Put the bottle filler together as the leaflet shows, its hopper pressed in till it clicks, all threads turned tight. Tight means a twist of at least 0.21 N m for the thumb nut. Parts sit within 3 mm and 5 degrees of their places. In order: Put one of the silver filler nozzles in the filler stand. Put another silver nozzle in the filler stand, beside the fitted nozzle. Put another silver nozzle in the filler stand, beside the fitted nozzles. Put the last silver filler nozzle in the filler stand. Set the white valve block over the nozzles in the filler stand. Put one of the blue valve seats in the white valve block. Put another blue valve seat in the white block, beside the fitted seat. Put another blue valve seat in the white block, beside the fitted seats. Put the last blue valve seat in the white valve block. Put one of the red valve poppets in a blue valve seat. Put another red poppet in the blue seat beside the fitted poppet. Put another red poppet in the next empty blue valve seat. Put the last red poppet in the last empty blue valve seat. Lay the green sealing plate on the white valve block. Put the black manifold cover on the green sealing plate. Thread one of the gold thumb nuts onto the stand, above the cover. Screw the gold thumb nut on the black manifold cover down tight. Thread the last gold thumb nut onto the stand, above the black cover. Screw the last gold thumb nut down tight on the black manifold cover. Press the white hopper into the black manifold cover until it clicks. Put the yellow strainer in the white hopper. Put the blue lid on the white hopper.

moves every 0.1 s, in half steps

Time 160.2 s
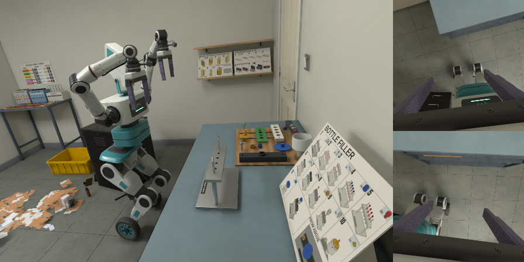C522 R418567539500600500470500405128e349528533 L445548635500600500470500405128e411517691

hold
R500496500 L500496500
R500488500e500488500 L500488500e500488500
R500476500e500474500 L500476500e499474502
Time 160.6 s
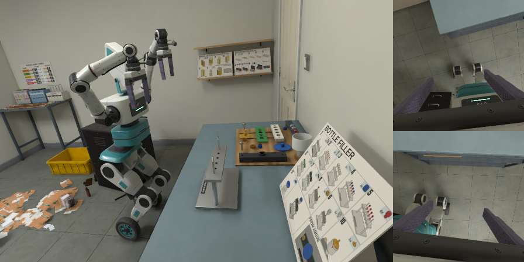C522 R418565539500600500470500405128e349527533 L445546635500600500470500405128e411516691

R500464500e500464500 L500464500e499462502
R500454500e502458501 L500454500e501460498
R500448500e503456504 L500448500e494456490
R500452500e503456504 L500452500e488454489
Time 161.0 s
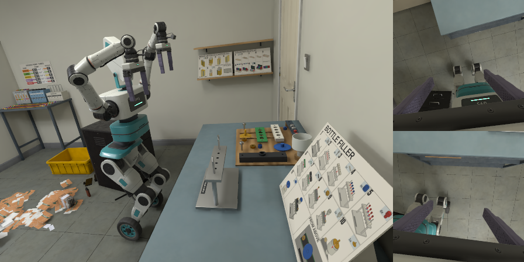C522 R418554539500600500470500405128e349519533 L445536635500600500470500405128e410508690

R500458500e501458503 L500458500e493456496
R500460500e500458500 L500458500e498458499
R500458500e500458500 L500458500e500458500
R500458500e500458500 L500458500e500458500
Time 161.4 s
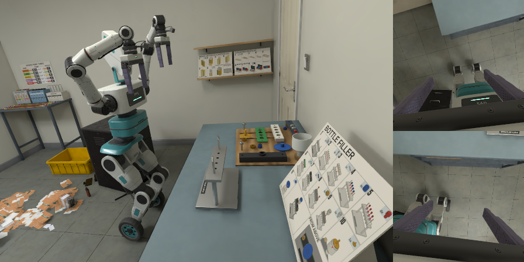C522 R418545539500600500470500405128e349509534 L445527635500600500470500405128e409498689

R500458500e500458500 L500460500e502458501
R500460500e500460500 L500460500e502460501
R500462500e500460500 L500460500e502460501
R500460500e500460500 L500460500e500460500
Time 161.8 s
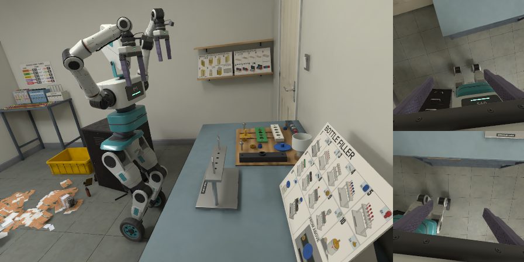C522 R418537539500600500470500405128e349500534 L445519635500600500470500405128e409489690

R500462500e501460498 L500462500e505462503
R500460500e500460500 L500460500e500460500
R500460500e500460500 L500460500e500460500
R500464500e499460497 L500464500e510462507
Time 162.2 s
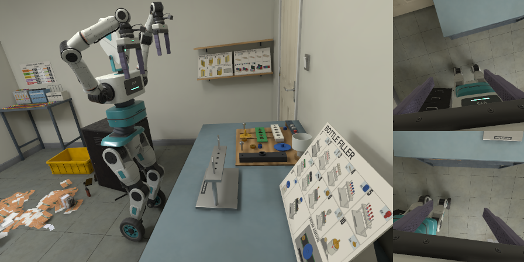C522 R418527539500600500470500405128e349491534 L445509635500600500470500405128e409480690

R500474500e496464494 L500474500e509462513
R502486501e497478496 L502486501e503476508
R500496500 L500496500
hold
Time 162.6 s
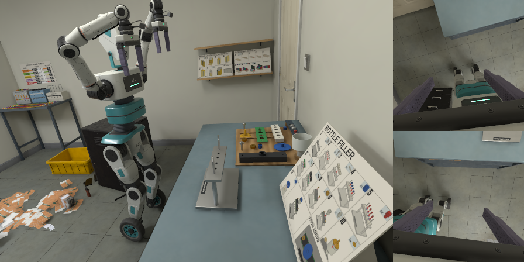C522 R418525539500600500470500405128e349486533 L445507635500600500470500405128e411475692

hold
L500498500
hold
B500500498
B501500491
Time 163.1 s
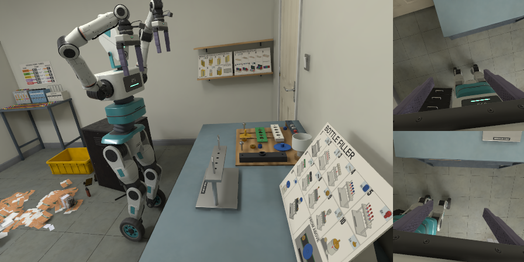C522 R418525539500600500469500405128e349486533 L445506635500600500470500405128e411475691

B503500480
B505500469
R499500497 B506500460
L499500497 B507500451
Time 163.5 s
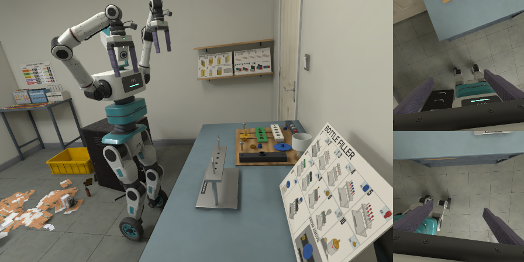C522 R408525532500600500460500409128e341486533 L446506624500600500460500408128e416475685

B509499443
R498500499 B510499436
B510499431
L501500498 B511500427
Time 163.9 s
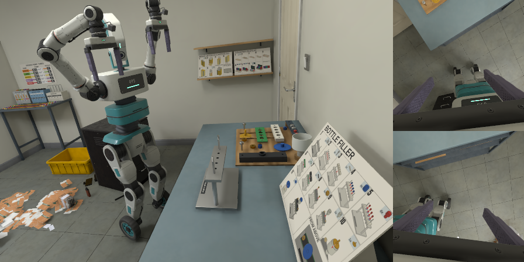C522 R392525522500600500444500417128e324487535 L445507607500600500445500417128e427475670

B512499423
L500500500 B512499421
R498500499 B511499421
B511499423
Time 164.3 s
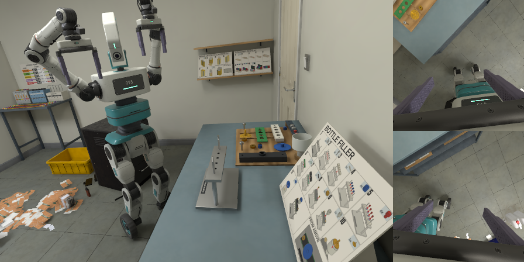C522 R363525513500600500424500435128e304487543 L437507581500600500424500434128e437475650

R499498502 B511499425
B511500429
B510500434
B509499441
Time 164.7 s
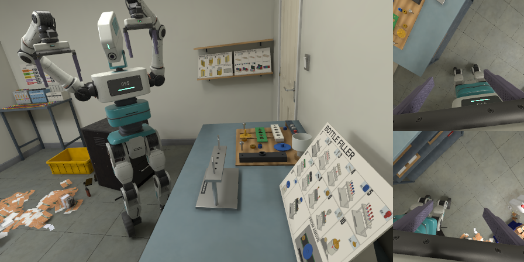C522 R341525512500600500412500452128e288487554 L427507562500600500412500452128e440475629

B508499448
R500500500 B506500457
L502500501 B505500466
B503500476
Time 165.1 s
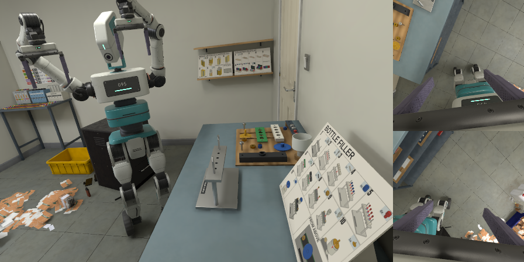C522 R327525513500600500407500463128e279487562 L419506553500600500407500463128e441475616

R502500501 B502500486
R503500499 L502500501 B502500495
B508500501
B517500503
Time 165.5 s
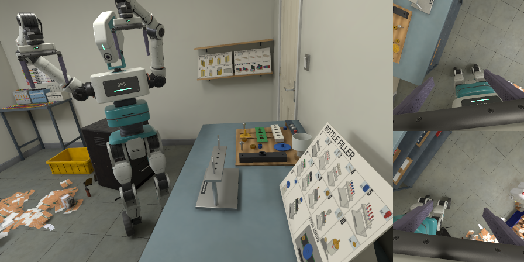C522 R327525512500600500407500464128e279486563 L419506551500600499407500464128e441475613

B528500504
L501502494 B538500504
B546500505
B553500506
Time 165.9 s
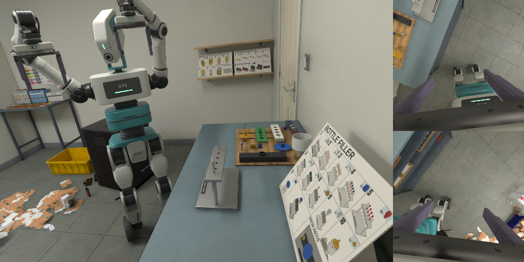C522 R335525495500600500407500463128e285486547 L426506535500600500407500463128e447475600

B559501507
B563501507
B566500508
R500500500 B567500508
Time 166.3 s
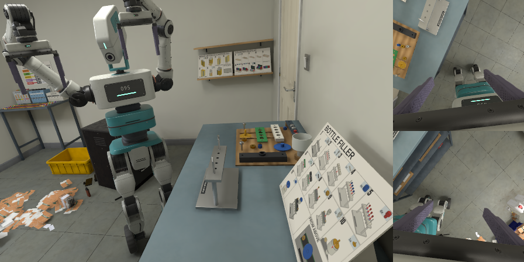C522 R348525468500600500408500461128e297486520 L439506510500600500408500461128e457475576

B566501508
B564501508
B561500507
B556500507
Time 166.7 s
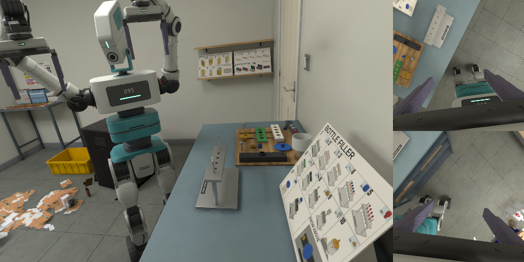C522 R362525441500600500409500459128e310486492 L452507485500600500409500459128e469475552

B549500506
B542500505
B533500504
B523500503
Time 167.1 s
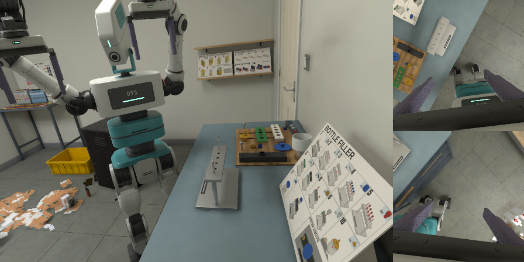C522 R371525425500600500410500457128e319486473 L460507470500600500410500457128e477475536

B513500501
hold
hold
hold
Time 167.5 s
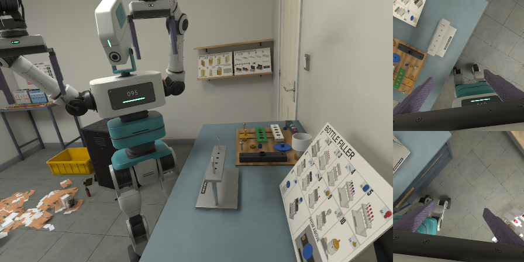C522 R372525424500600500410500457128e320486470 L461506469500600500410500457128e478475533

hold
hold
L511506505e519502507
L520516514e540506514
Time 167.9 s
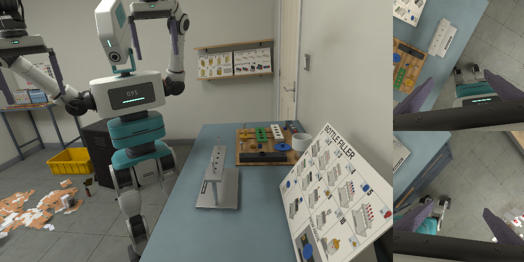C522 R371525424500600500410500457128e320486470 L462507470500600500410500457128e480475533

L536532523e563512525
L546548528498500499500e574516540
L554560534498492499500e581522548
L558568541498482499500e585532550
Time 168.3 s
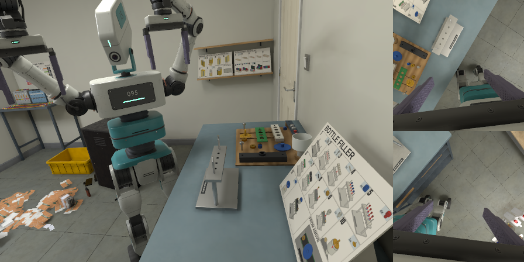C522 R372525424500600500410500457128e320486470 L473519477501600499412500453128e495479541

L561572540496478498500e587542546
L562574538496478498500e579544547
L561574540496476498500e574550544
L561576540499476497500e566556542
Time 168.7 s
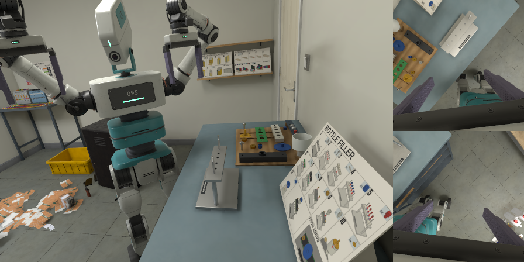C522 R372525424500600500410500457128e320486470 L486535486503600496421499438128e513489552

L559576539499476497500e564564537
L560574537499476497500
L560574537499476497500e552568540
L559574539499476497500e547574540
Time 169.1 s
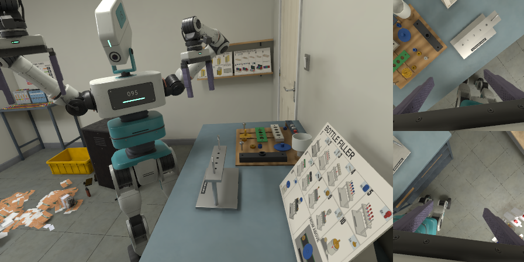C522 R372525424500600500410500457128e320486470 L499552494505600495434500425128e526503561

L562574538500474500500
L563572539500474500500
L562574538502474501500
L562572538502472501500
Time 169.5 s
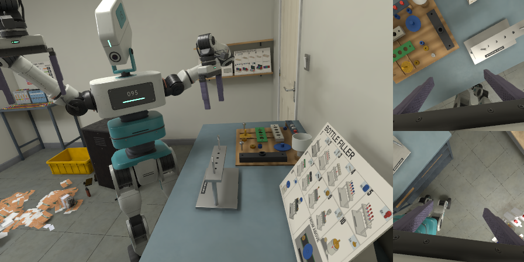C522 R372525424500600500410500457128e320486470 L513568502505600496451499413128e534520571

L562572536502472501500
L562574536504472502500
L562574536504472502500
L561574535501472503500
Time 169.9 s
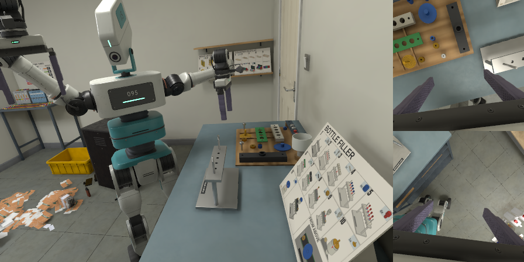C522 R372525424500600500410500457128e320486470 L526585510503600499470500404128e536538581

L559576534501472503500
L556578531503472504500
L552584526501470503500e486540533
L546586524502472501500e485528535
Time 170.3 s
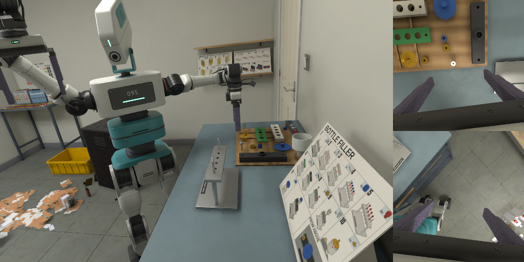C522 R372525424500600500410500457128e320486470 L538603517500600500492500400128e533551589

L536582518500476500500e487516525
L524574510500478500500
L512556506500484500500
L505536503498490499500
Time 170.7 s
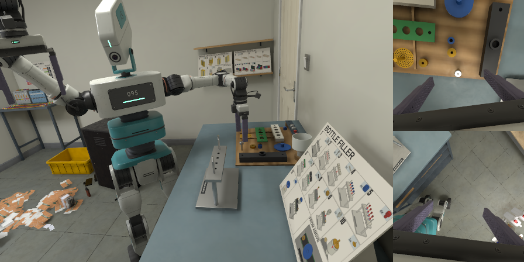C522 R372525424500600500410500457128e320486470 L542617519499600500506500400128e531553593

L502518501
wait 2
L500500500500500500460
L500500500500500500460
L500500500500500500460
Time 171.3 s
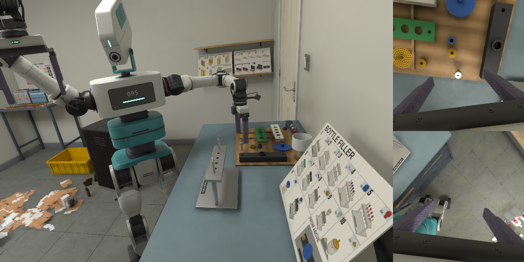C522 R372525424500600500410500457128e320486470 L543619519500600500508500400128e530554594

hold
hold
L500500500500500500460
L500500500500500500460
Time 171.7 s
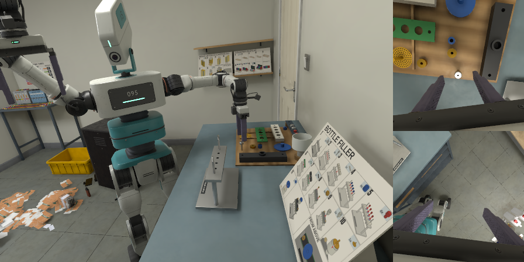C522 R372525424500600500410500457128e320486470 L543619519500600500508500400073e530554594

L500500500500500500463
hold
hold
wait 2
L500510500
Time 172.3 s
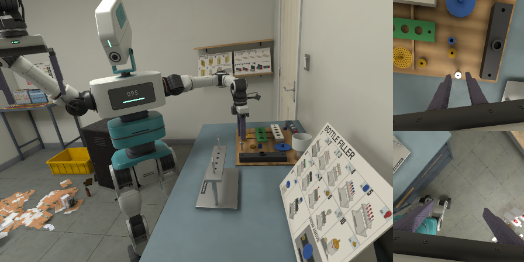C522 R372525424500600500410500457128e320486470 L543619519500600500508500400036e530554594

L497520501
L497528501503500499500
L497532501
L500528500
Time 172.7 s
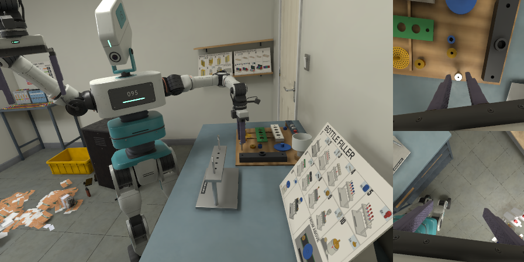C522 R372525424500600500410500457128e320486470 L542625519500600501508501400036e531553593

L500520500
L500510500
hold
hold
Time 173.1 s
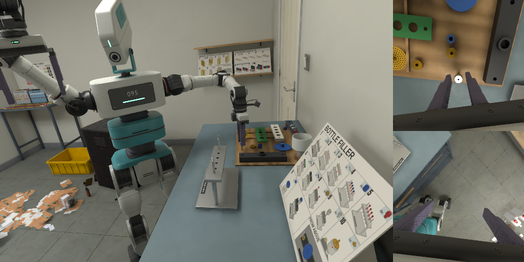C522 R372525424500600500410500457128e320486470 L542627520500600501508501400036e531553593

L500500500498500499464
hold
hold
hold
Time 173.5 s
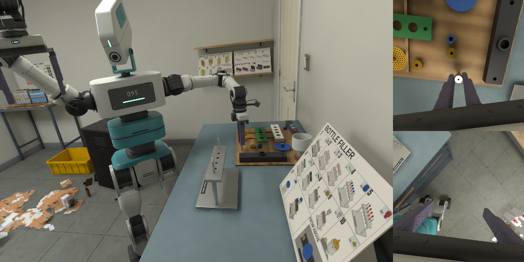C522 R372525424500600500410500457128e320486470 L542627520501600500508500400020e530553593

hold
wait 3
L500484500500498500500
L498468495500496500500
L490456475501490498500
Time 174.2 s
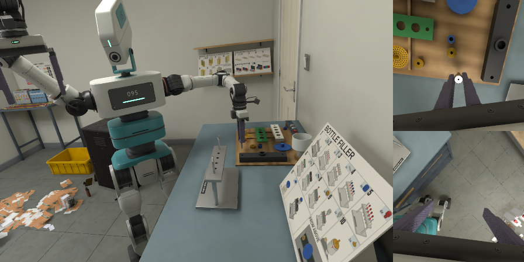C522 R372525424500600500410500457128e320486470 L542623518501600500510500401020e530553593

L481450450503486495500
L477450426503482490500
L480454411503480486500
L483458406504478484500
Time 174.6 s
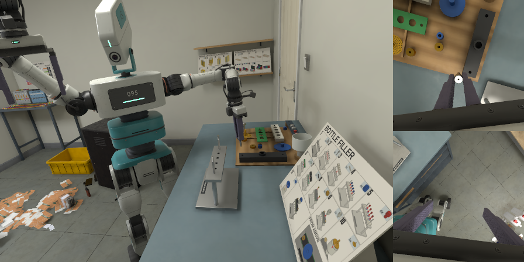C522 R372525424500600500410500457128e320486470 L537612502509599504524501403020e537543577

L486460403505478482500
L486460403504480484500e501436379
L486460403503480486500e489446380
L482458403500478491500e480456389
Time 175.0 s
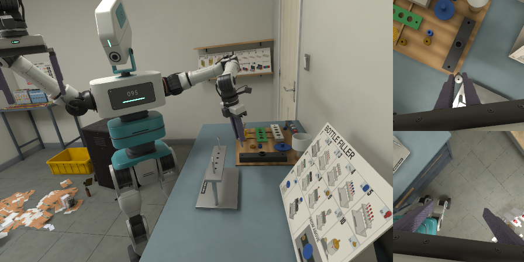C522 R372525424500600500410500457128e320486470 L534603481519598510540501408020e538530550

L475462404499478497500
L467464405496480503500
L460468406494480508500
L451472406490478511500
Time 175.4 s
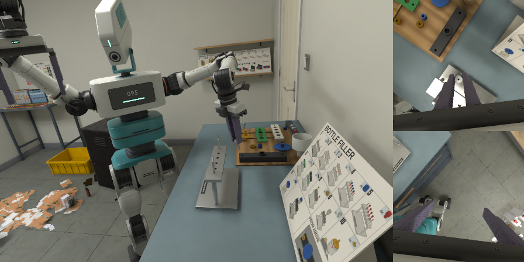C522 R372525424500600500410500457128e320486470 L526596460514598510555501416020e531524529

L441478408488478514500
L433484412488478514500
L430490417487478513500
L429498428488480510500e465498451
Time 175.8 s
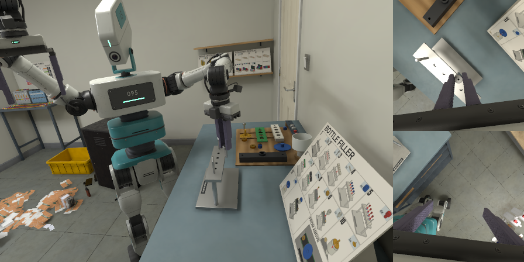C522 R372525424500600500410500457128e320486470 L512593441503600504568501427020e523525514

L434502440492482507500
L452508458496486504500
L470512476496490503500
L487510491
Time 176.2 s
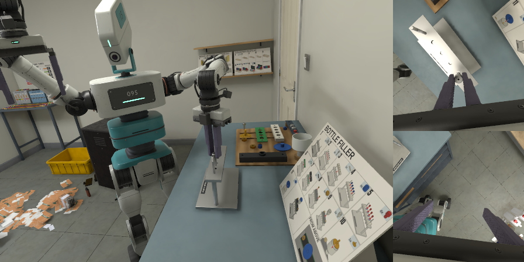C522 R372525424500600500410500457128e320486470 L502595433500600501575501434020e517525506

hold
hold
hold
L498504499
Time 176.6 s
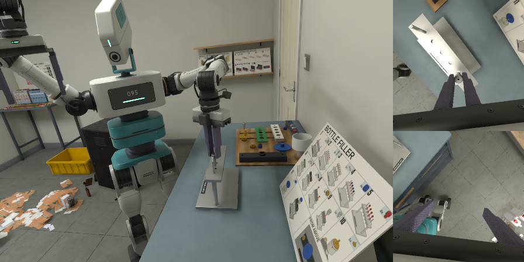C522 R372525424500600500410500457128e320486470 L502595433500600500575501434020e517525506

L498508499
L500508500
L500508500
L500508500
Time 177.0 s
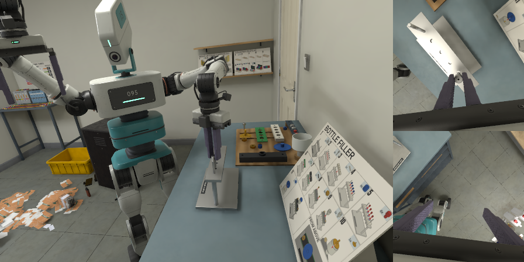C522 R372525424500600500410500457128e320486470 L502597433500600500575501434020e517526506

L500510500
L500516500
L500522500
L500532500
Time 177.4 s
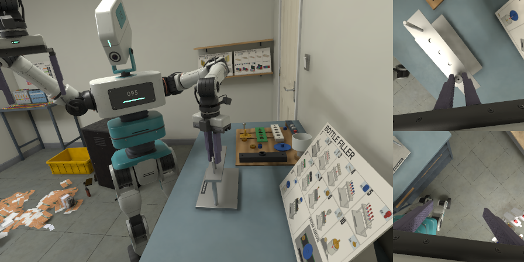C522 R372525424500600500410500457128e320486470 L502601433500600501575501434020e518528506

L500538500
L500532500
L501520498
hold
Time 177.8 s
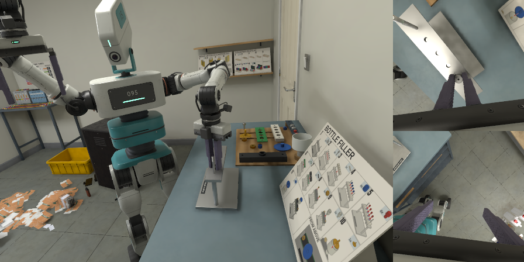C522 R372525424500600500410500457128e320486470 L502607433500600501575501434020e518531505

L500502500
hold
hold
L500500500500500500512
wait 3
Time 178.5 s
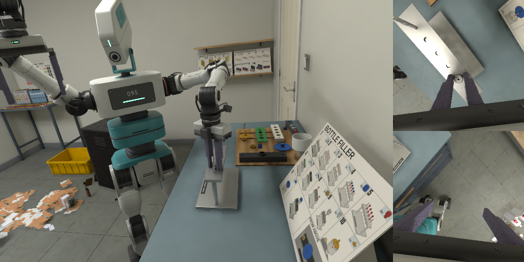C522 R372525424500600500410500457128e320486470 L502607433500600501575501434033e518531505

hold
hold
L500486500
L503472504
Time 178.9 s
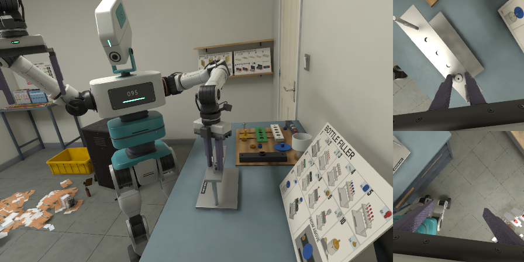C522 R372525424500600500410500457128e320486470 L502605433500600500575501434032e518531505

L516470522
L535478542500504500500
L551488564499510502500
L557494578498518504504e554494588
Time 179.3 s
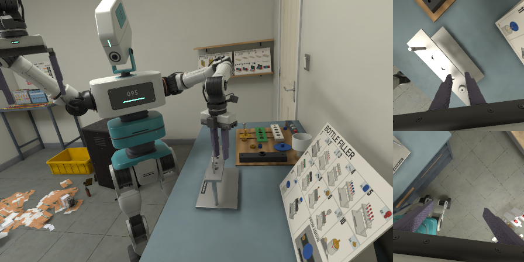C522 R372525424500600500410500457128e320486470 L510601443499600500571500430032e525528514

L557498587497524505500e552500596
L556500589497528505500e548510600
L553502590497532505500e540516599
L549502590496534507500
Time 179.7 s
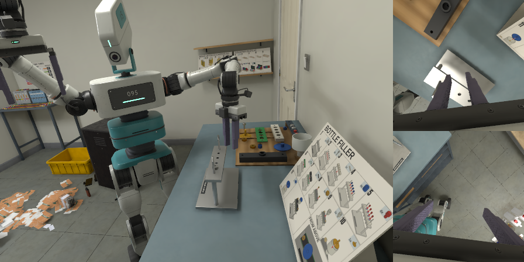C522 R372525424500600500410500457128e320486470 L521601460496600497556500417036e535530537

L548504592498536508500
L545504592499534506500
L542506595499532506500
L540506599499530506500
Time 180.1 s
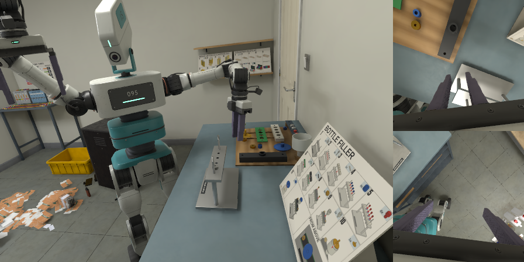C522 R372525424500600500410500457128e320486470 L532602484489599496531500405036e539536559

L540508599500524504500
L537508599501518503500
L534508600501512503500
L534508600
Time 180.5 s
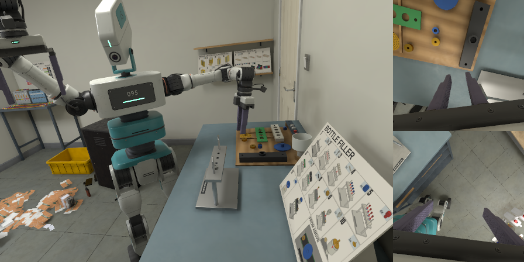C522 R372525424500600500410500457128e320486470 L540604506486599497519499402036e537544579

L533510602503498499500
L530510600504492497500
L527510601504484497500e458546573
L528510604504476496500e453548570
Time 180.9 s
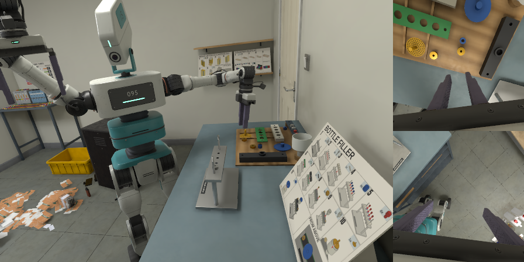C522 R372525424500600500410500457128e320487470 L546606528488599496527500404036e529553597

L527512601503472495500e448538568
L524514602504468493500e444512566
L523514601505466494500e443490563
L522514599505464494500e443472559
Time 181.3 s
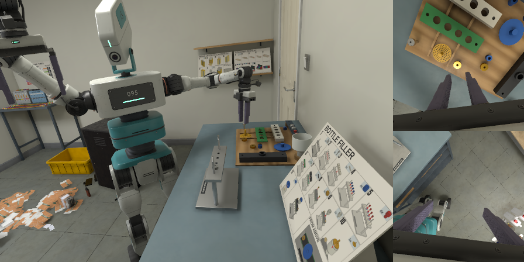C522 R372525424500600500410500457128e320486470 L551609550493600496550500413036e516558612

L524514599505464494500e442476553
L523516601505466494500
L522520603505468494500
L520524602505472494500
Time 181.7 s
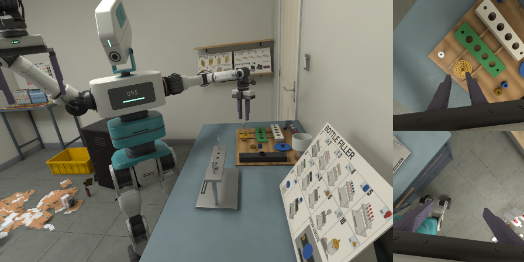C522 R372525424500600500410500457128e320486470 L556613573498600498570500429036e503555622

L519526590504480496500e460506522
L517530578504486497500e470510514
L512530551e483510507
L506528528
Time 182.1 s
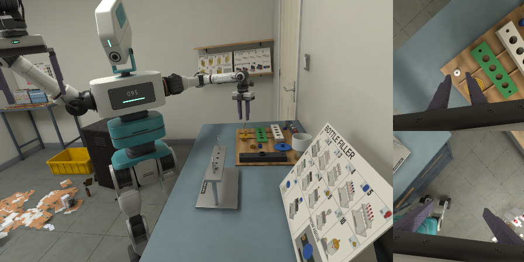C522 R372525424500600500410500457128e320486470 L559619587500600500576500435036e495556626

L504516511
L501504503502498501500
hold
hold
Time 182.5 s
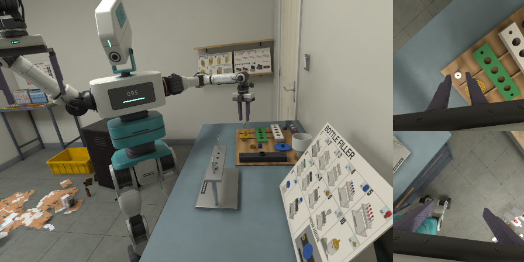C522 R372525424500600500410500457128e320486470 L559621588499600500576501435036e495556626

L500514500
L499528502
L499532502499500497500
L500526500
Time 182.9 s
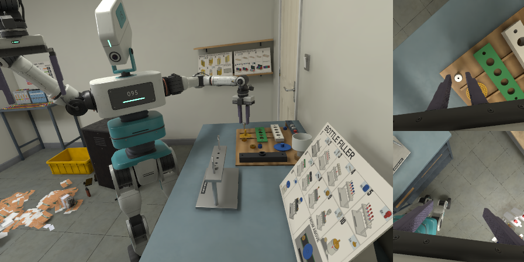C522 R372525424500600500410500457128e320486470 L559626588500600500576500435036e495557626

L500514500
L500504500
hold
L500500500500500500464
hold
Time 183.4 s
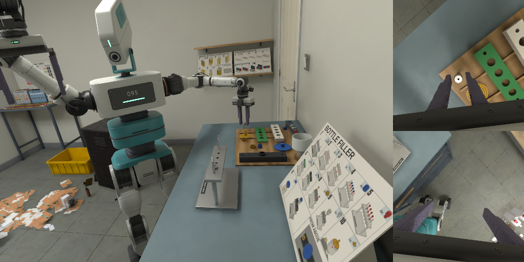C522 R372525424500600500410500457128e320486470 L559627588501600500576500435036e494557626

hold
hold
hold
hold
L500486500
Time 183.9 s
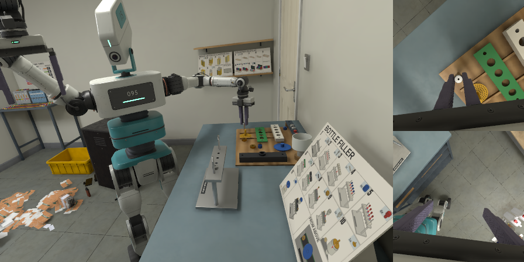C522 R372525424500600500410500457128e320486470 L559627588501600500576500435021e494557626

L501470494e503498499
L506458470e521498490
L512454441e541490481
L510454418e556490470
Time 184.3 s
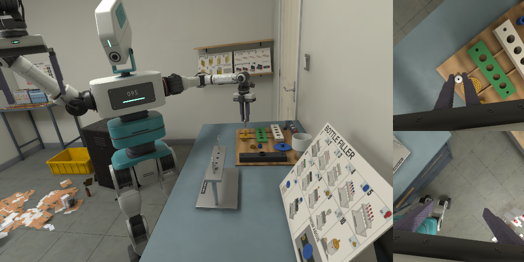C522 R372525424500600500410500457128e320486470 L560620584501600500576500435021e499556624

L503458405499498502500e558494465
L497464400e557492462
L491468399e557488457
L484470398497498501500e554488456
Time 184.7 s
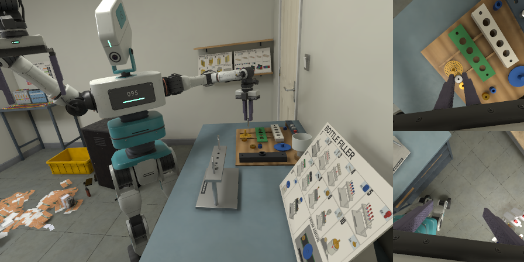C522 R372525424500600500410500457128e320486470 L560611560500600500577500436021e512554616

L479472395e555488449
L474474397497498501500e551490448
L471476398e551486443
L468476399497498501500e547484439
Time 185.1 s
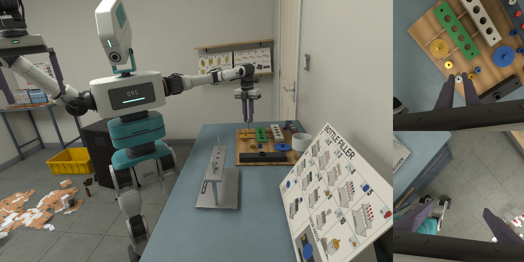C522 R372525424500600500410500457128e321487470 L555605537500600499578500438021e523551605

L465478401e545488433
L463478401
L460482401499500502500
L459482403
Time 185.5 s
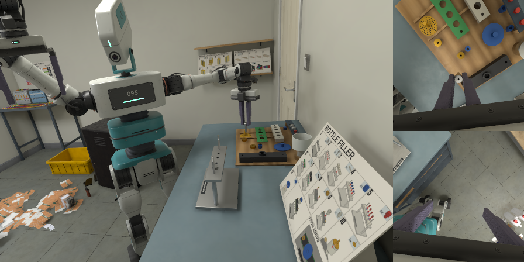C522 R372525424500600500410500457128e320486470 L547600515499600499579500438021e533547589

L457482404
L454484405498502499500
L452484404
L451486406500502500500
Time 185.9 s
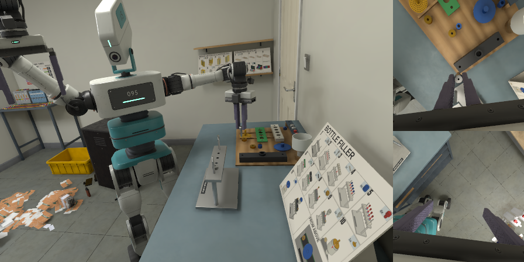C522 R372525424500600500410500457128e320486470 L537597494499600499578500437021e539543569

L449488407500502500500e506476404
L448488408
L446488408498504499500
L443490408
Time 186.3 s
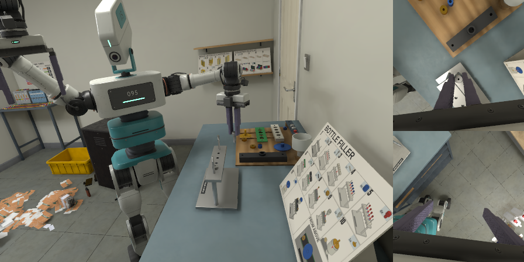C522 R372525424500600500410500457128e320486470 L526594474499600500577501436021e539539547

L443492408501502498500
L442494410501502498500
L441496414
L443500422498502499500
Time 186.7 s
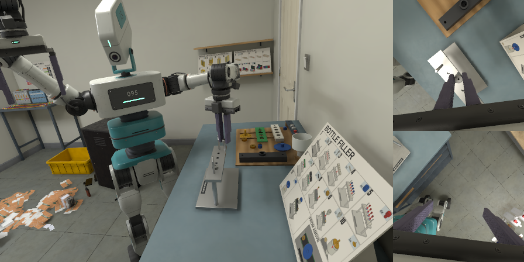C522 R372525424500600500410500457128e320486470 L513593454500600501576501435021e533536525

L449504432e463490432
L463508450498502499500
L478510469
L489508486
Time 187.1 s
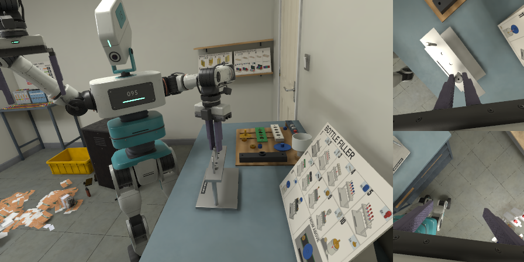C522 R372525424500600500410500457128e320486470 L504594443501600501575500434021e526535514

hold
L500500500
hold
hold
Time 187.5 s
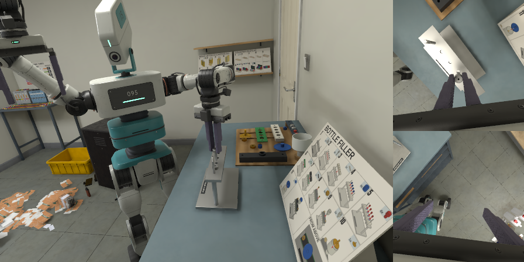C522 R372525424500600500410500457128e320486470 L504595442500600500575500434021e526536513

L500504500
L500510500
L500510500
L500508500
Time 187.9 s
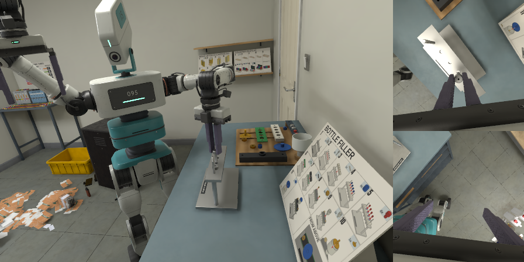C522 R372525424500600500410500457128e320486470 L504597442500600500575500434021e526536513

L500508500
L502510501
L502516501
L500524500
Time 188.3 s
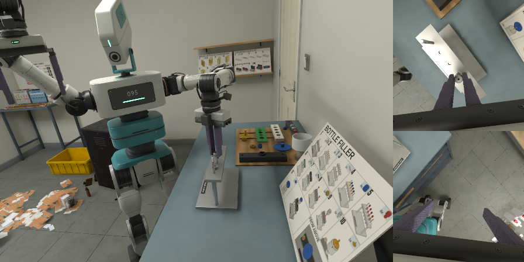C522 R372525424500600500410500457128e320486470 L504600442500600500575500434021e526537513

L500534500
L500538500
L500530500
L500518500
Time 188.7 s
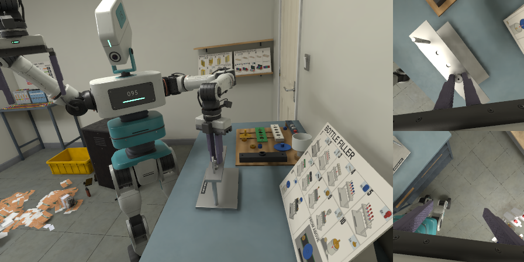C522 R372525424500600500410500457128e320486470 L504606442500600500575500434021e527541513

L500508500
hold
hold
L500500500500500500512
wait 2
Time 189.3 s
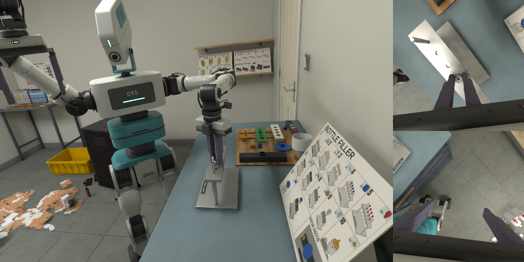C522 R372525424500600500410500457128e320486470 L504607442500600500575500434021e527541514

hold
hold
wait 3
L500486500
L503472504
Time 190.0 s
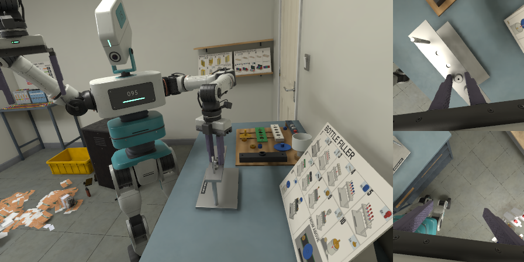C522 R372525424500600500410500457128e320486470 L504606442500600500575500434033e527541514

L521472520501504498500
L543480540504506497504
L562492558504508496500
L573500573507508495500
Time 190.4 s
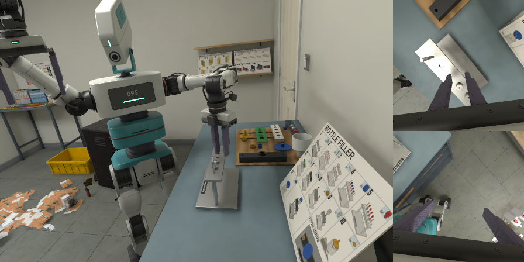C522 R372525424500600500410500457128e320486470 L512602450503600502572500431037e531539521

L579506578508508493500
L582506577508508493500
L582508577508508493500e521498565
L581510579509508491500
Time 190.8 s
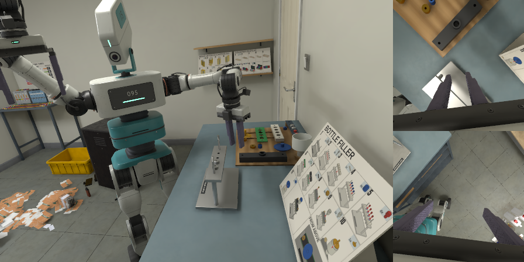C522 R372525424500600500410500457128e320486470 L530603467508599507568500427037e537540537

L579510578509508491500
L580512576508508493500
L581512575506508492500
L580512576506508492500
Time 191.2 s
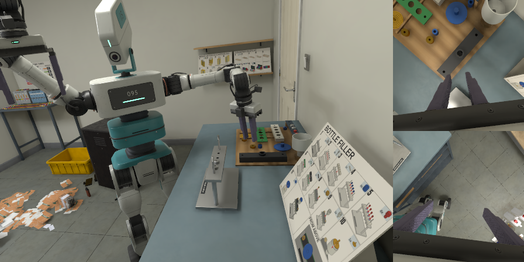C522 R372525424500600500410500457128e320486470 L548606484514598511563500422037e540542552

L580512576505508494500
L580514576505508494500
L580514576505508494500
L578512576504510496500
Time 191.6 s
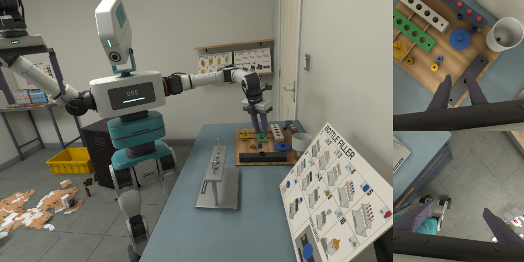C522 R372525424500600500410500457128e320486470 L565609501519597514558500419037e539544566

L579512574502510496500
L579512574502510496500
L579512574501510498500
L579512574501510498500
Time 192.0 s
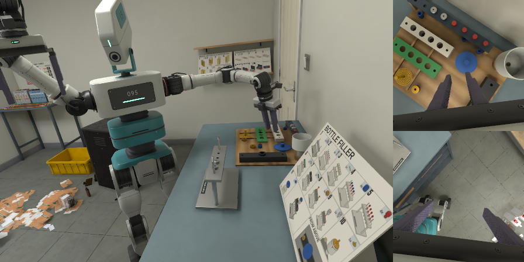C522 R372525424500600500410500457128e320486470 L582611518522597513551500414037e537546577

L578512576501510498500
L576514575500510500500
L577514573500510500500
L579512574499510497500
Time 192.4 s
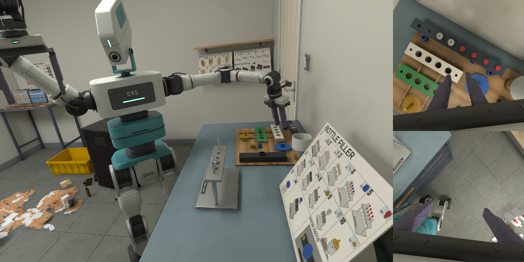C522 R372525424500600500410500457128e320486470 L600614534522597512545501411037e535547583

L579512574499512497500
L577512573501512498500
L572512566501510498500
L565512558502508496500
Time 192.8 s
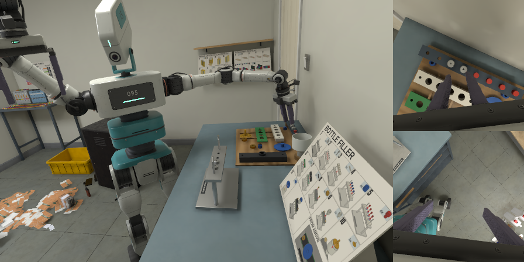C522 R372525424500600500410500457128e320486470 L616617550523597510537500407037e536548582

L548510542502506496500
L531510527502506496500
L515506510
hold
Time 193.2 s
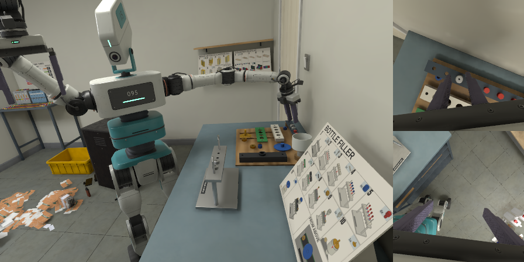C522 R372525424500600500410500457128e320486470 L624619557525596510533501406037e537548579

hold
hold
L500514500
L500528500
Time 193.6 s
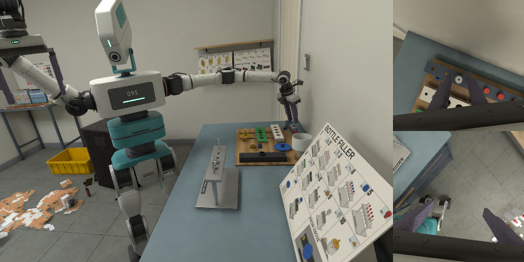C522 R372525424500600500410500457128e320486470 L624620557526596510533501406037e537548579

L498530499
L498524499
L498514499498500499500
hold
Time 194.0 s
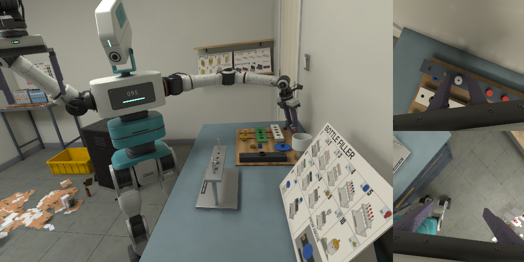C522 R372525424500600500410500457128e320486470 L623625557526596509533500406037e537549579

hold
L500500500500500500464
hold
hold
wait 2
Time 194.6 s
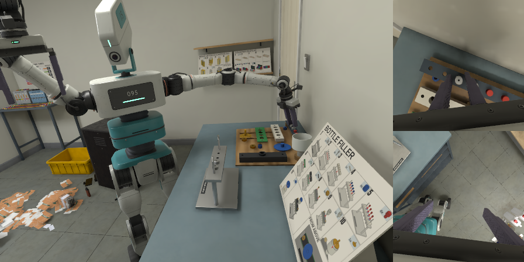C522 R372525424500600500410500457128e320486470 L623625557526596509533500406022e537549579

hold
hold
hold
L500486500
L500470500
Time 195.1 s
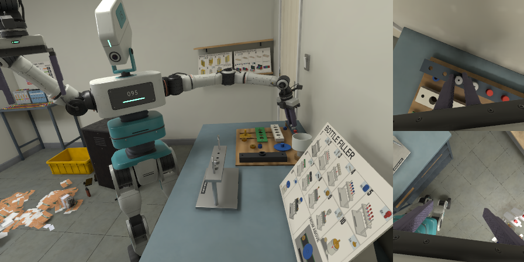C522 R372525424500600500410500457128e320486470 L623624557526596509533500406020e537549579

L500454500
L499448497
L488450487500498500500
L473458473
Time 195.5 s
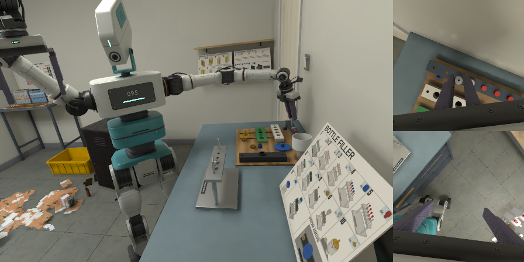C522 R372525424500600500410500457128e320486470 L622614556526596509534500406020e536548581

L452468453500494500500
L435474438500490500500
L427478432500486500500
L423480430500482500500
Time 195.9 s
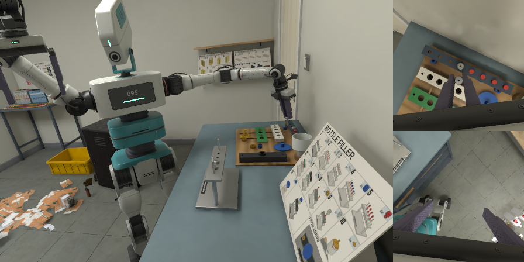C522 R372525424500600500410500457128e320486470 L610607544527596511540499409020e535547585

L421482431502480501500
L419484430502480501500
L419484430500480500500
L419484430500480500500
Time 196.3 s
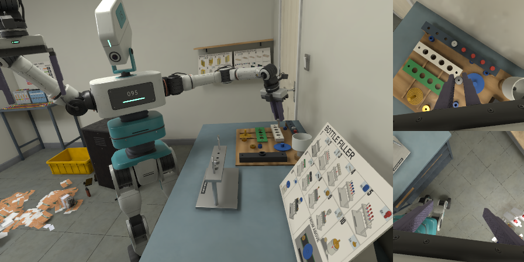C522 R372525424500600500410500457128e320486470 L593603529526595516554499416020e536547582

L419484430502480501500
L419486430502484501500e511492452
L419486430499488502500e508490453
L420484432499492502500e509490446
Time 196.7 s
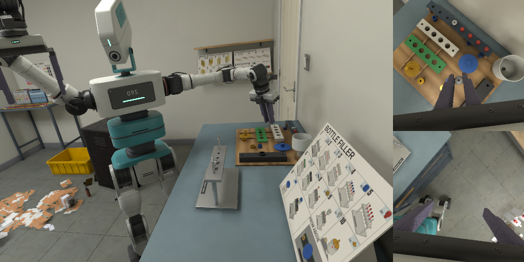C522 R372525424500600500410500457128e320486470 L575600513524595519564499423020e538545572

L420484432e508492444
L419486430500502500500e507490438
L419488430499506502500
L421488431499510502500
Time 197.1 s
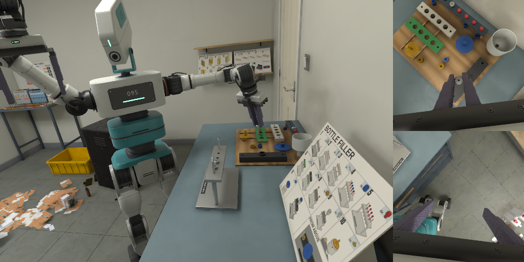C522 R372525424500600500410500457128e320486470 L557597498524595519563500423020e540544559

L421488431499514502500
L420490428499518502500e494474436
L420490428498520504500e488458431
L420488428498520504500e484458434
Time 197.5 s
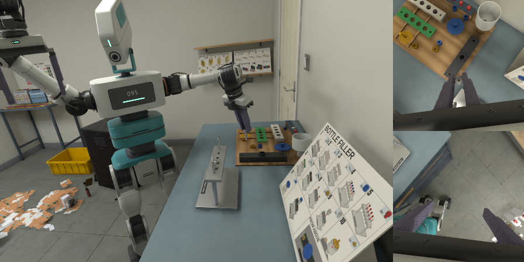C522 R372525424500600500410500457128e320486470 L540594482526595516553500415020e539538545

L422492429498522504500e479462431
L422494429499522502500e475472429
L420496428499518502500e471482425
L422498429498516504500e464474426
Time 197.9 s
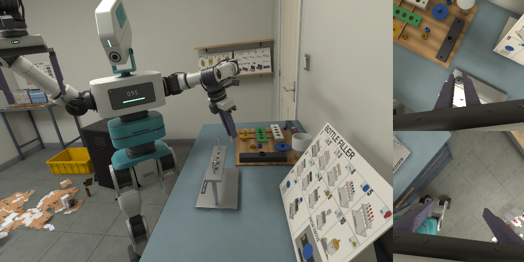C522 R372525424500600500410500457128e320486470 L523593467527596512539500408020e533532528

L428500434498514504500e462476434
L438500442497510501500e464488439
L455504457e472498454
L472508472
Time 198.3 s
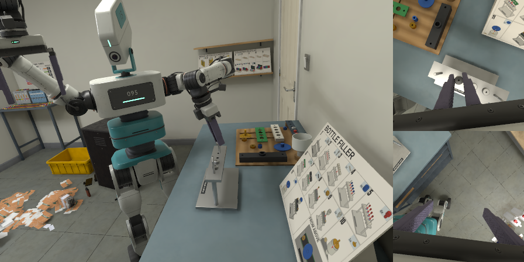C522 R372525424500600500410500457128e320486470 L509593454527596509533500405020e525529515

L487508487
hold
L500500500500502500500
hold
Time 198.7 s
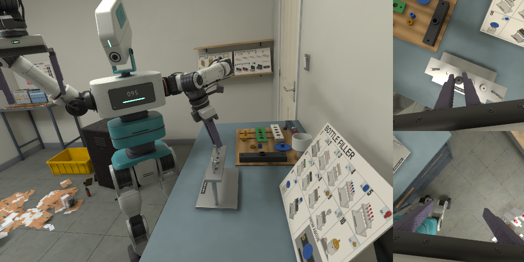C522 R372525424500600500410500457128e320486470 L507594452526596509532500405020e524529513

hold
L499504502
L499508502
L500510500
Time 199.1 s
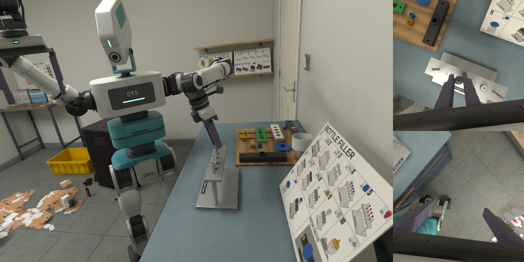C522 R372525424500600500410500457128e320486470 L507595453527596509532500405020e524529513

L500508500
L500508500
L502508501
L502516501
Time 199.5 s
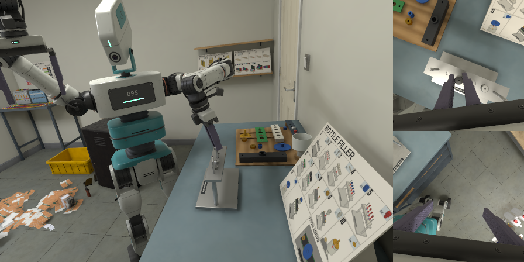C522 R372525424500600500410500457128e320486470 L507597453527596509532500405020e525530513

L500524500
L500534500
L500538500
L500530500
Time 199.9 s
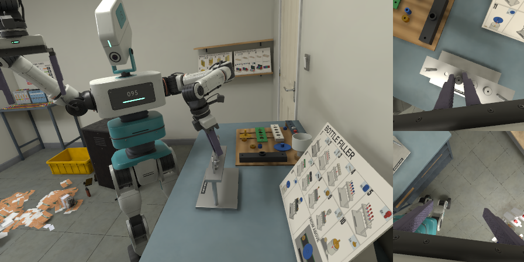C522 R372525424500600500410500457128e320486470 L507604453527596509532500405020e525533513

L498520499
hold
L500502500
hold
hold
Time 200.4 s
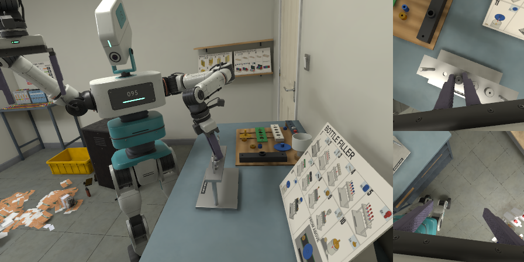C522 R372525424500600500410500457128e320486470 L507606453527596509532500405020e525535512

L500500500500500500512
hold
hold
hold
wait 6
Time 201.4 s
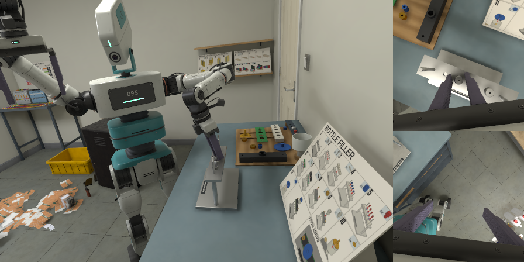C522 R372525424500600500410500457128e320486470 L507606453527596509532500405032e525535512

L500484500
L505472503
L527474514
L552486526
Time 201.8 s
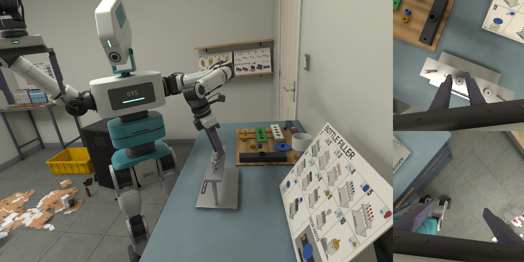C522 R371525424500600500410500457128e320486470 L510602454527596509532500405032e526533515

L575494538500502500500
L591498546500504500504
L595500551500506500500e535504576
L595502552500506500500e529502575
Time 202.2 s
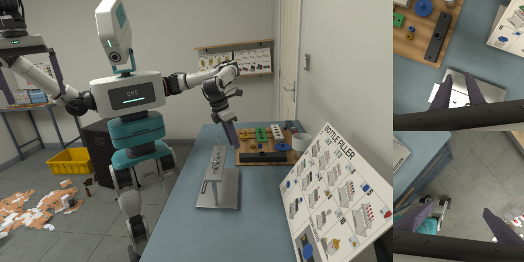C522 R372525424500600500410500457128e320486470 L528601463526596508529500404032e534534530

L595504552501506498500
L594506554501506498500
L593508556500506500500
L591508560500506500500
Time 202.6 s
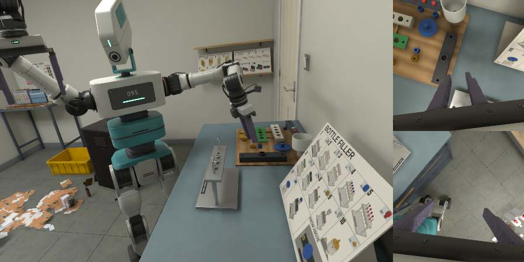C522 R372525424500600500410500457128e320486470 L549603475527596506524499403036e539537546

L590508561501504498500
L588510560501504498500
L586510564
L585510566
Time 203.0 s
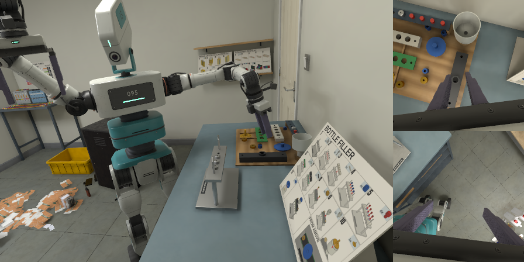C522 R372525424500600500410500457128e320486470 L568605489527596506521500402036e540540560

L583510567500498500500
L581512570
L580512572501496498500
L578512576501494498500
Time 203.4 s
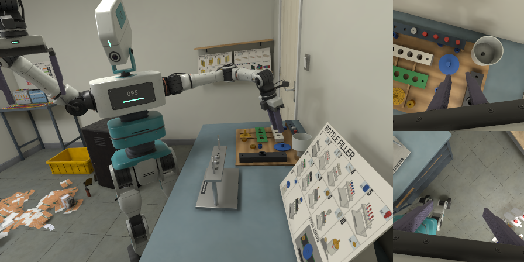C522 R372525424500600500410500457128e320486470 L584607503527596506522500403036e539543570

L576514576501492498500
L575514578500492500500
L572516579500492500500
L569516580501492498500
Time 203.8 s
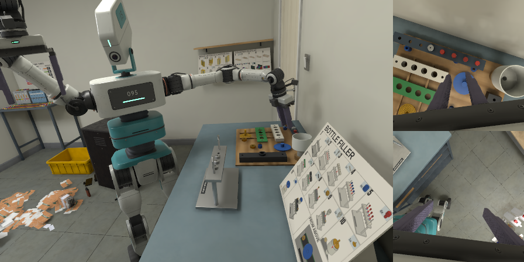C522 R372525424500600500410500457128e320486470 L602611522526596508529500404036e538545575

L568516582501494498500
L566518583501494498500
L559522577
L549524567501496498500
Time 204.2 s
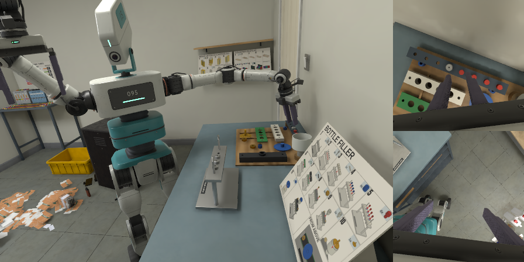C522 R372525424500600500410500457128e320486470 L616615540526596509533500405036e537546576

L535522547
L520520526
L510512512
hold
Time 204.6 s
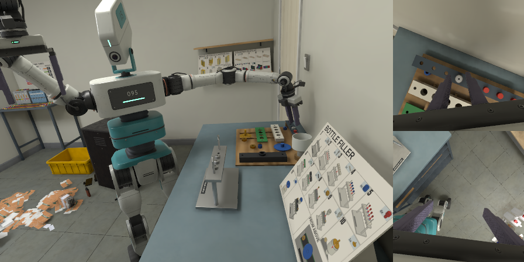C522 R372525424500600500410500457128e320486470 L622619547526596510534501406036e538547575

hold
hold
L500514500
L500528500
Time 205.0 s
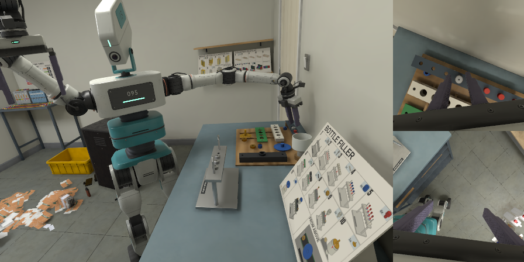C522 R372525424500600500410500457128e320486470 L622621547526596510534501406036e538547575

L500532500
L500526500498500499500
L497514501
hold
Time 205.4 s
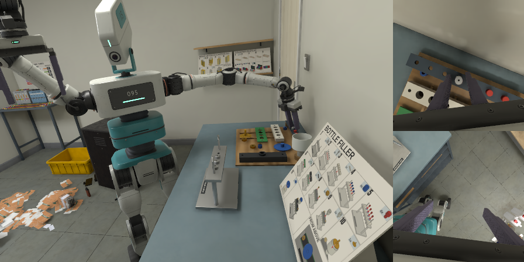C522 R372525424500600500410500457128e320486470 L621625547526596509534500406036e538548575

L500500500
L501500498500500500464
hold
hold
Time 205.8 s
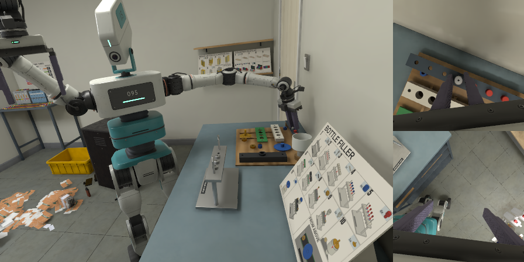C522 R372525424500600500410500457128e320486470 L621625547527596509534500406028e538548575

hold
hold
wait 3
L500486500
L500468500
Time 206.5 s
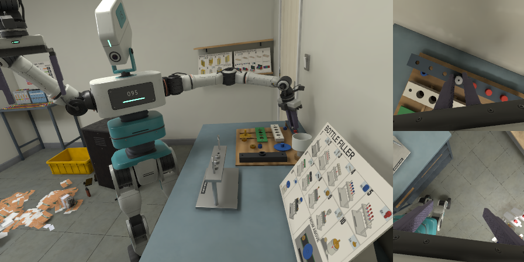C522 R372525424500600500410500457128e320486470 L621623547526596509534500406020e538548575

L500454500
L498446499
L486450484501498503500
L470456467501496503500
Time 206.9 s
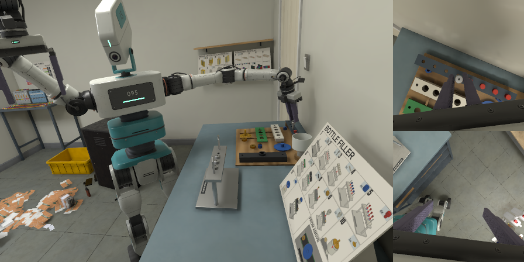C522 R372525424500600500410500457128e320486470 L619613545526596509535500406022e537547577

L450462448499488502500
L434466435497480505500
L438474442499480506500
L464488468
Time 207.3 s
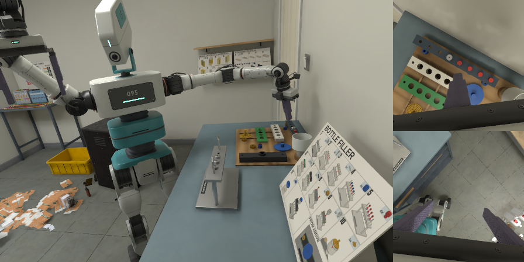C522 R372525424500600500410500457128e320486470 L607606532522597511546500411000e537546576

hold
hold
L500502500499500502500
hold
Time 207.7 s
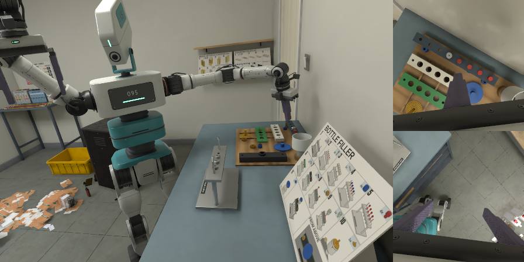C522 R372525424500600500410500457128e320486470 L607606533521597511546500411000e537545576

L500500500500500500536
L503494504
L505486507501500498500
L517492515503502495500
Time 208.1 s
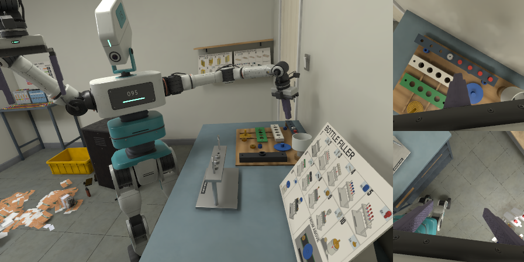C522 R372525424500600500410500457128e320486470 L608604534522597512546500411004e537545576

L530508529505504489500
L542528541505506489500
L548542547504510493500
L545546543500512500500
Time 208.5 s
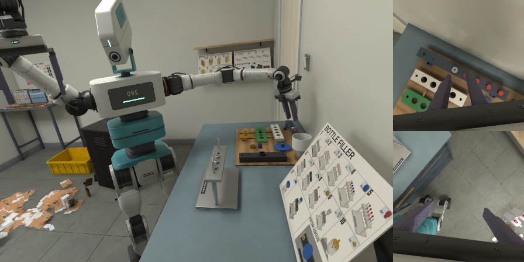C522 R372525424500600500410500457128e320486470 L617611543529595513540501409036e537546578

L536544536497512505500
L524536523497512505500
L513528513498508504500
L504518504
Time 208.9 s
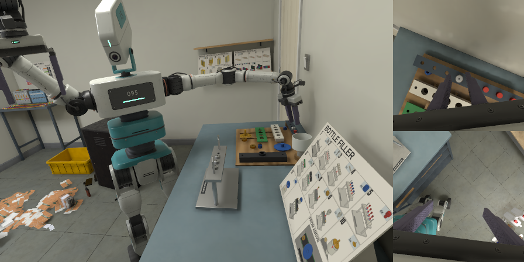C522 R372525424500600500410500457128e320486470 L621618547525596510534501406036e538548575

hold
hold
L500502500
L500514500
L498528499498502499500
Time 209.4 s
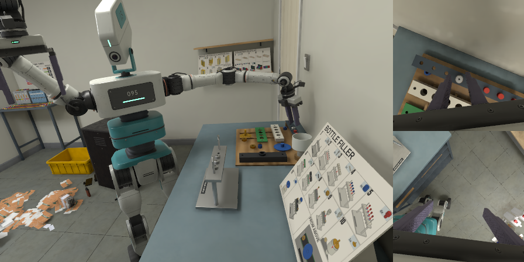C522 R372525424500600500410500457128e320486470 L621620547526596510534500406036e538548575

L500530500
L500526500
hold
L500504500
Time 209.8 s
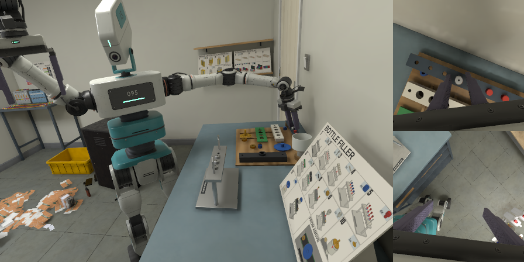C522 R372525424500600500410500457128e320486470 L621625547526596509533500406036e538549575

hold
L500500500500500500464
hold
hold
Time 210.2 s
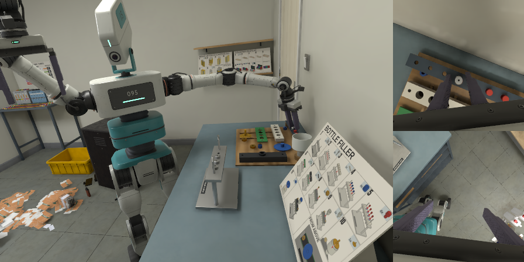C522 R372525424500600500410500457128e320486470 L621625547526596509533500406036e538549575

hold
hold
hold
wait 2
L500486500
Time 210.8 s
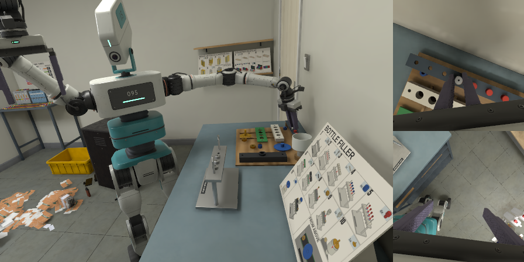C522 R372525424500600500410500457128e320486470 L621625547526596509533499406020e538549575

L500468500
L500454500
L497446496
L488446485500498500500
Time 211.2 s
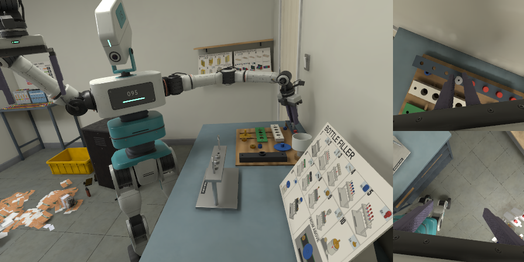C522 R372525424500600500410500457128e320486470 L621616547526596509533499406020e537547577

L472452468500494500500
L452460449501488503500
L437464434500480504500
L428466425498474504500
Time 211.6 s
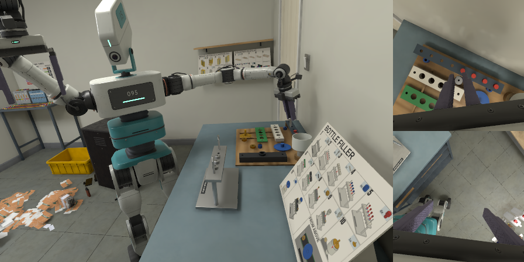C522 R372525424500600500410500457128e320486470 L613608538525596510539500408020e537546577

L424468428497468505500
L422472429496466507500
L420474428496464507500e507486463
L418474427497466505500e506484462
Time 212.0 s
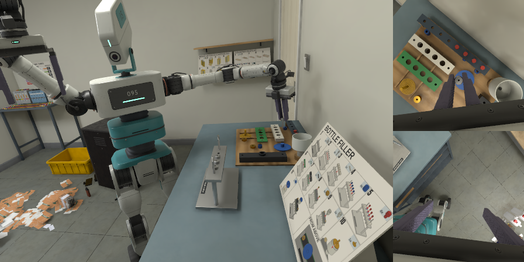C522 R372525424500600500410500457128e320486470 L597601523519597514560499420020e539544571

L417474429497466505500e504484462
L420476432498466504500
L419476434496466503500
L416478435496472503500
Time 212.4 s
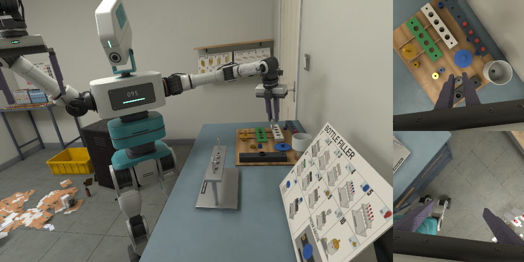C522 R372525424500600500410500457128e321487470 L579595507513598516579499438020e540542563

L416478435499478502500
L415478434502486501500
L414478436
L414480439500502500500e495478448
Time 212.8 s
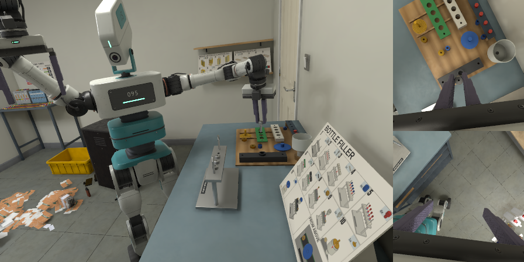C522 R372525424500600500410500457128e321487470 L558590491511598518587499450020e539539552

L414480439503508499500e490464445
L412482440503514499500e484452443
L410484443503518499500e477442444
L408484447504518497500e473448442
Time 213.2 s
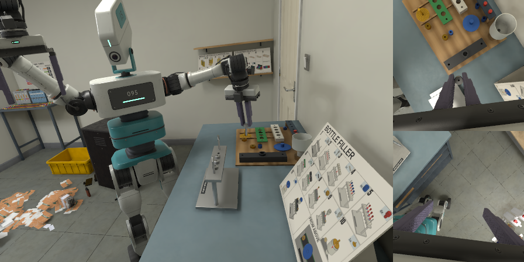C522 R372525424500600500410500457128e320486470 L539586478514597519581499442020e536529540

L408488447504518497500e469456437
L407498448503516499500e465464435
L409506454503514499500e465474437
L418522463503508499500
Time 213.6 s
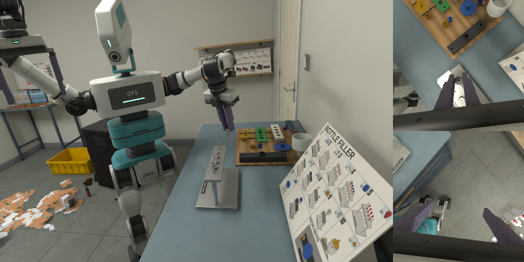C522 R372525424500600500410500457128e320486470 L521585468518596520575500434020e529521525

L432538475501500498500
L458542485500496500500
L483534494
L496520498499498502500
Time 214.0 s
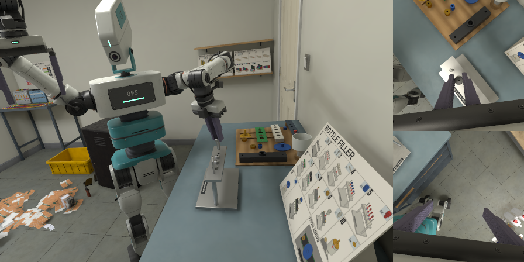C522 R372525424500600500410500457128e320486470 L509593463519596521574500433020e525523518

hold
hold
hold
L502504501
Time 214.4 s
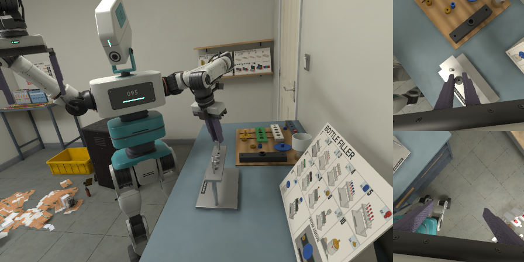C522 R372525424500600500410500457128e320486470 L509594463519596521575500433020e526524518

L502510501
L500510500
L500508500
L500508500
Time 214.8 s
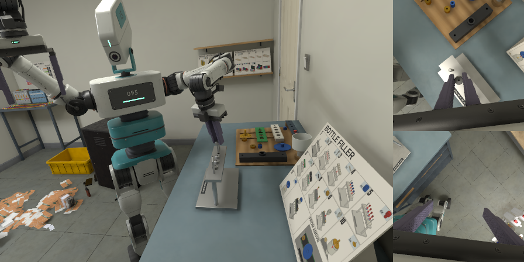C522 R372525424500600500410500457128e320486470 L509596463519596521575500433020e526524518

L500510500
L500514500
L500522500
L500534500
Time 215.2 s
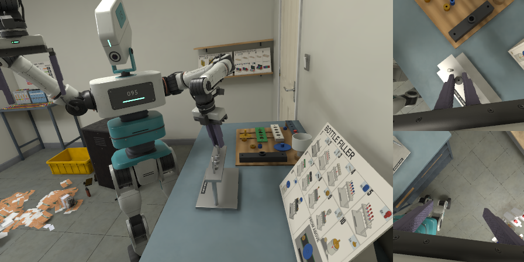C522 R372525424500600500410500457128e320486470 L509600463519596521575500434020e526526518

L500540500
L500532500
L500518500
L500508500
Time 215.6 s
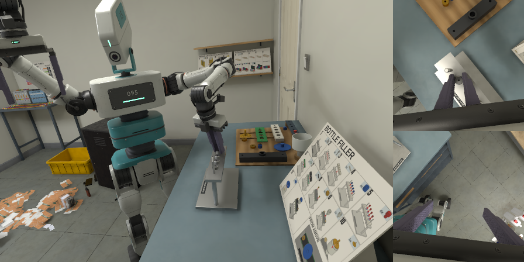C522 R372525424500600500410500457128e320486470 L509606463519596521575500433020e527529517

hold
hold
L500500500500500500512
hold
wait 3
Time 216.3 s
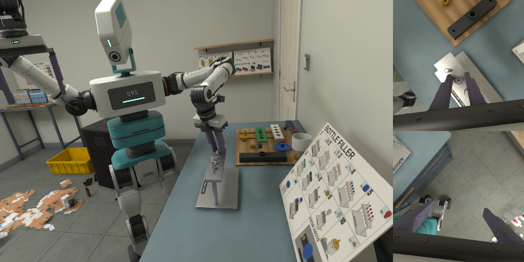C522 R372525424500600500410500457128e320486470 L509606463519596521575500433032e527529517

hold
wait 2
L500484500
L500472504500498500500
L504476527496492504500
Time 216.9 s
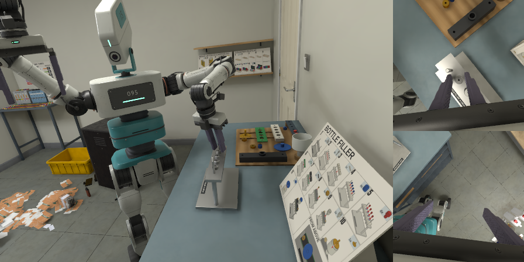C522 R372525424500600500410500457128e320486470 L509603463519596520575500434032e527528518

L511490553491484509526
L524500577486480511500e548504609
L533506591482482513500
L538508593478484516500
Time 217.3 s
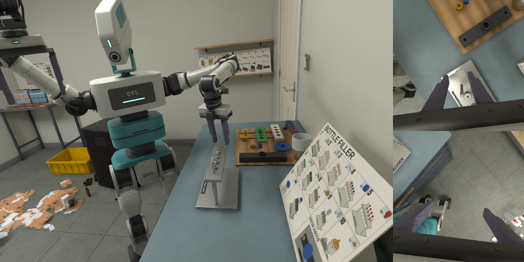C522 R372525424500600500410500457128e320486470 L513602476511598514582499443049e536530540

L544510590476486517500
L552512587476486517500
L559514584476486517500
L563514579475486514500
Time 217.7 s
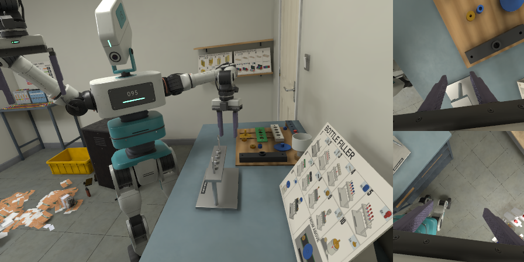C522 R372525424500600500410500457128e320486470 L524605498496600492588500453058e537543577

L569514576478488512500
L575514574485494508500
L579516574493500505500e459542562
L583518571
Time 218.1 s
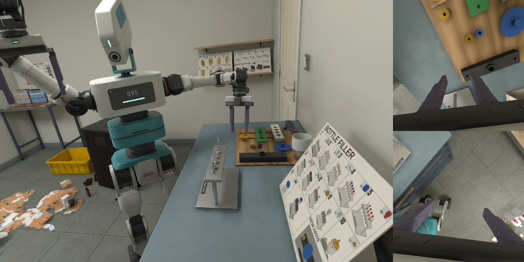C522 R372525424500600500410500457128e320486470 L540608514490597479590500457058e526555600

L585518568503498499500
L589518568506494496500
L591518564509490496500e499500502
L594518561513488493500e506498492
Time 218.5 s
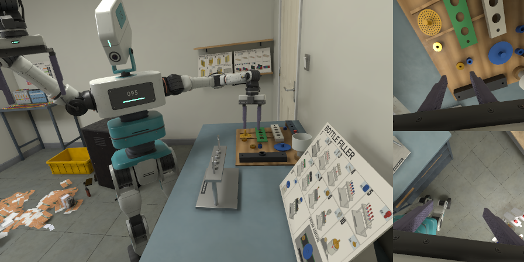C522 R372525424500600500410500457128e320486470 L557611527491598480591501460058e524557603

L594520561515486492500e512492486
L597520560515482492500e517484480
L597522560517482493500e521482472
L595524560516484495500e524480465
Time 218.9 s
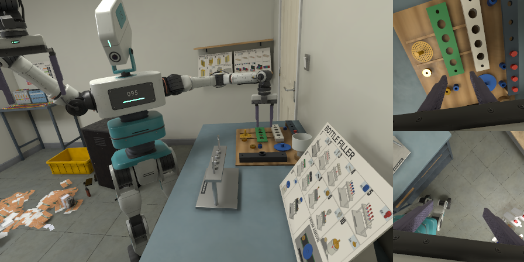C522 R372525424500600500410500457128e320486470 L580617543497600491596501472058e527554599

L592526558514484494500e523482464
L582530555512488495500
L569534549509492496500
L548534533506494496500
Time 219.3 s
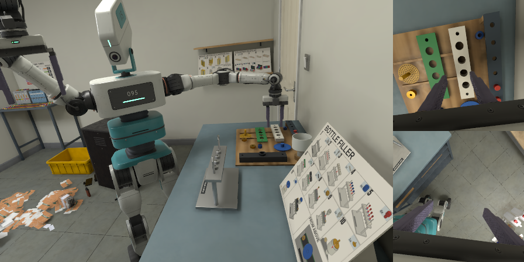C522 R372525424500600500410500457128e320486470 L597623555499600499598501480058e532550591

L528528516
L511516505
hold
hold
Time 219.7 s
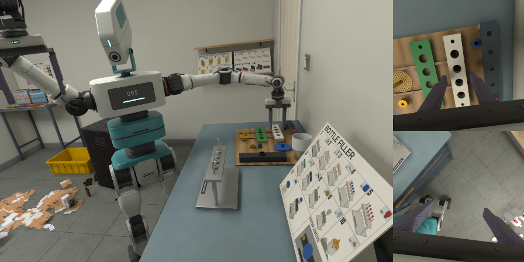C522 R372525424500600500410500457128e320486470 L601627558500600500598500482058e533549588

hold
hold
L501508498
L498518499
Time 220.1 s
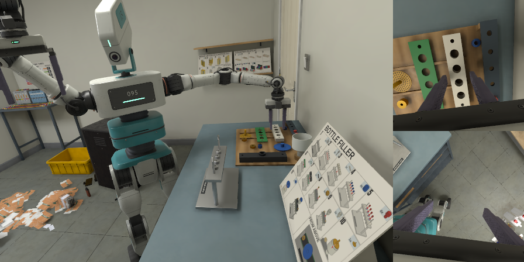C522 R372525424500600500410500457128e320486470 L601628557500600500598500482058e533549588

L497526501
L497528501
L500524500
L501518498
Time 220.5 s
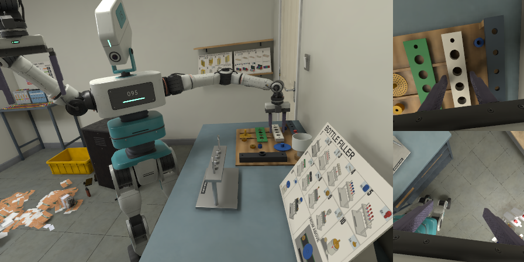C522 R372525424500600500410500457128e320486470 L600634557500600500598500482058e534549587

L501508498
hold
hold
L499500502500500500460
L500500500500500500460
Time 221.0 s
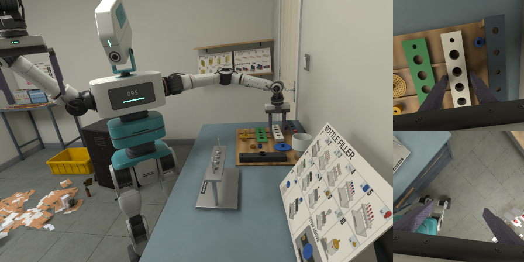C522 R372525424500600500410500457128e320486470 L600635557500600500598500482058e534549587

L500500500500500500460
L500500500500500500460
L500500500500500500490
L500500500500500500490
L500500500500500500490
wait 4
L500486500
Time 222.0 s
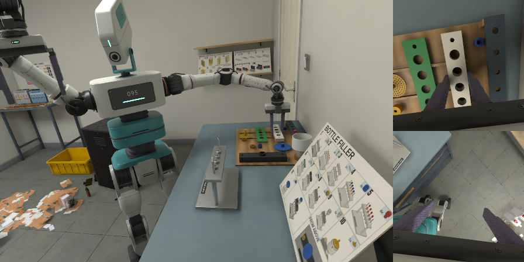C522 R372525424500600500410500457128e320486470 L600635557500600500598500482044e534549587

L496470496
L480460474500498500500
L462458451
L448460435503498499500
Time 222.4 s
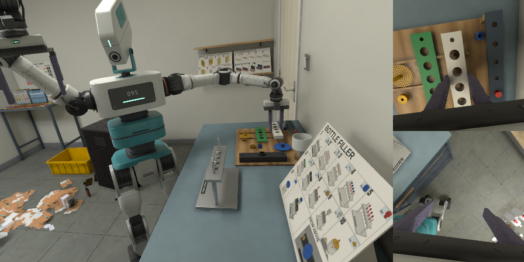C522 R372525424500600500410500457128e320486470 L596627552500600501598500483044e532550590

L440462425503496499500
L435462420502494501500
L436464418502494501500
L438464419504494502500
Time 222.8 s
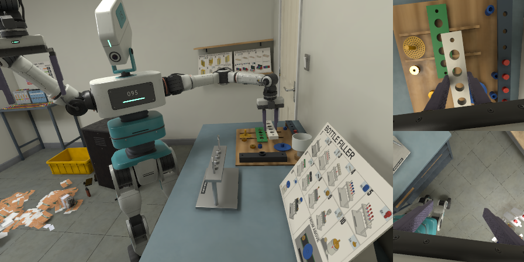C522 R372525424500600500410500457128e320486470 L583619535501600503599499487044e532549590

L438464419504492502500
L438464419504492502500
L438464419504494502500
Re501500498 L436462418502496501500e516474450
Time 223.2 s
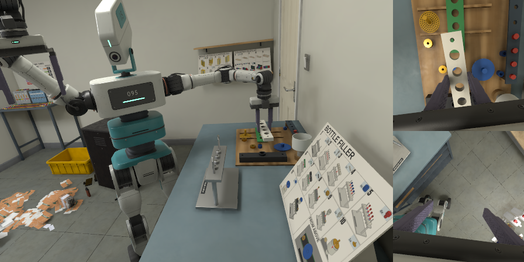C522 R372525424500600500410500457128e320486470 L569611517500600506600500492044e536546581

L435462420e513470448
L437460421500498500500
L437464421
L435464420
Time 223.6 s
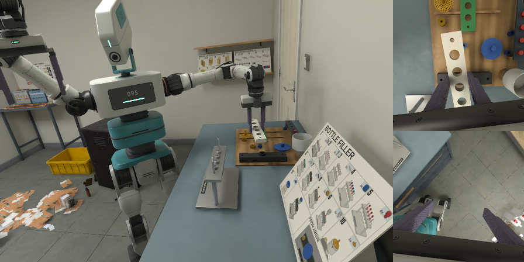C522 R372525424500600500410500457128e320486470 L555603500501600507600500494044e539539568

L435466420497504501500
L432466421497506501500
L432466421497506501500
L432466421496506500500e491466435
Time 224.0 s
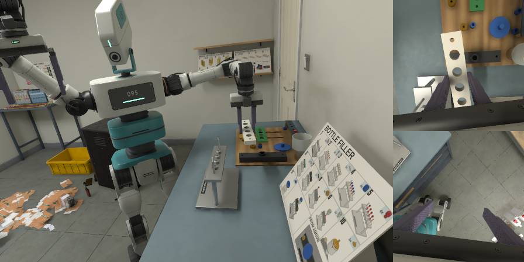C522 R372525424500600500410500457128e320486470 L541596482501600506600500490044e539534553

L430468422495508502500
L427470423495508502500
L426472424496508500500
L426474424496508500500
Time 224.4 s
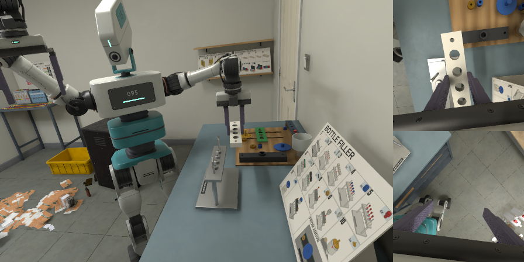C522 R372525424500600500410500457128e320486470 L525589465501600503599500485044e535527537

L423480427495506502500
L426486433496504500500e467478436
L434492444497504501500
L451498459
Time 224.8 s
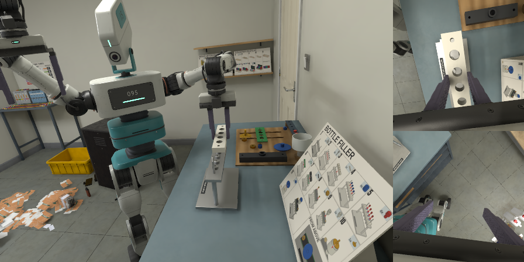C522 R372525424500600500410500457128e320486470 L509586451501600501598500481044e528523523

L468504475
L485504490
hold
L500498500
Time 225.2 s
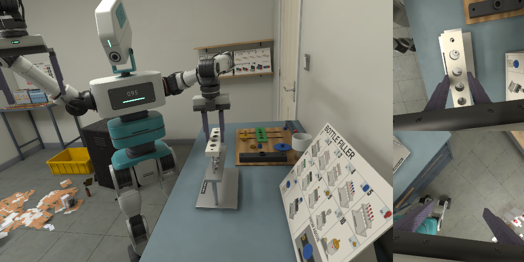C522 R372525424500600500410500457128e320486470 L505587447500600500598500481044e526523519

hold
L500500500
L500504500
L500508500
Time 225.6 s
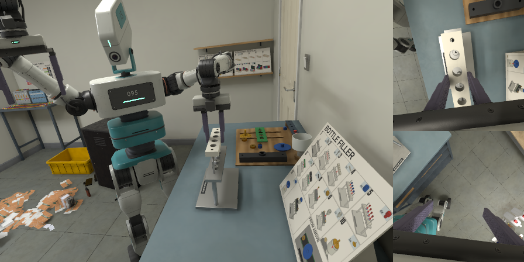C522 R372525424500600500410500457128e320486470 L505587447500600500598500481044e526524519

L500508500500502500500
L500508500
L500506500
L500506500
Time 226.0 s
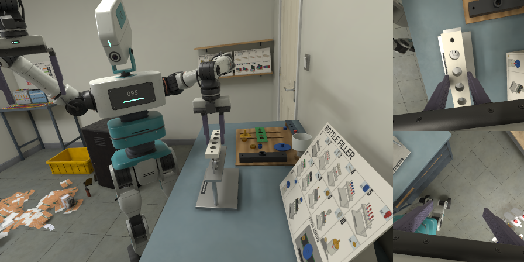C522 R372525424500600500410500457128e320486470 L505590447500600500598500480044e526525519

L500506500
L500508500
L500504500
hold
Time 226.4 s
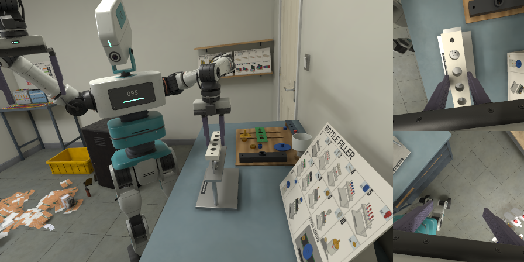C522 R372525424500600500410500457128e320486470 L505591447500600500598500480044e527525519

hold
L500510500
L500524500
L500538500
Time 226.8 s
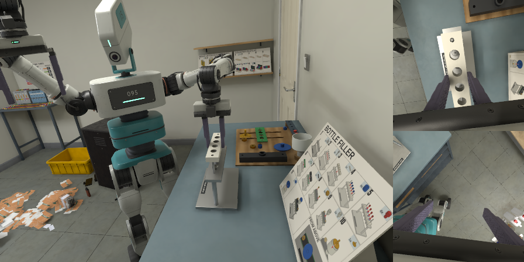C522 R372525424500600500410500457128e320486470 L505594447500600500598500480044e527526519

L499546502
L500542500
L500530500
L500516500
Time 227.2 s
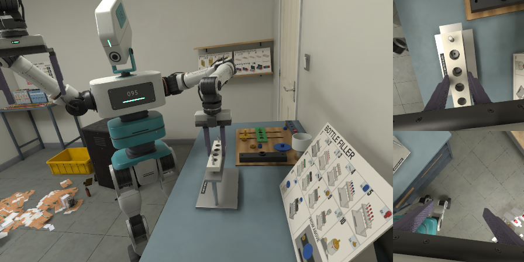C522 R372525424500600500410500457128e320486470 L505603447500600500598500480044e528530518

L500510500
L500506500
L500506500
L500508500
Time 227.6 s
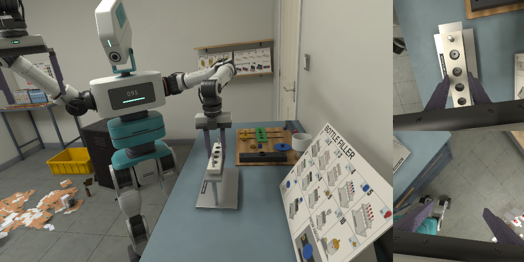C522 R372525424500600500410500457128e320486470 L505605447500600500598500480044e528531518

L500510500
L500508500
L500504500
L500502500
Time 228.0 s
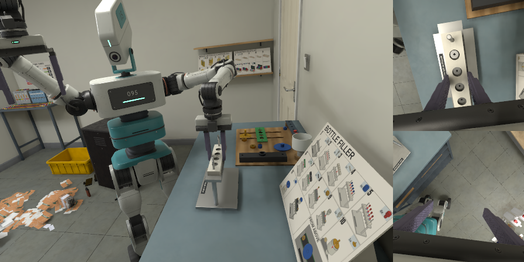C522 R372525424500600500410500457128e320486470 L505606447500600500598500480044e528532518

hold
hold
L500500500500500500510
hold
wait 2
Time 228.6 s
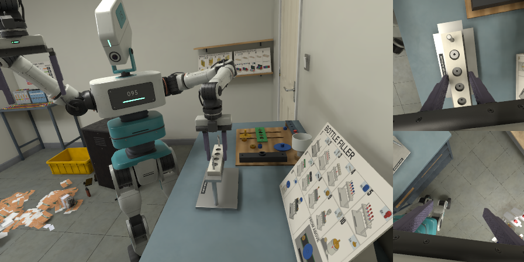C522 R372525424500600500410500457128e320486470 L505607447500600500598500480054e528532518

hold
hold
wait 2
L499486502
L501470503
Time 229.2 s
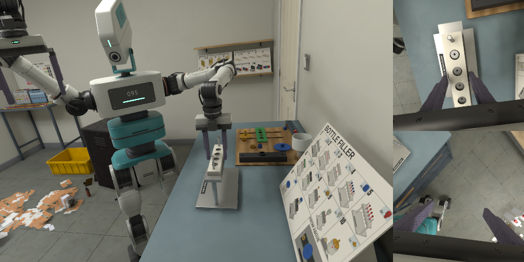C522 R372525424500600500410500457128e320486470 L505605447500600500598500480054e528532518

L511454505500508500500
L523448512500516500500
L547462531500524500500e518488540
L569484549500530500482e527496558
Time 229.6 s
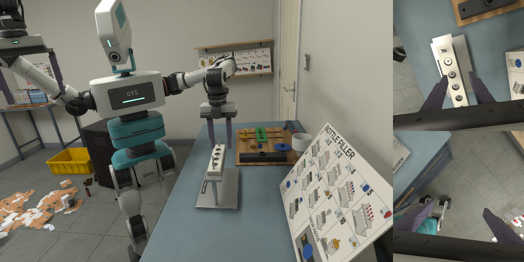C522 R372525424500600500410500457128e320486470 L510596451500600500595500469054e530528523

L577508559500534500500
L576522563500536500500
L571532567503536499500
L567536572503534499500
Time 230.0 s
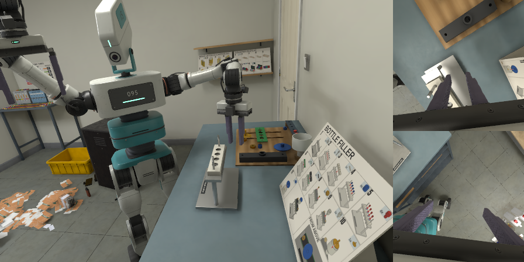C522 R372525424500600500410500457128e320487470 L529601466500600500582500442036e537532539

L563540575501534498500
L560542575500532500500
L557542578500530500500
L556540580500528500500
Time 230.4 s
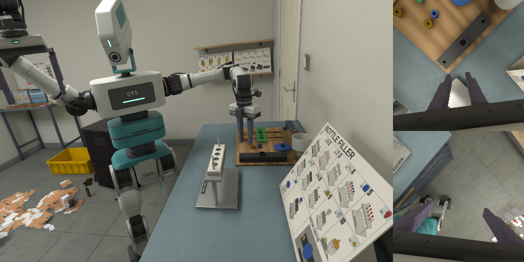C522 R372525424500600500410500457128e320487470 L542610483500600499566499425036e540539557

L553538581503528499500
L552538583503526499500
L551536584500524500500
L551534584500524500500
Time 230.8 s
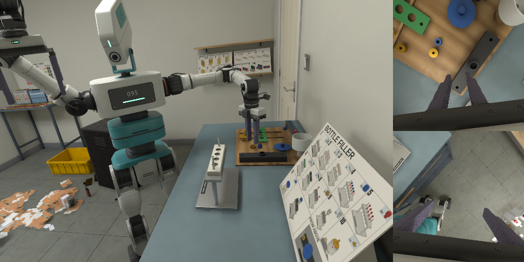C522 R372525424500600500410500457128e320487470 L553618502500600499550500413036e538545573

L553530585500524500500
L555530582501522498500
L550532575501518498500
L543534562502514501500
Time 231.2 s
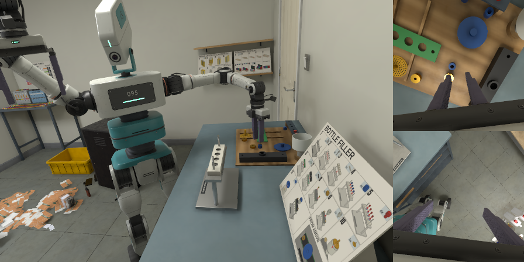C522 R372525424500600500410500457128e320487470 L564625519500600499536499407036e534548586

L528532539502508501500
L515528519
L507516508
hold
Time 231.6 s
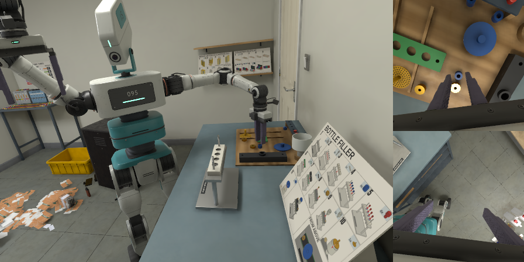C522 R372525424500600500410500457128e320487470 L567630523500600500534500406036e533549588

hold
hold
L498512499
L496526498
L498530499
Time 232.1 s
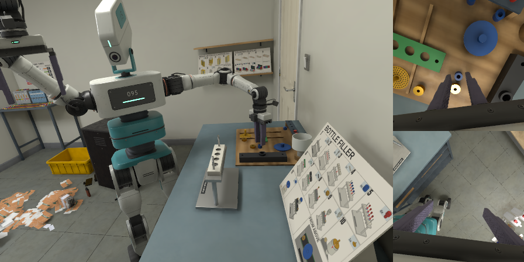C522 R372525424500600500410500457128e320487470 L567632523500600500534500406036e533549588

L500524500
L500514500
hold
hold
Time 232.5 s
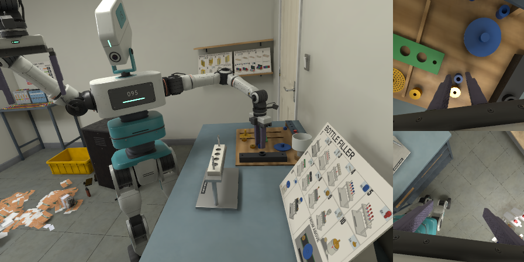C522 R372525424500600500410500457128e320487470 L567636523500600500534500406036e534549587

L500500500498500499464
hold
hold
hold
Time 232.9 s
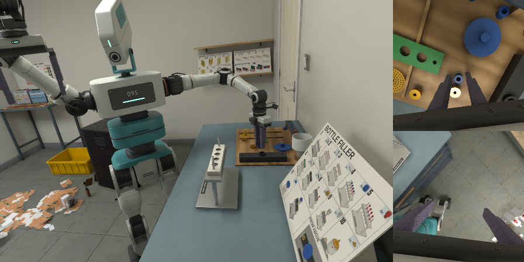C522 R372525424500600500410500457128e320487470 L567636523500600499534499406036e533549588

hold
hold
hold
hold
L500486500
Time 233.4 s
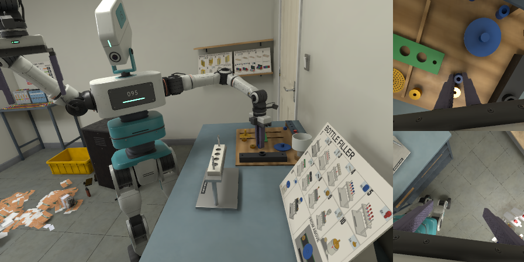C522 R372525424500600500410500457128e320487470 L567636523500600500534500406021e533549588

L499470497
L491452487503496499500
L482440473504490497500
L471440452503486495500
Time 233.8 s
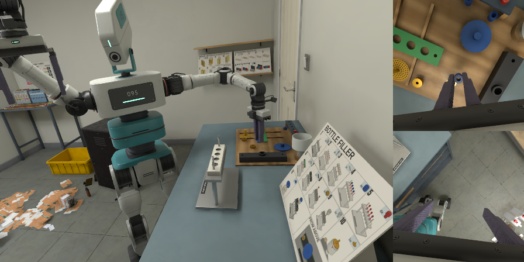C522 R372525424500600500410500457128e320487470 L564625519502600501538500408021e534549587

L460448433503484495500
Re498500499 L456456424504482493500e522478439
L455462421505482491500
L453462420505482489500
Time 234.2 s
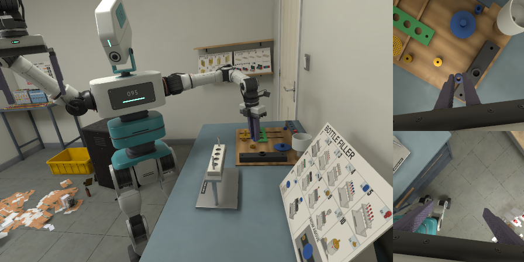C522 R372525424500600500410500457128e320486470 L555615502508600505550500414021e538544575

L450468421506482492500
L451468419504484493500
L449470418503484495500
L447470419502486496500
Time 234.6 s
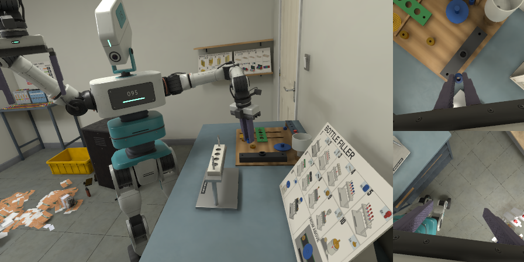C522 R372525424500600500410500457128e320486470 L544608484513599510561500421021e540539555

L444472420500488500500e487468410
L444472420497490501500e483472415
L442472419496490503500
L440476420495492506500
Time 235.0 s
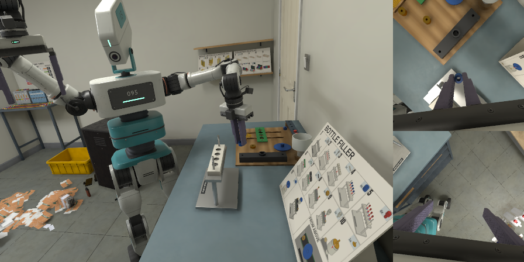C522 R372525424500600500410500457128e320486470 L531602466510599510567500426021e536533536

L438476419492494507500
L438480419491494509500
L435482420491496509500
L432486421491496509500
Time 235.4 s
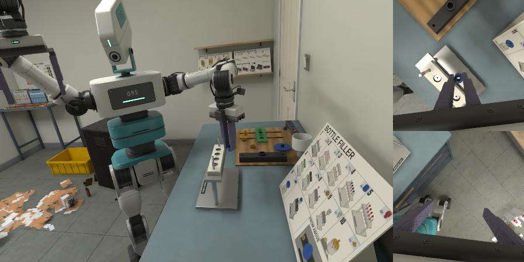C522 R372525424500600500410500457128e320486470 L517598449504600504570500429021e530531521

L432490423492494507500
L436498432493492505500e460494442
L445504441495492502500
L462508460496494500500
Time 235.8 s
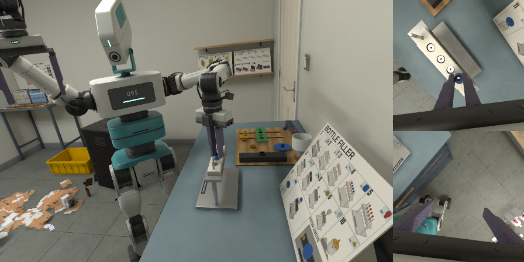C522 R372525424500600500410500457128e320486470 L504597434501600501574500433021e521531508

L476512477497496501500
L490510488
hold
hold
hold
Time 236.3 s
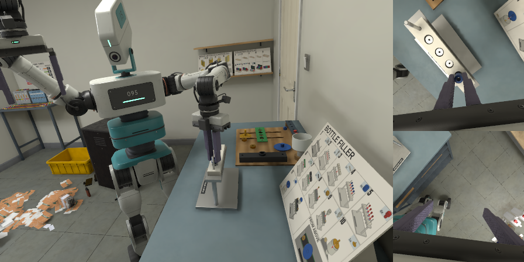C522 R372525424500600500410500457128e320486470 L502599432500600500575500434021e519532506

L502504501
L502508501
L502510501
L500510500
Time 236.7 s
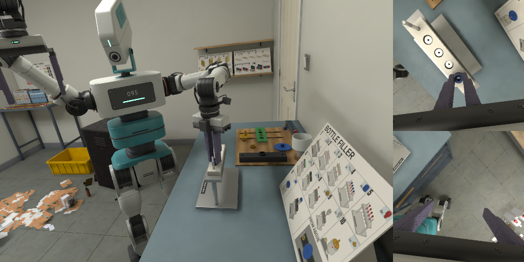C522 R372525424500600500410500457128e320486470 L502601432500600500575500434021e519532506

L500510500
L500508500
L500506500
L500506500
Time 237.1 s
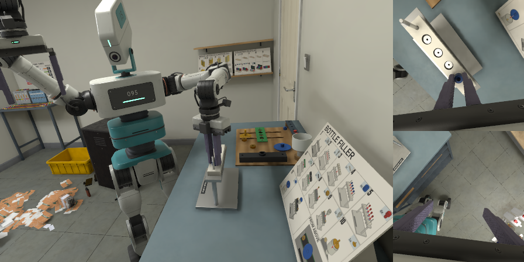C522 R372525424500600500410500457128e320487470 L502602432500600500575500434021e519533506

hold
L500502500
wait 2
L500500500500500500512
hold
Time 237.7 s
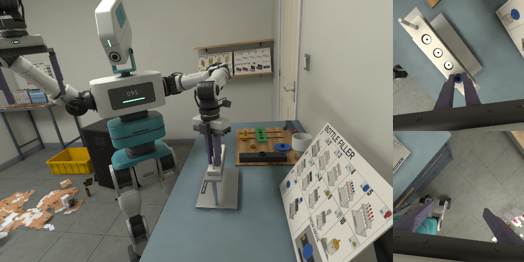C522 R372525424500600500410500457128e320487470 L502603432500600500575500434021e519534506

hold
hold
hold
hold
L502484501
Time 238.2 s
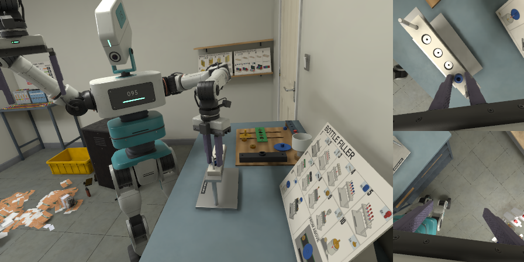C522 R372525424500600500410500457128e320486470 L502603433500600500575500434033e519534506

L505472507
L520472528
L538480553501500498504
L555486573504502497500
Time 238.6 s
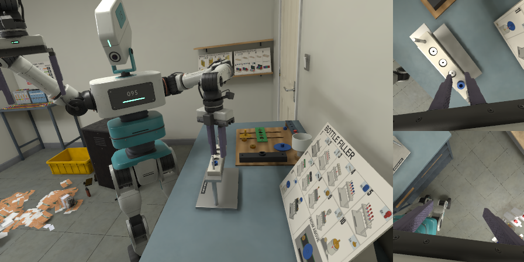C522 R372525424500600500410500457128e320487470 L508597440501600500575499434033e524531512

L567490585507506495500
L572494588511510492500
L572496588512514490500
L572500588513514488500e526494565
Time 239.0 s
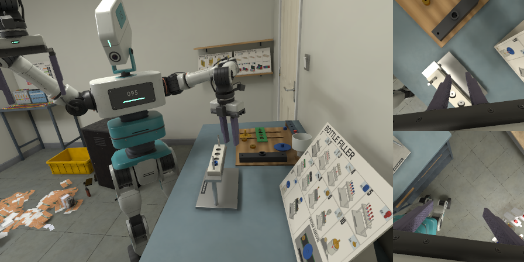C522 R372525424500600500410500457128e320487470 L523596460508599506569499427037e532531527

L575502587513512488500
L575502587513512488500
L576504585513512488500
L576508585512512486500
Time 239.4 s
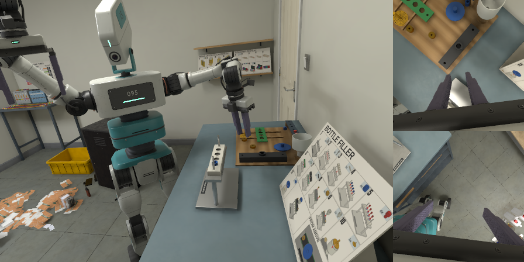C522 R372525424500600500410500457128e320487470 L540597479518598513562500421037e537532543

L573508586512514486500
L573510586511514488500
L573512586509514487500
L573512586509516487500
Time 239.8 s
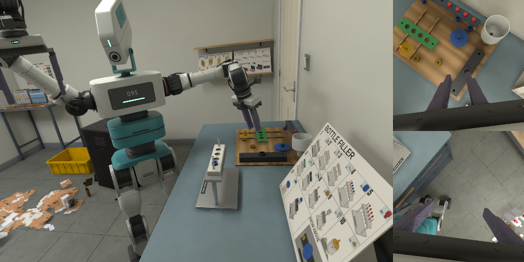C522 R372525424500600500410500457128e320487470 L554599496528595517554499416037e539536559

L571512585509518487500
L571514585509520487500
L570518587507520486500
L567518588507522486500
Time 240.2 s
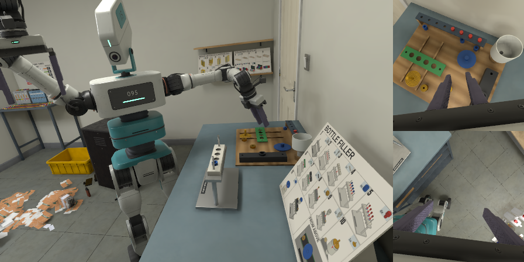C522 R372525424500600500410500457128e320487470 L571603517541590517539500408037e537544578

L566518587506524483500
L564520586506524483500e457546588
L564522586505524485500e450554585
L562522585504524484500e441548585
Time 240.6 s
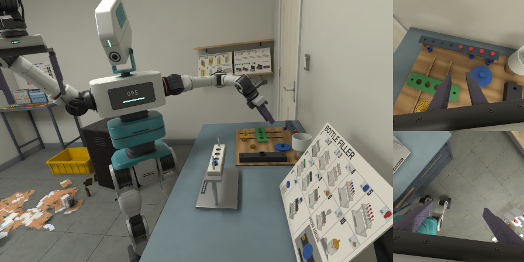C522 R372525424500600500410500457128e320486470 L586607536553584511521500402037e528554598

L559524588504526484500e432542582
L555524591502526483500e423540577
L554524588500526482500e420532569
L550526591502526483500e423522559
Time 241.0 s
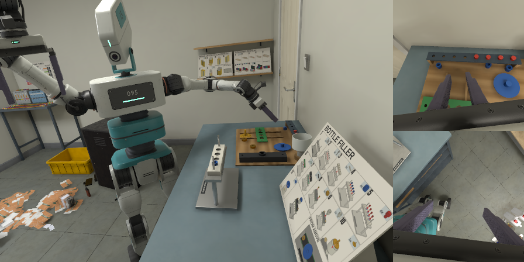C522 R372525424500600500410500457128e320486470 L598613556565576500501500400037e512563614

L547528589499524484500e425518551
L541528583499522484500e433516540
L532526574498520486500e442510531
L520524553499514488500
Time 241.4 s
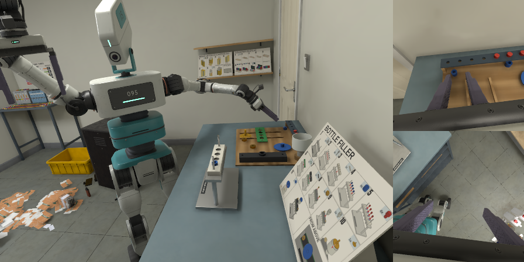C522 R372525424500600500410500457128e320486470 L606619573572569489485500401037e497566623

L512518533498508490500
L506508514498504495500
hold
hold
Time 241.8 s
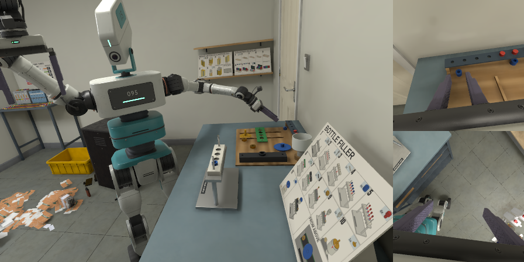C522 R372525424500600500410500457128e320486470 L607620576573566487482500402037e494566625

L509510496
L522520493
L536532491
L545542491e539510475
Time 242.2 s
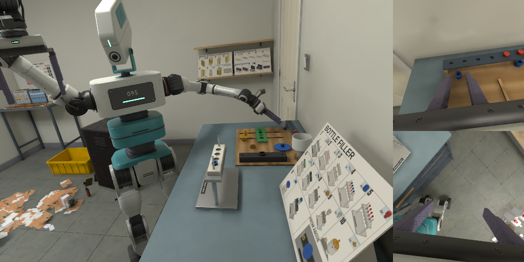C522 R372525424500600500410500457128e320486470 L612626575573567487482500402037e498567622

L546542490e541512472
L540536491e539508472
L530526495e529504479
L519516498e518502487
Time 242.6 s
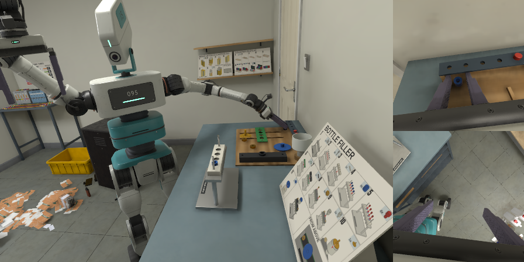C522 R372525424500600500410500457128e320487470 L620633573573567487482500402037e506569617

L507508499e508502493
Le501502498
L500500500
L500500500500502500464
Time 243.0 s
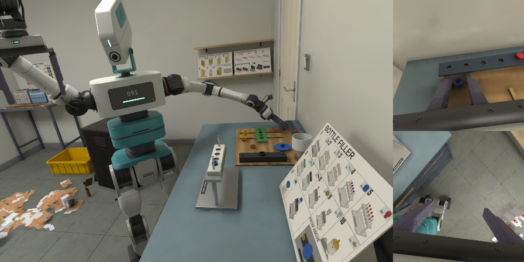C522 R372525424500600500410500457128e320486470 L621634573573567487482500402037e507569616

hold
hold
hold
hold
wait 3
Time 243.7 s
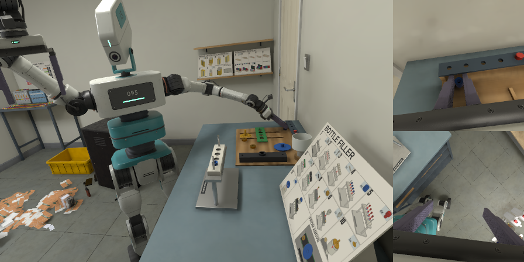C522 R372525424500600500410500457128e320486470 L621633573573567486481500402021e507568616

L488490501
L478480500
L469474486500502500500e479502514
L464472464500506500500e483502512
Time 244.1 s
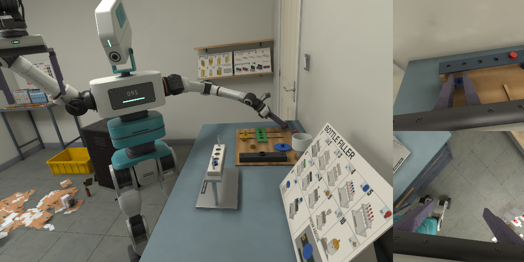C522 R372525424500600500410500457128e320486470 L617630572573567486481500402021e504568619

L459468439500510500500e489498508
L454466418500514500500e496498503
L450466408499516497500e498504499
L450466405497518496500e501504498
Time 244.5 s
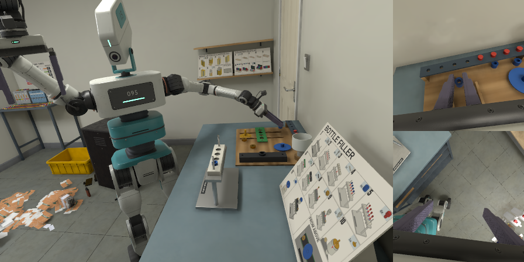C522 R372525424500600500410500457128e320486470 L607622555572566479472500404021e502569619

L448468404497518496500e507502495
L445468405497518496500e511502492
L442470406497518496500e514502489
L442472406497518496500e520498488
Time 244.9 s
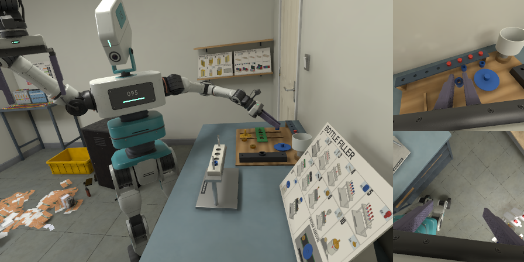C522 R372525424500600500410500457128e320487470 L595615535571563468459500409021e504569618

L442472406497518496500e524498483
L439474408499518497500e529498479
L436474409499518497500e533496474
L433474410499516497500e540488469
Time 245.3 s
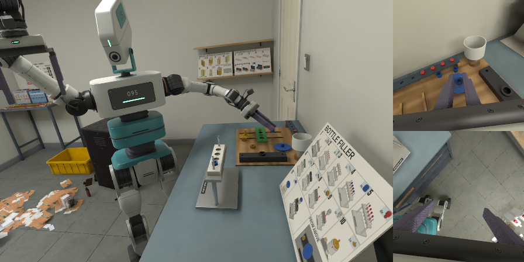C522 R372525424500600500410500457128e320486470 L581609514568561459448500415021e511569613

L433476412498514499500e550470463
L433478415498512499500e562444453
L431480416500512500500e567428442
L426480416501512503500e565436425
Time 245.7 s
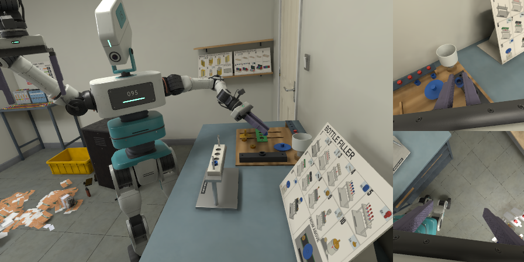C522 R372525424500600500410500457128e320487470 L569605498565559453441500419021e524558603

L425480417501508503500e562446413
L424482419501506503500
L421484422503508504500
L422484424503508504500
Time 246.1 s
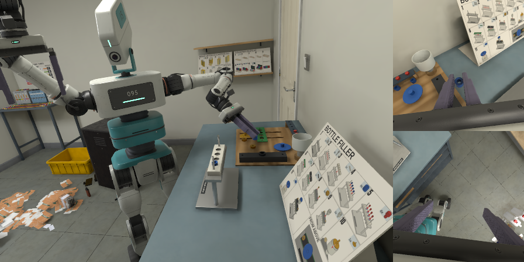C522 R372525424500600500410500457128e320487470 L550600478560561449435500424021e536547581

L419486425503506504500
L418486427504504504500
L417488429504504504500e502456373
L415490428503504504500e488458373
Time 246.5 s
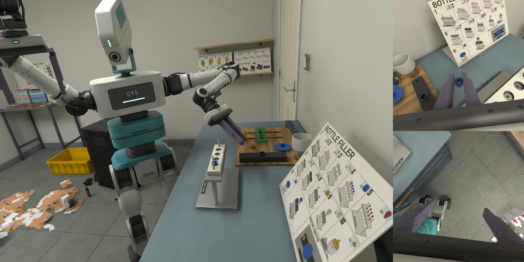C522 R372525424500600500410500457128e320486470 L532597462557565449433500426021e539538554

L415490430503502504500
L415492434503500504500
L419496439501498503500e453472384
L428500448
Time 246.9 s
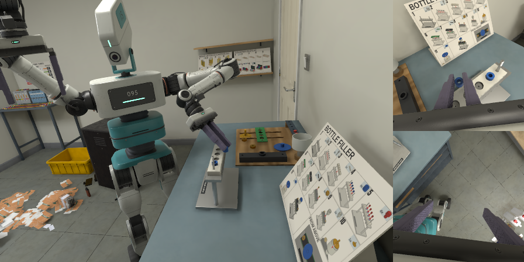C522 R372525424500600500410500457128e320486470 L514596447556567450433500425021e532531526

L447502462499500502500
L467508477
L484506487
hold
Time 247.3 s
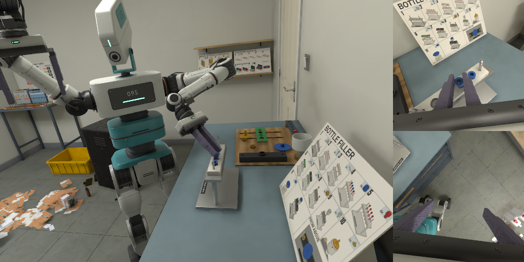C522 R372525424500600500410500457128e320486470 L505597441556567450434500425021e527530516

L500500500500500500500
hold
hold
L501504498
L502508496
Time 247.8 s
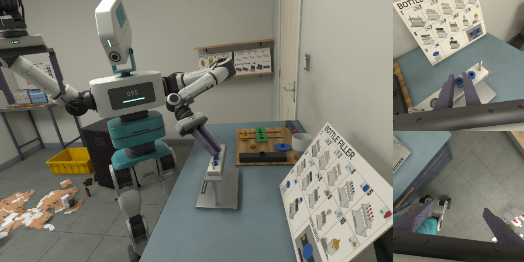C522 R372525424500600500410500457128e320486470 L505597441556567451434500425021e527531516

L502510496
L501508498
L500508500
L499508502
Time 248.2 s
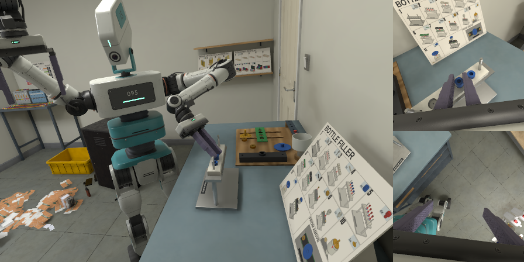C522 R372525424500600500410500457128e320486470 L506599440556567450434500425021e527532516

L499508502
L500508500
hold
hold
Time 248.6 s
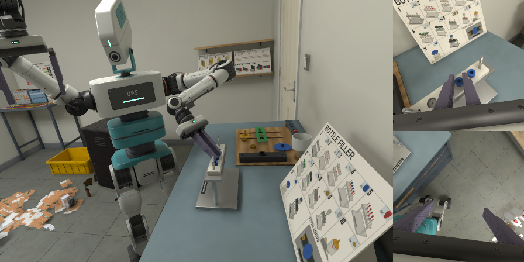C522 R372525424500600500410500457128e320486470 L506600440556567450434500425021e527532515

hold
L500500500500500500511
hold
hold
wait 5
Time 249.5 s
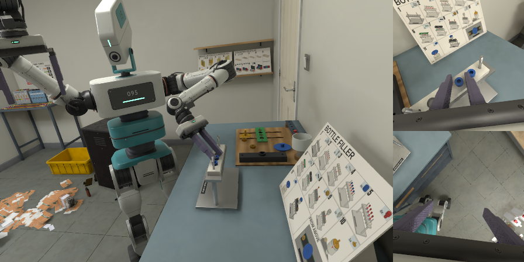C522 R372525424500600500410500457128e320486470 L506600440556567450434500425032e527532515

L500486500
L505474503
L523474516500498500500
L545484532502496501500
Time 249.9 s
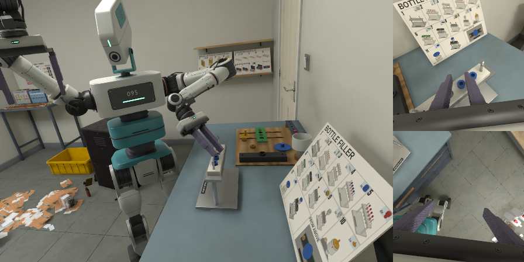C522 R372525424500600500410500457128e320486470 L508596442556567451434500425032e528531518

L566496547503490504500
L582508555504482504500
L589516559504478506500
L589518559505476507500
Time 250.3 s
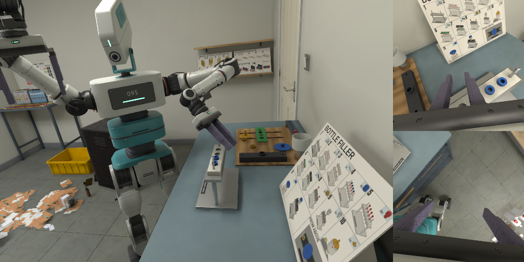C522 R372525424500600500410500457128e320486470 L524597453558570459443499418032e535533534

L588520560505474507500e518510565
L587522562505472507500
L586524561505474507500
L586524561505480507500
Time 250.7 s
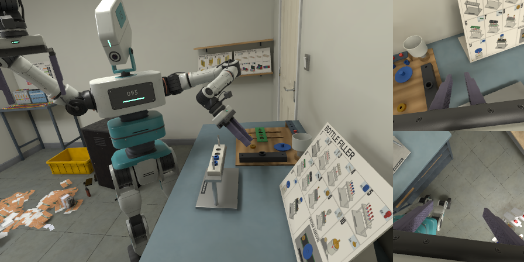C522 R372525424500600500410500457128e320486470 L543602467561575473460500408032e539536549

L584524560502486505500
L584524560501492503500
L582522559500500500500
L582522559501506498500
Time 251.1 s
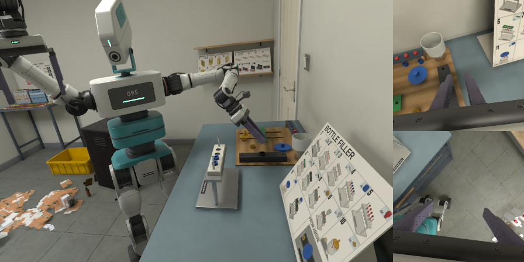C522 R372525424500600500410500457128e320486470 L560607478560577478466500406032e539542567

L579522560500512496500
L577522559498516495500
L577522561496520494500
L576522563496522494500e457534593
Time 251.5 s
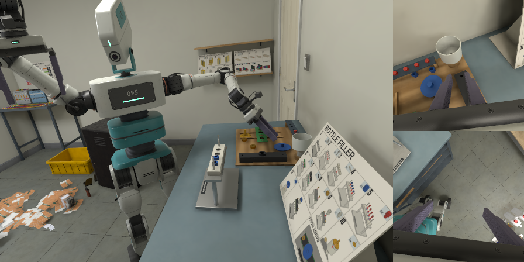C522 R372525424500600500410500457128e320486470 L579612493559575470455500411032e534549587

L574524567496520494500e458532578
L569528564496518496500e461524563
L560532562497514496500e469518543
L550532552499508497500
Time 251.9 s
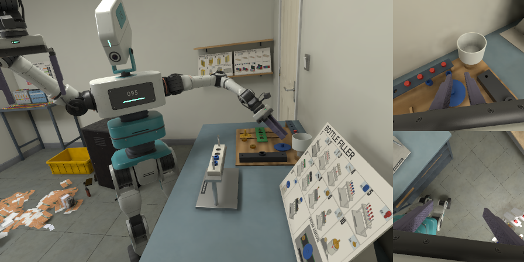C522 R372525424500600500410500457128e320486470 L593618506557572461444500417032e525554601

L532530534
L516528522
L507516508
hold
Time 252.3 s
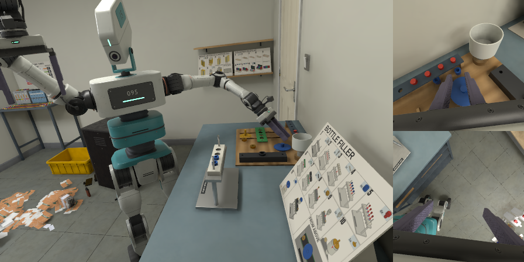C522 R372525424500600500410500457128e320486470 L599624513557572460442500419032e524554603

hold
hold
L504508496
L514518489
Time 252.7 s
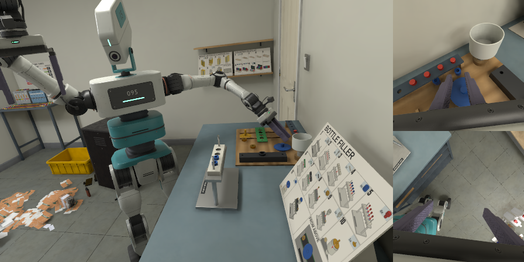C522 R372525424500600500410500457128e320486470 L599625512557572460442500418032e525554602

L524530483
L529536479
L525536481
L521528486
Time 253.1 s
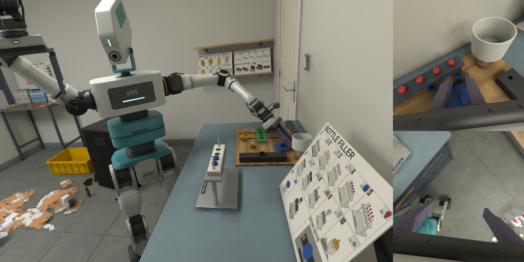C522 R372525424500600500410500457128e320486470 L605633508557572460442500418032e531551593

L516518490
L511514492
hold
hold
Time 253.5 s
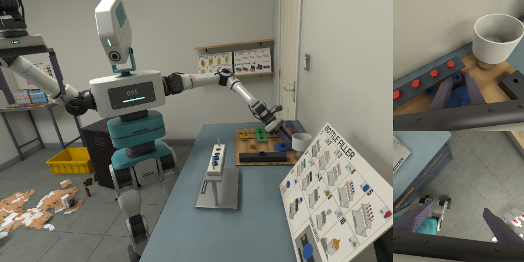C522 R372525424500600500410500457128e320486470 L607635507557572460442500418032e533550589

hold
L500500500500500500468
hold
hold
hold
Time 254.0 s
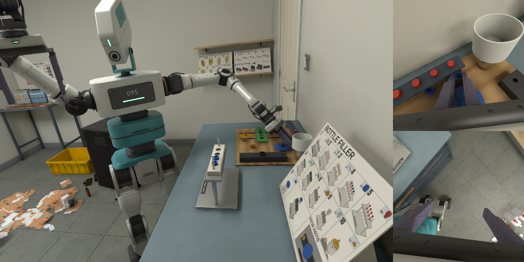C522 R372525424500600500410500457128e320486470 L607635507557572460442500418020e533550589

hold
hold
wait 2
L493490501
L486480502
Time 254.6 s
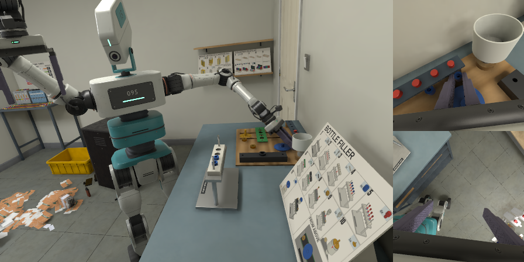C522 R372525424500600500410500457128e320486470 L607635507557572460442500418019e533550590

L478478504
Re501500498 L476480508e488496523
L485488521
L494498539
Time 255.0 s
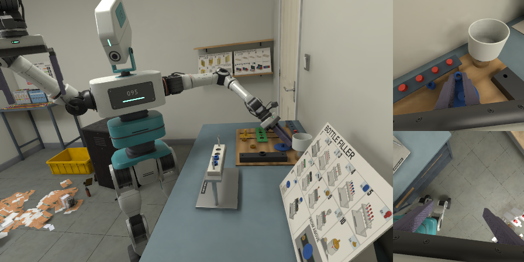C522 R372525424500600500410500457128e320486470 L603630508557572460442500418019e530550595

L498498557
L499500573
L499502582
L499502578e459502549
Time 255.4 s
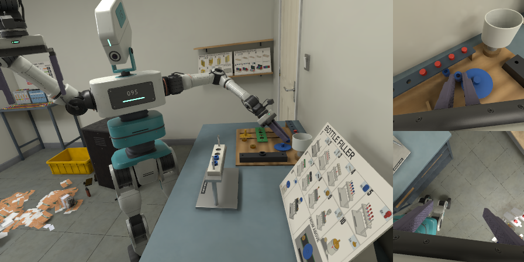C522 R372525424500600500410500457128e320486470 L602630524557572460442500418019e522550606

L500512554
L500522527
L502524510
L502518501500500500511
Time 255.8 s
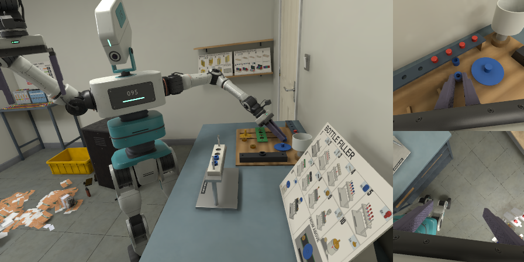C522 R372525424500600500410500457128e320486470 L602634532557572460442500418019e519551609

L500510500
hold
hold
hold
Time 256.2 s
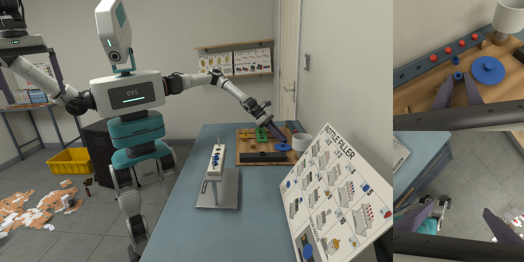C522 R372525424500600500410500457128e320486470 L602635532557572460442500419030e520551609

hold
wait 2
L500486500
L500468500502500501500
L501454503504494504500
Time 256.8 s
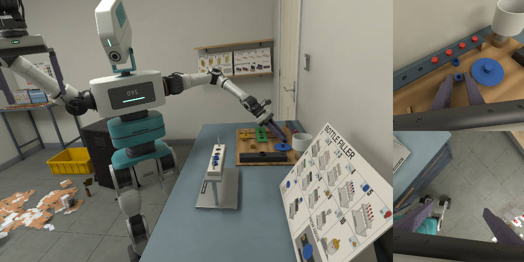C522 R372525424500600500410500457128e320486470 L602632532557572460442500418030e519550610

L501448503508488511500
L501444503511482519500
L501442503514478525506e521500477
L505442503514476525500
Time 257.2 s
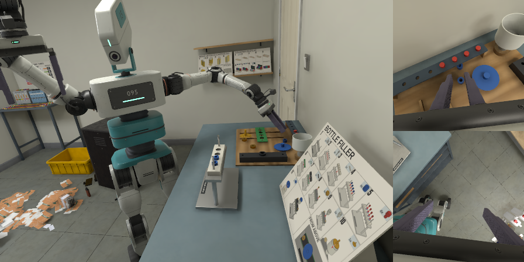C522 R372525424500600500410500457128e320486470 L602621533552580470451500413030e521548608

L506442501511476526500
L509444500511476526500
L513446497511476526500
L513452497510478525500
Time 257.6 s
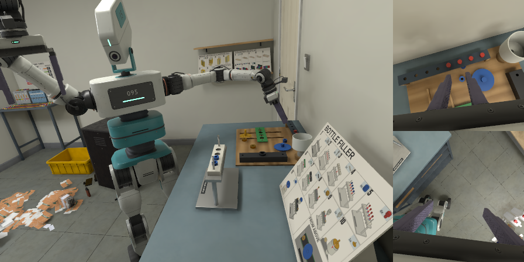C522 R372525424500600500410500457128e320486470 L604607533537592488469500405036e529547597

L510462498508478524500
L503490499504478522500
L494522499503478520500
L490552502505476521500
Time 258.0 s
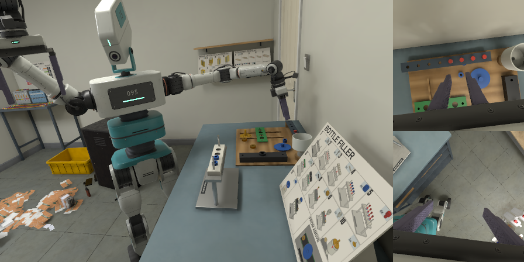C522 R372525424500600500410500457128e320486470 L604605533521598496485499401036e534546585

L493566501504476522500
L494566499502476523500
L494558499501478521500
L496544500499484515500
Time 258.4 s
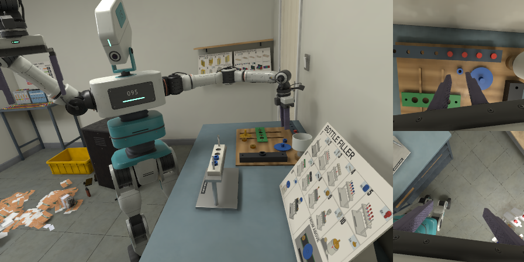C522 R372525424500600500410500457128e320486470 L603619532504600501503500400036e538548575

L497530501498490508500
L500514500
L500504500
L500500500500500500500
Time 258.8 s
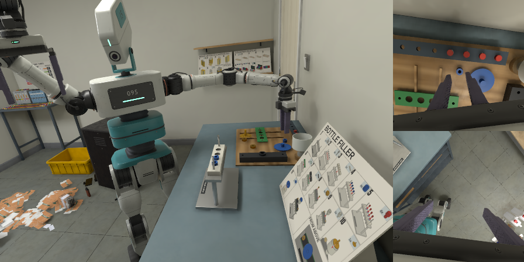C522 R372525424500600500410500457128e320486470 L602623532500600500508500400036e538549572

hold
hold
L502514496
L504530493
L503546495
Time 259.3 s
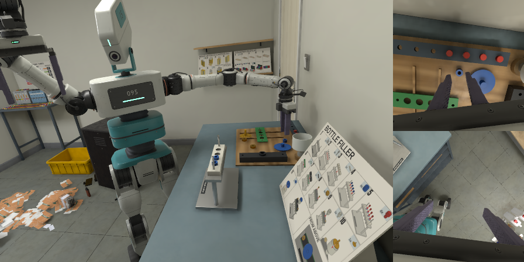C522 R372525424500600500410500457128e320486470 L603626532500600500508500400036e539549571

L501554498
L500544500500500500500
L500530500
L500514500
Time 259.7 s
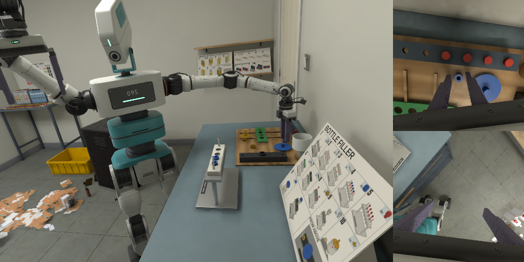C522 R372525424500600500410500457128e320486470 L603635532500600500508500400036e539552568

L500504500
hold
L500500500500500500464
hold
hold
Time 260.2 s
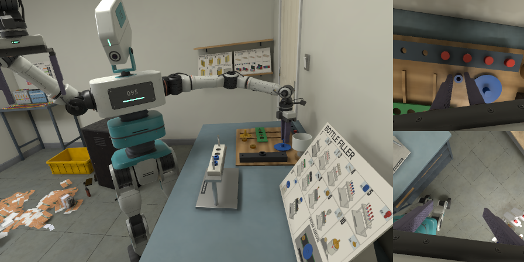C522 R372525424500600500410500457128e320486470 L603636531500600500508500400030e539552568

hold
hold
hold
hold
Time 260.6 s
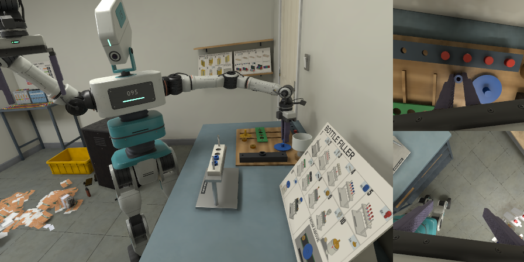C522 R372525424500600500410500457128e320486470 L603636531500600500508500400020e539552568

hold
L498484499
L493470496500498500500
L471462481500494500500
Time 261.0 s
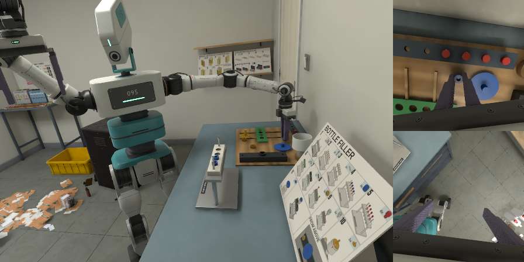C522 R372525424500600500410500457128e320486470 L601632531500600500509500400020e539551570

L447462464501490498500
L429460450502484496500
L421460444500482496500
L418462441500482496500
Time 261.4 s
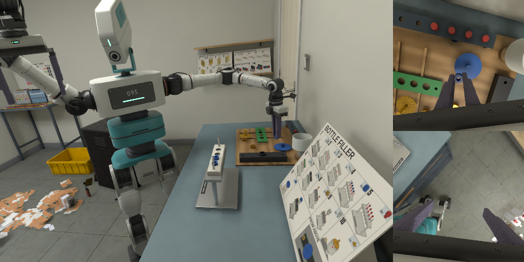C522 R372525424500600500410500457128e320486470 L586623520505600501521500402020e537548578

L418462441503480495500
L419462439503478495500
Re501500498 L420462437503480495500e506490476
L420464437502482496500
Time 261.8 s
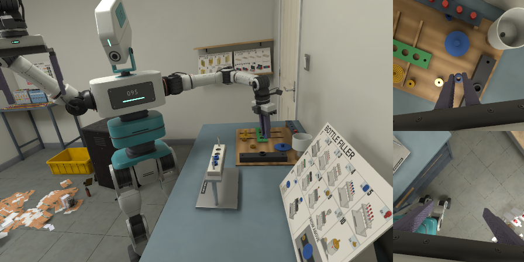C522 R372525424500600500410500457128e320486470 L568614506510599504535500406020e538547576

L421462435502482496500
L421466435501484498500
L420466432500486500500
L420466432499490502500
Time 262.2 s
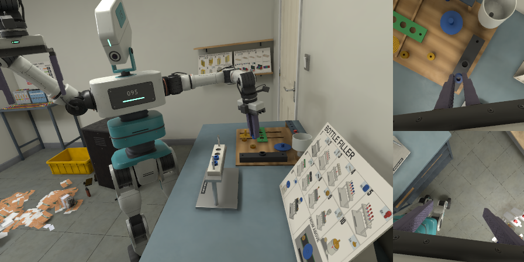C522 R372525424500600500410500457128e320486470 L551607492511599506546500411020e540545565

L421466431498492504500
L419470430497494505500e499484428
L419472430496496507500e496482433
L420474428495496509500
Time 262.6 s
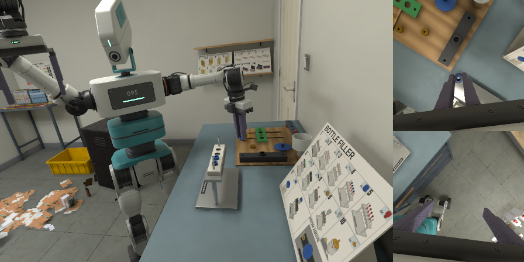C522 R372525424500600500410500457128e320486470 L533600476507600504549500413020e540542549

L418478427495496509500
L416484426496498507500
L418488427495496506500
L423496434495494506500
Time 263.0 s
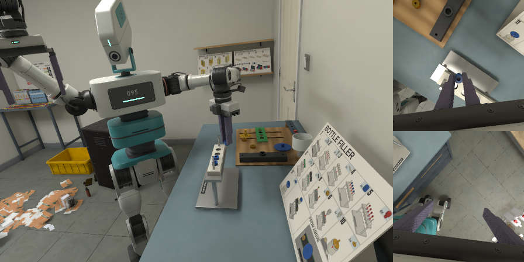C522 R372525424500600500410500457128e320486470 L517597462502600502552501414020e536541532

L431504442496494504500
L450510457496496503500
L471514474499496502500
L488510489
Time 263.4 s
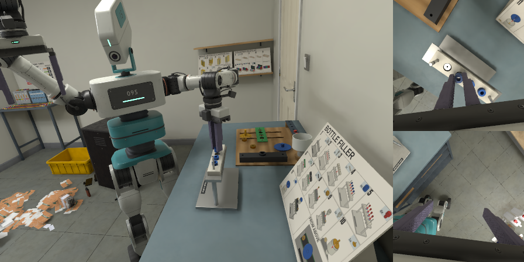C522 R372525424500600500410500457128e320486470 L506599452500600501555501417020e532541522

hold
hold
L502504501
L503510499
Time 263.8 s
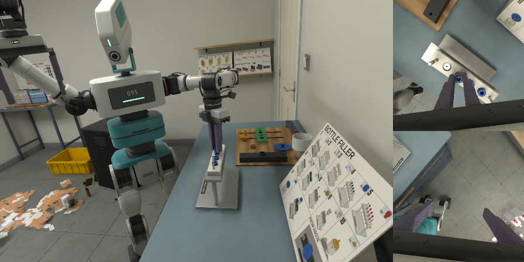C522 R372525424500600500410500457128e320486470 L506600452500600500555500417020e532542522

L503510499
L500508500
L500508500
L500508500
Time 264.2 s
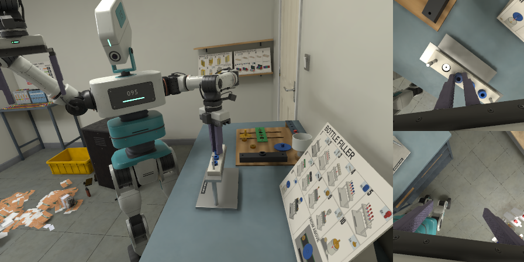C522 R372525424500600500410500457128e320486470 L506601452500600500555501417020e532543522

L500508500
L500508500
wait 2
L500500500
hold
L500500500500500500513
hold
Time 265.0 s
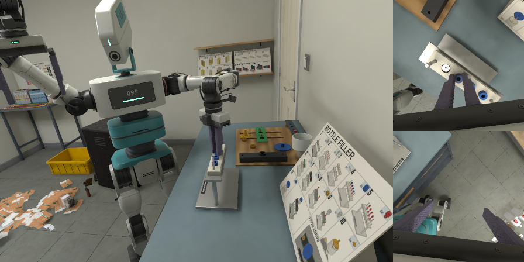C522 R372525424500600500410500457128e320486470 L506603452500600500555501417020e532543522

hold
hold
hold
hold
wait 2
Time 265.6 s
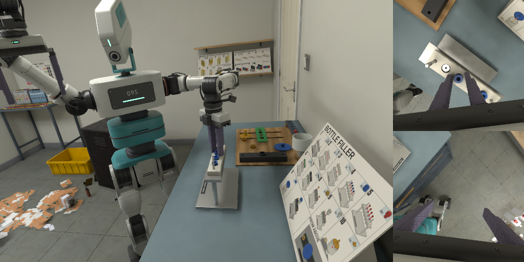C522 R372525424500600500410500457128e320486470 L506603452500600500555501417033e532543522

L500486500
L505474503501502498500
L523468516504506493500e503478508
L545472532508512488500e505474516
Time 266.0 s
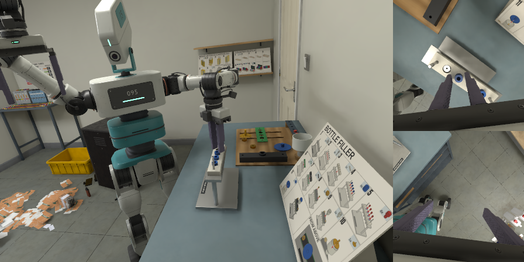C522 R372525424500600500410500457128e320486470 L508598453502600502554500416033e532541523

L569478546511516483500
L583484558513518479500
L588490565512520477500
L586494568509520478500
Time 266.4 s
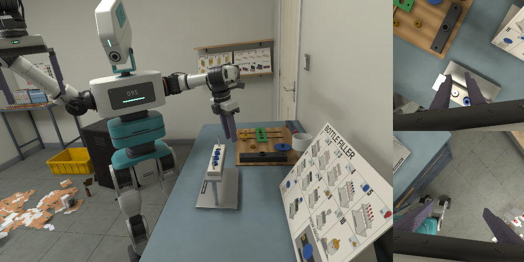C522 R372525424500600500410500457128e320486470 L525594465517598508542500409033e535538531

L584498569509518478500
L585502568509518478500
L584504569509518478500
L582506568507518477500
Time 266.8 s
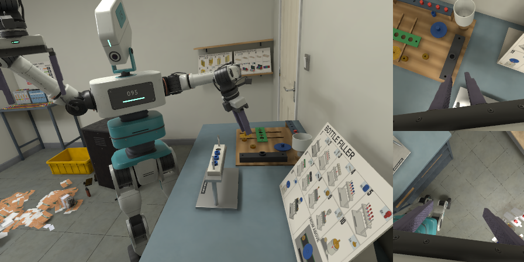C522 R372525424500600500410500457128e320486470 L543595481534593510528500404033e539539546

L580508568506518476500
L580510568506520476500
L582510568506520476500
L580510568503520477500
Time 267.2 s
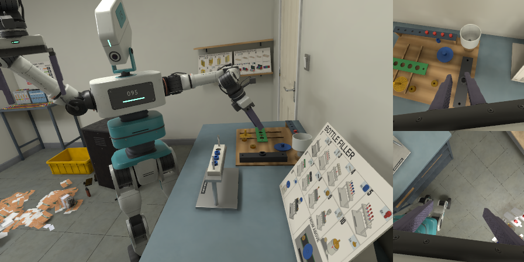C522 R372525424500600500410500457128e320486470 L561597496552585507513500401033e540543565

L581512566503520477500
L582512564501520476500
L580514563501520476500
L581514561498520477500
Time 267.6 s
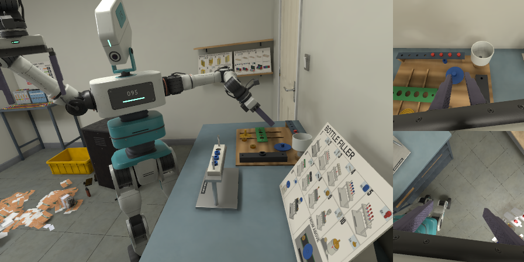C522 R372525424500600500410500457128e320486470 L579599510566575499498500400033e534547586

L582516559498520477500
Re500498500 L580518559498520477500e453514579
L572520552497516483500
L560522541496510489500
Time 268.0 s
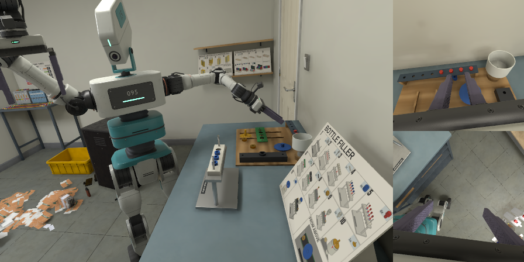C522 R372525424500600500410500457128e320486470 L596603522576563488484501401033e525550602

L541524530
L523524516
L510514507
hold
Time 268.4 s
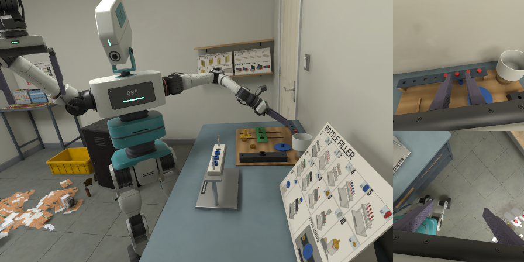C522 R372525424500600500410500457128e320486470 L602608527577562486482500402033e523550605

hold
hold
R500504500 L500504500e499506502
R500518500e502516501 L500518500e499522502
R500534500e500532500 L500534500e499536502
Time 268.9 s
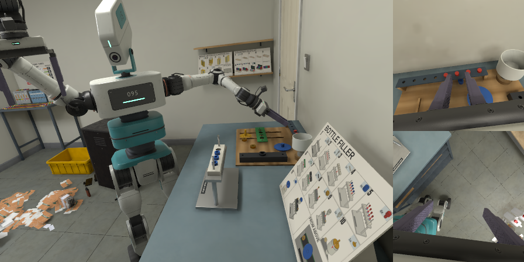C522 R372527424500600500410500457128e320488470 L602610527577562486482500402033e523552605

R500546500e498542499 L500546500e500542500
R500552500e496546500 L501552498e501542498
R500548500e497544501 L501548498e501542498
R500544500e500542500 L500544500e500542500
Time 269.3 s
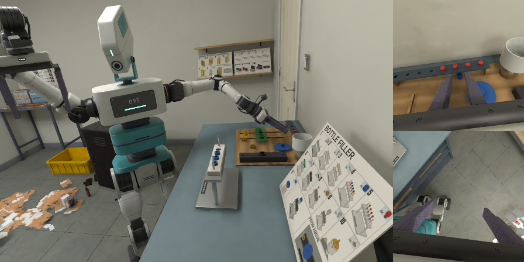C522 R372537424500600500410500457128e319497470 L602620527577562486482500402033e523561604

R500536500e503540499 L500536500e498542504
R500520500e506530501 L500522500e496536503
hold
hold
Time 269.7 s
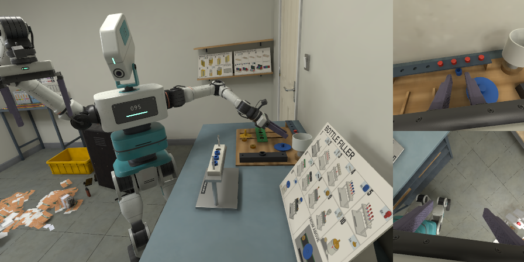C522 R372542424500600500409500457128e320504470 L602625527577562486482500402033e523568605

hold
hold
hold
L508508497
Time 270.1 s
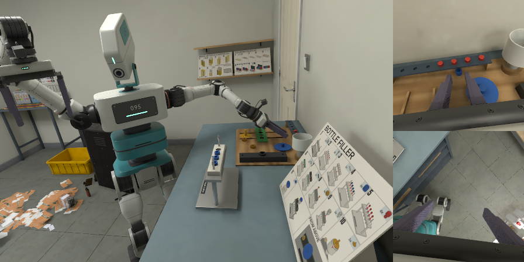C522 R372542424500600500410500457128e320503470 L602625527577562486482500402033e523568605

L518516496
L532528494
L540534491
L538530492
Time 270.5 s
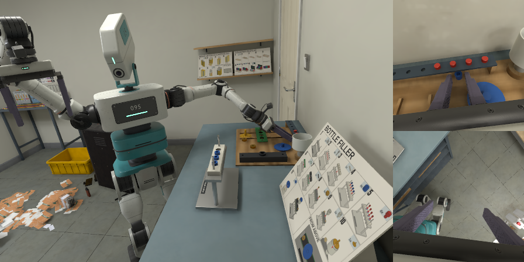C522 R372542424500600500410500457128e320504470 L610631525577562486482500402033e526567600

L530524495
L520516497
L513512496
L507506499
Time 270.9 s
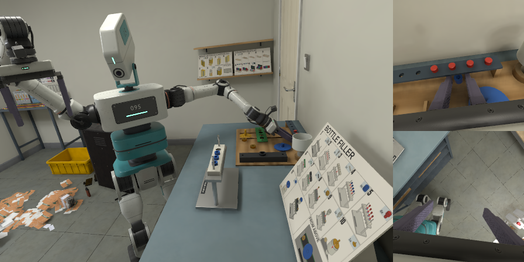C522 R372542424500600500410500457128e320504470 L614635525577562486482500402033e529567596

hold
L500500500
L500500500500500500468
hold
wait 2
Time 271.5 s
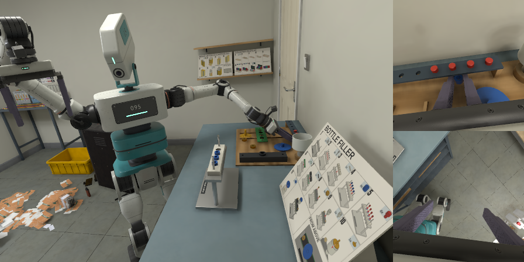C522 R372542424500600500410500457128e320504470 L614635525577562486482500402021e529567596

hold
hold
hold
hold
L490494502
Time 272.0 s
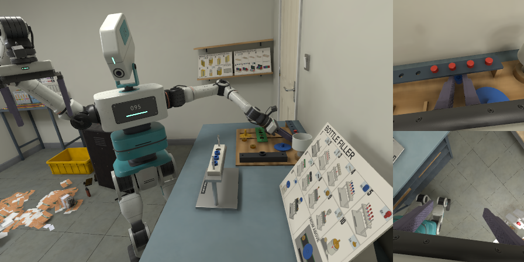C522 R372542424500600500410500457128e320504470 L614635525577562486482500402020e529567596

L479490503
L472488506
L469488509
L468492511
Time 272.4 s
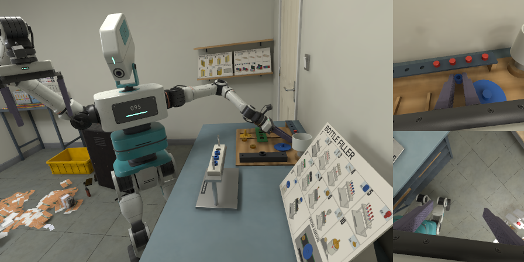C522 R372542424500600500410500457128e320504470 L607632526577562486482500402020e527567600

L467498517
L459502528e473504536
L453502535e467504544
R500500500 L460504531e469506534
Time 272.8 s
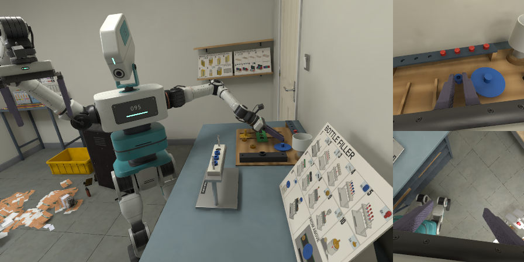C522 R372542424500600500410500457128e320504470 L598632532578562486482500402020e521567607

L471508521500500500500
L487512509
R500502500 L496518504500500500510
hold
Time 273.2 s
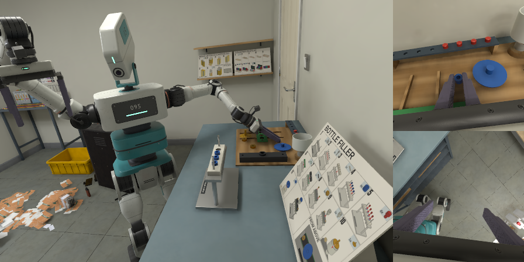C522 R372542424500600500410500457128e320503470 L595635534578561486482500402020e518568610

hold
hold
hold
hold
R500496500 L500496500
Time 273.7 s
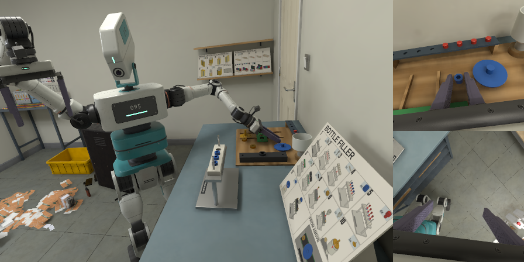C522 R372542424500600500410500457128e320503470 L595635534578561486482500402030e519568610

R500484500e503486499 L500484500e501482498
R500466500e503468499 L500466500e501464498
R500454500e503458499 L499454497e500456500
R500448500e504456500 L500448500e499458502
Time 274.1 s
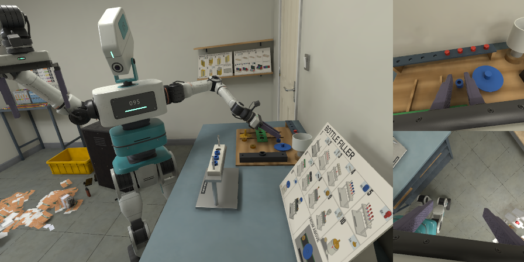C522 R372534424500600500410500457128e320497470 L595627534578561486482500402030e519561610

R500452500e504458502 L500452500e499460502
R500462500e500460500 L500462500e500462500
R500468500e496462500 L500470500e501462498
R500478500e494468499 L500478500e504466497
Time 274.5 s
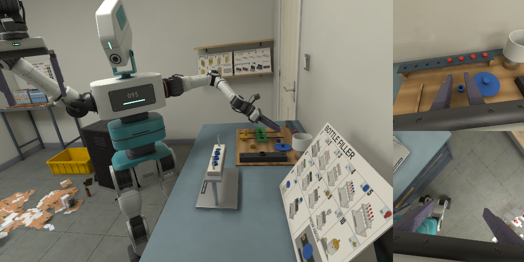C522 R372526424500600500410500457128e321488470 L595619534578561486482500402030e518553610

hold
L500500500
hold
hold
R500500500
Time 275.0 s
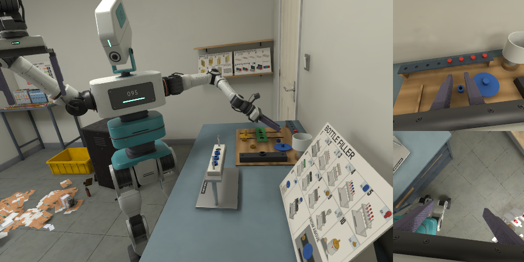C522 R372525424500600500410500457128e320487470 L595618534578561486482500402030e519551610

L500494500501500503506
L500482500501498507500
L499466502503496513500
L496448503503494520500
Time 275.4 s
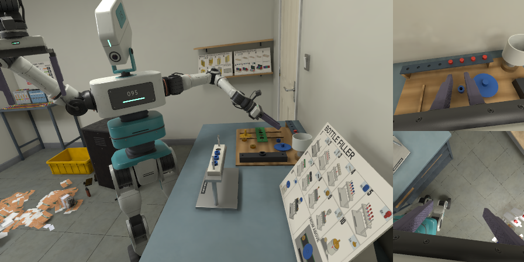C522 R372525424500600500410500457128e320487470 L595614534575565488483500401030e519550610

L496434504504492527500
L495426502505490534500e519504480
L494426499504490536500
L494430499503492533500
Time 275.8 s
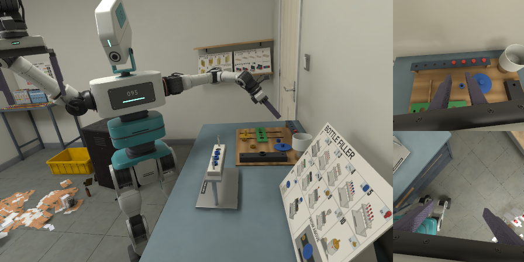C522 R372525424500600500410500457128e320487470 L594599535558581494490500400036e522550606

L497448501504492531500
L503478499503492529500
L508514497501492525500
L513554497502490528500
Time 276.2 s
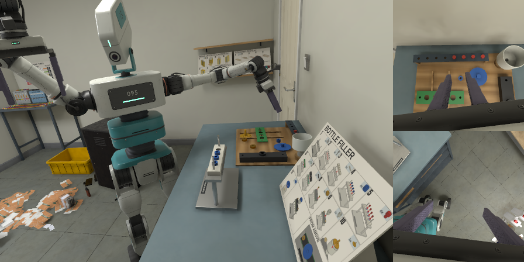C522 R372525424500600500410500457128e320487470 L594594534539592498496500400036e528548597

L510584498502490532500
L504600500499490533500
L502600501500490531500
L497592501499490529500
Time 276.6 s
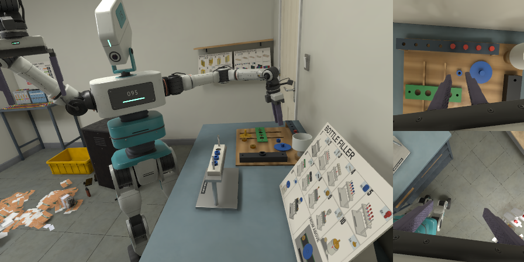C522 R372525424500600500410500457128e320487470 L596614534514599501503500400036e533547588

L496576498499492524500
L497552501498494517500
L497530501498496508500
hold
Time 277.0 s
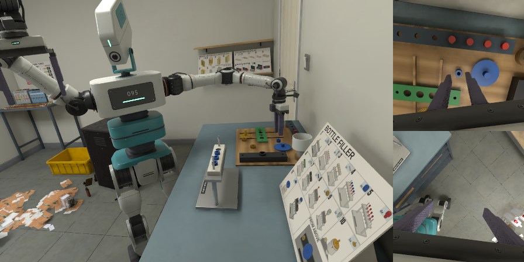C522 R372525424500600500410500457128e320487470 L595626534500600500508500400036e536548581

L500502500500500500500
hold
hold
L501510498
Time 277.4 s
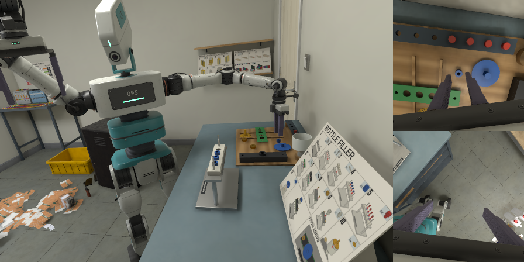C522 R372525424500600500410500457128e320487470 L595627534500600500508500400036e536548580

L501522498
L501532498
L500536500
L500530500
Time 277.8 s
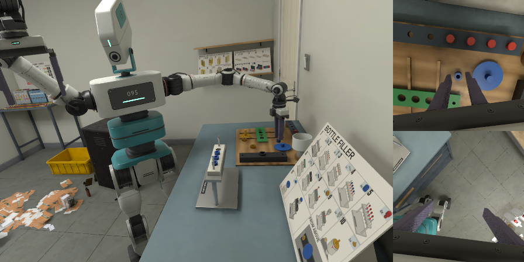C522 R372525424500600500410500457128e320487470 L595633534500600500508500400036e537549579

L500522500
L500510500500500500500
hold
L500500500
L500500500500500500465
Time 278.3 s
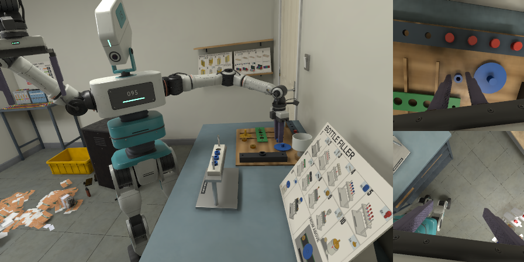C522 R372525424500600500410500457128e320487470 L595636534500600500508500400036e537550578

hold
hold
hold
hold
hold
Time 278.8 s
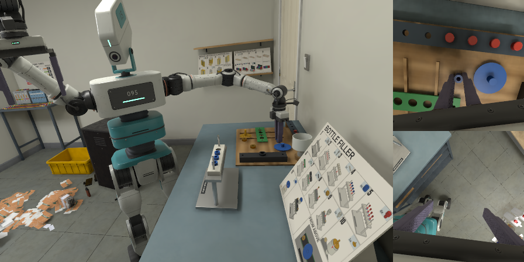C522 R372525424500600500410500457128e320487470 L595636534500600500508500400021e537550578

L500486500
L497468496500498500500
L486452479500492500500
L471442460501486498500
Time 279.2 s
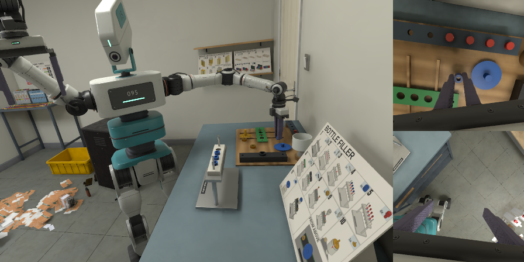C522 R372525424500600500410500457128e320487470 L594630532500600500511500401021e537549579

L460444442502484492500
L454448427503484490500
L451454419504484488500
L450458417505482487500
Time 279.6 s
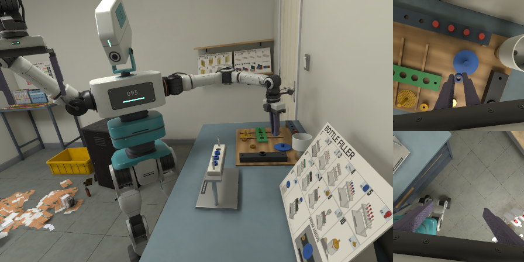C522 R372525424500600500410500457128e320487470 L584618517508600502523500403021e537548578

Re499500502 L450462417503482486500e512488454
L450462417503484486500
L449464416504484488500
L445468414504482493500
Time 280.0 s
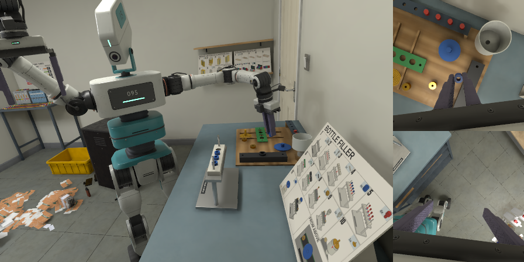C522 R372525424500600500410500457128e320486470 L573610499518598507535500406021e539545566

L444468416503482495500
L441470418501482498500
L432472421499484502500e494482423
L426474424496484504500e491484428
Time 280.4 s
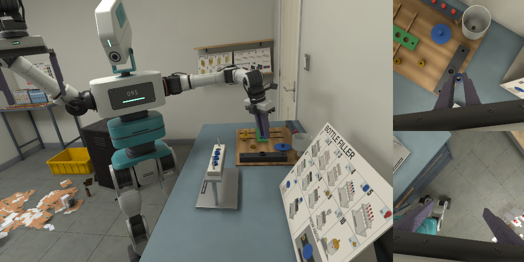C522 R372525424500600500410500457128e320486470 L560603481518598511548501412021e539542548

L418476432494482508500e489484438
L410480439492482512500e489490447
L404480447491482513500e489494459
L397486455490482515500
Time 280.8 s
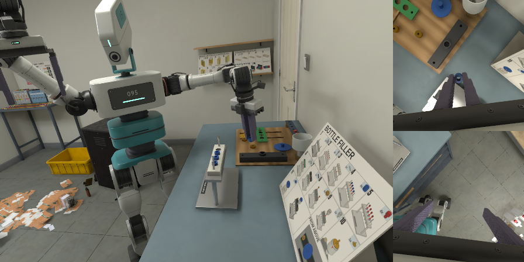C522 R372525424500600500410500457128e320487470 L543598468512599508558500418021e537540536

L394490466488480514500
L392496479489482512500
L400500490493482510500
L411506498496484507500
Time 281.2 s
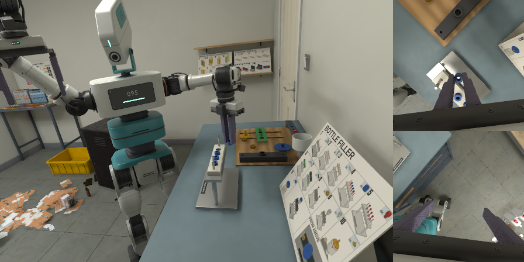C522 R372525424500600500410500457128e320487470 L518597461502600501570500429021e536540533

L436510501498488504500
L461512502498492504500
L483508503499496502500
hold
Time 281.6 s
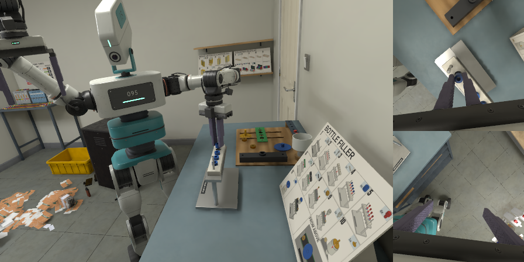C522 R372525424500600500410500457128e320487470 L508599462500600500575500434021e536541531

L500502500
hold
L500500500
hold
L500502500
L502506501
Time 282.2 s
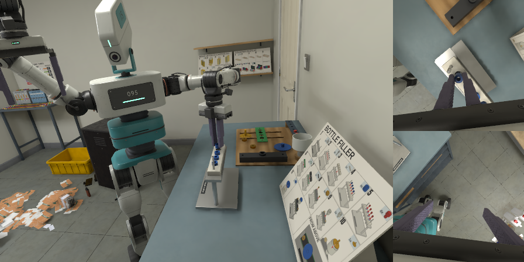C522 R372525424500600500410500457128e320487470 L508599462500600500575500434021e536541531

L502510501
L501510498
L501508498
L500508500
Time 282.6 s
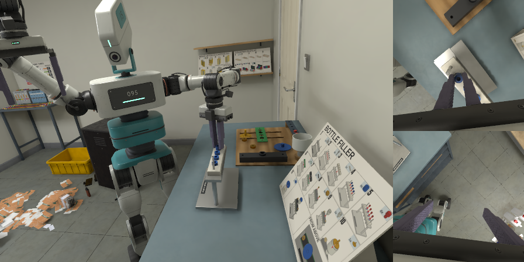C522 R372525424500600500410500457128e320487470 L508601462500600500575500434021e536542531

L500508500
L500508500
L500506500
hold
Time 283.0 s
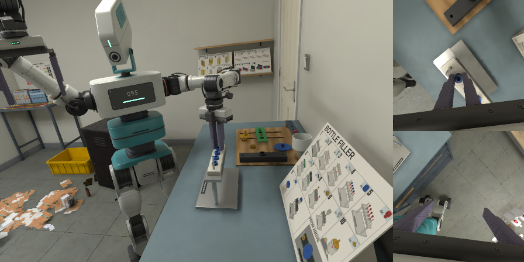C522 R372525424500600500410500457128e320487470 L508603462500600500575500434021e536543531

hold
hold
L500500500500500500511
hold
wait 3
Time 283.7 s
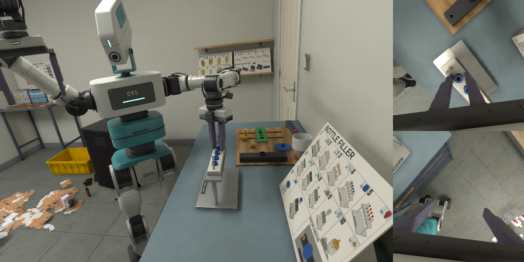C522 R372525424500600500410500457128e320487470 L508603462500600500575500434032e536543531

hold
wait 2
L500484500
L505468498
L523456489500502500500
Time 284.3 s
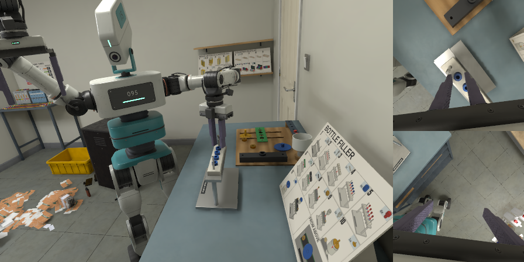C522 R372525424500600500410500457128e320487470 L509598461500600500575500433032e536542531

L547452483500504500500
L573456481500512500500e496476498
L591464484500520500500
L601474491500522500500
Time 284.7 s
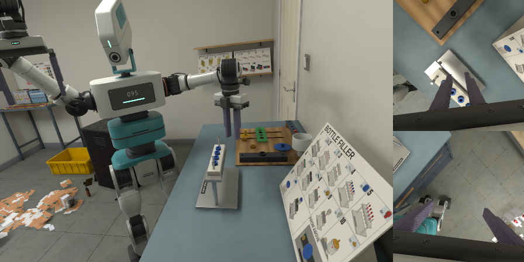C522 R372525424500600500410500457128e320487470 L523590458499600500569501427032e535538531

L605480501501522498500
L606486511499522497500
L605492518499522497500
L606496525499522497500
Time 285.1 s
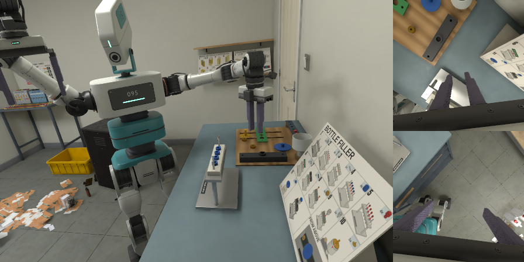C522 R372525424500600500410500457128e320487470 L549587460499600500554500416032e535537532

L603500532501522498500
L601504540502524496500
L599506543501524494500
L599508548502526492500
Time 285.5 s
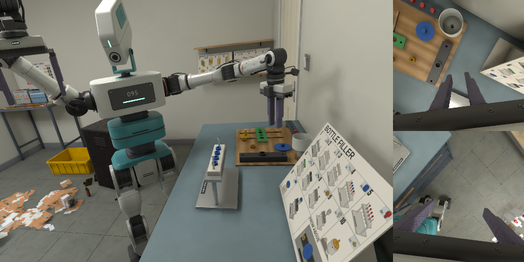C522 R372525424500600500410500457128e320487470 L571587470501600501538500408032e536537534

L596510553503526490500
L592514558504528488500
L590518561503528486500
L586524564504528484500
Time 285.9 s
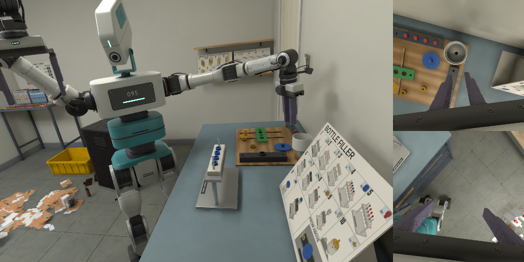C522 R372525424500600500410500457128e320487470 L591591482510600502518500402032e537538537

L583530567502530483500
L578536567501532485500
L572544566501530485500
L562556563499530484500
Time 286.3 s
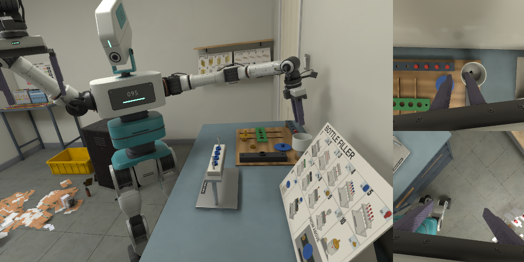C522 R372525424500600500410500457128e320487470 L607600497521598499495500400032e539542548

L552568558498528486500
L536576543498518490500e500520549
L522574527498508495500
L509558513499504497500
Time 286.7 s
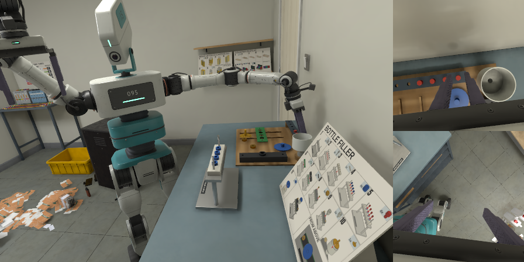C522 R372525424500600500410500457128e320486470 L614614505526596495483500401032e540547558

L504540506
L500520500
hold
hold
hold
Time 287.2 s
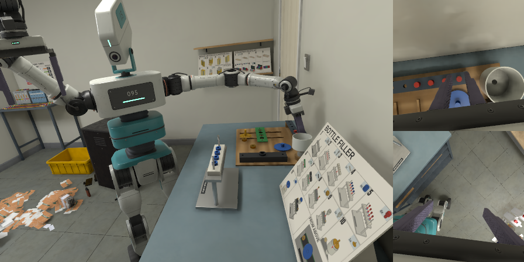C522 R372525424500600500410500457128e320487470 L614619506527596495482500402032e540548559

L500514500
L500526500
L500528500
L501524498
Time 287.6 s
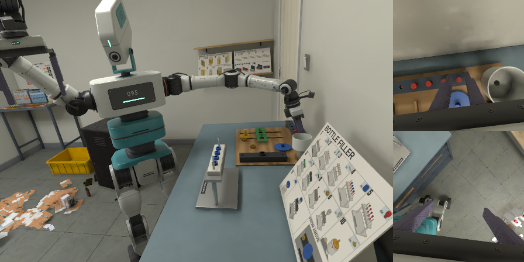C522 R372525424500600500410500457128e320487470 L614624506527596495482500402032e540550558

L500514500
hold
hold
L500500500500500500468
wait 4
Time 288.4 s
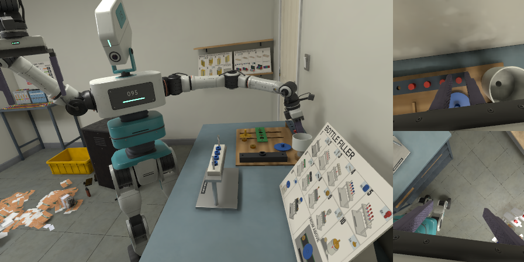C522 R372525424500600500410500457128e320487470 L614625506527596495482500402032e540550558

hold
hold
hold
hold
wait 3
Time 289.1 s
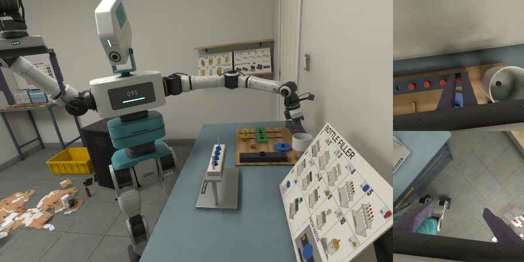C522 R372525424500600500410500457128e320487470 L614625506527596495482500402014e540550558

L500486500
L500470500
L497450496500508500500
L489436490500516500500
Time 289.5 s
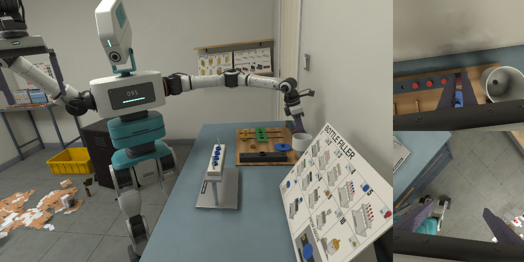C522 R372525424500600500410500457128e320487470 L614619505527596494480500402014e540549559

L471426478501524503500
L455424466501528503500
L440434454503530504500
L429448446504530506500
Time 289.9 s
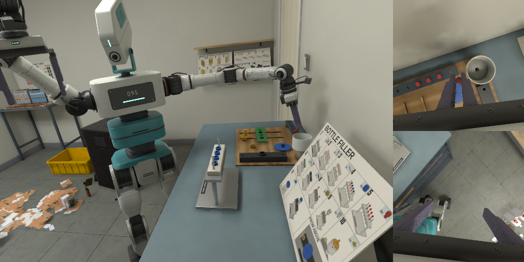C522 R372525424500600500410500457128e320487470 L607605500525596490464500407014e540545562

L422462438504530506500
L420472437504530506500
L418478436504530506500
L415486437504530506500e498490477
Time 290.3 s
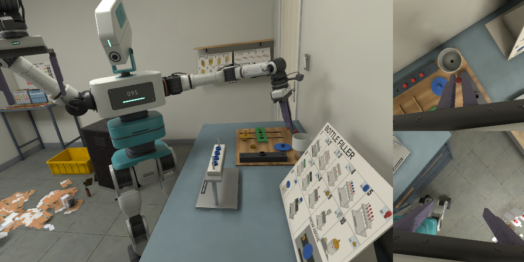C522 R372525424500600500410500457128e320487470 L588596485518598488441501419014e540543558

L415492437502530505500e499488475
L415494437503530504500
L415496437501530503500
L415498437501530503500
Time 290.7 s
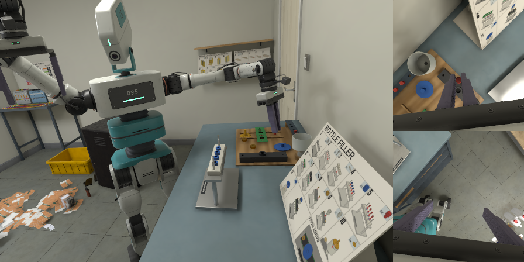C522 R372525424500600500410500457128e320486470 L569595471513598486424501435014e540541551

L414500439499530502500
L414502440498530499500
L413500442496530498500
L411500441496528500500e492492462
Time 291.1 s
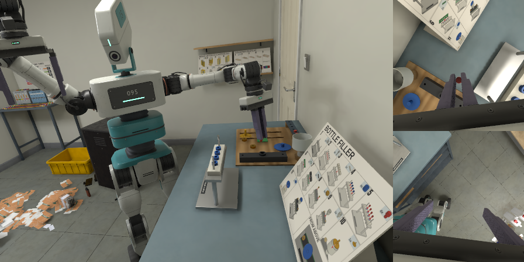C522 R372525424500600500410500457128e320486470 L552595459510598484413501451014e539541543

L410500443496524500500
L412498444494520499500
L411496446494512499500
L410498448494504499500
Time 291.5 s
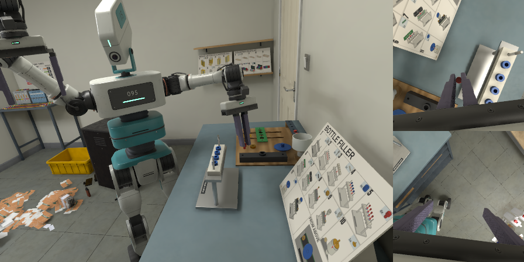C522 R372525424500600500410500457128e320487470 L530595445508597478406500467014e536540534

L409496449494502499500
L410496452
L415496459496500498500
L426498465
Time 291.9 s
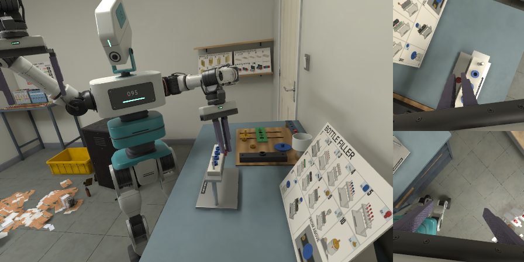C522 R372525424500600500410500457128e320487470 L511594435509596475405501468014e531539522

L447500476
L467502486499500502500e488492480
L484502492
L495500497
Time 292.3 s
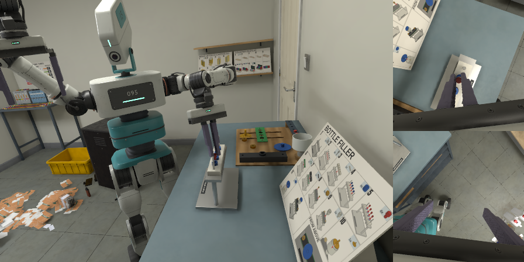C522 R372525424500600500410500457128e320486470 L503594431509596474405500468014e528537516

hold
hold
L501504498
L499510497
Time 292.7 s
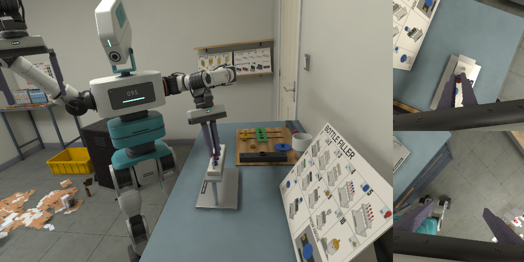C522 R372525424500600500410500457128e320486470 L503594431509596474405500468014e528537516

L498512499
L500508500
L500508500
L500508500
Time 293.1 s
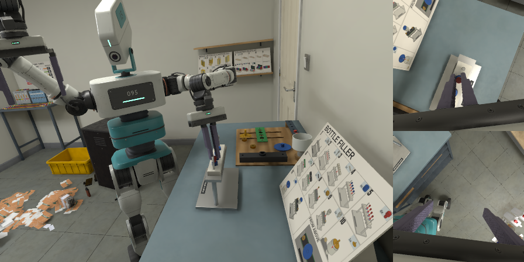C522 R372525424500600500410500457128e320486470 L502597431509596474405500468014e528538516

L500510500
L500512500
L500512500
L500510500
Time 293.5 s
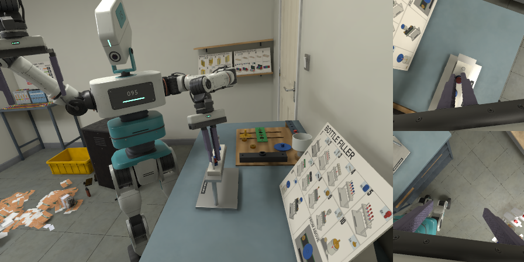C522 R372525424500600500410500457128e320486470 L502599431509596474405500468014e528539516

hold
hold
L500500500500500500512
hold
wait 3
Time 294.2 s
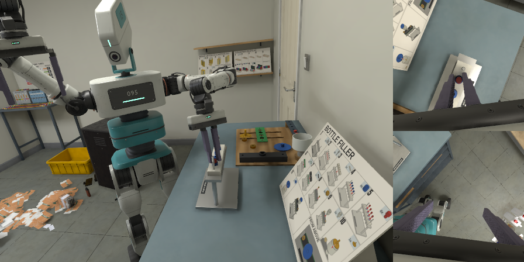C522 R372525424500600500410500457128e320486470 L502599431509596474405500468026e528540516

hold
hold
hold
L502486501
L504474504
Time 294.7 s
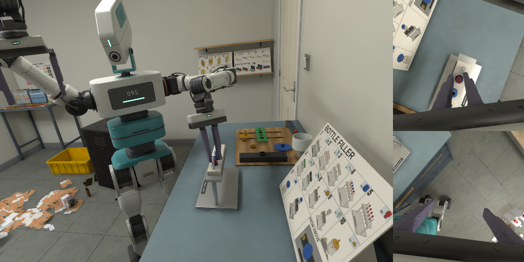C522 R372525424500600500410500457128e320486470 L503597431509596474405500468026e528539516

L521474520
L544482538500500500504
L565488553
L576492563
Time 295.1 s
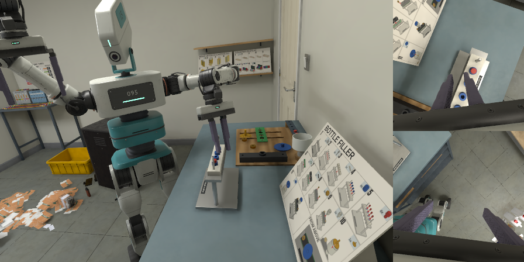C522 R372525424500600500410500457128e320486470 L513594440509596474405500468030e533538525

L579496565
L582498564
L585502563503492499500
L586504561503484499500
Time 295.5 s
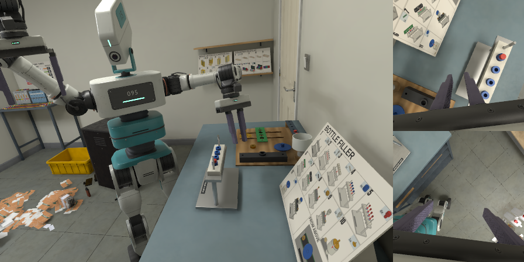C522 R372525424500600500410500457128e320486470 L531594454510596475407500464030e538540542

L586506561500478500500
L587506562500474500500
L587508562501472498500
L588510560501472498500e500500554
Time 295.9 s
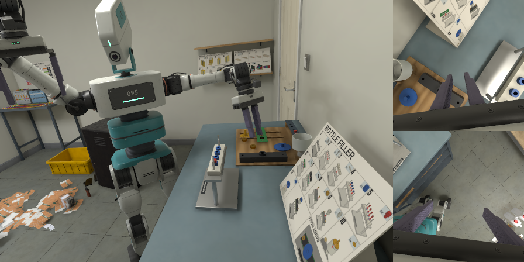C522 R372525424500600500410500457128e320486470 L550595468515596477415500447030e540543556

L586512560500472500500
L586510560500472500500
L588514560500472500500
L588516560501472498500
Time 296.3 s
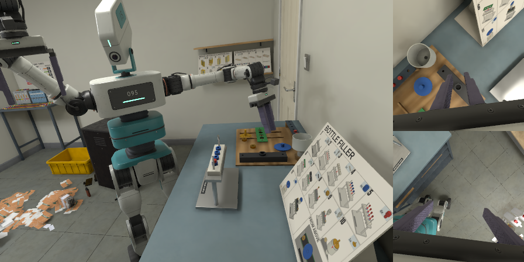C522 R372525424500600500410500457128e320487470 L570598481519596480429500430030e539544566

L586516560501472498500
L586516560500472500500
L586518560500470500500
L586520561501470498500
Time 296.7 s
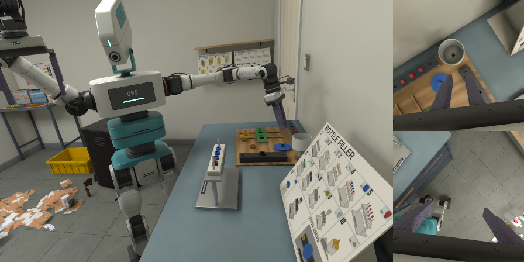C522 R372525424500600500410500457128e320487470 L589602494522596485446500416030e539545570

L584524560501472498500
L582528559501472498500
L581532561501472498500
L577538559501470498500
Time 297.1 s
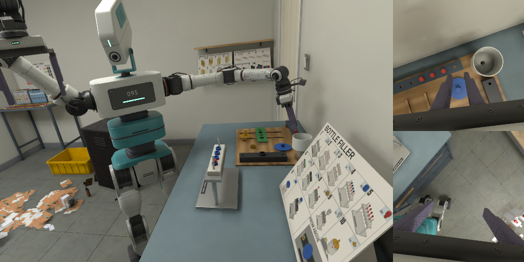C522 R372525424500600500410500457128e320487470 L607608508525596491465500406030e539546570

L566544551499472497500
L551546541499476497500
L530542524500482500500
L514534512500488500500e503502490
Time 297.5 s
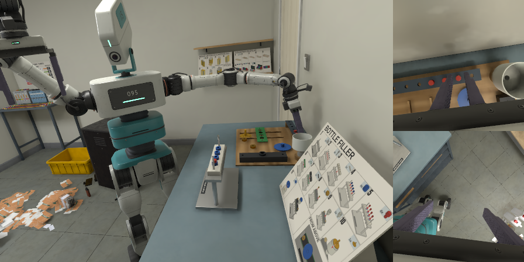C522 R372525424500600500410500457128e320487470 L616618516526596495481500402030e539549567

L504518504501494498500e501496498
L502504501
hold
hold
L498514499
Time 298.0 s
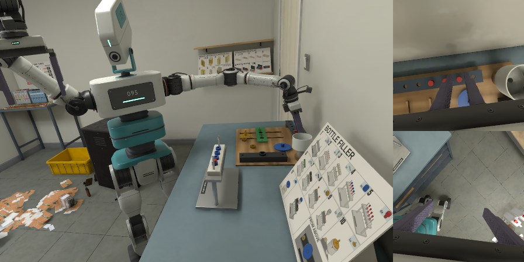C522 R372525424500600500410500457128e320486470 L616619516527596495482500402030e539548566

L498526499
L500528500
L500524500
L500514500
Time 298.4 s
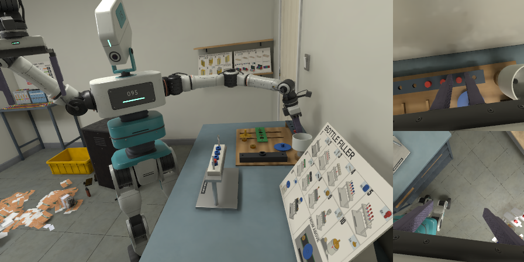C522 R372525424500600500410500457128e320486470 L616625516527596495482500402030e540550565

L500504500
hold
L499500502500500500470
hold
L500500500
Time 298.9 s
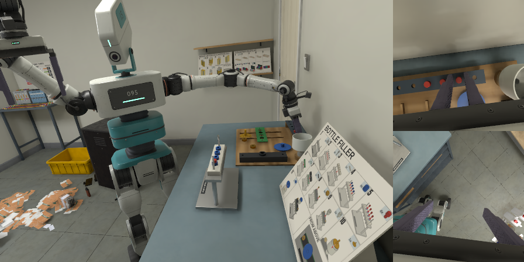C522 R372525424500600500410500457128e320486470 L616625516527596495482500402017e539550566

hold
hold
hold
L500486500
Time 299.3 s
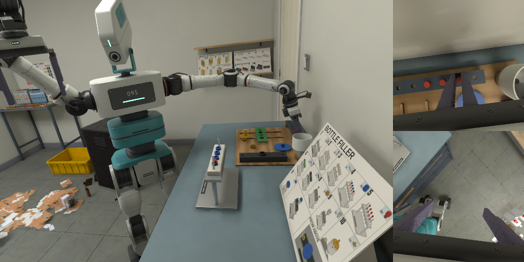C522 R372525424500600500410500457128e320486470 L616625516527596495482500402014e539550565

L496472498
L479466489
L457466478498498499500
L434468467499496497500
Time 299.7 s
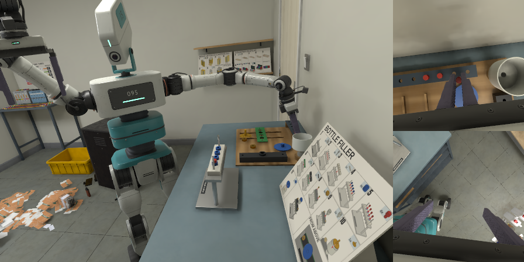C522 R372525424500600500410500457128e320486470 L610618513528596495483500401014e539548569

L418472458499496497500
L412476453500496496500
L411478450500494496500
L410478448498492495500
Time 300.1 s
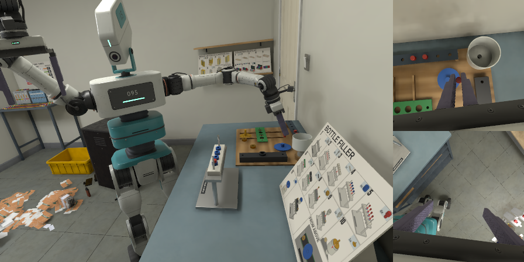C522 R372525424500600500410500457128e320486470 L590612502533594496487500401014e538547574

L411478446498492495500
L411478446500492496500
L412478444500494496500
Re499500502 L414480443500496496500e507488450
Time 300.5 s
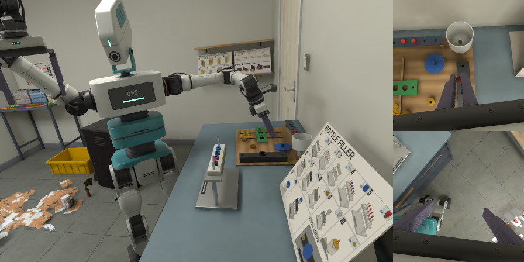C522 R372525424500600500410500457128e320486470 L571607490538592497492500400014e539547568

L415480441501496498500
L414480440500498500500
L414480440
L414480439501504503500
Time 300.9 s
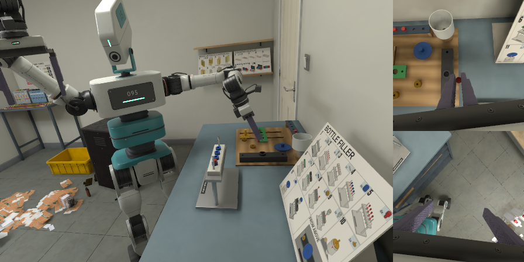C522 R372525424500600500410500457128e320486470 L552603477539592498493500400014e540544555

L415480437500506504500
L416480435499506506500e488480427
L415480434501508507500e484482425
L415478437503510508500e479488422
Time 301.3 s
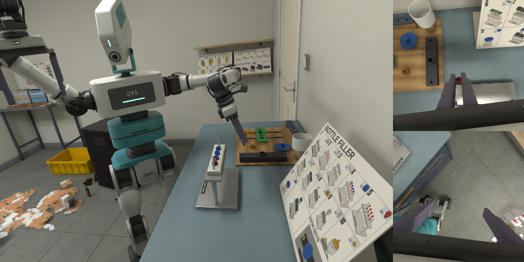C522 R372525424500600500410500457128e320486470 L534598463534594496488500401014e537541538

R500500500 L415482437502510510500e474486424
L416482435500508509500
L415480437499508506500
L420482441499506506500
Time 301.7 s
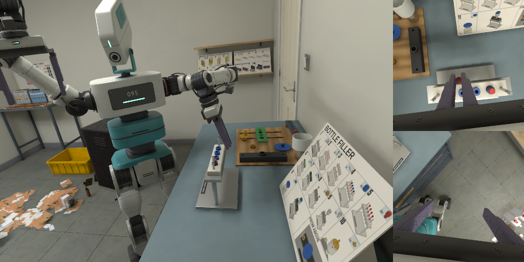C522 R372525424500600500410500457128e320487470 L515594449529596495482501402014e531538521

L430490449500504504500
L451500464499504502500
L471506478
L487506491
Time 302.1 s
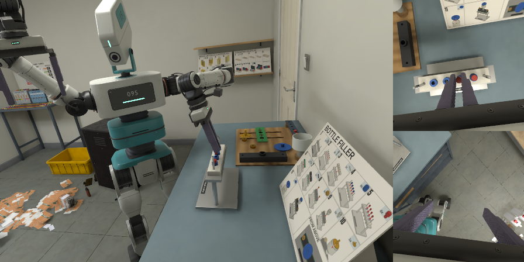C522 R372525424500600500410500457128e320487470 L506594442527596495480500402014e524537511

hold
hold
hold
L500504500
L500510500
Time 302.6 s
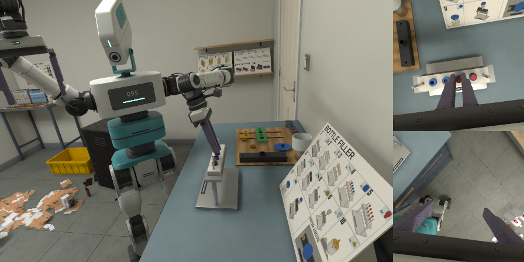C522 R372525424500600500410500457128e320487470 L505594442527596494480500402014e524538511

L500512500
L500510500
L500508500
L500508500
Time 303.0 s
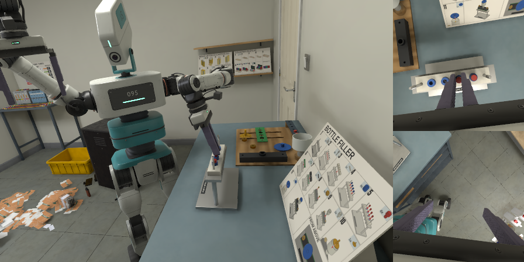C522 R372525424500600500410500457128e320487470 L505597442527596494480500402014e524539510

L500510500
L500510500
L500510500
L500508500
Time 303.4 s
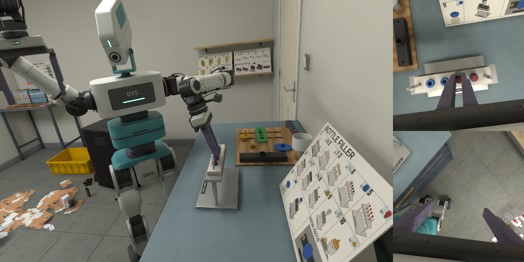C522 R372525424500600500410500457128e320487470 L505599442527596494480500402014e525540510

L500506500
hold
hold
L500500500500500500512
hold
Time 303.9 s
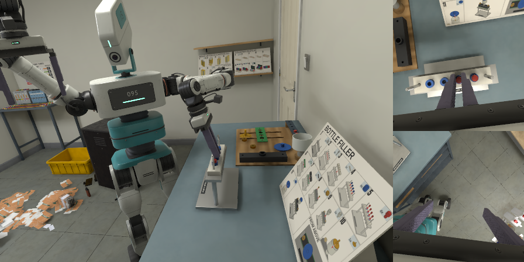C522 R372525424500600500410500457128e320487470 L505599442527596494480500402014e525540511

hold
hold
hold
hold
L500488500
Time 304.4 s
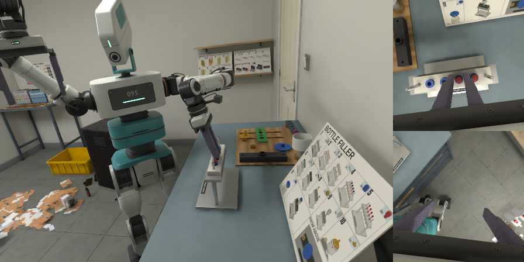C522 R372525424500600500410500457128e320487470 L505599442527596494480500402026e525540511

L504474502
L521474515500498500500
L542484532500496500504
L563496548501494498500
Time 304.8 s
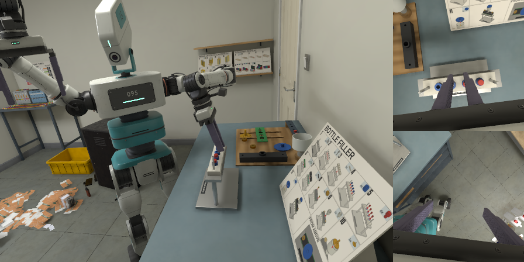C522 R372525424500600500410500457128e320487470 L512595447528596495482500402026e527538515

L577502557500492496500
L582508559500492496500
L584512560500494496500
L585514563501494494500
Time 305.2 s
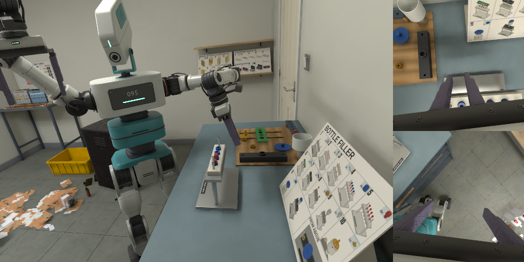C522 R372525424500600500410500457128e320487470 L530597460531595496487500401030e535540530

L585514563499492493500
L583514562501492494500
L584516560501492494500
L582516559500494496500
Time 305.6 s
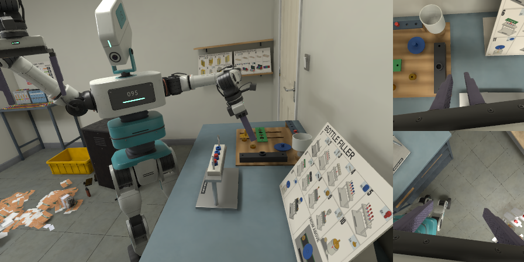C522 R372525424500600500410500457128e320487470 L548600473536593497493500400030e539543547

L581516561499494497500
L583516562499494497500e501502568
L583518562501494498500
L582518559500494500500
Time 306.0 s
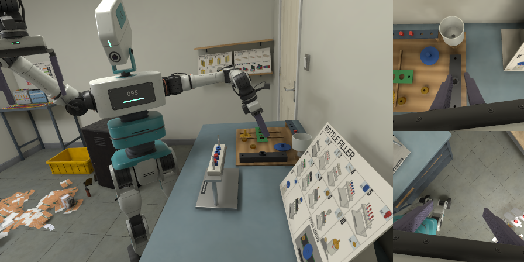C522 R372525424500600500410500457128e320487470 L566604487536593499497500400030e540544561

L581518561502494501500
L581516561501494503500
L580518559500494504500
L579518560500496504500
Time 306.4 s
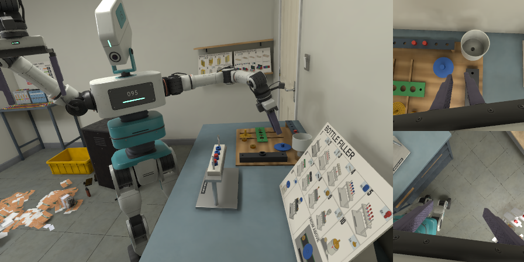C522 R372525424500600500410500457128e320487470 L584608500533594501501500400030e539546571

L579518560500496504500
L579520560500496504500
L579520560500496504500
L579522560500496504500
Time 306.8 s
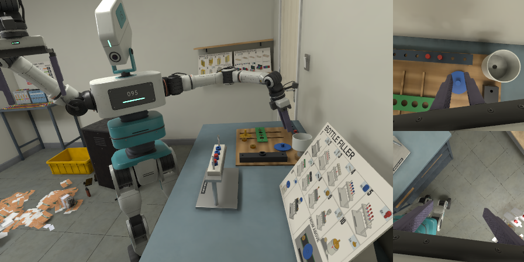C522 R372525424500600500410500457128e320487470 L599612512530595501504500400030e538547574

L578522558499494502500
L572522552499494502500
L561522544
L543522531500498500500
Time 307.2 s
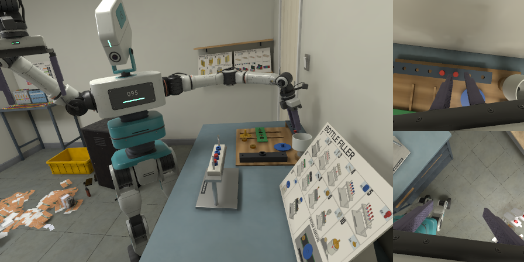C522 R372525424500600500410500457128e320487470 L616617525527596502507500400030e539548571

L525520517501496498500
L512510508501498498500
hold
hold
hold
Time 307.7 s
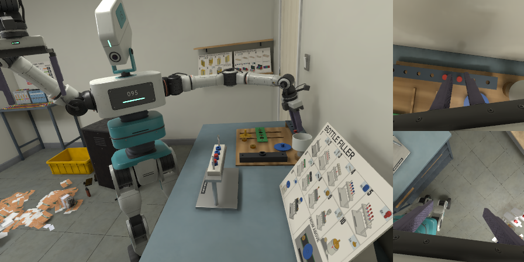C522 R372525424500600500410500457128e320487470 L618619527527596502508500400030e539549569

L501514498
L499526497
L498530499
L500524500
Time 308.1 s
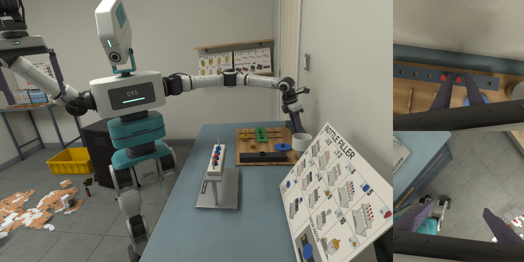C522 R372525424500600500410500457128e320487470 L618624526527596502508500400030e539550569

L500514500
hold
hold
L499500502500500500470
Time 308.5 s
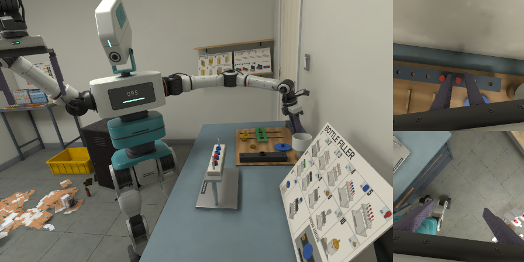C522 R372525424500600500410500457128e320487470 L618626526527596502508500400030e539550568

hold
L500500500
hold
hold
hold
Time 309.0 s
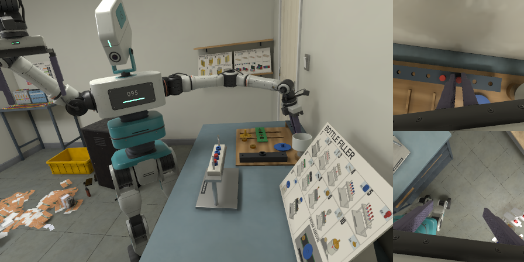C522 R372525424500600500410500457128e320487470 L618626526527596502508500400015e539550568

L500484500
L497470496e503486504
L479466487
L460470473501498498500
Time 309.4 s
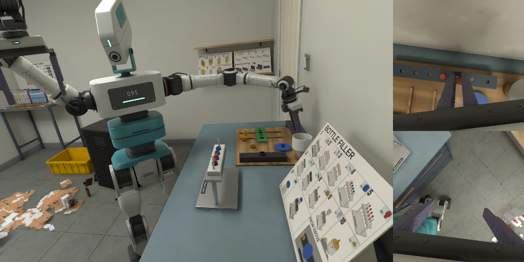C522 R372525424500600500410500457128e320486470 L616621525527596502508500400015e539548570

L439472460500498496500
L424472450501498494500
L416474449501496494500
L415476446502496492500
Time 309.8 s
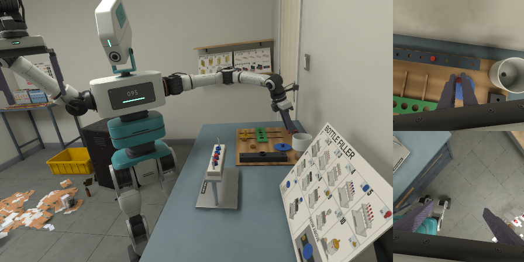C522 R372525424500600500410500457128e320486470 L603615516532595503510500400015e538547576

L415476446501496489500
L414476443501494489500
L414478445500494491500
L414480445502496492500
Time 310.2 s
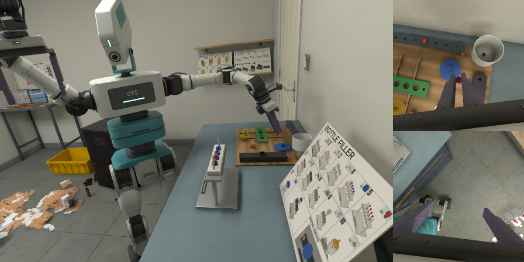C522 R372525424500600500410500457128e320486470 L582609503540591505514499401015e538547573

Re501500498 L414480445502498492500e508490453
L414480445503498495500
L414480445
L412482444
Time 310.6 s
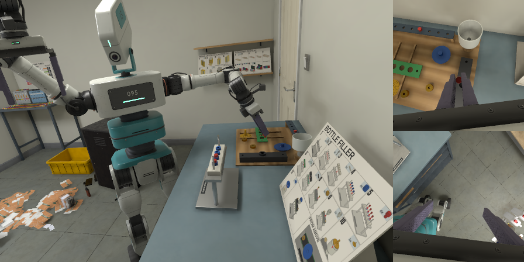C522 R372525424500600500410500457128e320486470 L563605491545589507515500401015e540545561

L412482444500502504500
L410482443498504508500
L410482443497504510500e493488434
L411484441499506511500e489486429
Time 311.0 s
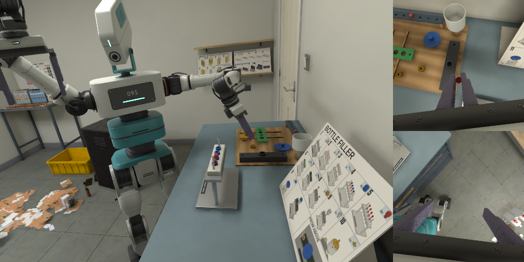C522 R372525424500600500410500457128e320486470 L543600478541591505513500401015e539543546

L412484440500506513500e484484429
L410484439497506514500e480480429
L410482439498506513500e476472432
L414482439499506511500e469468428
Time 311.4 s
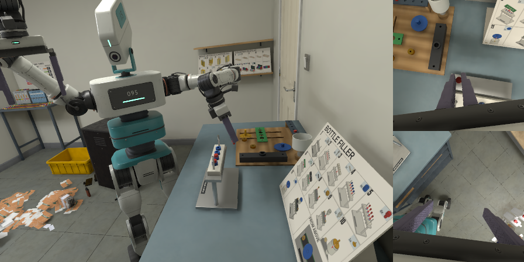C522 R372525424500600500410500457128e320486470 L526597467533594503510500400015e535539530

L423484441500504509500e467470436
L432488448498502508500e469476446
L450494461e475484461
L470498476499502502500
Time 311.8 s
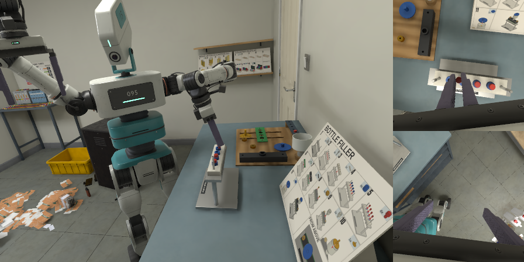C522 R372525424500600500410500457128e320486470 L509594454528596502507500400015e528533517

L487500487
hold
hold
hold
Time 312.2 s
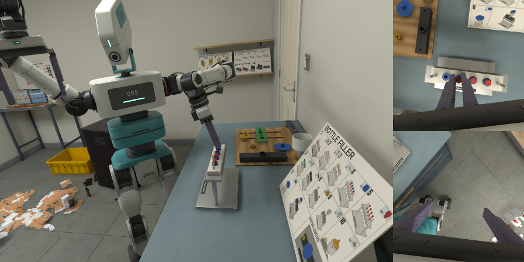C522 R372525424500600500410500457128e320487470 L507594452527596502506500400015e527533515

hold
L500506500
L498510499
L498510499
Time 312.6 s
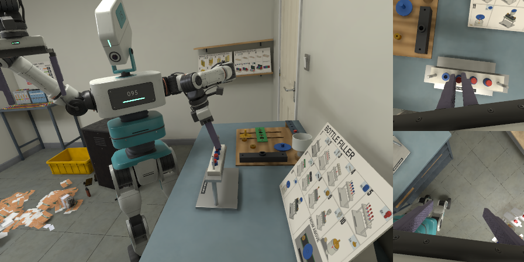C522 R372525424500600500410500457128e320487470 L507596452527596502506500400015e527534515

L501508498
L501508498
L500508500
L500510500
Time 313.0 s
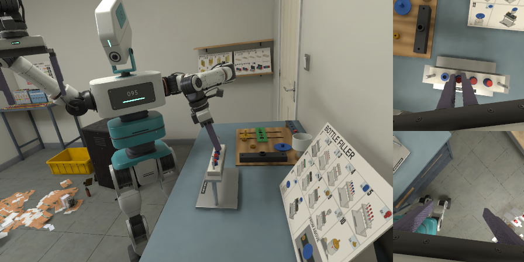C522 R372525424500600500410500457128e320487470 L507597452527596502506500400015e527534515

L500512500
L499512502
L499510502
hold
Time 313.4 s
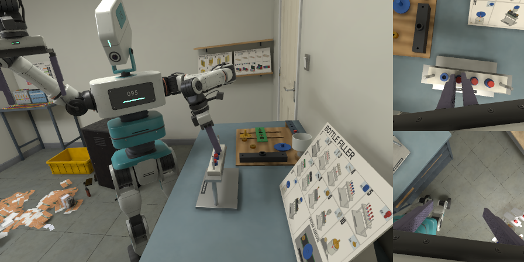C522 R372525424500600500410500457128e320487470 L507600452527596502506500400015e527536515

hold
hold
L500500500500500500512
hold
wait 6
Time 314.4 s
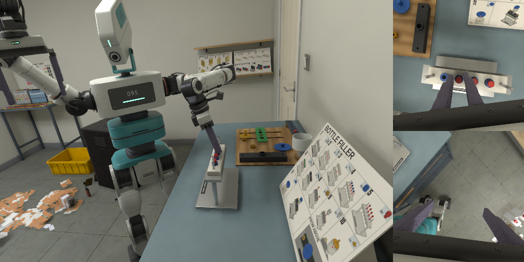C522 R372525424500600500410500457128e320487470 L507600452527596502506500400027e527536515

L500486500
L505474503
L521474515500498500500
L542484532500496500504
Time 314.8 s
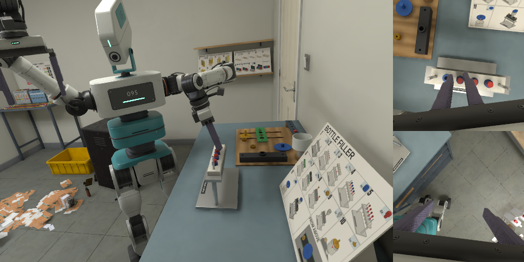C522 R372525424500600500410500457128e320487470 L509596453528596502507500400027e528534517

L563494548499494497500
L578504558500492496500
L584510560502494496500
L584512560503494495500
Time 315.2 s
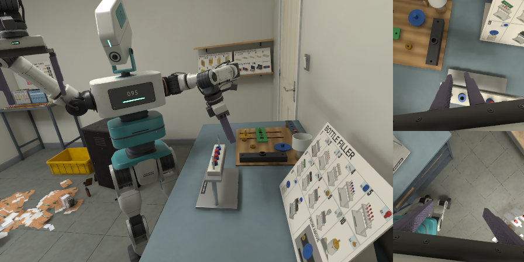C522 R372525424500600500410500457128e320487470 L525596465529596503512500401031e535536532

L583512562501492494500
L583514562501492494500
L583516562501492494500
L583516562503494495500e509508567
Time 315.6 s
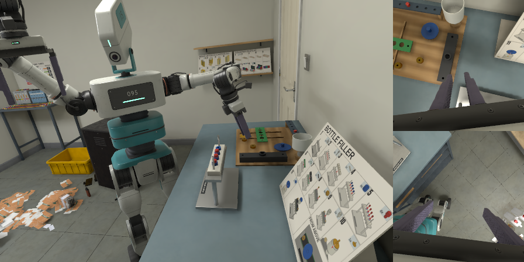C522 R372525424500600500410500457128e320487470 L543599479533594505517500402031e539539548

L583516562503494495500
L584514560501494494500
L581518561500494496500
L581518561501494498500
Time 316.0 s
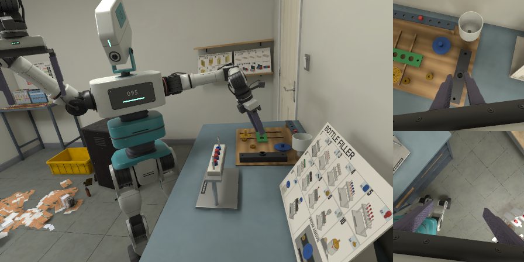C522 R372525424500600500410500457128e320486470 L561602492536593508521500402031e540542562

L581518561500494500500
L581516561499494502500
L581518561499494502500
L582518559499496502500
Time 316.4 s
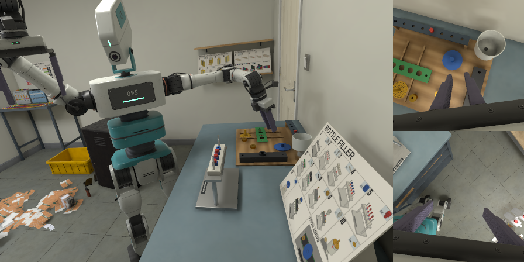C522 R372525424500600500410500457128e320486470 L579606506534594509526500403031e538545573

L580518559498496504500
L579518560500496504500
L579518560500496504500
L579520560497496505500
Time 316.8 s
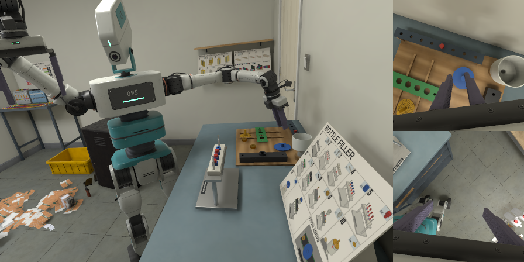C522 R372525424500600500410500457128e320486470 L597610519530595510529501404031e537546577

L579522560498496504500
L578522558498494504500
L570522551
L561522544498496499500
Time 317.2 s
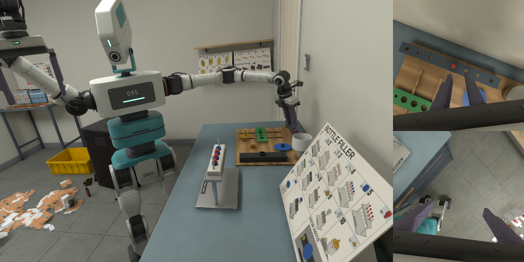C522 R372525424500600500410500457128e320486470 L613615532526596509532500405031e538547574

L543522531
Re502500501 L526520515501498498500e504496479
L512510506
hold
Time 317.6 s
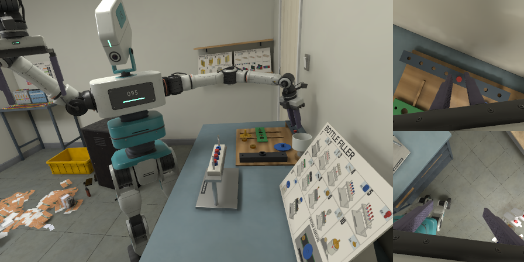C522 R372525424500600500410500457128e320486470 L620619537526596509534500406031e539547570

hold
hold
L498514499
L498528499
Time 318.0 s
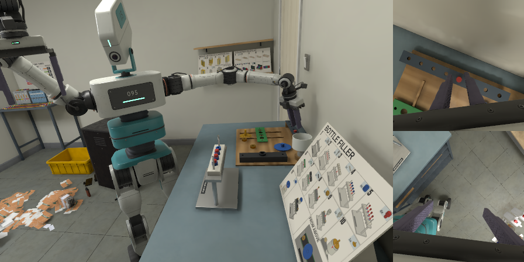C522 R372525424500600500410500457128e320486470 L620620537526596509534500406031e539547570

L500530500
L500524500
L500514500
hold
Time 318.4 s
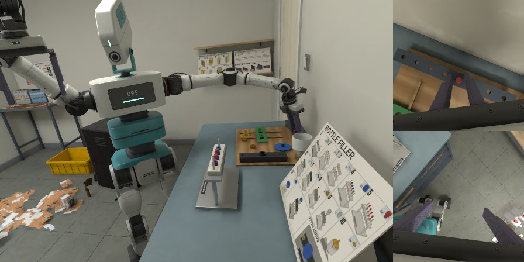C522 R372525424500600500410500457128e320486470 L620626537526596510534500406031e539548570

hold
L500500500499500502470
hold
hold
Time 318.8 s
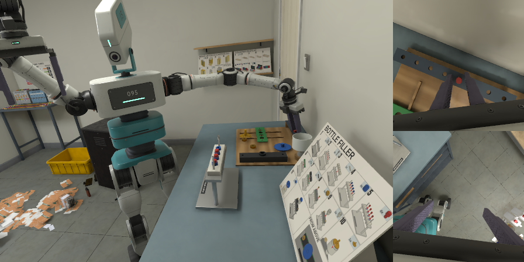C522 R372525424500600500410500457128e320486470 L620626537526596509534500406027e539548569

hold
hold
hold
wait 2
L500484500
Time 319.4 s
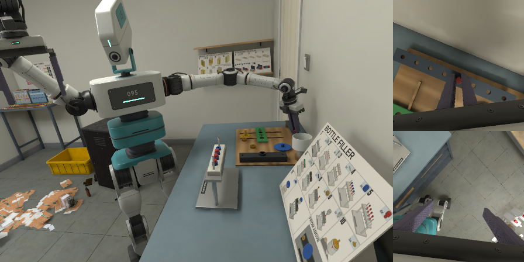C522 R372525424500600500410500457128e320486470 L620625537526596509534500406015e539548569

L496468500
L479460494500498500500
L460456486500496500500
L437458470499492502500
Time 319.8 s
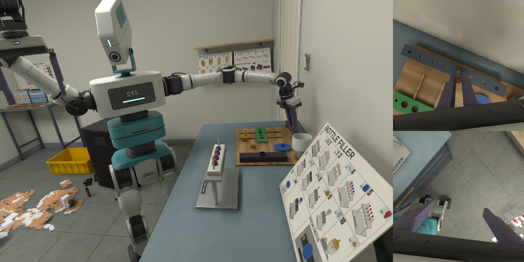C522 R372525424500600500410500457128e320486470 L614616535526596509536500407015e538546574

L420464455499488506500
L414468445499480506500
L414470440498474508500
L414472439496472507500
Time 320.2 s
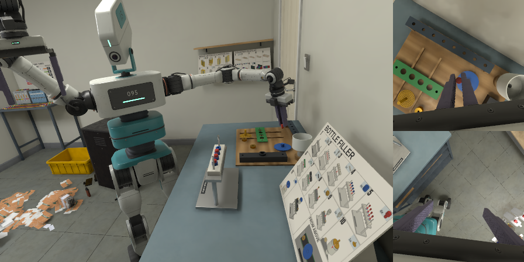C522 R372525424500600500410500457128e320486470 L595609522521597511550499413015e537546576

L414472436496470507500
L415472434496470507500
L415470434496472507500
L416470435496474507500e506482458
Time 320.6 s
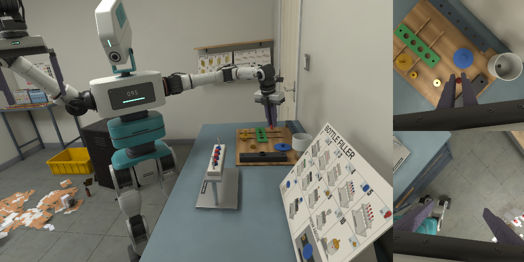C522 R372525424500600500410500457128e320486470 L577602508515598512567499426015e539544570

L419470434497478505500
L419468434499482502500
L418470436499486502500
L418470436500490500500
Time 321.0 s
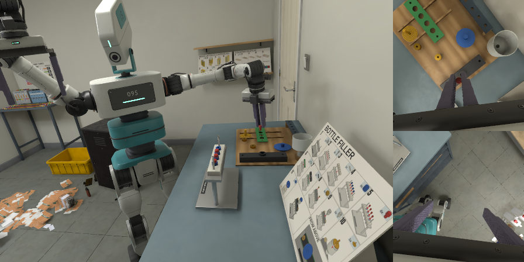C522 R372525424500600500410500457128e320487470 L559596494512598513576500435015e540540560

L419468439502494501500
L419468439503498499500
L418468441504502497500e490470432
L417468442504506497500e482454433
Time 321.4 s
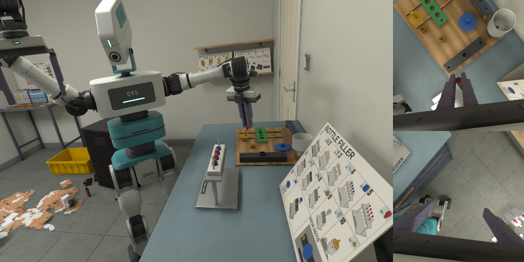C522 R372525424500600500410500457128e320486470 L543589482513598516577500436015e538535546

L417470442504506497500e474440433
L414472443504506497500e466436431
L413476447504506497500e459440430
L412488453504504497500e457452434
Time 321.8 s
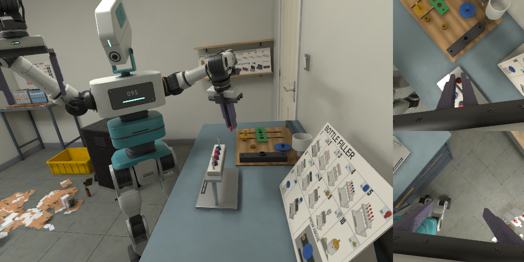C522 R372525424500600500410500457128e320486470 L522583469517597519574500432015e531522531

L416504457504502497500e460474437
L434530471503500499500
L454552484500496500500
L477552493500496500500
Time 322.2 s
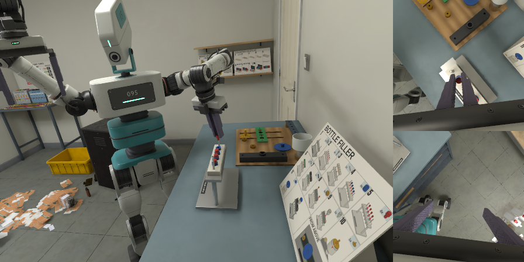C522 R372525424500600500410500457128e320486470 L509590463519596521574500433015e525520519

L492540498
L498522499500498500500
hold
hold
hold
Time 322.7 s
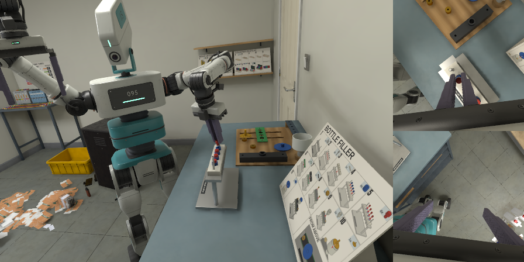C522 R372525424500600500410500457128e320486470 L509594463518596521575500434015e525523518

L502504501
L501508498
L501510498
L500508500
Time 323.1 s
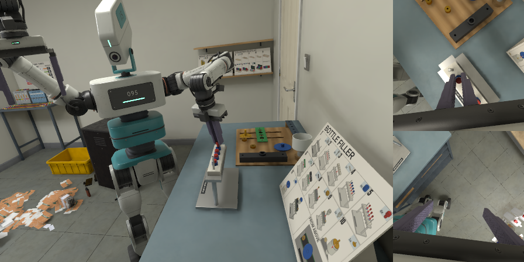C522 R372525424500600500410500457128e320486470 L509596463518596521575500434015e525523518

L500508500
L500508500
L500510500
L500512500
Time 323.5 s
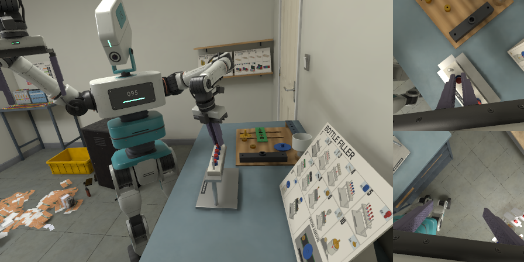C522 R372525424500600500410500457128e320486470 L509598463518596521575500434015e525524517

L500512500
L500510500
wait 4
L500500500500500500512
hold
hold
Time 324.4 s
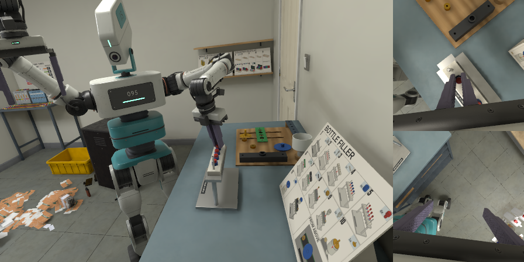C522 R372525424500600500410500457128e320486470 L509600463518596521575500434015e526525517

hold
hold
hold
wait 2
L500484500
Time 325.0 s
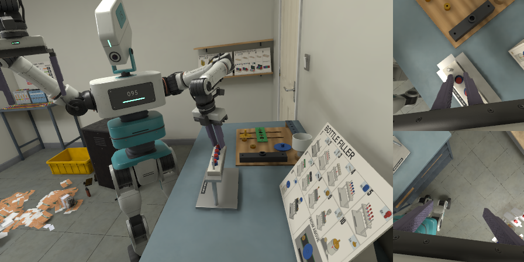C522 R372525424500600500410500457128e320486470 L509600463518596521575500434027e526525517

L502466501500498500500
L507444504497492501500
L517430511496488503540
L538432526496480504540e515474546
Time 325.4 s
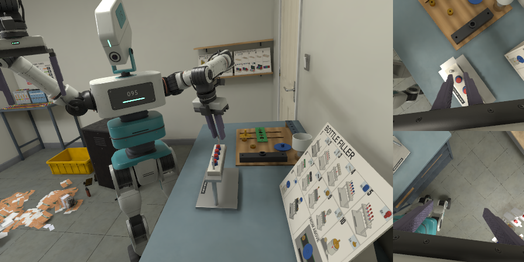C522 R372525424500600500410500457128e320486470 L511588464517597520578500438027e526521521

L557450542496474504540
L569482558494470504540
L573510568494466504531
L570530574496464503500
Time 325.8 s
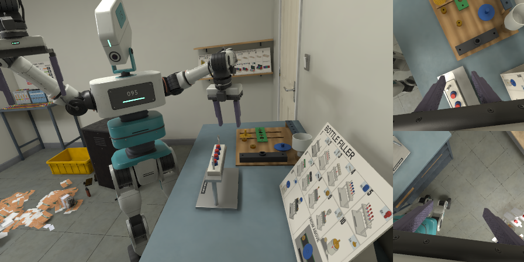C522 R372525424500600500410500457128e320486470 L525583476509598518590500457067e533522537

L565542575496466503500
L559548577495468502500
L557550578496470500500
L552552578496474500500
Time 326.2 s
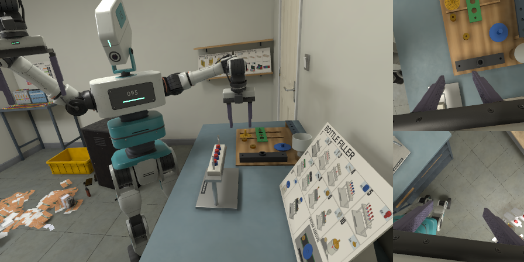C522 R372525424500600500410500457128e320486470 L538593493503599516598500481070e538531557

L550552579493478501500
L550550583494484499500
L549548585496490500500
L547546584496496500500
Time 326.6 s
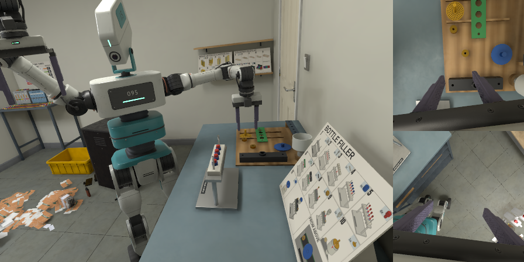C522 R372525424500600500410500457128e320486470 L549604511501599511600500494070e537543577

L548544587496500500500
L549538590496504500500
L549534590493508501500e460552574
L550528591493510501500e458554564
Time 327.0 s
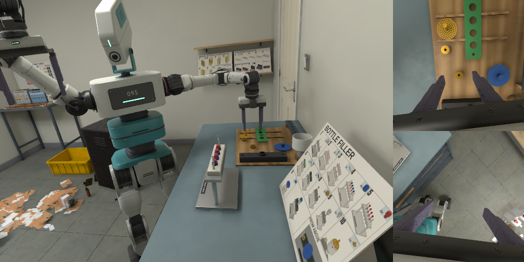C522 R372525424500600500410500457128e320487470 L560613530500600506600500491070e530553595

L551522593496510500500e459546553
L551518593496510500500e461534545
L554514592496508500500e469524534
L552514583496504500500e477516524
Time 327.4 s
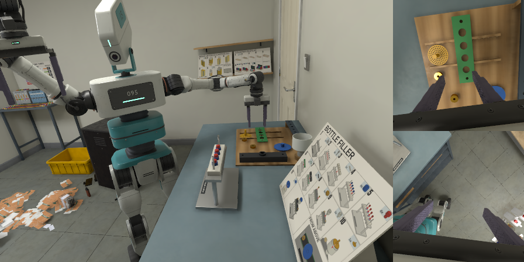C522 R372525424500600500410500457128e320486470 L571617551500600501599501484070e521562605

L547520571498502499500e487510513
L533526546501502498500
L516526522501502498500
L506516505
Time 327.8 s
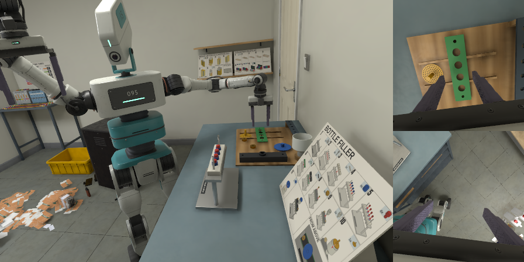C522 R372525424500600500410500457128e320486470 L578622562500600500598500482070e519563607

hold
hold
L499500497
L499502497
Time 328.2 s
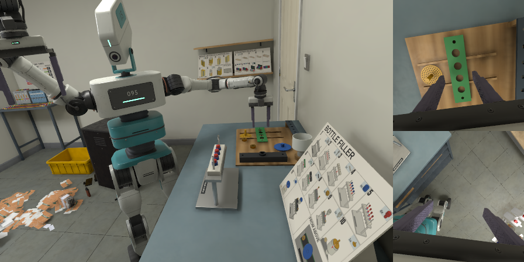C522 R372525424500600500410500457128e320486470 L578623562500600500598500482070e519563607

L501514498
L503528499
L502542501
L500550500e498510499
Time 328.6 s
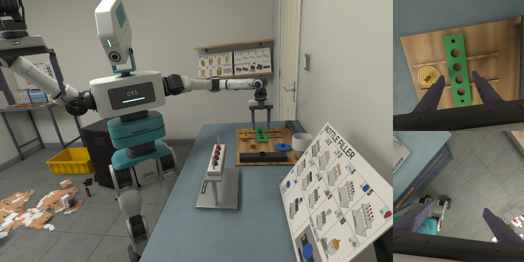C522 R372525424500600500410500457128e320486470 L578629561500600500598500482070e519563607

L500544500
L500528500
L500512500
L499504502
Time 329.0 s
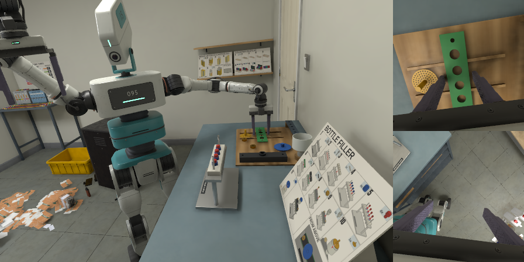C522 R372525424500600500410500457128e320486470 L578636561500600500598500482070e519564607

hold
L500500500500500500460
L501500498500500500460
L501500498500500500460
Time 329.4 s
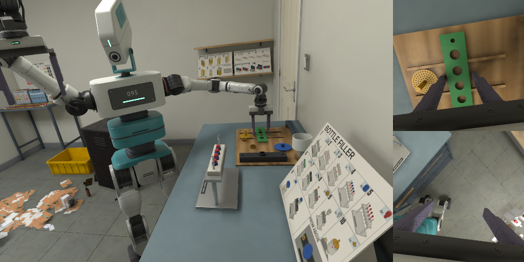C522 R372525424500600500410500457128e320486470 L578636561500600500598500482060e519564607

L500500500500500500460
L500500500500500500490
L500500500500500500490
L500500500500500500490
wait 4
L500484500
L499468497
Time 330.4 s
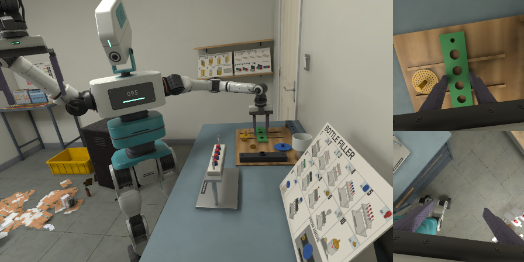C522 R372525424500600500410500457128e320486470 L578636561500600500598500482056e519564607

L492446489500498500500
L484428478503496499500e504496496
L472424461504492500500e513494487
L464426443504488500500e522486480
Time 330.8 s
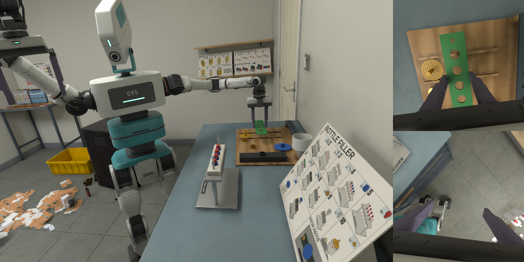C522 R372525424500600500410500457128e320486470 L575621556501600501599499486056e520563606

L456432433506484501500e526474475
L454440427506480501500e532462467
L452450422506478501500
L449454418506480501500
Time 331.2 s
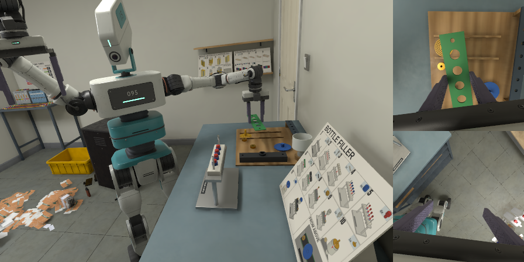C522 R372525424500600500410500457128e320486470 L565607541501600506600499500056e527556599

L450456417506480501500
L449460418505482503500
L449464416504484502500
L450466414504488502500
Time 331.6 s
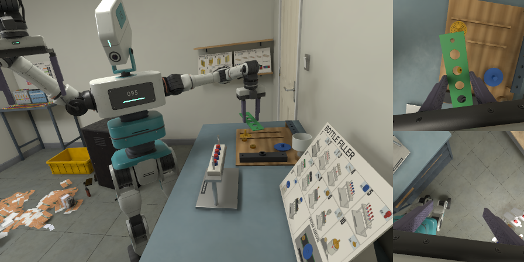C522 R372525424500600500410500457128e320486470 L554598522499599511599500513056e534547586

L449468411502494501500
L449470411e516456429
L447472410497502501500e510452427
L447474410496508500500
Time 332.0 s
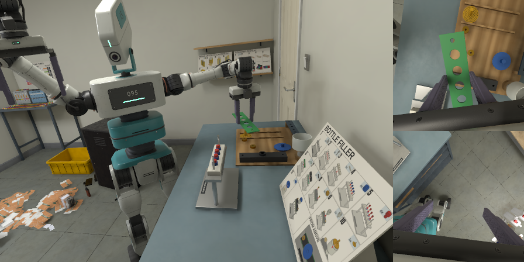C522 R372525424500600500410500457128e320486470 L543592503498599512599500516056e538537569

L444480411496514500500
L444482411493516501500
L445484409493518501500
L442486410491520500500e487470424
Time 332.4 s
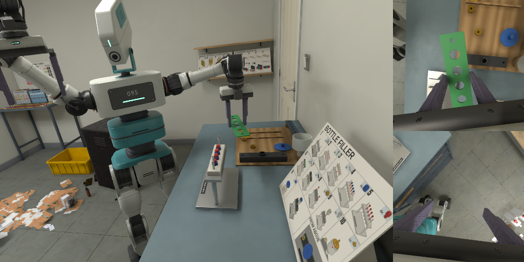C522 R372525424500600500410500457128e320486470 L531588483500600508600500504056e538530552

L440488411491522500500e483472427
L440490411491522500500e479476427
L437494412493520501500
L438498415493516501500
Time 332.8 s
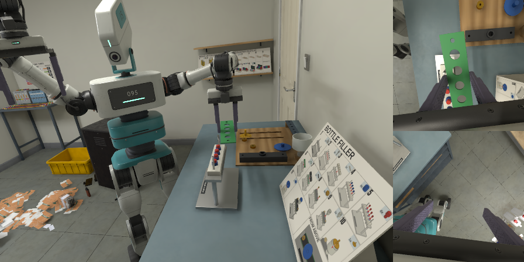C522 R372525424500600500410500457128e320486470 L517586464500600503599500488056e533524534

L441502421493514501500
L449506432495510502500
L464510452
L477512470
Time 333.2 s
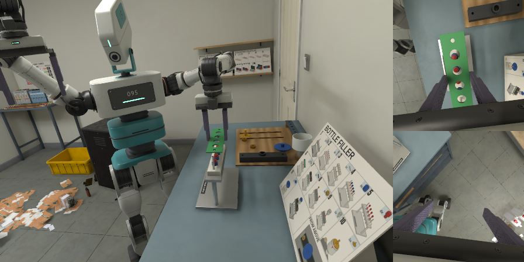C522 R372525424500600500410500457128e320486470 L506587449500600501598500481056e527524521

L488508487
hold
hold
hold
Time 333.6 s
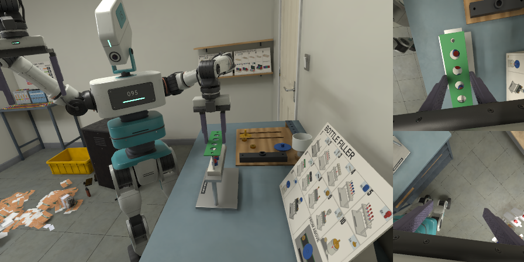C522 R372525424500600500410500457128e320486470 L505588447500600500598500481056e527524519

L501504498
L501508498498502499500
L500510500
L500508500
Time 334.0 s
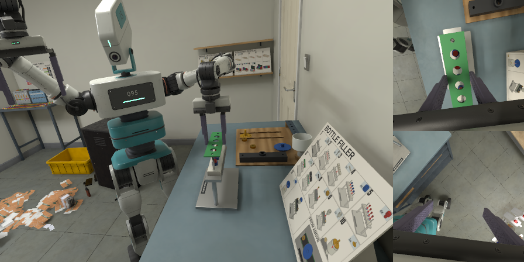C522 R372525424500600500410500457128e320486470 L505590447500600499598500480056e527525519

L500508500
L500508500
L500508500
L500508500
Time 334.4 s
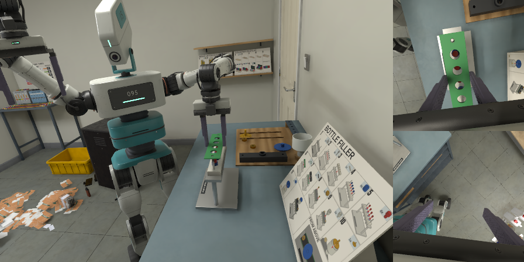C522 R372525424500600500410500457128e320486470 L505592447500600499598500480056e527526519

hold
hold
hold
L500514500
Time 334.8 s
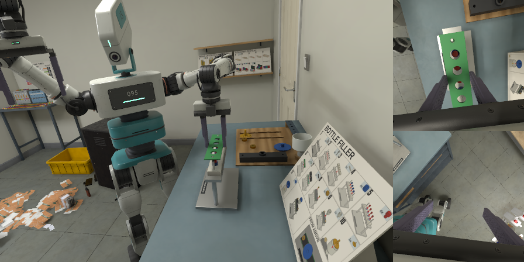C522 R372525424500600500410500457128e320486470 L505592447500600499598500480056e527526519

L500528500
L500534500
L500530500
L500532500
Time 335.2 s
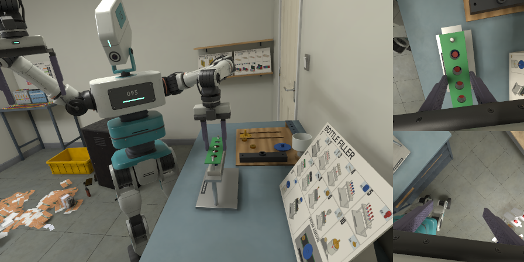C522 R371525424500600500410500457128e320486470 L505596447501600499598499480056e528528519

L500536500
L502540501
L502544501
L502548501
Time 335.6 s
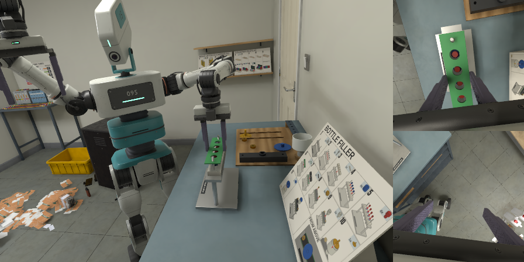C522 R371525424500600500410500457128e320487470 L505599447500600499598500480055e528529519

L501526498500498500490
L500510500500498500490
L500514500500500500490
hold
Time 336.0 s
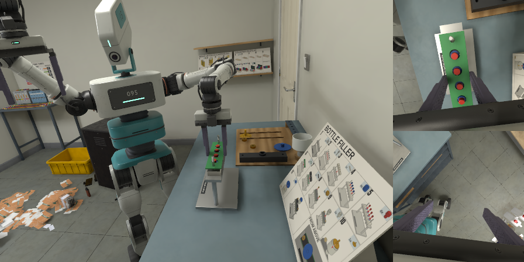C522 R371525424500600500410500457128e320486470 L505601447500600499598500481056e528530519

hold
hold
hold
hold
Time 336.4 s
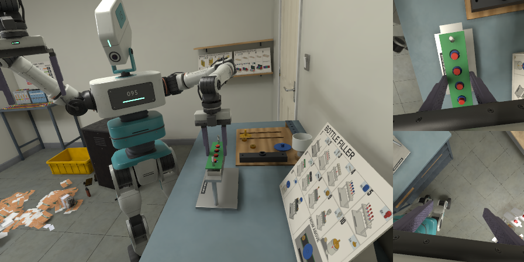C522 R371525424500600500410500457128e320486470 L505601447500600499598499481056e528530519

L500500500
L500484500
L500458500e495476502
L500436500
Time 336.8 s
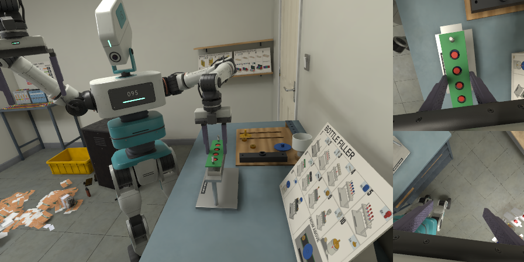C522 R372525424500600500410500457128e320487470 L505598447500600499598500480056e528528519

L499442502
L500458500
L501478498
L500492500
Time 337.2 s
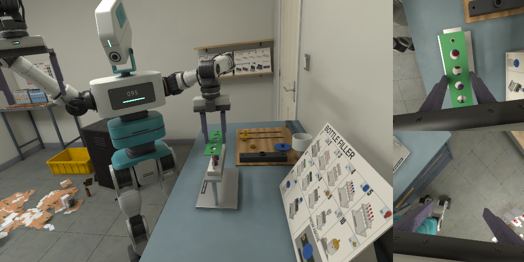C522 R372525424500600500410500457128e320486470 L505588447500600499598500480056e527524520

hold
hold
L500506500
L500514500
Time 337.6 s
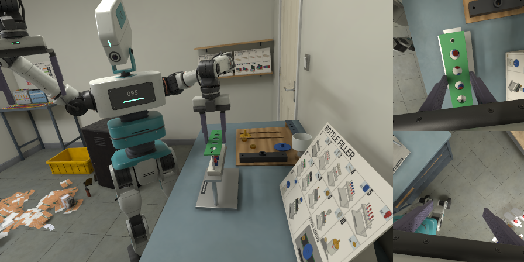C522 R372525424500600500410500457128e320486470 L505588447500600499598500480056e527524520

L500514500498500499500
L500510500
L500506500
L500508500
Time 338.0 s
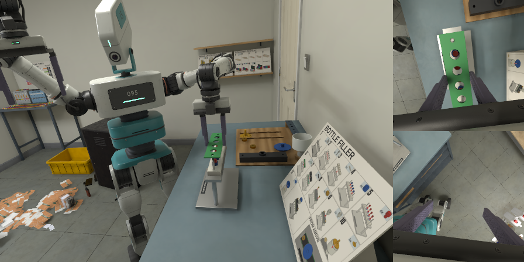C522 R372525424500600500410500457128e320486470 L505591447500600498598499480056e527525520

L500508500
L500508500
hold
hold
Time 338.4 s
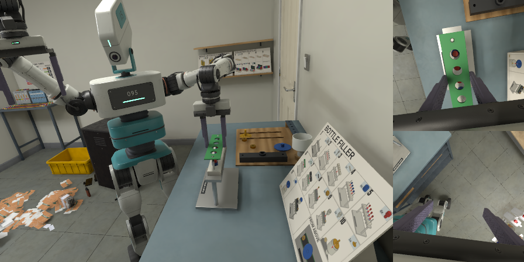C522 R372525424500600500410500457128e320486470 L505593447500600498598499480056e528526520

hold
L500514500
L500528500
L500536500
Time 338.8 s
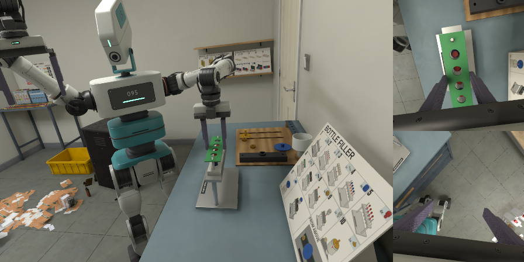C522 R372525424500600500410500457128e320486470 L505596447500600498598499480056e528527520

L500532500
L500522500
L500512500
L498506499
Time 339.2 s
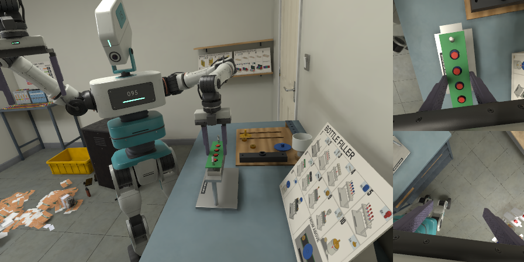C522 R372525424500600500410500457128e320486470 L505601447500600498598499480056e528530520

L500506500
L500508500
L500510500
L500510500
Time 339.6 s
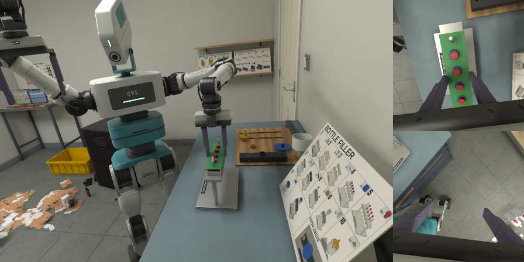C522 R372525424500600500410500457128e320486470 L505602447500600498598499480056e529530519

L500506500
L500502500
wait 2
L500500500500500500511
hold
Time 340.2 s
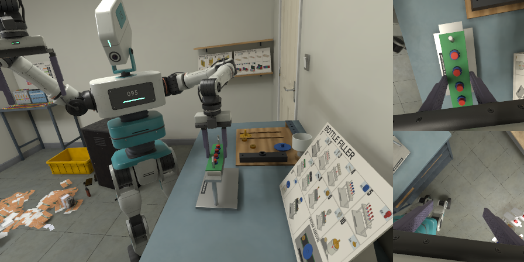C522 R372525424500600500410500457128e320486470 L505604447500600498598499480056e529531519

hold
hold
hold
hold
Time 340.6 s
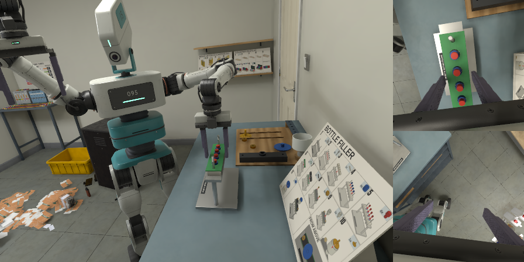C522 R372525424500600500410500457128e320486470 L505604447500600498598499480067e529531519

L500486500500502500500
L500470500500506500500
L504452504500516500500
L512440508500526500495e498470513
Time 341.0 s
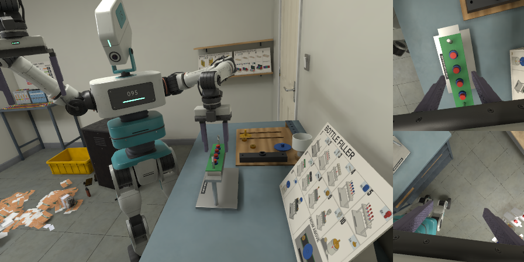C522 R372525424500600500410500457128e320486470 L506596448500600498596499472067e528529520

L526434520500532500500e504472522
L538438531502536501500
L552454540502536501500
L560470546502536501500
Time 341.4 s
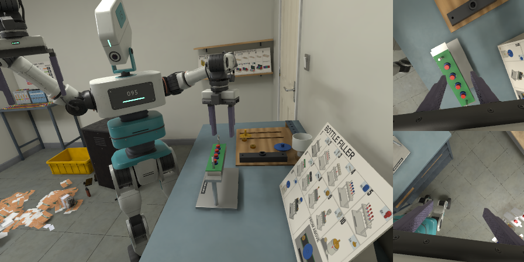C522 R372525424500600500410500457128e320486470 L515584455499600498585500447062e531525527

L564484550501536498500
L568494552501536498500
L569504553501536498500
L569510553502536501500
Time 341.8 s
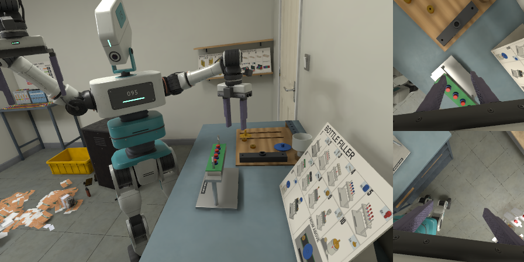C522 R372525424500600500410500457128e320486470 L530583466499600498567499426062e536528540

L568518552503538499500
L567522550501538498500
L565528549501536498500e509518549
L565534549501536498500e506516546
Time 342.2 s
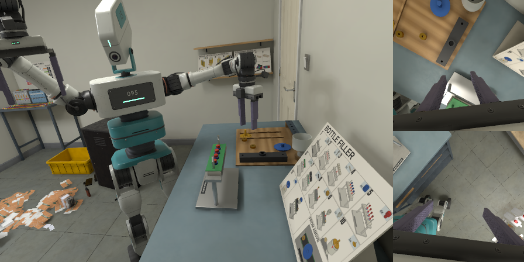C522 R372525424500600500410500457128e320486470 L544589477500600499544499410062e538532551

L560542546500536500500
L557550542500536500500
L550560539501538498500
L544568533501538498500
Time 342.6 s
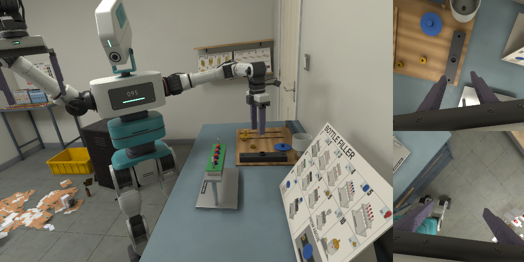C522 R372525424500600500410500457128e320487470 L555599486499600499521499402062e539538559

L534576526501536498500
L526580520501536498500
L516578513501534498500
L510572507500530500500
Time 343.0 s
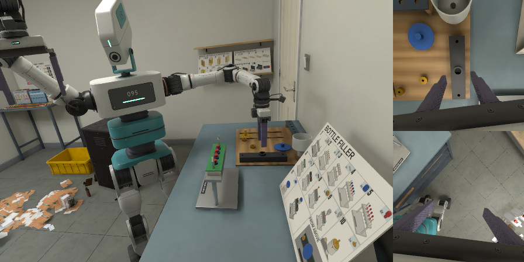C522 R372525424500600500410500457128e320487470 L561618490500600500491500400062e540543562

L505554503500522500500
L502536501498514499500
L500516500
L500504500
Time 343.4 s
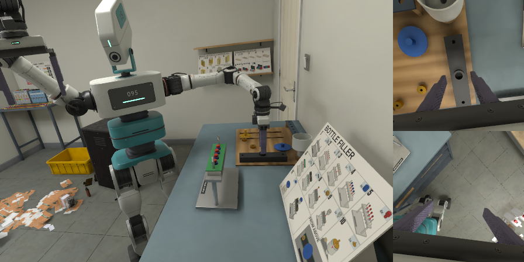C522 R372525424500600500410500457128e320487470 L561624491500600500482500402062e540545562

hold
hold
L498512499
L498524499e500496491
L498538499e501498489
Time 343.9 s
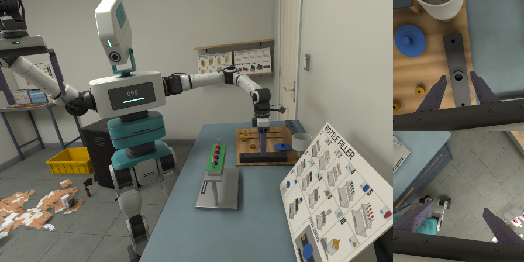C522 R372525424500600500410500457128e320486470 L561628490500600500482500402062e540545561

L500542500500500500500e502510492
L501538503e501512494
L500524500
L500512500
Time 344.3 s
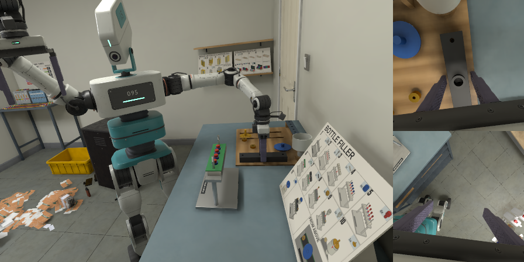C522 R372525424500600500410500457128e320486470 L561635491500600500482500402062e540546560

hold
L500500500
L500500500500500500460
L500500500500500500460
L500500500500500500460
hold
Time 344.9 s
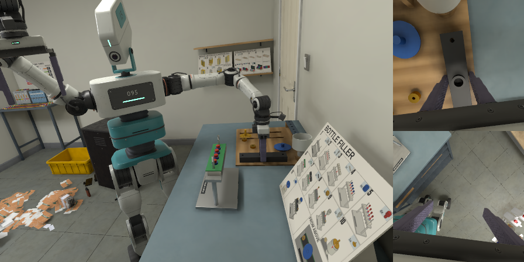C522 R372525424500600500410500457128e320486470 L561635491500600500482500402048e540547560

L500500500500500500460
L500500500500500500490
L500500500500500500490
L500500500500500500490
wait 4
L500484500
L500468500500496500500
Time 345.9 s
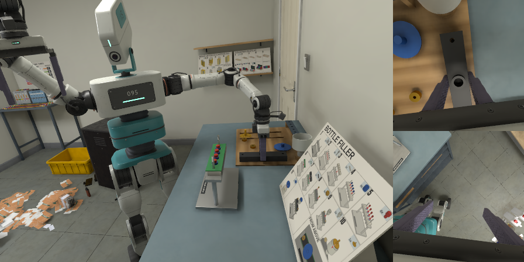C522 R372525424500600500410500457128e320486470 L561633491500600500482500402048e540546560

L499446497500484500500
L497428496501474498500
L492418494499468497500
L487416491499466497500
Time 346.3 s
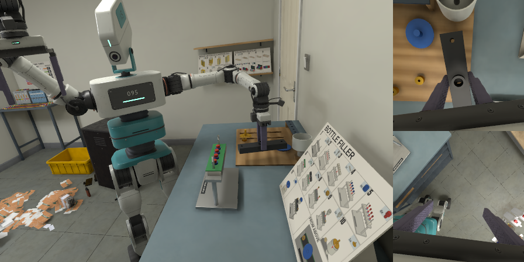C522 R372525424500600500410500457128e320486470 L560618490501600500503500400048e540544562

L482418486502464496500
L478422482502464496500
L470428476502464496500e498474477
L463432472502464496500e497472470
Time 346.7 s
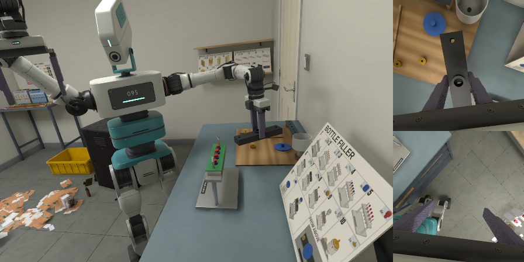C522 R372525424500600500410500457128e320486470 L555602485504600502531500405048e540539559

L455440466502464496500e496470464
L450448461501464498500
L445456459501464498500
L440462454500464500500
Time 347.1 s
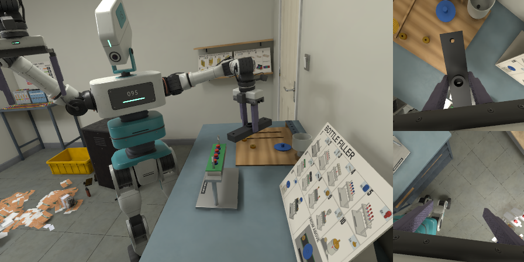C522 R372525424500600500410500457128e320486470 L543591477505600504556500417048e538533550

L437470452499464502500
L435474451497464501500
L433480450497464501500
L433482450496464503500e482478451
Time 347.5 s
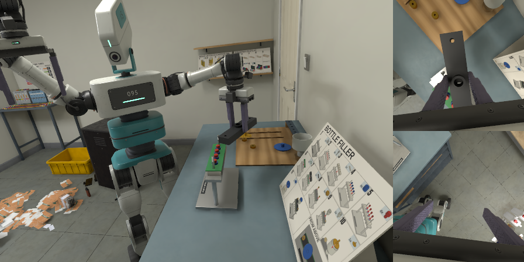C522 R372525424500600500410500457128e320486470 L529586466503600504576500435048e536529539

L431486450496464504500e481482452
L432488448495464502500e479482453
L434492449495464502500
L435492451496464503500
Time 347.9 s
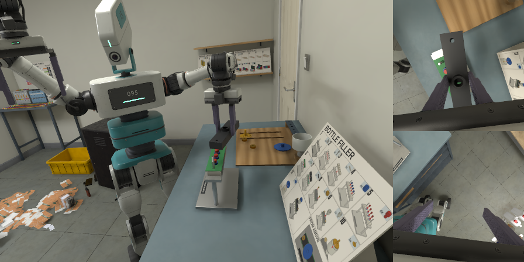C522 R372525424500600500410500457128e320486470 L514584455501600502591500459048e531525528

L444498456496466503500
L452500462497470501500
L468502475498478499500
L482504486498486499500
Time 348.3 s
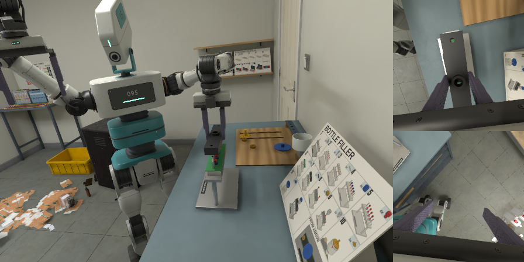C522 R372525424500600500410500457128e320486470 L505585447500600500598500478048e526524519

L493504496
L497500501499498502500
hold
hold
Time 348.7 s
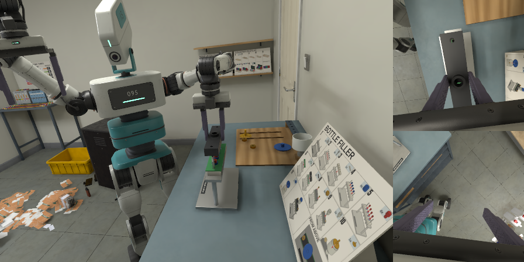C522 R372525424500600500410500457128e320486470 L505585447500600500598500480048e526524519

L501502503501500498500
L501508503
L501510503
L500506500
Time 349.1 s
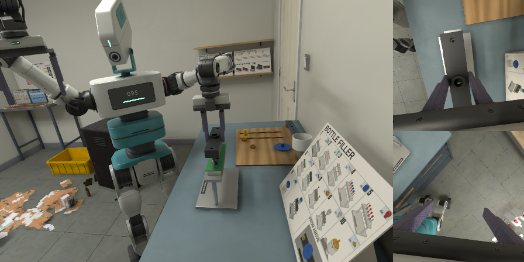C522 R372525424500600500410500457128e320486470 L505587448500600500598500480048e527525519

L500504500
L500504500
L500506500
L500506500
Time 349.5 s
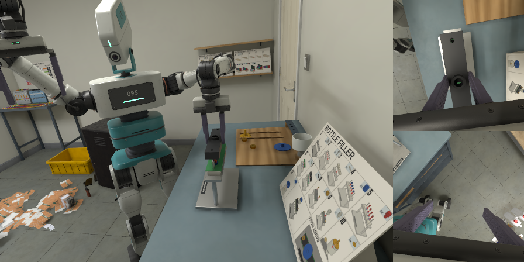C522 R372525424500600500410500457128e320486470 L505589447500600500598500480048e527525519

L499504502
hold
hold
hold
L500508500
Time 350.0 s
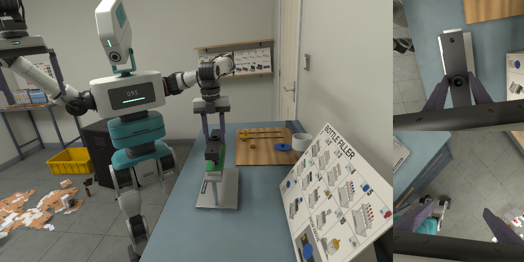C522 R372525424500600500410500457128e320486470 L505590448500600500598500480048e527526519

L500522500
L500536500
L500540500
L500530500
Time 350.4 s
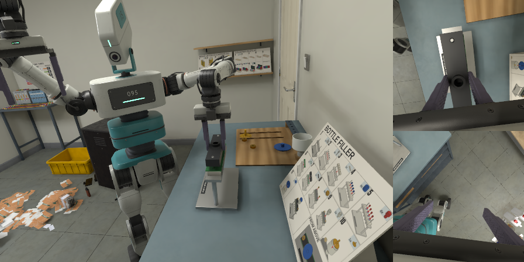C522 R372525424500600500410500457128e320486470 L505597448500600500598500480048e528529519

L500516500
L499508502
hold
hold
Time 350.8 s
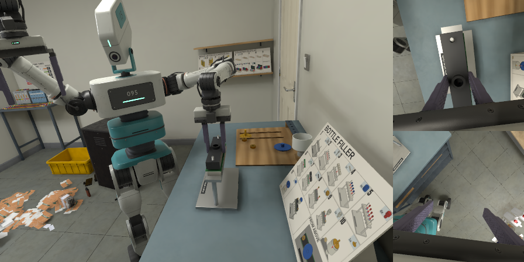C522 R372525424500600500410500457128e320486470 L505598447501600500598499480048e528529519

hold
hold
hold
hold
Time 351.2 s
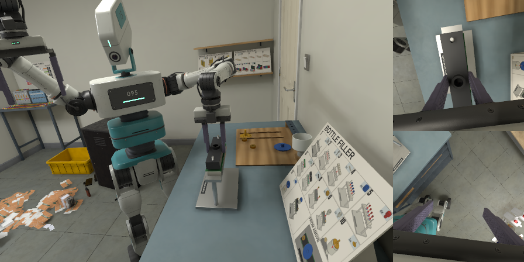C522 R372525424500600500410500457128e320486470 L505598447501600500598499480048e528529519

hold
L501496503
L501480503
L500456500e495478502
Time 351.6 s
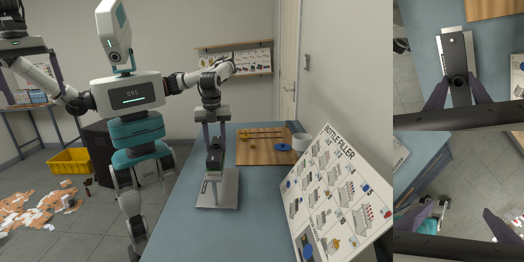C522 R372525424500600500410500457128e320486470 L505597448500600500598500480048e528529519

L498440499e492468503
L497446501
L500460500
L502478501
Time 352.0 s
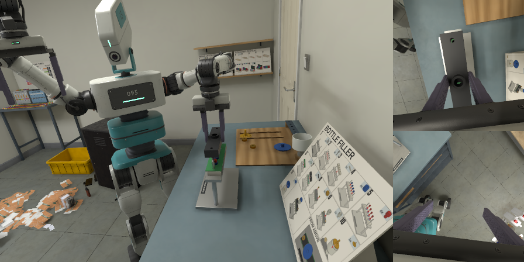C522 R372525424500600500410500457128e320486470 L505586448500600500598500480048e526524519

L500492500
hold
hold
L500502500
L500506500
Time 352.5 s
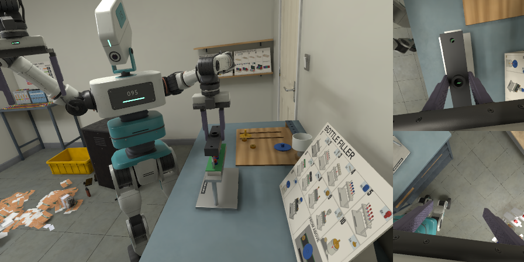C522 R372525424500600500410500457128e320486470 L505586448500600500598500480048e526524519

L500508500
L500508500
L500506500
L500506500
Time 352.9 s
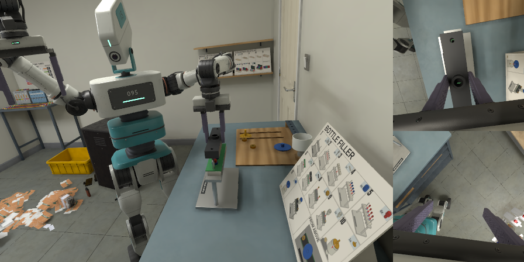C522 R372525424500600500410500457128e320486470 L505588448500600500598500480048e527525519

L500506500
L500506500
hold
hold
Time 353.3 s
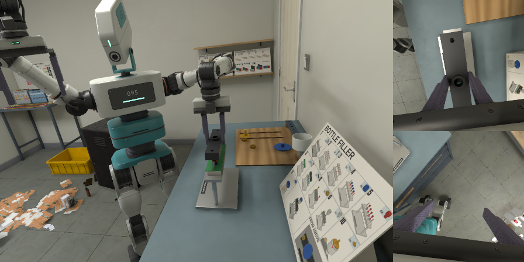C522 R372525424500600500410500457128e320486470 L505590447500600500598500480048e527525519

hold
L498508499
L498522499
L499536502
L502540501
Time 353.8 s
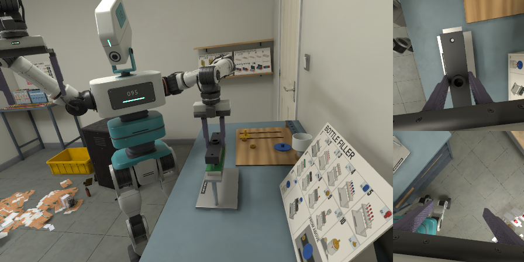C522 R372525424500600500410500457128e320486470 L505594447500600500598500480048e527527519

L500530500
L498518499
L500506500
hold
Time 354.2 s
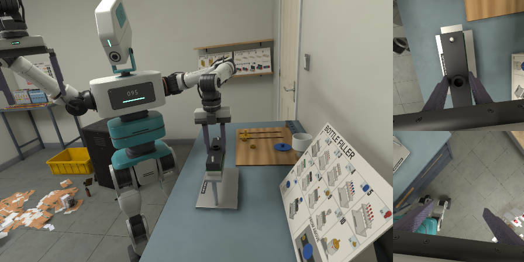C522 R372525424500600500410500457128e320486470 L505600447500600500598500480048e528530519

hold
hold
L500500500499502497510
hold
L500500500500500500500
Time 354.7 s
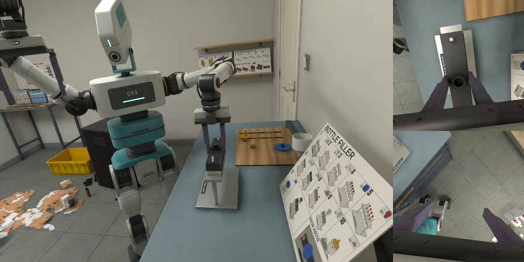C522 R372525424500600500410500457128e320486470 L505600447501600500598499480048e528529519

hold
hold
hold
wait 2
L499486502
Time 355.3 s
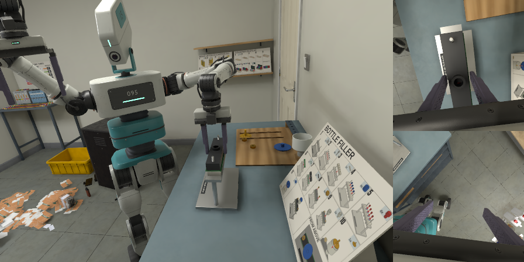C522 R372525424500600500410500457128e320486470 L505600447501600500598499480058e528529519

L499470502
L504456506
L511452514
L528460539500498500500
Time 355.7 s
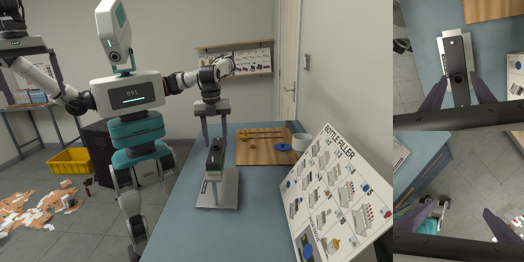C522 R372525424500600500410500457128e320486470 L506591449501600500598499480058e528526521

L543470562497496501486
L551478580497494501500e534496591
L553482585497490501500
L553486585495480502500
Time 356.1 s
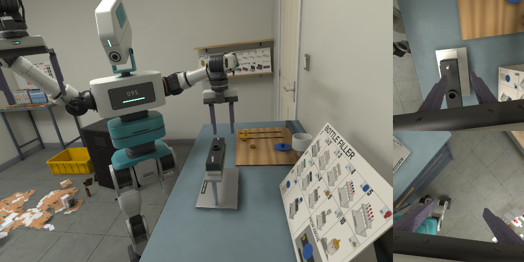C522 R372525424500600500410500457128e320486470 L516586465501600497599499485058e535526539

L553492585495470502500
L554498588497466501500
L556504589498466499500
L557510587498468499500
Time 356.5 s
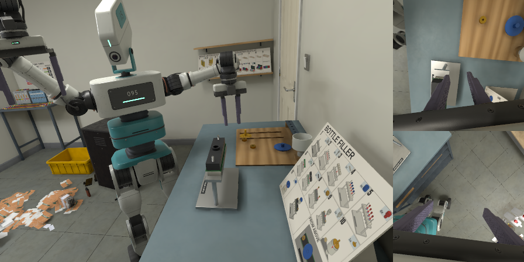C522 R372525424500600500410500457128e320486470 L528585484501600493600499509044e539533562

L557518587500470500500
L559528584502474501500
L559536582504478502500
L558546576506480501500
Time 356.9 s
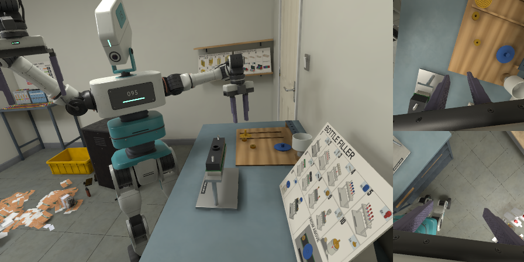C522 R372525424500600500410500457128e320486470 L541591503502600493596500529044e536543580

L555556573506480501500
L551568564506482501500
L546576555506484501500
L540584545505484503500
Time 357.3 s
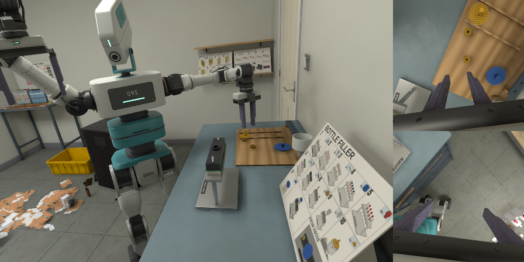C522 R372525424500600500410500457128e320486470 L552605517501600497591500542044e532549590

L533590537504482502500e488516519
L523590525504482500500e493512510
L512580515503484499500
L505560507500488500500
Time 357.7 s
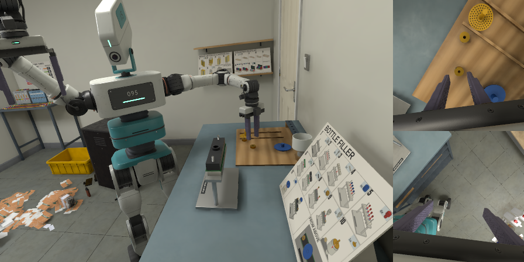C522 R372525424500600500410500457128e320486470 L557624523500600501585500553044e531551593

L501540503500490500500
L500520500
hold
hold
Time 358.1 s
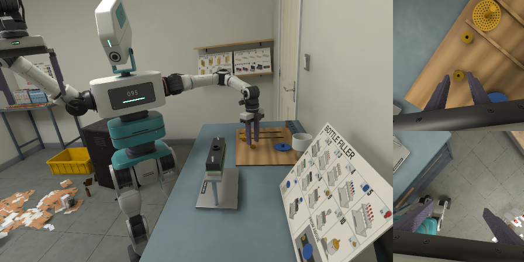C522 R372525424500600500410500457128e320486470 L557630523500600501582500557044e531551592

hold
L501506498
L500516500
L500526500
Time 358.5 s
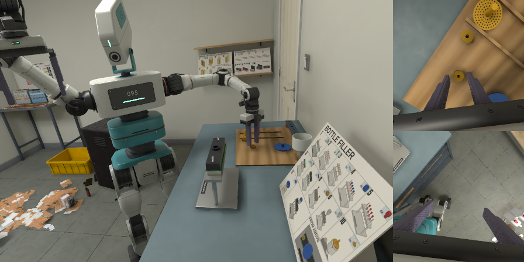C522 R372525424500600500410500457128e320486470 L557632523500600501582500557044e531551592

L499528502
L500524500
L500516500498500499500
L500508500
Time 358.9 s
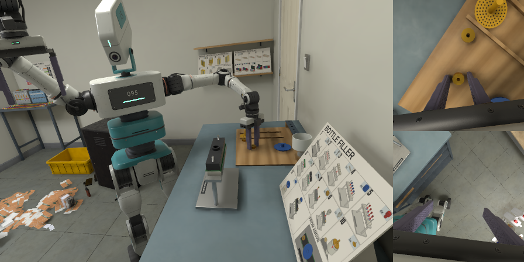C522 R372525424500600500410500457128e320486470 L557637523500600500582500557044e532551591

hold
hold
L498500499500500500460
L498500499500500500460
L500500500500500500460
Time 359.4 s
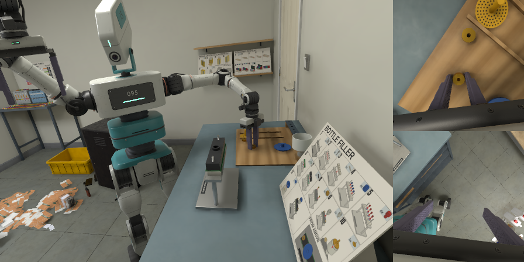C522 R372525424500600500410500457128e320486470 L557637523500600500582500557030e532551591

L500500500500500500467
hold
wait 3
L500486500
L498470495
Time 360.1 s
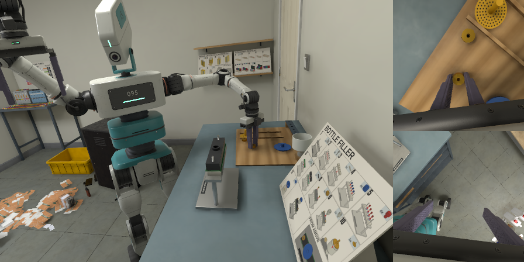C522 R372525424500600500410500457128e320486470 L557635523500600500582500557029e531551592

L493454474
L487444451
L481440432500500500500
L474440419
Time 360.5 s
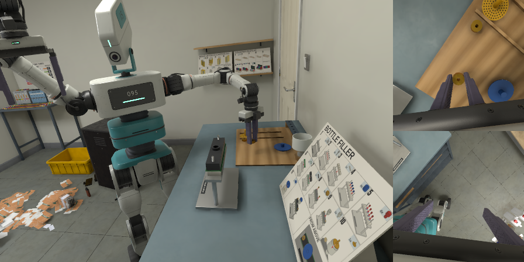C522 R372525424500600500410500457128e320486470 L554623512500600500582500557029e534548586

L469444415498494499500
L466448413496486498500e516464432
L461452413496480498500
L458452414498478499500
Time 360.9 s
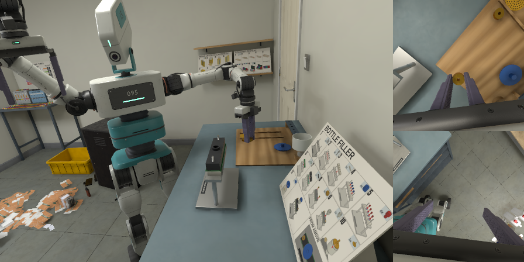C522 R372525424500600500410500457128e320486470 L546611492502600498575500566029e539541570

L454456414498478499500
L451458415498478499500
L449460416498478499500
L448460417498478499500e487462415
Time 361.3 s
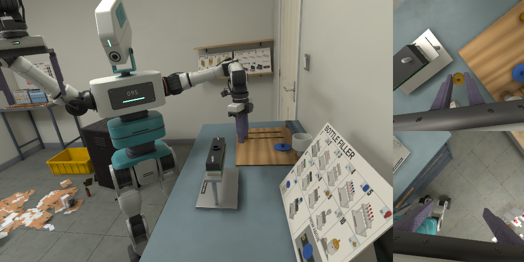C522 R372525424500600500410500457128e320486470 L535602474503600498563500578029e539534552

L446462417499478502500e481464414
L445462418499480502500e475468416
L442462419499480502500
L441460421500478500500
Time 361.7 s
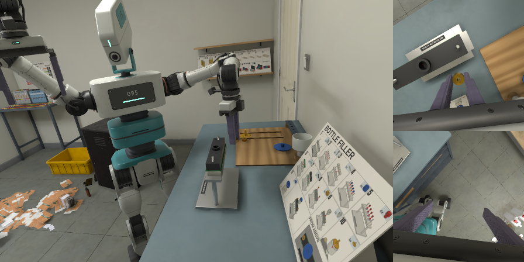C522 R372525424500600500410500457128e320486470 L523594456502600499549500587029e533526533

L441460421499478502500
L441460421499478502500
L441460421501478503500
L441458423501478503500
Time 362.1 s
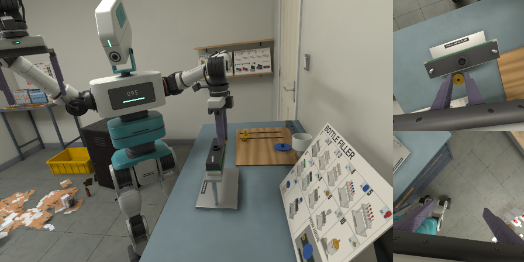C522 R372525424500600500410500457128e320486470 L510585438500600501534499594029e523522515

L445462427499480502500
L454468436498482499500
L468480452498486499500
L481492468498490499500
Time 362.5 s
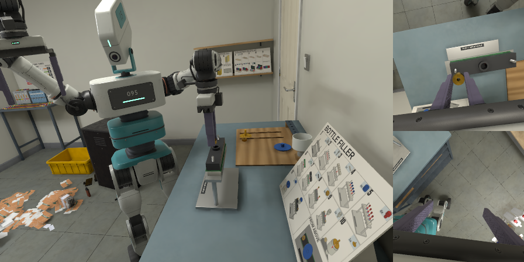C522 R372525424500600500410500457128e320486470 L501579426500600500522500598029e509520501

L492498485500494500500
hold
hold
hold
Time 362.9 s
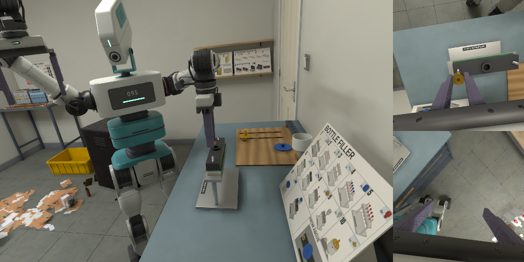C522 R372525424500600500410500457128e320486470 L500579425500600500520500598029e507521499

L500510500
L498524499
L500534500
L501534498
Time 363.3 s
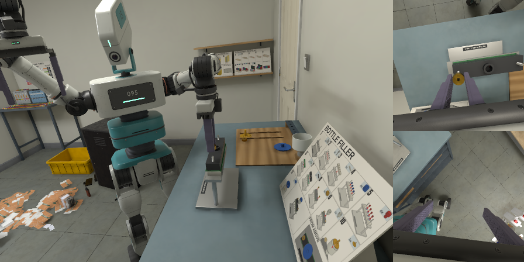C522 R372525424500600500410500457128e320486470 L500585425500600500520500598029e508522499

L500530500
L500524500
L500514500
L500510500
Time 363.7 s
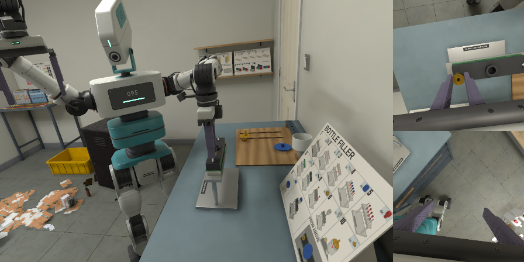C522 R372525424500600500410500457128e320486470 L500589425500600500520500598029e509525499

L500508500
L500508500
L500510500
L500514500
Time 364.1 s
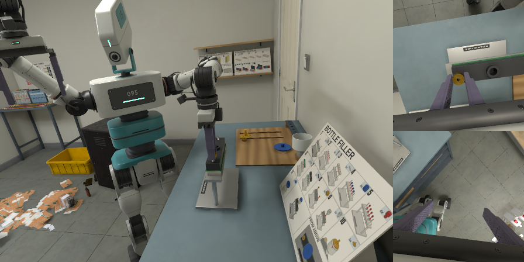C522 R372525424500600500410500457128e320486470 L500591425500600500520500598029e510526499

L500514500
L500512500
hold
hold
hold
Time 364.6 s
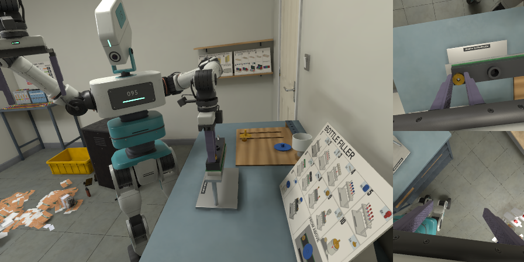C522 R372525424500600500410500457128e320486470 L500593425500600500520500598029e510527499

L500502500500544500500
L500502500498590499500e504500502
L500502500499606502500
L500502500500606500500
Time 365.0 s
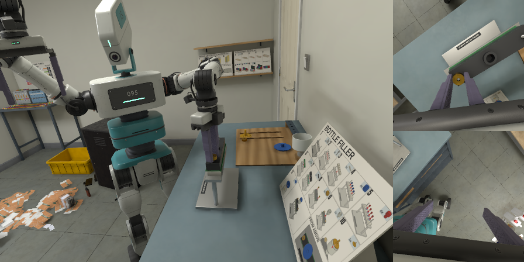C522 R372525424500600500410500457128e320486470 L500593425500600500559500581029e511527499

L501502498500608500500
L501502498499608502500
L500502500500606500500
L500502500500606500500
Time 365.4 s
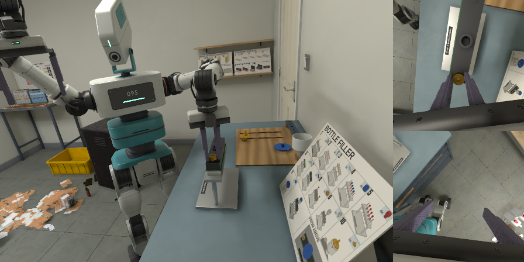C522 R372525424500600500410500457128e320486470 L500593425500600500599500513029e511529499

L500502500499606502500
L500502500500606500500
L500502500500608500500
L500502500500608500500
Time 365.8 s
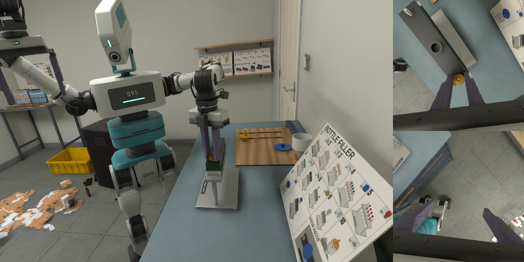C522 R372525424500600500410500457128e320486470 L500593425500600500571500430029e512531499

L500502500500606500500e500498500
L500502500502606501500
L498502499500608500500
L500502500500608500500
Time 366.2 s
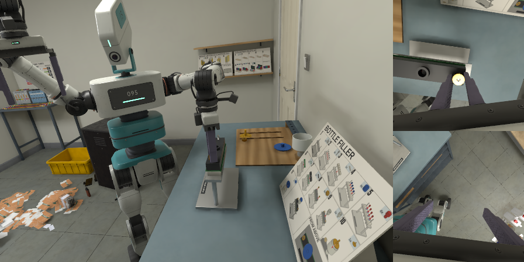C522 R372525424500600500410500457128e320486470 L500593425500600500498500400029e512531499

L500502500500606500500
L500502500500606500500
L500502500500606500500
L500502500500606500500
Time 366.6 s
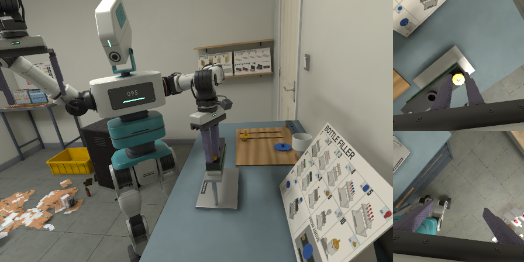C522 R372525424500600500410500457128e320486470 L500593425500600500434500425029e512533499

L500502500500608500500
L500502500500600500500
L500502500500562500500
L500502500500522500500
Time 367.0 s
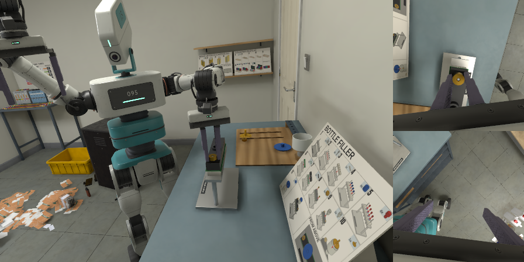C522 R372525424500600500410500457128e320486470 L500593425500600500400500492029e512534499

hold
hold
L500502500500500500510
L500500500500500500508
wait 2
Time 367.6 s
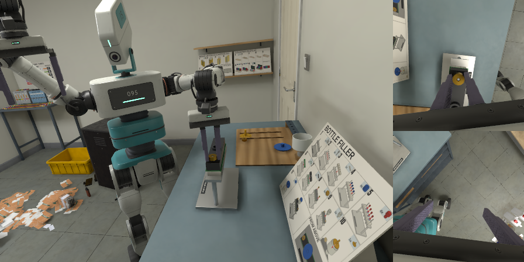C522 R372525424500600500410500457128e320486470 L500593425500600500400500494038e512534499

hold
hold
L500500500500492500500
L500500500500454500500
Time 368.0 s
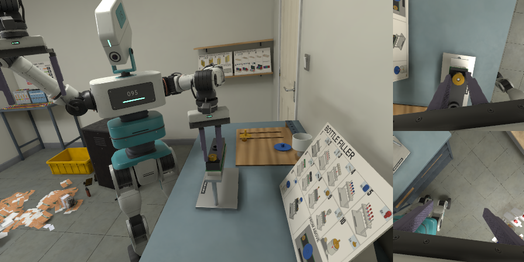C522 R372525424500600500410500457128e320486470 L500593425500600500401500487037e512534499

L500500500500414500500
L500498500500396500500
L500500500500392500500e497488501
L500500500500390500500
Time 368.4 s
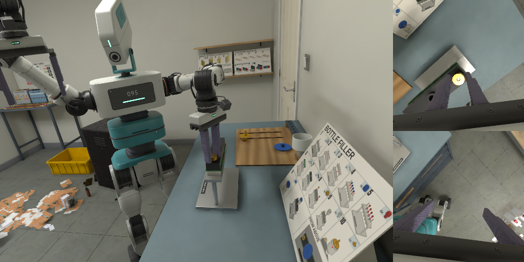C522 R372525424500600500410500457128e320486470 L500594425500600500439500421037e512532499

L500500500500392500500
L500500500500392500500
L500500500500392500500
L500500500500392500500
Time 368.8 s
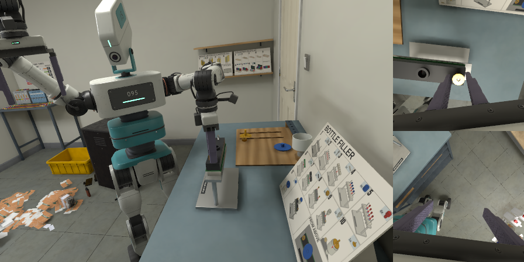C522 R372525424500600500410500457128e320487470 L500593425500600500516500401037e512531499

L500500500500392500500
L500500500500392500500
L500500500500392500500
L500500500500392500500
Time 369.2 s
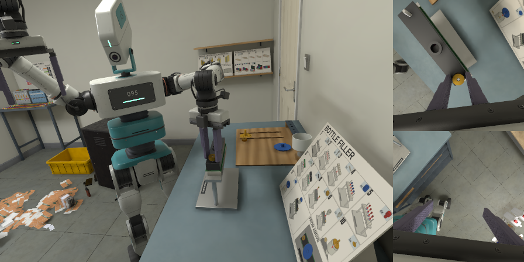C522 R372525424500600500410500457128e320487470 L500593425500600501583500444037e511531498

L498500499498392499500e500488504
L498500499498392499500
L500498500500392500500
L500500500500392500500
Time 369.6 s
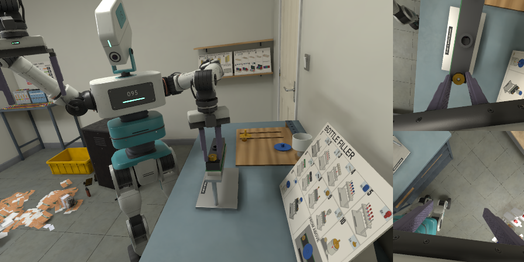C522 R372525424500600500410500457128e320487470 L500593425500600500597500523037e511529499

L500500500500392500500
L500500500500392500500
L500500500500392500500
L500500500500392500500
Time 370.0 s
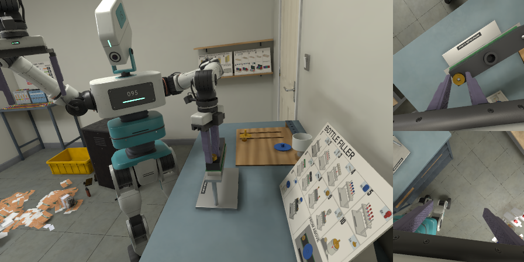C522 R372525424500600500410500457128e320487470 L500593425500600500559500581037e511528499

L500500500500392500500e496486503
L500500500500392500500
L500498500500392500500
L500500500500392500500
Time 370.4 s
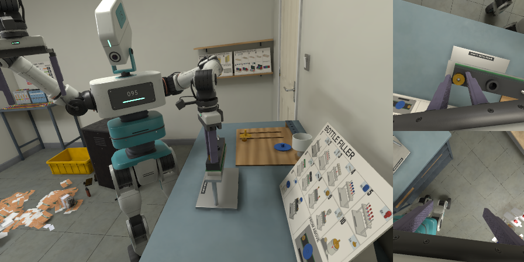C522 R372525424500600500410500457128e320486470 L500593425500600500471500596037e510525499

L502502501500392500500
L500500500500392500500
L500498500500400500500
L500500500500438500500
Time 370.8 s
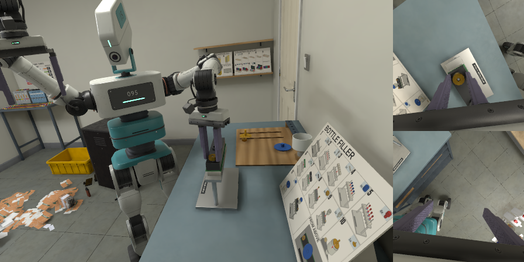C522 R372525424500600500410500457128e320486470 L500593425500600499413500550037e509523499

hold
L500500500
L500500500500500500463
hold
L500500500
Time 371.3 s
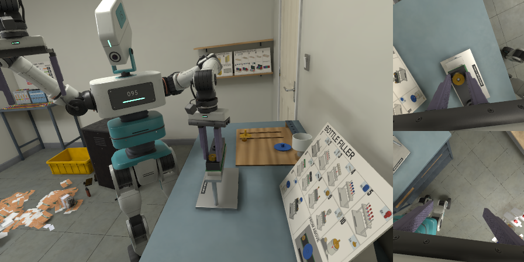C522 R372525424500600500410500457128e320486470 L500593425500600500411500547037e509523499

hold
hold
hold
L500500500500508500500
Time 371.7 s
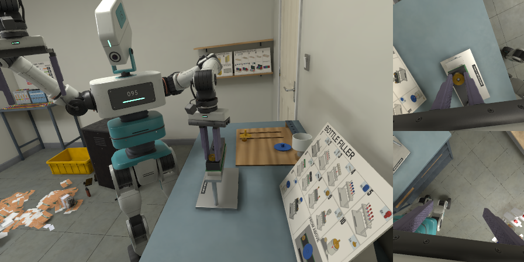C522 R372525424500600500410500457128e320486470 L500593425500600500412500547028e509523499

L500500500500546500500
L500500500500586500500
L500500500500604500500
L500500500500608500500
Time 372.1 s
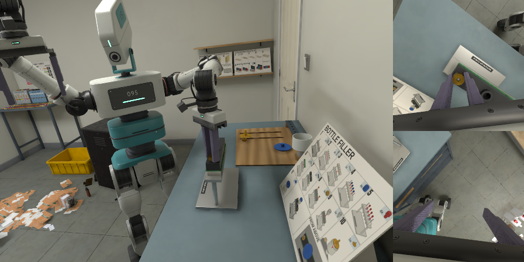C522 R372525424500600500410500457128e320486470 L500593425500600500457500590028e510525499

L500500500500608500500
L500500500500608500500
L500500500500610500500e499502497
L500500500500610500500
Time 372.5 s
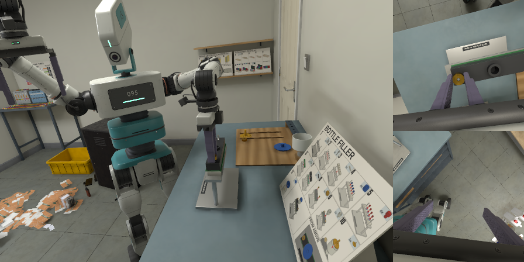C522 R372525424500600500410500457128e320487470 L500593425500600500537500593028e511526499

L500500500500608500500
L500500500500608500500
L500500500500608500500
L500500500500610500500
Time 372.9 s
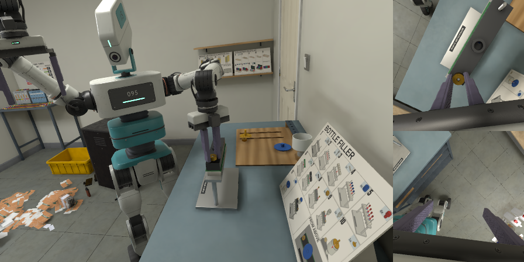C522 R372525424500600500410500457128e320487470 L500593425500600500593500536028e511528499

L500500500500610500500
L500500500500608500500
L500500500500608500500
L500500500500608500500
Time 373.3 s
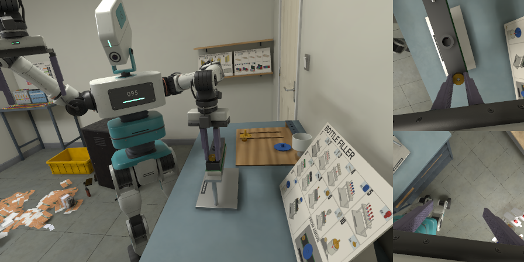C522 R372525424500600500410500457128e320487470 L500594425500600500590500456027e511530499

L500500500500610500500
L500500500500610500500
L500500500500608500500e500498500
L500500500500608500500
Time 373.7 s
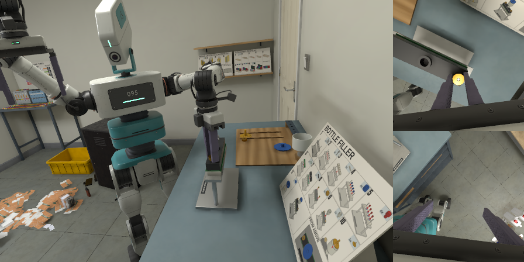C522 R372525424500600500410500457128e320486470 L500594425500600500529500404027e512531499

L500500500500608500500
L500500500500608500500
L500500500500610500500
L500500500500610500500
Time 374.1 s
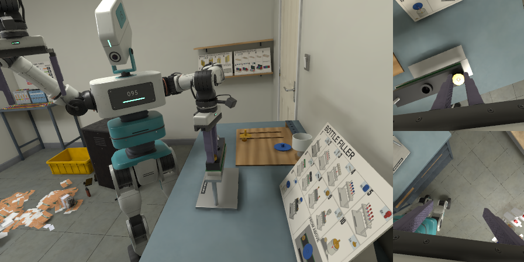C522 R372525424500600500410500457128e320486470 L500594425500600500449500414027e512532499

L500500500500608500500
L500500500500608500500
L500500500500608500500
L500500500500602500500
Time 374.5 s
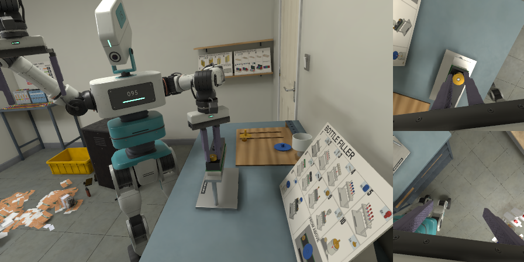C522 R372525424500600500410500457128e320486470 L500594425500600500403500478027e512534499

L500500500500564500500
L500500500500522500500
hold
hold
L500500500500500500510
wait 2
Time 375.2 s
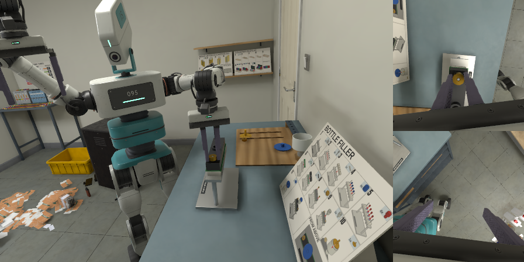C522 R372525424500600500410500457128e320486470 L500594425500600500400500496027e513534499

hold
hold
hold
L500500500500476500500
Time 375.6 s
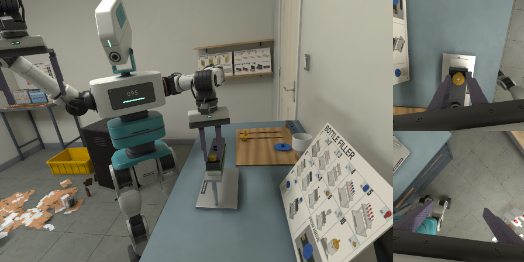C522 R372525424500600500410500457128e320486470 L500594425500600500400500494037e513534499

L500500500500432500500
L500500500500402500500
L500500500500392500500e497486501
L500500500500392500500
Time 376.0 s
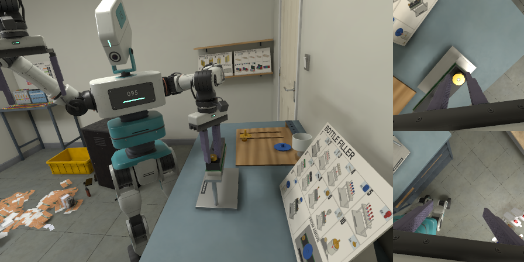C522 R372525424500600500410500457128e320486470 L500594425501600500429500429037e512533499

L500498500500392500500
L500500500500392500500
L500500500500392500500
L500500500499390502500
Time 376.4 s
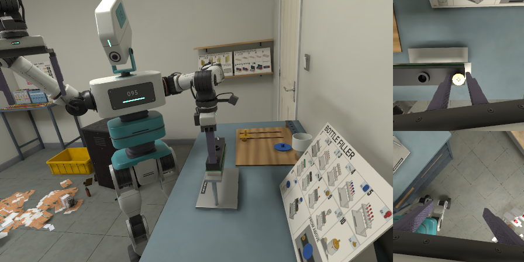C522 R372525424500600500410500457128e320486470 L500594425500600500503500400037e512531499

L500500500499390502500
L500500500500392500500
L498500499500392500500
L498500499500392500500
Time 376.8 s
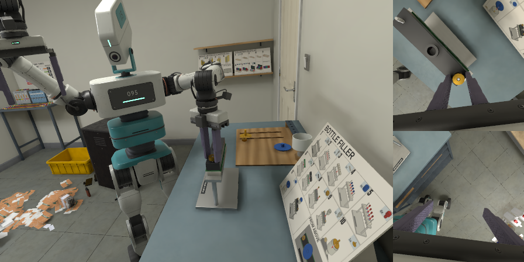C522 R372525424500600500410500457128e320486470 L500594425500600500576500435037e512531499

L500500500500392500500
L500500500500392500500
L500500500500392500500e497488501
L500500500500392500500
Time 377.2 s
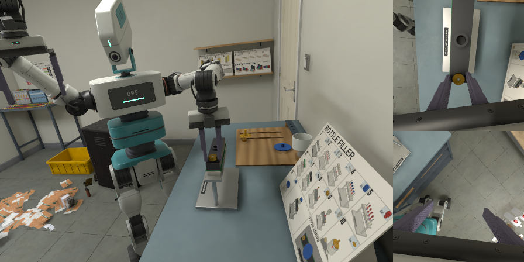C522 R372525424500600500410500457128e320486470 L500594425500600500599500511037e511529499

L500498500500392500500
L500500500500392500500
L500500500500390500500
L500500500500390500500
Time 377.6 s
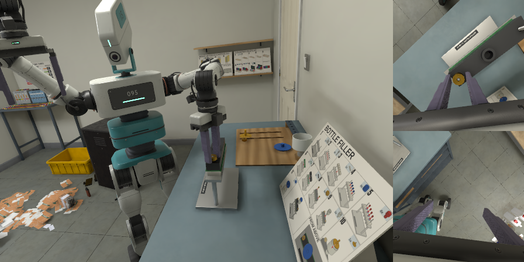C522 R372525424500600500410500457128e320486470 L500594425499600500560500580037e511528499

L500500500500392500500
L500500500500392500500
L500500500500392500500
L500500500500392500500e493486496
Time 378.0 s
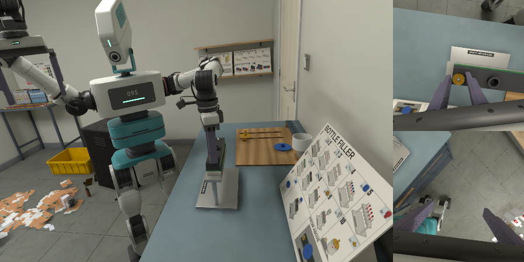C522 R372525424500600500410500457128e320486470 L500594425500600499482501598037e511526500

L500500500502392501500
L500500500500392500500
L500500500500392500500
L500500500500416500500
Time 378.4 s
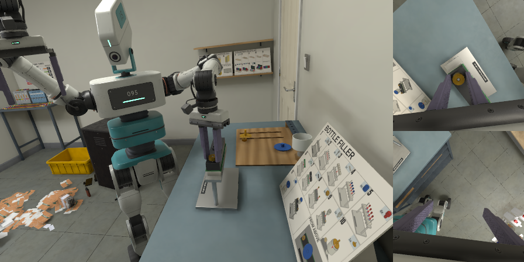C522 R372525424500600500410500457128e320486470 L500594425500600499422500562037e510524500

L500500500500460500500
L500500500502490501500
hold
L500500500500500500463
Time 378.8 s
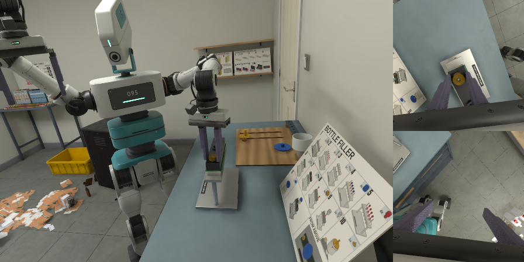C522 R372525424500600500410500457128e320486470 L500594425500600500412500547037e509523499

hold
hold
hold
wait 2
L500500500500526500500
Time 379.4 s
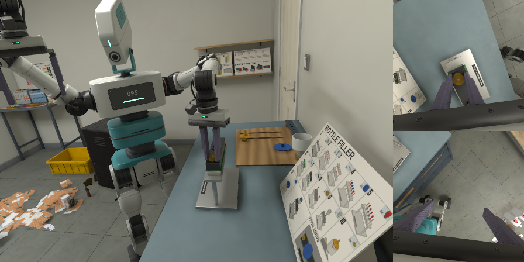C522 R372525424500600500410500457128e320486470 L500594425500600500412500547029e509523499

L500500500500570500500
L500500500500598500500
L500500500500606500500
L500500500500608500500
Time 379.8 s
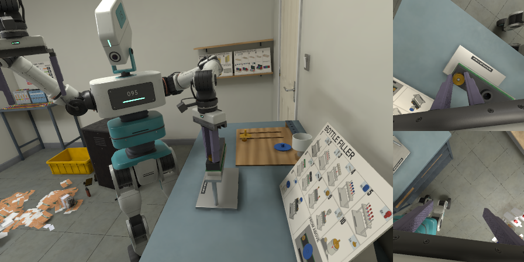C522 R372525424500600500410500457128e320486470 L500594425500600500458500591029e510525499

L500500500500608500500
L500500500500608500500
L500500500500610500500
L500500500500610500500e500502500
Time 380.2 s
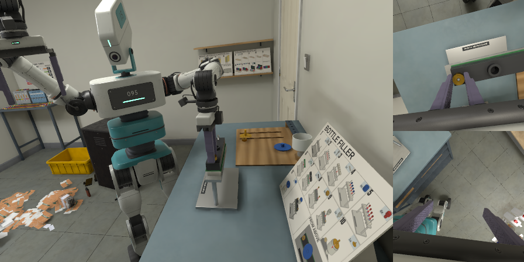C522 R372525424500600500410500457128e320486470 L500594425500600500528500596029e511527499

L500500500500608500500
L501500498500608500500
L501500498500610500500
L501500498500610500500
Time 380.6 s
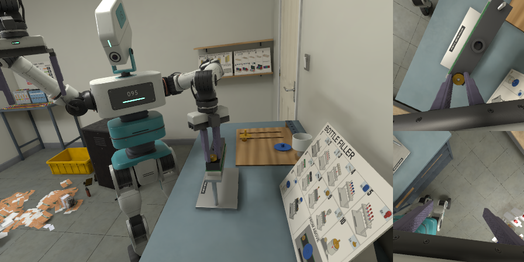C522 R372525424500600500410500457128e320487470 L500594425500600500594500535029e511529499

L501500498500608500500
L501500498500608500500
L500500500500608500500
L500500500500608500500
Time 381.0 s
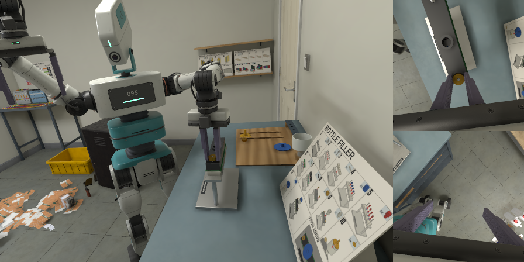C522 R372525424500600500410500457128e320487470 L500594425500600500590500456029e511530499

L498500499500610500500
L498500499500610500500
L498500499500608500500
L498500499500608500500e500500500
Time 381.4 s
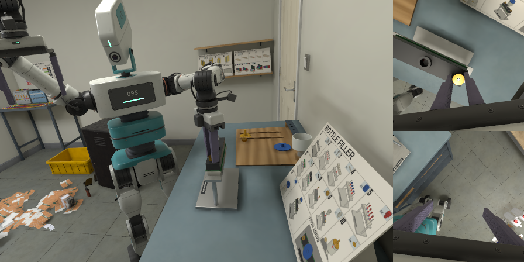C522 R372525424500600500410500457128e320487470 L500594425501600500528500404029e512532499

L498500499500610500500
L500500500500610500500
L500500500502608501500
L500500500502608501500
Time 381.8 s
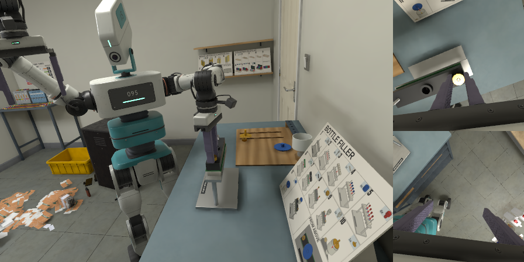C522 R372525424500600500410500457128e320487470 L500594425500600500449500414029e512533499

L500500500500608500500
L500500500500608500500
L500500500500610500500
L500500500500584500500
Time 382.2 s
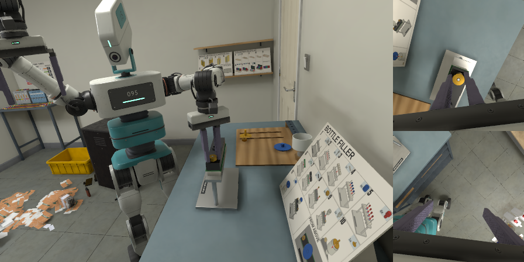C522 R372525424500600500410500457128e320487470 L500594425500600500402500479029e512534498

L500500500500540500500
hold
hold
L500500500500500500510
L500500500500500500508
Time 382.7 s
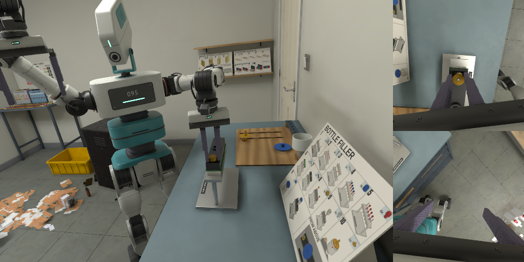C522 R372525424500600500410500457128e320487470 L500594425500600500400500497029e512534498

hold
hold
hold
hold
L500500500500492500500
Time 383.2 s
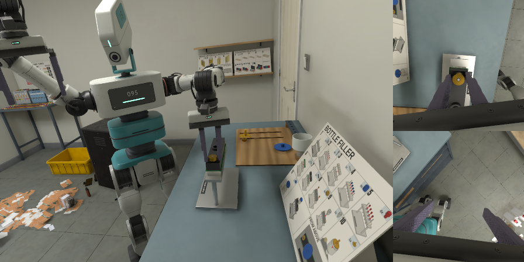C522 R372525424500600500410500457128e320487470 L500594425500600500400500497037e512534498

L500500500500454500500
L500500500500414500500e499490502
L500500500500396500500
L500500500500392500500
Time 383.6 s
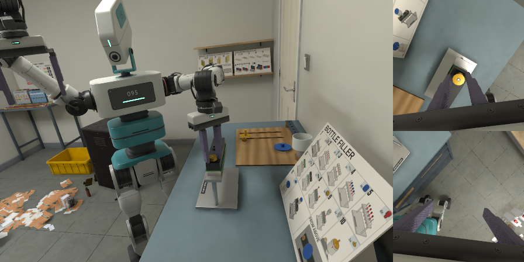C522 R372525424500600500410500457128e320486470 L500594425500600500416500446037e512533499

L500500500500390500500
L500500500500392500500
L500500500500392500500
L500500500499392502500
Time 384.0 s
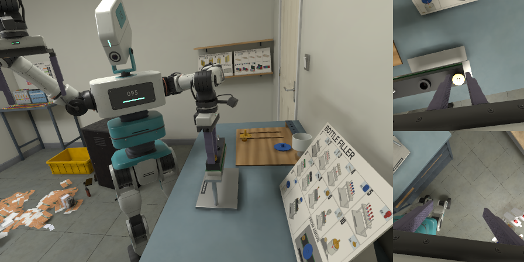C522 R372525424500600500410500457128e320486470 L500594425501600500472501404037e512532498

L500500500499392502500
L500500500500390500500
L500500500500390500500e497486501
L500500500500392500500
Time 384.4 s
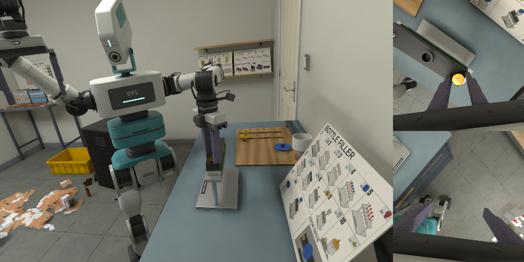C522 R372525424500600500410500457128e320486470 L500594425500600500561500420037e512531499

L499500502500392500500
L500500500500392500500
L500500500500392500500
L498500499500392500500
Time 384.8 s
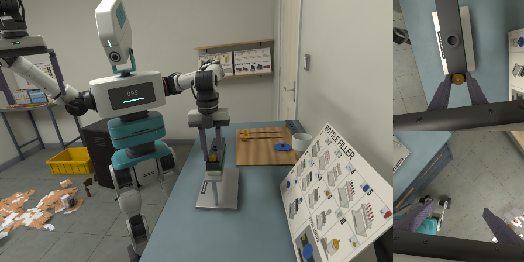C522 R372525424500600500410500457128e320486470 L500594425500600500599500490037e511529499

L500500500500392500500
L500500500500390500500
L500500500500390500500
L500500500500392500500
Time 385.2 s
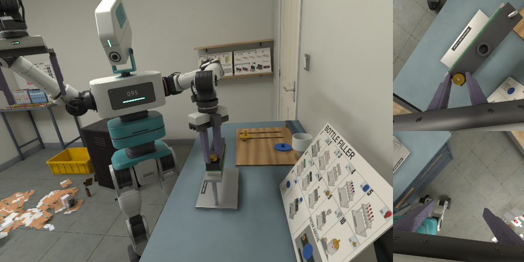C522 R372525424500600500410500457128e320486470 L500594425500600500575500566037e511528499

L500500500500392500500
L500498500500392500500
L500498500500392500500e494484499
L500500500500392500500
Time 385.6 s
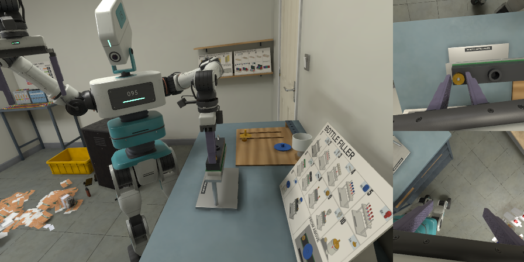C522 R372525424500600500410500457128e320486470 L500594425500600500503500600037e511526499

L500500500500392500500
L500502500502392501500
L500500500502390501500
L500500500500398500500
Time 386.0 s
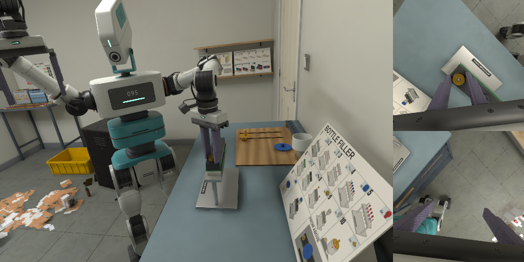C522 R372525424500600500410500457128e320486470 L500594425500600500428500570037e509524499

L500500500500438500500
L500500500500478500500
L500500500
L500500500500500500463
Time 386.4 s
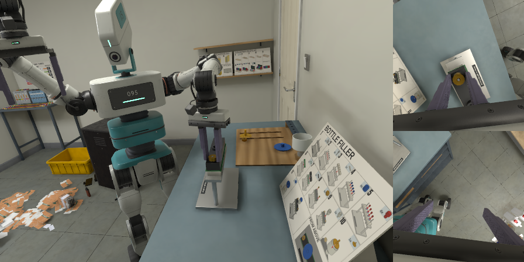C522 R372525424500600500410500457128e320486470 L500594425500600500412500547037e509523499

hold
hold
hold
hold
hold
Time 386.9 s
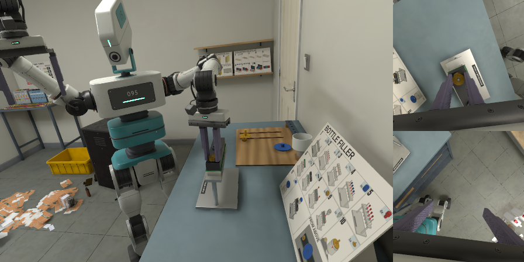C522 R372525424500600500410500457128e320486470 L500594425500600500412500547029e509523499

L500500500500508500500
L500500500500546500500
L500500500500586500500
L500500500500606500500
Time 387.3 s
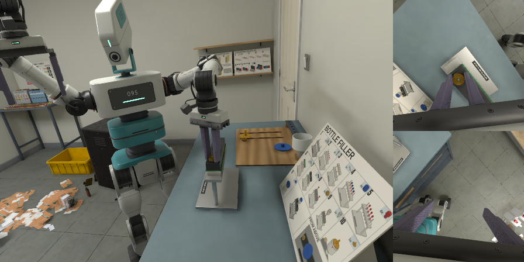C522 R372525424500600500410500457128e320486470 L500594425500600500432500574029e510525499

L500500500500608500500
L500500500500608500500
L500500500500608500500
L500500500500610500500
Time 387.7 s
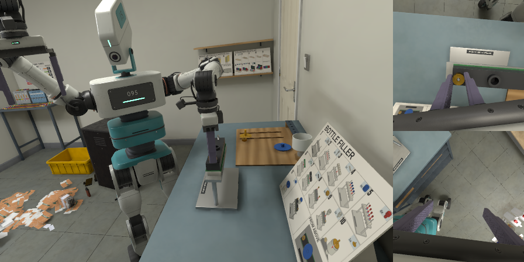C522 R372525424500600500410500457128e320486470 L500594425500600500508500600029e511527499

L500500500500610500500
L500500500500608500500
L501500498500608500500e498500499
L501500498500608500500
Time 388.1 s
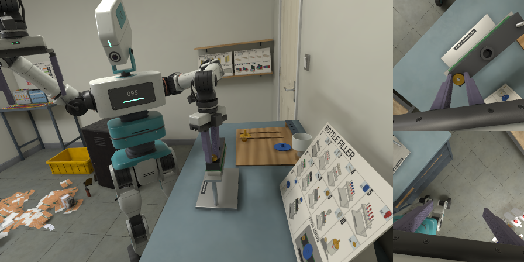C522 R372525424500600500410500457128e320486470 L500594425500600500578500562029e511528499

L501500498500608500500
L501500498500610500500
L501500498500610500500
L501500498500608500500
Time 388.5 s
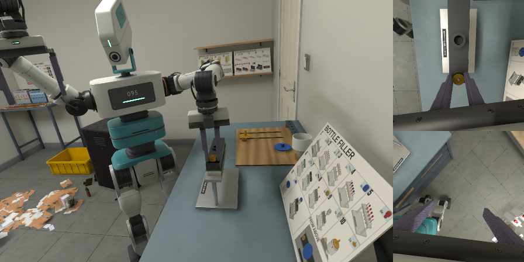C522 R372525424500600500410500457128e320486470 L500594425500600500599500484029e511530499

L500500500499608502500
L500500500499608502500
L498500499500610500500
L498500499500610500500
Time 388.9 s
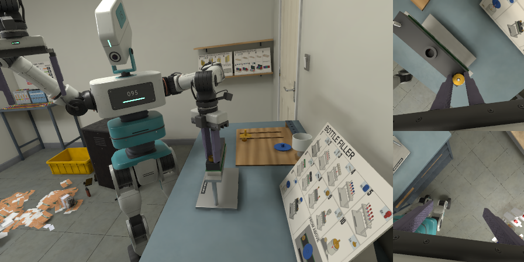C522 R372525424500600500410500457128e320486470 L500594425500600500556500417029e512531499

L498500499500608500500
L498500499500608500500
L500500500500610500500
L500500500500610500500
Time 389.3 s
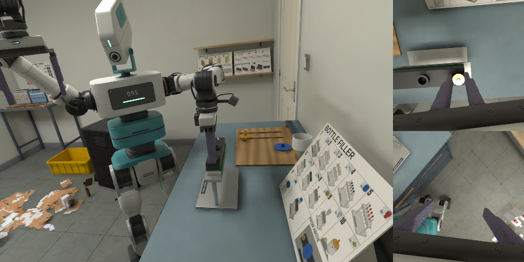C522 R372525424500600500410500457128e320486470 L500594425500600500477500403029e512533499

L500500500500608500500e500498500
L500500500500608500500
L500500500500608500500
L500500500500608500500
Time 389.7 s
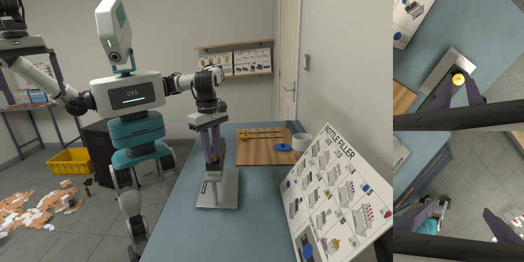C522 R372525424500600500410500457128e320486470 L500594425500600500413500450029e512533499

L500500500500602500500
L500500500500564500500
L500500500500522500500
hold
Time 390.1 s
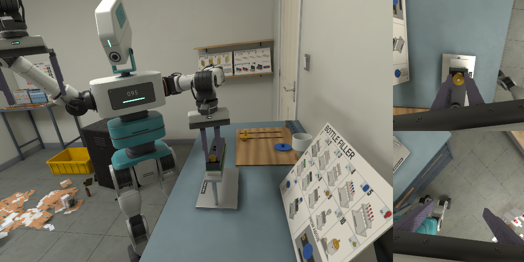C522 R372525424500600500410500457128e320486470 L500594425500600500400500497029e512534499

hold
L500500500500500500510
L500500500500500500508
hold
hold
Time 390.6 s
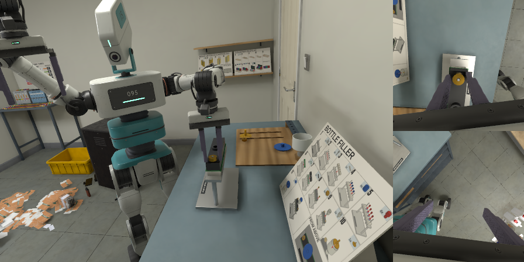C522 R372525424500600500410500457128e320486470 L500594425500600500400500497039e512534499

L500500500500476500500
L500500500500434500500
L500500500500406500500
L500500500500398500500
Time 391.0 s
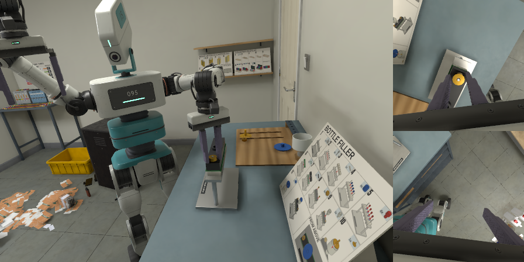C522 R372525424500600500410500457128e320486470 L500594425500600500410500456037e512534499

L500500500500396500500
L500500500500396500500
L500500500500396500500e497490501
L500500500500396500500
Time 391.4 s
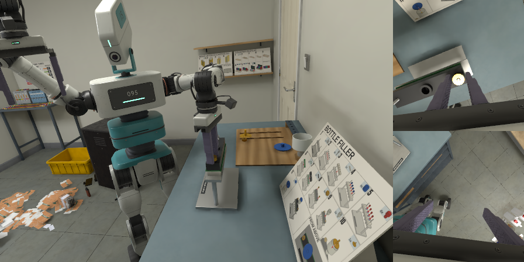C522 R372525424500600500410500457128e320486470 L500594425501600500467500405037e512533498

L500498500500396500500
L499500502499396502500
L500500500499396502500
L500500500500396500500
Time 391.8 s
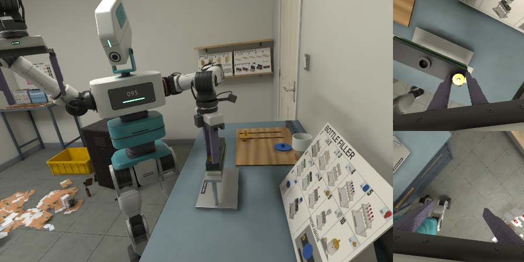C522 R372525424500600500410500457128e320487470 L500594425500600500544500410037e512532499

L498500499500396500500
L498500499500396500500
L500500500500396500500
L500500500500396500500e497486501
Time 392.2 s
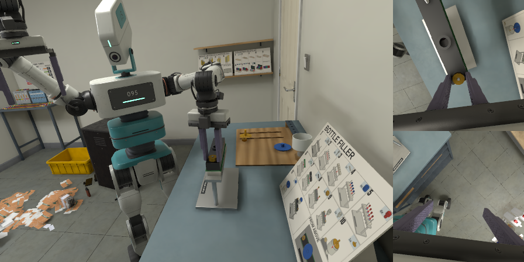C522 R372525424500600500410500457128e320487470 L500594425500600500595500468037e512531499

L500500500500396500500
L500500500500396500500
L500502500500396500500
L500500500500396500500
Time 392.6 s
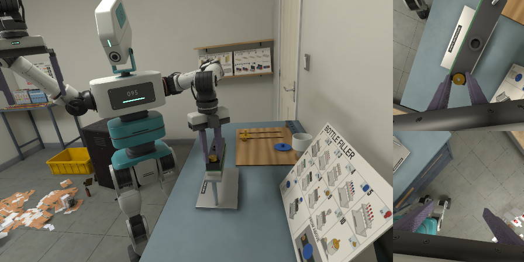C522 R372525424500600500410500457128e320486470 L500594425500600500589500545037e511529499

L500498500500396500500
L500498500500396500500
L500500500500396500500
L500500500500396500500
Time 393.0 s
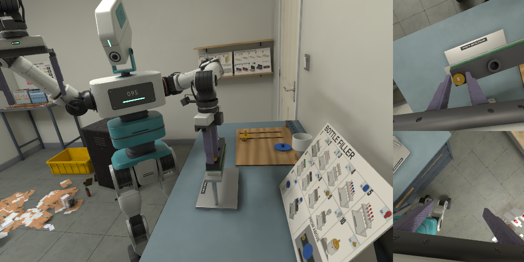C522 R372525424500600500410500457128e320486470 L500594425500600500531501595037e511527499

L500500500500396500500
L500500500500396500500
L500500500502418501500
L500500500502460501500
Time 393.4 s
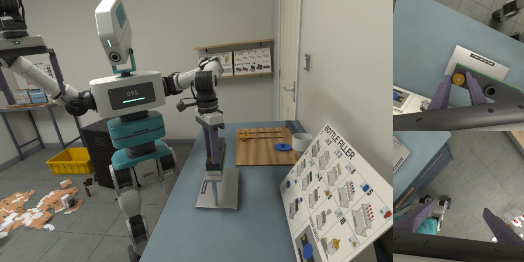C522 R372525424500600500410500457128e320486470 L500594425500600500460500592037e510526499

hold
hold
L500500500500502500493
hold
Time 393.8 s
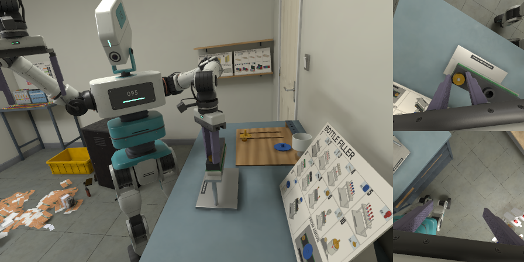C522 R372525424500600500410500457128e320486470 L500594425500600500457500590036e510526499

hold
L500500500500500500493
hold
hold
L500500500500522500500
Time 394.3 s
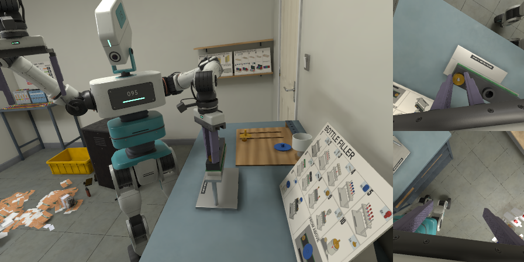C522 R372525424500600500410500457128e320486470 L500594425500600500457500590028e510526499

L500500500500564500493
L502500501500592500500e502502501
L502500501500600500500
L500500500500600500500
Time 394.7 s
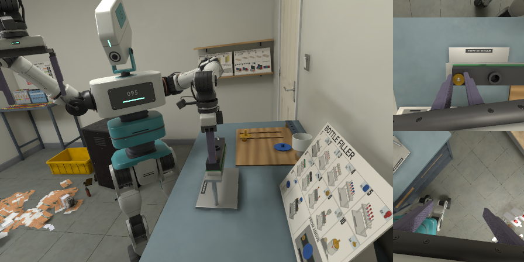C522 R372525424500600500410500457128e320486470 L500594425500600500515500599027e511527499

L501500498500600500500
L501500498500602500500
L501500498500602500500
L501500498500602500500
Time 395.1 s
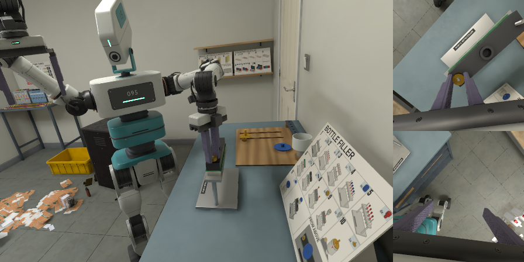C522 R372525424500600500410500457128e320486470 L500594425500600500579500561027e511529499

L501500498500602500500
L501500498499600502500
L501500498499600502500
L501500498500602500500
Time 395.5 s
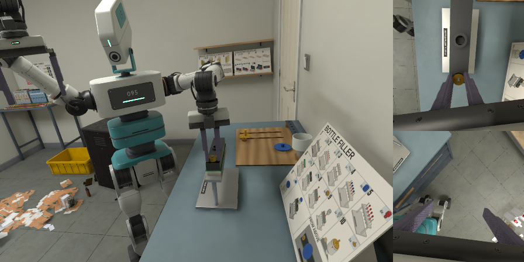C522 R372525424500600500410500457128e320486470 L500594425500600500600500498027e512530499

L499500497500602500500
L499500497499602502500e500500500
L498500499499602502500
L498500499500602500500
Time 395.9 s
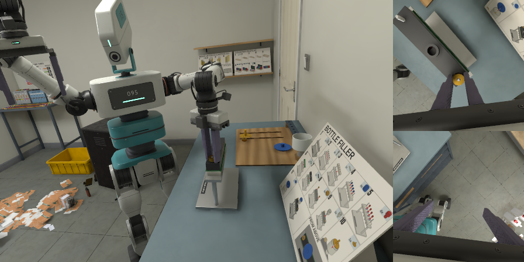C522 R372525424500600500410500457128e320486470 L500594425500600500563500423027e512531499

L498500499500602500500
L498500499500602500500
L498500499500602500500
L498500499500602500500
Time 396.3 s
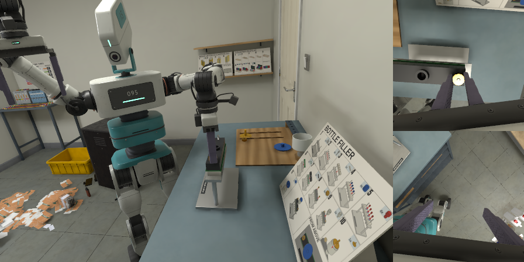C522 R372525424500600500410500457128e320486470 L500594425500600500492500400027e512532499

L498500499500602500500
L498500499500602500500
L500500500500604500500
L500500500500582500500
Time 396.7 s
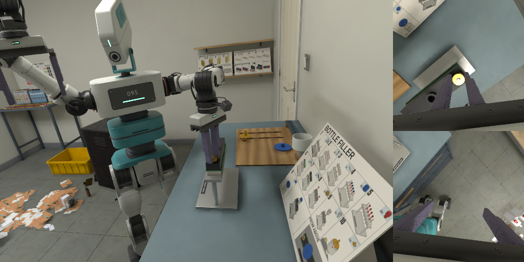C522 R372525424500600500410500457128e320486470 L500594425500600500433500426030e512534499

L500500500500542500500
hold
hold
L500500500500528500500
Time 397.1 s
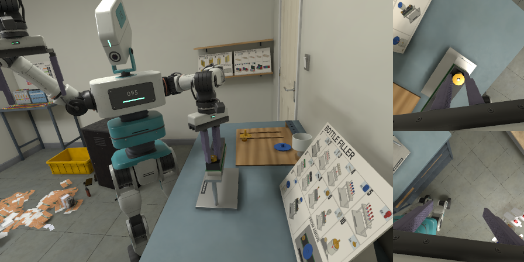C522 R372525424500600500410500457128e320486470 L500594425500600500415500448029e512534499

L500500500500552500500
L500500500500540500500
hold
hold
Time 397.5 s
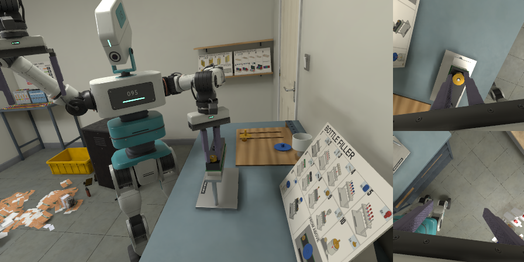C522 R372525424500600500410500457128e320486470 L500594425500600500405500470027e513534499

hold
L500500500500502500515
hold
hold
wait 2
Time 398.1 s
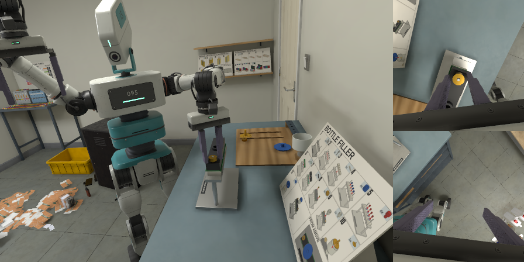C522 R372525424500600500410500457128e320486470 L500594425500600500404500471042e513534499

hold
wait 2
L500486500
L501472503
L504470511500492500500
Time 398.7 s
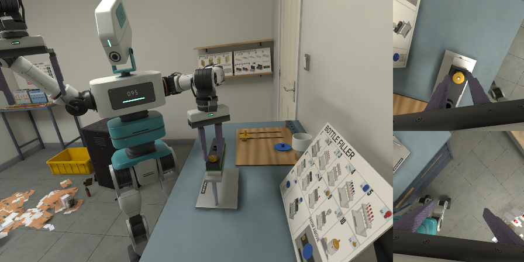C522 R372525424500600500410500457128e320486470 L500591425500600500404500471042e512533499

L511478523500482500500
L519488539500474500500e533484537
L525494553500468500503
L528496559498464499500
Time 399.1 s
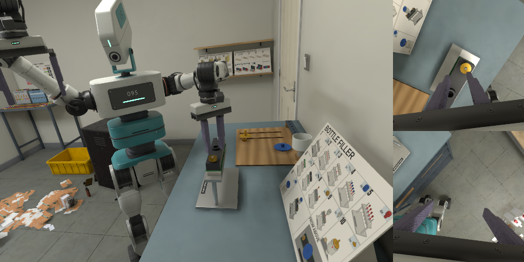C522 R372525424500600500410500457128e320486470 L504588433501600499411500454042e519530506

L530498560498464499500
L532500561498464499500
L533500559499464497503
L531498558499466497500
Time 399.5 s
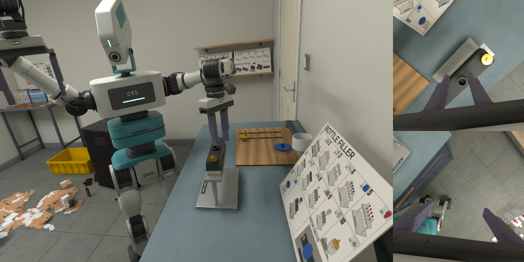C522 R372525424500600500410500457128e320486470 L511588446503600497427500431045e529530520

L531500558499466497500
L533500559497464496500
L533500559497464496500
L532500561499464497500
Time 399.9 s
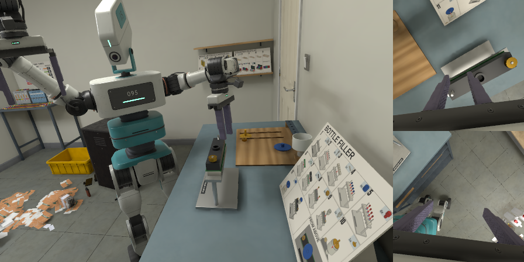C522 R372525424500600500410500457128e320486470 L517588457506600496445500416045e535531533

L532502561499464497500
L532502561499466497500
L534502562502466496500
L533504564502464496500
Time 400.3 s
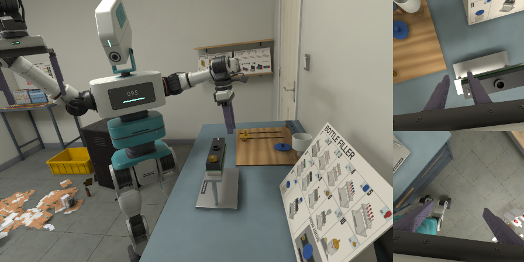C522 R372525424500600500410500457128e320486470 L525588472510599497473500404045e538533546

L532504565499464497500
L533504568501464498500
L533506568501464498500
L534508571503466499500
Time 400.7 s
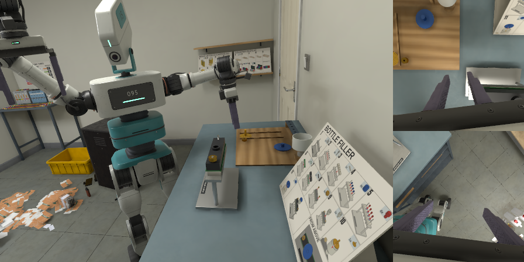C522 R372525424500600500410500457128e320486470 L532589487512599500501500400045e539536560

L533510573502466501500
L533512577501464503500
L532514579499464502500
L531516581501464503500
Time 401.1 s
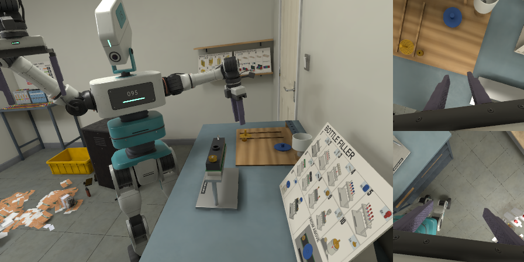C522 R372525424500600500410500457128e320486470 L539592504511599502527499404045e538542575

L528520582500464504500
L528524582499466506500
L525528582497466505500
L524532582497464505500e461536572
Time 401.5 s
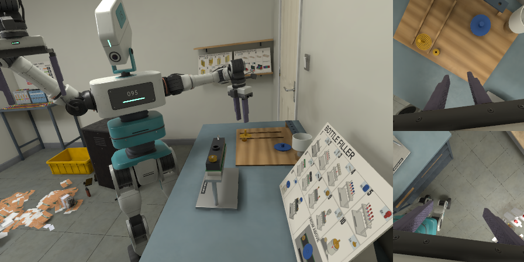C522 R372525424500600500410500457128e320486470 L544596520506600503549500413045e531549592

L522536581497464505500e459540562
L520544575498466504500
L517550569498466504500
L513556563498464504500e455510553
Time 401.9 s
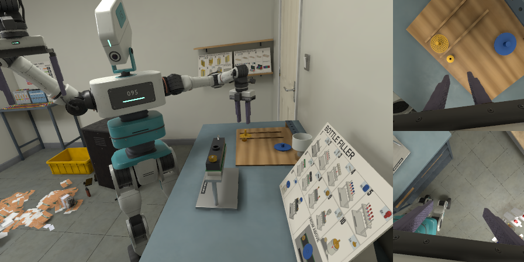C522 R372525424500600500410500457128e320486470 L549605537502600502570500429045e522557606

L510560555499464502500
L507560539500468500500
L503556524498472499500
L503542513498478499500
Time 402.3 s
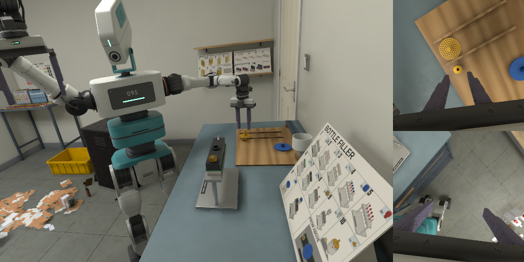C522 R372525424500600500410500457128e320486470 L551619548500600500587500451045e515557613

L502526505500486500500
L499514502500494500500
hold
hold
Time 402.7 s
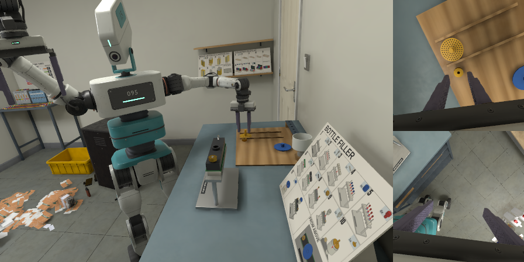C522 R372525424500600500410500457128e320486470 L551623548500600500590500457045e514557614

hold
L501514498
L501532498e501506498
L500548500e501506498
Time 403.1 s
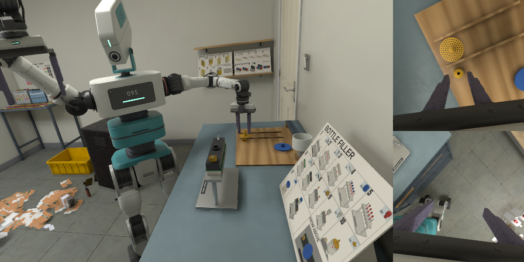C522 R372525424500600500410500457128e320486470 L551627548500600500590500457045e514558613

L500554500e500504500
L500546500
L500530500
L499516502
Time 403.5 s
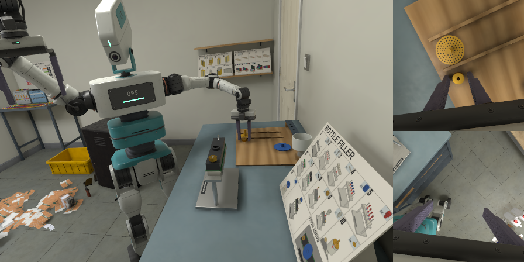C522 R372525424500600500410500457128e320486470 L551636548500600500590500457045e515558613

hold
hold
L501498498500500500460
L501500498500500500460
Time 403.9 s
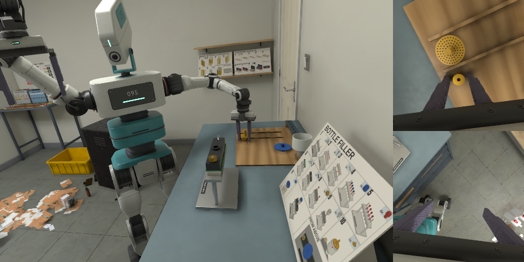C522 R372525424500600500410500457128e320486470 L551637548500600500590500457045e515558613

L500500500500500500460
L500500500500500500460
L500500500500500500490
L500500500500500500490
L500500500500500500490
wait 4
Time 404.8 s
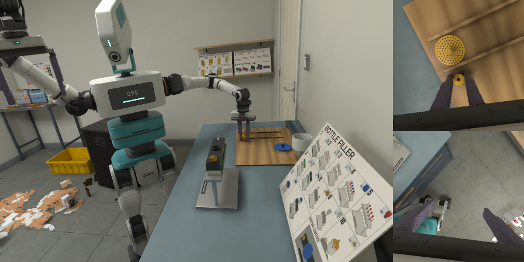C522 R372525424500600500410500457128e320486470 L551637548500600500590500457029e515558613

L500484500
L498468495500498500500
L488456476502490501500
L477446452503484499500
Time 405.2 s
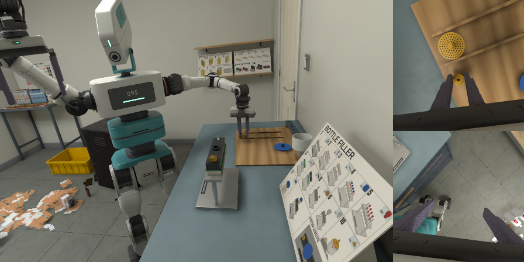C522 R372525424500600500410500457128e320486470 L549629545500600501592500462029e516557612

L468442435506480496500e542492456
L461442426510478498500
L460444424512478499500
L458444423510478498500
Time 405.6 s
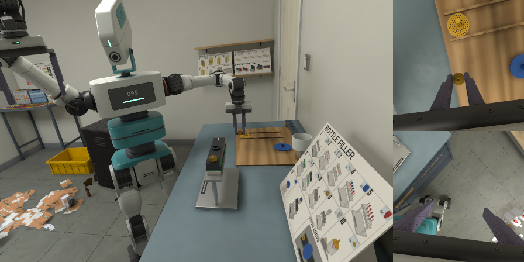C522 R372525424500600500410500457128e320487470 L541617529501600508597500477029e527553600

L454444423510478498500
L451444424510478498500
L453446425507478499500
L452446422502478501500
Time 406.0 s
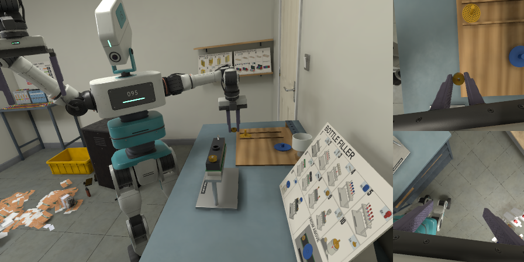C522 R372525424500600500410500457128e320486470 L531605512501599515600500494029e537545579

L453446420497478501500e516458420
L453446420493478501500
L452446417489478499500
L452446417489480499500
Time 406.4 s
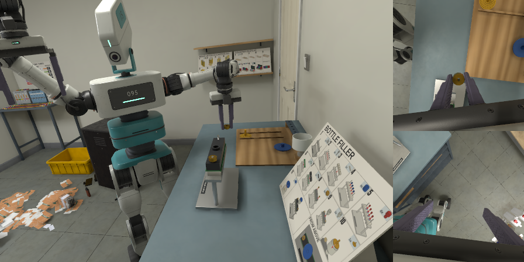C522 R372525424500600500410500457128e320486470 L520593494499600510599500510029e539536562

L455446417487480500500
L460446415487480500500
L465452419489480499500e485460436
L469460428492482498500
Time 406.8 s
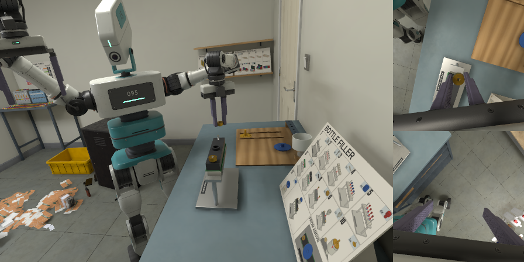C522 R372525424500600500410500457128e320486470 L512582476499600502597500525029e537528546

L478476446495486497500
L486488466498490499500
L495496484
hold
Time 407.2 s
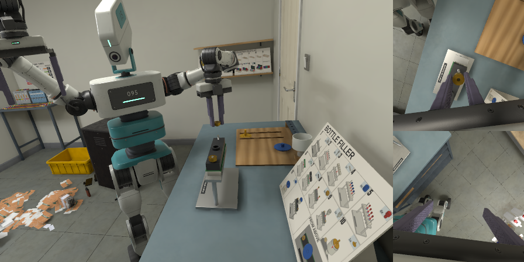C522 R372525424500600500410500457128e320486470 L509579469500600501595500531029e534524539

hold
hold
hold
L499510502
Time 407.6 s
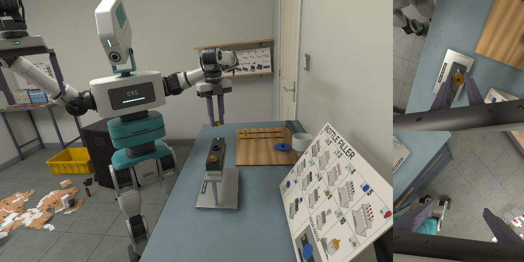C522 R372525424500600500410500457128e320486470 L509579469500600500595500531029e535525539

L501522503
L501532503
L500536500
L500532500
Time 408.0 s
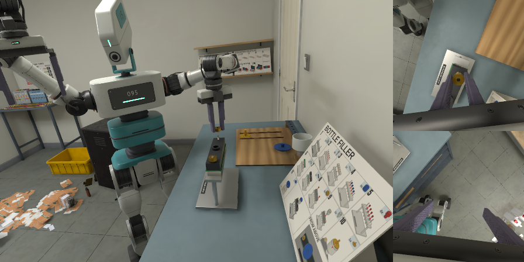C522 R372525424500600500410500457128e320486470 L509586470500600501595500531029e535527539

L498522499
L500514500
L500510500
L500508500
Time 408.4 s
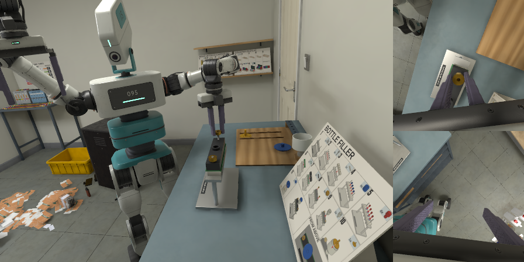C522 R372525424500600500410500457128e320486470 L509590470500600500595500531029e536529539

L500508500
L500512500
L500516500
L500514500
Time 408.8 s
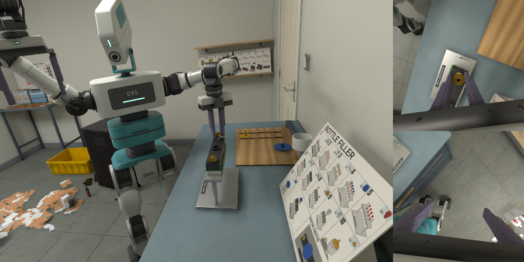C522 R372525424500600500410500457128e320486470 L509592470500600500595500531029e536530540

L500510500
L500506500
hold
hold
L500502500500544500500
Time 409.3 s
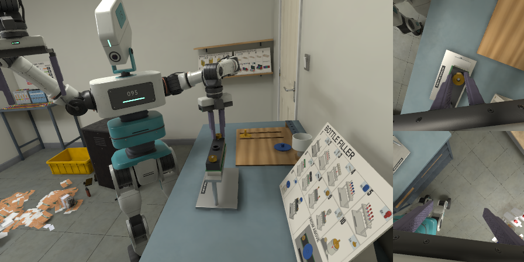C522 R372525424500600500410500457128e320486470 L509593470500600500595500531029e536530540

L500502500500590500500e501500503
L500502500500606500500
L500502500500606500500
L500502500499606502500
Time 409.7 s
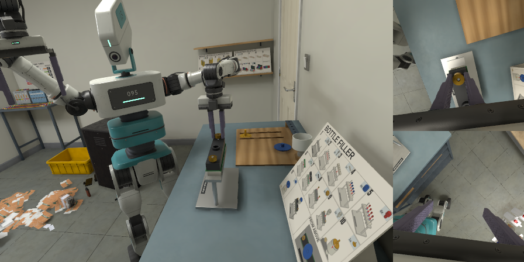C522 R372525424500600500410500457128e320486470 L509593470500600500592500460029e536531539

L500502500499606502500
L500502500500606500500e502506501
L500502500500608500500
L500502500500608500500
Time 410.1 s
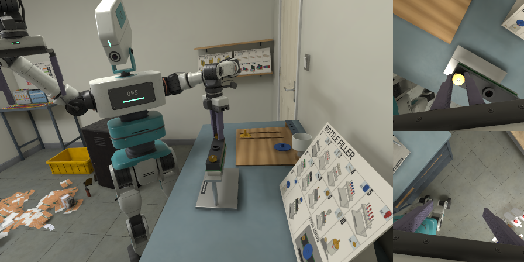C522 R372525424500600500410500457128e320486470 L509593470500600500534500406029e537533539

L500502500500606500500e500502500
L500502500500606500500
L500502500500606500500
L500502500500606500500
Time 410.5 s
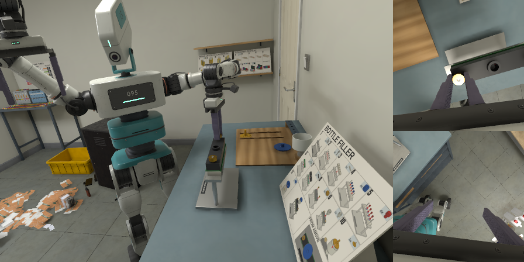C522 R372525424500600500410500457128e320486470 L509593470500600500456500410029e537534539

L500502500500606500500
L500502500500608500500e500500500
L499502502500608500500
L499502502500606500500
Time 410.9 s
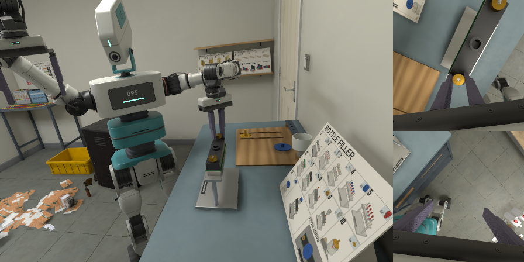C522 R372525424500600500410500457128e320486470 L509593470500600500405500470029e537535539

L500502500500598500500
L502502501500562500500
L502502501500522500500
hold
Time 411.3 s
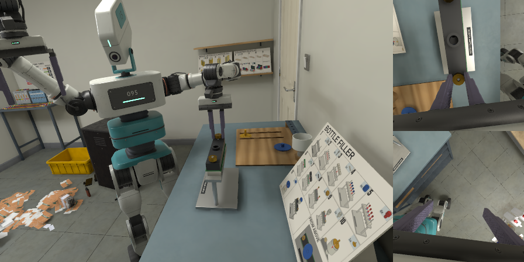C522 R372525424500600500410500457128e320486470 L509593470500600500401500517029e537536539

hold
L502500501500500500510
L502500501500500500508
hold
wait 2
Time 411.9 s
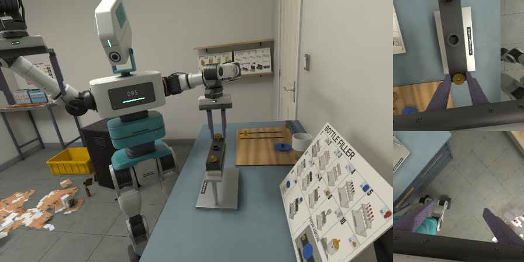C522 R372525424500600500410500457128e320486470 L510593470500600500401500517039e537536539

hold
L498498499500474500500
L500498500500432500500e498490499
L500500500500402500500
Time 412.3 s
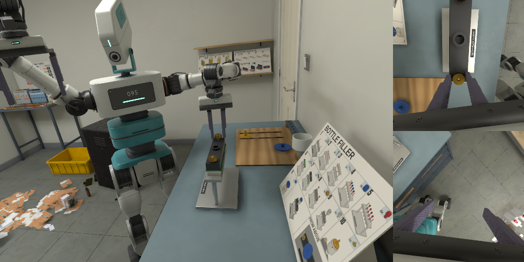C522 R372525424500600500410500457128e320486470 L510593470500600500400500493037e537536539

L500500500500392500500
L500500500500392500500
L500500500500392500500e499492502
L500500500500392500500
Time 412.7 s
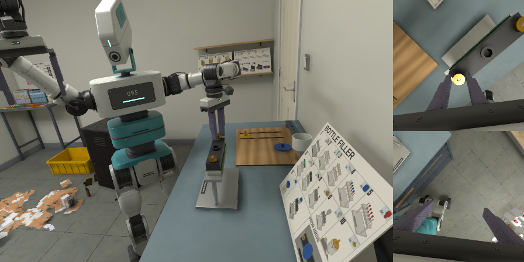C522 R372525424500600500410500457128e320486470 L510593470500600500437500423037e537534539

L498500499500392500500
L498500499500392500500
L500500500500392500500e500492504
L500500500500392500500
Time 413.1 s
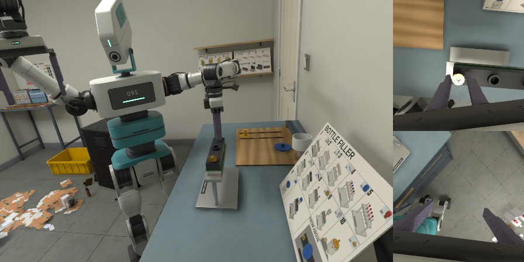C522 R372525424500600500410500457128e320486470 L509593470500600500513500401037e537533539

L500500500500392500500
L500500500500392500500e500494504
L500500500500392500500
L500500500498392499500
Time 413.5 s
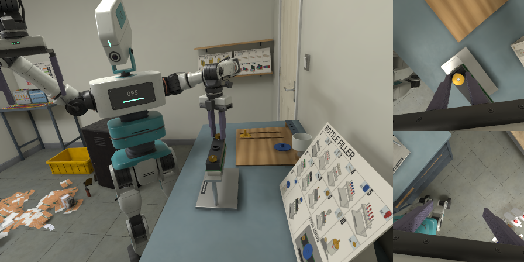C522 R372525424500600500410500457128e320486470 L509593470500600501581500442037e537532539

L500500500498392499500e499488506
L500500500500392500500
L500500500500392500500
L500500500500392500500
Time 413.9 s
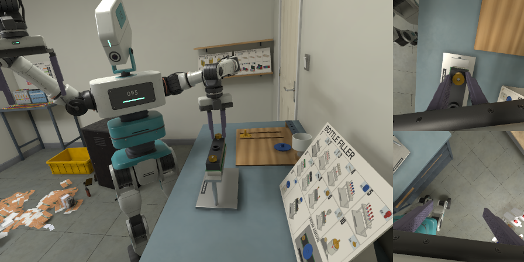C522 R372525424500600500410500457128e320486470 L509593470500600500598500520037e536530540

L500500500500392500500
L500500500500392500500e498488504
L500500500500392500500
L500500500500392500500
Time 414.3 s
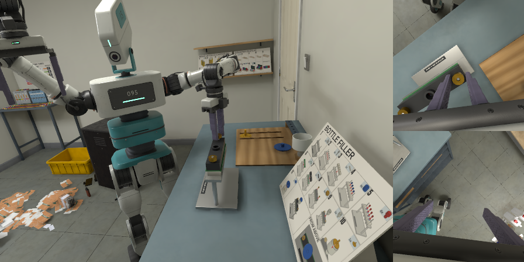C522 R372525424500600500410500457128e320486470 L510593470500600500561500579037e536528540

L500500500500392500500
L500500500500390500500e497490501
L500500500500390500500
L500500500500392500500
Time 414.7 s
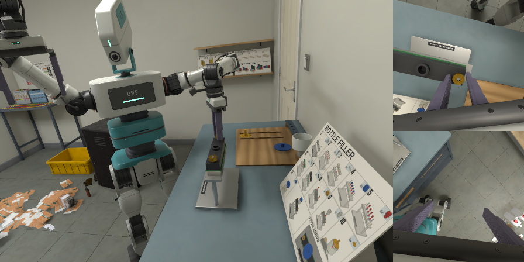C522 R372525424500600500410500457128e320486470 L509593470500600500473500596037e536527541

L500500500500392500500
L500500500500416500500e496486500
L500500500500460500500
hold
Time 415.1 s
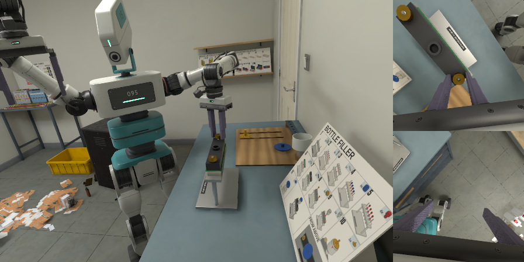C522 R372525424500600500410500457128e320486470 L509593470500600499424501565037e535525541

hold
L500500500500500500463
hold
hold
hold
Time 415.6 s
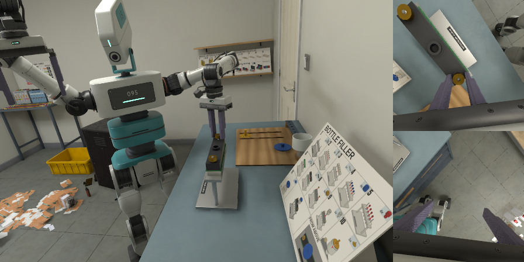C522 R372525424500600500410500457128e320486470 L509593470500600499424500565033e535525541

hold
hold
L500500500500526500500
L500500500500570500500
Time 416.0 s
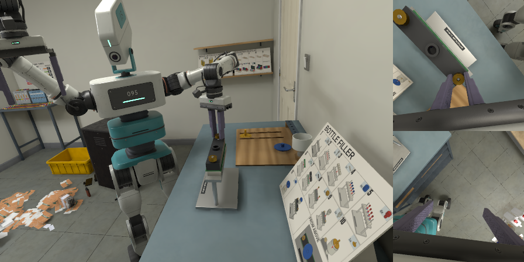C522 R372525424500600500410500457128e320486470 L509593470500600499435500576029e535525541

L500500500500598500500
L500500500500606500500
L500500500500608500500
L500500500500610500500e501504498
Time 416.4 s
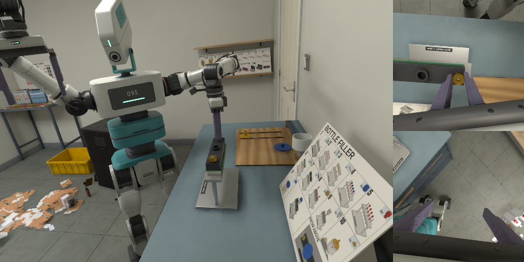C522 R372525424500600500410500457128e320486470 L509593470500600500509500600029e536528540

L500500500500610500500
L500500500500608500500
L500500500500608500500
L500500500500608500500
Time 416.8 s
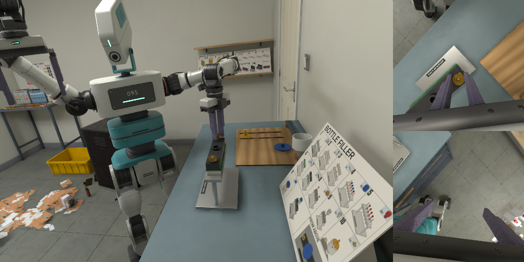C522 R372525424500600500410500457128e320486470 L509593470500600500579500561029e536530540

L500500500500610500500e500502500
L500500500500610500500
L500500500500608500500
L500500500500608500500
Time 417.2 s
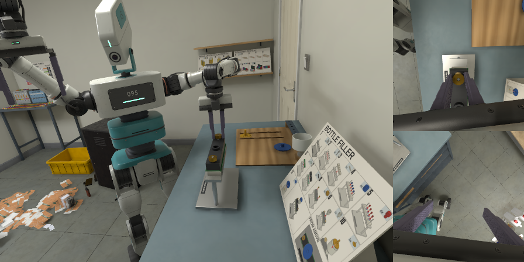C522 R372525424500600500410500457128e320487470 L509594470500600500599500484029e536531540

L500500500500608500500e502504501
L500500500500608500500
L500500500500610500500
L500500500500610500500
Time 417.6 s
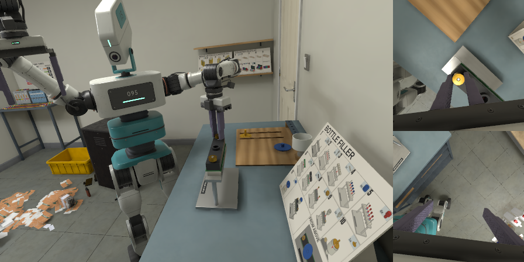C522 R372525424500600500410500457128e320486470 L509594470500600501555500416029e537533539

L500500500500608500500e501500503
L500500500500608500500
L500500500500610500500
L500500500500610500500
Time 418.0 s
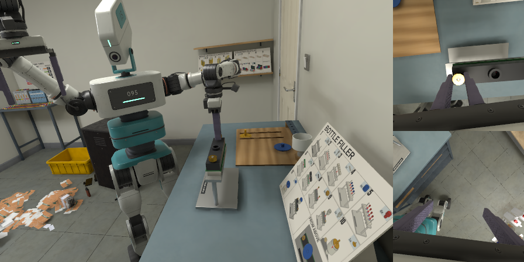C522 R372525424500600500410500457128e320486470 L509594470500600500476500403029e537534539

L500500500500608500500
L500500500500608500500e501502503
L500500500500608500500
L500500500500608500500
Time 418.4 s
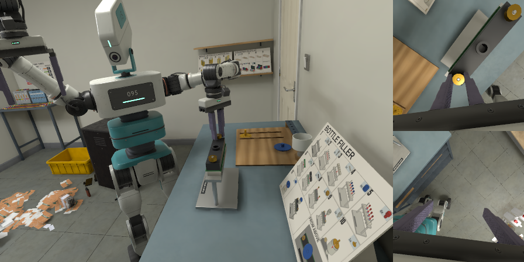C522 R372525424500600500410500457128e320487470 L509594470501600500418500443029e537535539

L500500500500610500500
L500500500500610500500e500500500
L500500500500584500500
L500500500500540500500
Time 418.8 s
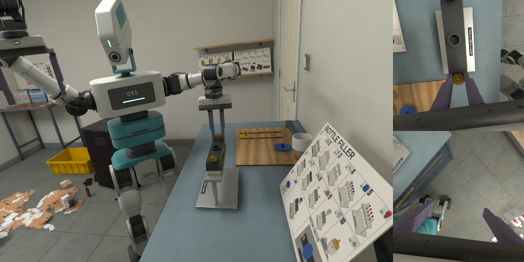C522 R372525424500600500410500457128e320486470 L509594470500600500402500517029e537536539

hold
hold
L500500500500500500510
L500500500500500500509
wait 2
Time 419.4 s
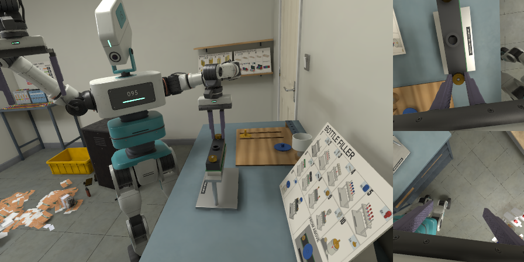C522 R372525424500600500410500457128e320486470 L509594470500600500402500519030e537536539

hold
hold
L500500500500492500500
L500500500500454500500
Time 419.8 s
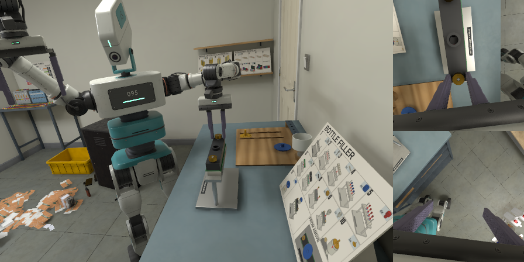C522 R372525424500600500410500457128e320487470 L509594470500600500401500512038e537536539

L500500500500414500500
L500500500500396500500
L500500500500392500500
L500500500500390500500e499490502
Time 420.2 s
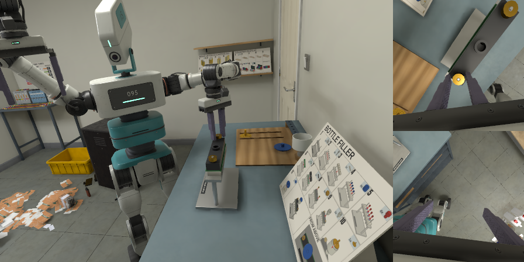C522 R372525424500600500410500457128e320487470 L509594470501600500421501439038e537536539

L500500500500390500500
L500500500499392502500
L500500500499392502500
L500500500500392500500e499490502
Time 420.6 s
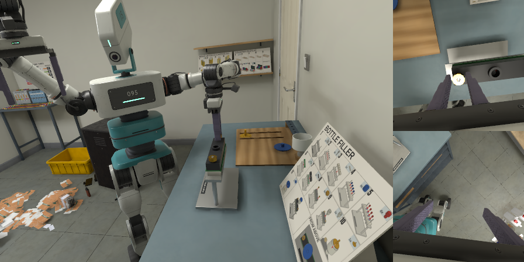C522 R372525424500600500410500457128e320486470 L509594470500600500492500400038e537534539

L500500500500392500500
L500500500500392500500
L500500500500392500500
L500498500500392500500e498488504
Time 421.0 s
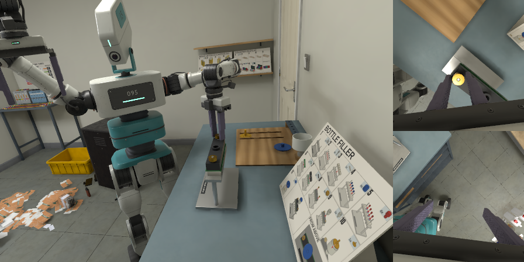C522 R372525424500600500410500457128e320486470 L509594470500600501567500426038e537533539

L500500500500390500500
L500500500500390500500
L500500500500392500500
L500500500500392500500
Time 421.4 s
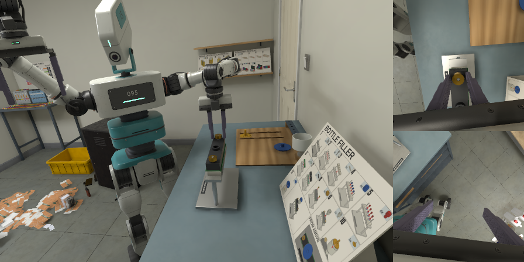C522 R372525424500600500410500457128e320486470 L509594470500600501600500499038e536531539

L500500500500392500500e498488504
L500500500498392499500
L500500500498392499500
L499500502500392500500
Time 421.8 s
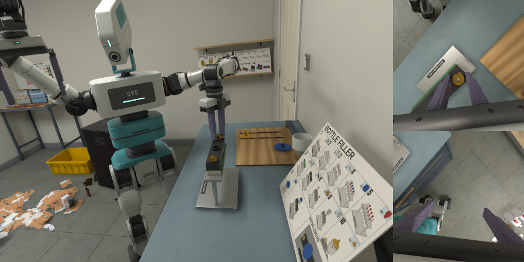C522 R372525424500600500410500457128e320486470 L509594470500600500569500572038e536529540

L500500500500392500500
L500500500500392500500e497488501
L500500500500390500500
L500500500500390500500
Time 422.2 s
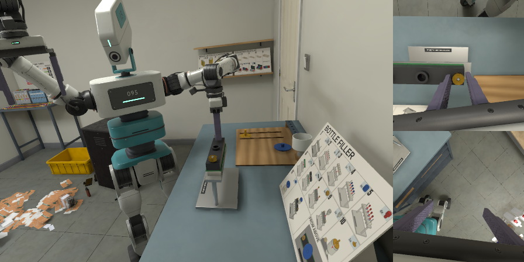C522 R372525424500600500410500457128e320486470 L509594470500600499493501600038e536528541

L500500500500392500500
L500500500500392500500e497490501
L500500500500398500500
L500500500500438500500
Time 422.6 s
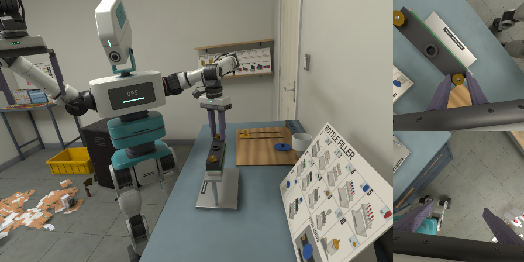C522 R372525424500600500410500457128e320486470 L509594470501600500427501568038e535526541

L500500500500478500500
hold
L500500500500500500463
hold
hold
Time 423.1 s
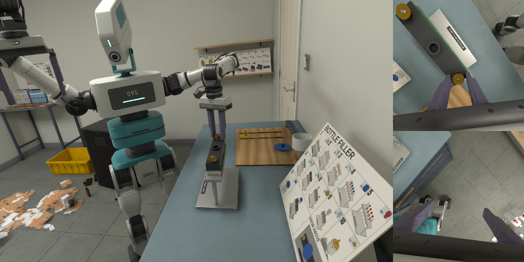C522 R372525424500600500410500457128e320486470 L509594470501600500424501565038e535526541

hold
hold
hold
L500500500500508500500
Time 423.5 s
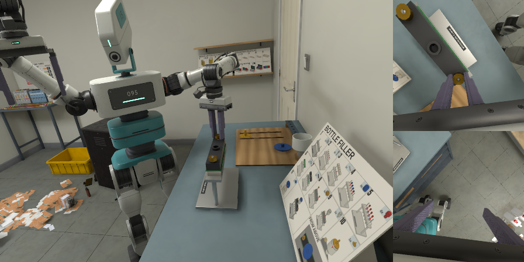C522 R372525424500600500410500457128e320486470 L509594470501600500425501566027e535526541

L500500500500546500500
L500500500500588500500e500502500
L500500500500606500500
L500500500500608500500
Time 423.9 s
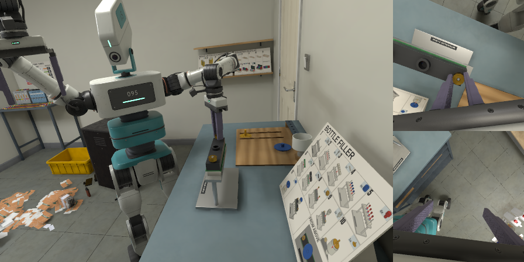C522 R372525424500600500410500457128e320487470 L509594470500600499479501598027e536527541

L500500500500608500500
L500500500500608500500
L500500500500608500500e501504498
L500500500500608500500
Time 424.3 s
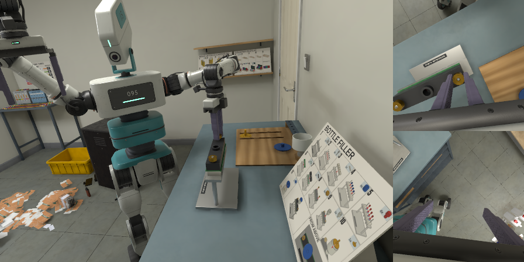C522 R372525424500600500410500457128e320486470 L509594470500600500557501582027e536529540

L500500500500610500500
L499500502500610500500
L499500502500608500500e499500497
L499500502500608500500
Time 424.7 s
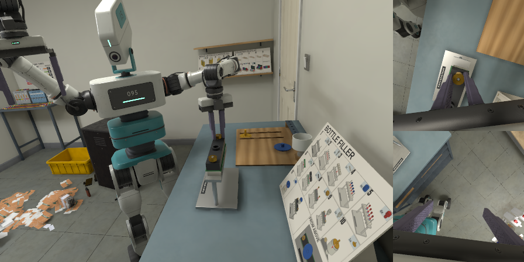C522 R372525424500600500410500457128e320486470 L509594470500600500599500514027e536530540

L499500502500610500500
L501500503500610500500
L502500501500608500500
L502500501501608498500
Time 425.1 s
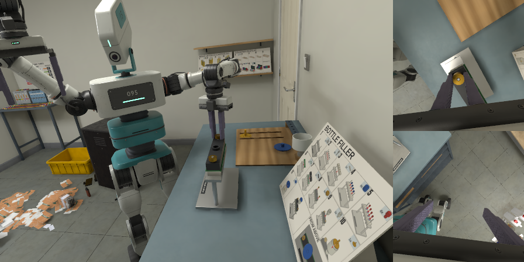C522 R372525424500600500410500457128e320486470 L509594470500600500578500437027e537532540

L502500501500608500500e500500500
L502500501500608500500
L502500501500608500500
L502500501500610500500
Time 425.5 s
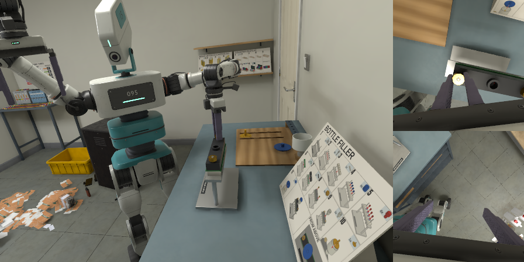C522 R372525424500600500410500457128e320486470 L509594470500600500507500400027e537533539

L502500501500610500500
L502500501498608499500e500500500
L502500501498608499500
L502500501500608500500
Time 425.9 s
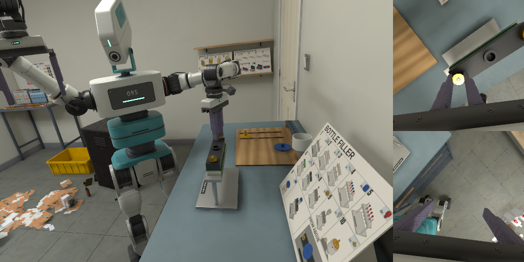C522 R372525424500600500410500457128e320486470 L509594470500600500431500427027e537534539

L502500501500608500500
L500500500500610500500
L500500500500610500500e500500500
L500500500500602500500
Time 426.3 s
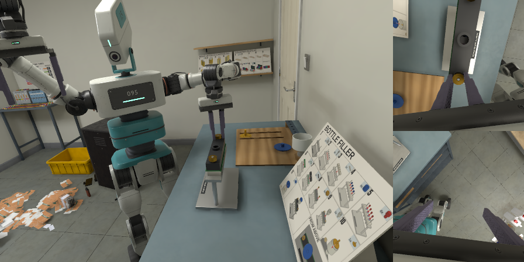C522 R372525424500600500410500457128e320486470 L509594470500600500400500500027e537536539

L500500500500562500500
L500500500500522500500
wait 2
L500500500500500500510
hold
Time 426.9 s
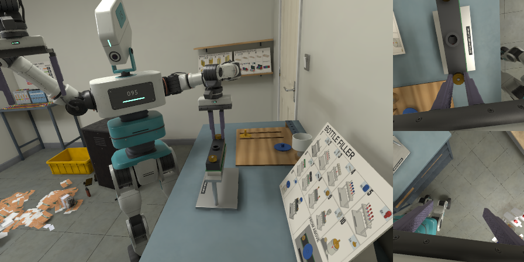C522 R372525424500600500410500457128e320486470 L509594470500600500402500519027e537536539

hold
hold
hold
hold
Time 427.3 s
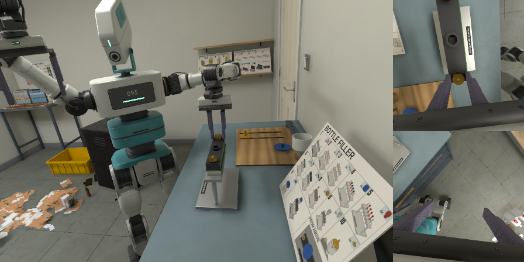C522 R372525424500600500410500457128e320486470 L509594470500600500402500519037e537536539

L500500500500492500500
L500500500500454500500
L500500500500414500500
L500500500500396500500e499492502
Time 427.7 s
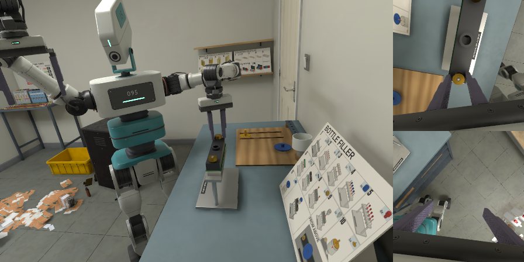C522 R372525424500600500410500457128e320486470 L509594470500600500401500485037e537536539

L500500500500392500500
L501498498500390500500
L500500500500390500500
L500500500500392500500e500492504
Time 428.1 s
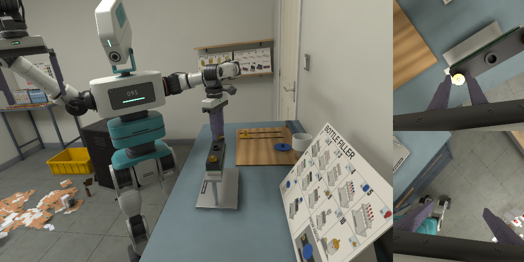C522 R372525424500600500410500457128e320486470 L509594470500600500452501412037e537535539

L500500500500392500500
L500498500500392500500
L500500500500392500500
L500500500500390500500e498488504
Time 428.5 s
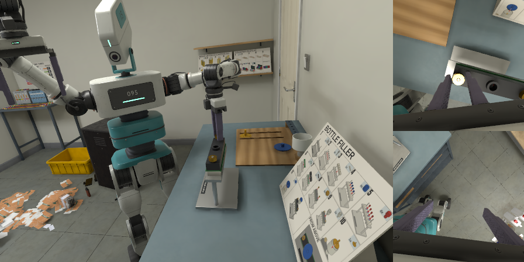C522 R372525424500600500410500457128e320486470 L509594470500600500522500402037e537534539

L500500500500390500500
L500500500498392499500
L500500500500392500500
L500500500500392500500
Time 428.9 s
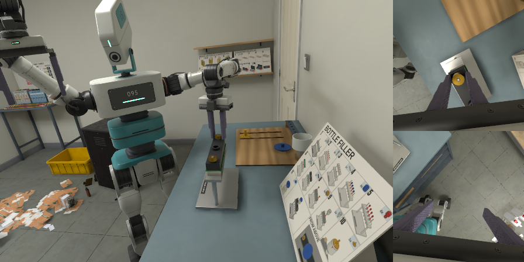C522 R372525424500600500410500457128e320487470 L510594470500600500591500459037e537532540

L500500500500392500500e499492502
L500500500500392500500
L500500500500392500500
L500500500500392500500e497490501
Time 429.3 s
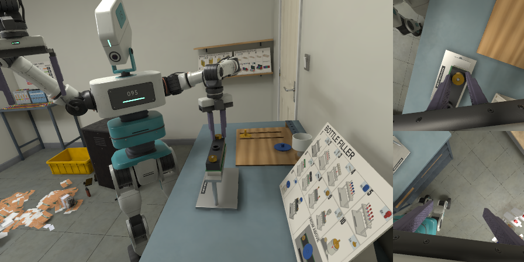C522 R372525424500600500410500457128e320486470 L510594470500600500592500539037e536531540

L498500499500390500500
L498500499500390500500
L500500500500392500500
L502500501500392500500e497488501
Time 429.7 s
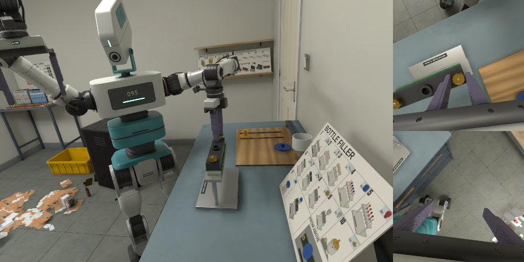C522 R372525424500600500410500457128e320487470 L509594470500600500534500594037e536529540

L500500500500392500500
L498500499500392500500
L500500500500392500500
L502500501500392500500e496486500
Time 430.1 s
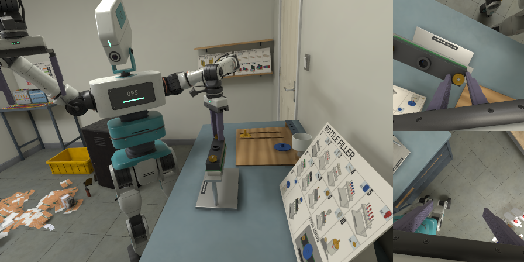C522 R372525424500600500410500457128e320486470 L509594470500600499455501589037e536527541

L500500500500398500500
L500498500500436500500
L500500500502478501500
hold
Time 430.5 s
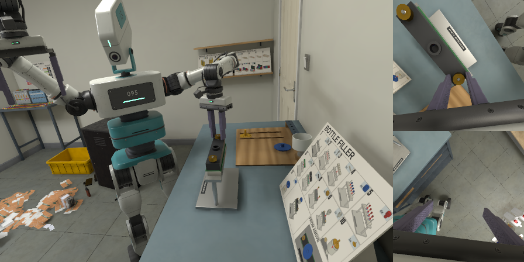C522 R372525424500600500410500457128e320486470 L509594470500600500424500565037e535526541

L499502502500500500463
L499500502
hold
hold
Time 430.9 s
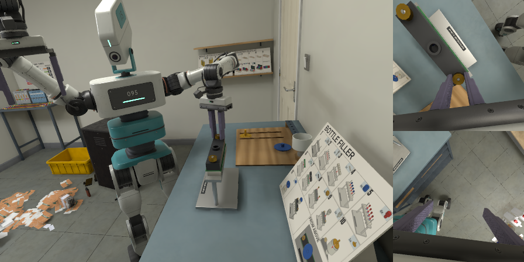C522 R372525424500600500410500457128e320486470 L509594470500600499424500565029e535526541

L500500500
hold
L500500500500508500500
L500500500500546500500
L500500500500586500500
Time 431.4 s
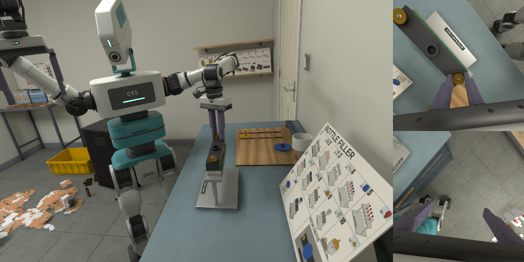C522 R372525424500600500410500457128e320486470 L509594470500600499435500576029e535526541

L500500500500606500500
L500500500500608500500
L500500500500608500500e501504498
L500500500500608500500
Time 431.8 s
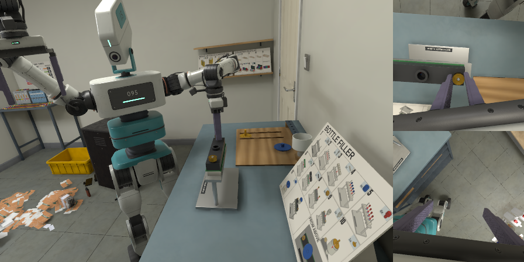C522 R372525424500600500410500457128e320486470 L509594470500600500509500600029e536528540

L500500500500610500500
L500500500500610500500
L500500500500608500500e502506501
L500500500500608500500
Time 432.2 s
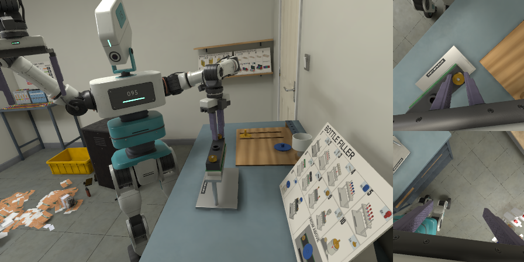C522 R372525424500600500410500457128e320486470 L509594470500600500579500561029e536530540

L500500500500610500500
L500500500500610500500e501506498
L500500500500608500500
L500500500500608500500
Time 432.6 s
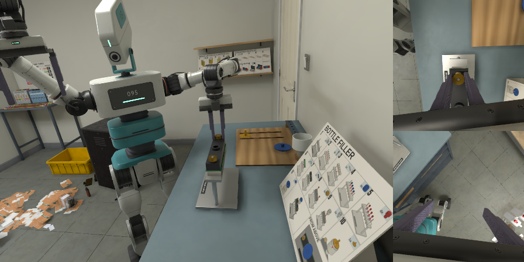C522 R372525424500600500410500457128e320486470 L509594470500600500600500493029e537532539

L502500501500608500500e501500503
L502500501500608500500
L502500501500608500500
L502500501500610500500
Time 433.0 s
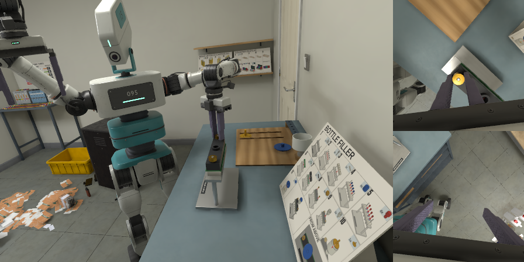C522 R372525424500600500410500457128e320486470 L509594470500600500555500417029e537533539

L502500501500610500500
L502500501500608500500e501500503
L502500501500608500500
L502500501500608500500
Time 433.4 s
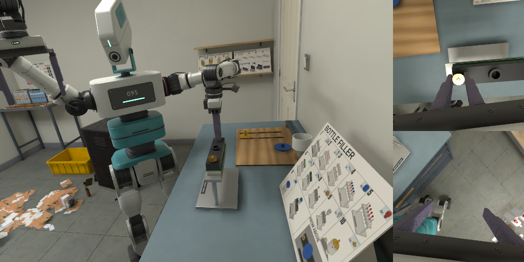C522 R372525424500600500410500457128e320486470 L509594470500600500476500403029e537534539

L502500501500608500500
L502500501500610500500
L500500500500610500500e500502500
L500500500500608500500
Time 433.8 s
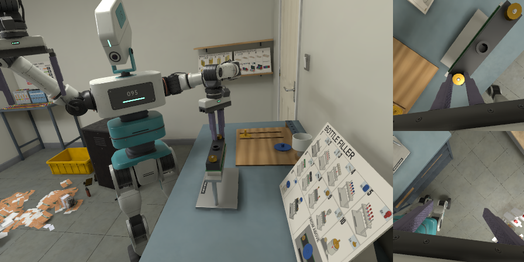C522 R372525424500600500410500457128e320486470 L509594470500600500412500452029e537535539

L500500500500608500500
L500500500500602500500
L500500500500564500500
L500500500500522500500
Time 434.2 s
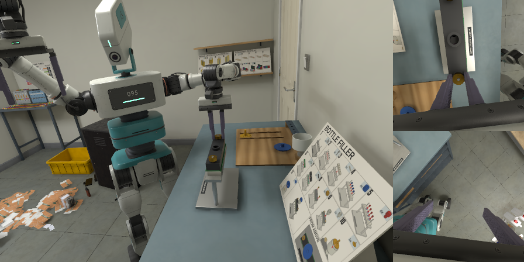C522 R372525424500600500410500457128e320487470 L509594470500600500402500518029e537537539

hold
hold
L500500500500500500510
L500500500500500500508
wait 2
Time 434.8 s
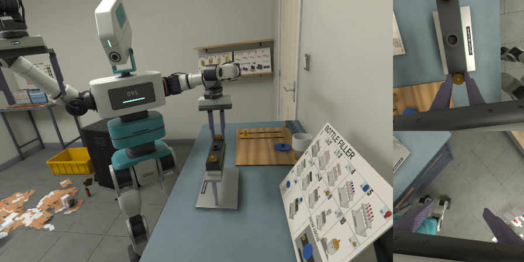C522 R372525424500600500410500457128e320487470 L509594470500600500402500519039e537537539

hold
hold
L500500500500476500500
L500500500500432500500e499490502
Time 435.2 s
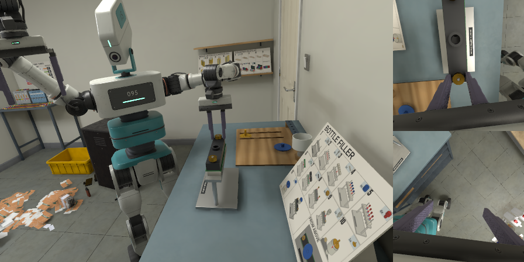C522 R372525424500600500410500457128e320487470 L509594470500600500400500505037e537537539

L500500500500402500500
L500500500500392500500
L500500500500390500500
L500500500500392500500e499492502
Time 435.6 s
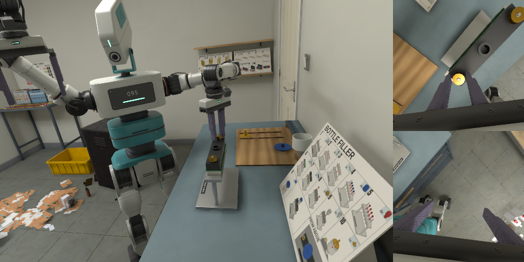C522 R372525424500600500410500457128e320486470 L509594470500600500428501431037e537536539

L500500500500392500500
L500500500500392500500
L500500500500392500500
L500500500500392500500e500490504
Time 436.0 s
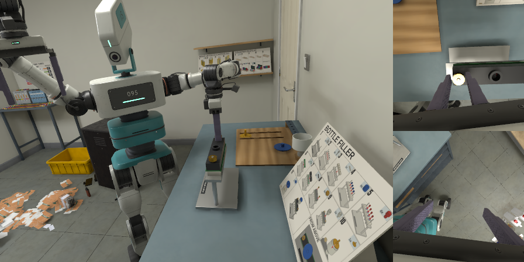C522 R372525424500600500410500457128e320486470 L509594470500600501501501400037e537534539

L500500500500390500500
L500500500500390500500
L500500500500392500500
L500500500498392499500e499488506
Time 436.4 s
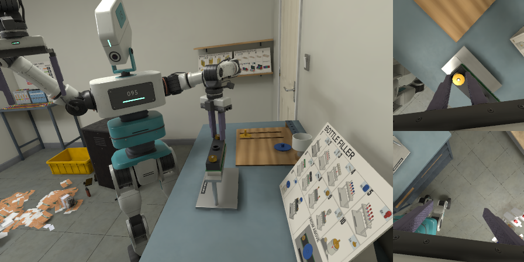C522 R372525424500600500410500457128e320486470 L509594470500600501574501433037e537533539

L500500500498392499500
L500498500500392500500
L500500500500392500500
L500500500500392500500
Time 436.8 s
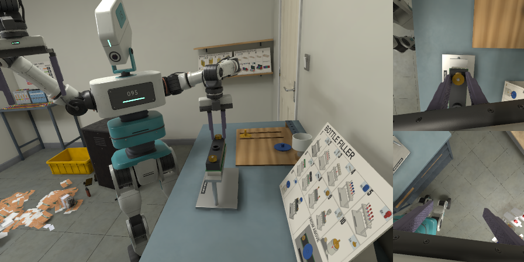C522 R372525424500600500410500457128e320486470 L509594470500600500600500509037e536531540

L500500500500390500500e498490504
L500500500500390500500
L498500499500392500500
L500500500500392500500
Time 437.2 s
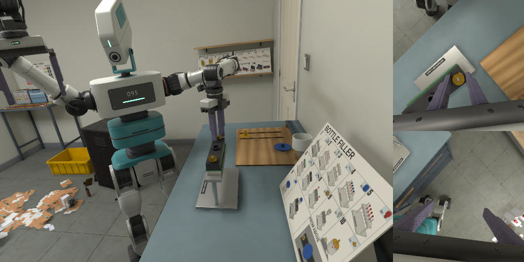C522 R372525424500600500410500457128e320487470 L509594470500600500561500579037e536530540

L500500500500392500500
L500500500500392500500e497488501
L500500500500392500500
L500500500500392500500
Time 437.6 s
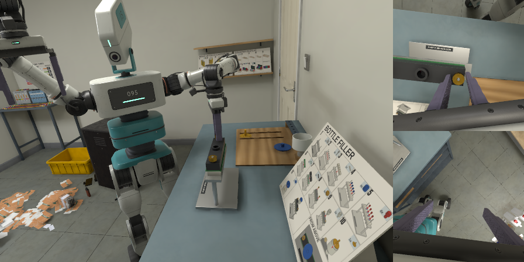C522 R372525424500600500410500457128e320486470 L509594470500600500484500599037e536528540

L500500500500392500500
L500500500500390500500e496486500
L500500500500416500500
L500500500500460500500
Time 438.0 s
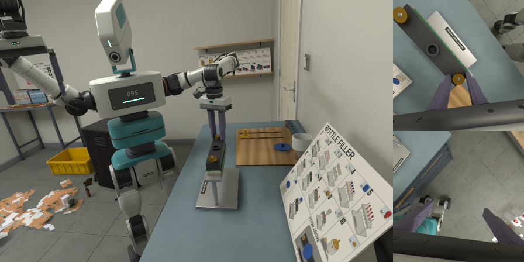C522 R372525424500600500410500457128e320487470 L509594470500600499425501567037e535526541

hold
hold
L500500500500500500493
hold
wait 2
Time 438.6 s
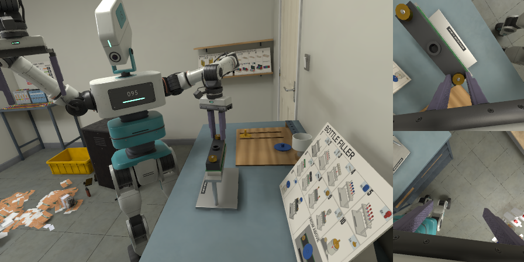C522 R372525424500600500410500457128e320487470 L509594470500600499424500565033e535526541

hold
L500500500500500500493
hold
L500500500500500500493
L500500500500524500500
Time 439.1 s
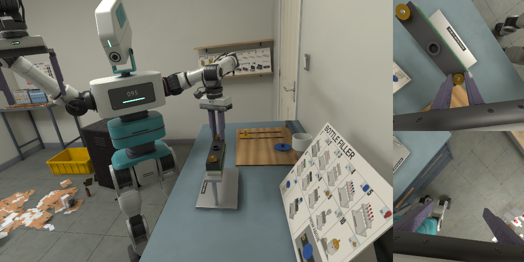C522 R372525424500600500410500457128e320487470 L509594470500600499424500565029e535526541

L500500500500564500500
L500500500500592500500
L500500500500602500500
L500500500500602500500e501504498
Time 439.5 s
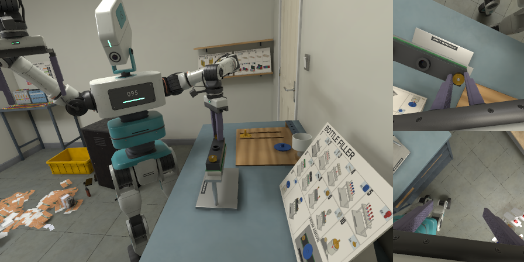C522 R372525424500600500410500457128e320487470 L509594470500600499475500597029e536528541

L500500500501602498500
L500500500501602498500
L500500500500602500500
L500500500500602500500
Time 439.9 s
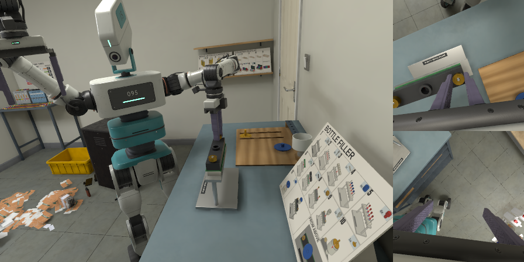C522 R372525424500600500410500457128e320486470 L509594470500600500541500591029e536530540

L500500500500604500500e500500500
L500500500500604500500
L500500500500602500500
L500500500500602500500
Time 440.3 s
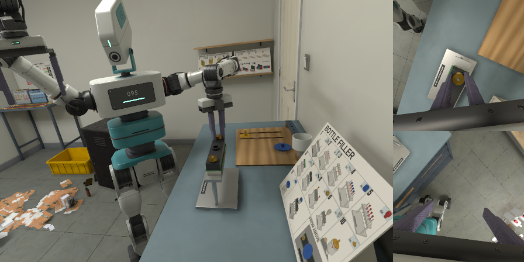C522 R372525424500600500410500457128e320486470 L509594470500600500596500527029e536531540

L500500500500602500500
L500500500500602500500
L500500500500602500500e500500500
L500500500500602500500
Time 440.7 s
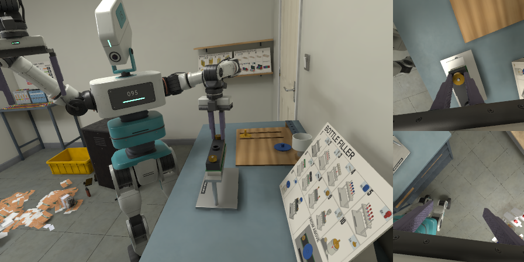C522 R372525424500600500410500457128e320486470 L509594470500600500588500452029e537532540

L500500500500602500500
L500500500500602500500
L500500500500604500500
L500500500500604500500e500500500
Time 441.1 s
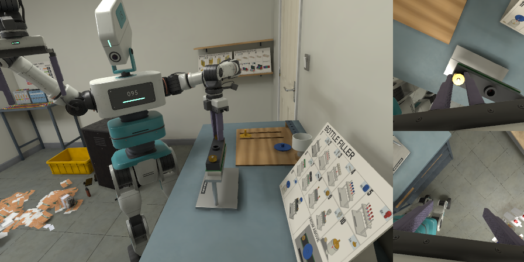C522 R372525424500600500410500457128e320486470 L509594470500600500529500404029e537534539

L500500500500602500500
L500500500500602500500
L500500500500602500500
L500500500500602500500
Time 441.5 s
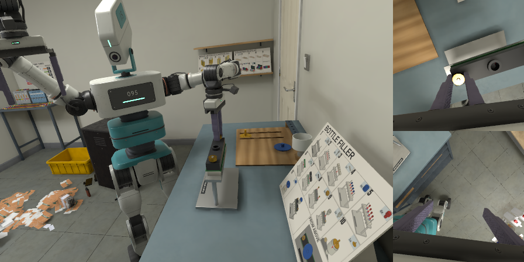C522 R372525424500600500410500457128e320486470 L509594470500600500454500411029e537535539

L500500500500604500500e500500500
L500500500500604500500
L500500500500604500500
L502500501500580500500
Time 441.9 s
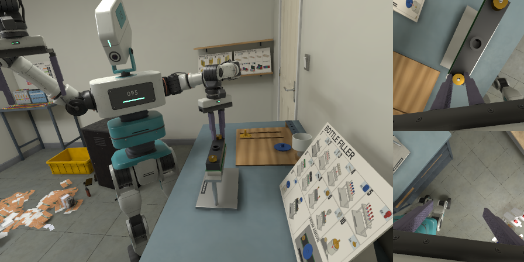C522 R372525424500600500410500457128e320486470 L509594470500600500405500469028e537536539

L500500500500538500500
hold
L500500500500502500493
hold
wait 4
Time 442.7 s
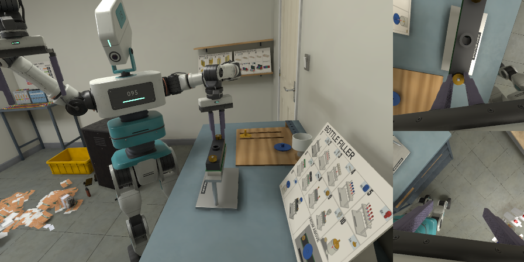C522 R372525424500600500410500457128e320486470 L509594470500600500401500485028e537536539

L502500501500530500500
L502500501500554500500
L502500501501542498500
hold
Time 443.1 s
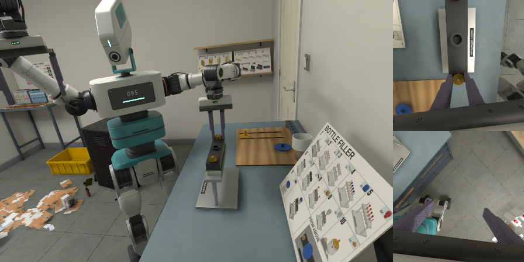C522 R372525424500600500410500457128e320486470 L509594470500600500400500509029e537537539

L500500500500506500500
hold
hold
L500500500500502500513
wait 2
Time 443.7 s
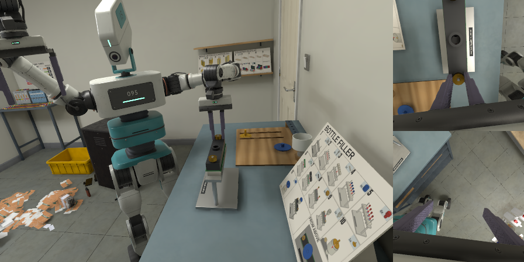C522 R372525424500600500410500457128e320486470 L509594470500600500401500511029e537537539

hold
hold
hold
hold
hold
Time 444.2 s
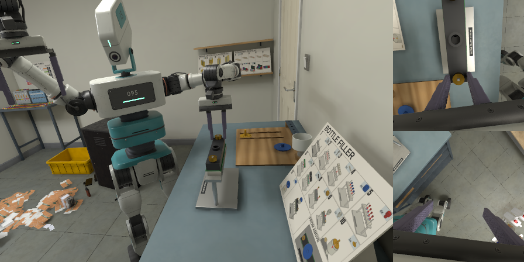C522 R372525424500600500410500457128e320486470 L509594470500600500401500512042e537537539

L500486500
L504470502500498500500
L516466499498490499500e500484509
L534470499496480500500e501486516
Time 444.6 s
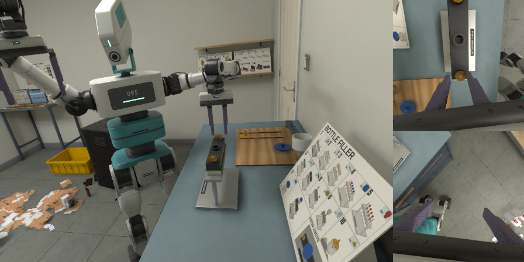C522 R372525424500600500410500457128e320486470 L512589470500600499400500507042e537535539

L556478499496472500500e503492524
L572486500496466500540
L580492500494464499540
L582496501492464498540
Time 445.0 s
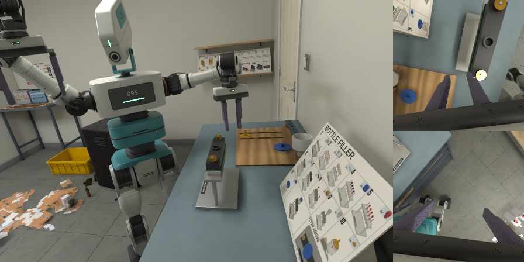C522 R372525424500600500410500457128e320486470 L528586470501600495402500481052e538535545

L581500503493462496540
L582502506495462497531
L583504509495464497500
L583506509495464497500
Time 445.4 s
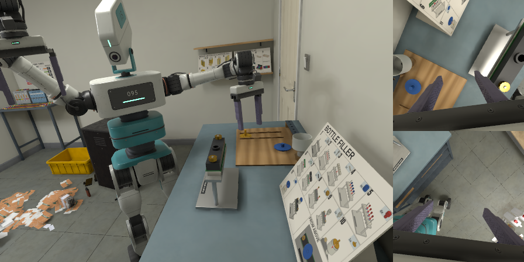C522 R372525424500600500410500457128e320486470 L546586471504600491411500455082e539536550

L584506511494464495500
L586508512494464495500
L587512515494462495500
L588514516494462495500
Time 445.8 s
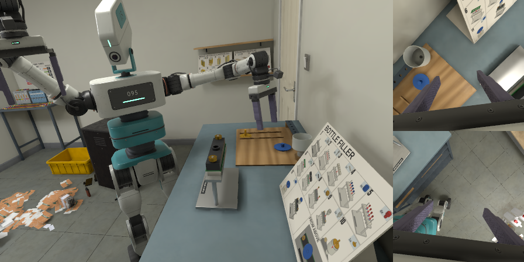C522 R372525424500600500410500457128e320486470 L562588474509599489425500434094e539538553

L590516517496464494500e499500506
L593518520496464494500e499500502
L593518520496464491500e500502496
L592524522496464491500
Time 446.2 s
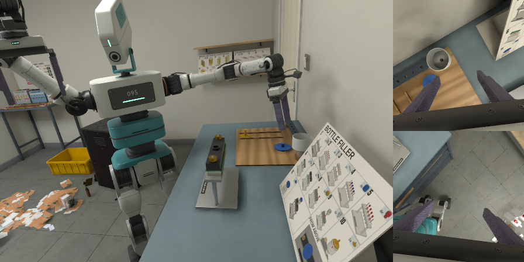C522 R372525424500600500410500457128e320486470 L585593479517598490449500414094e539539552

L589526518496464491500
L587530519497464492500
L572536517497466492500
L556540513499470493500
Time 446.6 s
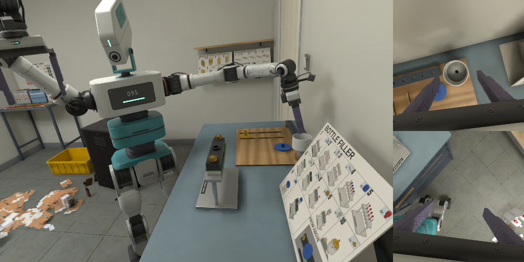C522 R372525424500600500410500457128e320486470 L602600483524597493473500404094e539541547

L534534508498478495500
L514526503498486495500
L504514500
hold
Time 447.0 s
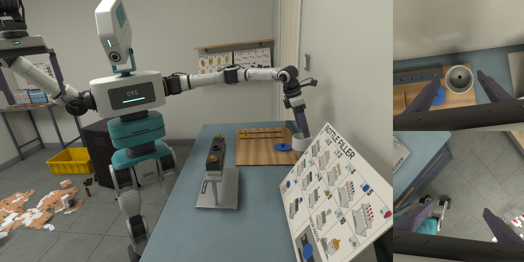C522 R372525424500600500410500457128e320486470 L605605484527596495482500402094e539543545

L500500500500500500500
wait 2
L500514500
L500530500
L500546500
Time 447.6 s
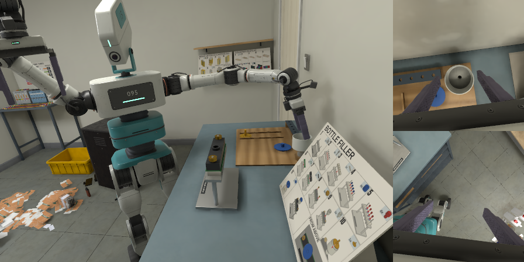C522 R372525424500600500410500457128e320486470 L605608484527596495482500402094e539544545

L500554500
L500546500
L500530500
L500514500
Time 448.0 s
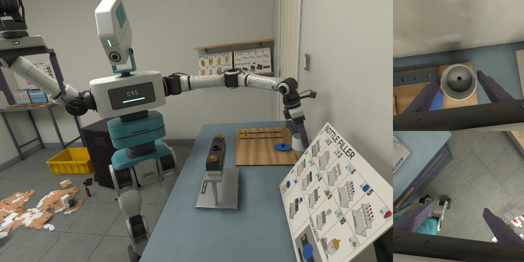C522 R372525424500600500410500457128e320486470 L605617484527596495482500402094e539547545

hold
hold
L500500500500500500460
L500500500500500500460
L500500500500500500460
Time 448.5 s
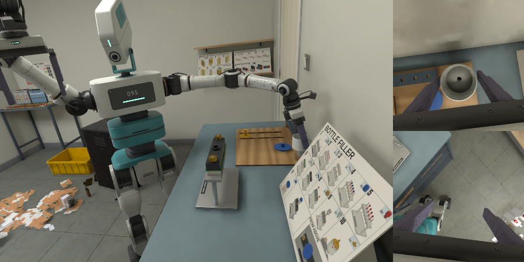C522 R372525424500600500410500457128e320486470 L605618484527596495482500402084e539547545

L500500500500500500460
L500500500500500500490
L500500500500500500490
L500500500500500500490
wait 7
L500486500
L496470498
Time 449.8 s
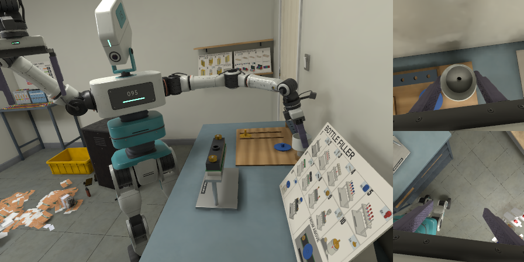C522 R372525424500600500410500457128e320486470 L605617484527596495482500402079e539547545

L482454491
L464448482501498498500
L442448468500496496500
L424454459499494493500
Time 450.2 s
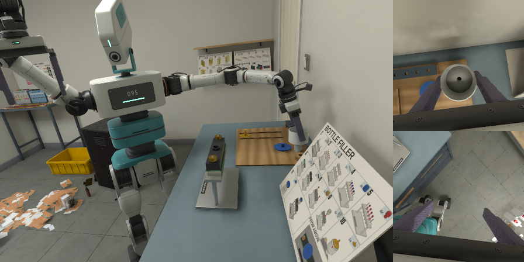C522 R372525424500600500410500457128e320486470 L598606480529595495483500401079e539543548

L414458457498494490500e499478506
L412460457497492487500
L411460459497492487500
L411462459499492488500
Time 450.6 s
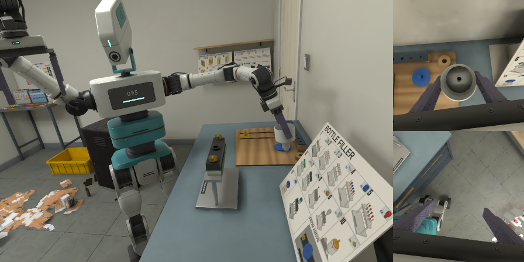C522 R372525424500600500410500457128e320486470 L579597471539592496489500401079e539539547

L410462461500494491500
L406462464499496493500
L404460467500498496500
L405460470500500500500
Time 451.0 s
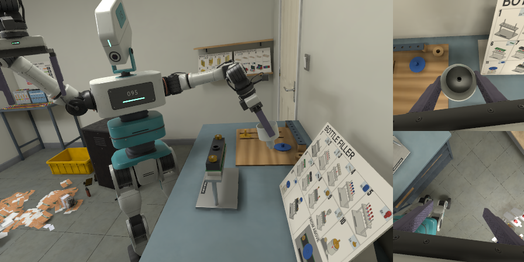C522 R372525424500600500410500457128e320486470 L558589463545589497493500400079e537536539

L402462473502502505500
L401462474502506510500e482474460
L400460476501508512500e481470463
L399458478502510514500e477462466
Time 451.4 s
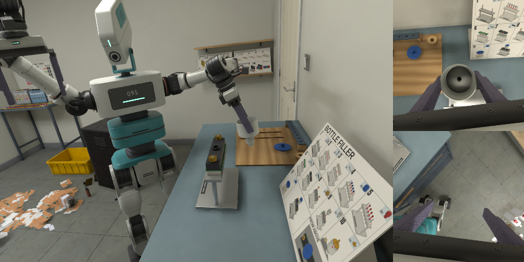C522 R372525424500600500410500457128e320486470 L537580457540592496489500401079e533530530

L398460475503510517500e473460464
L400464472503510515500e467452463
L408470469501508512500e464456461
L419478470500506509500e466470460
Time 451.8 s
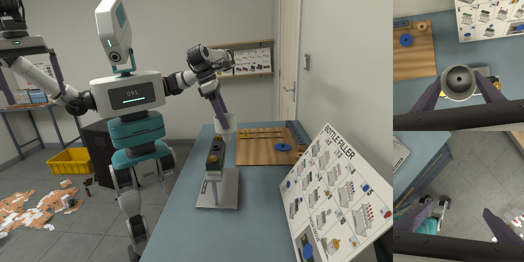C522 R372525424500600500410500457128e320486470 L515572451530595495482500402079e526520522

L441490475
L464500482501502503500
L484502492
L495500497
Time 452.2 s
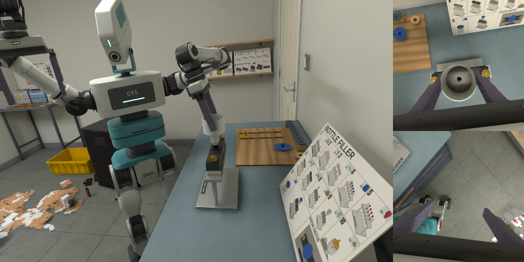C522 R372525424500600500410500457128e320486470 L506571447527596495480501402079e522519516

hold
hold
L503504499
L504508500
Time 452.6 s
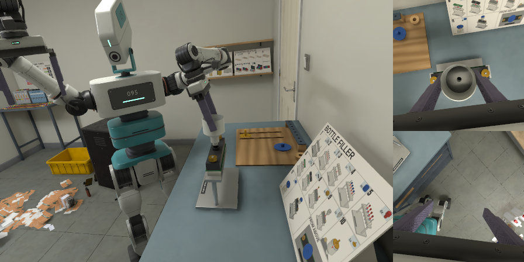C522 R372525424500600500410500457128e320486470 L506572447527596495480500402079e522519516

L504510502
L502508501
L500508500
L500508500
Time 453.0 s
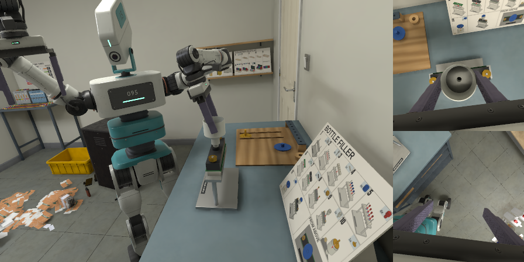C522 R372525424500600500410500457128e320486470 L507574447527596495480500402079e523520516

L500508500
L500510500
L500512500
L500510500
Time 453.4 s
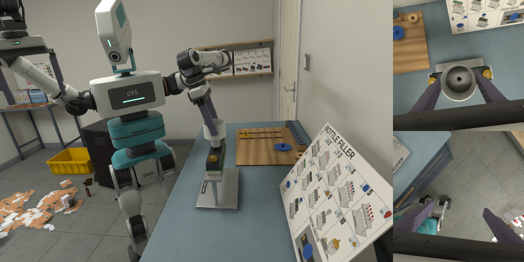C522 R372525424500600500410500457128e320486470 L507576447527596495480500402079e523521516

L500508500
hold
L500502500
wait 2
L500508500
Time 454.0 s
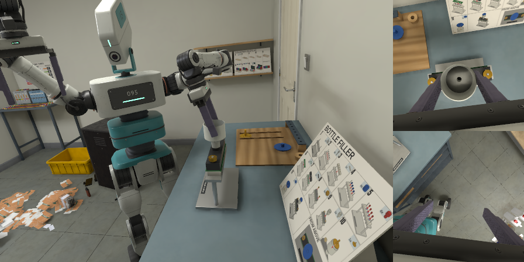C522 R372525424500600500410500457128e320486470 L507577447527596495480500402079e523521516

L500514500
L500520500
L500524500
L500528500
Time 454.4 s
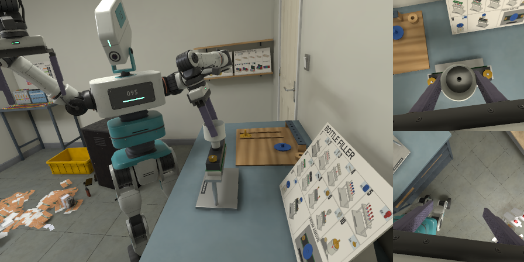C522 R371525424500600500410500457128e320486470 L507577447528596494480500402079e524521516

L502528501501500503500
L502528501
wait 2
L502520501
L502512501
L502504501
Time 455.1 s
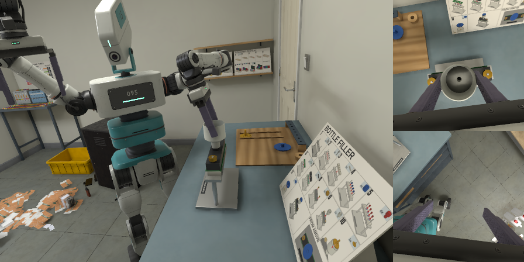C522 R371525424500600500410500457128e320486470 L507577447527596494480500402079e524521516

L502498501
L500496500
L500492500
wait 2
L502492501499500502511
hold
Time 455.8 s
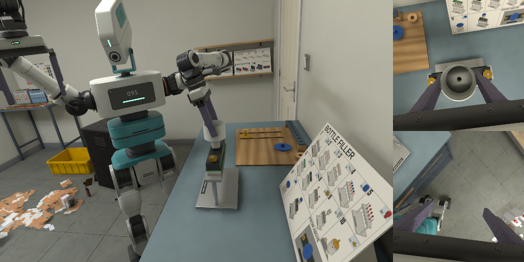C522 R372525424500600500410500457128e320486470 L507577447527596494480500402079e524521516

hold
hold
hold
hold
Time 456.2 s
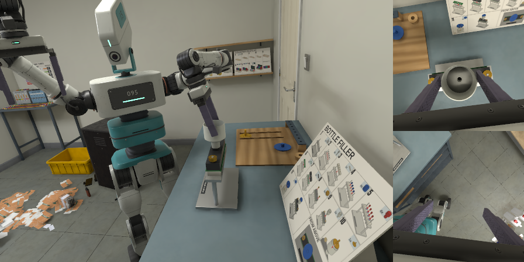C522 R372525424500600500410500457128e320486470 L507576447527596494480499402090e524521517

L498502499
hold
hold
hold
L500486500
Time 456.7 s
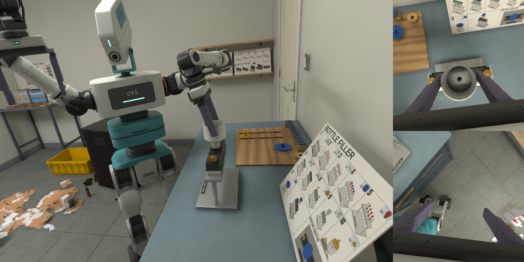C522 R372525424500600500410500457128e320486470 L507576447527596494480500402090e524521517

L500468500
L500444500e486468502
L505432503e480450508
L523440512500498500500e489454521
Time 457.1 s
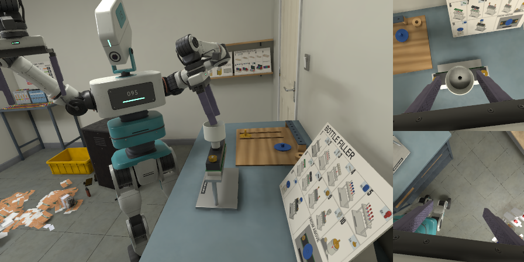C522 R372525424500600500410500457128e320486470 L508564447527596494480499402090e521515518

L545462525502496501460e504468536
L566494542502494501460e526494551
L577522552501490503460e540516563
L577542559501486503500
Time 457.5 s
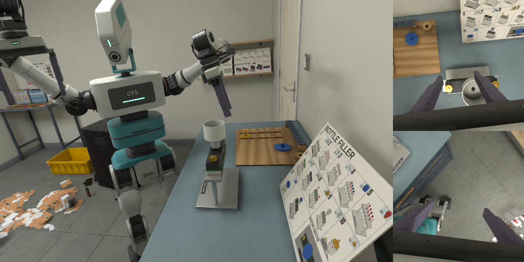C522 R372525424500600500410500457128e320486470 L522564457525597496486500401069e526512528

L572550566502484501460
L566556569500484500468
L560558571500484500500
L554560575502484501500
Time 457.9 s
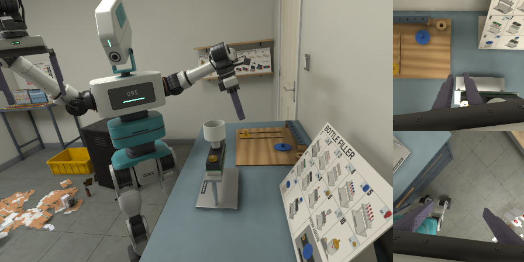C522 R372525424500600500410500457128e320486470 L536576472525597499499499400026e534521544

L551560577501484503500
L544558581501488503500
L541556583501492503500
L537554586500494504500
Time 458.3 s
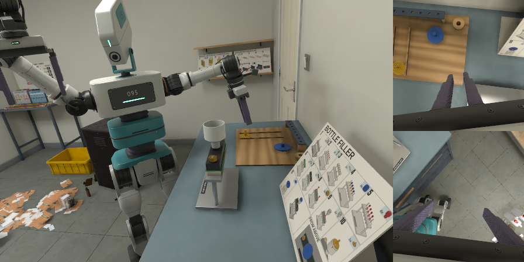C522 R372525424500600500410500457128e320486470 L546589490523597501507499400026e538532561

L531554590502498505500
L527552592502502505500
L525548593501504507500
L521546596500508509500
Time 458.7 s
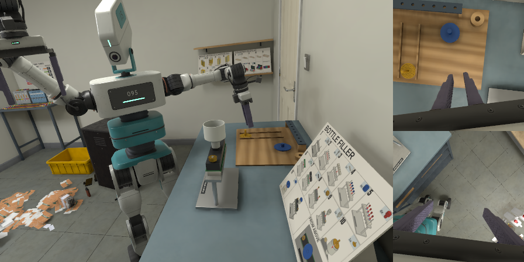C522 R372525424500600500410500457128e320486470 L552600511518598500505499400026e536545582

L517542598502512510500
L515540599502512510500e454560582
L512538600502514510500e448566572
L511536602502516510500e443556568
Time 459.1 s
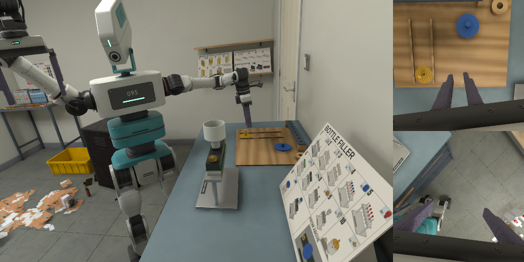C522 R372525424500600500410500457128e320486470 L555609532510599499494499400026e525558600

L508534603502516510500e443524563
L507532605504512511500e443500563
L507532602503512508500e445486555
L504534594503510508500e450484546
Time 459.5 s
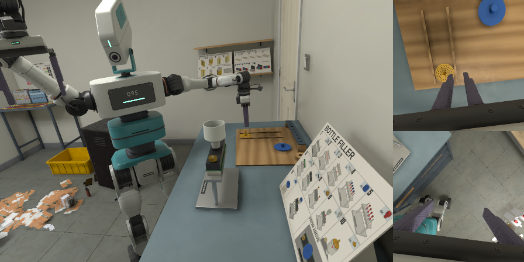C522 R372525424500600500410500457128e320487470 L556616555503600499484500401026e512561615

L504534581504506506500e458494535
L504532554
L502528528
L501516512500500500500
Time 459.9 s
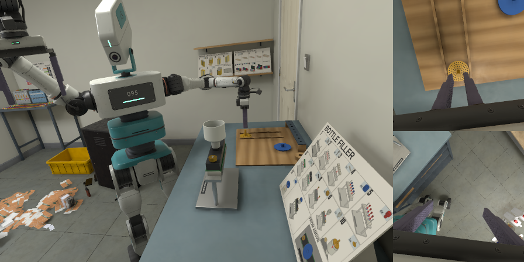C522 R372525424500600500410500457128e320487470 L557622565500600500482500402026e505560620

L500506504
hold
hold
L499510497
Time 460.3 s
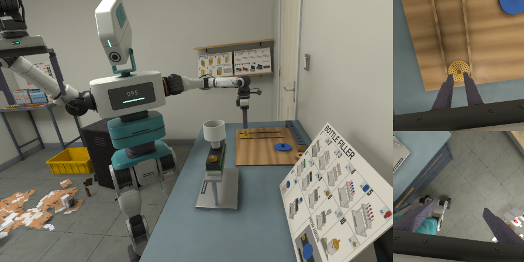C522 R372525424500600500410500457128e320487470 L557623566500600500482500402026e505560620

L499522497
L499530497
L501534498e502506496
L501530498e502508496
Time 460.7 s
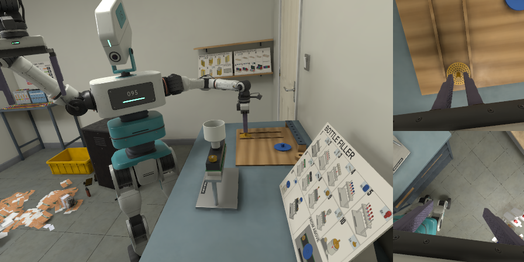C522 R372525424500600500410500457128e320486470 L556630565500600500482500402026e505561620

L500522500500500500500
hold
L500502500
L500500500500500500474
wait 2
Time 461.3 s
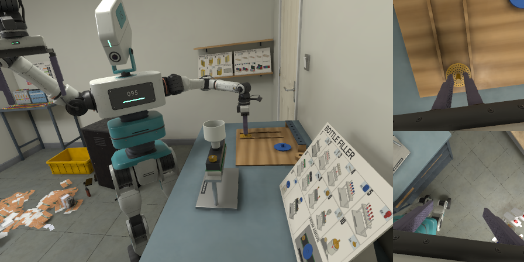C522 R372525424500600500410500457128e320486470 L556632565500600500482500402026e505561620

hold
hold
hold
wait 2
L500486500
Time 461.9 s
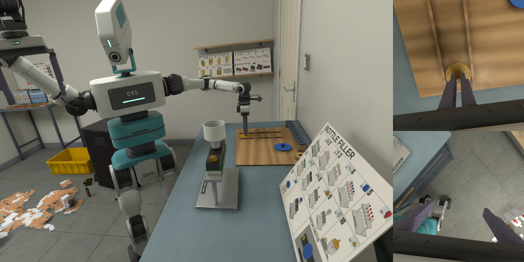C522 R372525424500600500410500457128e320486470 L556632565500600500482500402011e505561620

L501468498
L501448489e510494494
L503432477e521496486
L507426456e539490472
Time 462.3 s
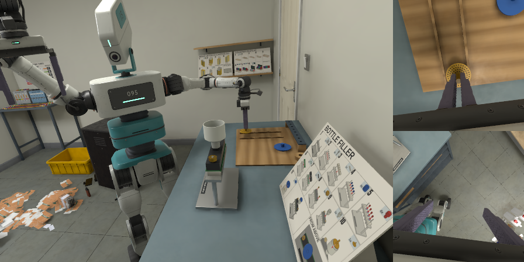C522 R372525424500600500410500457128e320486470 L557624563500600500482500402011e507560619

L510426436e552472464
L513434421e564460449
L512442414e563468442
L513446412e559478436
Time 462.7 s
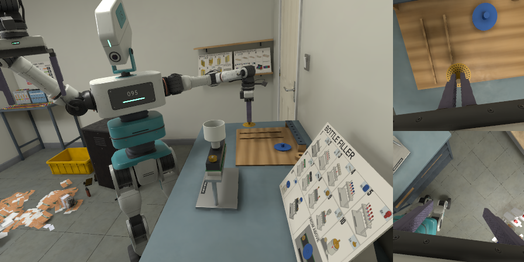C522 R372525424500600500410500457128e320486470 L559607546500600500482500402011e520554608

L514448411
L510450409500502500500
L509452408
L507452407
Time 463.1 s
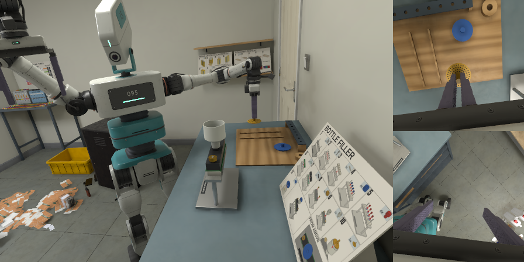C522 R372525424500600500410500457128e320486470 L562595527499600501482501402011e532548592

L504452408
L499452410
L496450411e519464418
L490448410e514464420
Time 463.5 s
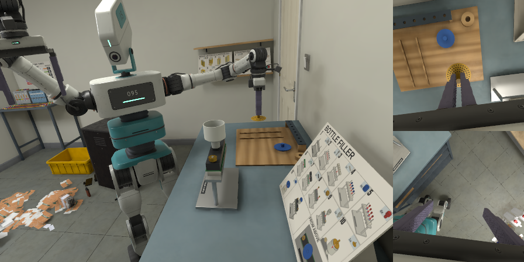C522 R372525424500600500410500457128e320486470 L562585507499600501482501402011e538541573

L484448411e509464417
L475452413
L467450414
L458450418
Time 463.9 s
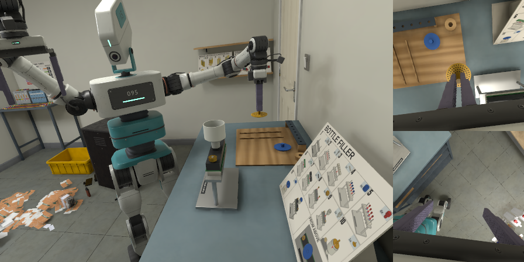C522 R372525424500600500410500457128e320486470 L557574487500600501482501402011e539534554

L451452424498502499500e484454434
L443456426e477440444
L435458429e472442445
L428464434e469446446
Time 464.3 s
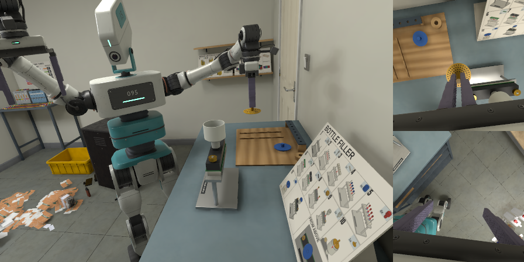C522 R372525424500600500410500457128e320486470 L544564471500600500481500402011e534522540

L423468439e469458451
L419472443e470470449
L415480446e470478449
L412488449e469482451
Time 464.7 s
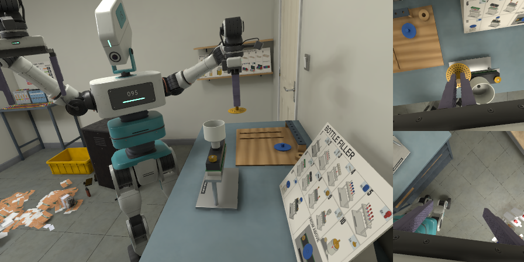C522 R372525424500600500410500457128e320486470 L527558458500600500481500402011e527515529

L410494452e468484452
L415504459
L427512467
L451518477
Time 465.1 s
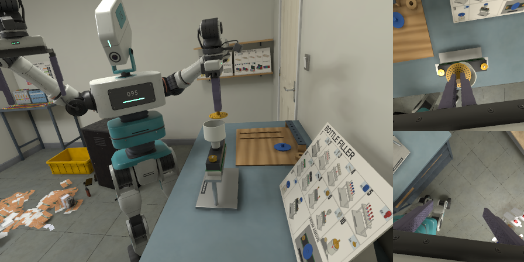C522 R372525424500600500410500457128e320487470 L509558449500600500481500402011e521512519

L473520486
L489514495
hold
hold
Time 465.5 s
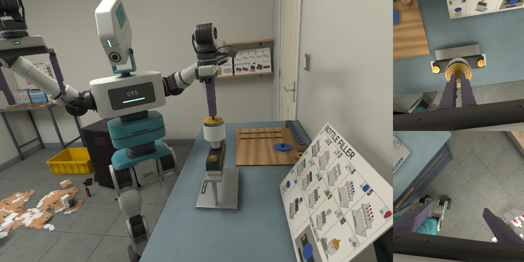C522 R372525424500600500410500457128e320487470 L505561447500600500481500402011e520513518

L500504500
L502510501
L503512499
L501508498
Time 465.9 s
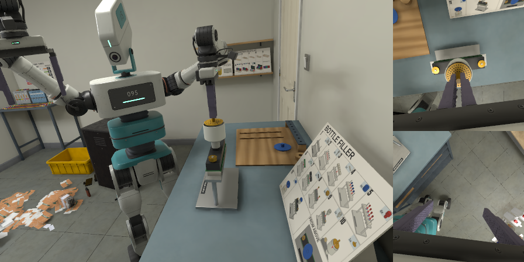C522 R372525424500600500410500457128e320487470 L505563447500600500481500402011e521514518

L500508500
L500510500
L500518500
L500530500
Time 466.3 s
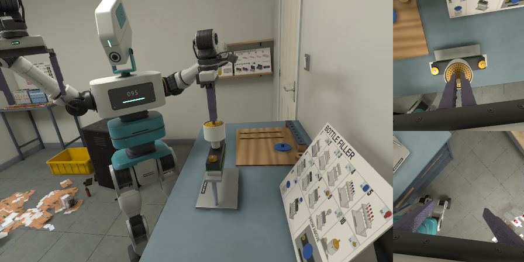C522 R372525424500600500410500457128e320487470 L505566447500600500481500402011e522515518

L500546500
L500554500
L500544500
L502526501
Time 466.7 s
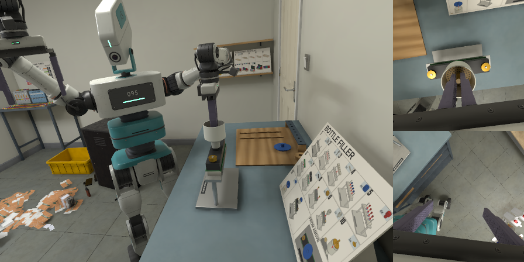C522 R372525424500600500410500457128e320487470 L505576447500600500481500402011e524519519

L499510502
hold
L500500500
hold
L500500500500500500512
hold
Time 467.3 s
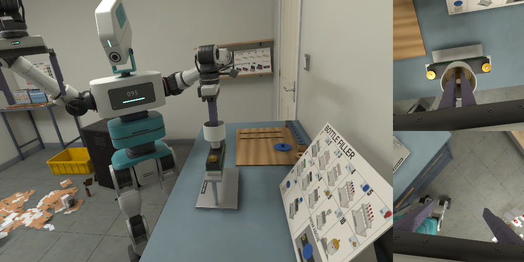C522 R372525424500600500410500457128e320487470 L505577447500600500481500402011e525520519

hold
hold
hold
hold
L500486500
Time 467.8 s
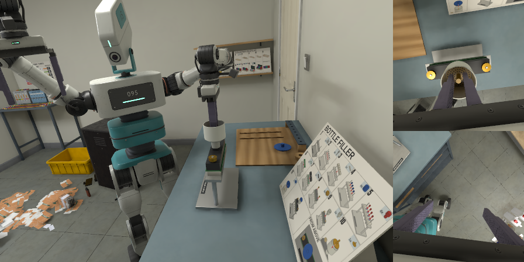C522 R372525424500600500410500457128e320487470 L505577447500600500481500402023e525520519

L500470500
L500452500
L507444504e488472501
L527456518500498500500
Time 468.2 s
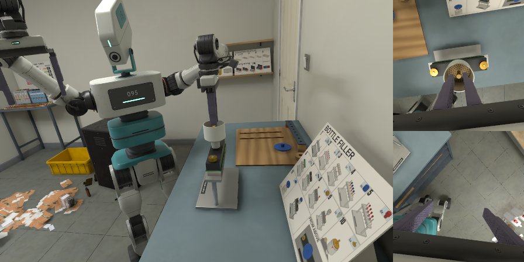C522 R372525424500600500410500457128e320486470 L506567447500600500481500402023e523516519

L548478533501494503510
L570500544502488505500
L582514551502484505500
L583526553502480505500
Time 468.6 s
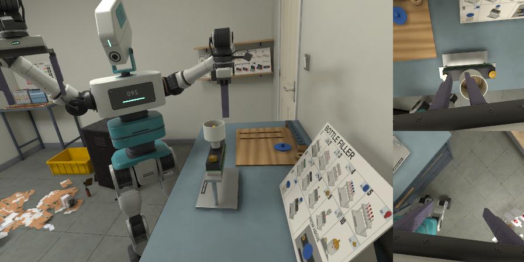C522 R372525424500600500410500457128e320486470 L517565455497600500487500401033e529518528

L581530552501478507500
L581534552501476507500e526524556
L582536551501478507500e521524556
L578538549499480506500e519526550
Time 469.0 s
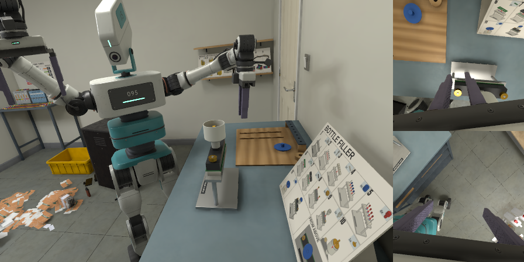C522 R372525424500600500410500457128e320486470 L537573468491600499506500400033e535524541

L578540551500482504500
L578540553501488503500
L578540555499494502500
L577544557500500500500
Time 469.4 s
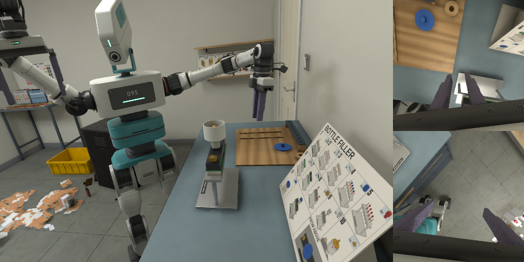C522 R372525424500600500410500457128e320486470 L554582480488599498515500401033e538530550

L575544556502504496500
L574546558501510494500
L571548559501514494500
L570550560501518494500
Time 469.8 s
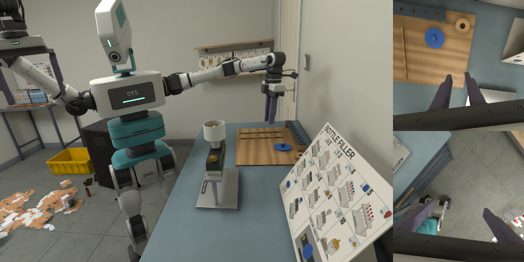C522 R372525424500600500410500457128e320486470 L571592492490600499509500400033e539535557

L569554558500520491500
L564558559500522491500
L560562558500522491500
L554570552500520491500e499514524
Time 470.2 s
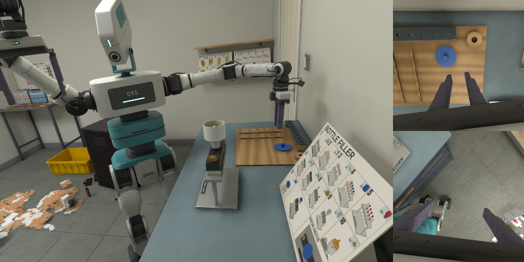C522 R372525424500600500410500457128e320486470 L585605505496600500492500400033e539540563

L548576547499516493500
L534576535498512495500
L521574524500508496500
L512556513
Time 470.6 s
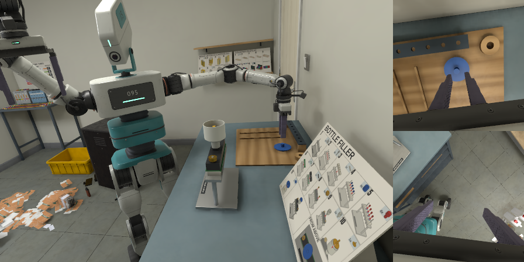C522 R372525424500600500410500457128e320486470 L593622513499600500482500402033e539544565

L504536504
L500518500
L500506500
hold
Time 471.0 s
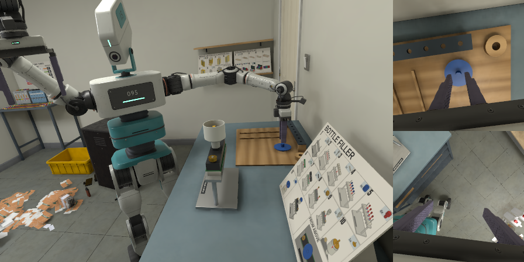C522 R372525424500600500410500457128e320486470 L593627514500600500482500402033e540545565

hold
L500508500
L500518500
L500526500
L500530500
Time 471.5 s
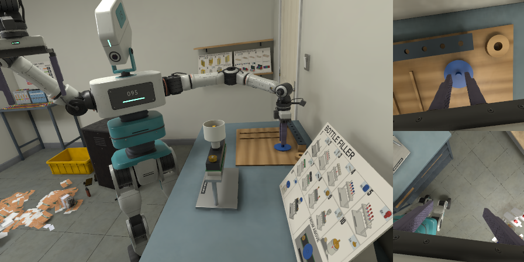C522 R372525424500600500410500457128e320486470 L593630514500600500482500402033e540546564

L501526498
L500518500
L500508500
hold
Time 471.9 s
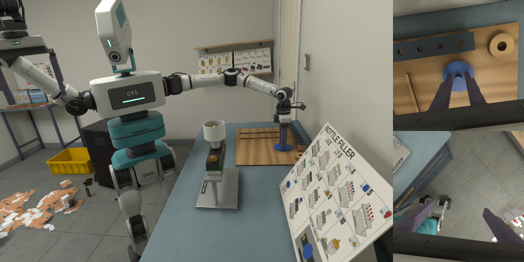C522 R372525424500600500410500457128e320486470 L593634514500600500482500402033e540547563

hold
L500500500500500500468
hold
hold
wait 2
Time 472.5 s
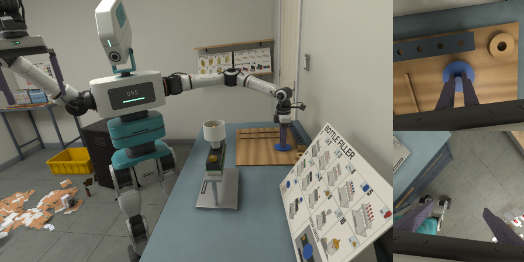C522 R372525424500600500410500457128e320486470 L593634514500600500482500402017e540547563

hold
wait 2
L500486500
L500468500
L493444492
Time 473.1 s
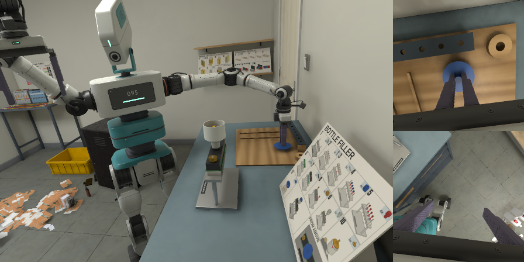C522 R372525424500600500410500457128e320486470 L593632514500600500482500402017e540547564

L484426483500502500500
L470416471500504500500
L459416461500506500500
L450420452502506501500
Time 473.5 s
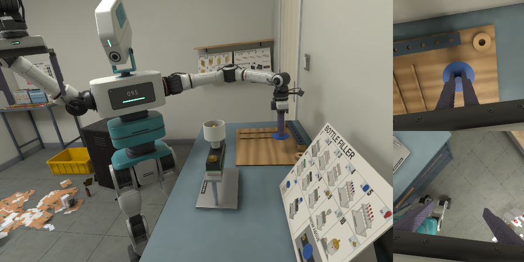C522 R372525424500600500410500457128e320486470 L587614508501600500480500402017e539543567

L442426446501508503500e499474484
L439432444499508502500e500470478
L436434445499508502500
L431436445502508501500
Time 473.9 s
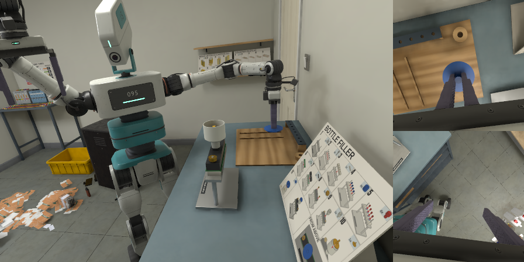C522 R372525424500600500410500457128e320487470 L574598496500600500474500403017e539537563

L430440444502506501500
L429442446499506502500
L427440449
L425442453
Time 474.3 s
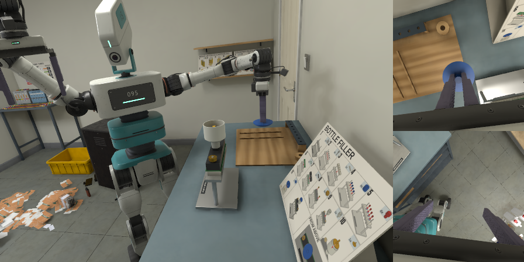C522 R372525424500600500410500457128e320487470 L559585485500600500470500405017e538532556

L423442452
L422442454
L421442458500498500500
L418444458500494500500e483460458
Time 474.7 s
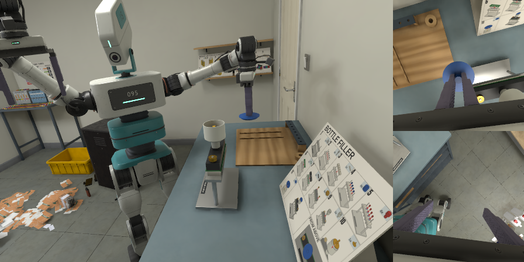C522 R372525424500600500410500457128e320487470 L542572475500600500471500404017e536526547

L417448456500492500500e479458453
L416454453499492502500e475462447
L418460449499494502500e471466443
L420468441499494502500
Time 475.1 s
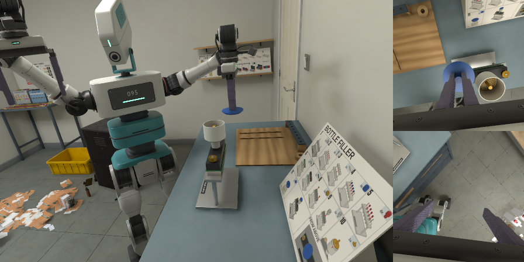C522 R372525424500600500410500457128e320486470 L523562464500600500476500403017e531517535

L421480435500494500500
L428496434500494500500
L440510441
L463518459
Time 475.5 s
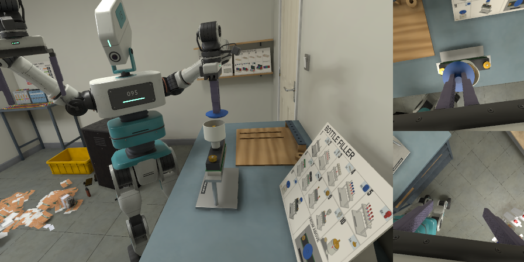C522 R372525424500600500410500457128e320486470 L508560450500600501480501402017e522513521

L480522477
L494514490
hold
L500500500
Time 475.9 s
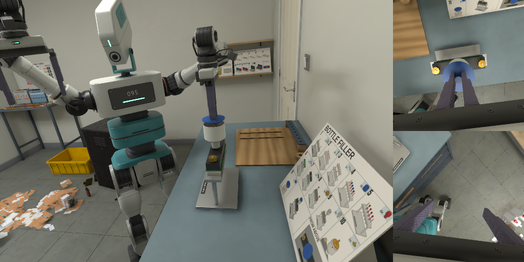C522 R372525424500600500410500457128e320486470 L505563447500600500480500402017e521514518

hold
hold
L500504500
L498508499
L498510499
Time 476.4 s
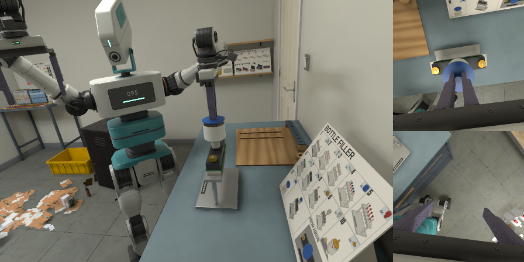C522 R372525424500600500410500457128e320486470 L505564447500600500480500402017e522515518

L500508500
L502508501
L500508500
L500508500
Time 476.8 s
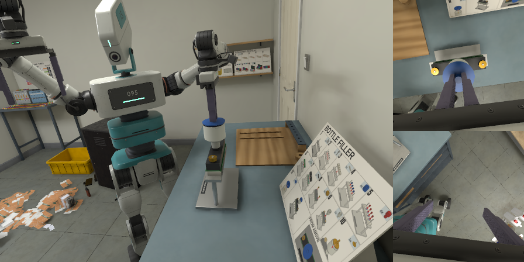C522 R372525424500600500410500457128e320486470 L505566447500600500480500402017e522516518

L500508500
L500506500
hold
hold
L500500500500500500512
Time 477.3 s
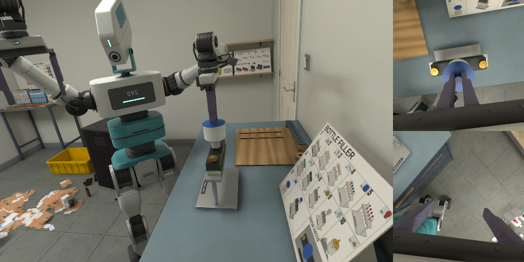C522 R372525424500600500410500457128e320486470 L505567447500600500480500402017e522516518

hold
hold
hold
hold
hold
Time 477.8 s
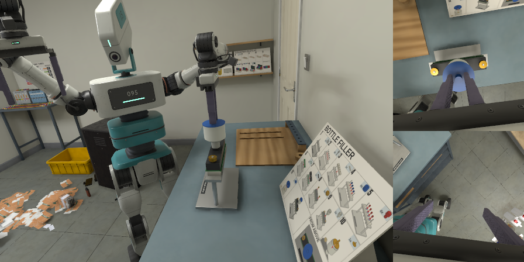C522 R372525424500600500410500457128e320486470 L505567447500600500480500402029e522516518

L500486500
L500470500500500500532
L493450505e486472502
L487436512
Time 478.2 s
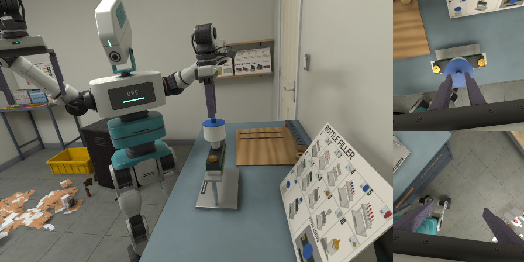C522 R372525424500600500410500457128e320486470 L504559448500600500480500402043e521513518

L479426519e478456509
L472426524e474450516
L469444529e480456521
L469468531e489466526
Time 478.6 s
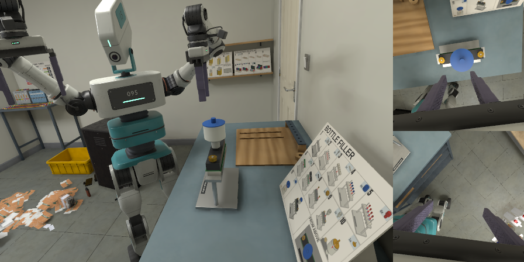C522 R372525424500600500410500457128e320486470 L499546452500600500480500402061e516504521

L472488528e497480523
L478496522
L487500512
hold
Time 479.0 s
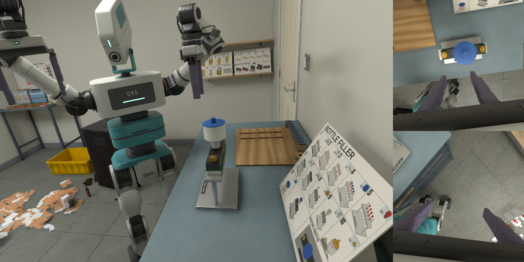C522 R372525424500600500410500457128e320486470 L494545457500600500480500402061e516501525

hold
hold
hold
hold
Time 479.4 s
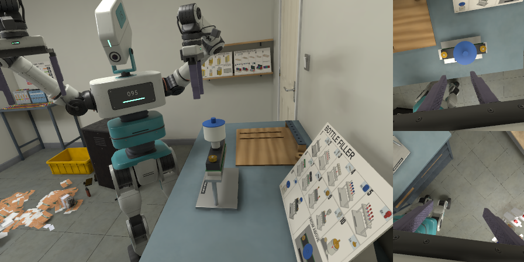C522 R372525424500600500410500457128e320486470 L494545457500600500480500402061e516501525

hold
hold
hold
hold
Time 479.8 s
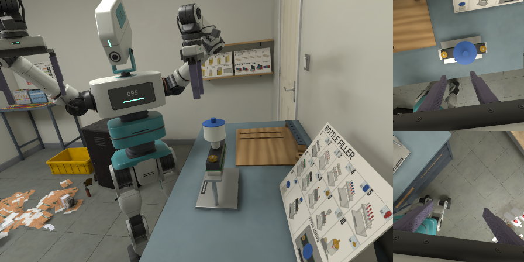C522 R372525424500600500410500457128e320486470 L494545457500600500480500402061e516501525

done
